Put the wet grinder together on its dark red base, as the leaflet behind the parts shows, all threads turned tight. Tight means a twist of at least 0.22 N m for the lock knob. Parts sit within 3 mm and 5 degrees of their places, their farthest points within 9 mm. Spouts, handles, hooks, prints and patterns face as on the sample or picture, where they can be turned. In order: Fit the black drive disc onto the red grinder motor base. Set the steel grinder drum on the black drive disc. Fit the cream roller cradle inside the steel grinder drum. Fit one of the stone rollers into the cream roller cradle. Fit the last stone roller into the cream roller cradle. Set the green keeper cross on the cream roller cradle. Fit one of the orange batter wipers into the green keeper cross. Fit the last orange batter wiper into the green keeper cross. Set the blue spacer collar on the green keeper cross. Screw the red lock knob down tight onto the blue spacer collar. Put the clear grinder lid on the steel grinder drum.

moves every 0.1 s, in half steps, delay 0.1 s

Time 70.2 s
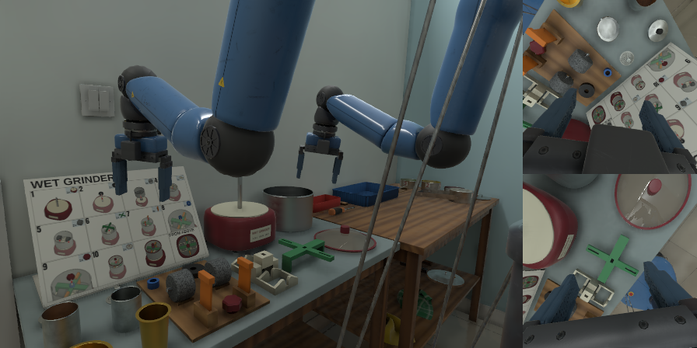C509 R541536474490599513599511489094e592505406 L436536413495599509403493521094e493502354

hold
B501497501
B505488504
B510476508
B515465512
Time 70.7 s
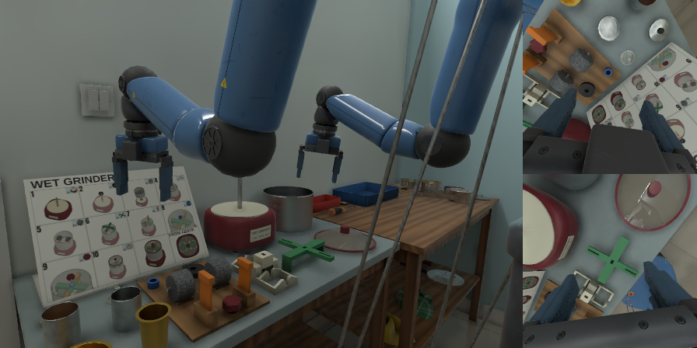C509 R542536476490599513599511490094e593505408 L437536414495599509402493520094e494502355

B519456515
B522449517
B523444519
B524442520
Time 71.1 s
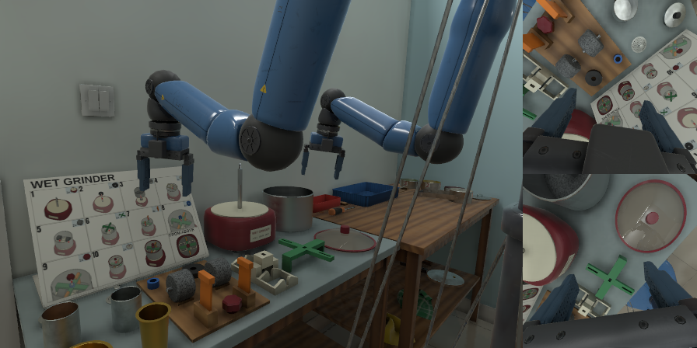C509 R548536494489599512599511495094e601505426 L447536427494599508402493516094e504502368

B525443520
B524446519
B521451518
B517458515
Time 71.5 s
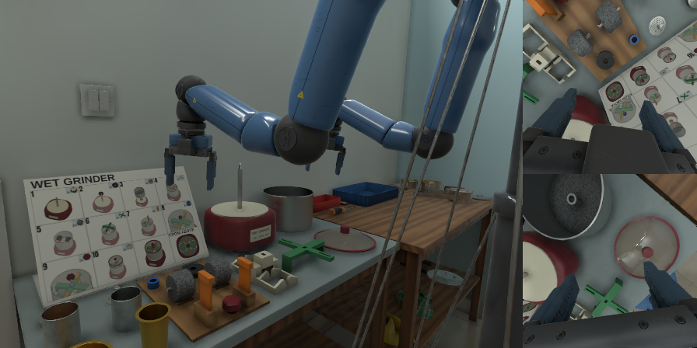C509 R554536516488599512599512501094e611505451 L457536442494599508401493510094e518502388

B514466512
B510477508
B505489504
hold
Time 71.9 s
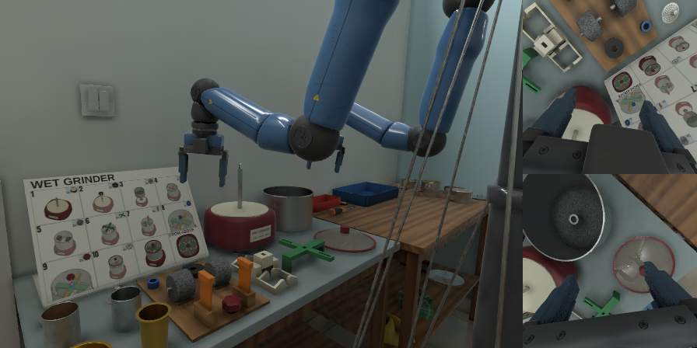C509 R557537528488599511599512504094e616505467 L462536452493600507400493507094e526502400

hold
hold
hold
hold
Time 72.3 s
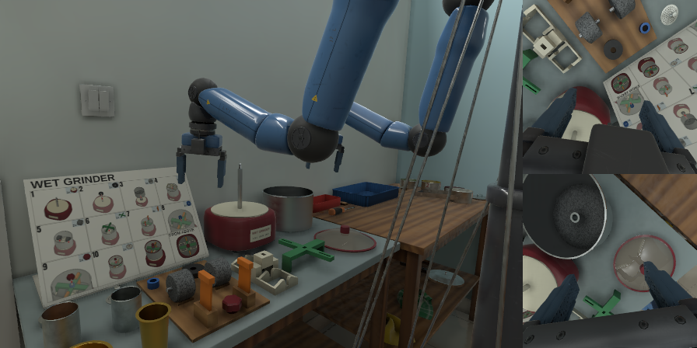C509 R555536526488599512599511504094e616505467 L461536449494599508400493507094e526502400

B500500500
R501506503 L501504503
R499518497e500518500 L499520497e500518500
R497534495e500536500 L497536495e500536500
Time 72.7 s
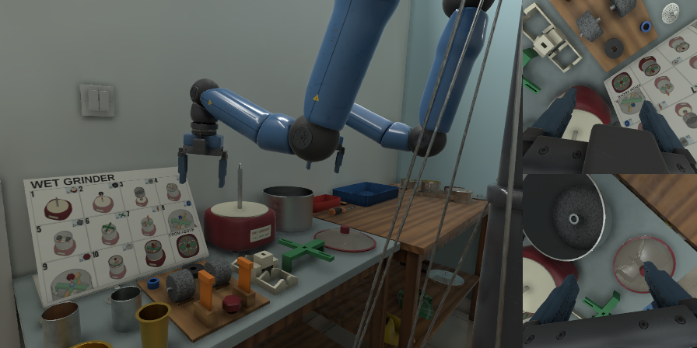C509 R556537527488599511599512504094e617505467 L461537451493600507400493507094e526502400

R499544497e500544500 L499546497e500544500
R500544500e501542498 L499544502e500542500
R501538503e500540500 L501536503e500540500
R501522503e497530501 L502520501e497530501
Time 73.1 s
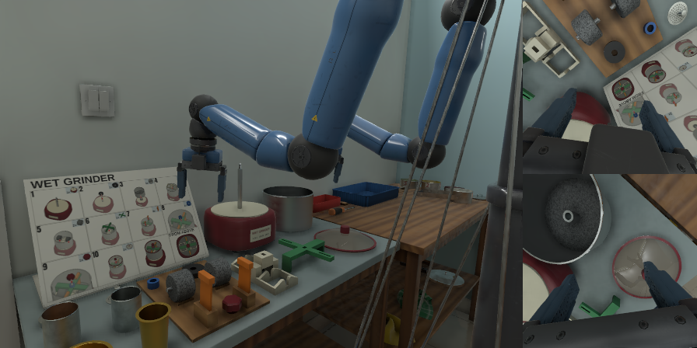C509 R556547526488599511599511504094e617513467 L461547450494600508400493507094e526511400

hold
R501498498
hold
hold
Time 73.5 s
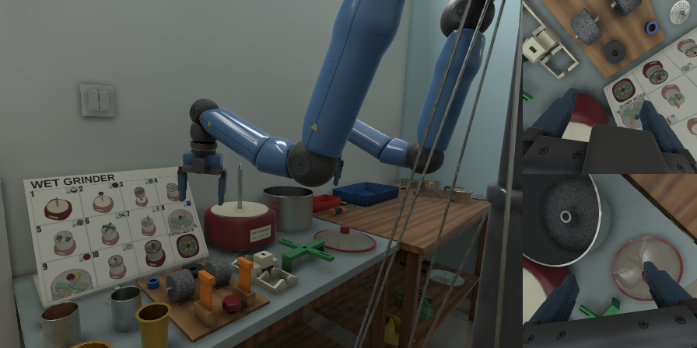C509 R556549527488599511599511504094e616517467 L461549450493599508400493507094e526514400

hold
R498504518508498501460 L500504500497512503479
R494508538518494502460 L498508499494526504500
R491512564530490504460 L499514497489546507500
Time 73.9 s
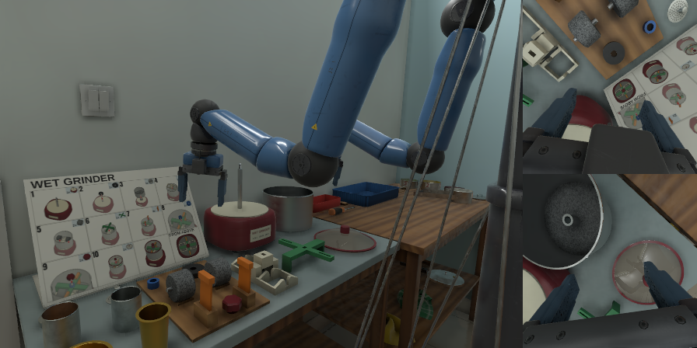C509 R555549529488598516599512506094e616517467 L461549450493600506401492513094e526514400

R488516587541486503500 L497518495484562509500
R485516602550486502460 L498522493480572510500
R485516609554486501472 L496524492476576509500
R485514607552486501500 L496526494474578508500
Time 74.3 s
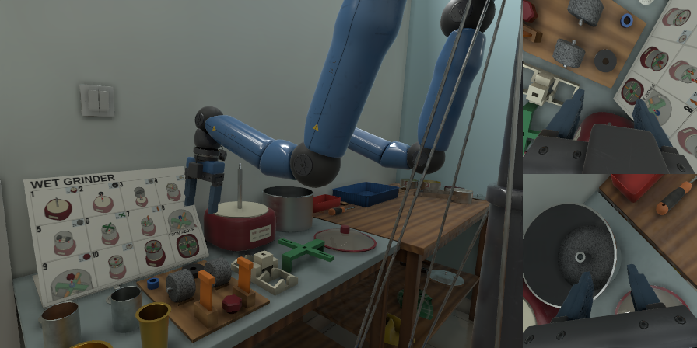C509 R552553548483588544598509519043e617517467 L460554449487599498419491558073e527515400

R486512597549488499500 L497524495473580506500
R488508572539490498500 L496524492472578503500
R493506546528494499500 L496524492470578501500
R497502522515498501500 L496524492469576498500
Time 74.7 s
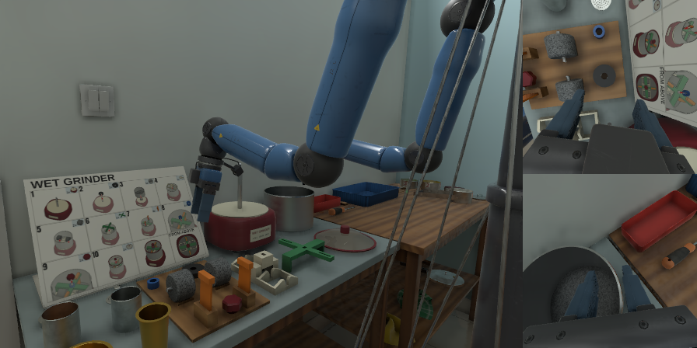C509 R549555567479571567596501529036e616517468 L459559448479597487466505594073e529515401

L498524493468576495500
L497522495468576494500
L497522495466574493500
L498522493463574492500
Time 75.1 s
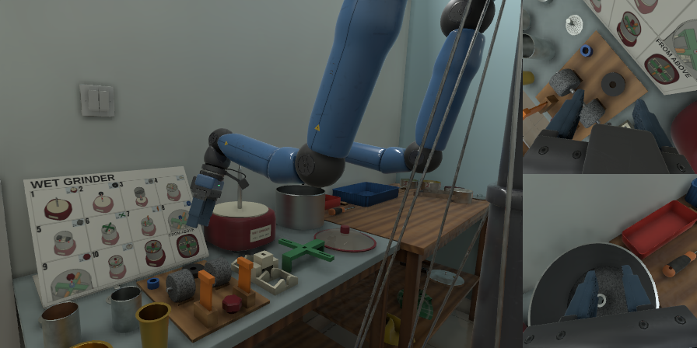C509 R549556568479568570596500529036e616517469 L459564446473594478523529593073e530515402

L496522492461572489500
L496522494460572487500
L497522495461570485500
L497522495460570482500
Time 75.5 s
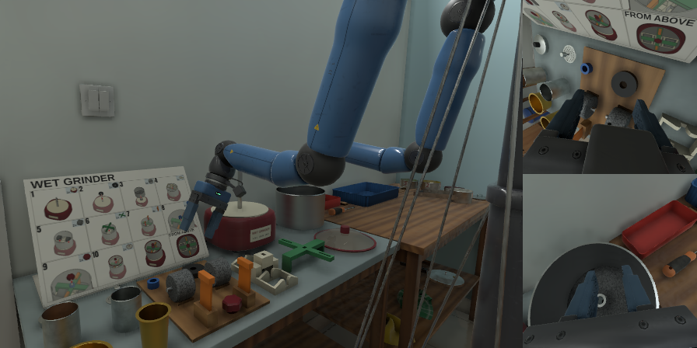C509 R549556568479568570596500529036e616517469 L458570445466588467569547555073e530515403

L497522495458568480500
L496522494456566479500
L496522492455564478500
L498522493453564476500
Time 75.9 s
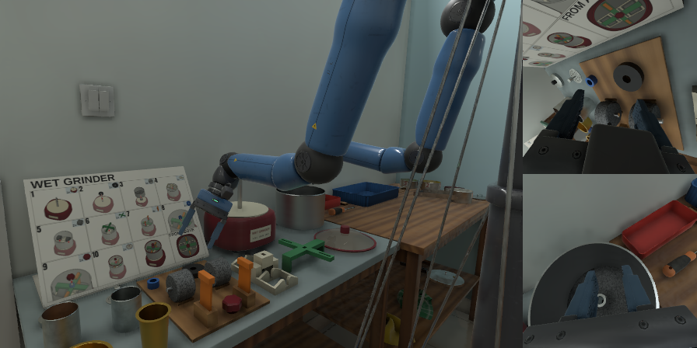C509 R549556568479568570596500529036e616517469 L457575443460582459590543497073e530514406

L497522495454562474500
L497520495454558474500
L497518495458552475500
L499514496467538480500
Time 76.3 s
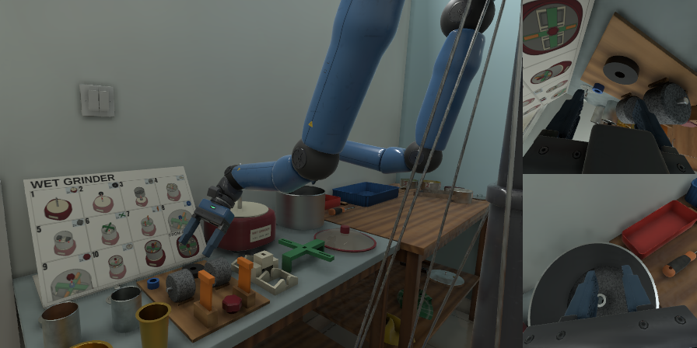C509 R549556568479568570596500529036e616517469 L456579442454574451583515446073e529513409

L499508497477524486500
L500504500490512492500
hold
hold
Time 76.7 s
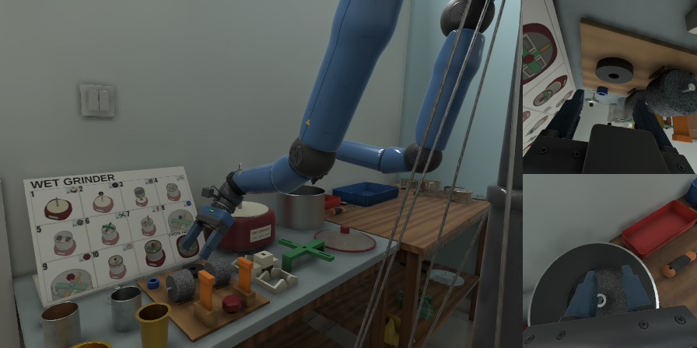C509 R549556569479568570596500529036e616517469 L456581442453571448574499432073e528512412

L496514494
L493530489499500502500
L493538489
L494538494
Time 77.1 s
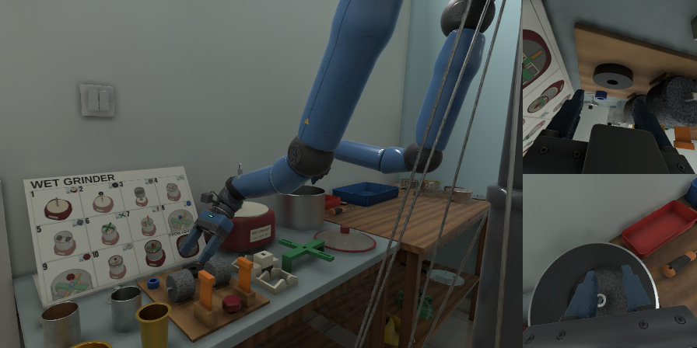C509 R549556568479568570596500529036e616517469 L455586440452570448574500432073e527511412

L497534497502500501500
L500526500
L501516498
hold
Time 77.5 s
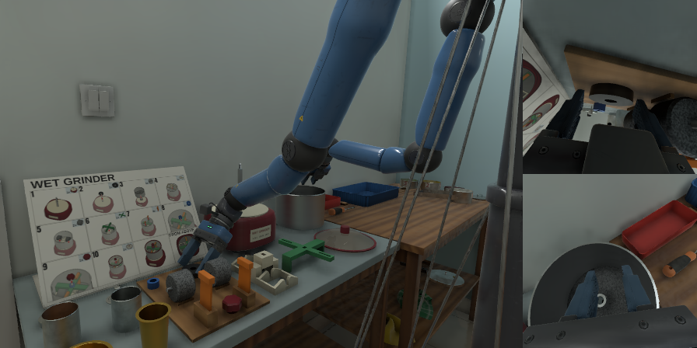C509 R549556569479568570596500529036e616517469 L455592440452570448574500432073e524509415

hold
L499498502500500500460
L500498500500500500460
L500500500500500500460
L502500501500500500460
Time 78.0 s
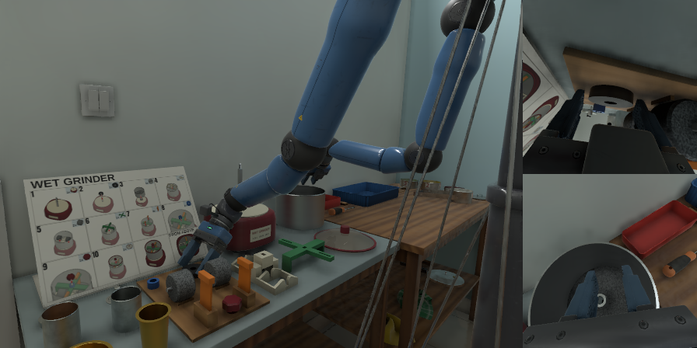C509 R549556568479568570596500529036e616517469 L455593440452570448574501432066e524509416

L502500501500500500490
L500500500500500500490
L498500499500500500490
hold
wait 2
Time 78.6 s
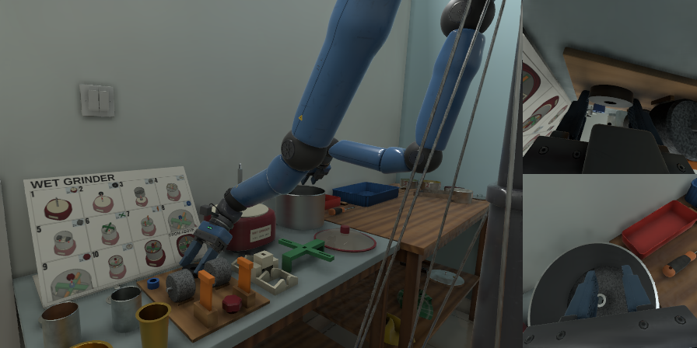C509 R549556568479568570596500529036e616517469 L455593440452570448574501432058e524509416

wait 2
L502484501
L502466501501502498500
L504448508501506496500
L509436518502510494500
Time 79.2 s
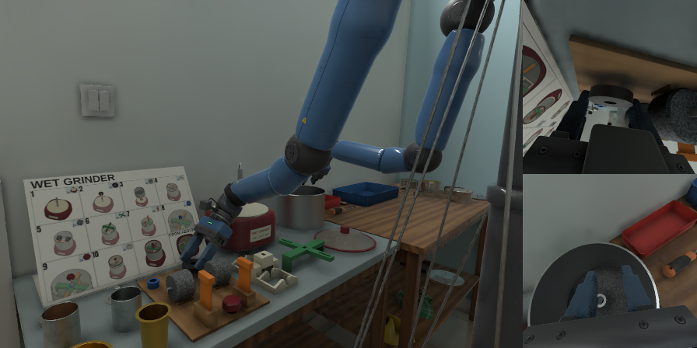C509 R549556569479568570596500529036e616517469 L455588440452571449573500431058e526510413

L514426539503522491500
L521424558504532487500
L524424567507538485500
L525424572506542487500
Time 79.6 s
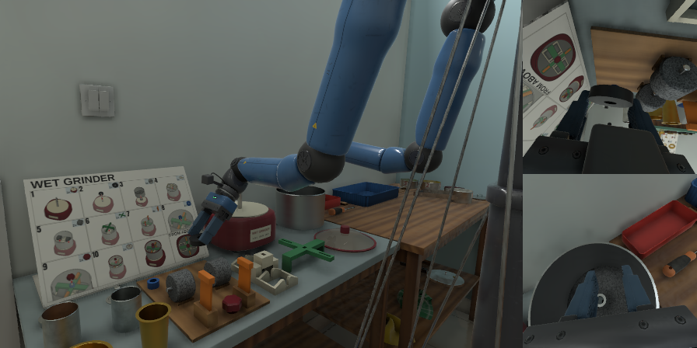C509 R549556568479568570596500529036e616517469 L458572450449577461558497419058e531514408

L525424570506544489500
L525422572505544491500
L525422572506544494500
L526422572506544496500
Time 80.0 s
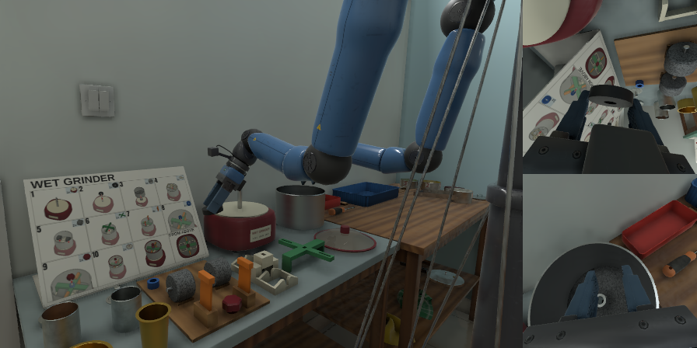C509 R549556568479568570596500529036e616517469 L464555466446582482528498404058e535515407

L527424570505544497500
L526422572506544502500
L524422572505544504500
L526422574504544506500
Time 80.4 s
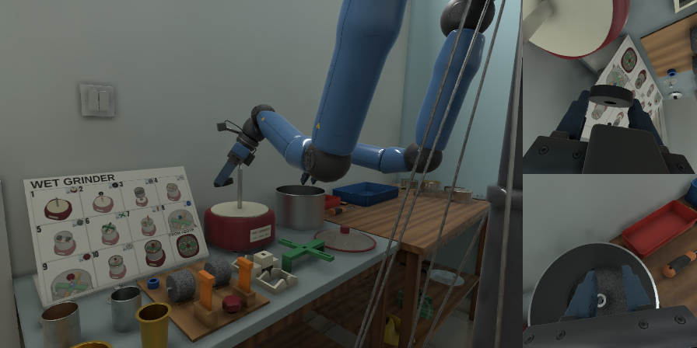C509 R549556568479568570596500529036e616517469 L470538482444583504495502400058e535514410

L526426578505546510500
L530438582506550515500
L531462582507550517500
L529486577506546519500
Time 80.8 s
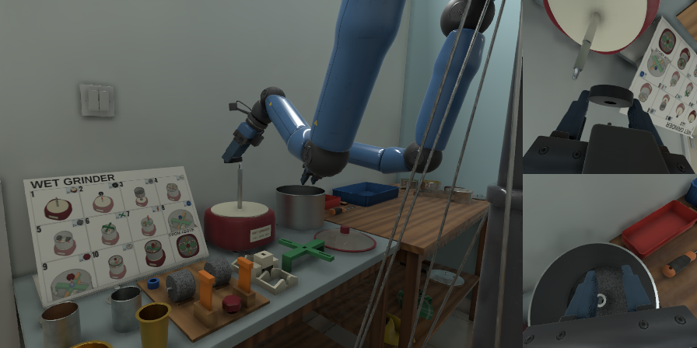C509 R549556569479568570596500529036e616517469 L476523499443577528459503409058e535512415

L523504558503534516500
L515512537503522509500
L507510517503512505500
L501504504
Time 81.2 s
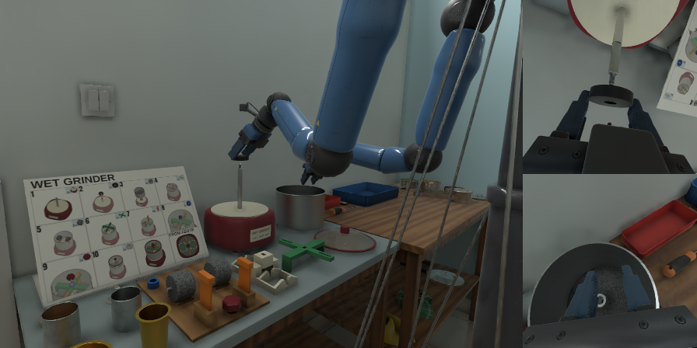C509 R549556569479568570596500529036e616517469 L480524511444571543439500420058e537512416

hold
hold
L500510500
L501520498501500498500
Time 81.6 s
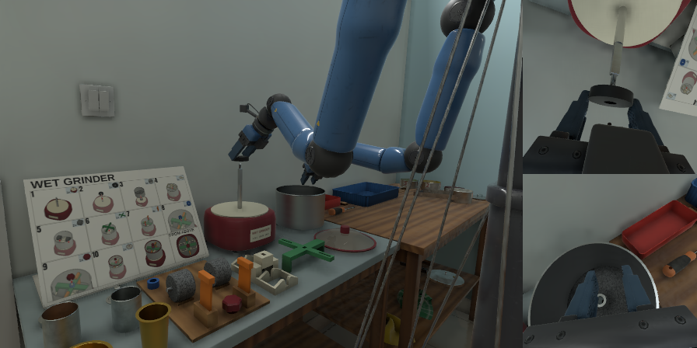C509 R549556568479568570596500529036e616517469 L480524511444570543439500421058e537512415

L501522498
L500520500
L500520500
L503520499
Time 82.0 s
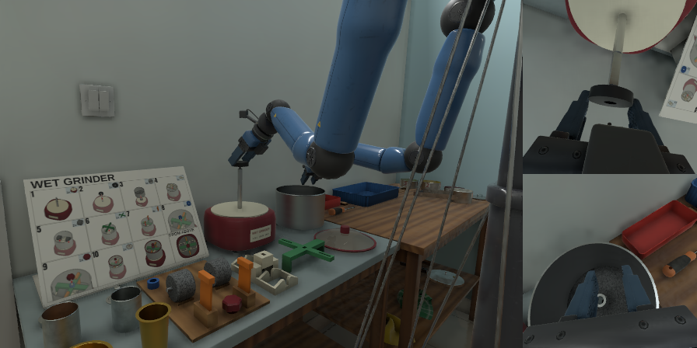C509 R549556568479568570596500529036e616517469 L480529511444571544439501421058e538513414

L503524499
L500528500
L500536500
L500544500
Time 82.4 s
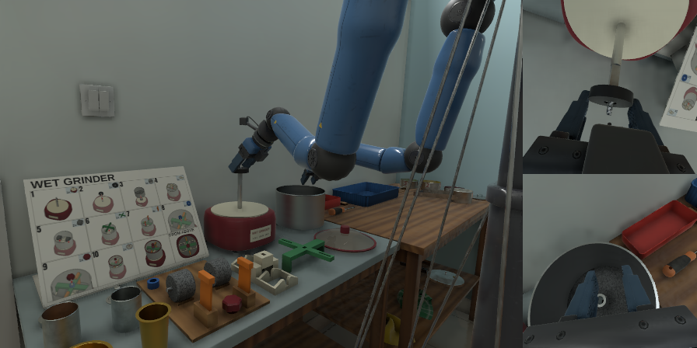C509 R549556568479568570596500529036e616517469 L480535511444571544439501421058e538513412

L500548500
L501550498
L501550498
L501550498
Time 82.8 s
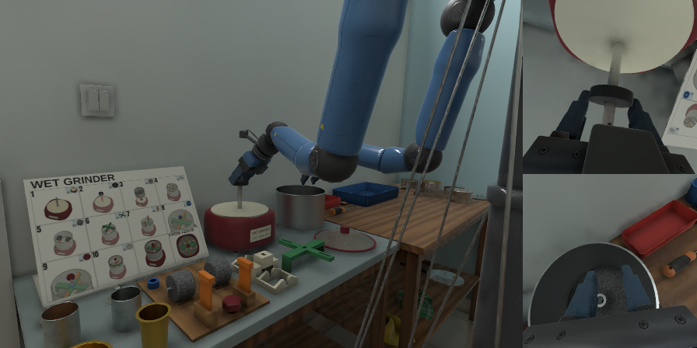C509 R549556568479568570596500529036e616517469 L480546511444571543439500421058e539514410

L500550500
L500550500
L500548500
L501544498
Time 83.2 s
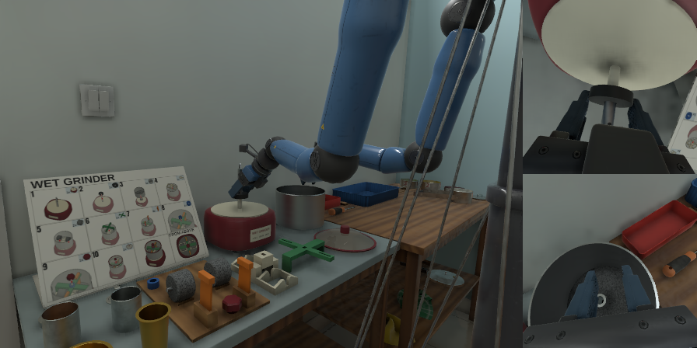C509 R549556568479568570596500529036e616517469 L480557511444571543439500421058e539514410

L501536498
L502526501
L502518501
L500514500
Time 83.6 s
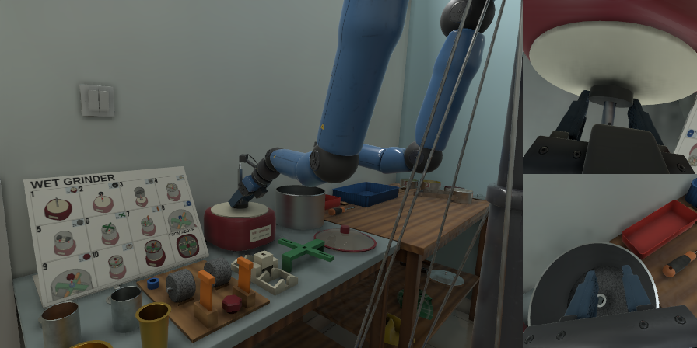C509 R549556568479568570596500529036e616517469 L480565511444571543439500421058e539514410

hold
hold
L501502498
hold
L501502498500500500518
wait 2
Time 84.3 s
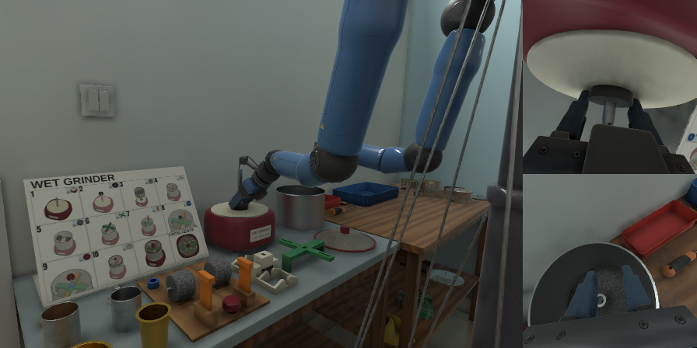C509 R549556568479568570596500529036e616517469 L480566511444571544439501421058e539514410

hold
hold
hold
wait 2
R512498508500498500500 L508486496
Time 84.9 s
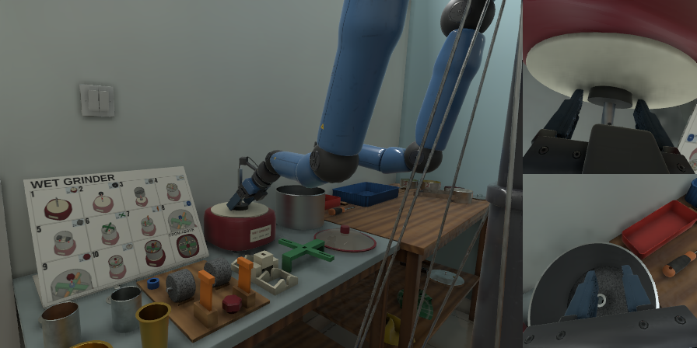C509 R549556568479568570596500529036e616517469 L480566511444571544439501421076e539514410

R526498517500496500500 L516472489500500500460
R544500525500496500500 L530454480
R556498529500494500500 L545444479500502500500
R548496527 L567456501500510500500
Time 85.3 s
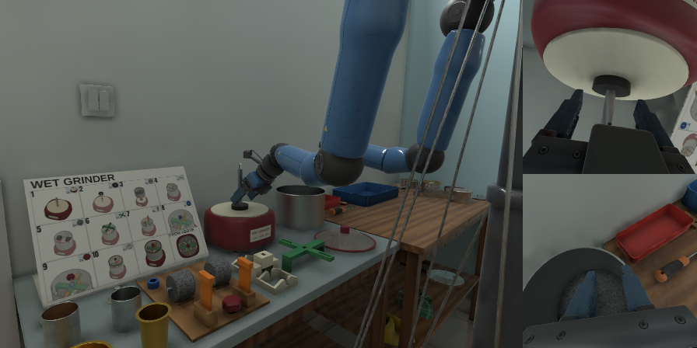C509 R556556573477569569595500532036e618517468 L485559508444571544439501421072e541515406

R532498519500496500500 L581478529498516499500
R516500510500498500500 L578494558500518500500
L564500579500520500500
L554502592500522500500
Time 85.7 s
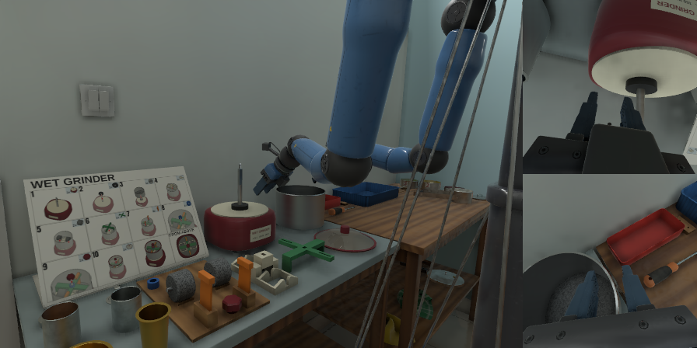C509 R562555576475568569594500534036e620517468 L502554516450571550430500429036e544516406

L546502596502522501500
R500500500 L540502596502520501500
L535500596502518501500
L529500594504518501500
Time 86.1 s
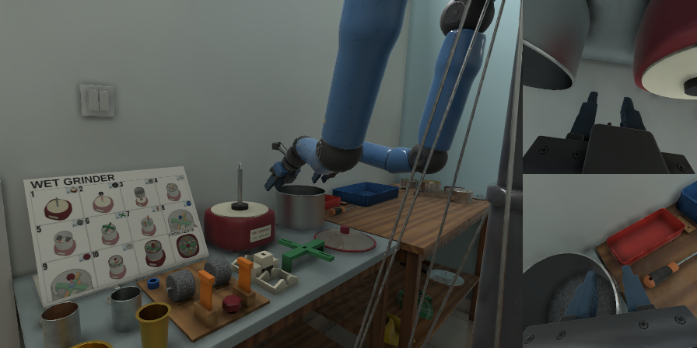C509 R562555576475568569594500534036e620517468 L511555537457570557420500440036e544510421

L524500586504516501500
R500500500 L516500565502512501500
L511500542502508501500
L504500518
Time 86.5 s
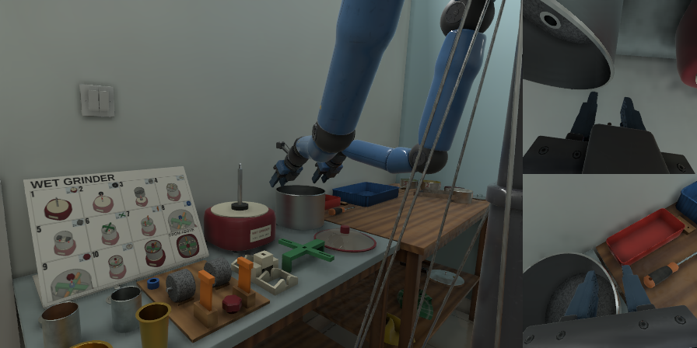C509 R562555576475568569594500534036e620517468 L516555554463569563414500449036e544501437

L501498504
hold
hold
R500512500 L501514498
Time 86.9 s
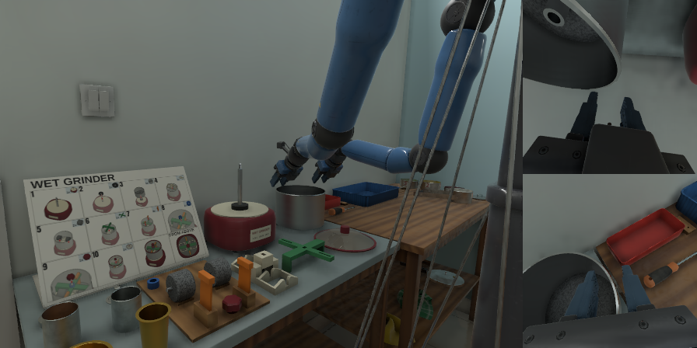C509 R562555576475568569594500534036e620517468 L516555555463568563414500450036e544499440

R500526500 L501526498
R501530498 L501530498
R501530498 L501530498
R501532498 L501530498
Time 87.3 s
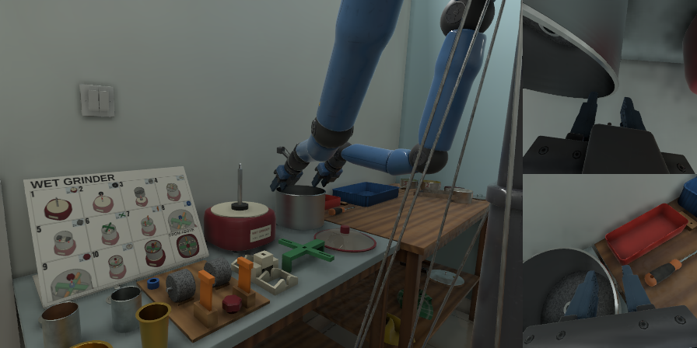C509 R562561576475568569594500534036e620517468 L517561555463568563414500450036e544498441

R500530500 L500530500
R500526500 L500528500
R500522500 L500522500
R500512500 L501514498
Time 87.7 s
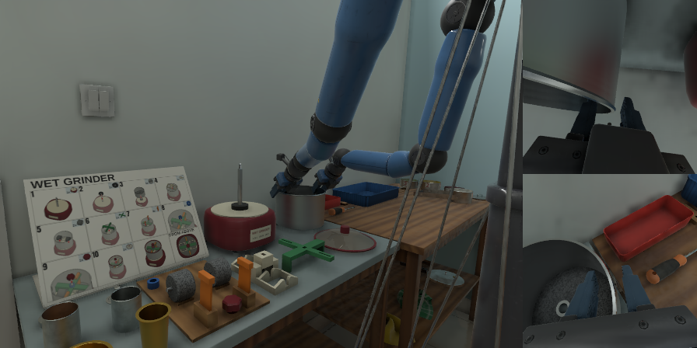C509 R562567576475568569594500534036e620517469 L516567555463568563414500450036e544495444

hold
L500498500
R501498498500500500464 L500498500500502500464
hold
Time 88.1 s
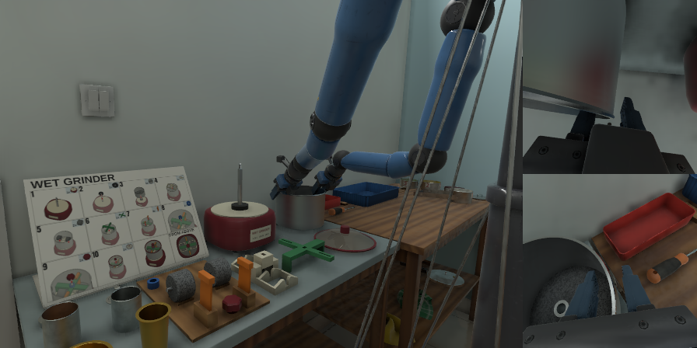C509 R562568576475568569594500534036e619517469 L517568555463568563413500450036e543494445

R500500500
hold
hold
hold
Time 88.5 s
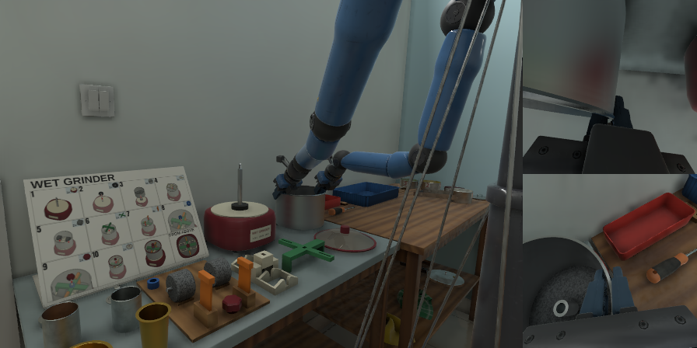C509 R562568576475568568594500535012e619517469 L517568555464568564413500451011e543494445

L500500500500496500500
hold
hold
R500490500 L500490500
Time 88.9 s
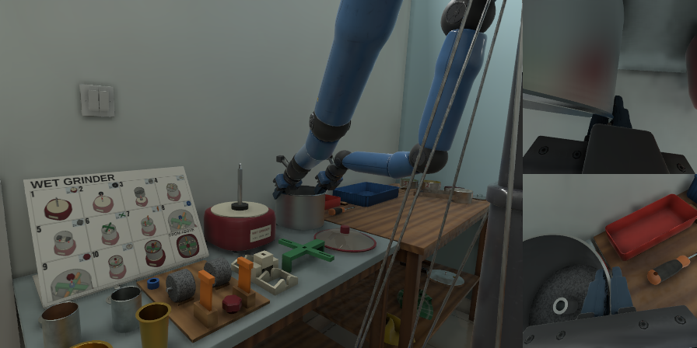C509 R562568576472568568592500538010e620517469 L517568555466568565411499454009e543494445

R500478500 L501478498
R498464499 L501464498
R498452499 L499450497
R496446494 L497444491
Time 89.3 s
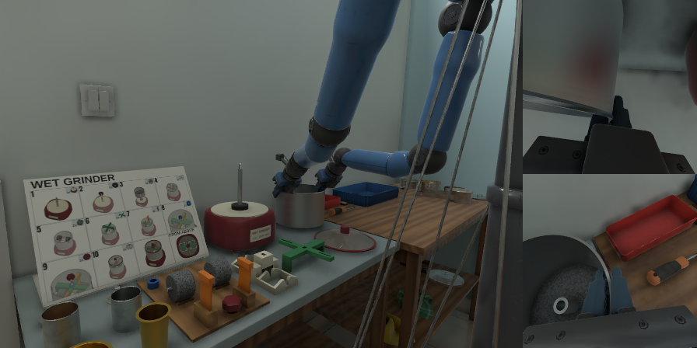C509 R562565577473570566592500538010e620518468 L516566555466569564411499454009e543497442

R491442489504508501500 L492442485504488501500
R482434484504506501500 L485434480
R475426481503506503500 L479424476503486499500
R469420479503506503500 L473416472504484499500
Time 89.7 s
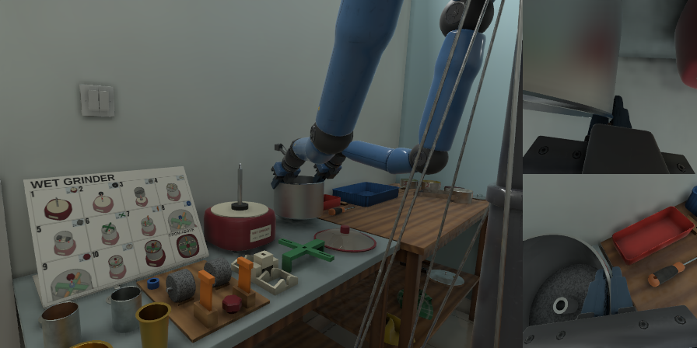C509 R559555574472569566592499540010e620518468 L514555551465569563412499453009e543501436

R465412478503504503500 L470410469504484501500
R466410476503504503500 L471408467504484501500
R467410474503506503500 L471408467504482501500
R467410474503506503500 L471410467
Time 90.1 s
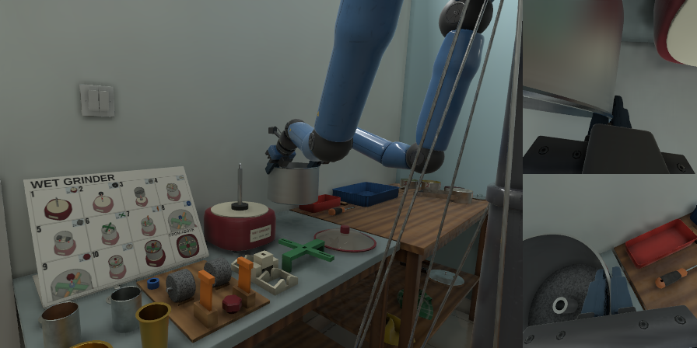C509 R552539569469570565590499544010e618517469 L507539545463570561414499449009e541505430

R467410474503504503500 L473410468506484502500
R466410476503504503500 L471410467504482501500
R466408476503504503500 L471408467504482501500
R465410473503504503500 L470410465504484501500
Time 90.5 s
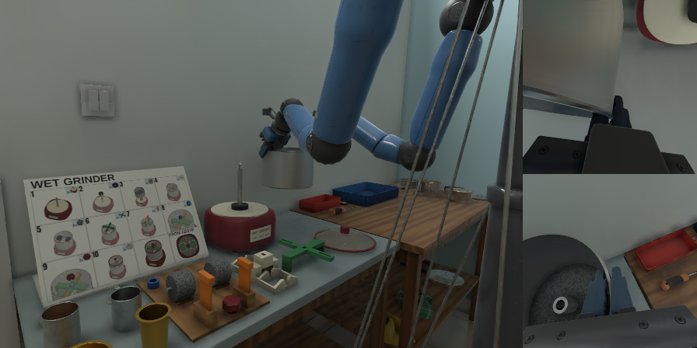C509 R544523564466570563588500548010e614516472 L501523538460570560416499445009e540507428

R461412470503504503500 L468412462504484501500
R458416467503504503500 L466416457504482501500
R453420463505502504500 L461420453506480502500
R448428459503502503500 L456428447504480501500
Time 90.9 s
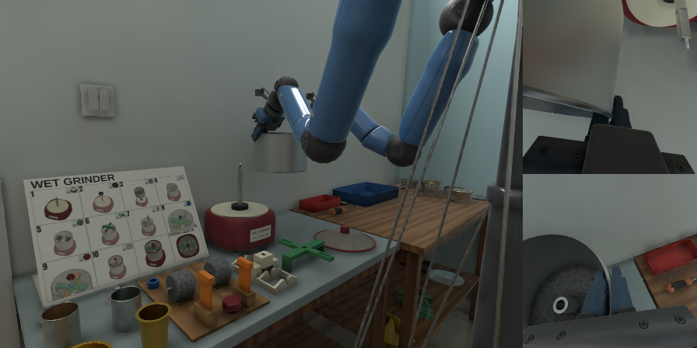C509 R536507558463570561585500552010e606513477 L494508530457570558419499441009e537506428

R443436456503500503500 L454436442504480501500
R438446452503500503500 L449446439504478501500
R435456449503500503500 L446456435503478503500
R432464445501498503500 L443464432501478503500
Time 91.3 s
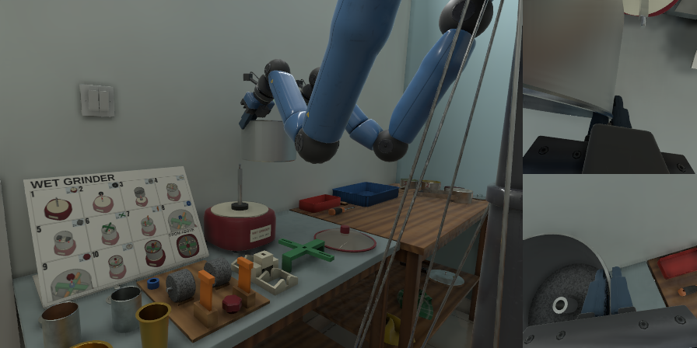C509 R523497549458569559582499558010e597510479 L483497518453569555424500435009e533506427

R430474445501498503500 L443474430502478501500
R430484445501498503500 L445484431504478501500
R434492446501498503500 L449492432504478501500
R443494451501500503500 L455496440501478503500
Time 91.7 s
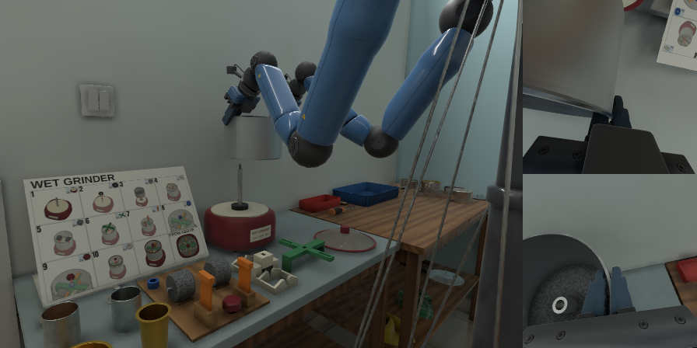C509 R507496539453569555576499565010e589507477 L470496504449569551429500429009e529508422

R453494459501502503500 L464496450501480503500
R466492470501504503500 L474494464
R480492478499506502500 L485492476502486501500
R492488487 L496490486
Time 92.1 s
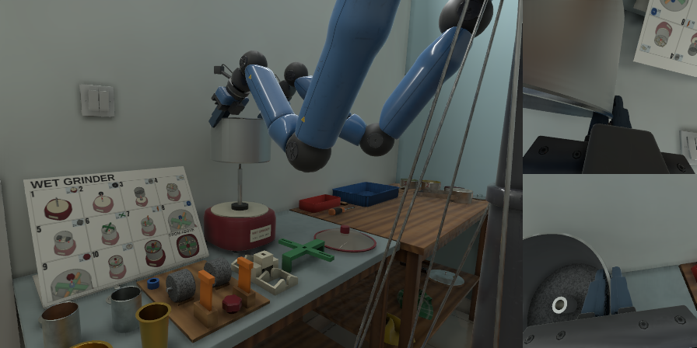C509 R497497532450569553573499569010e585506475 L462497495446569548433499426009e527510417

L503488492
hold
R504486495
R504488495 L504488495
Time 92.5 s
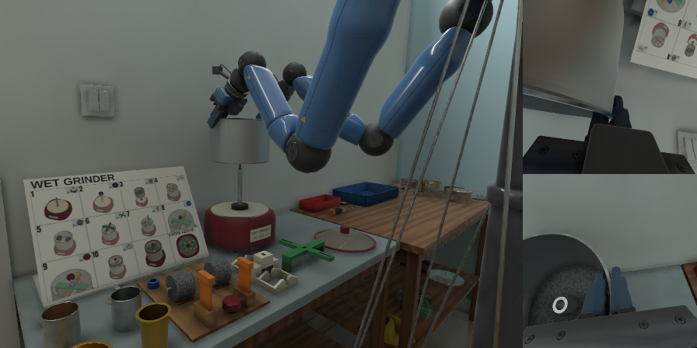C509 R496498531450569552572500569010e584505475 L461497494446569548434499425009e527510416

R505494491 L506496494
R508502490502510501500 L508504490502488501500
R507506492 L507508492
R504508493 L506508496
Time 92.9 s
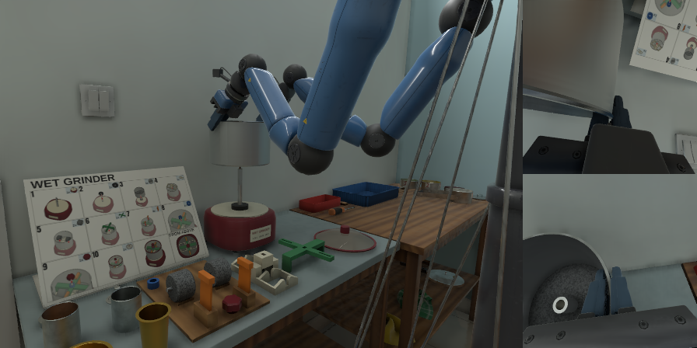C509 R497500530450569553572499569010e585506474 L462500494445569547434500425009e528511414

R504508495 L505510497502490501500
R504508495 L505510497
R504510495 L503510497
R502514494 L504512495
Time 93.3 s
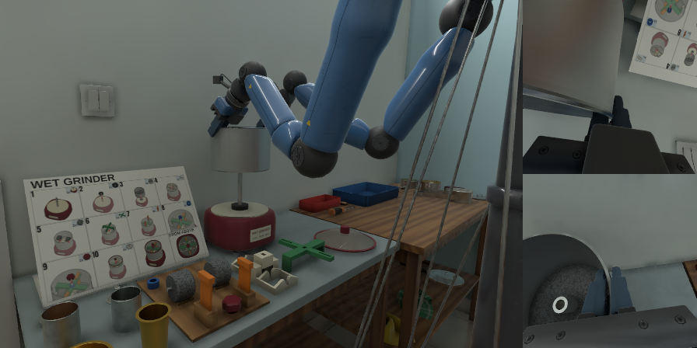C509 R497505530450569553572499569010e588508473 L462505494446569548434500425009e529512412

R503520497 L506520496
R504528495 L506530496
R504536495 L503536497
R504538495 L503538497
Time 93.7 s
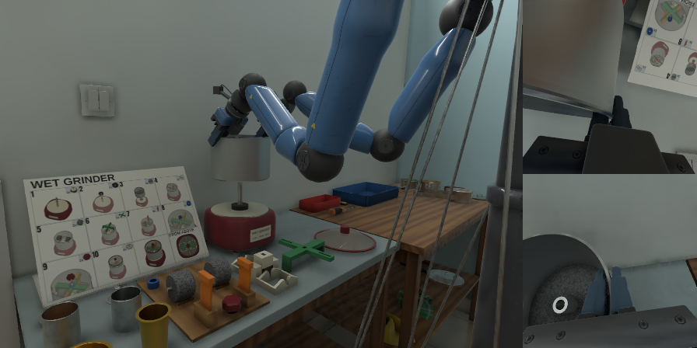C509 R497513530450569553572499569010e591509471 L462513493445569548434500425009e532513408

R503540497 L503540497
R501540496 L504540495
R503540497 L506540496
R504538495 L506534496
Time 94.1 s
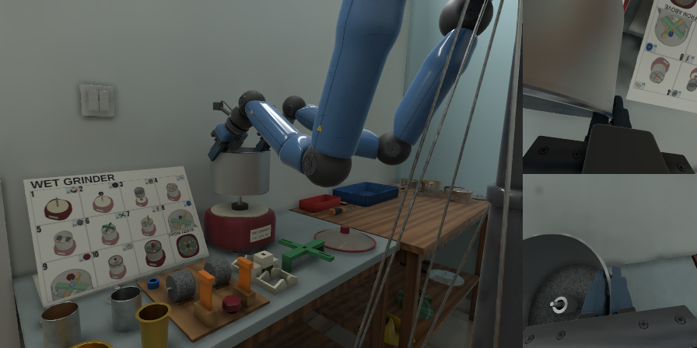C509 R497524530450569553572499569010e595511470 L462525493445569548434500425009e534515404

R504530495 L504528495
R502524494 L504522495
R501516496 L503514497
R501508496 L503506497
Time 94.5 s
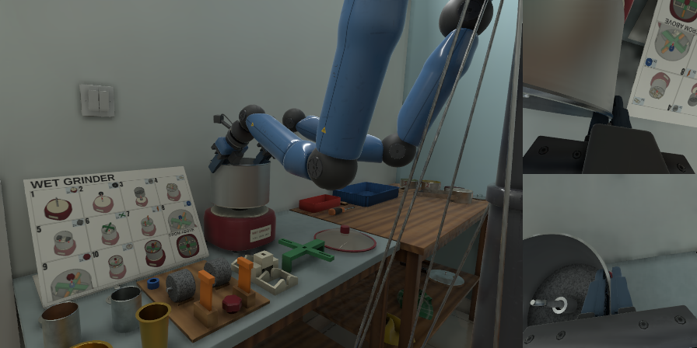C509 R497533530450569553572499569010e598513468 L462533493445569548434500425009e536516401

R504504495 L503502497
R502502494 L503500497
hold
L503494497
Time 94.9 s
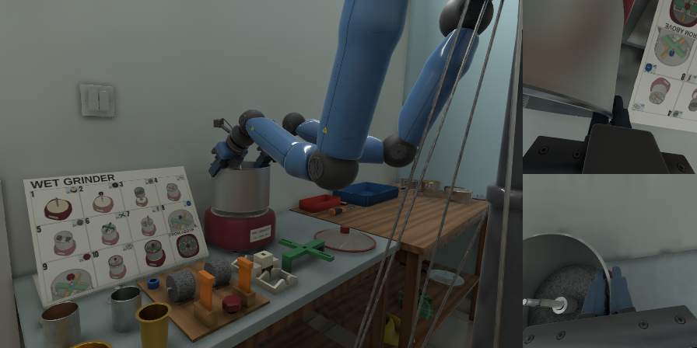C509 R497536530450569553572499569010e598513468 L462536493445569548434500425009e537516401

hold
hold
R501496496499510502522 L501498496502490501523
hold
hold
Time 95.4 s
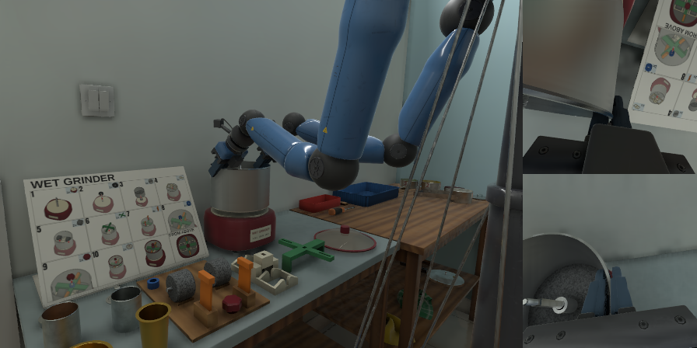C509 R497536530450569553572499569010e598513468 L462536493445569548434500425009e537516401

R501498498
L500500500
R500500500500502500500
hold
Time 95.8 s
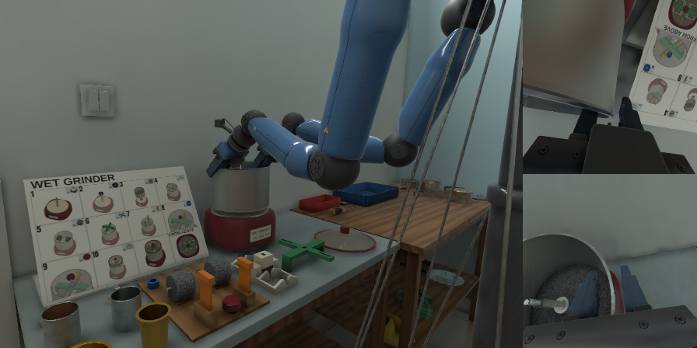C509 R497536530452568555575500566032e598513468 L462536493443568546437500422032e537516401

hold
hold
hold
R500498500
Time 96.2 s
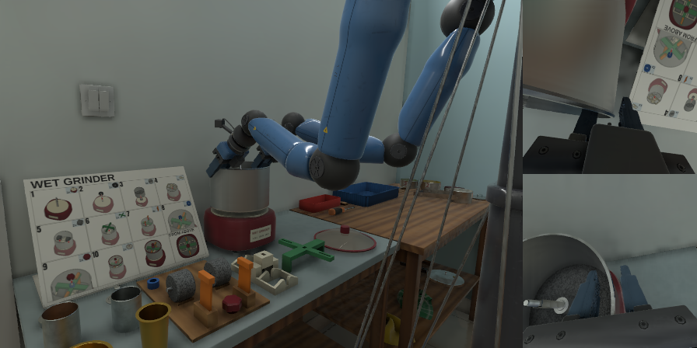C509 R497536530452568555575500566032e598513468 L462536493443568546437500422032e537516401

hold
R499498502
hold
hold
R501498498
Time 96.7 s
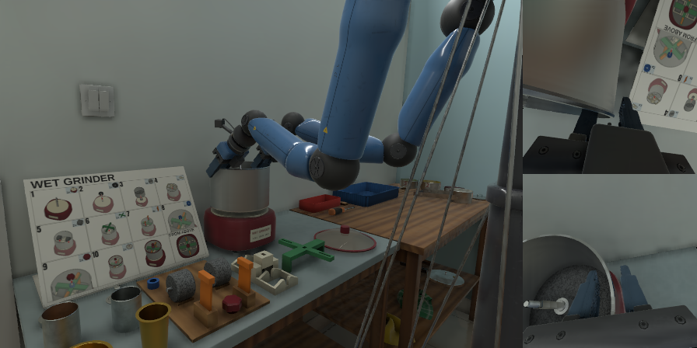C509 R497535530452568555575500566032e598513468 L462536493443568546437500422032e537516401

hold
R500496500 L500496500
R500484500 L500484500
R503466499500500500512 L501468498501500498524
R510446491 L507446492502498494500
R520434479499500497500 L518432479504494489500
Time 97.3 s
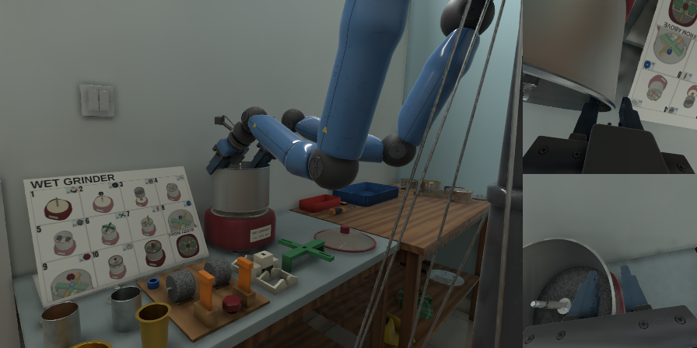C509 R497532530452568555575500566032e597512468 L462532493443569546437501422032e536516402

R542452455497500497500 L541452455508484475500
R564480435495498496500 L562484430511474460500
R574500424494498494500 L570512418513468449500
R575510422494498494500 L570528418510464444500
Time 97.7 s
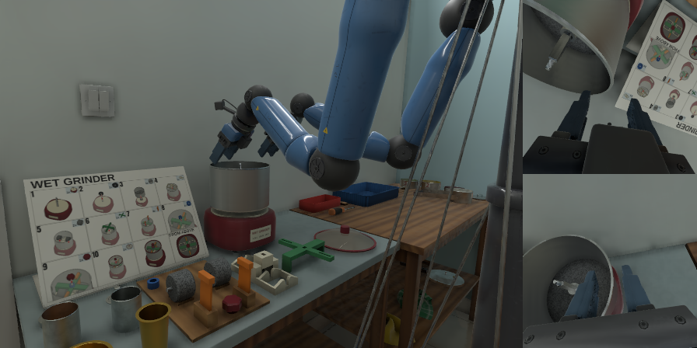C509 R506522521453570553574500567043e602514465 L471523484452576544448516416056e538517399

R572524425494498494500 L567546426508460444500
R570534431494498494500 L562562430506458443500
R568544434492498491500 L555574436502458444500
R567552434492498491500 L549580443499458445500
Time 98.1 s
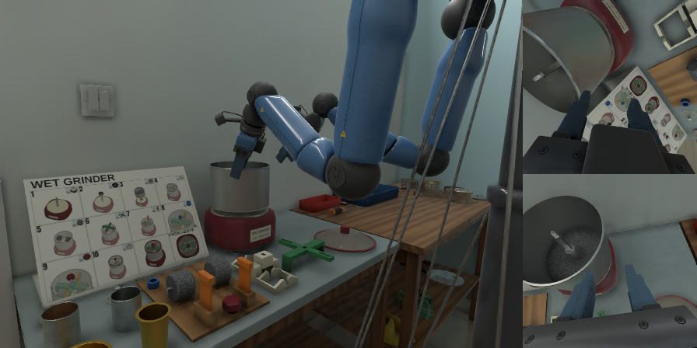C509 R522526505455575549573499568044e617518458 L485532467474588540486537408056e544518389

R563560437492498493500 L545586448496458448500
R560566442492498493500 L541588453494458449500
R556572445492496493500 L539590454491458453500
R553574448494496494500 L536588457488460454500
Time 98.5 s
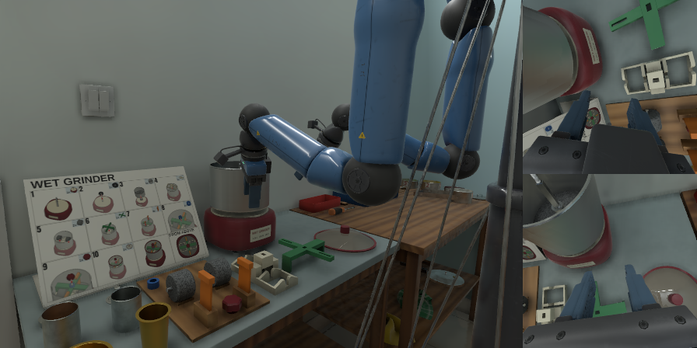C509 R536539491459580544572499569044e634518455 L495551456499594533530532410056e549519382

R553576450494498494500 L534584461487462458500
R551576450492498493500 L531574464486466461500
R548572451491498495500 L522556472488474473500
R544566456493498496500 L515536482491484482500
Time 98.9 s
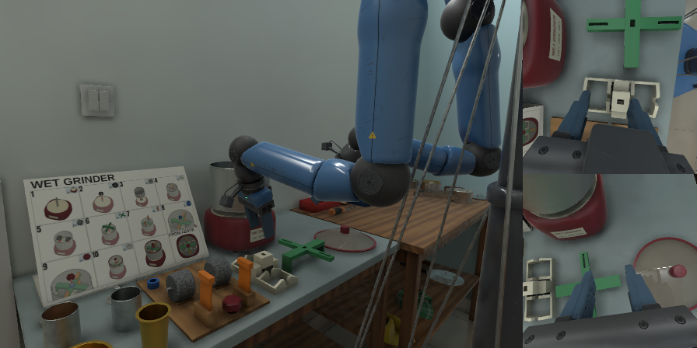C509 R547555480462584539571499571044e649516455 L503569447522594527562509422056e552519380

R534548467495498496500 L508518490494492492500
R522530480497498497500
R510516491 L500500500500500500500
R503506497
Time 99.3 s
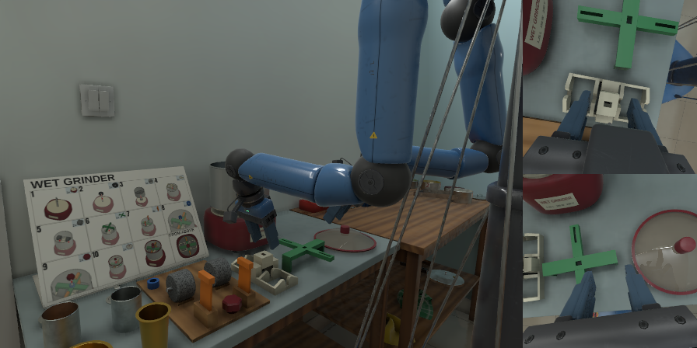C509 R555566472464586536570500572044e656514458 L505574444527593525568500427056e552519380

R500500500498500499500
R500498500
hold
L500500500
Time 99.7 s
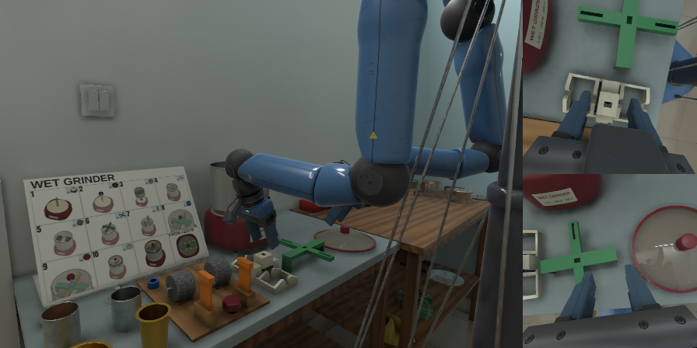C509 R555567472464587535570500572044e656514458 L505574444527593526568500427056e552519380

L500510500
L501522498500502500500
L501528498
L500528500
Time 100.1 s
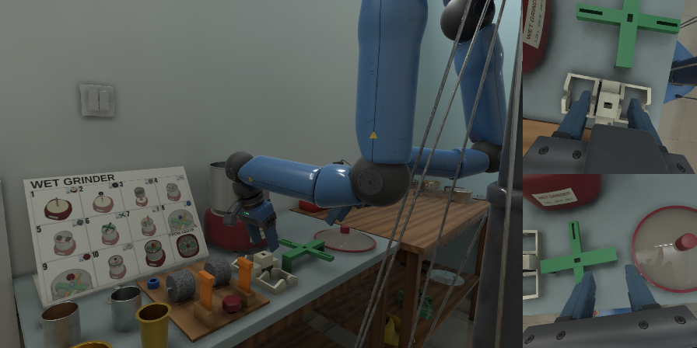C509 R555567472464587535570500572044e656514458 L505577444527593525568500426056e552519380

L500528500
L500526500
L501520498
L500516500
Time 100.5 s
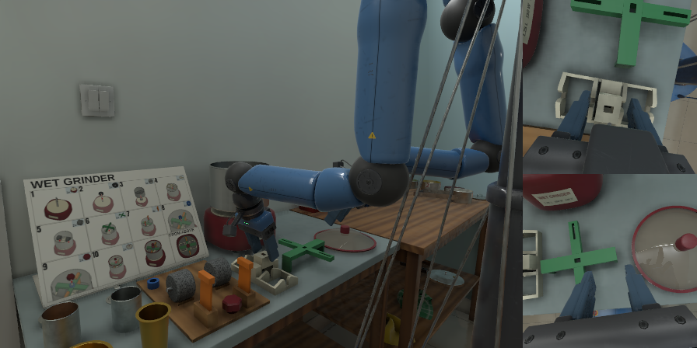C509 R555567472464587535570500572044e656514458 L505583444528593525568500426056e551519381

L500510500
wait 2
L500498500500500500460
L500498500500500500460
L500500500500500500460
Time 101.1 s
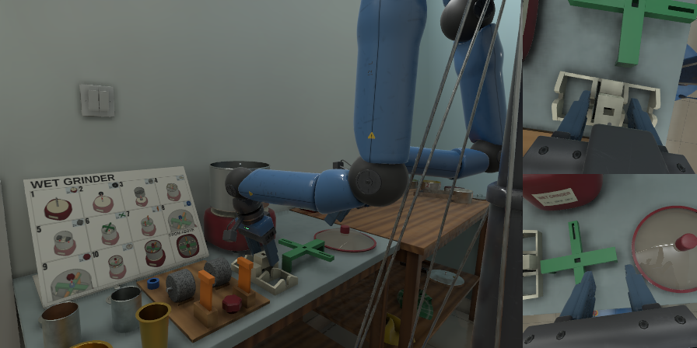C509 R555567472464587535570500572044e656514458 L505585444528593525568500426056e551519381

hold
L500500500500500500460
L500498500500500500490
L500498500500500500490
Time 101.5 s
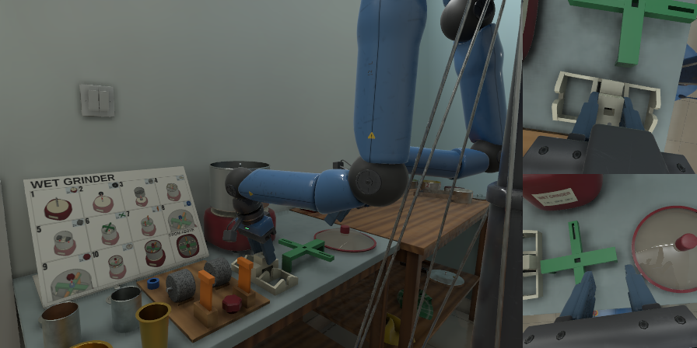C509 R555567472464587535570500572044e656514458 L505585444528593525568500426033e551519381

L500500500500500500490
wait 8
L500484500
L500466500
L501448504500496500500
L499432508499488502500
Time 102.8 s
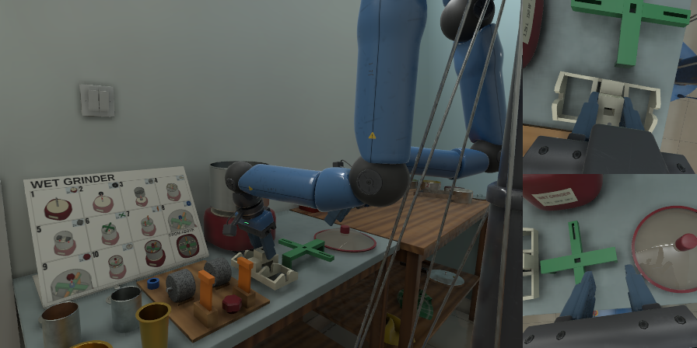C509 R555567472464587535570500572044e656514458 L505581444527593525568500427033e551519380

L494416517497476503500
L492408525494466504500
L490404530496458507500
L491404533499456508500
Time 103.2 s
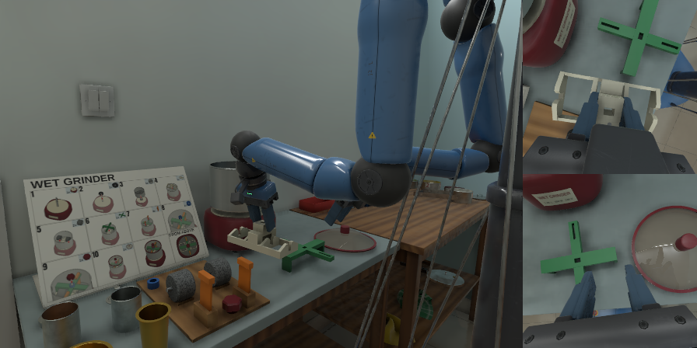C509 R555567472464587535570500572044e656514458 L503562448518594527582501442033e552519380

L490402535504454508500
L488402536508452507500
L486402535512452508500
L485402537515452507500
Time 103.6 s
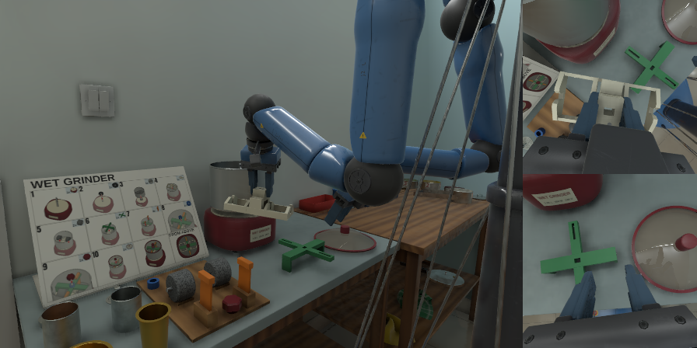C509 R555567472464587535570500572044e656514458 L501540456501594534596508475033e549519382

L480406546517452506500
L476412553518452502500
L466422563518452498500
L459434571515452494500
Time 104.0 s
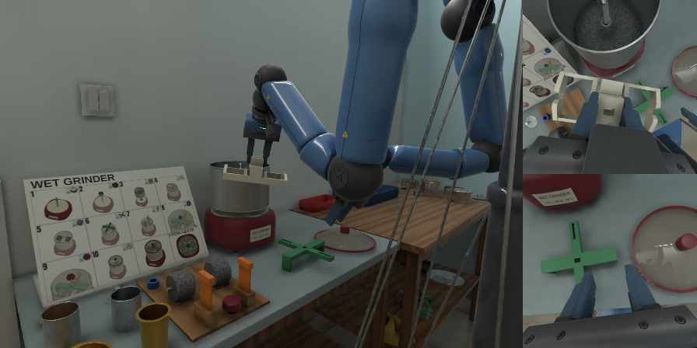C509 R555567472464587535570500572044e656514458 L496520466484589543599512512033e544518389

L450452578511454493500
L445470581507456492500
L443486582503460491500
L444498580499466489500
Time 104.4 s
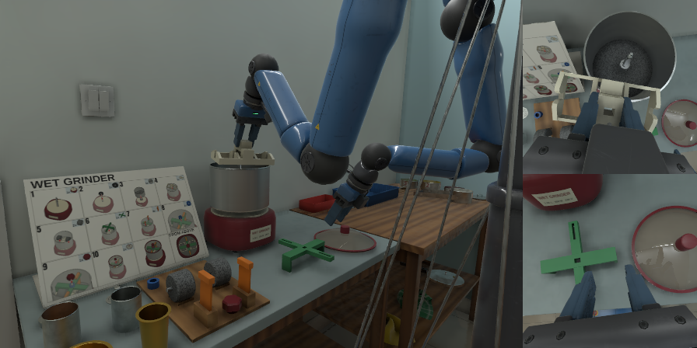C509 R555567472464587535570500572044e656514458 L485512484474587542589504546033e533514407

L446508573490470486500
L451514564484472484500
L463512547489480490500
L477508530497488497500
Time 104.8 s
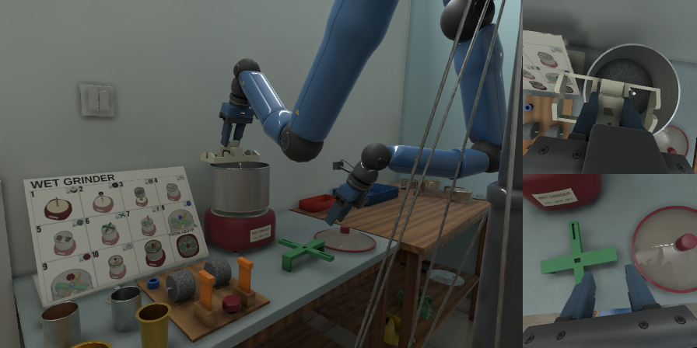C509 R555567472464587535570500572044e656514458 L474513499475593529576500565033e523505424

L489504513
hold
hold
hold
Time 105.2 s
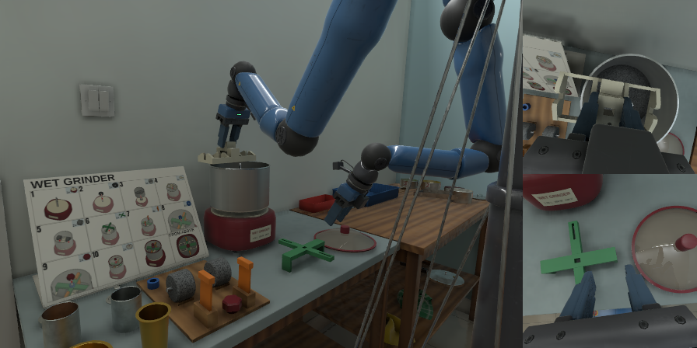C509 R555567472464587535570500572044e656514458 L472514502475593528574500567033e521502428

L511502510
L526504523
L537506534
L542508537
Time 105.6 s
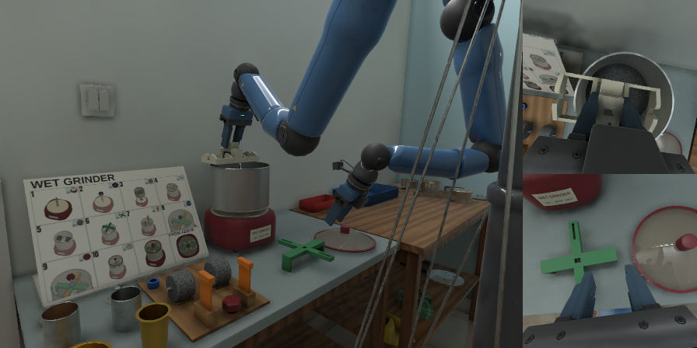C509 R555567472464587535570500572044e656514458 L475515505475593528574500567033e522502429

L535516529
L518524515
L507530504
L500530500
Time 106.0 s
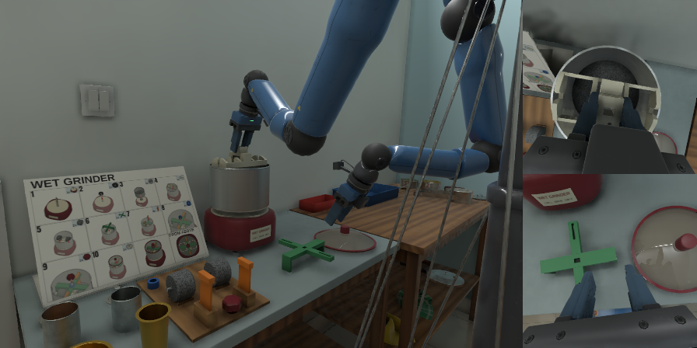C509 R555567472464587535570500572044e656514458 L481520511475593528574500567033e526502431

L501528498
L501526498
L502522501
L500520500500498500500
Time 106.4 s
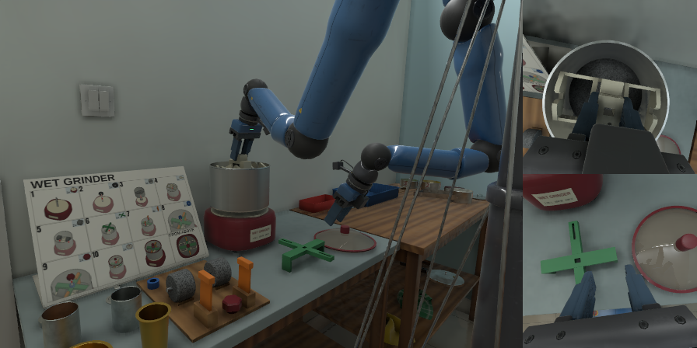C509 R555567472464587535570500572044e656514458 L481526511475593528574500567033e527504428

L500520500
L501522498
L501526498
L500530500
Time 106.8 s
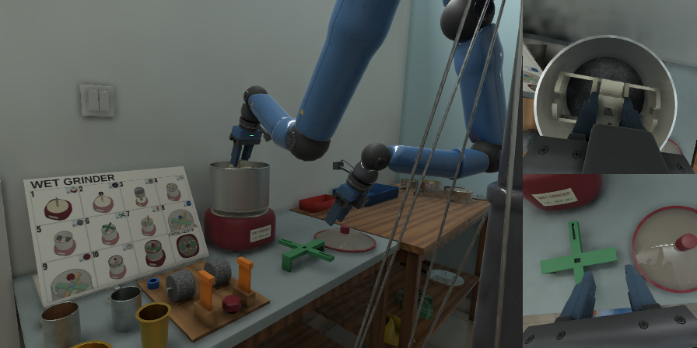C509 R555567472464587535570500572044e656514458 L481531511475593528574500568033e528505427

L501538498
L501542498
L501538498
L501528498
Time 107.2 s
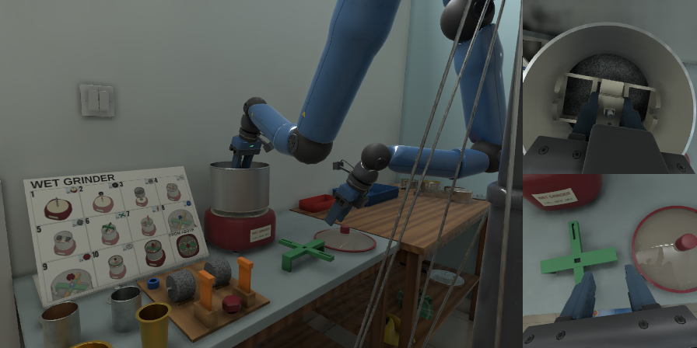C509 R555567472464587535570500572044e656514458 L481540511475593528574500568033e529506425

L501518498
L501512498
L501506498
L501502498
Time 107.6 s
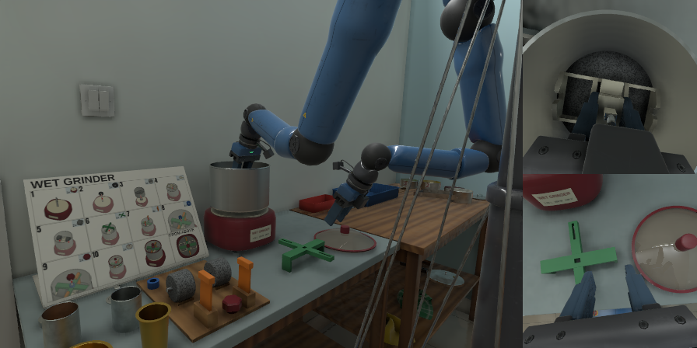C509 R555567472464587535570500572044e656514458 L481544511475593528574500568033e529507424

hold
hold
L501500498500500500513
hold
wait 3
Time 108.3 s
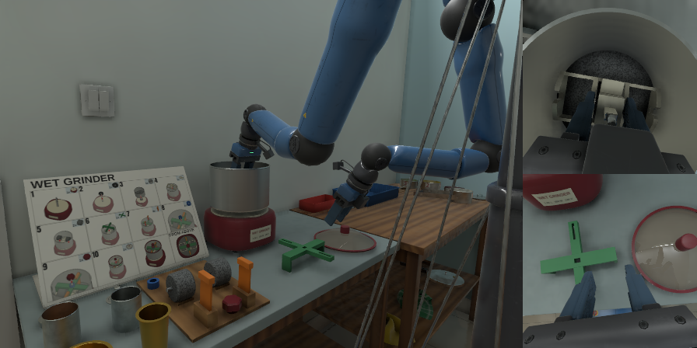C509 R555567472464587535570500572044e656514458 L481544510475593527574500568047e529507424

hold
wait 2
L499484502
L500464500
L500440500
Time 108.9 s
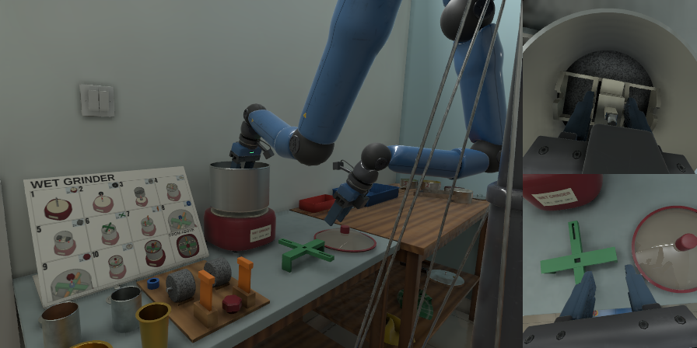C509 R555567472464587535570500572044e656514458 L481543511475593528574500568046e529507424

L501422496500500500518
L498422474
L497436446497500497500
L493462420
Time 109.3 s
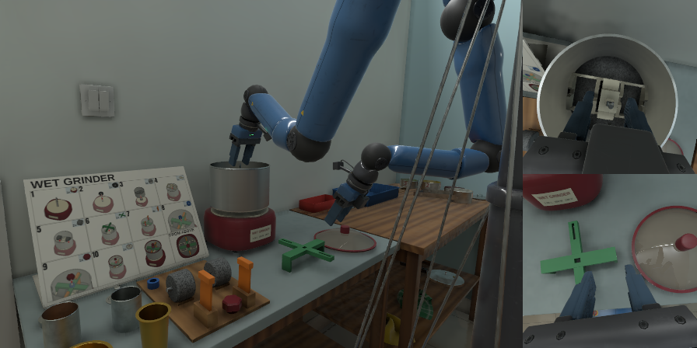C509 R555567472464587535570500572044e656514458 L481528508475593528574500568053e528505426

L493486403495500496500
L491504394495500496500
L491514394495500496500
L493526396495500496500
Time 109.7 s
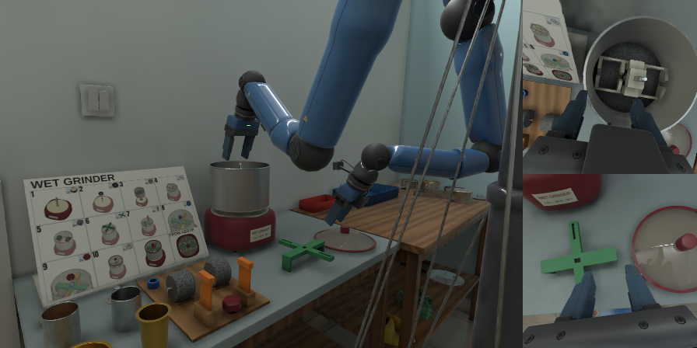C509 R555567472464587535570500572044e656514458 L479523489477594525574500568064e528510416

L493534401495500496500
L494544405495500496500
L495550410495500496500
L493560413495500496500
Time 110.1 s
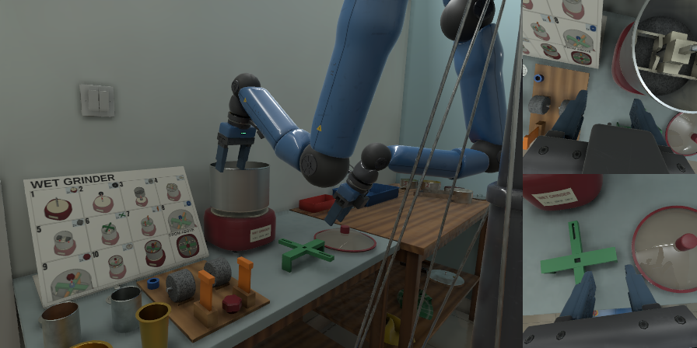C509 R555567472464587535570500572044e656514458 L478530467480595523574500567064e533516401

L495566420495500496500
L495572427
L494576430496500499500
L495578433496500499500
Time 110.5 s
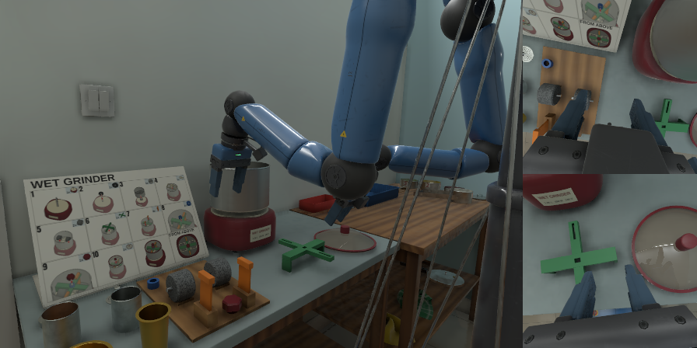C509 R555567472464587535570500572044e656514458 L477544449482596520574500567064e542518388

L497576434496500499500
L496574437497500497500
L496566444
L498550457498500499500
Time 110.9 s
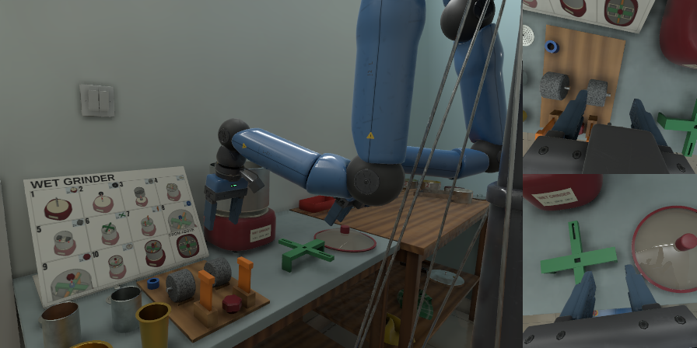C509 R555567472464587535570500572044e656514458 L476561435484597518574500567064e551519381

L499532472
L498514487
L499504496
hold
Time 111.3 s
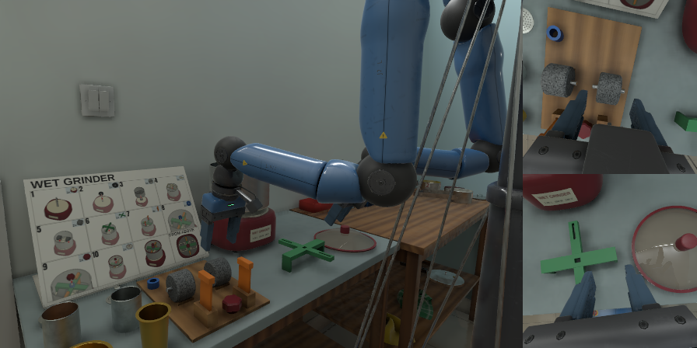C509 R555567472464587535570500572044e656514458 L475569428485597517574500567064e554518380

hold
L500510500
L500522500
L502532501
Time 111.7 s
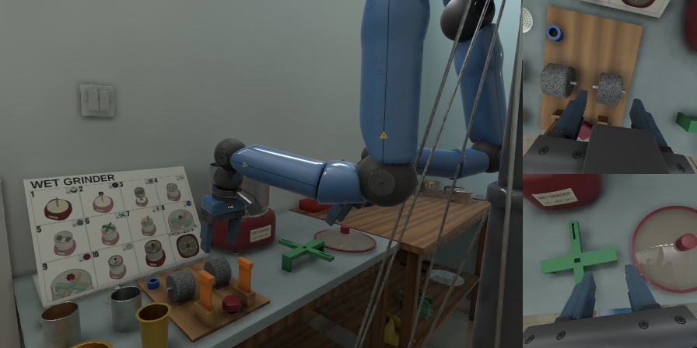C509 R555567472464587535570500572044e656514458 L475571428485597517574500567064e554518380

L502538501
L500534500
L500528500
L500524500
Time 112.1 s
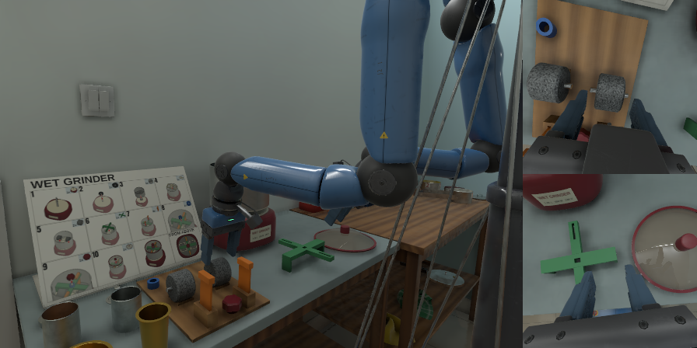C509 R555567472464587535570500572044e656514458 L475579428485597517574500567064e554518380

L501520498
L500510500
hold
L500500500
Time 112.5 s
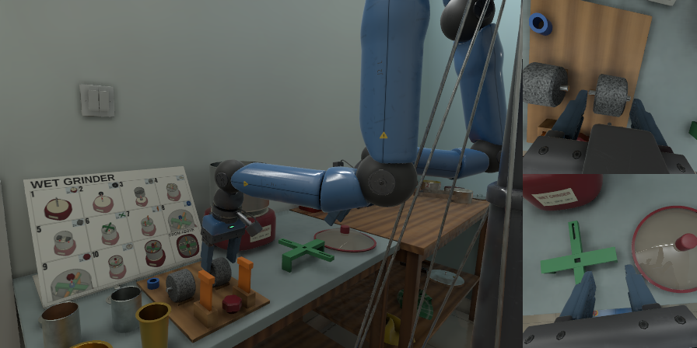C509 R555567472464587535570500572044e656514458 L475582428485597517574500567064e554518380

L500500500498500499460
L500500500498500499460
L500500500500500500460
hold
hold
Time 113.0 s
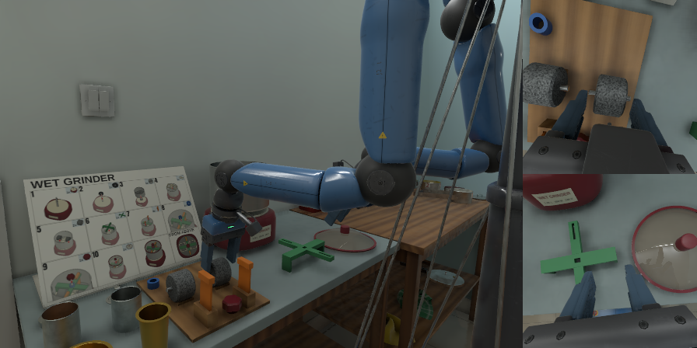C509 R555567472464587535570500572044e656514458 L475582428485598516574500567064e554518380

L500498500500500500460
L500498500500500500490
L500498500500500500490
L500498500500500500490
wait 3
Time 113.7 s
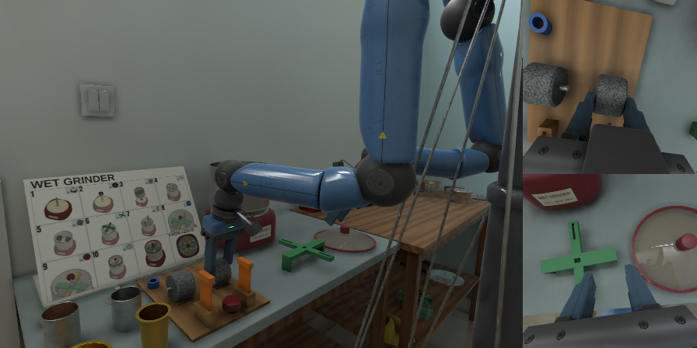C509 R555567472464587535570500572044e656514458 L475582428485598516574500567044e554518380

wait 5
L500480500
L502460501
L503440509
L504422518
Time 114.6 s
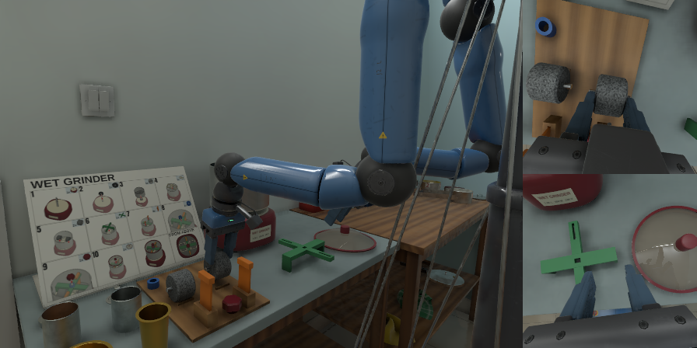C509 R555567472464587535570500572044e656514458 L475577428485598516574500567044e554518380

L506410538
L507408553501500503500
L509408560503500505500
L510406565506500506500
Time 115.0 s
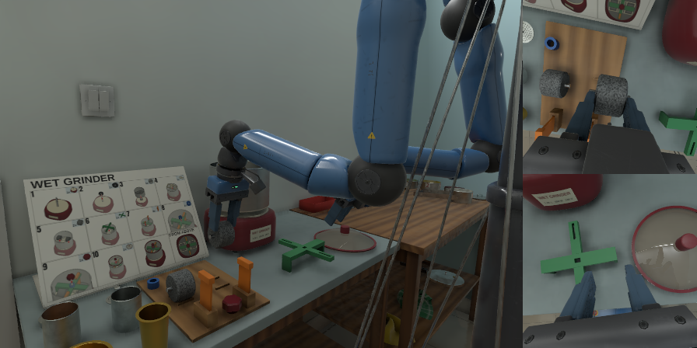C509 R555567472464587535570500572044e656514458 L477558437484597516574501567044e550519381

L510404565510500508500
L508404564511500510500
L507404566515500511500
L509406566517500512500
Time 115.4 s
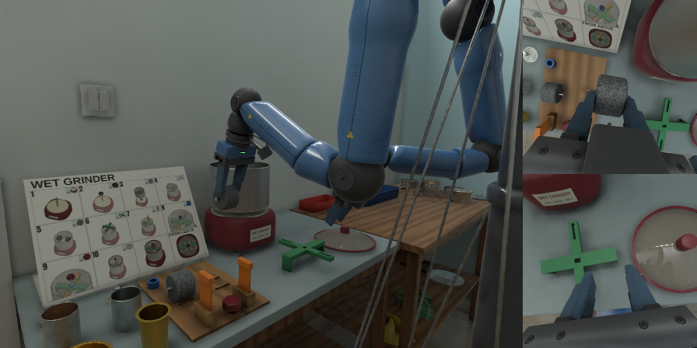C509 R555567472464587535570500572044e656514458 L479538451477595523574501567044e544518387

L510410571518500510500
L512414578518502508500
L514424585515502505500
L516434590512502502500
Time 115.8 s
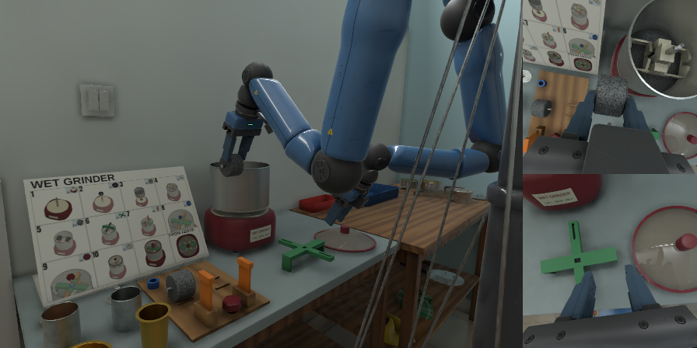C509 R555567472464587535570500572044e656514458 L481519468471589535574498567044e537517396

L519448595509502497500
L521460602506502494500
L522474604499502491500
L524488605494502487500
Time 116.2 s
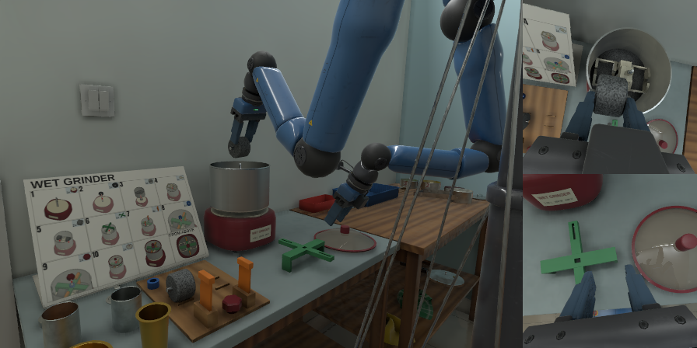C509 R555567472464587535570500572044e656514458 L485509489474588539575492566044e530512413

L524502603488502485500
L523514601482502484500
L521534589478500484500
L518554572475500485500
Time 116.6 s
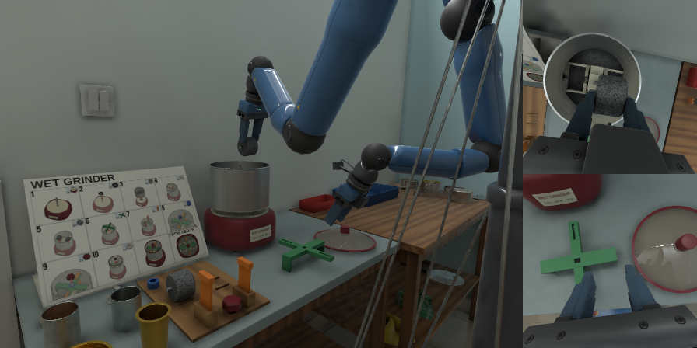C509 R555567472464587535570500572044e656514458 L490511512486595529575491566044e526501432

L513570536469500485500
L507574504465500484500
L503562492474500489500
L500542494489500496500
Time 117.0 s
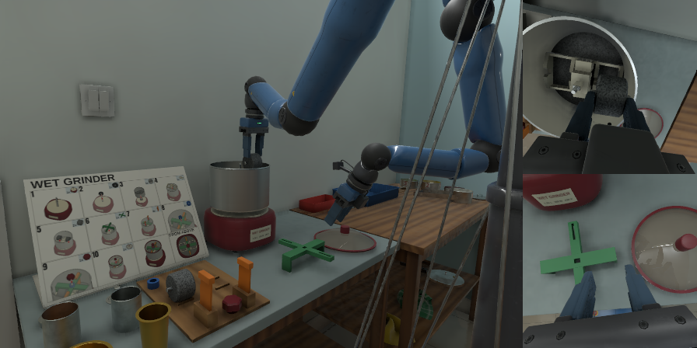C509 R555567472464587535570500572044e656514458 L493526519497600505574499568044e524491444

L499520496
hold
L501496498
hold
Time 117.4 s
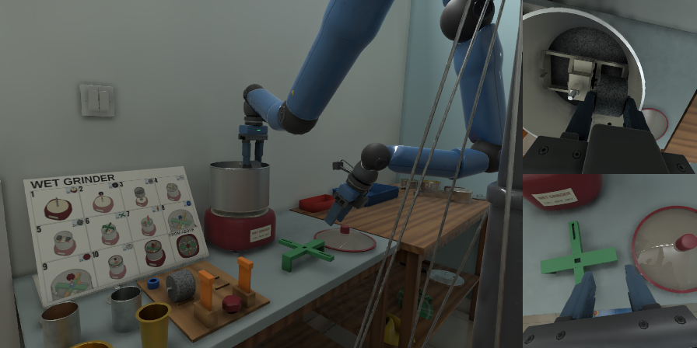C509 R555567472464587535570500572044e656514458 L493531518497600503574500568044e523490445

L501498498
L501504498
L500512500
L501518498498500499500
L503520499
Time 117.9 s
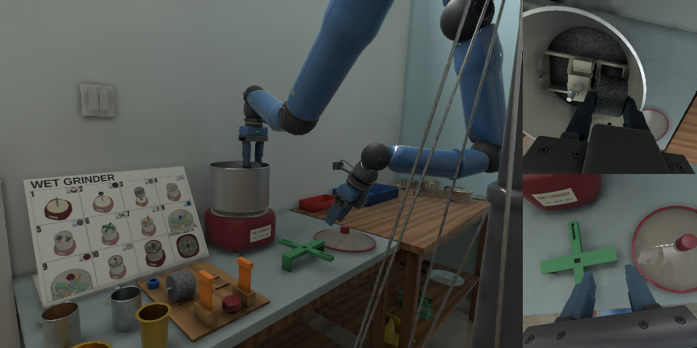C509 R555567472464587535570500572044e656514458 L493532518497600503574500567044e524491444

L503524499
L501524498
L501524498
L500520500
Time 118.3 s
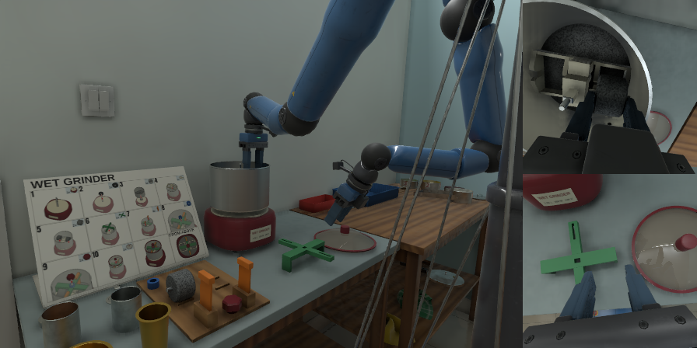C509 R555567472464587535570500572044e656514458 L493538518497600502574501567044e524491444

L500518500
L501516498
L501516498
L503516499
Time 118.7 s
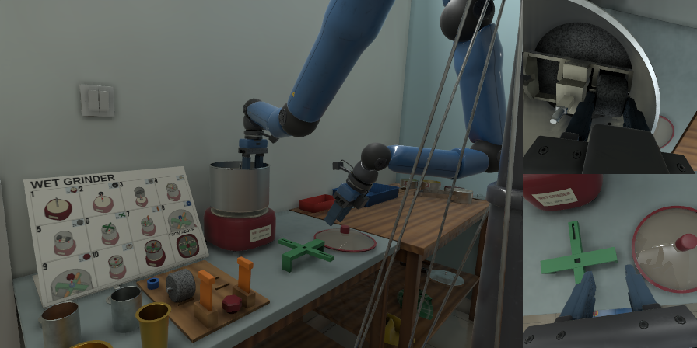C509 R555567472464587535570500572044e656514458 L493543518497600502574501567044e524492443

L503512499
L500508500502500501500
L500504500
hold
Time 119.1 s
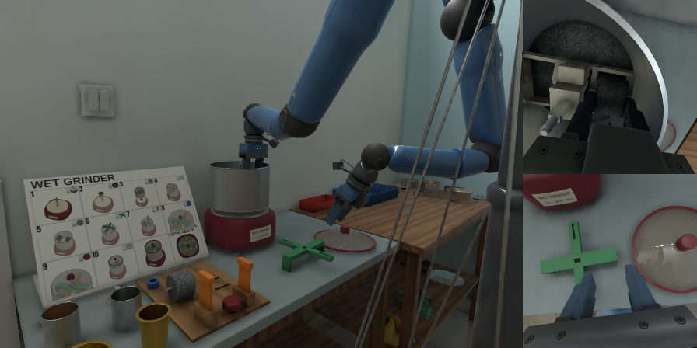C509 R555567472464587535570500572044e656514458 L493547518497600502574500567044e524492443

hold
hold
L500498500500500500510
L500498500500500500504
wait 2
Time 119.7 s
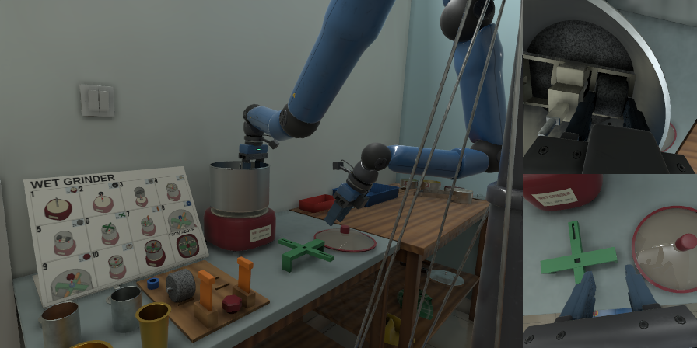C509 R555567472464587535570500572044e656514458 L493547518497600503574500568051e524492443

L501500498
hold
hold
hold
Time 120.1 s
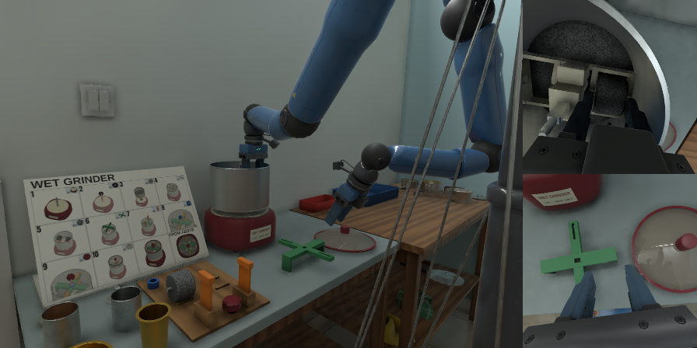C509 R555567472464587535570500572044e656514458 L493547518497600503574500568048e524492443

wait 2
L500482500
L500460500502500501500
L499434502511500504500
L500414500518500508516
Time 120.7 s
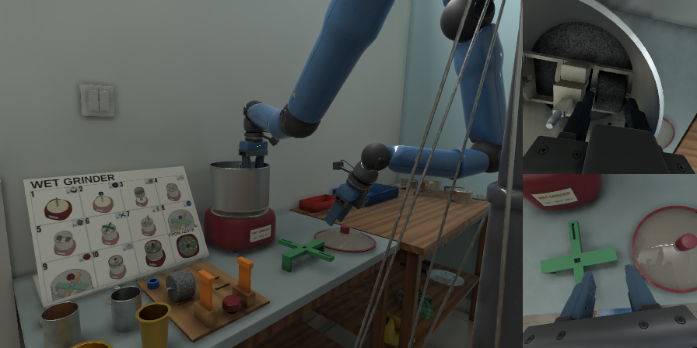C509 R555567472464587535570500572044e656514458 L493543518497600503574500568048e524492443

L499408483520500509500
L503414459520500509500
L503438429520500511500
L497462408519500513500
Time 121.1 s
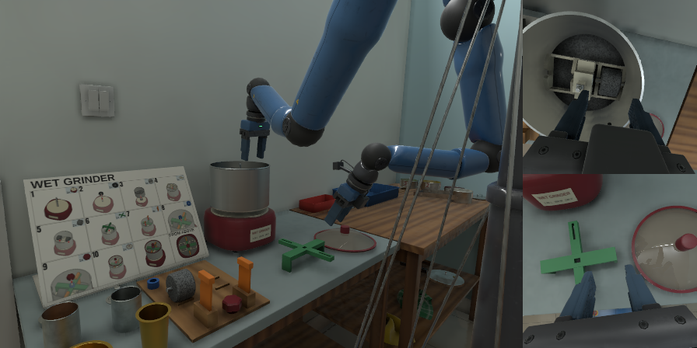C509 R555567472464587535570500572044e656514458 L493524515491598518574495567064e526498436

L490486398515500511500
L483504393511500510500
L476520395506500508500
L471532397498500506500
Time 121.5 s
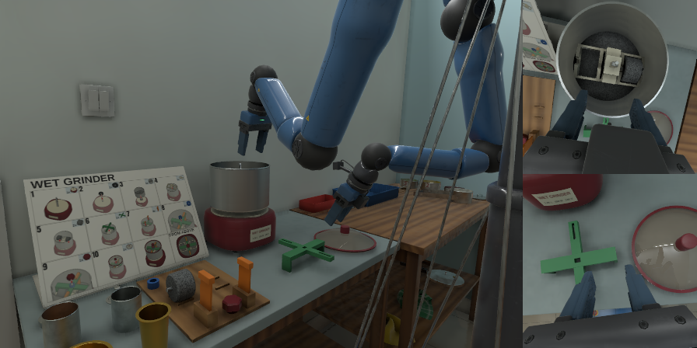C509 R555567472464587535570500572044e656514458 L491519493482594530575493566064e531510417

L465544402492498504500
L464550406489498501500
L463556409488498498500
L462558411486498497500
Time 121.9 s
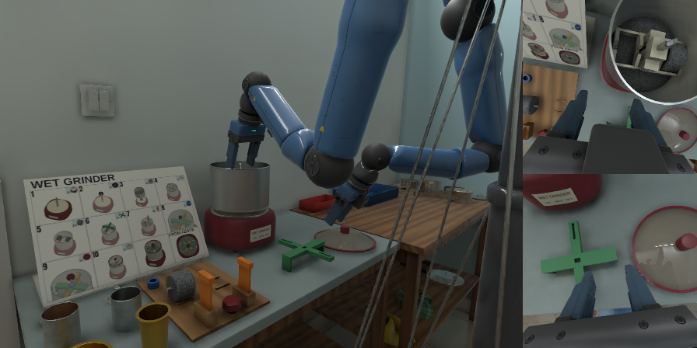C509 R555567472464587535570500572044e656514458 L484528472480594527574497567064e535516401

L462560411487500496500
L462558411489500494500
L462558413489500494500
L464558414491500495500
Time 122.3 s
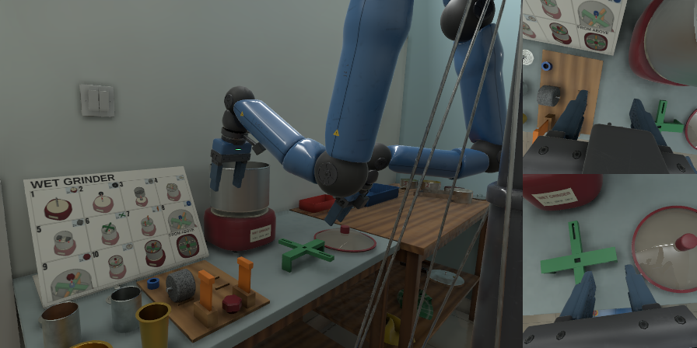C509 R555567472464587535570500572044e656514458 L475541452483597519574500567064e539518392

L463558416495500496500
L463558416
L461558415
L460556417
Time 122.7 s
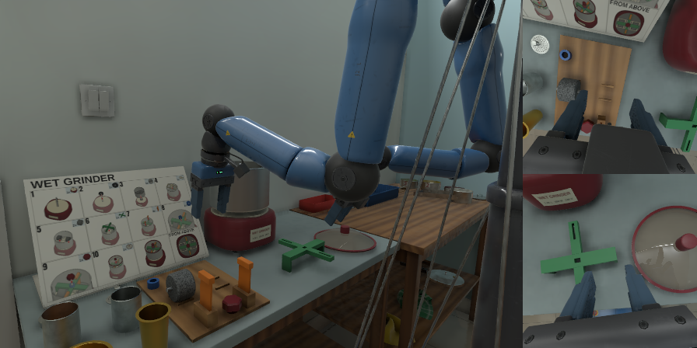C509 R555567472464587535570500572044e656514458 L467554433486598515574500567064e542518387

L464554420502498501500
L465548427
L472536444501500503500
L480524464
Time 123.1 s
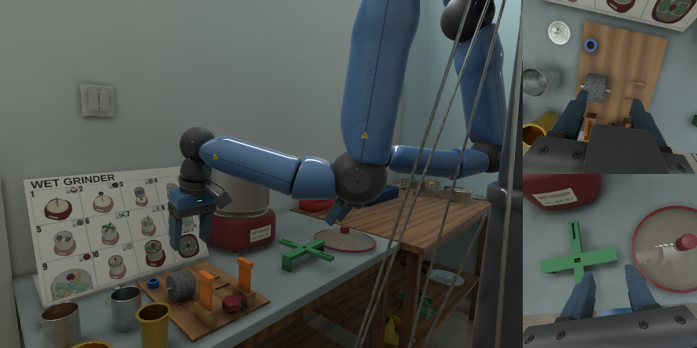C509 R555567472464587535570500572044e656514458 L459566416486598516574499567064e543519384

L491512484
L497502497499500502500
hold
hold
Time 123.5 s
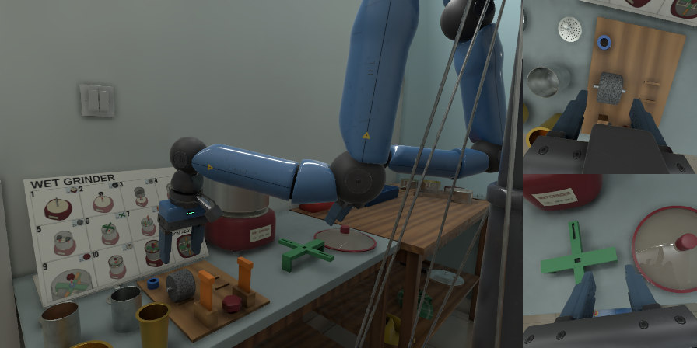C509 R555567472464587535570500572044e656514458 L456569411485597517574500567064e543519384

hold
R501500503 L499500508 B499500502
R504500508500502500500 L498500518500502500500 B498500506
R506500513500504500500 L497498527500504500500 B496500510
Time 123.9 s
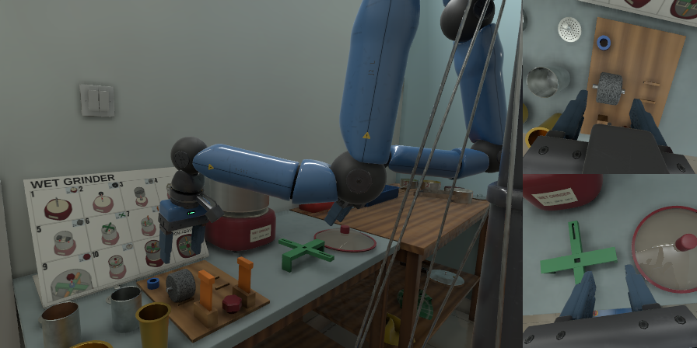C509 R555567472464587535569500572044e656514458 L457569411485598516574500567064e543519384

R507498515500506500500 L496498535500506500500 B495500513
R510498519500508500500 L495498543500508500500 B494500516
R511498521500508500500 L495500547502508501500 B494500519
R510500525500508500500 L493500551502508501500 B493501521
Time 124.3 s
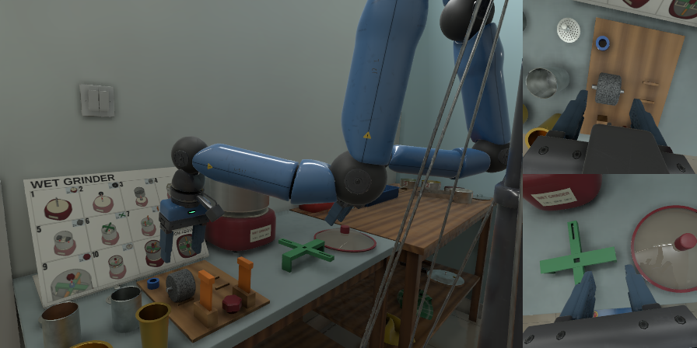C509 R555567472464587535570500572044e656514457 L457569412485598516574500567064e542518382

R511500526500508500500 L494500553500508500500 B492501521
R511500524502508501500 L493498553500508500500 B492500520
R511500520502508501500 L494498550500508500500 B493500519
R511500520500508500500 L497498545500508500500 B494500517
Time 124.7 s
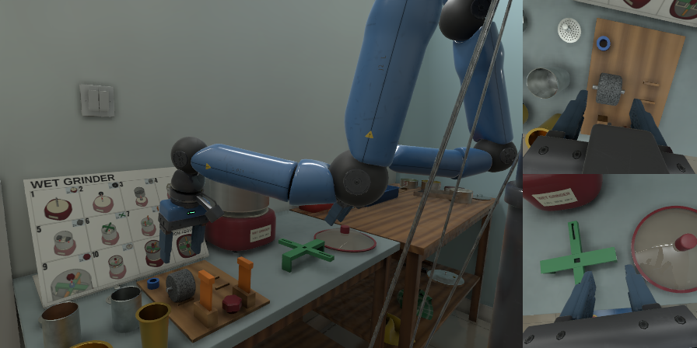C509 R555567472464586535570500572044e657513455 L457569412485597516574500567064e542518378

R508500520500506500500 L497498539500506500500 B495500514
R505500513500504500500 L498500528500504500500 B497500511
R503500508 L496500518 B498500507
B499500503
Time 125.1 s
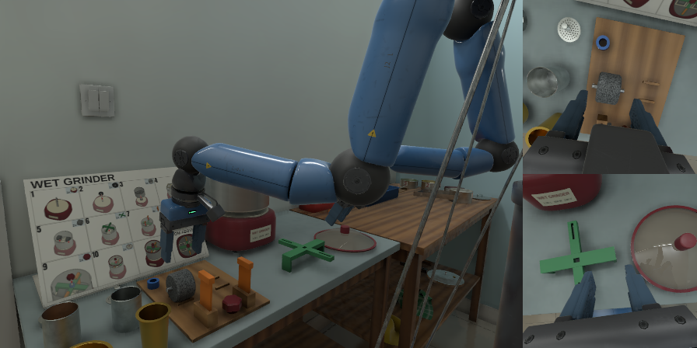C509 R555567472464586535570500572044e657513455 L457569412485598516574501567064e541517376

hold
L502500501
hold
hold
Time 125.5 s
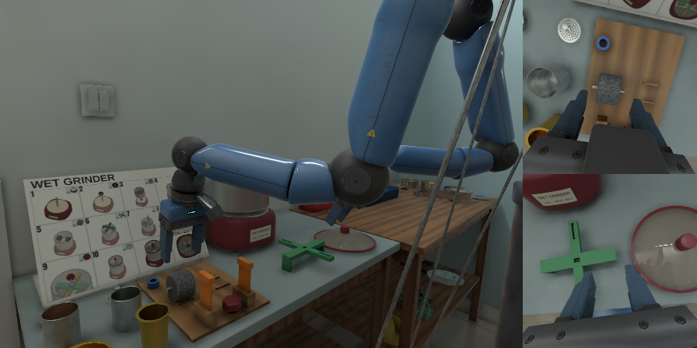C509 R555567472464586535569500572044e657513455 L457569412485598516574500567064e541517375

hold
L501510498
L501522498
L500534496
L500538496
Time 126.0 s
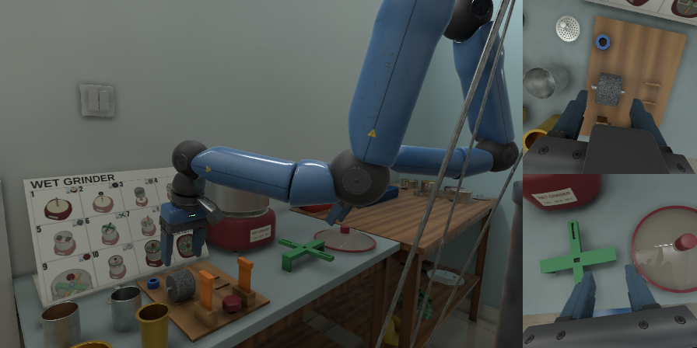C509 R555567472464586535569500572044e657513455 L457572412485598516574500567064e541517375

L501534498
L500528500502500501500
L500524500
L501520498
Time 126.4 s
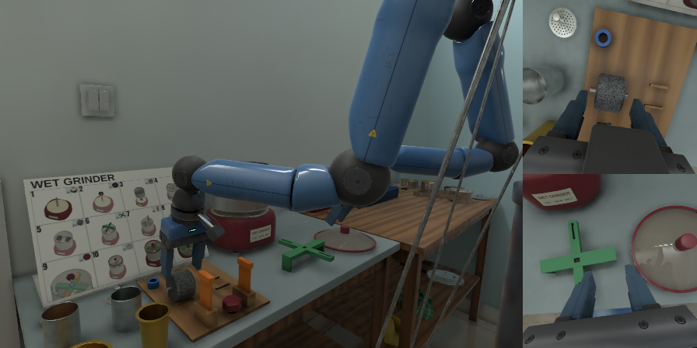C509 R555567472464586535569500572044e657513455 L457579411485597517574500567064e541517375

L500510500
L500502500
hold
L500500500500500500460
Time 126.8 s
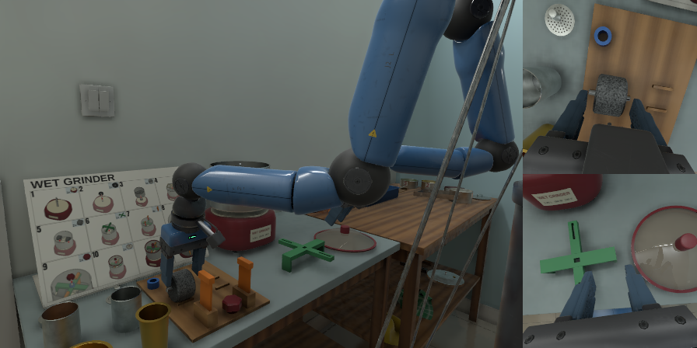C509 R555567472464586535569500572044e657513455 L457582411485597517574500567064e541517375

L500500500500500500460
L500500500500500500460
hold
L500500500500500500460
L500500500500500500460
L500500500500500500490
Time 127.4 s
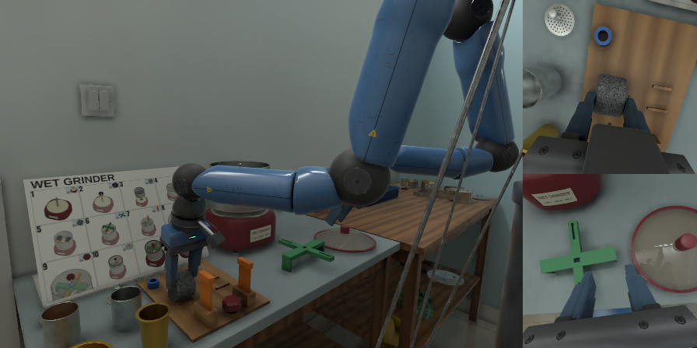C509 R555567472464586535569500572044e657513455 L457582411485597517574500567044e541517375

L500500500500500500490
L500500500500500500490
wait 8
R492506494 L500486500
R480512487 L501468503
R466520478 L502446510
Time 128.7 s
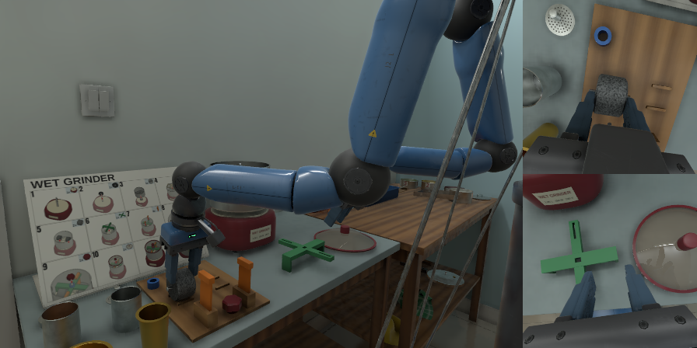C509 R554568471464586535569500572044e656513455 L457581411485597517574500567044e541517375

R455528470 L503430520498500499500
R450532465 L507422539
R452530466 L508422558498500499500
R464524474 L512422569
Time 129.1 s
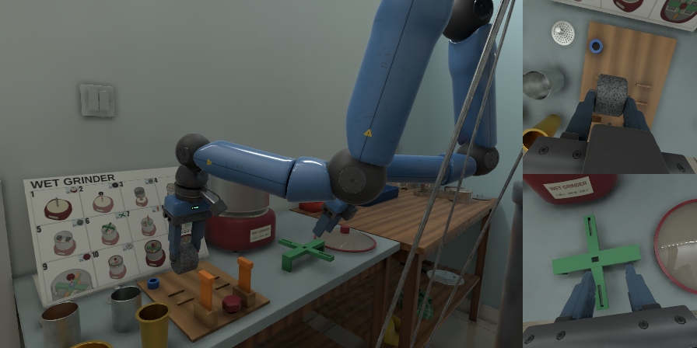C509 R544574464464586535570500572044e646516456 L458566417486598516574500567044e540517377

R477516484 L511422574498500499500
R489506490 L513424574
R497500496 L511422574
L512422572503500504500
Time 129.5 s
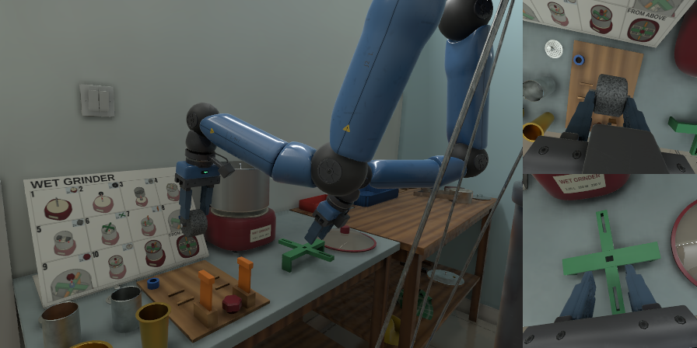C509 R539577461464586535570500572044e639518456 L461550433486598514574501567044e535515383

L511422571504500505500
L510424573506500505500
L511422575508500506500
L512426576508500506500
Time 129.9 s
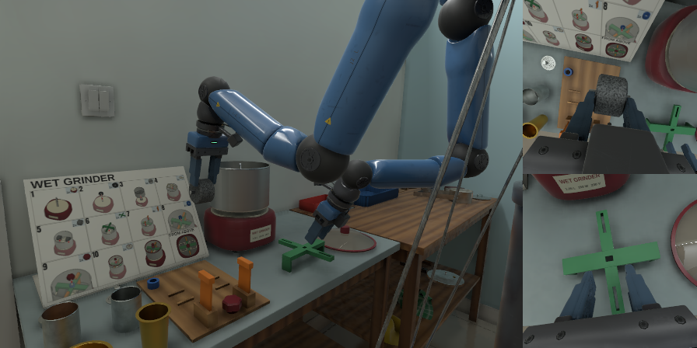C509 R540577461464586535569500572044e639518456 L463533449483597517574501568044e529511392

L511428578508500506500
L512434581507502504500
L515438584
L517446590503500499500
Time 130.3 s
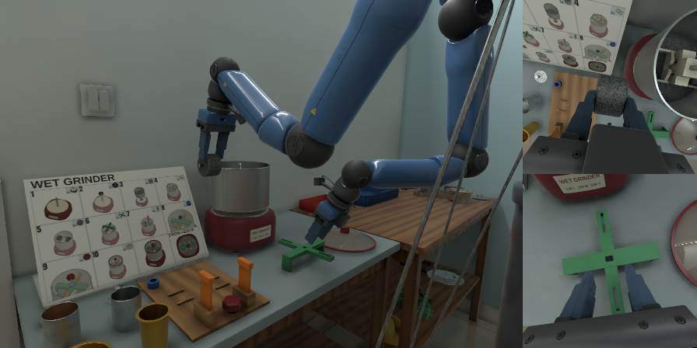C509 R540577461464586535569500572044e639518456 L465519467480595522574500567044e525506403

L517458592500500496500
L518472595496500491500
L520486596492500489500
L518514586489500487500
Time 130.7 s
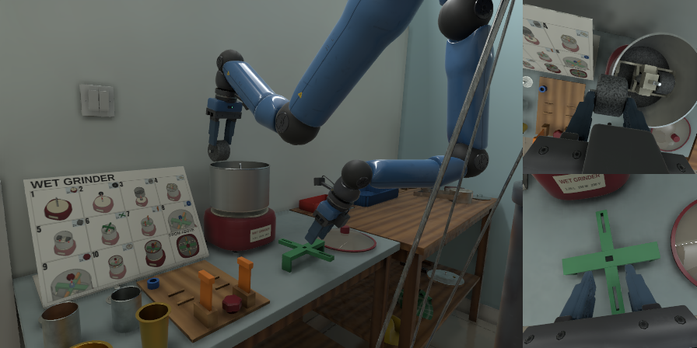C509 R540577461464586535569500572044e639518456 L469511488485597519574498567044e520495418

L516542569484500487500
L512566538482500486500
L507576508482500486500
L503564495488500492500
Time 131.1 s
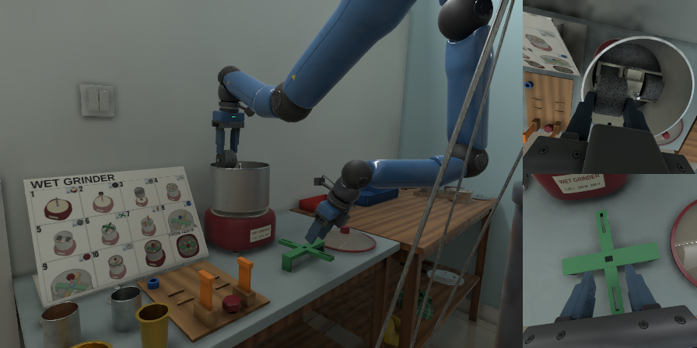C509 R540577462464587535569500572044e639518456 L472522500495600507574499568044e518483430

L498542495
L500520496
hold
hold
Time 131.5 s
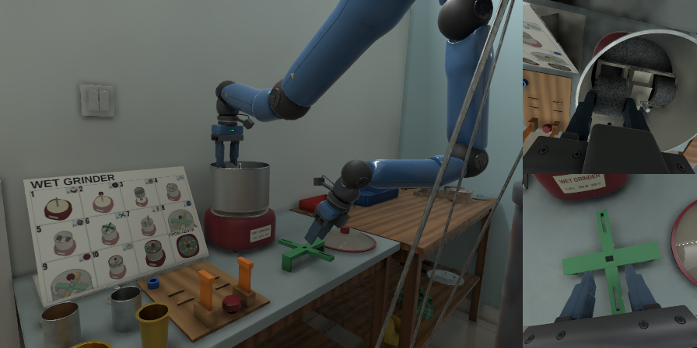C509 R539577461464587535569500572044e639518456 L472531500497600503574500568044e517481431

hold
L500504500
L500512500498500499500
L501518498
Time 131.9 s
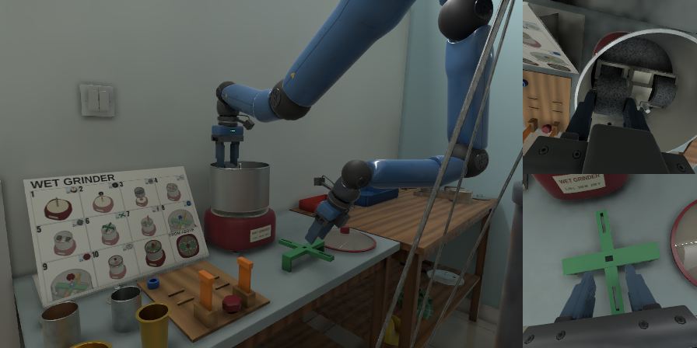C509 R540577461464587535569500572044e639518456 L472532500497600503574500568044e518481431

L501520498
L503524499
L502524501
L501524498
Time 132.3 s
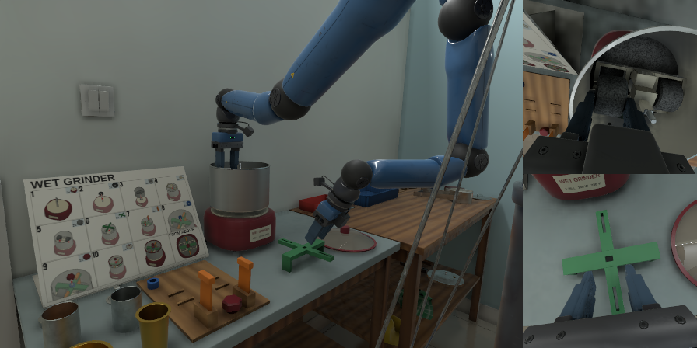C509 R540577461464587535569500572044e639518456 L473537500498600502574500568044e517481431

L501520498
L500518500
L500516500
L501514498
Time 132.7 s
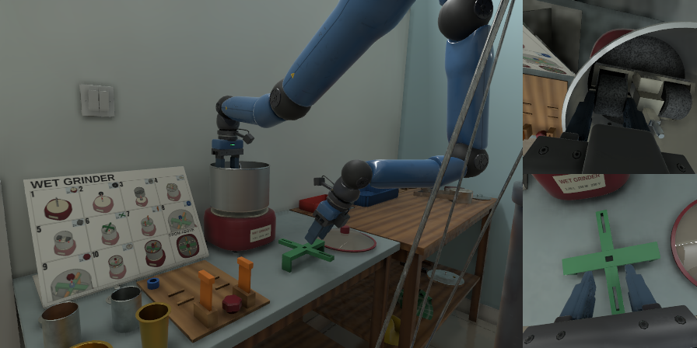C509 R540577461464587535569500572044e639518456 L472543500498600502574500568044e518481431

L501514498
L500514500
L500510500
hold
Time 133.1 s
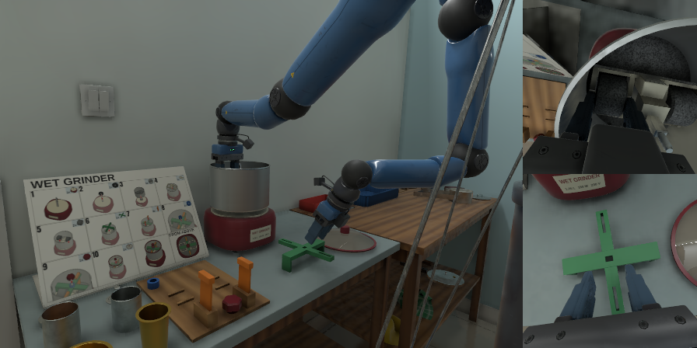C509 R540577461464587535569500572044e639518456 L472547500498600502574500568044e517481431

hold
hold
hold
hold
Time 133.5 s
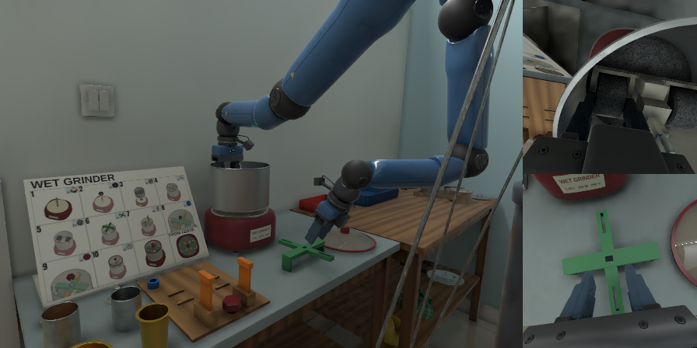C509 R540577461464587535569500572044e639518456 L472547500498600503574500568044e517481431

L503496499
hold
hold
hold
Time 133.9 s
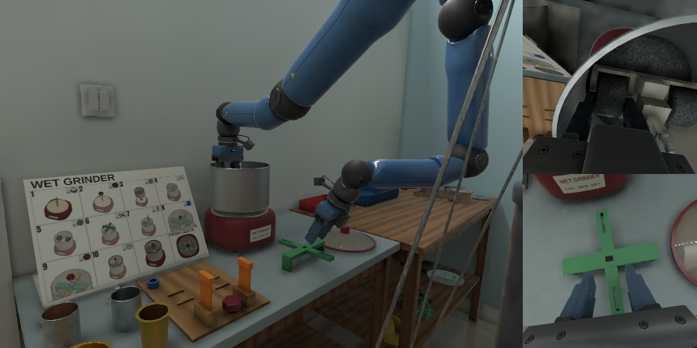C509 R540577461464587535569500572044e639518456 L473547499498600502574500568044e518481431

L500498500500502500510
L500498500500502500504
hold
hold
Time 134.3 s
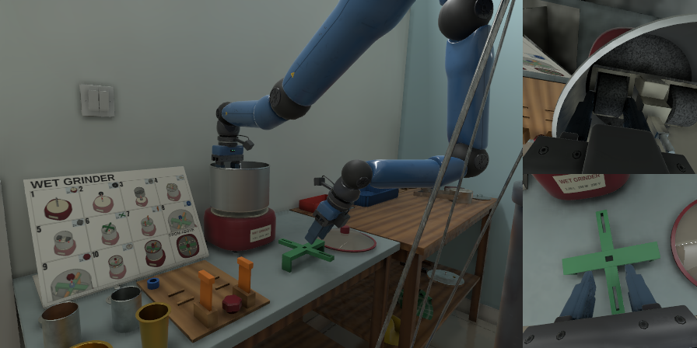C509 R540577461464586535569500572044e639518456 L473547500498600502574500567052e517481431

hold
hold
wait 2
R498514504 L501484498
R495530506501498498500 L501464498
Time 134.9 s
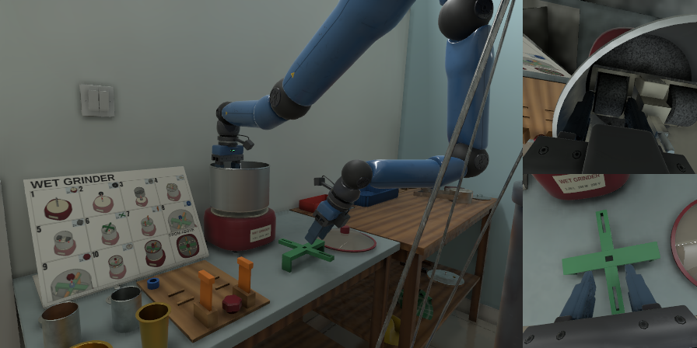C509 R540577461464586535569500572044e639518456 L473547500498600502574500567048e517481431

R495536506 L500436500502500501500
R498534504500500500500 L501416498505500503488
R499530502 L504410484506500505500
R500524500500500500460 L509420462508500506500
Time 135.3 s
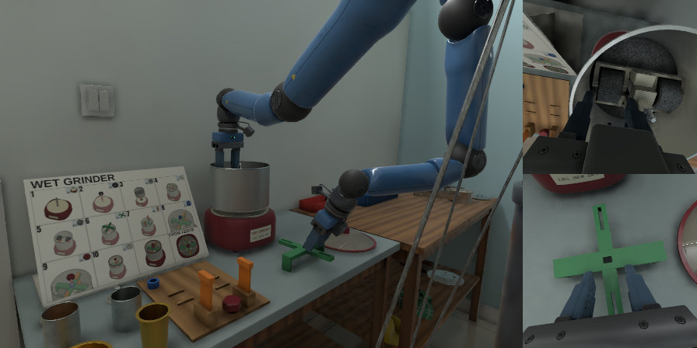C509 R539585463464587535569500572044e637518455 L473534500496600505574500567048e518483430

R501514498500500500460 L514452433509500509500
R501504498500500500460 L519488406511500510500
R501504498 L522516397511500510500
L521532398507500508500
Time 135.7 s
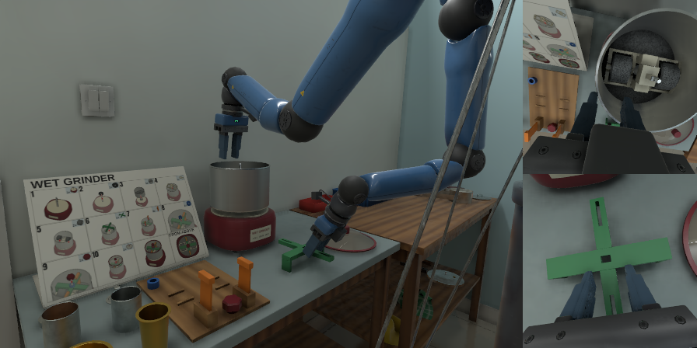C509 R539588463464586535569500572044e636518455 L476523486490599512574500567036e523496419

L521542403503500506500
L519548406502500505500
L519554406500500504500
R500502500500500500462 L519554406500500504500
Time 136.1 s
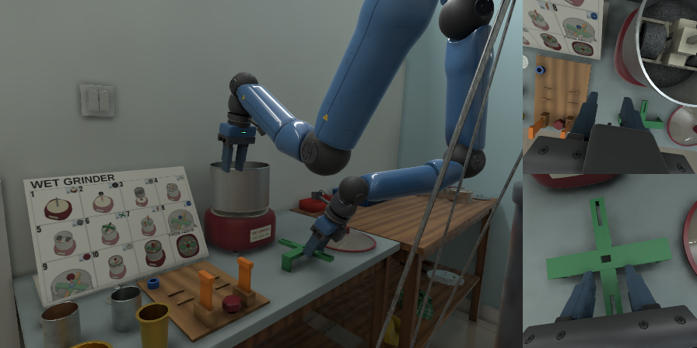C509 R539588462464587535569500572038e636518455 L480531465484597517574501567036e534510399

L520554409
L522554410501502503500
L521554412501502503500
L520554409503500504500
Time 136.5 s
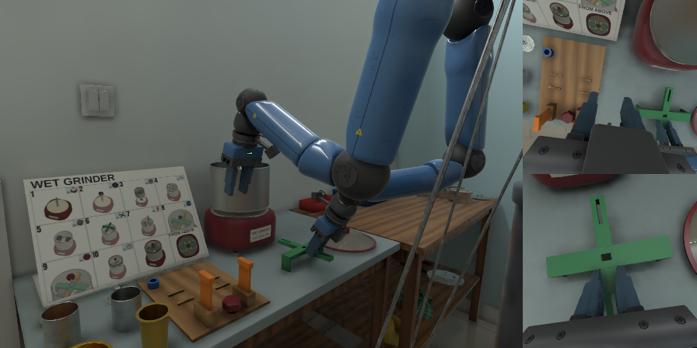C509 R539588462464586535569500572021e636518455 L485543445482597518575502566036e546517381

L519554411503500506500
L519554411503500506500
L519550415503500506500
L517546423505500507500
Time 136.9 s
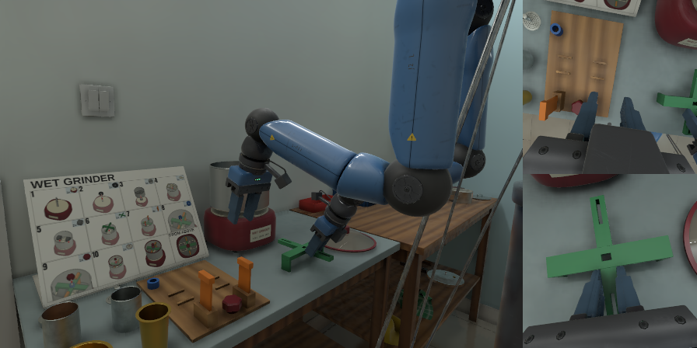C509 R539588462464586535569500572021e636518455 L489555425478595520575503566036e563518365

L513536444
L508522463501500503500
L505510482
L501504494
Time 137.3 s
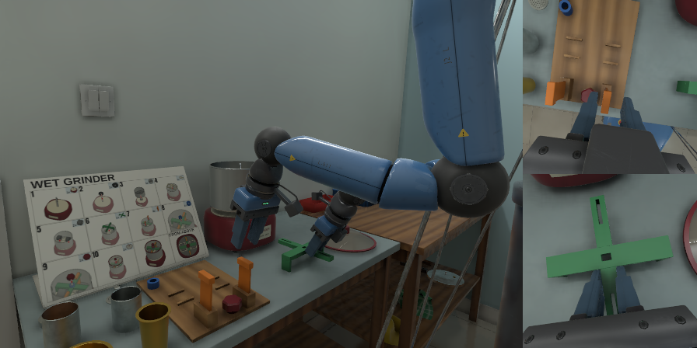C509 R539588462464586535569500572021e636518455 L492562412475594523575504566036e576516359

L500500500500500500500
hold
R500498500 L500500500
R500486500
R499468502
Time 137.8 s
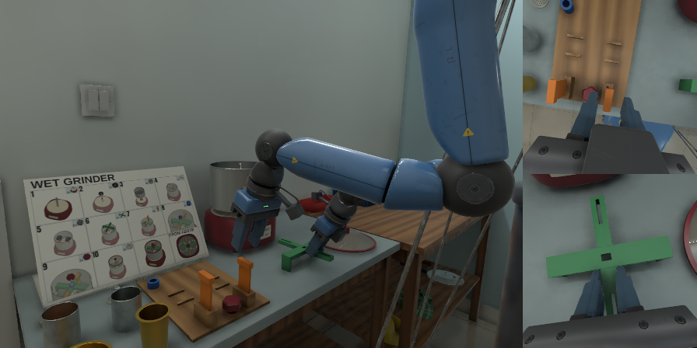C509 R539588462464587535569500572021e636518455 L492563411475594523575504566036e577516359

R497446501
R498430499
R495414497
R490404497
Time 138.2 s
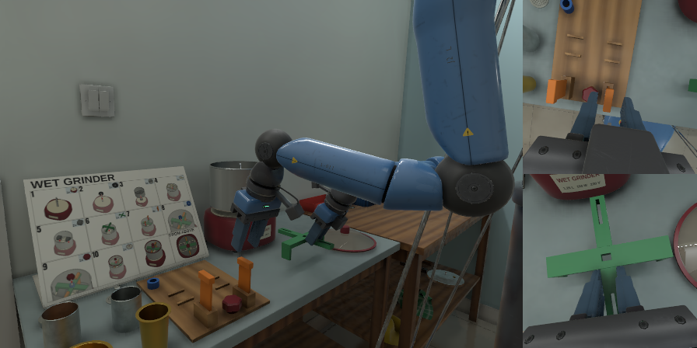C509 R538577463464587535569500572021e638518456 L492563411475594523575504566036e577516359

R490398497
R488396496500502500500
R485396499
R479400505
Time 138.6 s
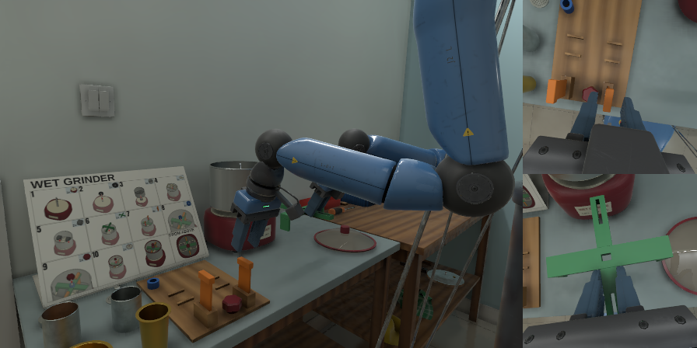C509 R536555462464587535569500572021e635518455 L492563411475594523575504566036e577516359

R469402511500502500500
R460406517
R448418527501502498500
R437428535503504499500
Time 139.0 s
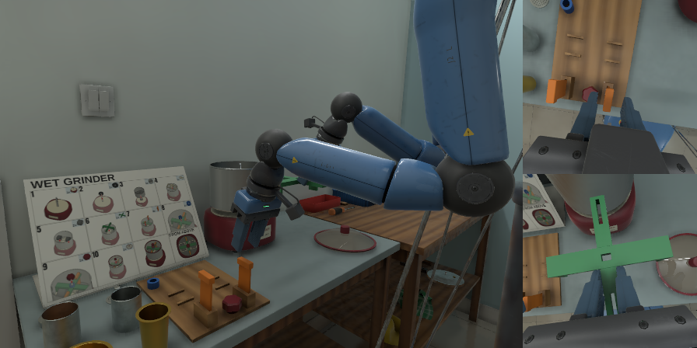C509 R530534464464587535570500571021e622519453 L492563411475594523575504566036e577516359

R426442543502504501500
R421456549
R418468554499502502500
R418478554501504503500
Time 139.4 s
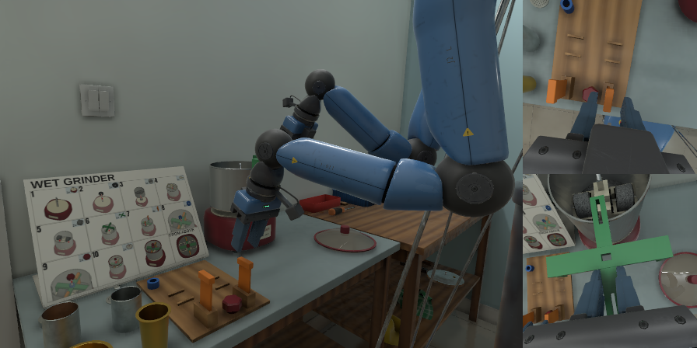C509 R515521473466587536572500570021e600515453 L492563411475594523575504566036e577516359

R419484553502504501500
R428488548
R445492537
R464496522
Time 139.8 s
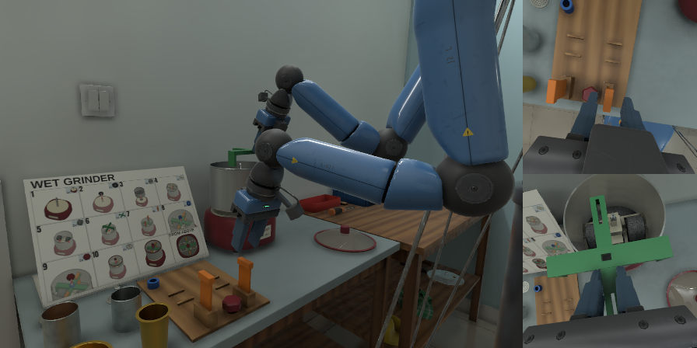C509 R497517485467587537573499568021e584509457 L492563411475594523575504566036e577516359

R482498509
hold
hold
hold
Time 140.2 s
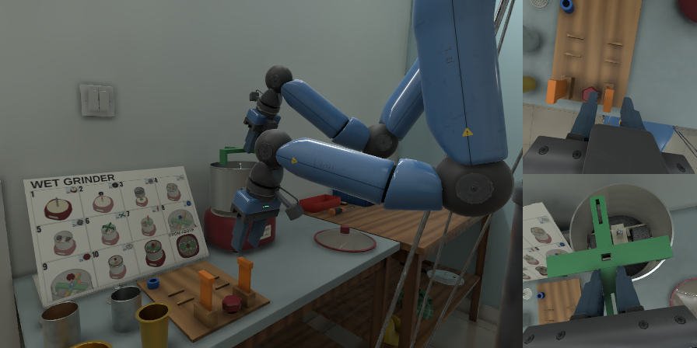C509 R492517488467587537573499568021e580507459 L492563411475594523575504566036e577516359

R500500500
hold
R500502500
hold
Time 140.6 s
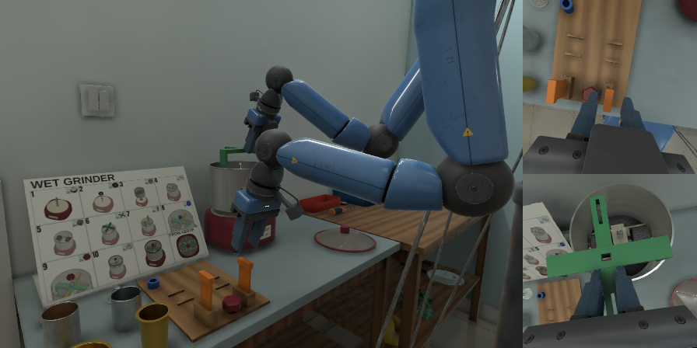C509 R492517488466587537573500568021e580507458 L492563411475594523575504566036e577516359

hold
hold
R497500514
R491502531500502500500
R487504547
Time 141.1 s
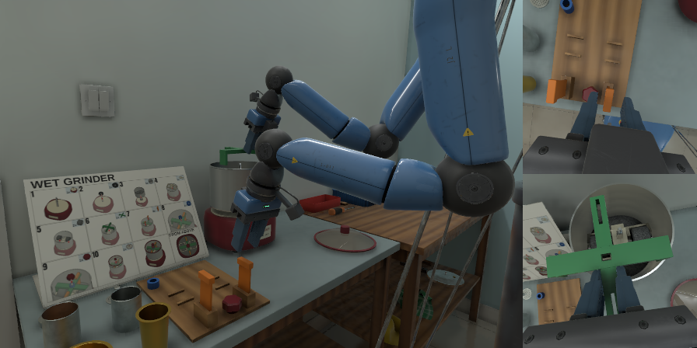C509 R492517489466587537573499568021e580507459 L492563411475594523575504566036e577516359

R484506557
R485508555
R487510547
R492518529
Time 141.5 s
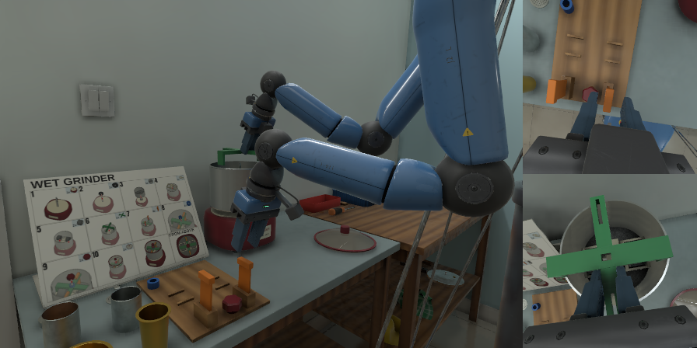C509 R488519500467587537574500567021e577504464 L492563411475594523575504566036e577516359

R496526512
R500528500
R501528498
R501526498499500502500
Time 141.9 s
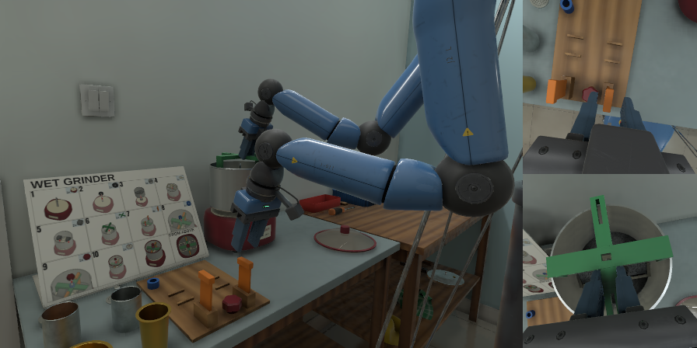C509 R487524504467587537574500567021e578505465 L492563411475594523575504566036e577516359

R500524500
R502520501
R502520501
R501520498
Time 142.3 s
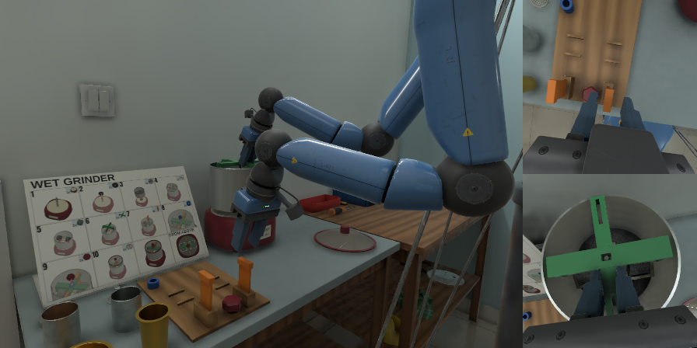C509 R487530504466587536574500567021e580506465 L492563411475594523575504566036e577516359

R501518498
R500516500
R500518500
R500516500
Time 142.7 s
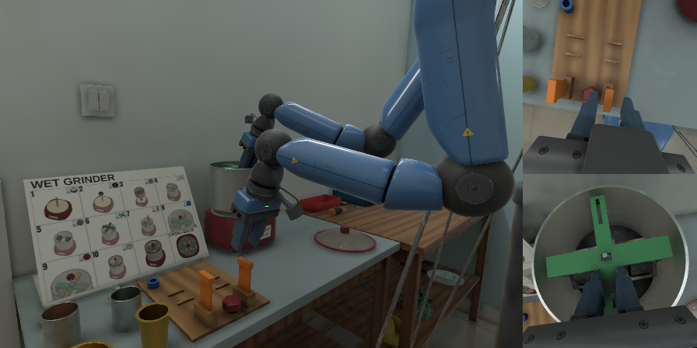C509 R487534504466587536574500567021e581507464 L492563411475594523575504566036e577516359

R501516498
R501514498
R500512500
R502508501
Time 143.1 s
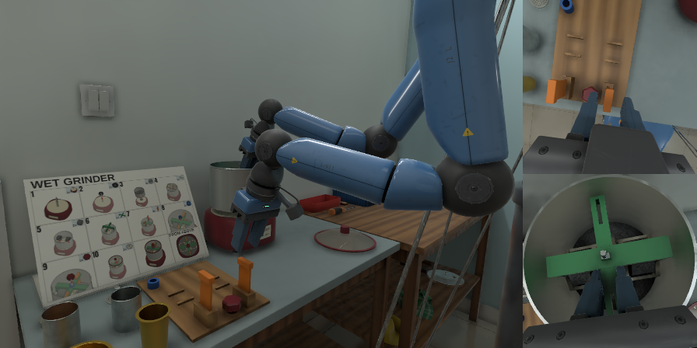C509 R487538504466587536574500567021e582507464 L492563411475594523575504566036e577516359

hold
hold
R501500498500500500513
hold
R500500500
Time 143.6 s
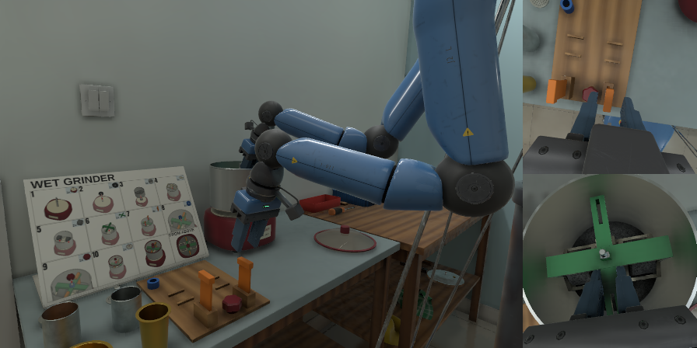C509 R487539504466587537574500568021e583507464 L492563411475594523575504566036e577516359

hold
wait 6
R500498500
hold
hold
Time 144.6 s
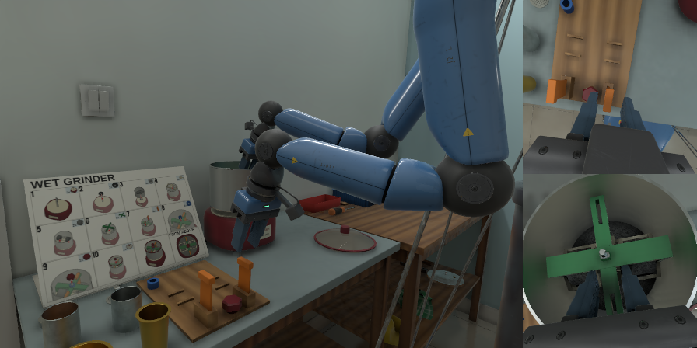C509 R487539504466587537574500568034e582507464 L492563411475594523575504566036e577516359

hold
R500482500 L499512502500498500500
R503464499500500500526 L497526501500496500500
R507440499 L497532501
R518426500503502499500 L497532501
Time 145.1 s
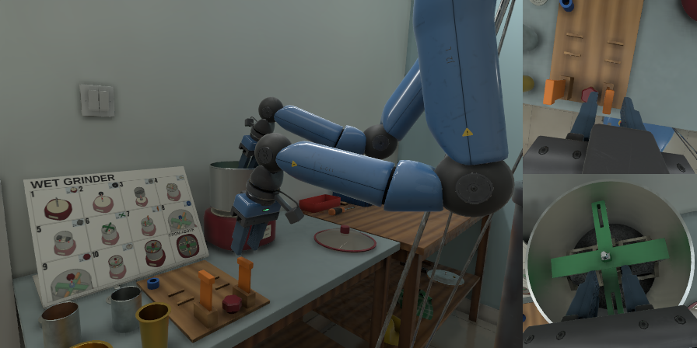C509 R487535504466587537574500568034e582507464 L492566411474594523574504567036e576516359

R550442503507504504500 L500528500
R586470504510506507500 L501524498500498500464
R605494505512506508500 L503514499
R607506506512506506500
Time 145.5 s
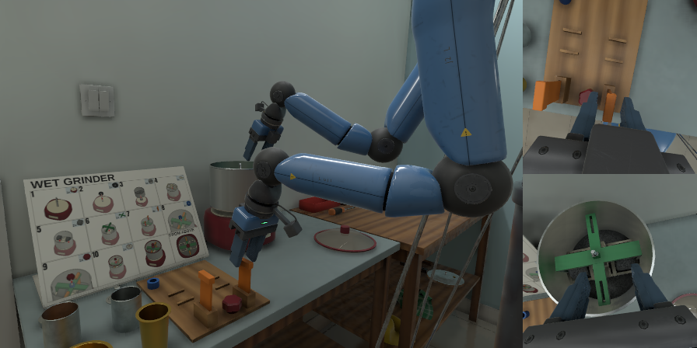C509 R498523504465584541575500566060e588510463 L491572411474594523573504568036e576516359

R606516508512508506500
R605524507512508508500
R598534506512506508500
R595542504512504506500
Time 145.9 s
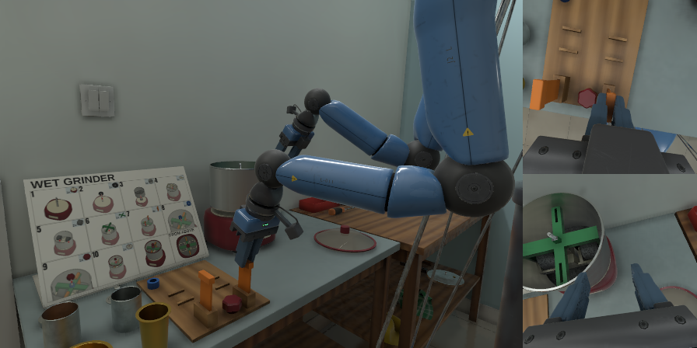C509 R521526506462578550579499562060e612518457 L492573411474594523573504568013e576516359

R592550505512504508500
R588558505512506508500
R580564503510506507500
R575572503508504506500
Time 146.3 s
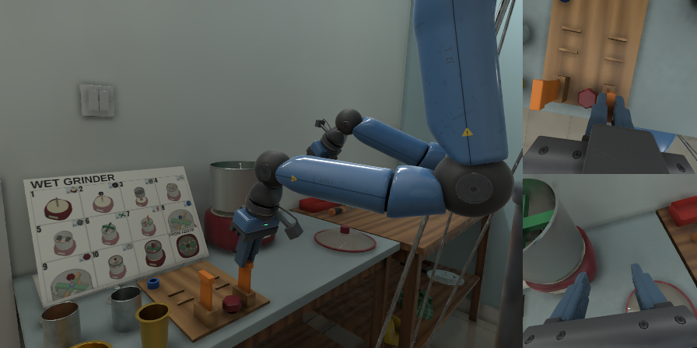C509 R541537507459570558581498559060e638518449 L492573411474594523573504568013e576516359

R571578503508504506500
R569578502508504506500
R568580504509504505500
R566578503509504505500
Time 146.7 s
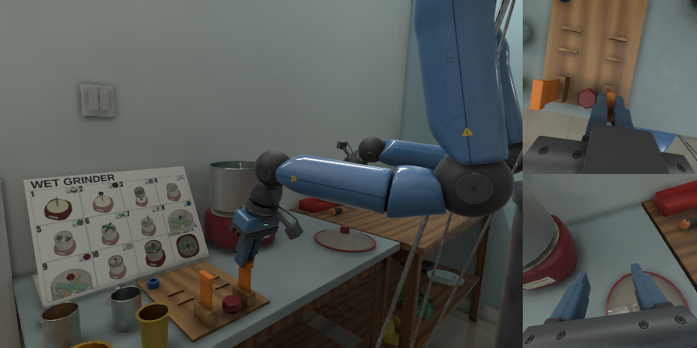C509 R557554507458565563583499556060e656512441 L492573411474594523573504568013e576516359

R563574501508502506500
R558568501506502505500
R545552501504502505500
R529534501
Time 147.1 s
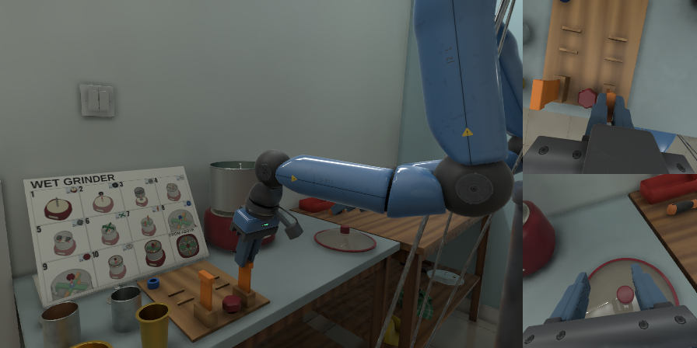C509 R571570508457559568584499554060e663508434 L492573411474594523573504568013e576516359

R513518500
hold
hold
hold
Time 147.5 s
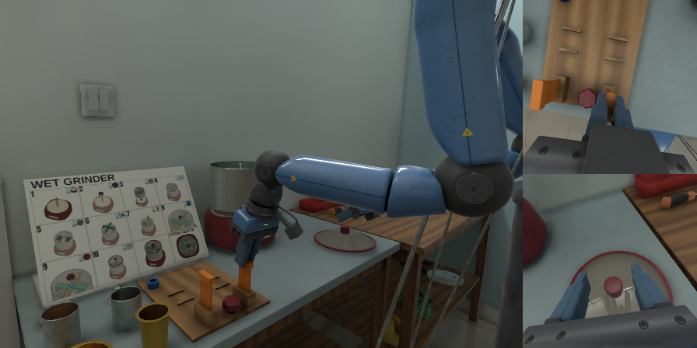C509 R575575508456558569584500554060e663507431 L492573411474594523573504568013e576516359

L500484500
L500466500
L502452501
L502444505
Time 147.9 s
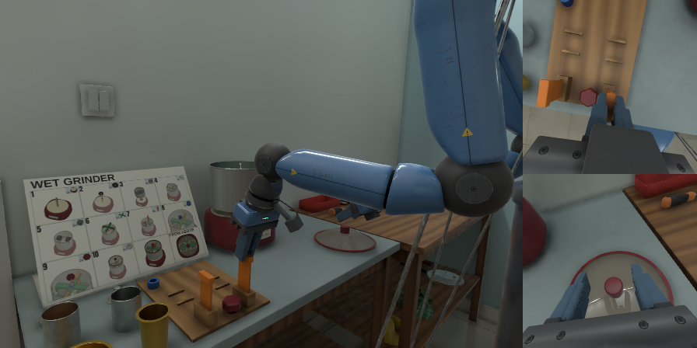C509 R575575508456558569584500554060e663507431 L492568411474594523573504568013e576516359

L499430520
L492420537
L488420554502500501500
L485422569
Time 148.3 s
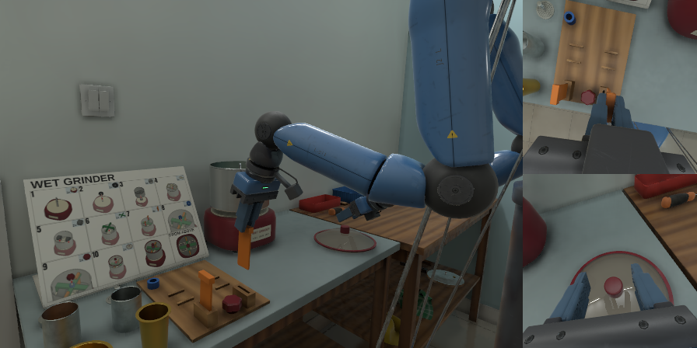C509 R575575508456558569584500554060e663507431 L491552417474594523573504568013e572517360

L484422575504502502500
L484422575506502505500
R502500501502500501500 L486422576508500506500
L486420576508500506500
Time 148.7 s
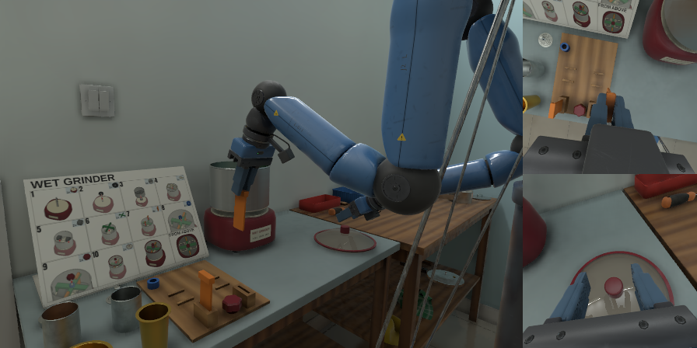C509 R574575508456558569584500554060e663507431 L487535433471592526573504568013e558519369

R500498500500500500500 L484420575510500507500
L483422577511500506500
L483428581509502505500
R500500500 L481432585509502505500
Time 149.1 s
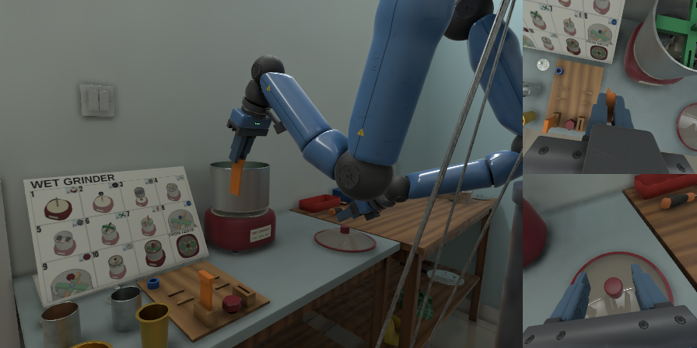C509 R575575508456558569584500554060e663507431 L484518450467589532573503568013e545517383

L481438589508500502500
L482446592505500498500
L482458596502502496500
L483466599497502496500
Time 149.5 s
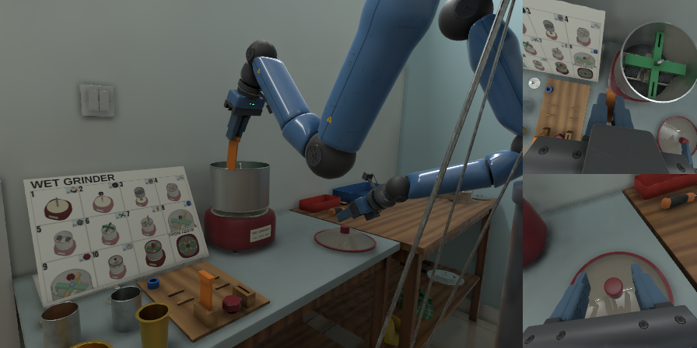C509 R575575508456558569584500554060e663507431 L480505470467587536574500568013e535510400

L482476601494500495500
L481484603495500493500
L481494603493500492500
L481502603492500494500
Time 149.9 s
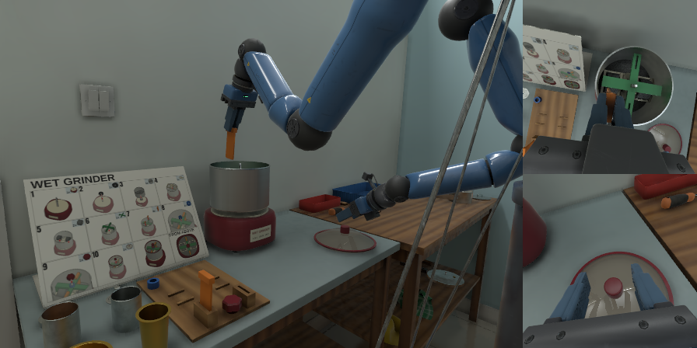C509 R575575508456558569584500554060e663507431 L476501493472590532574500568013e527498418

L481506603494500495500
L480510600496500495500
L483526590496500495500
L487542572497500496500
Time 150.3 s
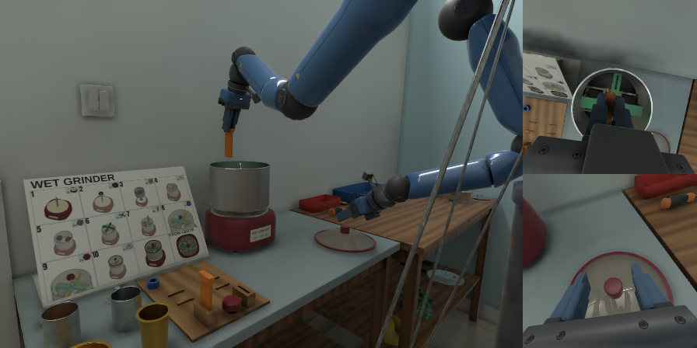C509 R575575508456558569584500554060e663507431 L471502515476593526574500568013e522481434

L491546543
L496540516
L497524501
L499508497500500500500
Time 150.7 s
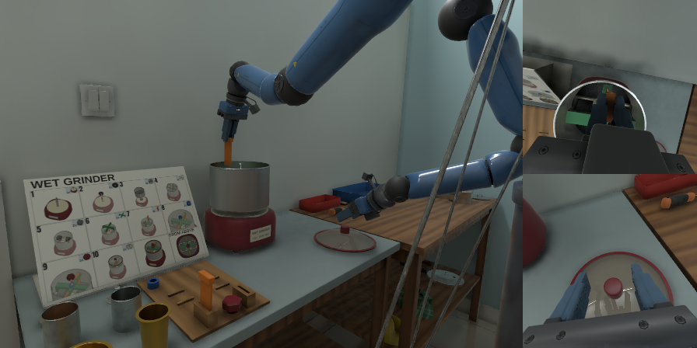C509 R575575508456558569584500554060e663507431 L470511523477594525574500568013e520473439

hold
hold
hold
hold
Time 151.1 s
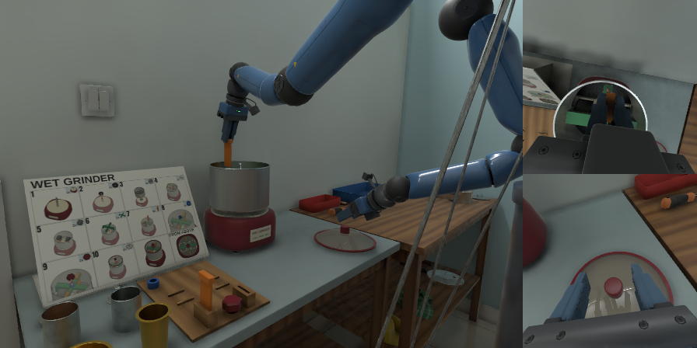C509 R575575508456558569584500554060e663507431 L470511523477594525573500568013e520473439

hold
L500500500
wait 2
L501510498
L501518498501500498500
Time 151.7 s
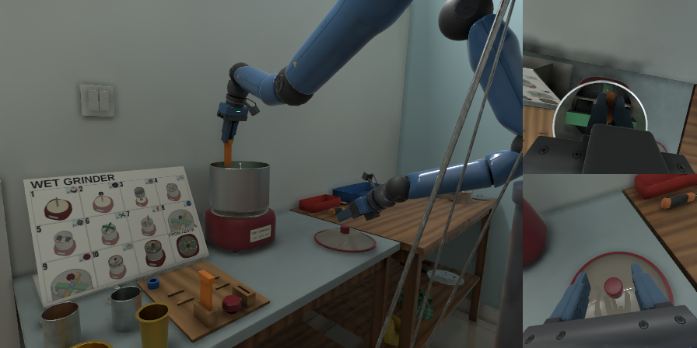C509 R575575508456558569584500554060e663507431 L470512523477594525573500568013e520473439

L501520498
L498516499
L500520500
L500524500
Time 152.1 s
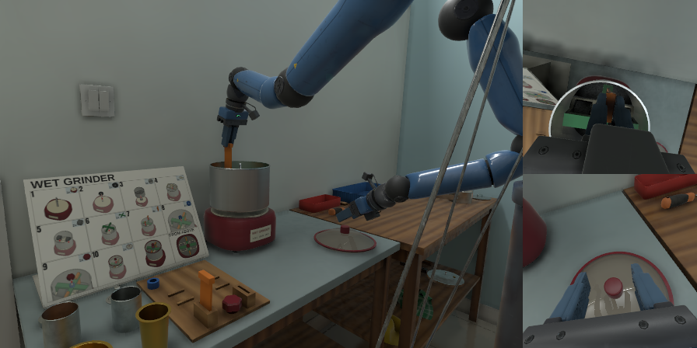C509 R575575508456558569584500554060e663507431 L470516523478594526574499568013e520474439

L501536498
L501548498
L500552500
L500552500
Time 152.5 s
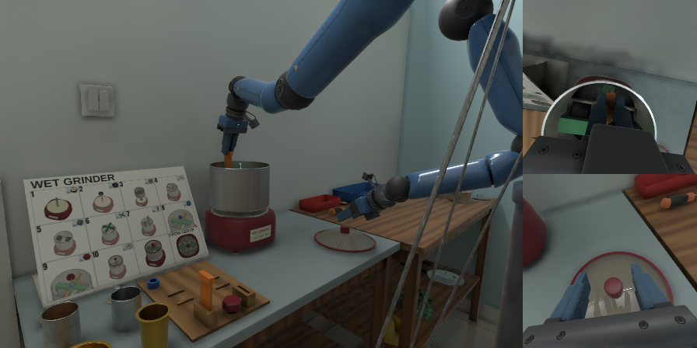C509 R575575508456558569584500554060e663507431 L470524523478594526573499568013e521475438

L500542500
L500532500
L500522500
L501516498
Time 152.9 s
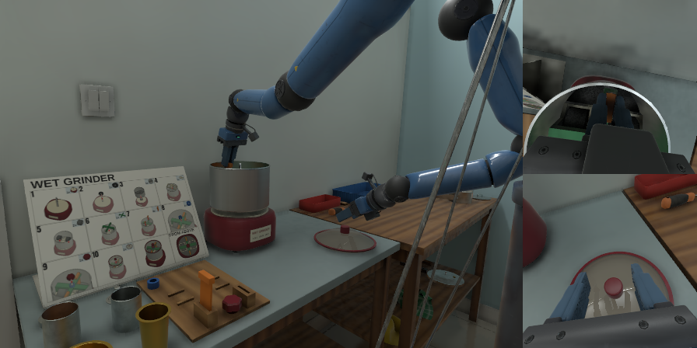C509 R575575508456558569584500554060e663507431 L470533523478594526573499568013e521476438

L501508498
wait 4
L500498500500500500511
hold
L500500500
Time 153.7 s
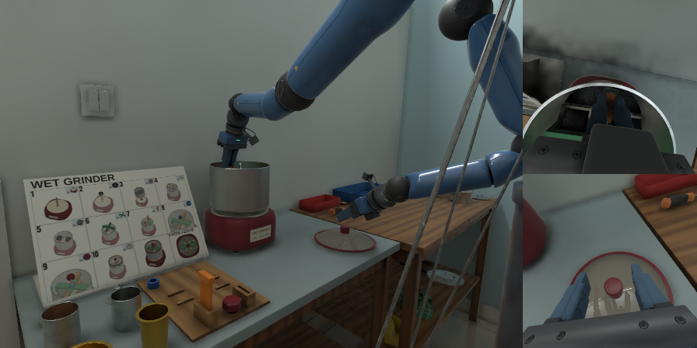C509 R575575508456558569584500554060e663507431 L470536523478594526573499568013e521476437

hold
hold
hold
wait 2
L500484500
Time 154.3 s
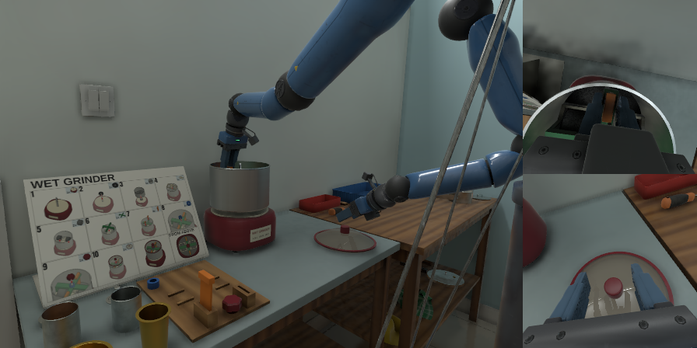C509 R575575508456558569584500554060e663507431 L470536523478594526573499568024e521476438

L502464496500500500512
L501446480
L501440458
L501456428499500502500
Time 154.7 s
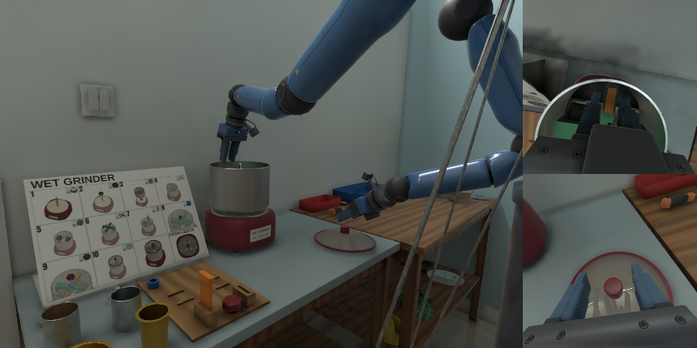C509 R575575508456558569584500554060e663507431 L470527520477594526574499568035e521478436

L500482403
L502498393
L502504391
L502510391497500501500
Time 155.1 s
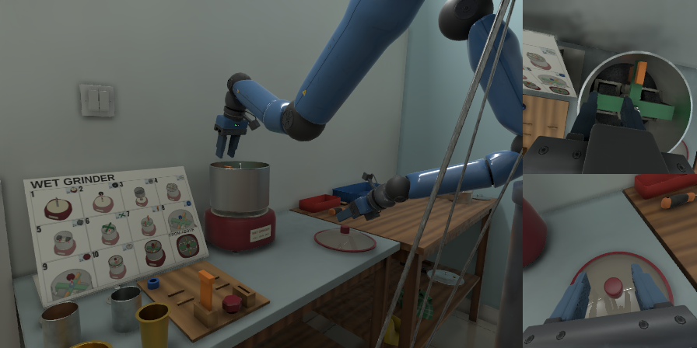C509 R575575508456558569584500554060e663507431 L470523500477594526574500568036e524493423

L502516393
L502522395
L502526395
L502532395
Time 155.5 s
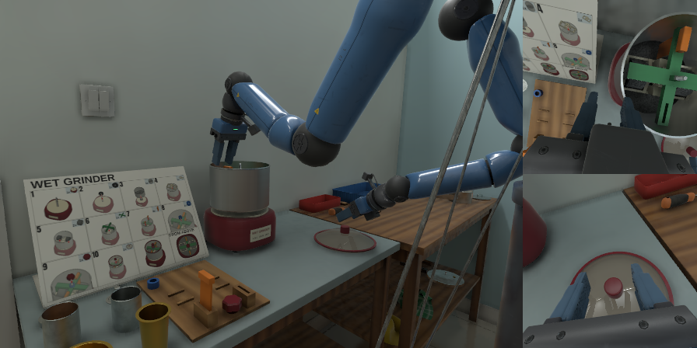C509 R575575508456558569584500554060e663507431 L471526476476594525574501568036e529505407

L501536399497500501500
L502540400
L501542402
L502544404
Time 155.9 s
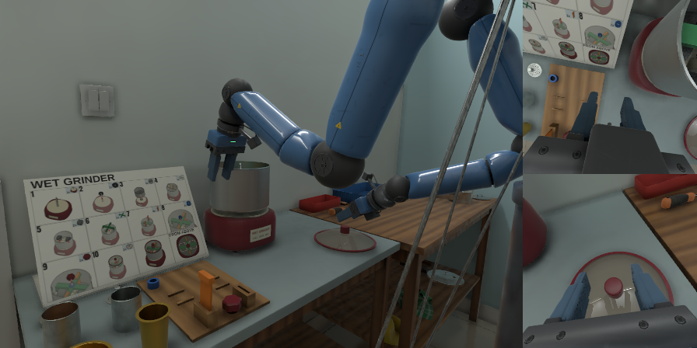C509 R575575508456558569584500554060e663507431 L471535454476594524574502567036e536513391

L502546404
L502546404499500502500
L502544404
L503546403497500501500
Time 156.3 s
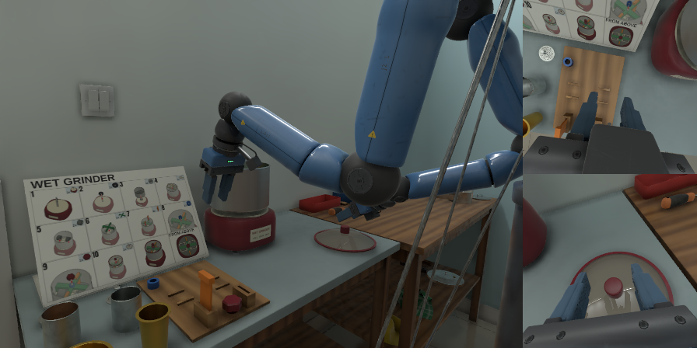C509 R575575508456558569584500554060e663507431 L472545433475594524574502567036e546518378

L503546403
L502544404
L501544406499498502500
L502542409
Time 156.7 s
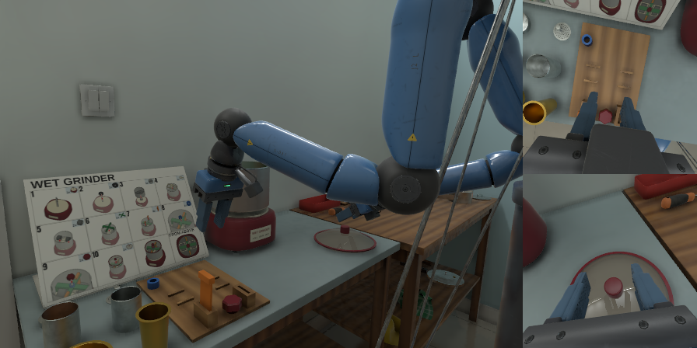C509 R575575508456558569584500554060e663507431 L472554412475594524574503567036e558519369

L502538418497500501500
L501530437
L501520460
L501510480
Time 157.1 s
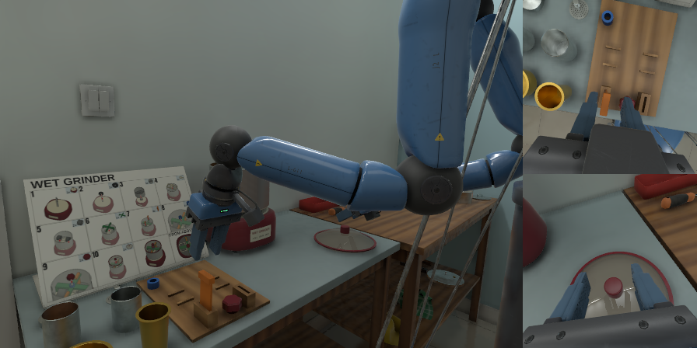C509 R575575508456558569584500554060e663507431 L473562396474594523574503567036e565518368

hold
hold
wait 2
L500512500
L500526500499500502500
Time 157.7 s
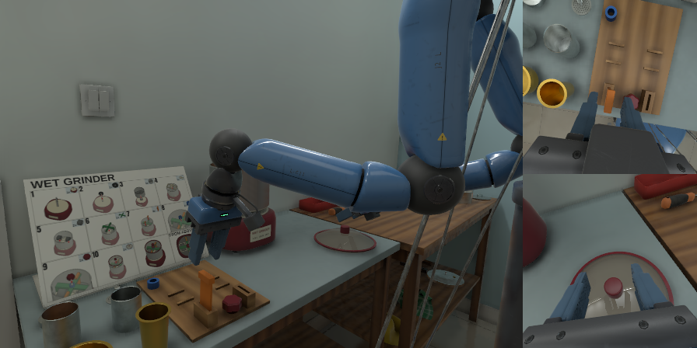C509 R575575508456558569584500554060e663507431 L473563394474594523574504568036e566518368

L501534503
L501532503
L500530500
L499524497
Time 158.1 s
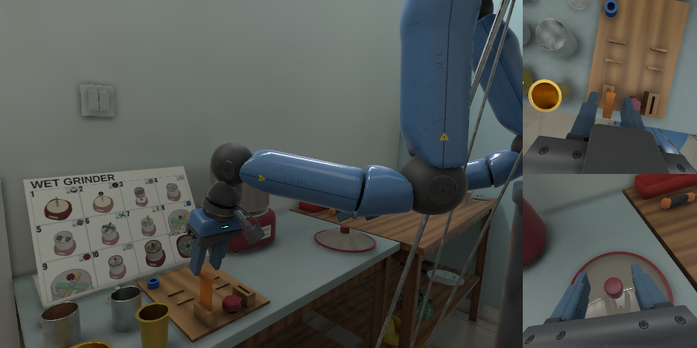C509 R575575508456558569584500554060e663507431 L473569395474594522574505567036e567518368

L501514498
hold
L500500500
L500498500500500500464
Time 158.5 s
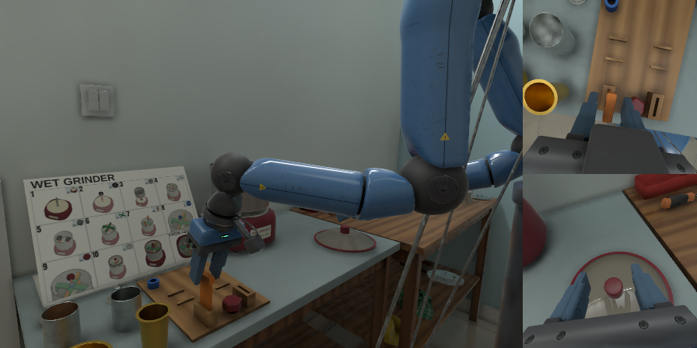C509 R575575508456558569584500554060e663507431 L473573394474594522574505567036e567518368

hold
L500500500
hold
hold
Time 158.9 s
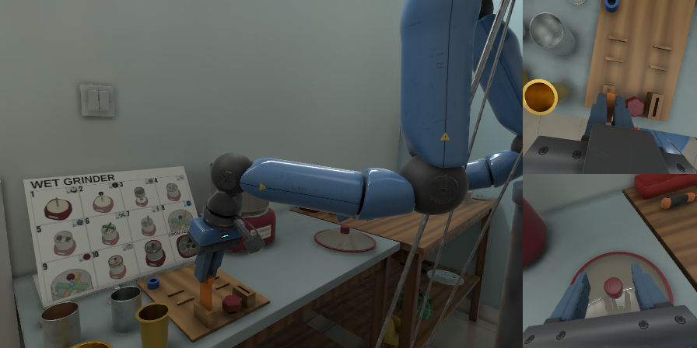C509 R575575508456558569584500554060e663507431 L473573394474594522574505567013e567518368

hold
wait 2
L500484500
L501466503
L501452503
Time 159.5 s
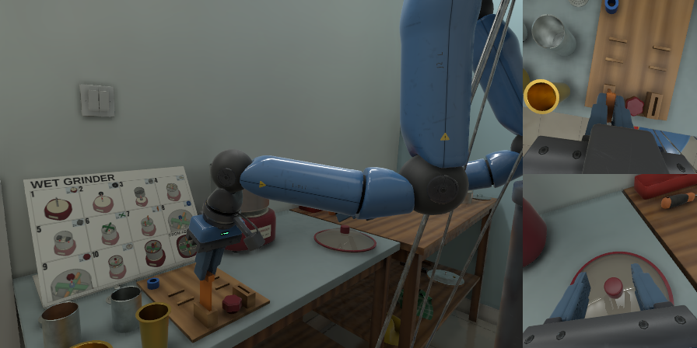C509 R575575508456558569584500554060e663507431 L473570394474594522574505568013e567518368

L502444505
L507432522
L510424541
L513426563
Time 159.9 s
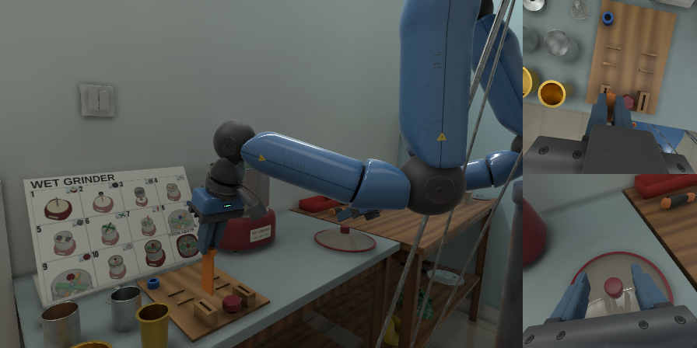C509 R575575508456558569584500554060e663507431 L474557398473594522574505568013e566518368

L514430577503500499500
L515432584504500502500
L515432584504500502500
L515432584507502504500
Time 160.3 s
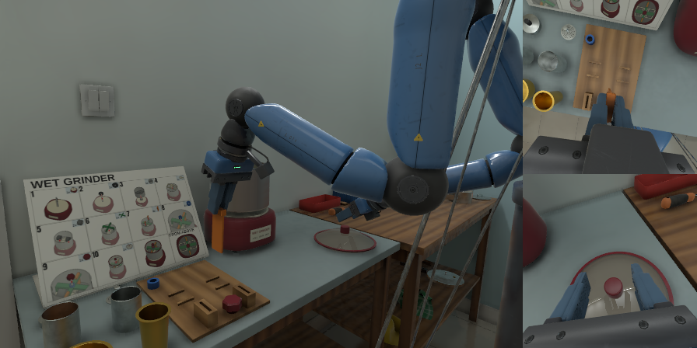C509 R575575508456558569584500554060e663507431 L477541415472593523573505568013e560519368

L513432583508502506500
L514430586510500507500
L514430586510500507500
L514430586512502506500
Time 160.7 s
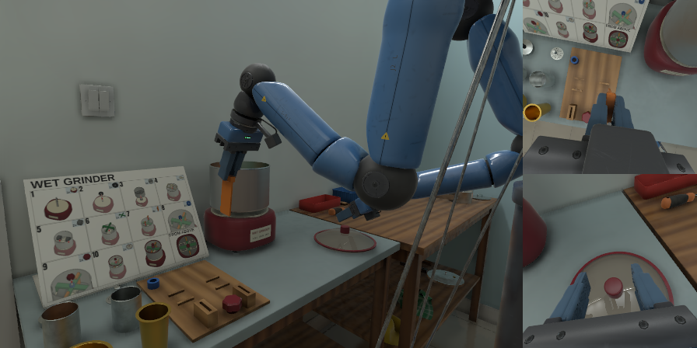C509 R575575508456558569584500554060e663507431 L480526433468590528573504568013e551518374

L514432586512502506500
L515434589513502505500
L516438591512502504500
L518446595511502501500
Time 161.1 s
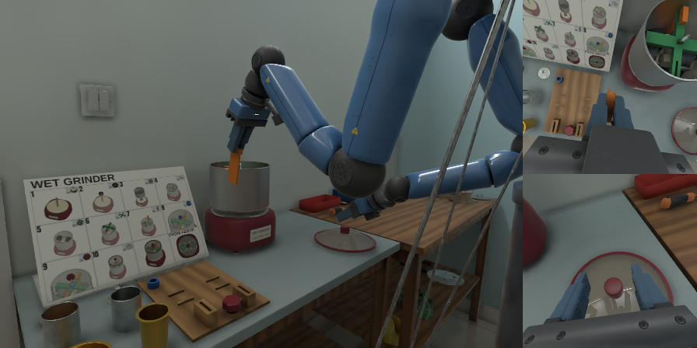C509 R575575508456558569584500554060e663507431 L483511453464586537574502567013e543516385

L519454598507502499500
L520464600505502496500
L522474601501502494500
L522484601497500492500
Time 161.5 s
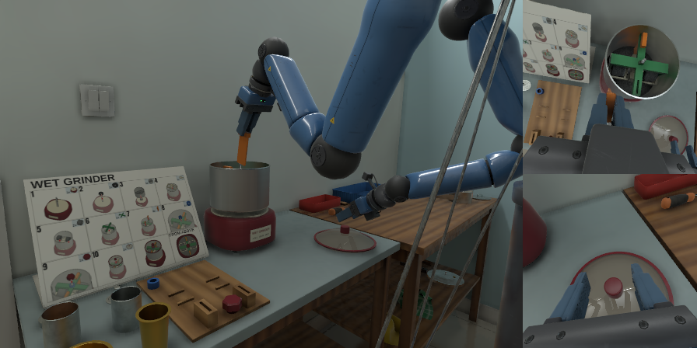C509 R575575508456558569584500554060e663507431 L488502475466585541575498567013e537511401

L522498601491500491500
L519524584481500488500
L516544560474500484500
L510546532481500488500
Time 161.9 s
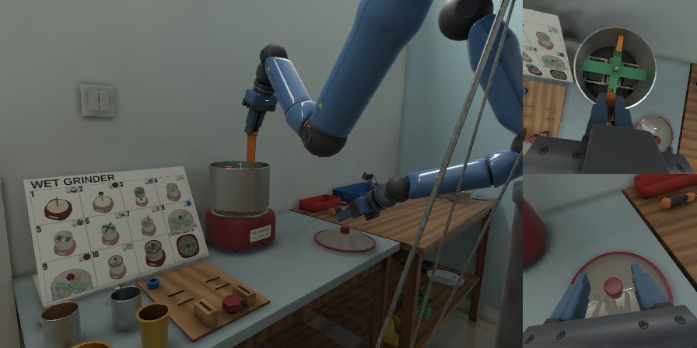C509 R575575508456558569584500554060e663507431 L492505495473591531574499567013e535501418

L503538511493500496500
L500524500
L500508496
hold
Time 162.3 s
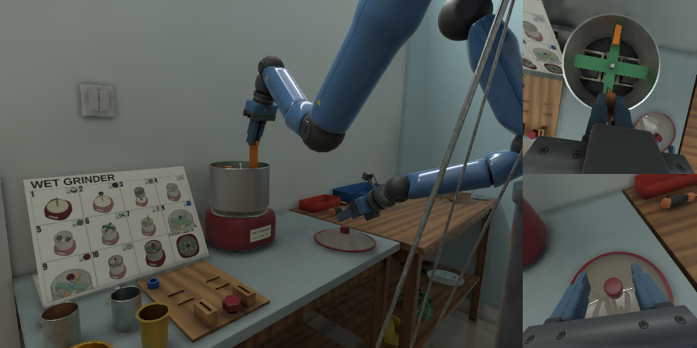C509 R575575508456558569584500554060e663507431 L493512498477594525574500567013e534499421

hold
L499510502498498499500
L499518502497498501500
L500516500
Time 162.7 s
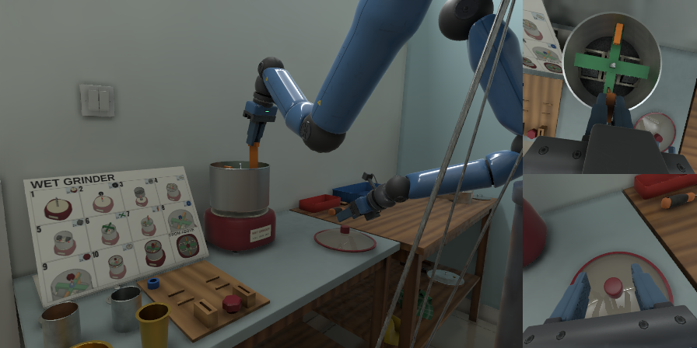C509 R575575508456558569584500554060e663507431 L493513498477594524573501568013e535499421

L501512498
L501514498
L500516500
L500526500
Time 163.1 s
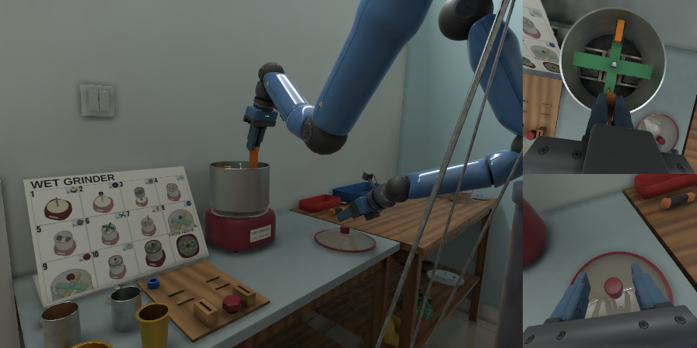C509 R575575508456558569584500554060e663507431 L493516497476594524573501568013e535500420

L500536500
L500544500
L501544498
L501544498
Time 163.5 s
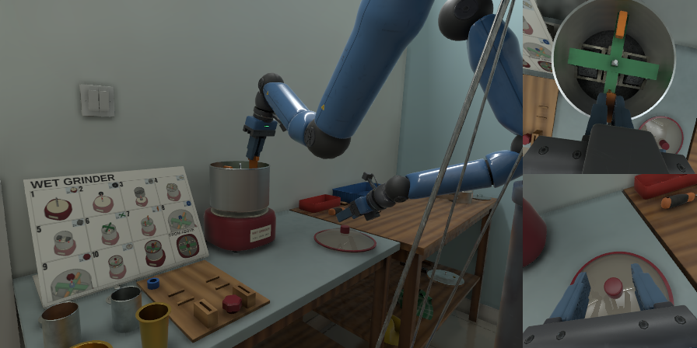C509 R575575508456558569584500554060e663507431 L493525498476594524573501568013e536502417

L500542500
L500534500
L500526500
L501518498
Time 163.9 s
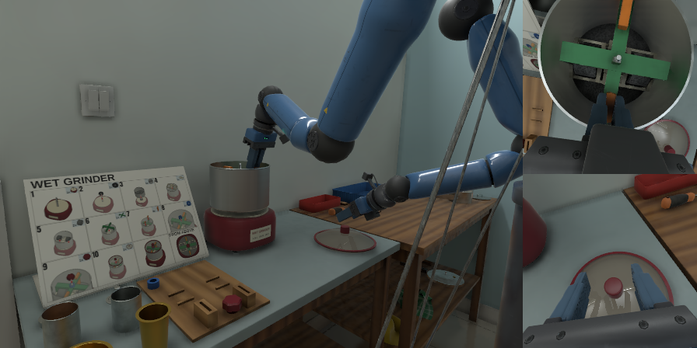C509 R575575508456558569584500554060e663507431 L493533497476594524573501568013e538504415

L501512498
L500506500
hold
L500498500
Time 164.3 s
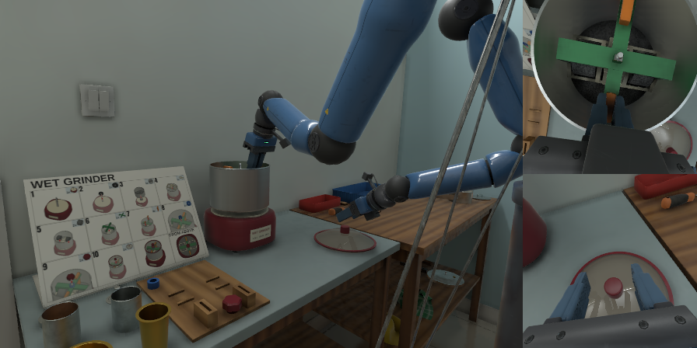C509 R575575508456558569584500554060e663507431 L493536497476594524573501568013e538505414

hold
hold
hold
L500500500500500500511
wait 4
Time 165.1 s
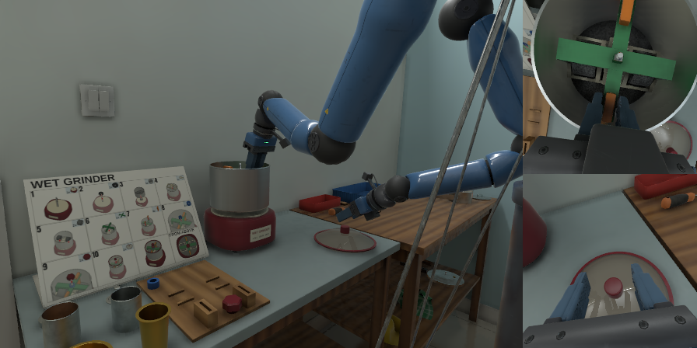C509 R575575508456558569584500554060e663507431 L493536497476594524573501568024e538505414

hold
L500482500
L500464496500498500522
L495448479501490498500
L488444458501482494500
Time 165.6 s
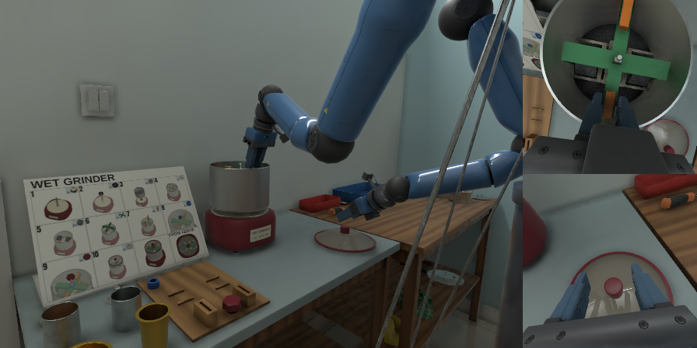C509 R575575508456558569584500554060e663507431 L493530497476594524572501569024e538504414

L478468430502472488500
L469500407502462483500
L459520400502454483500
L455528405502454483500
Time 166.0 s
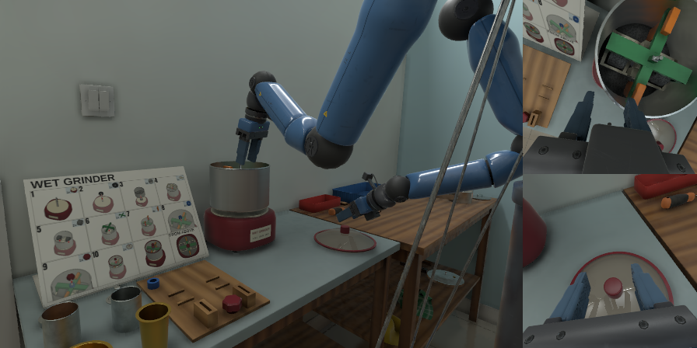C509 R575575508456558569584500554060e663507431 L488526480480596520554493584046e535507409

L451538412499454484500
L449548420498456486500
L446556427498456486500
L443560432500456487500
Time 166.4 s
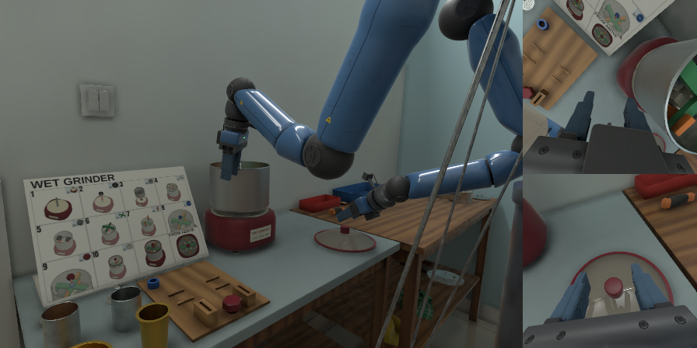C509 R575575508456558569584500554060e663507431 L477535461485598515521489597046e533510399

L440564437499460488500
L440568442497462489500
L440570446496460491500
L442570447497460492500
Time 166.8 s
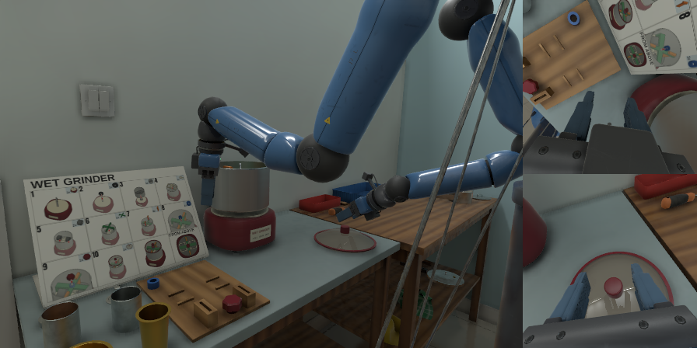C509 R575575508456558569584500554060e663507431 L463549448491599510489489599046e529511393

L442570447497462492500
L439570448497462494500
L439570448495462493500
L439570448495462493500
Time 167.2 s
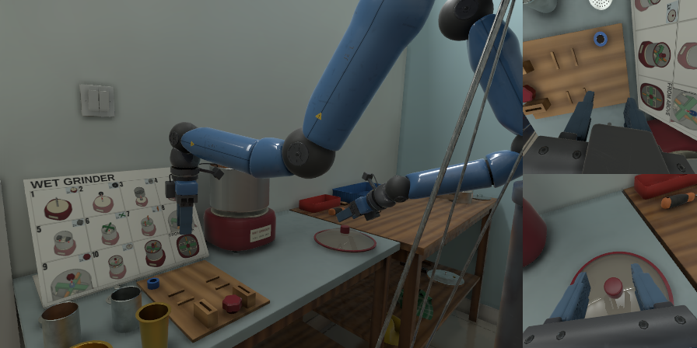C509 R575575508456558569584500554060e663507431 L450566436495600505459494591046e523509392

L442566452496464495500
L449560455496466495500
L461544466496474498500
L475528478498484499500
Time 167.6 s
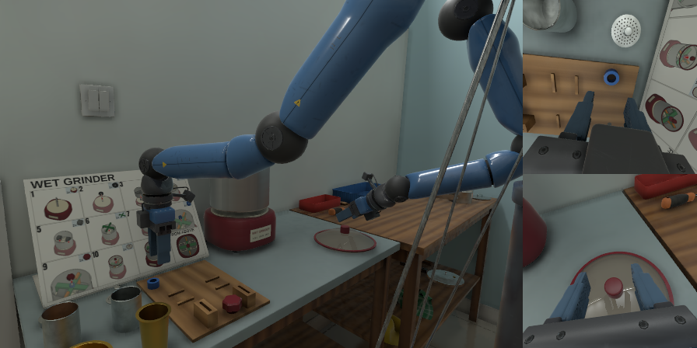C509 R575575508456558569584500554060e663507431 L438580426500600501436499577046e510502392

L489512490498492499500
L496502498
hold
hold
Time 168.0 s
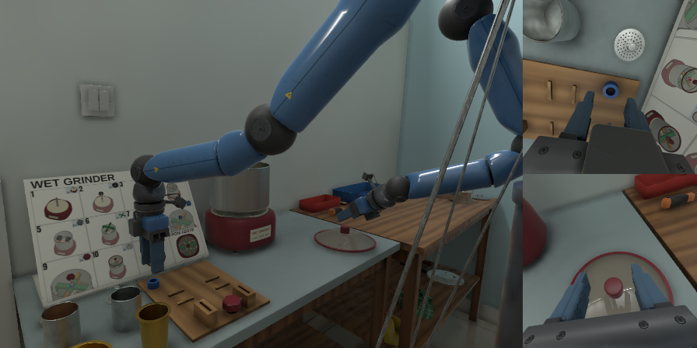C509 R575575508456558569584500554060e663507431 L436582424500600500432500574046e505498393

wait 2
R500498500 L500498500
Re503508499 Le505514498
Re506516497 L500498500e509528496
Re509524496 L500498500e512538495
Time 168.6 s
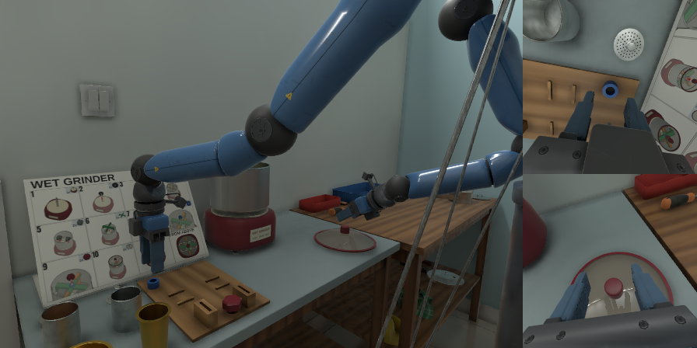C509 R575574508456558569584500554060e664508431 L436582424500600500432500574046e505499393

Re509526496 Le509540496
Re509528496 Le509540496
Re509524496 L500500500e506536497
R500500500e506520497 Le504528497
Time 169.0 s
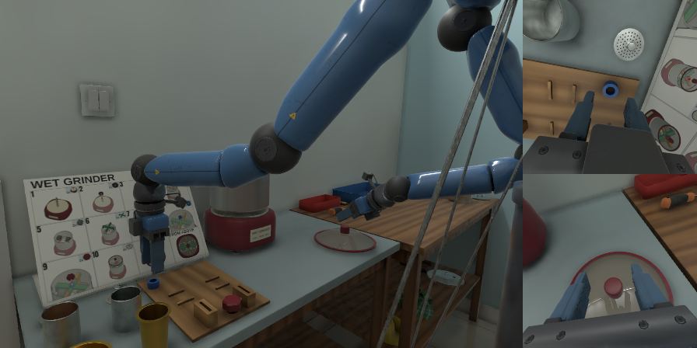C509 R575575508456558569584500554060e666513430 L436582424500600500432500574046e508508392

Re503512499
L500500500
hold
hold
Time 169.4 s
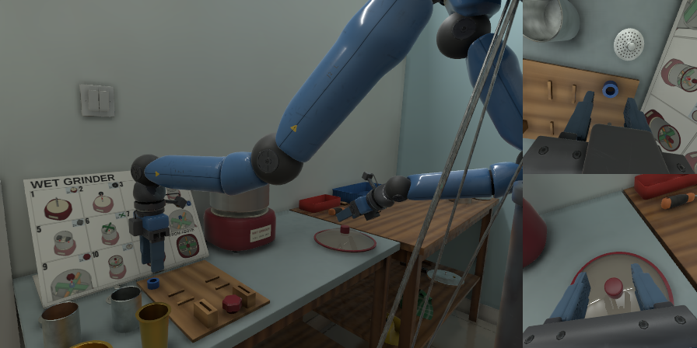C509 R575574508456558569584500554060e666516430 L436582424500600500432500574046e508512392

hold
L500512500
L500524500
L500532500
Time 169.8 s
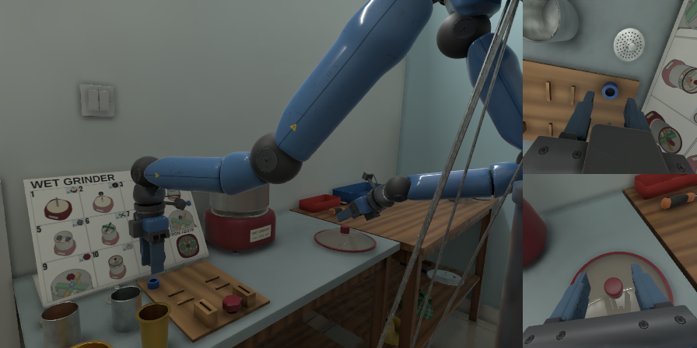C509 R575575508456558569584500554060e666516430 L436584424500600500432500574046e508511392

L499536502
L499534502
L500528500
L501524498
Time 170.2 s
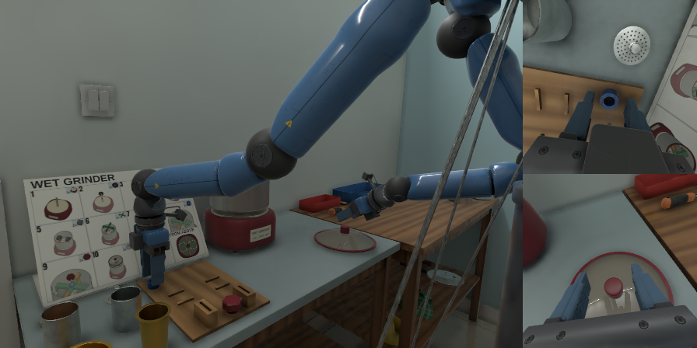C509 R575575508456558569584500554060e666516430 L436592424500600500432500574046e506510393

L500520500
L500510500502500501500
L500502500
hold
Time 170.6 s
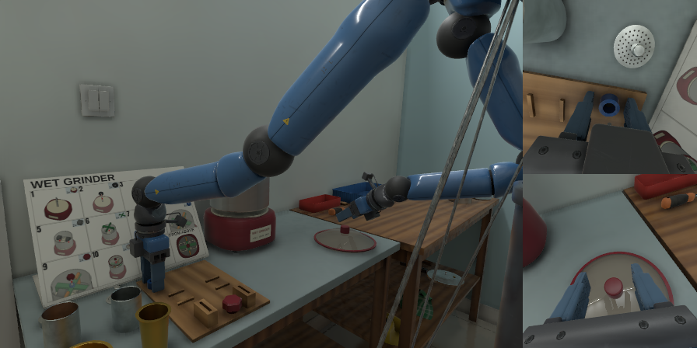C509 R575575508456558569584500554060e666516430 L436595424500600500432500574046e504508393

L500500500500500500460
L500500500500500500460
L500500500500500500460
hold
L500500500500500500464
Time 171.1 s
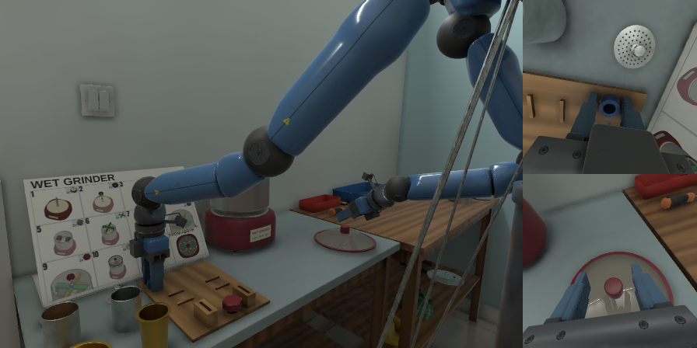C509 R575575508456558569584500554060e666516430 L436595424500600500432500574029e504509393

hold
hold
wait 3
L500482500
L501464503
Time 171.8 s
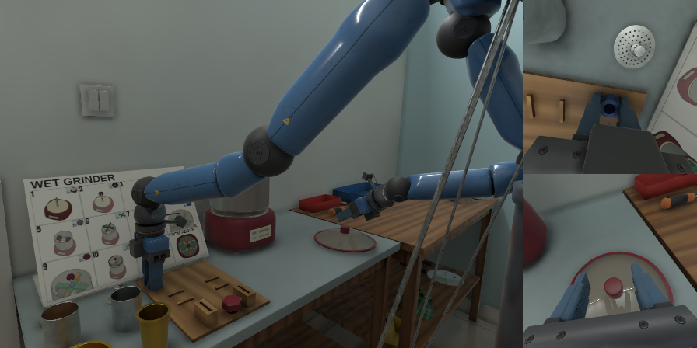C509 R575575508456558569584500554060e666516430 L436595424500600500432500574027e504508393

L505446507
L510432516
L518422534
L526418550500500500500
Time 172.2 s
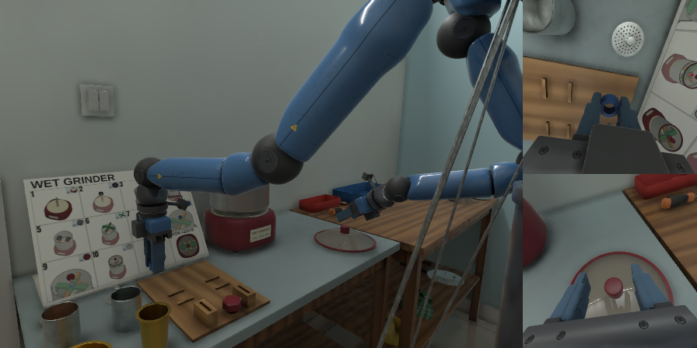C509 R575575508456558569584500554060e666516430 L437582427499600501432499574027e508512392

L529416558499500502500
L528414559501500503500
L528416559503500504500
L528416559504500505500
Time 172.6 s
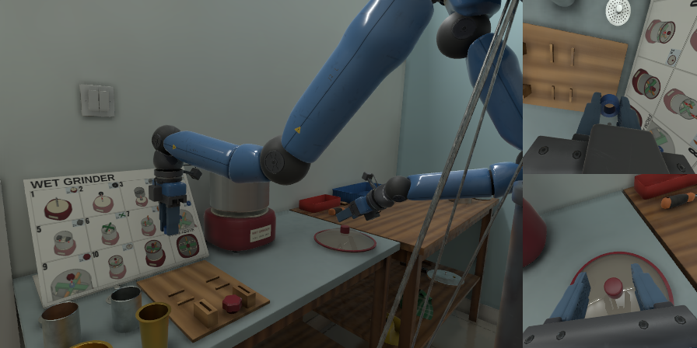C509 R575575508456558569584500554060e666516430 L443563439497600501433497574027e512513396

L530416560508500506500
L529416562509500509500
L529420567511500510500
L531424570511500510500
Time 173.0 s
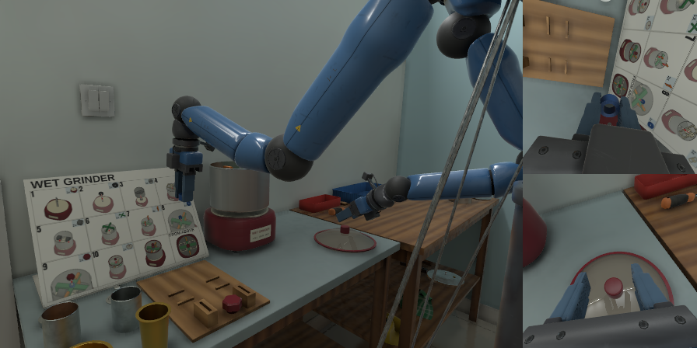C509 R575575508456558569584500554060e666516430 L450545453491599507433489573027e515512402

L536432575510500507500
L537438580511500506500
L542450585
L544460588504502500500
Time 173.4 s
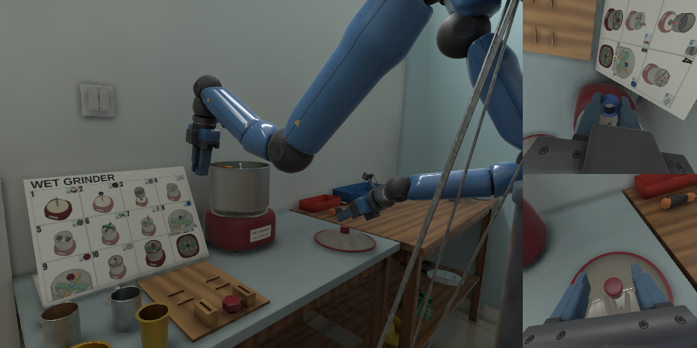C509 R575575508456558569584500554060e666516430 L458530470486598514434480572027e516509410

L547470592502502496500
L549482593497500492500
L549492593492500489500
L550498591490500488500
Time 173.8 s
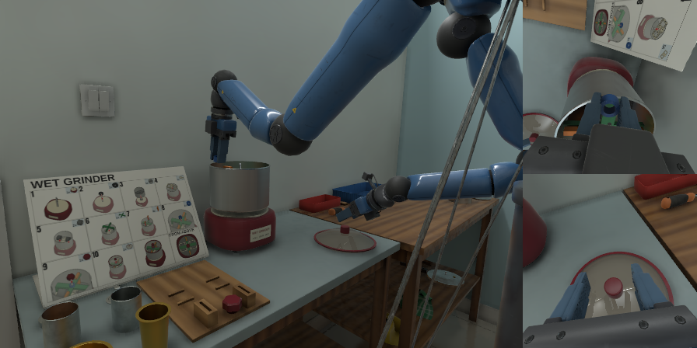C509 R575575508456558569584500554060e666516430 L468525490490599513433484573027e517501422

L545502582486500488500
L542506571483500489500
L534504556487500491500
L524502541
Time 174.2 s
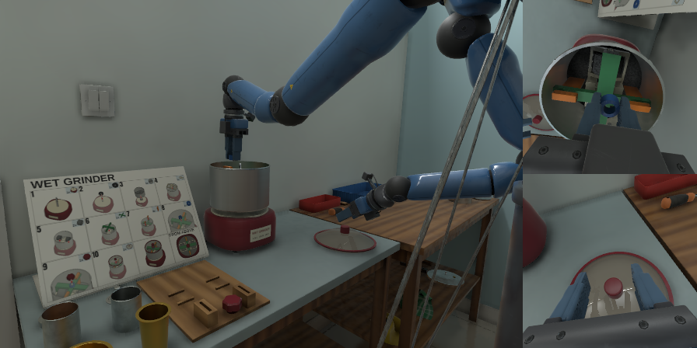C509 R575575508456558569584500554060e666516430 L478526507498600501433498574027e518485437

L512500524
hold
hold
hold
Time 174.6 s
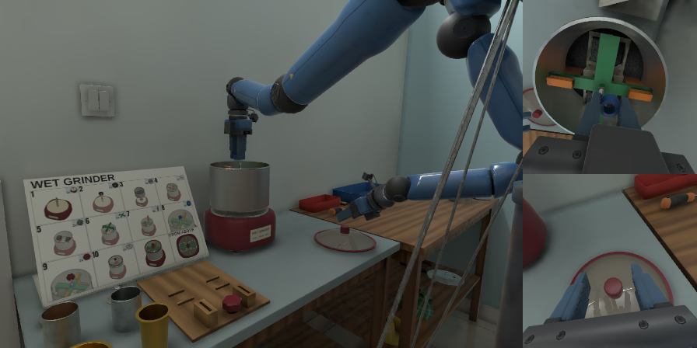C509 R575575508456558569584500554060e666516430 L480526512499600500432499574027e518477442

L504502493
L509506487
L512512486498500499500
L511516488
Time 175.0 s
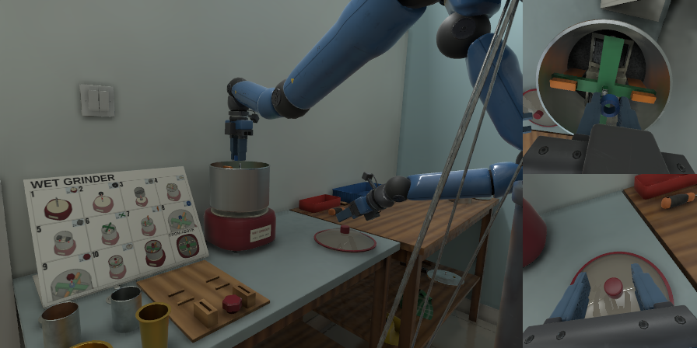C509 R575575508456558569584500554060e666516430 L481527510500600500432499574027e519480441

L506520492
L502522496
L499522502
L500522500
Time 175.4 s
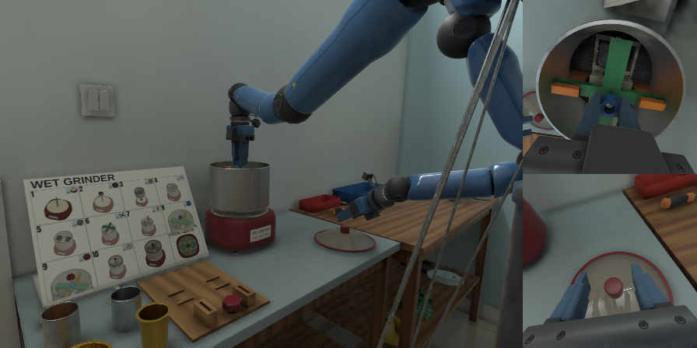C509 R575575508456558569584500554060e666516430 L482531509500600500432500574027e520483439

L500520500
L500518500
L501518498
L501514498
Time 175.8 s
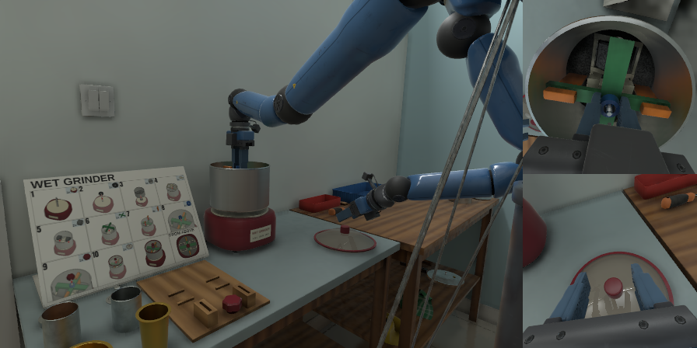C509 R575575508456558569584500554060e666516430 L482536509500600500432500574027e520484439

L500508500
hold
hold
hold
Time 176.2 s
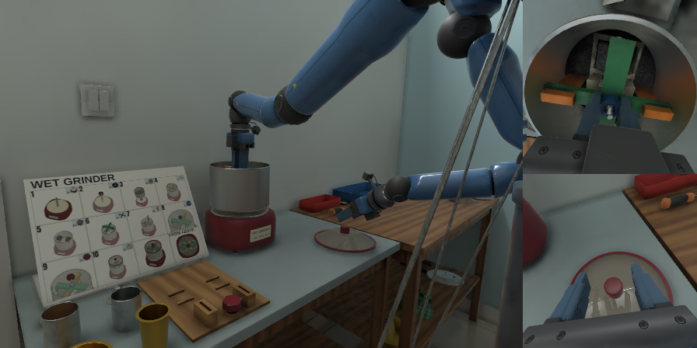C509 R575575508456558569584500554060e666516430 L482537509500600500432500574027e520484439

L498504499500500500513
hold
hold
L500502500
hold
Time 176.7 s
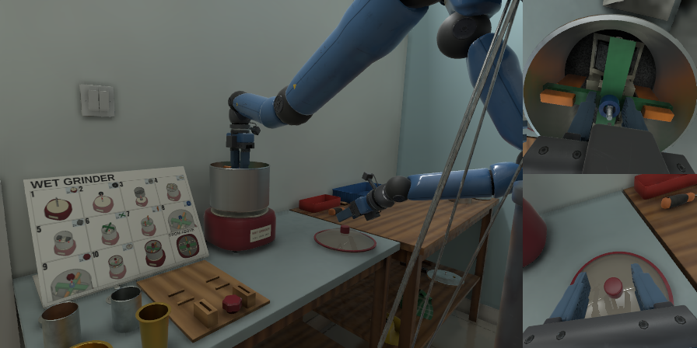C509 R575575508456558569584500554060e666516430 L482537509500600500432500574040e520484439

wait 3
L500484500
L498466499504500502520
L497450492514500507500
L498446481523500512500
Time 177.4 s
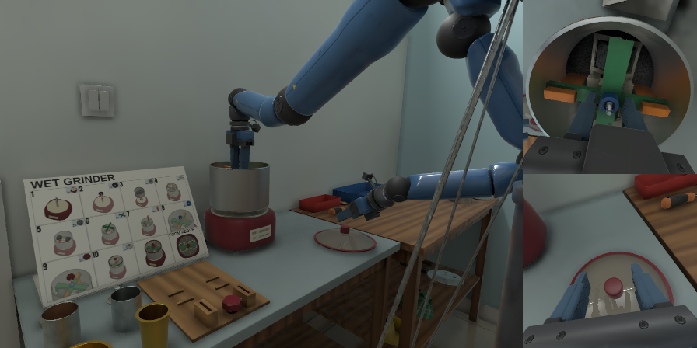C509 R575575508456558569584500554060e666516430 L482534509499600501432499574040e520485438

L498450465525500513500
L499466436522498514500
L500482412519498515500
R500500500 L501496399518498514500
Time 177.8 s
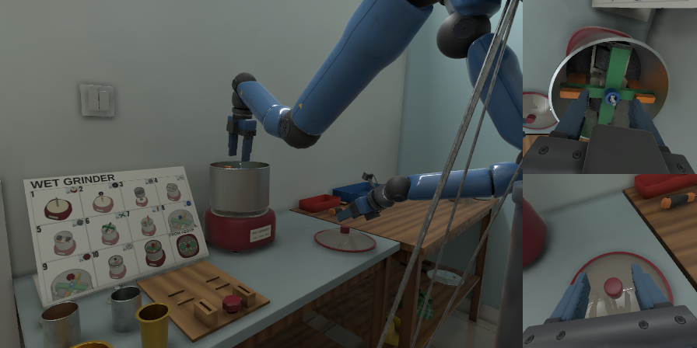C509 R575575508456558569584500554060e666516430 L482524501490598518433479571060e524500427

L499508394514498512500
L501522394509498509500
L501532397504498509500
L502544400499498506500
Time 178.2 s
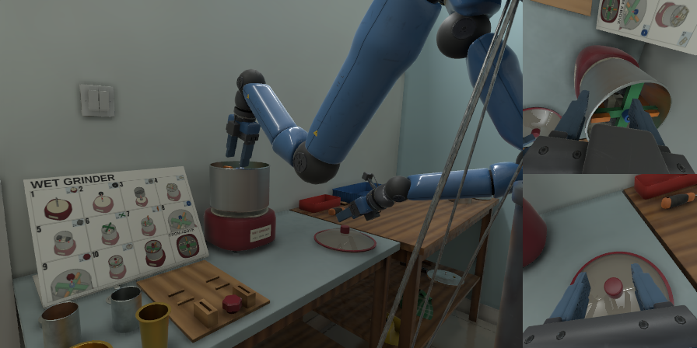C509 R575575508456558569584500554060e666516430 L482525479480594529435466567060e531516408

L503554403493498501500
L504562405488498496500
L505566408488498494500
L503570411486498493500
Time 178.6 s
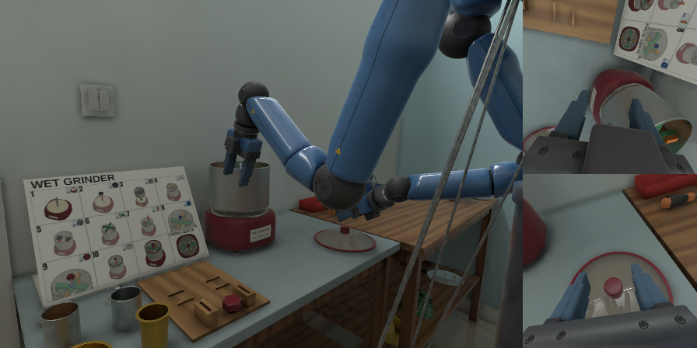C509 R575575508456558569584500554060e666516430 L483536457479594525434467568060e539525391

L505572412484498492500
L507572413483498489500
L507572413483498489500
L505570412486498488500
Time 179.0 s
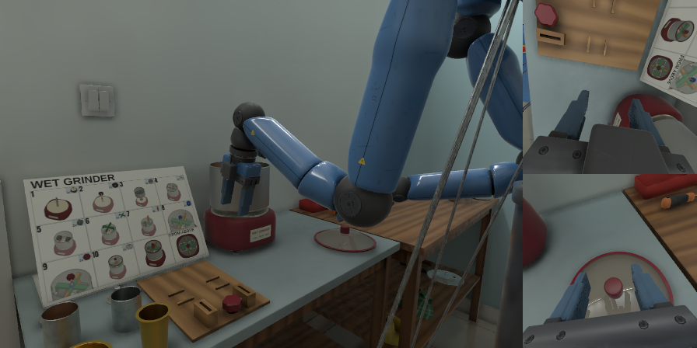C509 R575575508456558569584500554060e666516430 L484552438485598515432479570060e546528380

L507570413488498489500
L507570413488498489500
L506570415489500490500
L506566420492500489500
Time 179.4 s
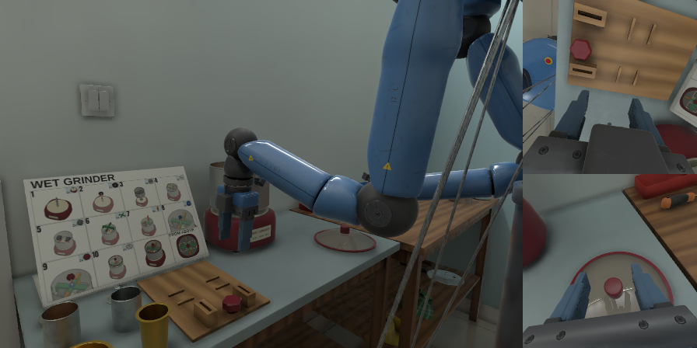C509 R575575508456558569584500554060e666516430 L485568418493600505429492570060e553529372

L505560429494498490500
L503544447496498495500
L502528465
L501512485
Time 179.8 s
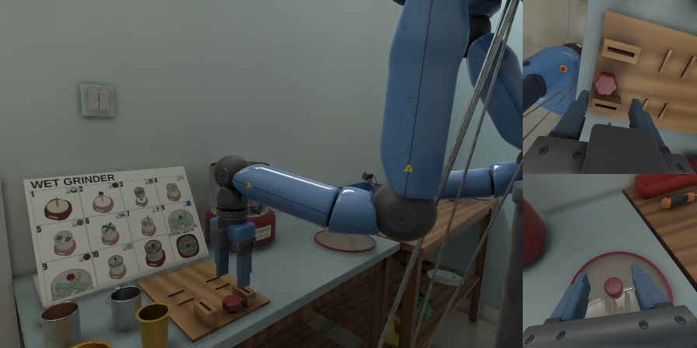C509 R575575508456558569584500554060e666516430 L486581403500600501429500570060e558530369

L500502496
hold
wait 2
L500502500
L500516500
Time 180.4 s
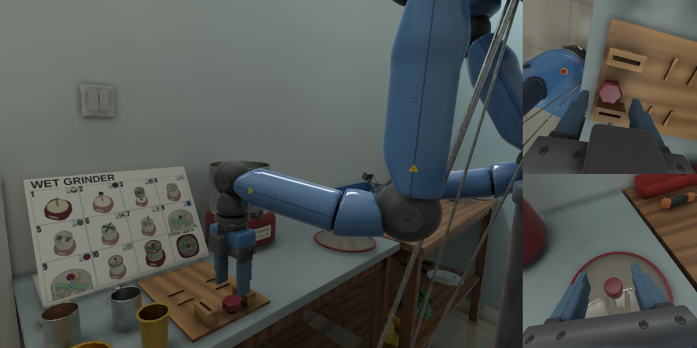C509 R575575508456558569584500554060e666516430 L486582401500600500429500570060e559530369

L502530501
L502536501
L499534502
L499530502
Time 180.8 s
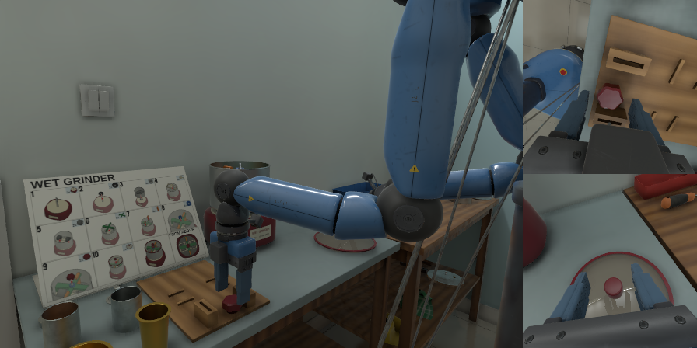C509 R575575508456558569584500554060e666516430 L486588401500600500429500570060e559530369

L500526500
L501514498
hold
hold
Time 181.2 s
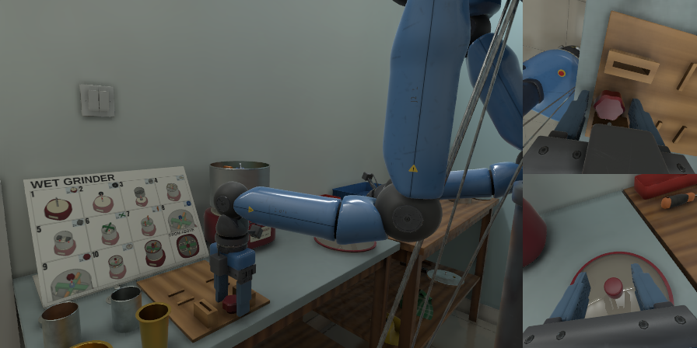C509 R575575508456558569584500554060e666516430 L486593401500600500429500570060e559530369

L500500500500500500460
L500500500500500500460
L500500500500500500460
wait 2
L500500500500500500460
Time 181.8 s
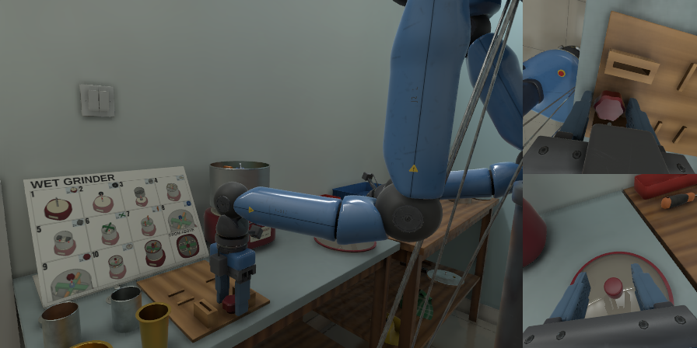C509 R575575508456558569584500554060e666516430 L486593401500600500429500570045e559530369

L500500500500500500490
L500500500500500500490
L500500500500500500490
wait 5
L500484500
L501466503
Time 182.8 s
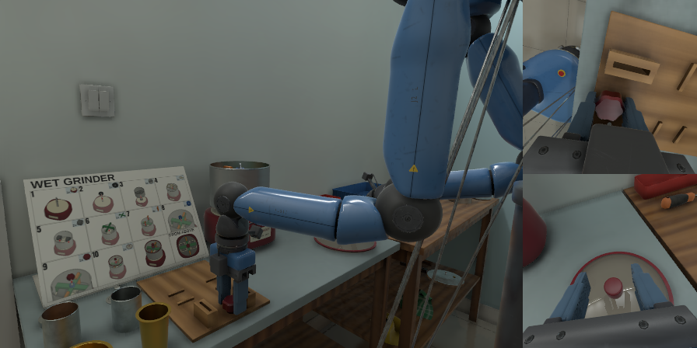C509 R575575508456558569584500554060e666516430 L486593401500600500429500570041e559530369

L498448512500498500500
L497436523501494503500
L495430545503488504500
L493430566504482505500
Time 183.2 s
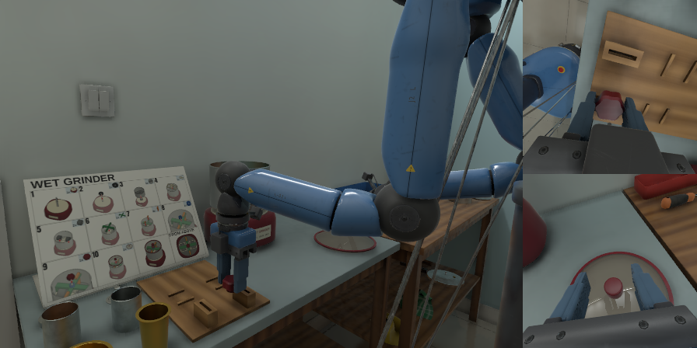C509 R575575508456558569584500554060e666516430 L486581405498600501426498568041e559530369

L491430579506480505500
L492432581510480507500
L492430581512480508500
L490430580513478509500
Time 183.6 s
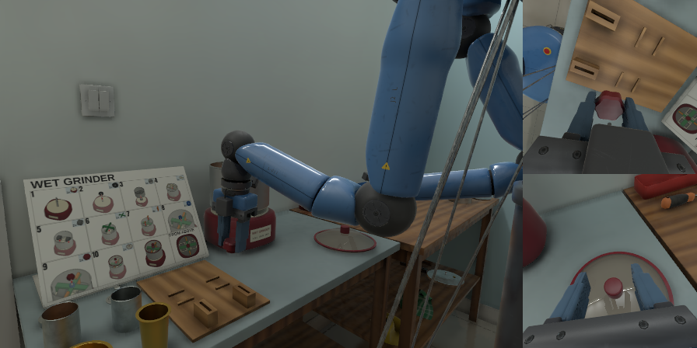C509 R575575508456558569584500554060e666516430 L484566422493600505417491555041e552529373

L490430580515478510500
L492430581518480509500
L491430583519480507500
L491430583519480507500
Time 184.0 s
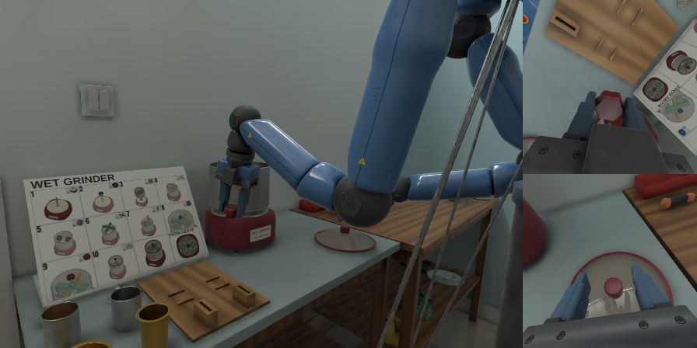C509 R575575508456558569584500554060e666516430 L482550440484598515411479540041e545528381

L491430583518480505500
L492432581517480502500
L493436584516480499500
L492442588515480497500
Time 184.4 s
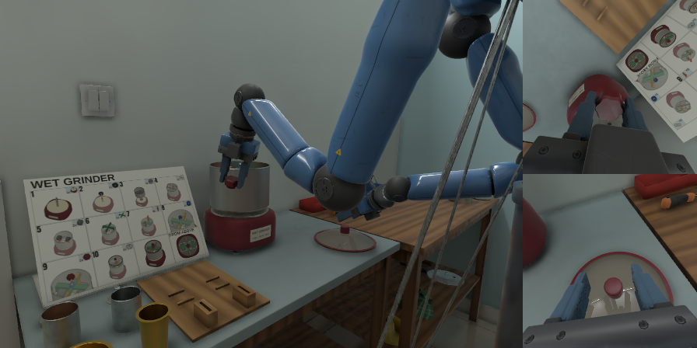C509 R575575508456558569584500554060e666516430 L480535458478595524406473522041e538524392

L492450593511478492500
L494458594506478488500
L493468596501476485500
L494478598496474482500
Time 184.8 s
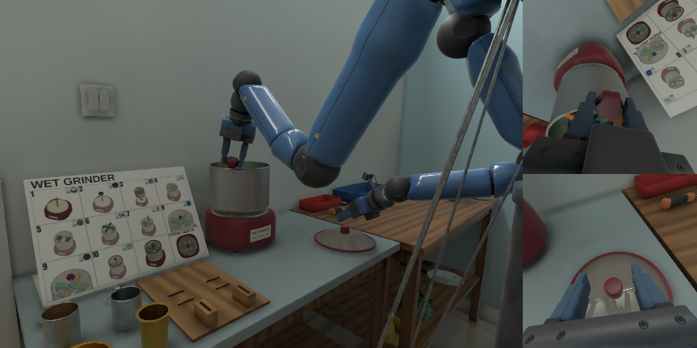C509 R575575508456558569584500554060e666516430 L479525479481594527402479504041e529516408

L496488599490474481500
L497498593483476480500
L499504572479480480500
L499506549476484481500
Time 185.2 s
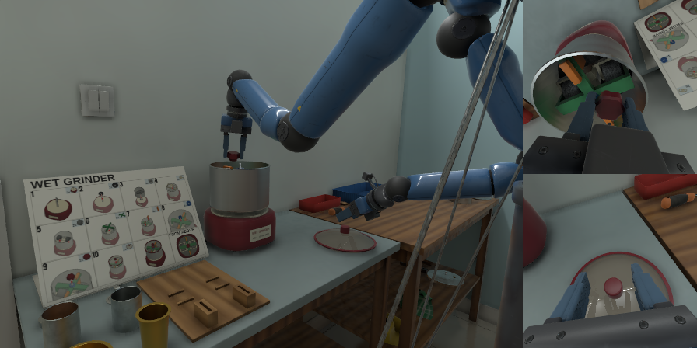C509 R575575508456558569584500554060e666516430 L478523499491599514401493486041e522500427

L500506538481488485500
L499506536488490492500
L499506524495492497500
hold
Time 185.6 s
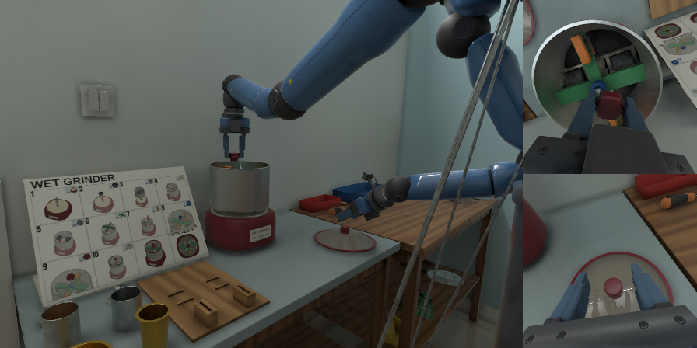C509 R575575508456558569584500554060e666516430 L478525508500600500403500478041e517481439

L500500500500500500500
hold
L500498500
L511500501
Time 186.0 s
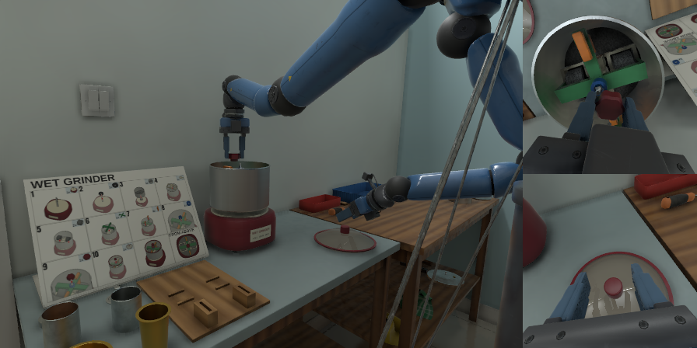C509 R575575508456558569584500554060e666516430 L478525509500600500403500477041e517479440

L524504501
L527510500
L518512500
L510514498
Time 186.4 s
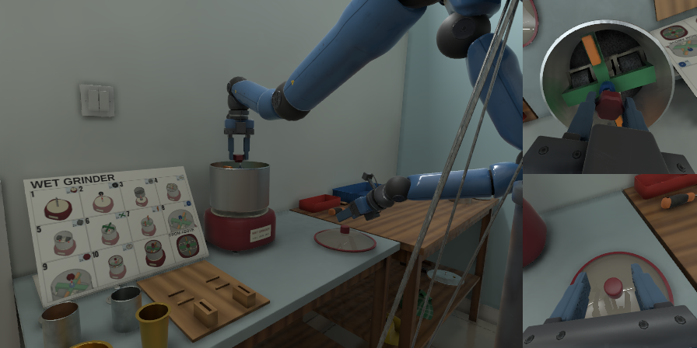C509 R575575508456558569584500554060e666516430 L482526509500600500403500477041e519482440

L503514499
L500512500
L500512500
hold
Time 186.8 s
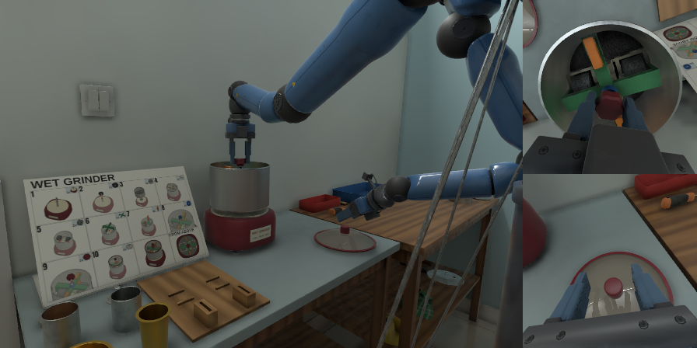C509 R575575508456558569584500554060e666516430 L482529509500600500403500477041e520483439

L501502498
hold
hold
L501502498500532500500
L501502498500568500500
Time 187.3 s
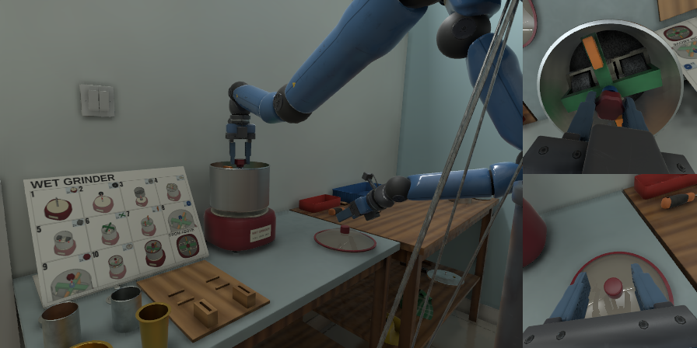C509 R575575508456558569584500554060e666516430 L483530509500600500402500480041e520483439

L501502498500594500500
L501502498500608500500
L501502498500614500500
L501502498501616498500
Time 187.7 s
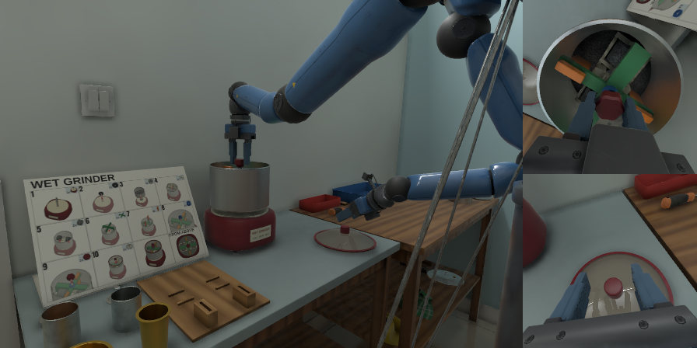C509 R575575508456558569584500554060e666516430 L482530509500600500413500549041e520483439

L501502498501616498500
L501502498501616498500
L501502498501616498500
L501502498501616498500
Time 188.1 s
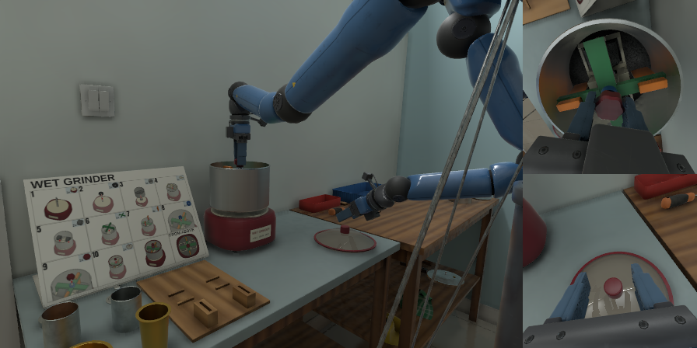C509 R575575508456558569584500554060e666516430 L482530509500600500482500598041e520483439

L501502498501616498500
L501502498501616498500
L499502497501616498500
L499502497501616498500
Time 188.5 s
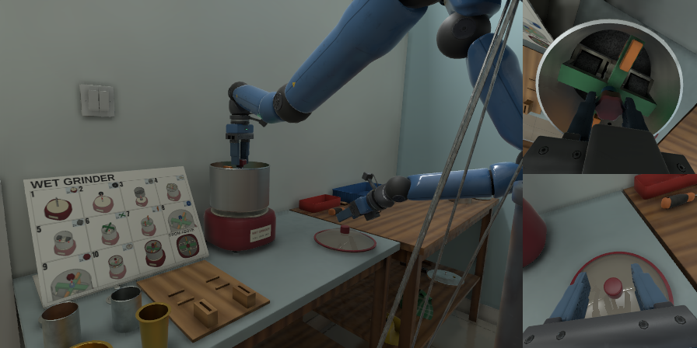C509 R575575508456558569584500554060e666516430 L482530509500600500563500577041e520483439

L499502497501614498500
L501502498501614498500
L501502498501616498500
L499502497498616499500
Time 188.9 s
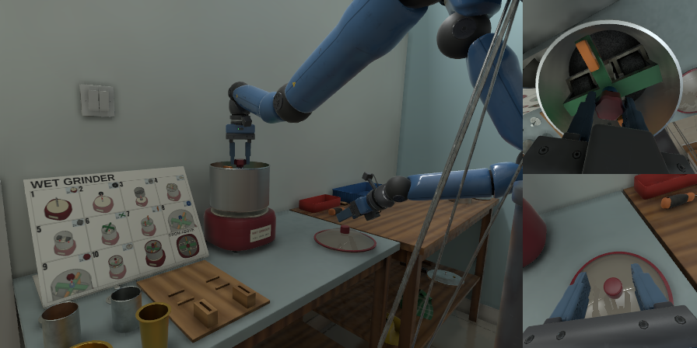C509 R575575508456558569584500554060e666516430 L482530509500600500600500502041e520483440

L499502497498614499500
L499502497498614499500
L499502497498614499500
L499502497500614500500
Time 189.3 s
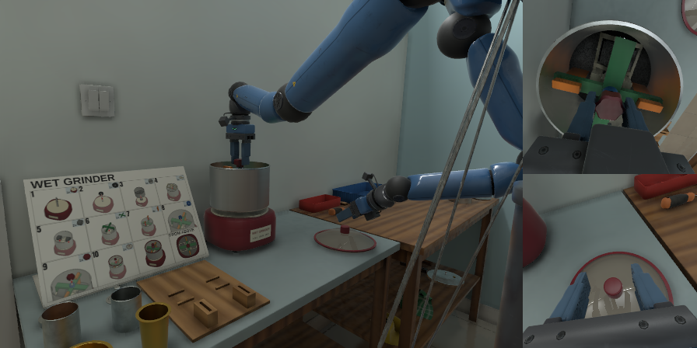C509 R575575508456558569584500554060e666516430 L483530509500600500566500425041e520483440

L499502497500614500500
L501502498498616499500
L501502498500616500500
L501502498500612500500
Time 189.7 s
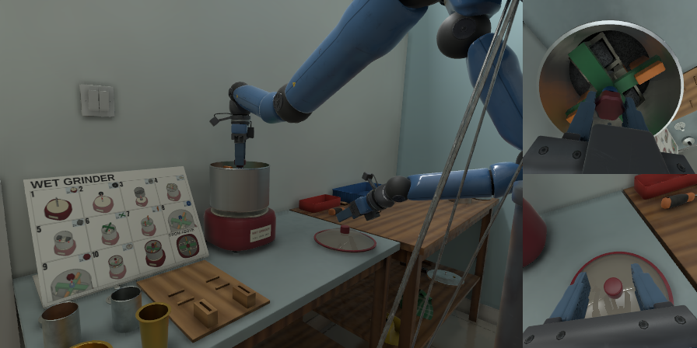C509 R575575508456558569584500554060e666516430 L483530509500600500485500401041e520483440

L499502497498600499500
L501502498500580500510
L501502498500546500508
hold
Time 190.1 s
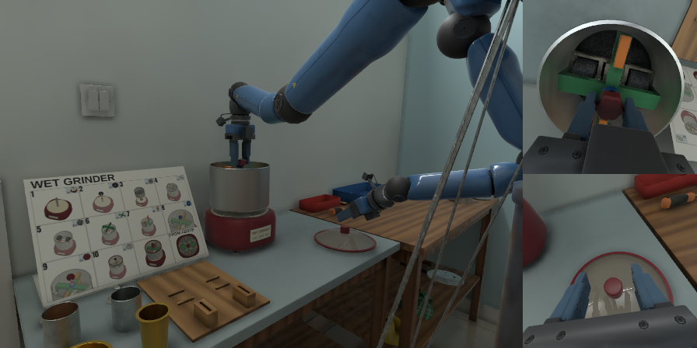C509 R575575508456558569584500554060e666516430 L483530509500600500427500432041e520483439

L500500500500502500500
hold
hold
L500500500
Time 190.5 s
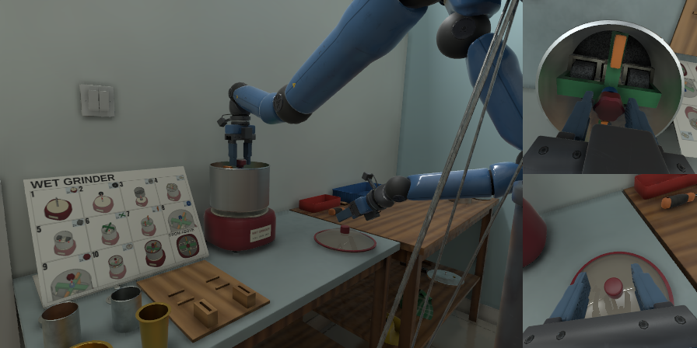C509 R575575508456558569584500554060e666516430 L483530509500600500425500434049e520483439

hold
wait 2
L500498500500468500500
L500498500500436500500
L500500500500412500500
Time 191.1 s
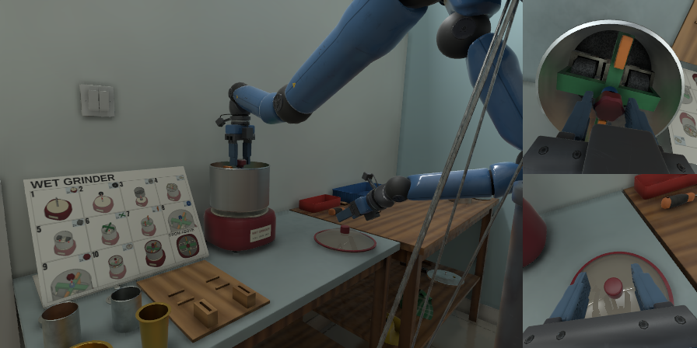C509 R575575508456558569584500554060e666516430 L483530509500600500437500423049e520483439

L500500500500398500500
L500498500500392500500
L500498500500390500500
L500500500500390500500
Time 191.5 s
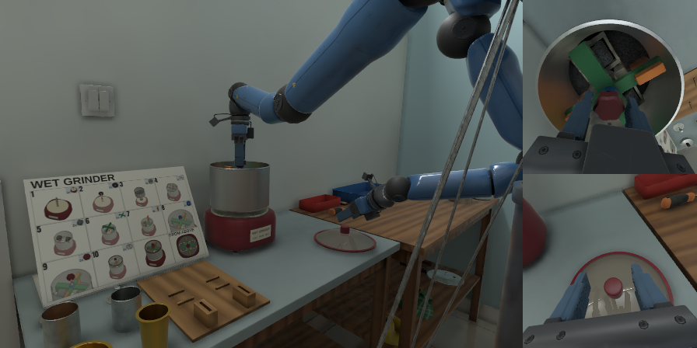C509 R575575508456558569584500554060e666516430 L483530509500600500508500400049e520483439

L500500500500390500500
L501500498500390500500
L501500498500390500500
L500500500500390500500
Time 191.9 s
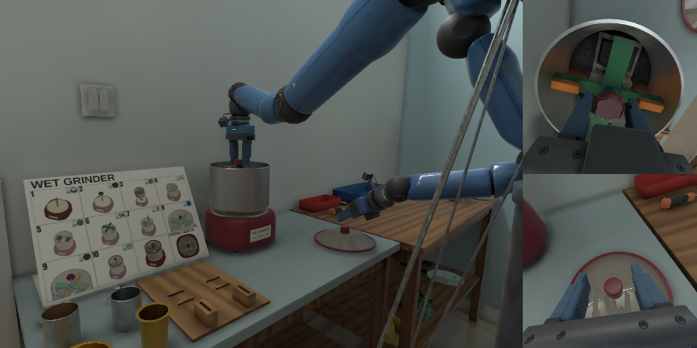C509 R575575508456558569584500554060e666516430 L483531509500600500579500439049e520483439

L500498500500390500500
L500498500500390500500
L500500500500390500500
L500500500500390500500
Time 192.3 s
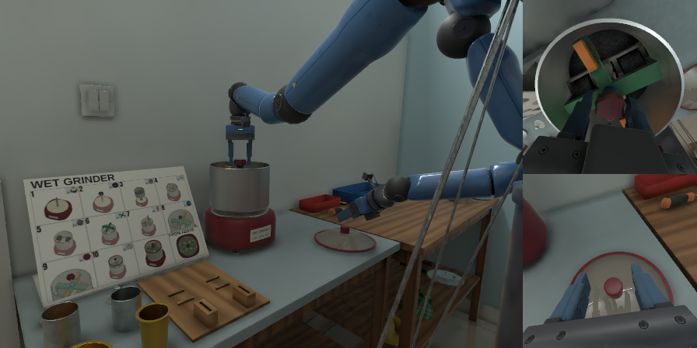C509 R575575508456558569584500554060e666516430 L482530509500600500598500518049e520484439

L500498500501390498500
L500498500501390498500
L500500500500390500500
L500500500500390500500
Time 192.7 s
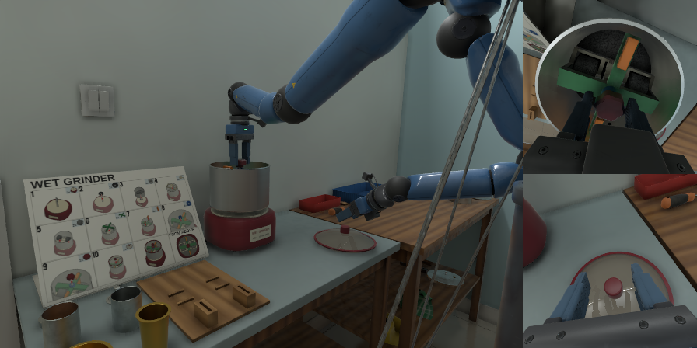C509 R575575508456558569584500554060e666516430 L482530509500600500553500585049e520483439

L500500500500390500500
L500500500500390500500
L500498500500394500500
L501498498500406500500
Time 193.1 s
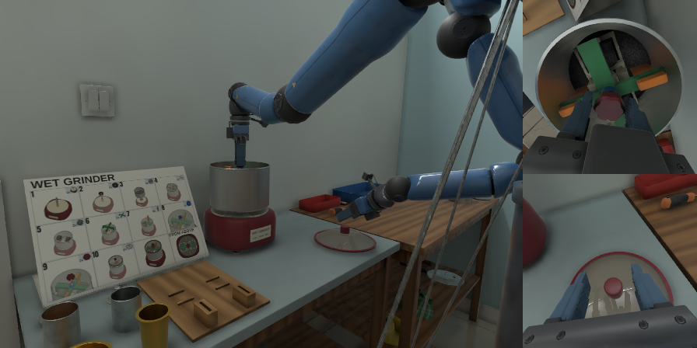C509 R575575508456558569584500554060e666516430 L482530509500600500473500596049e520483439

L501500498500422500460
L500500500500456500460
L500500500500484500460
hold
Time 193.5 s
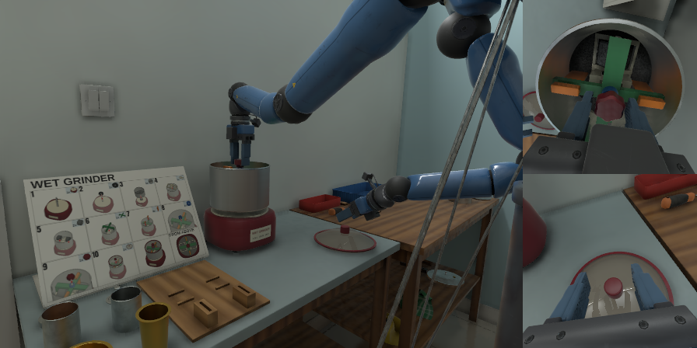C509 R575575508456558569584500554060e666516430 L482530509500600500433500574049e520483439

L500500500500500500460
L500500500500502500490
L500500500500502500490
L500500500500500500490
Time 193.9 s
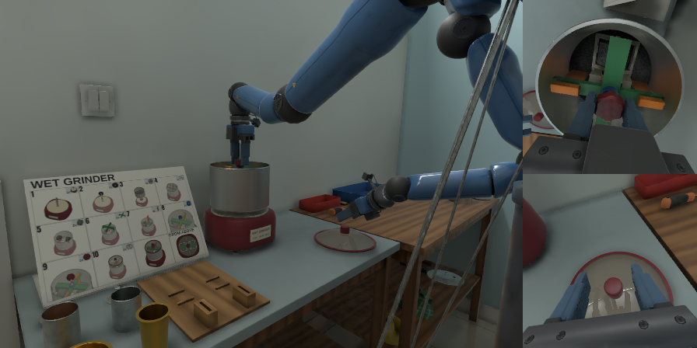C509 R575575508456558569584500554060e666516430 L482530509500600500432500574041e520483439

hold
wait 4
L500500500500532500500
L500500500500566500500
L500500500500588500500
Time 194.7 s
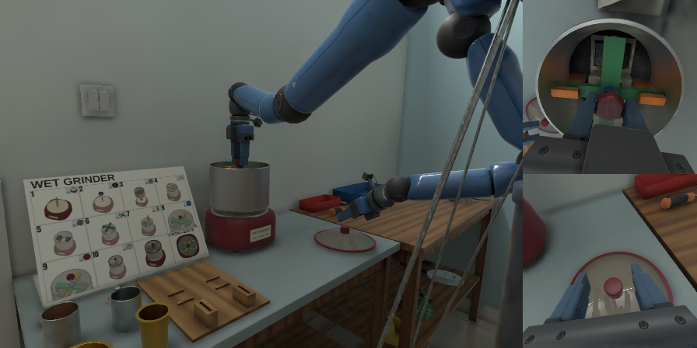C509 R575575508456558569584500554060e666516430 L482530509500600500445500584041e520483439

L500500500500602500500
L501500498500610500500
L501500498500610500500
L501500498500610500500
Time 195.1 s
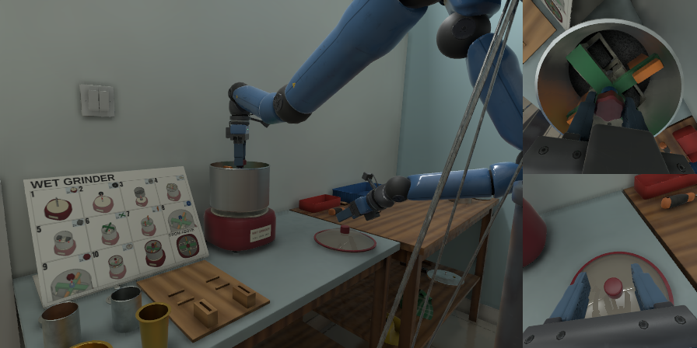C509 R575575508456558569584500554060e666516430 L482530509500600500519500598041e520483439

L501500498500610500500
L501500498500610500500
L501500498500610500500
L501500498500610500500
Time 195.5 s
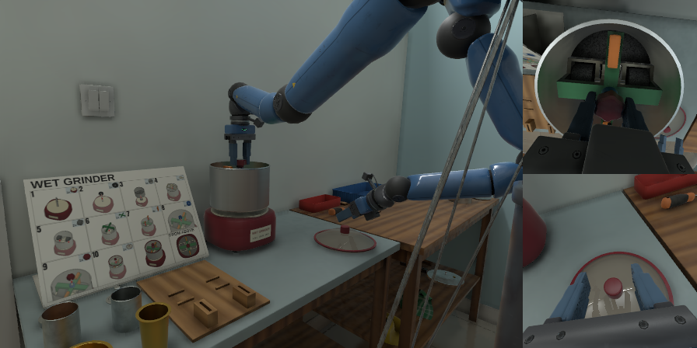C509 R575575508456558569584500554060e666516430 L482530509500600500585500552041e520483439

L501500498500610500500
L501500498500610500500
L499500497500610500500
L499500497500612500500
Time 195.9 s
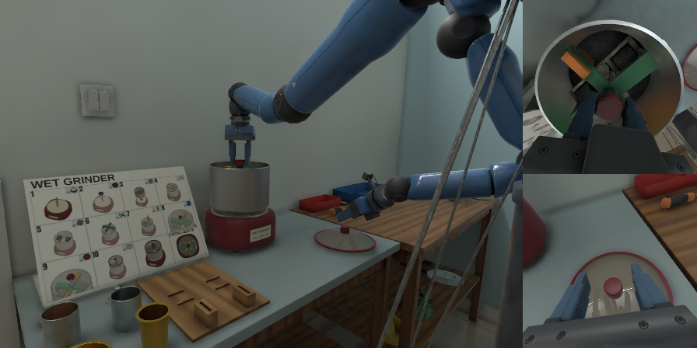C509 R575575508456558569584500554060e666516430 L483531509500600500596500472041e520483439

L499500497500610500500
L499500497500610500500
L499500497500610500500
L499500497500610500500
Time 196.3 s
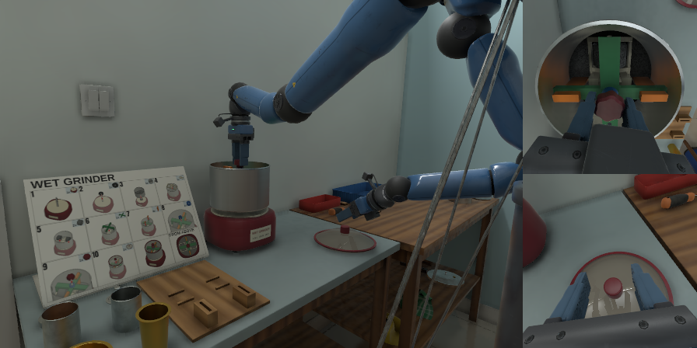C509 R575575508456558569584500554060e666516430 L483531509500600500543500410041e520483439

L499500497500610500500
L498500499500610500500
L498500499500608500500
L498500499500596500500
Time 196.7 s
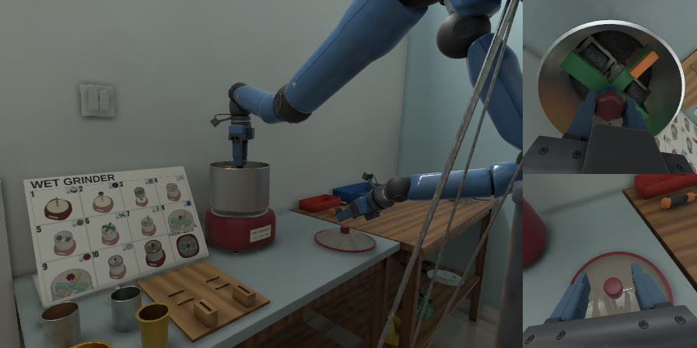C509 R575575508456558569584500554060e666516430 L483531509500600500462500407041e520483439

L498500499500576500510
L498500499500544500508
hold
L498500499500502500500
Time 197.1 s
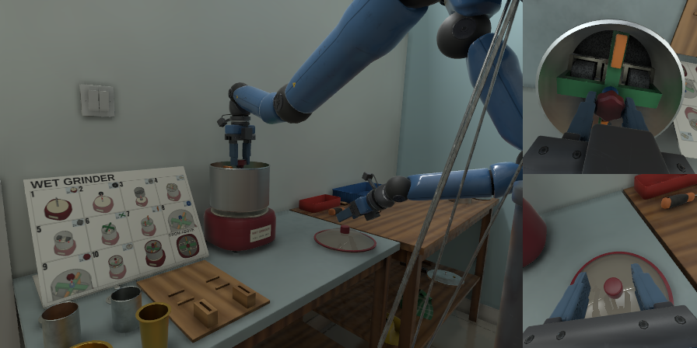C509 R575575508456558569584500554060e666516430 L483531509500600500425500434046e520483439

hold
hold
hold
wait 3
L500500500500468500500
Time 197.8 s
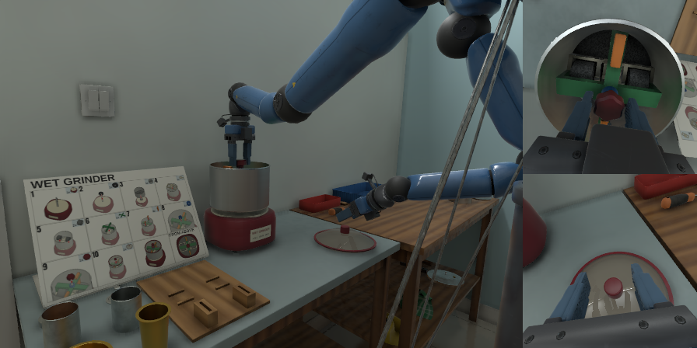C509 R575575508456558569584500554060e666516430 L482531509500600500425500434049e520483439

L500500500500434500500
L500498500500410500500
L502498501500396500500
L502498501500390500500
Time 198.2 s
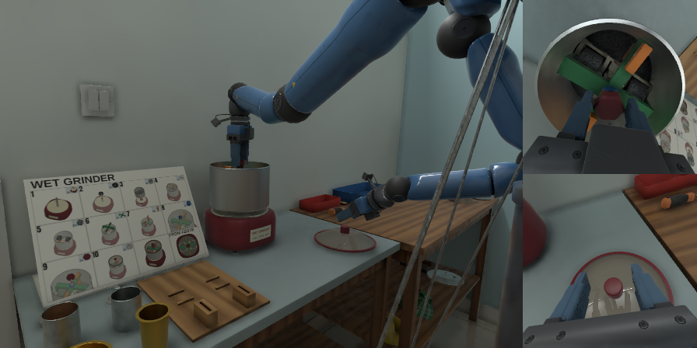C509 R575575508456558569584500554060e666516430 L482531509500600500468500405049e520483439

L501500498500388500500
L501500498500388500500
L500500500500388500500
L500500500500388500500
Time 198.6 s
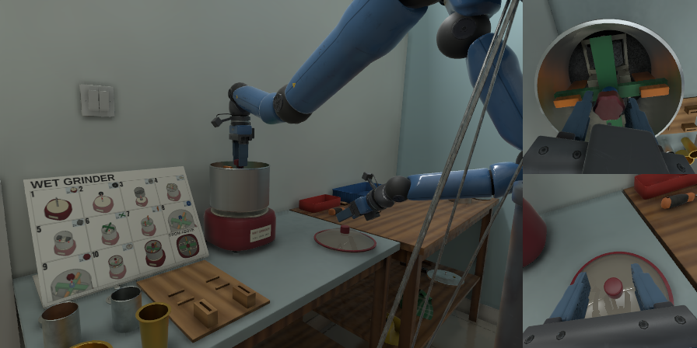C509 R575575508456558569584500554060e666516430 L483531509500600500550500413049e520483439

L500500500500388500500
L500498500500388500500
L500498500500388500500
L500500500500388500500
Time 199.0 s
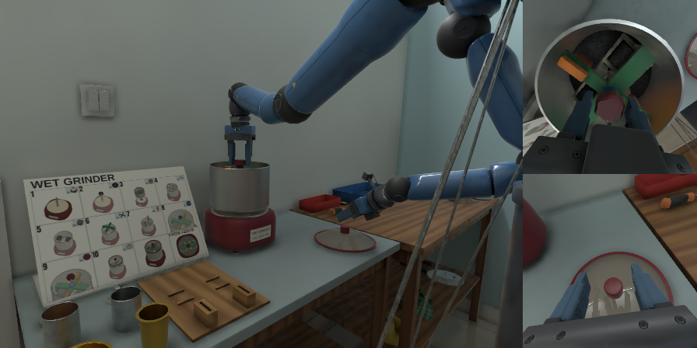C509 R575575508456558569584500554060e666516430 L482531509500600500598500480049e520483439

L501500498500388500500
L501498498500388500500
L500500500500388500500
L500500500501388498500
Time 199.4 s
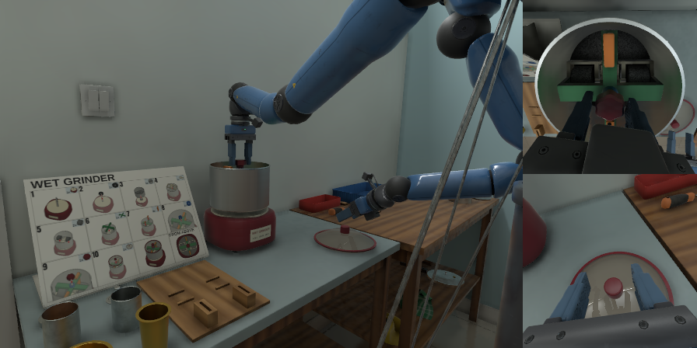C509 R575575508456558569584500554060e666516430 L482531509500600500580500560049e520484439

L502500501501388498500
L500498500500388500500
L500498500500388500500
L500500500500388500500
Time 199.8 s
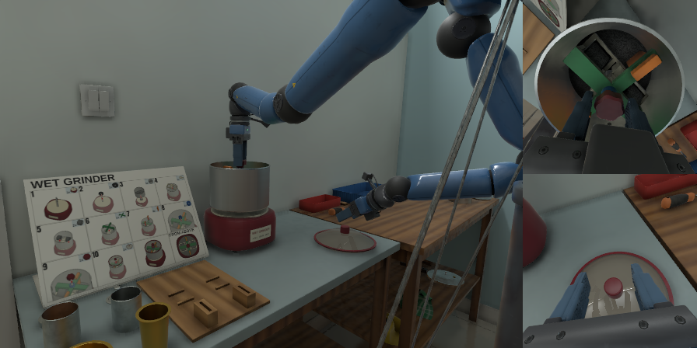C509 R575575508456558569584500554060e666516430 L482531509500600500507500600049e520483439

L500500500500388500500
L500498500500388500500
L500498500500392500500
L501500498500404500500
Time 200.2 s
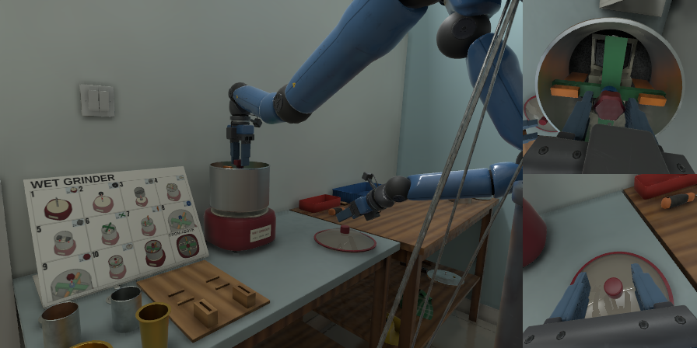C509 R575575508456558569584500554060e666516430 L482530509500600500430500572049e520483439

L501500498500422500460
L500500500500454500460
L500500500500484500460
hold
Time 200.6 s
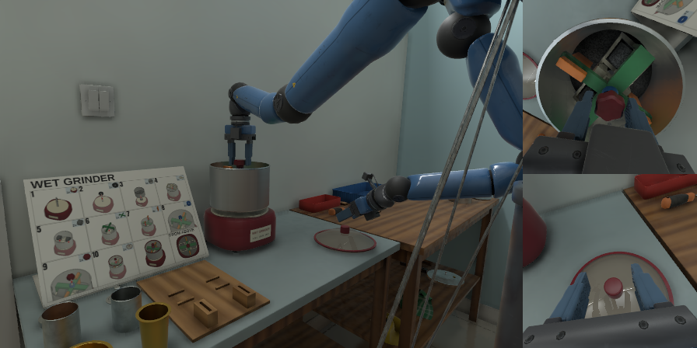C509 R575575508456558569584500554060e666516430 L483531509500600500405500532049e520483439

hold
L500500500500502500460
L500500500500500500490
L500500500500500500490
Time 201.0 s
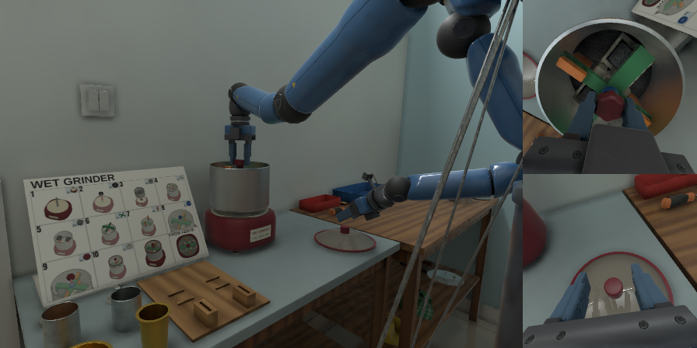C509 R575575508456558569584500554060e666516430 L482531509500600500405500532041e520483439

L500500500500500500490
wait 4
L502500501500532500500
L502500501500566500500
L502500501500590500500
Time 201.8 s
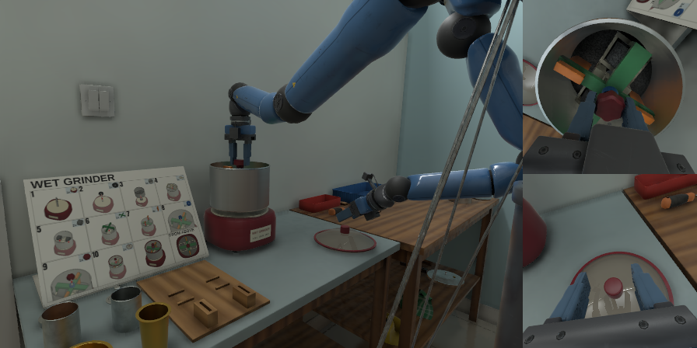C509 R575575508456558569584500554060e666516430 L482531509500600500412500547041e520483439

L500500500500604500500
L500500500500610500500
L502500501500612500500
L503500499500614500500
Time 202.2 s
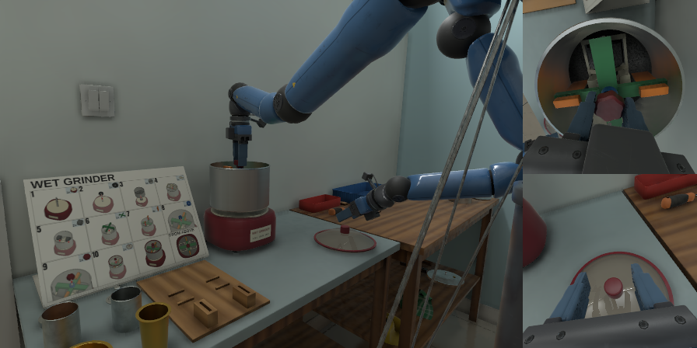C509 R575575508456558569584500554060e666516430 L482531509500600500471500596041e520483439

L503500499500612500500
L503500499500612500500
L503500499500612500500
L503500499500612500500
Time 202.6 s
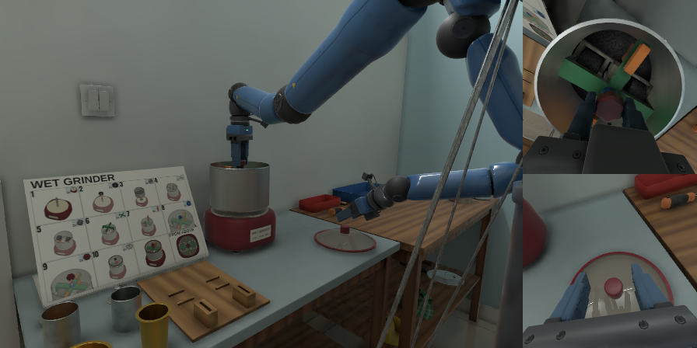C509 R574575508456558569584500554060e666516430 L482531509500600500552500585041e520483439

L503500499500612500500
L501500498500614500500
L501500498500612500500
L501500498500612500500
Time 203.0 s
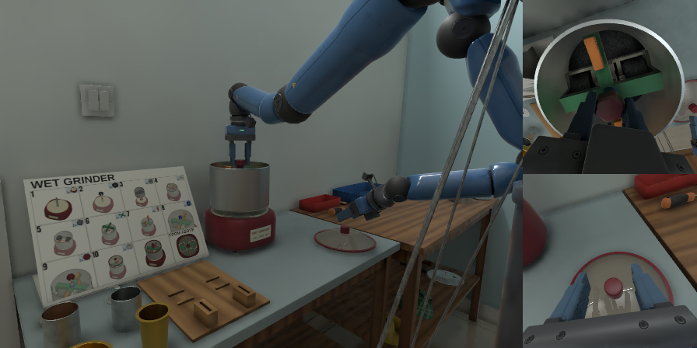C509 R575575508456558569584500554060e666516430 L482531509500600500599500517041e520483439

L501500498500612500500
L501500498500612500500
L501500498500612500500
L501500498500612500500
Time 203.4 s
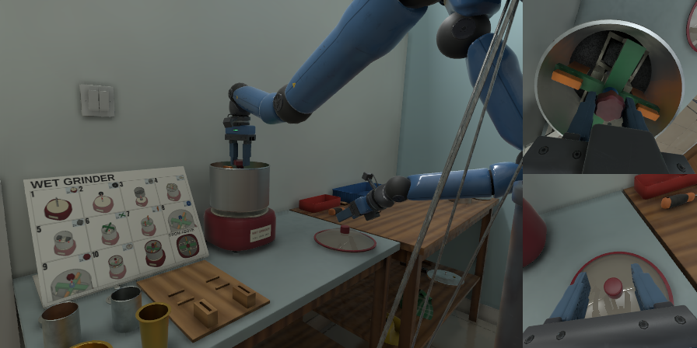C509 R575575508456558569584500554060e666516430 L483531509500600500578500437041e520483439

L501500498500612500500
L501500498500612500500
L501500498500612500500
L501500498500612500500
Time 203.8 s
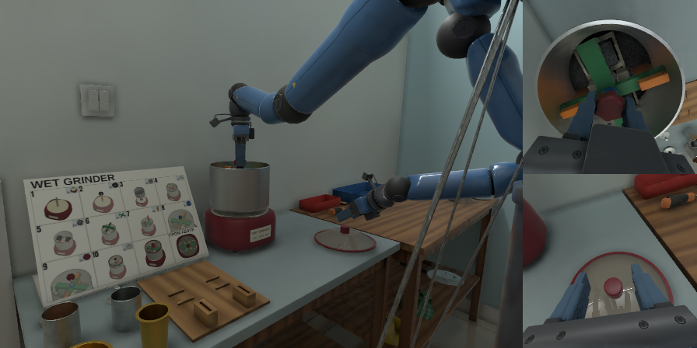C509 R575575508456558569584500554060e666516430 L483531509500600500505500400041e520483439

L500500500500610500500
L500500500500598500500
L500500500500578500510
L500500500500546500508
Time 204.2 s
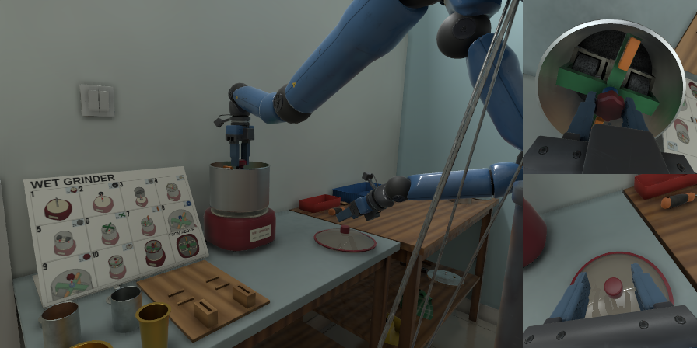C509 R575575508456558569584500554060e666516430 L483531509500600500434500425041e520483439

hold
hold
hold
hold
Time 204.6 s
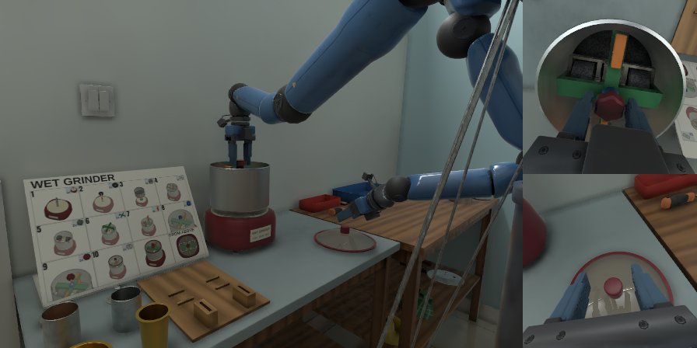C509 R575575508456558569584500554060e666516430 L483531509500600500425500434049e520483439

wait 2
L500498500500468500500
L500498500500434500500
L501498498500410500500
L501500498500396500500
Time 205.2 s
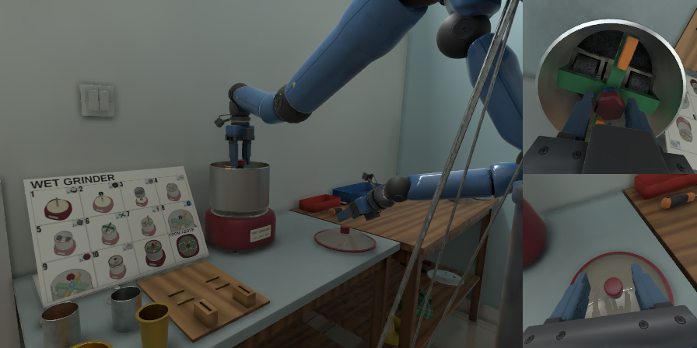C509 R575575508456558569584500554060e666516430 L483531509500600500443500418049e520483439

L500500500500390500500
L500500500500388500500
L500498500500388500500
L500500500500388500500
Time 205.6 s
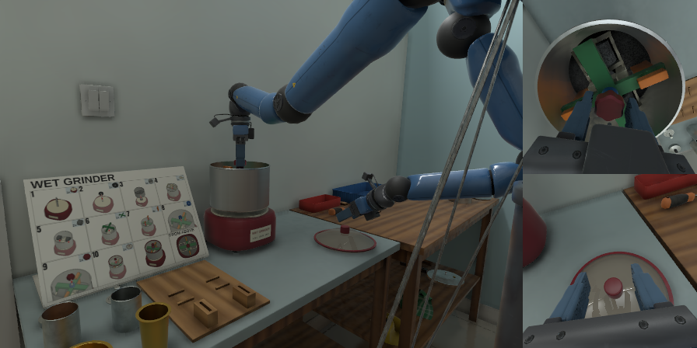C509 R575575508456558569584500554060e666516430 L483531509500600500520500402049e520483439

L500500500500388500500
L501500498500390500500
L501498498500388500500
L500498500500388500500
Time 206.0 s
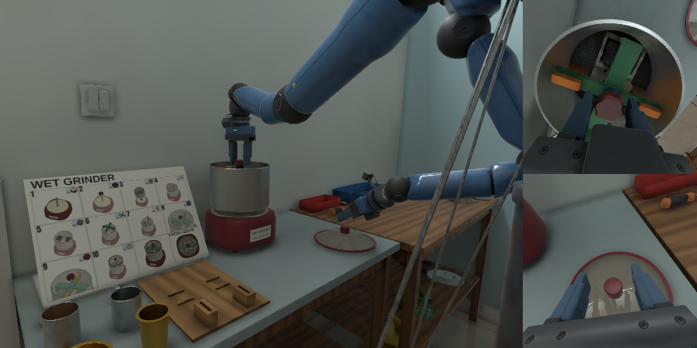C509 R575575508456558569584500554060e666516430 L483531509500600500587500450049e520484439

L500500500500388500500
L500500500500388500500
L500500500500388500500
L500498500500388500500
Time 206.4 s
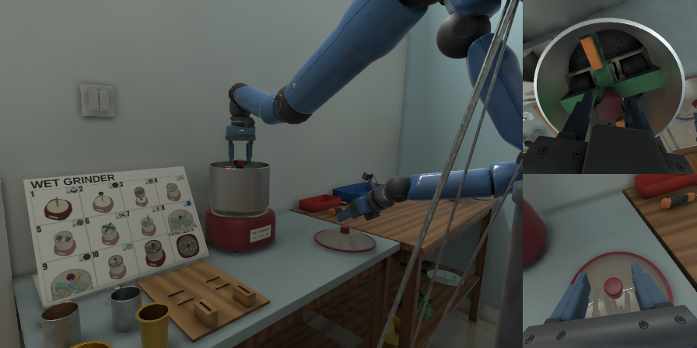C509 R575575508456558569584500554060e666516430 L483531509500600500595500532049e520484439

L500498500500388500500
L500500500500388500500
L500500500500390500500
L500498500502390501500
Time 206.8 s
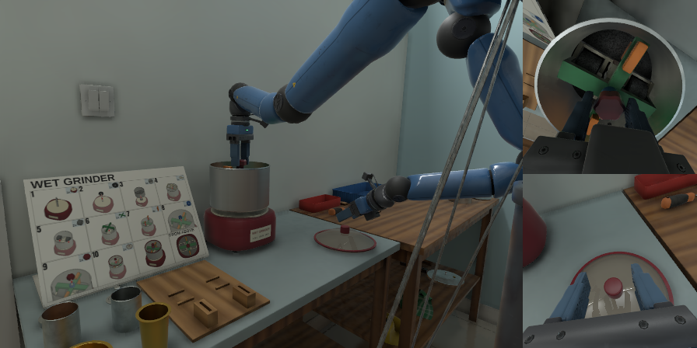C509 R575575508456558569584500554060e666516430 L483531509500600500539500592049e520483439

L500498500502388501500
L501500498500388500500
L501500498500388500500
L500500500500390500500
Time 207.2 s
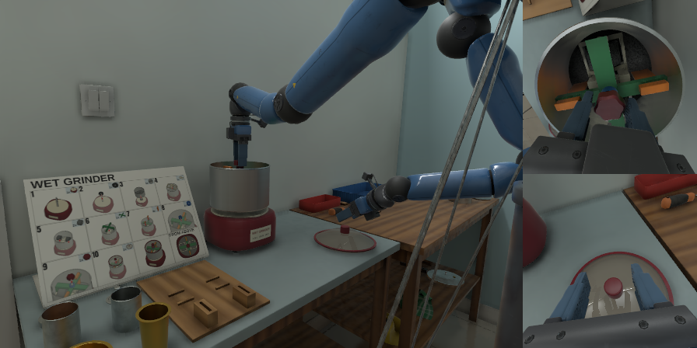C509 R575575508456558569584500554060e666516430 L483531509500600500457500590049e520483439

L500500500500404500500
L500498500500422500460
L500498500502454501460
L500500500502484501460
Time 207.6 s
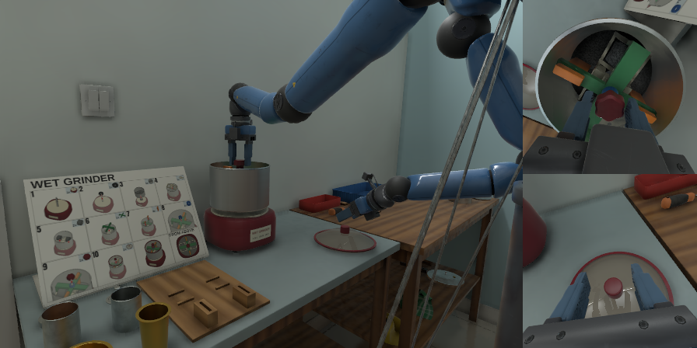C509 R575575508456558569584500554060e666516430 L483531509500600499408500539049e520483440

hold
L500500500500502500460
L500500500500502500490
L500500500500500500490
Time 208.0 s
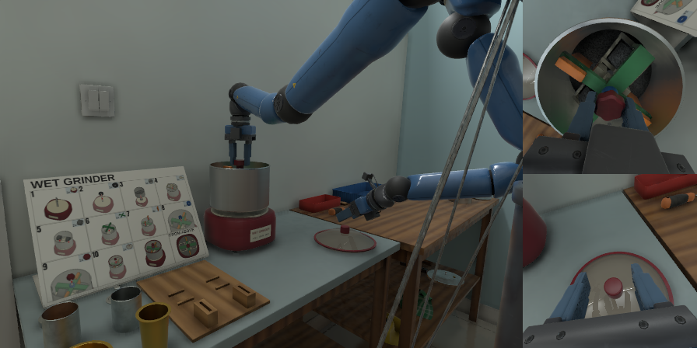C509 R575575508456558569584500554060e666516430 L482531509499600500406499533041e520484439

L501500498500500500490
hold
hold
hold
hold
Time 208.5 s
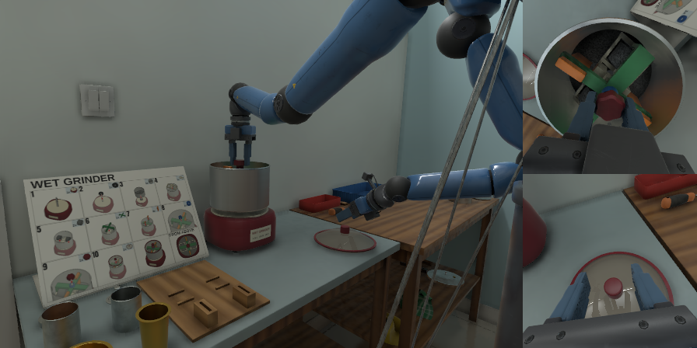C509 R575575508456558569584500554060e666516430 L482531509499600500406499533041e520484439

hold
L500500500498532499500
L500500500498566499500
L500500500500590500500
L501500498500604500500
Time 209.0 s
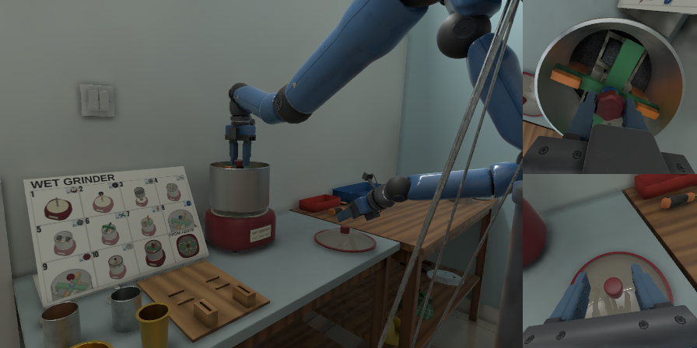C509 R575575508456558569584500554060e666516430 L482531509499600500421499562041e520483439

L501500498498610499500
L501500498498612499500
L501500498498612499500
L501500498498612499500
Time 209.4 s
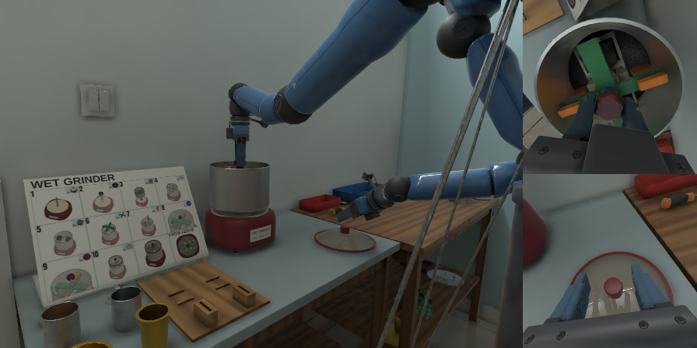C509 R575575508456558569584500554060e666516430 L482531509500600501493499600041e520484439

L501500498500612500500
L501500498500612500500
L501500498499612502500
L501500498499612502500
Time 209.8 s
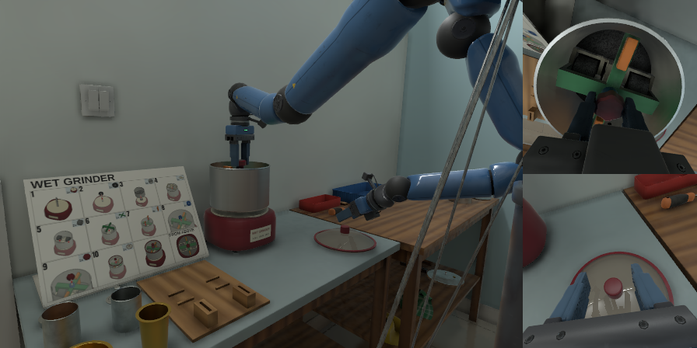C509 R575575508456558569584500554060e666516430 L482531509500600501570499572041e520484439

L501500498499612502500
L501500498499610502500
L501500498499610502500
L501500498499612502500
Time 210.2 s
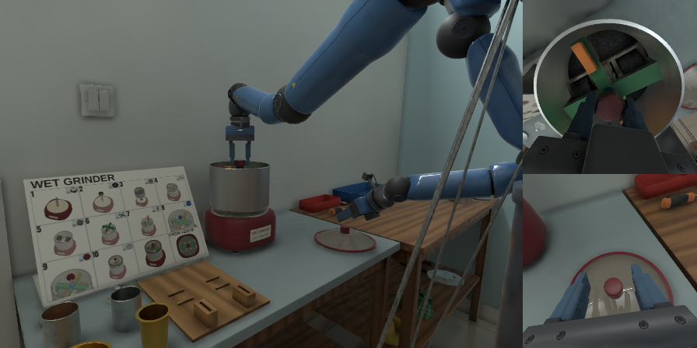C509 R575575508456558569584500554060e666516430 L483531509501600500600499496041e520483439

L501500498499612502500
L501500498499612502500
L501500498500612500500
L501500498500612500500
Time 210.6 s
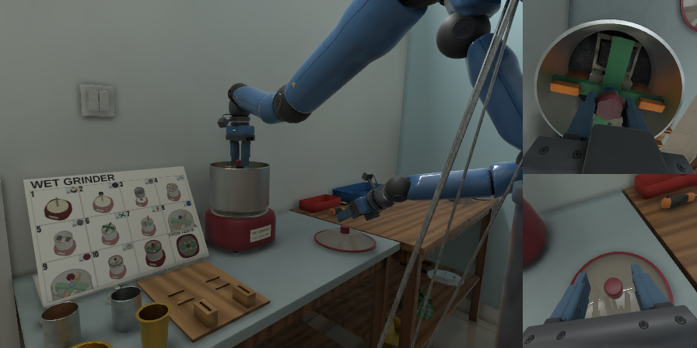C509 R575575508456558569584500554060e666516430 L483531509501600500563499422041e520483439

L501500498502612501500
L501500498502612501500
L501500498500612500500
L500500500500610500500
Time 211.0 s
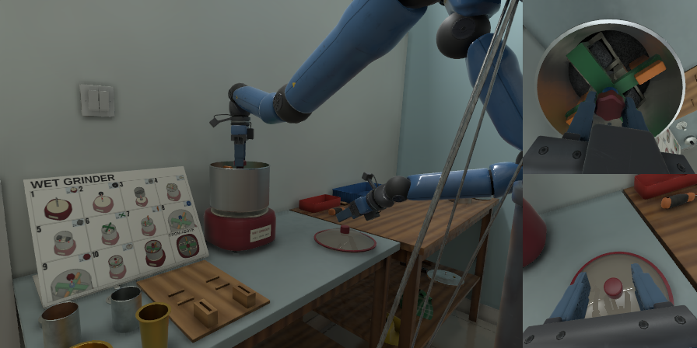C509 R575575508456558569584500554060e666516430 L483531509500600499483499401041e520483439

L500500500500596500500
L500500500500578500510
L501500498500546500508
hold
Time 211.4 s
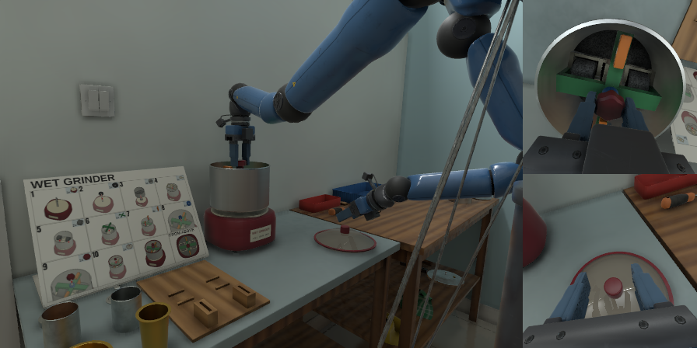C509 R575575508456558569584500554060e666516430 L483531509500600499427499432041e520483440

hold
L500498500
hold
hold
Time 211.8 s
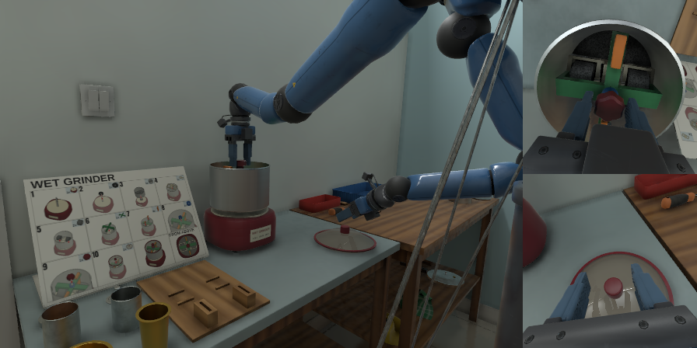C509 R575575508456558569584500554060e666516430 L483531509500600499425499434049e520483439

hold
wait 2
L500498500500468500500
L500498500500434500500
L500500500500412500500
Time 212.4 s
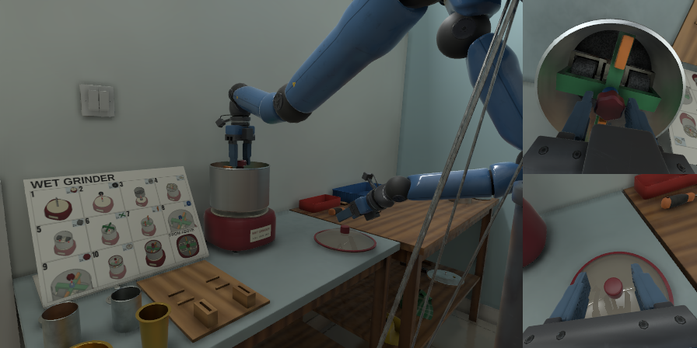C509 R575575508456558569584500554060e666516430 L483531509500600499437499422049e520483440

L500500500500396500500
L500500500500390500500
L500500500500388500500
L501500498500388500500
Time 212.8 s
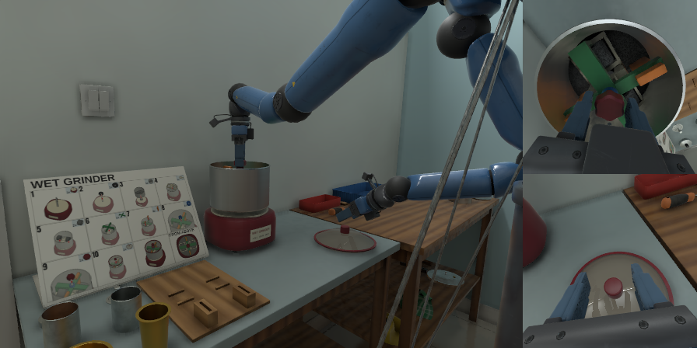C509 R575575508456558569584500554060e666516430 L482531509500600499510499400049e520483440

L501498498500388500500
L500498500500388500500
L500500500500388500500
L500500500500388500500
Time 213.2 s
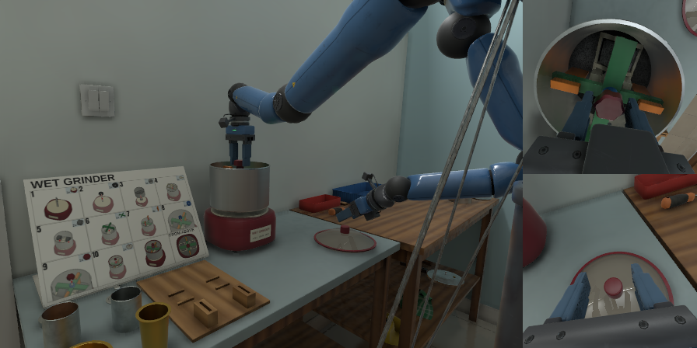C509 R575575508456558569584500554060e666516430 L483531509501600500581500441049e520483439

L500500500500388500500
L500500500500388500500
L500500500500390500500
L500500500501388498500
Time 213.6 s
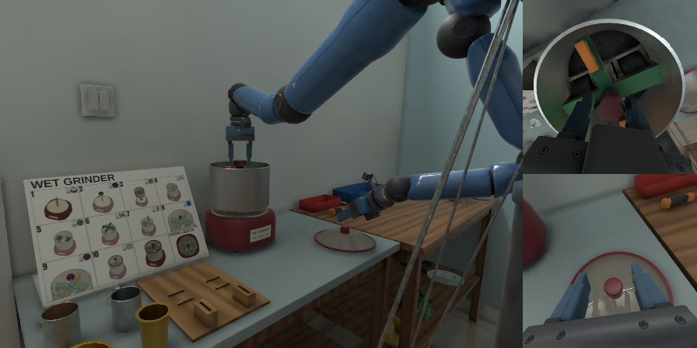C509 R575575508456558569584500554060e666516430 L482531509500600500598500522049e520483439

L500500500501388498500
L501498498500388500500
L501498498500388500500
L500500500500388500500
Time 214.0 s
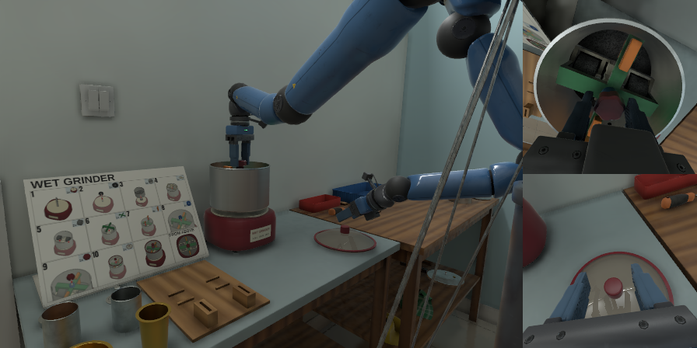C509 R575575508456558569584500554060e666516430 L482531509500600501548499588049e520484439

L500500500500388500500
L500500500500390500500
L500500500500390500500
L500498500501388498500
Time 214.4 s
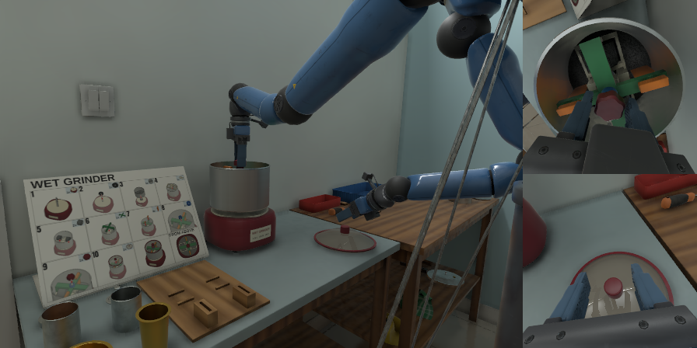C509 R575575508456558569584500554060e666516430 L482531509499600501467499594049e520484439

L500498500501390498500
L498500499500402500500
L500500500500422500460
L500500500500456500460
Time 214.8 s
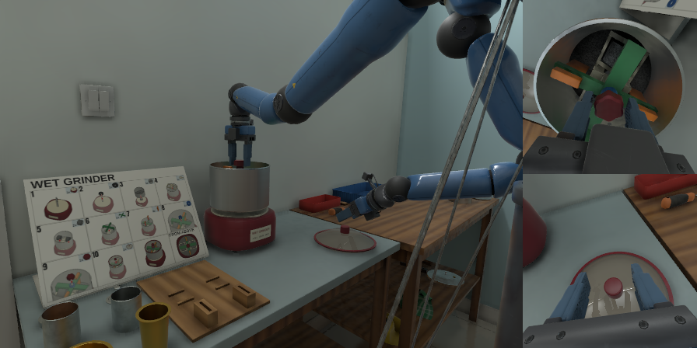C509 R575575508456558569584500554060e666516430 L482531509500600500410499545049e520484439

L500500500500486500460
L501500498500498500460
L500500500500500500490
L500500500500500500490
L500500500500500500490
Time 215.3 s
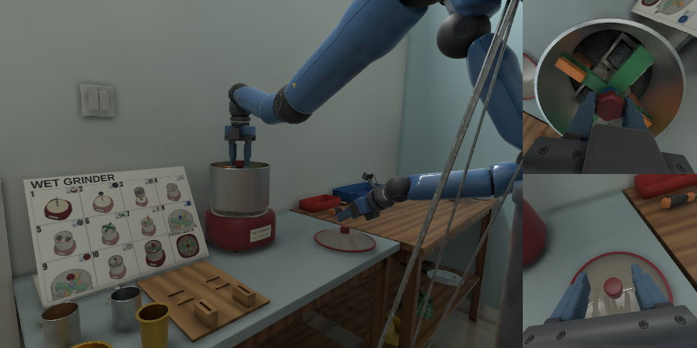C509 R575575508456558569584500554060e666516430 L482531509500600500405500533041e520484439

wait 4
L500500500500532500500
L500500500500564500500
L500500500502586501500
L500500500502602501500
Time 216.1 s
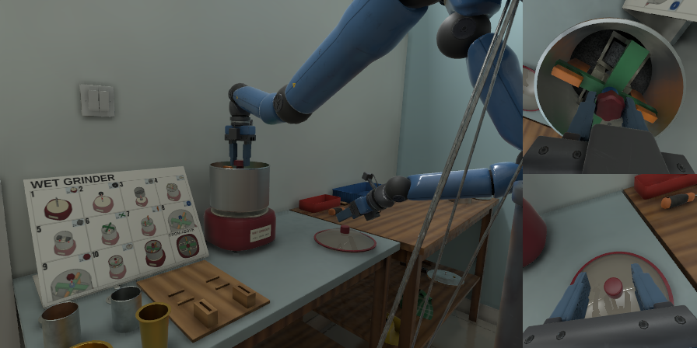C509 R575575508456558569584500554060e666516430 L482531509500600500416500554041e520484439

L500500500502608501500
L500500500502608501500
L500500500502608501500
L500500500502608501500
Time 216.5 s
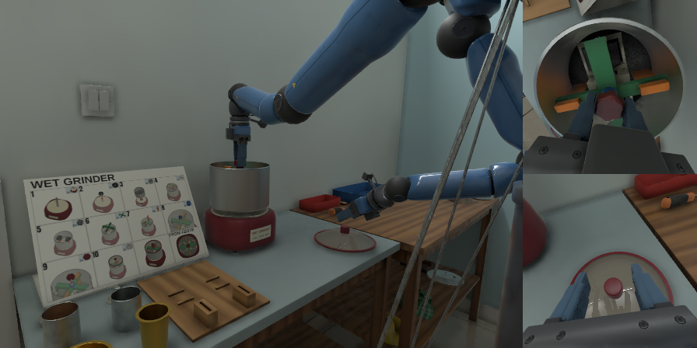C509 R575575508456558569584500554060e666516430 L482531509500600500479500598041e520484439

L500500500502608501500
L500500500502608501500
L500500500502608501500
L501500498502610501500
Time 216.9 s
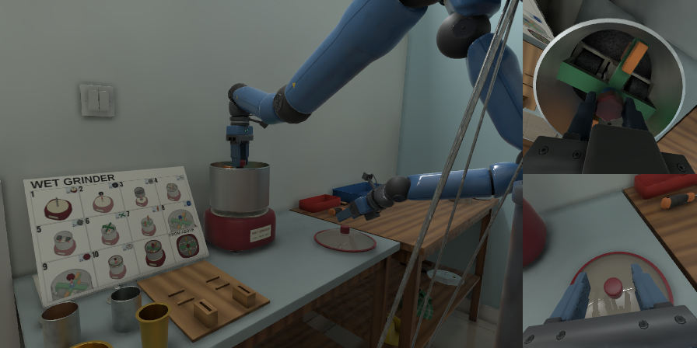C509 R575575508456558569584500554060e666516430 L482531509500600500557500582041e520483439

L501500498503610499500
L501500498501608498500
L501500498501608498500
L501500498501608498500
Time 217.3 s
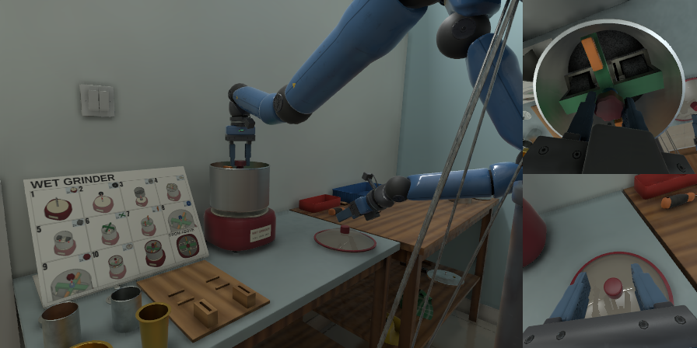C509 R575575508456558569584500554060e666516430 L482531509500600500599500514041e520484439

L499500497500608500500
L499500497500610500500
L499500497500610500500
L499500497500608500500
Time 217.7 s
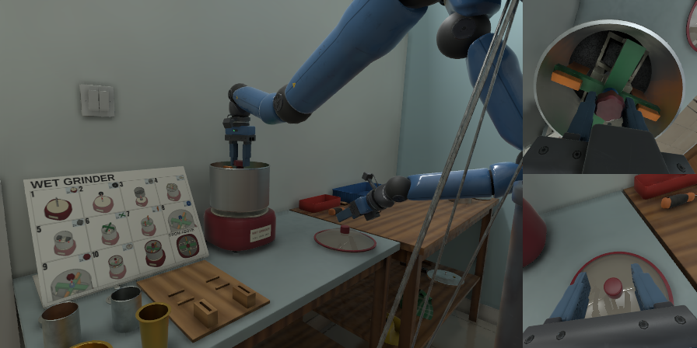C509 R575575508456558569584500554060e666516430 L483531509500600500578500437041e520483439

L499500497500608500500
L498500499500608500500
L498500499500610500500
L498500499500608500500
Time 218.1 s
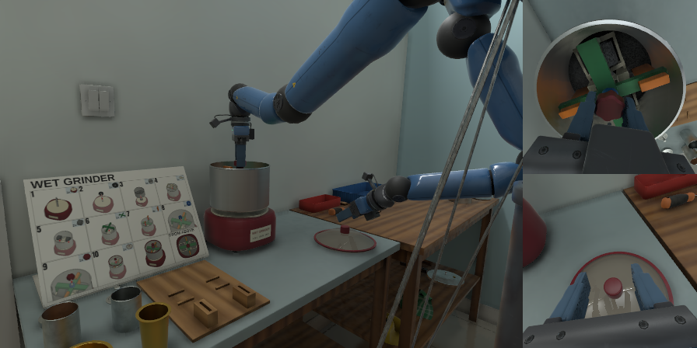C509 R575575508456558569584500554060e666516430 L483531509500600500507500400041e520483439

L498500499500596500500
L498500499500580500500
L501500498500546500500
L501500498500520500500
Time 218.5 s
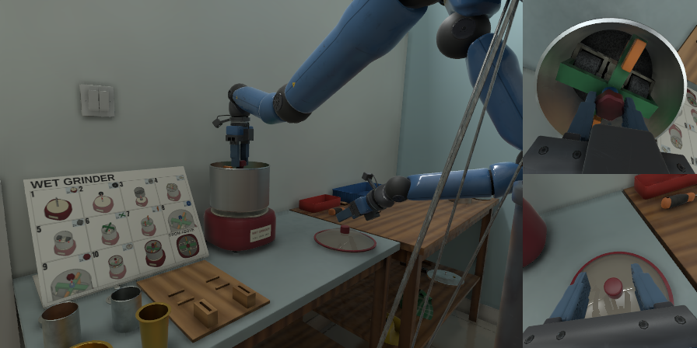C509 R575575508456558569584500554060e666516430 L482531509500600500443500418040e520483439

hold
hold
L501500498500508500512
hold
hold
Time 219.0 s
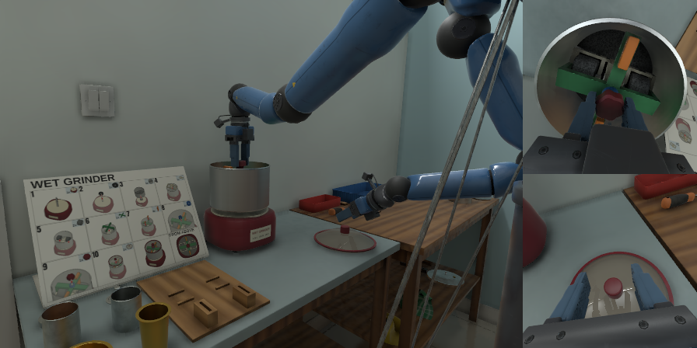C509 R575575508456558569584500554060e666516430 L482531509500600500438500421040e520483439

hold
hold
L500498500
hold
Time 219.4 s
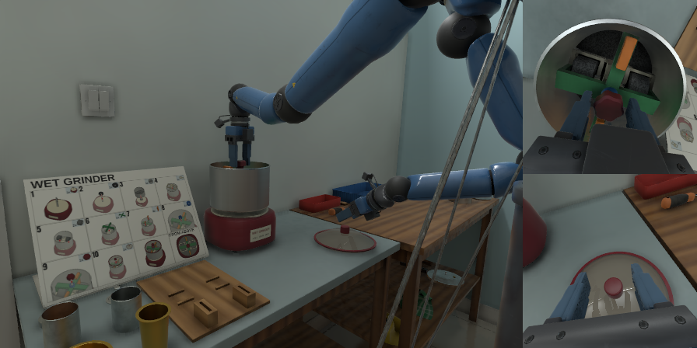C509 R575575508456558569584500554060e666516430 L482531509500600500436500423052e520483439

hold
R497508505 L500484500
R495518509 L499468497501498503518
R494522511 L494460486508496511500
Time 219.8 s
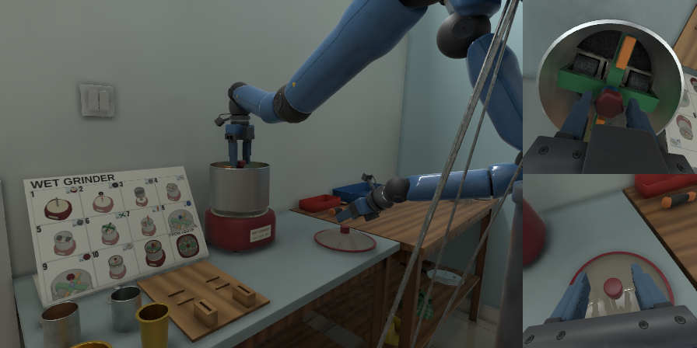C509 R574576509456558569584500554060e666517430 L482529509500600500436500423052e520483439

R495524509 L491458470517494520500
R497522505 L486466448518492525500
R499522502 L482480426517488529500
R500522500 L480492408515484532500
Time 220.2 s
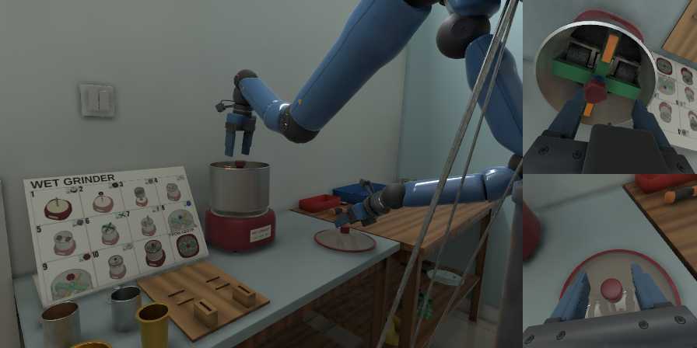C509 R573581511456558569584500554060e662518430 L480521501484598511440499420070e523495432

R501520498 L477496400514482534500
R500514500500500500460 L475500399512482533500
R500506500499500502460 L475506399511482531500
R500500500500502500460 L478510399509482530500
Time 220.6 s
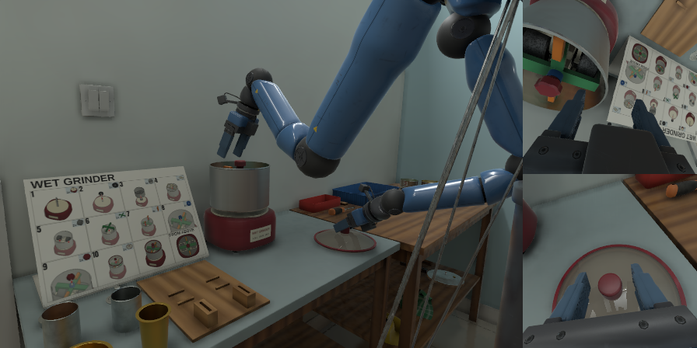C509 R573585511456558569584500554060e661519430 L475520480459589518451495413070e531513415

L479510397509482530500
R500500500500500500460 L478510399511484531500
R500500500500500500467 L478512399514486530500
L480512404517486529500
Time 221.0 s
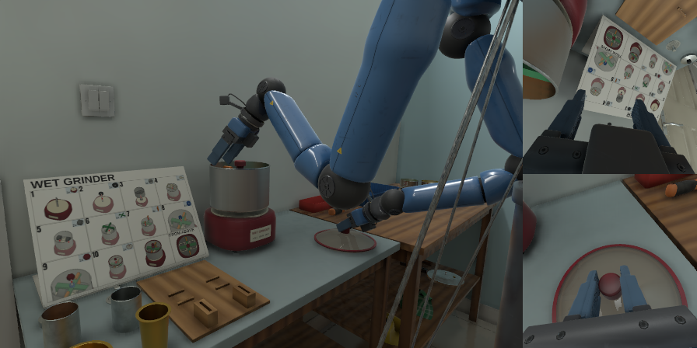C509 R573585511456558569584500554030e661519431 L471523458438576519464494407070e541524396

L482512412517488529500
L485510425514490525500
L490506445511494517500
L493504469508496511500
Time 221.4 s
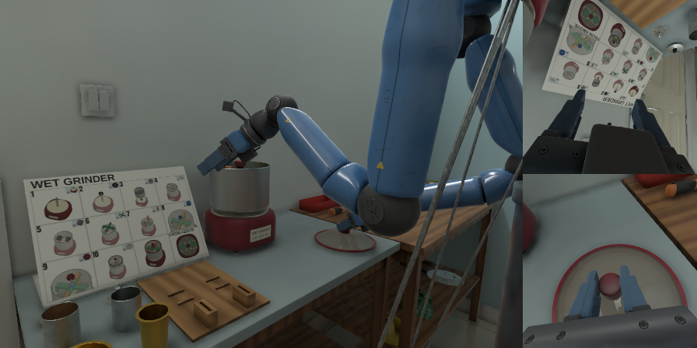C509 R573585511456558569585500553030e661519431 L467525439423560522472499404070e554529374

L497502487
hold
hold
R500484500
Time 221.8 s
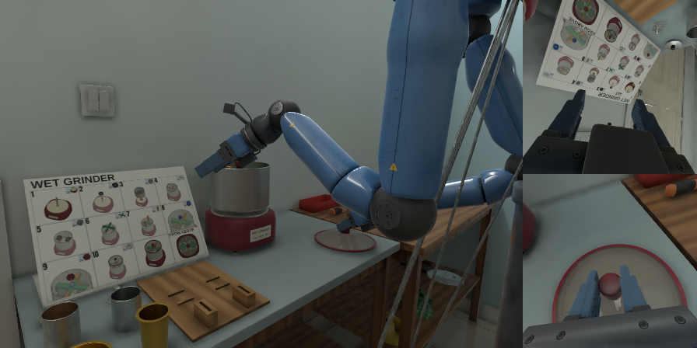C509 R573585511456558569585500553030e661519431 L467525437421557522473500404070e558530369

R498466499
R494446499
R488432496502498501500
R476420494502496501500
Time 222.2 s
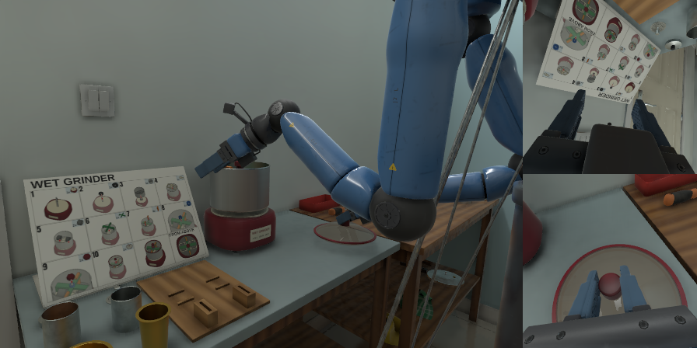C509 R572577510456558569584500554030e663518430 L466525437421557522473500404070e558530369

R462412491500496500500
R454408490500496500500
R452406489500496500500
R452406489500494500500
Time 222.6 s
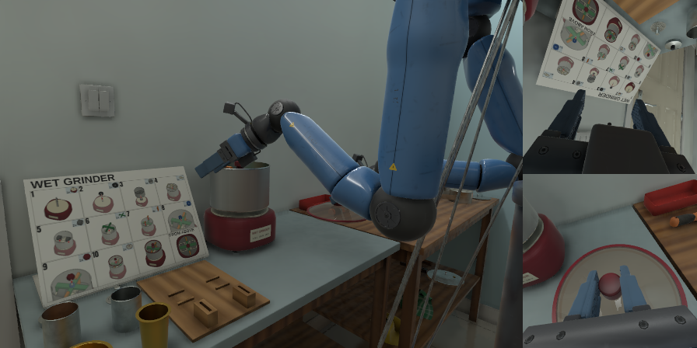C509 R564557508454558568583500556030e664519435 L467525437421557522473500404070e558530370

R451406490
R454408490499496502500
R452408489499494502500
R449410489500494500500
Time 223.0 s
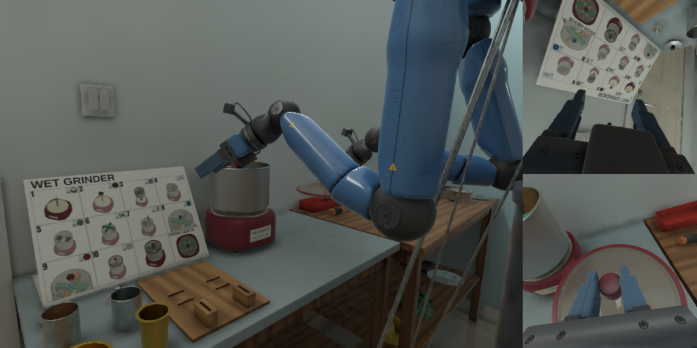C509 R554537506452558565581500559030e657523443 L466525437421557522473500404070e558530370

R446412492500496500500
R438416493502496501500
R429422495502494501500
R420436499500492500500
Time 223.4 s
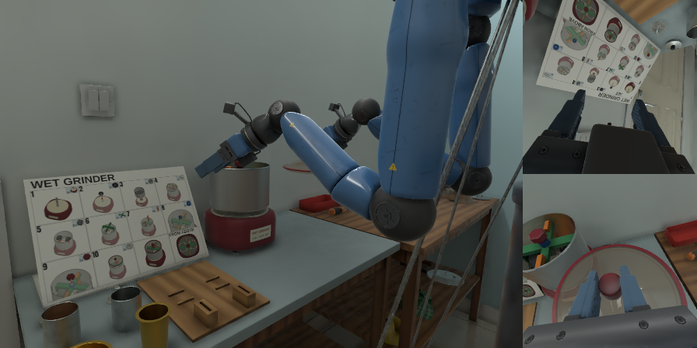C509 R541518504449558564578500562030e638529450 L467525437421557522473500404070e558530370

R411448501500492500500
R405464505500492500500
R401478509499492502500
R399492513501492503500
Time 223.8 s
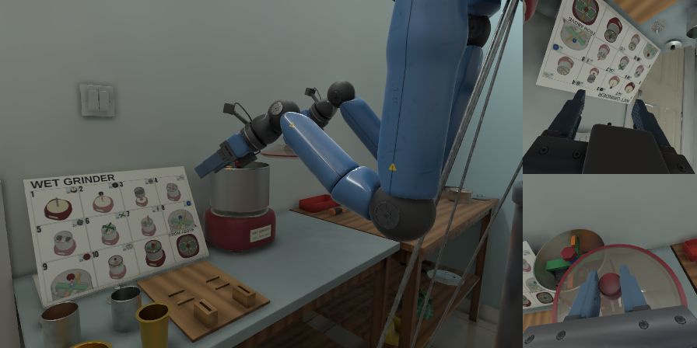C509 R521508505446558561575500567030e613529456 L466525437421557522473500404070e558530370

R398504515502492501500
R400514516502494501500
R401520516499494502500
R407522515499492502500
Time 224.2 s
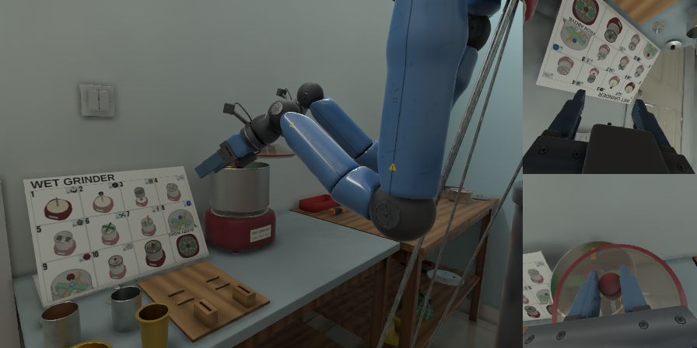C509 R498510508443558558571500570030e596525460 L466525437421557522473500404070e558530370

R417520513
R438516511502496501500
R461510507502496501500
R483504502
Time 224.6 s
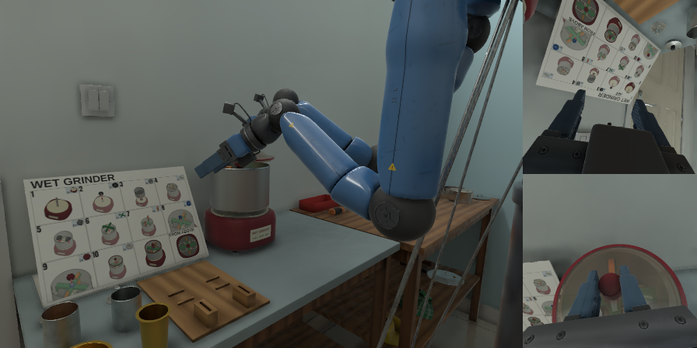C509 R482514511440557556568499573030e585520462 L466525437421557522473500404070e558530370

R497502501
hold
hold
hold
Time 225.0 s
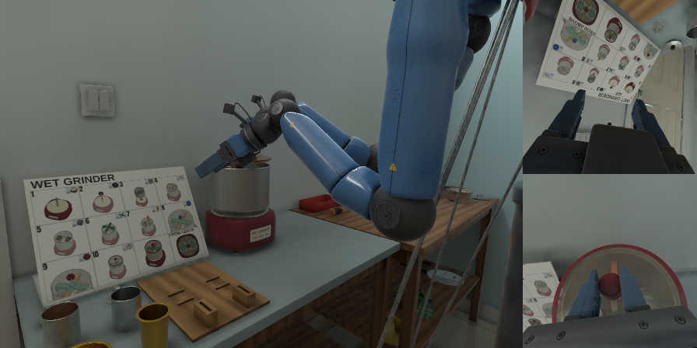C509 R480514511440557556568500573030e584519463 L466525437421557522473500404070e558530370

hold
R499506497
R499514497498500499500
R499518497
R500518500
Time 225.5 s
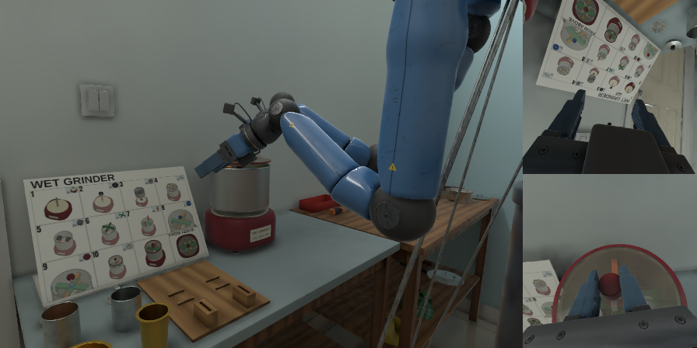C509 R480517511440558556568500573030e584519463 L466525437421557522473500404070e558530370

R500516500
R500512500
hold
hold
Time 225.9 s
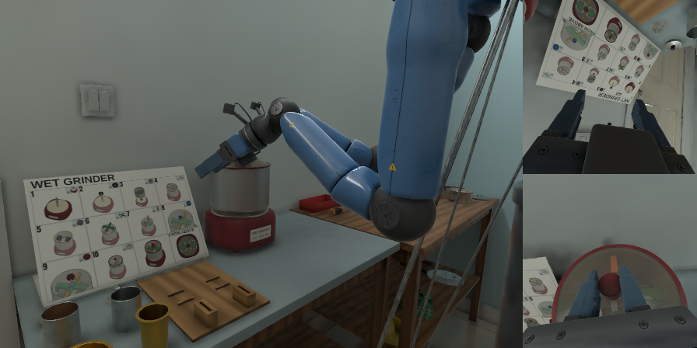C509 R480520511440558556568500573030e586520462 L466525437421557522473500404070e558530370

hold
hold
hold
hold
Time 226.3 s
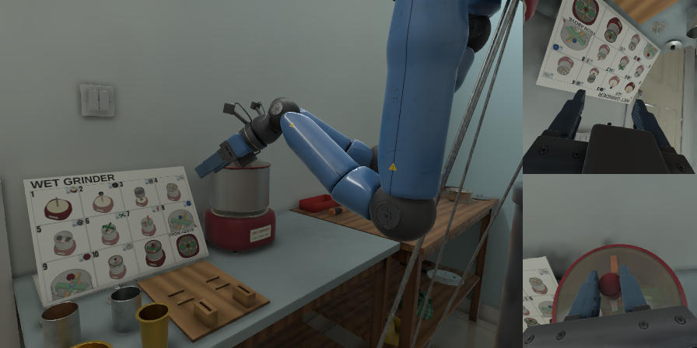C509 R480520511440558556568500573030e586520462 L466525437421557522473500404070e558530370

R502502501500500500520
hold
R500502500
hold
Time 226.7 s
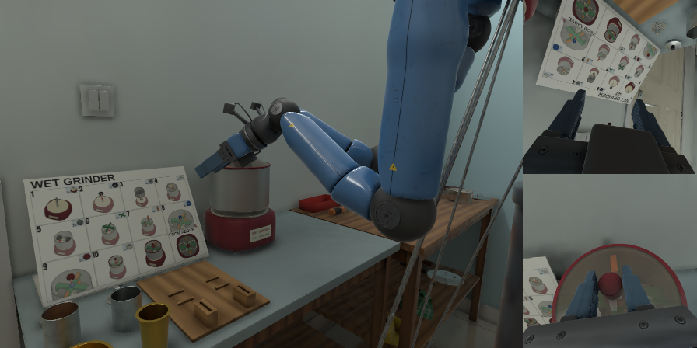C509 R480520511440558556568500573043e586520462 L466525437421557522473500404070e558530369

hold
hold
R501484498
R503470499500500500520
R516458495
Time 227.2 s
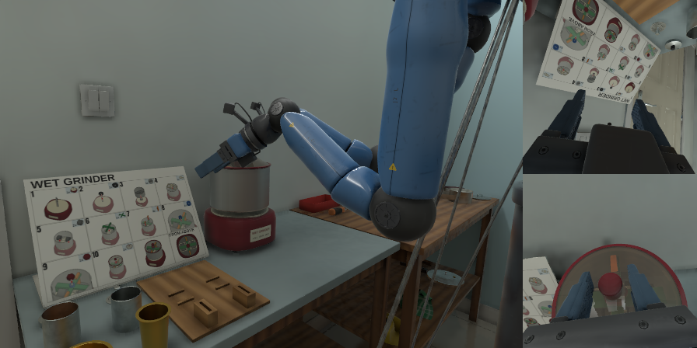C509 R480519511440557556568500573050e585520462 L466525437421557522473500404070e558530370

R535450489
R558458480
R576470474
R581478474
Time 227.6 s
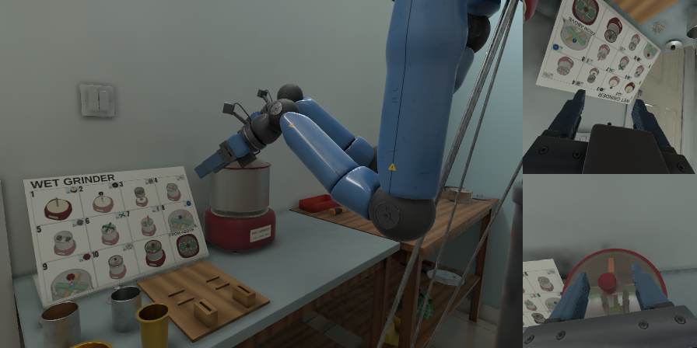C509 R487509509440558556568500573069e587521462 L466525437421557522473500404070e557530370

R571482476
R552488482
R533492488
R516496495
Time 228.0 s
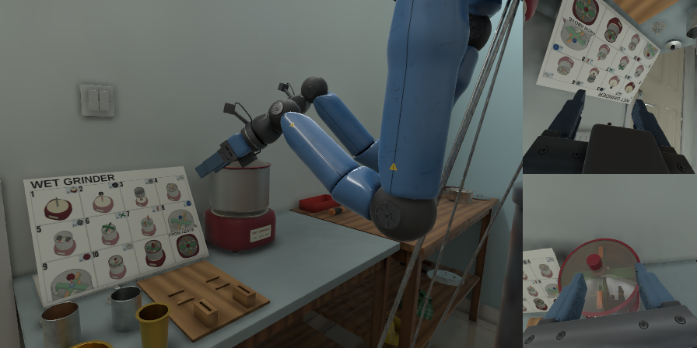C509 R503505503440557556568500573070e596525459 L467525437421557522473500404070e558530370

hold
hold
hold
hold
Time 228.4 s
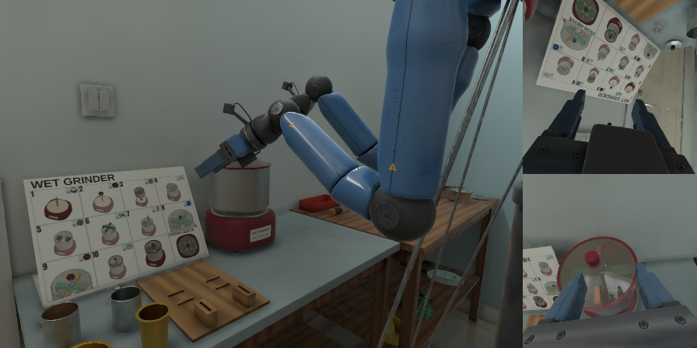C509 R504505503440558556568500573070e597525459 L466525437421557522473500404070e558530370

hold
hold
hold
hold
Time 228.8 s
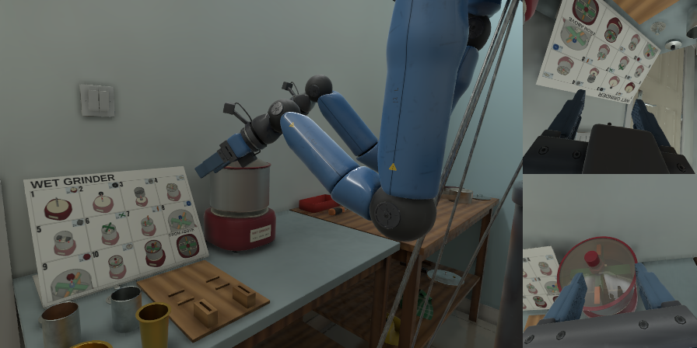C509 R505505503440558556568500573070e597525459 L466525437421557522473500404070e558530370

hold
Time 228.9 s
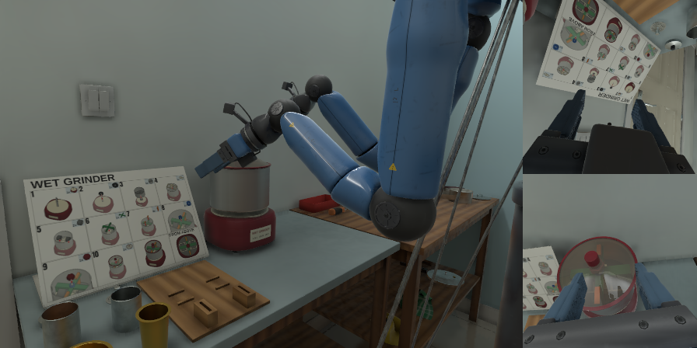C509 R505505503440558556568500573070e597525459 L466525437421557522473500404070e558530370

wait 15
R500500500
done
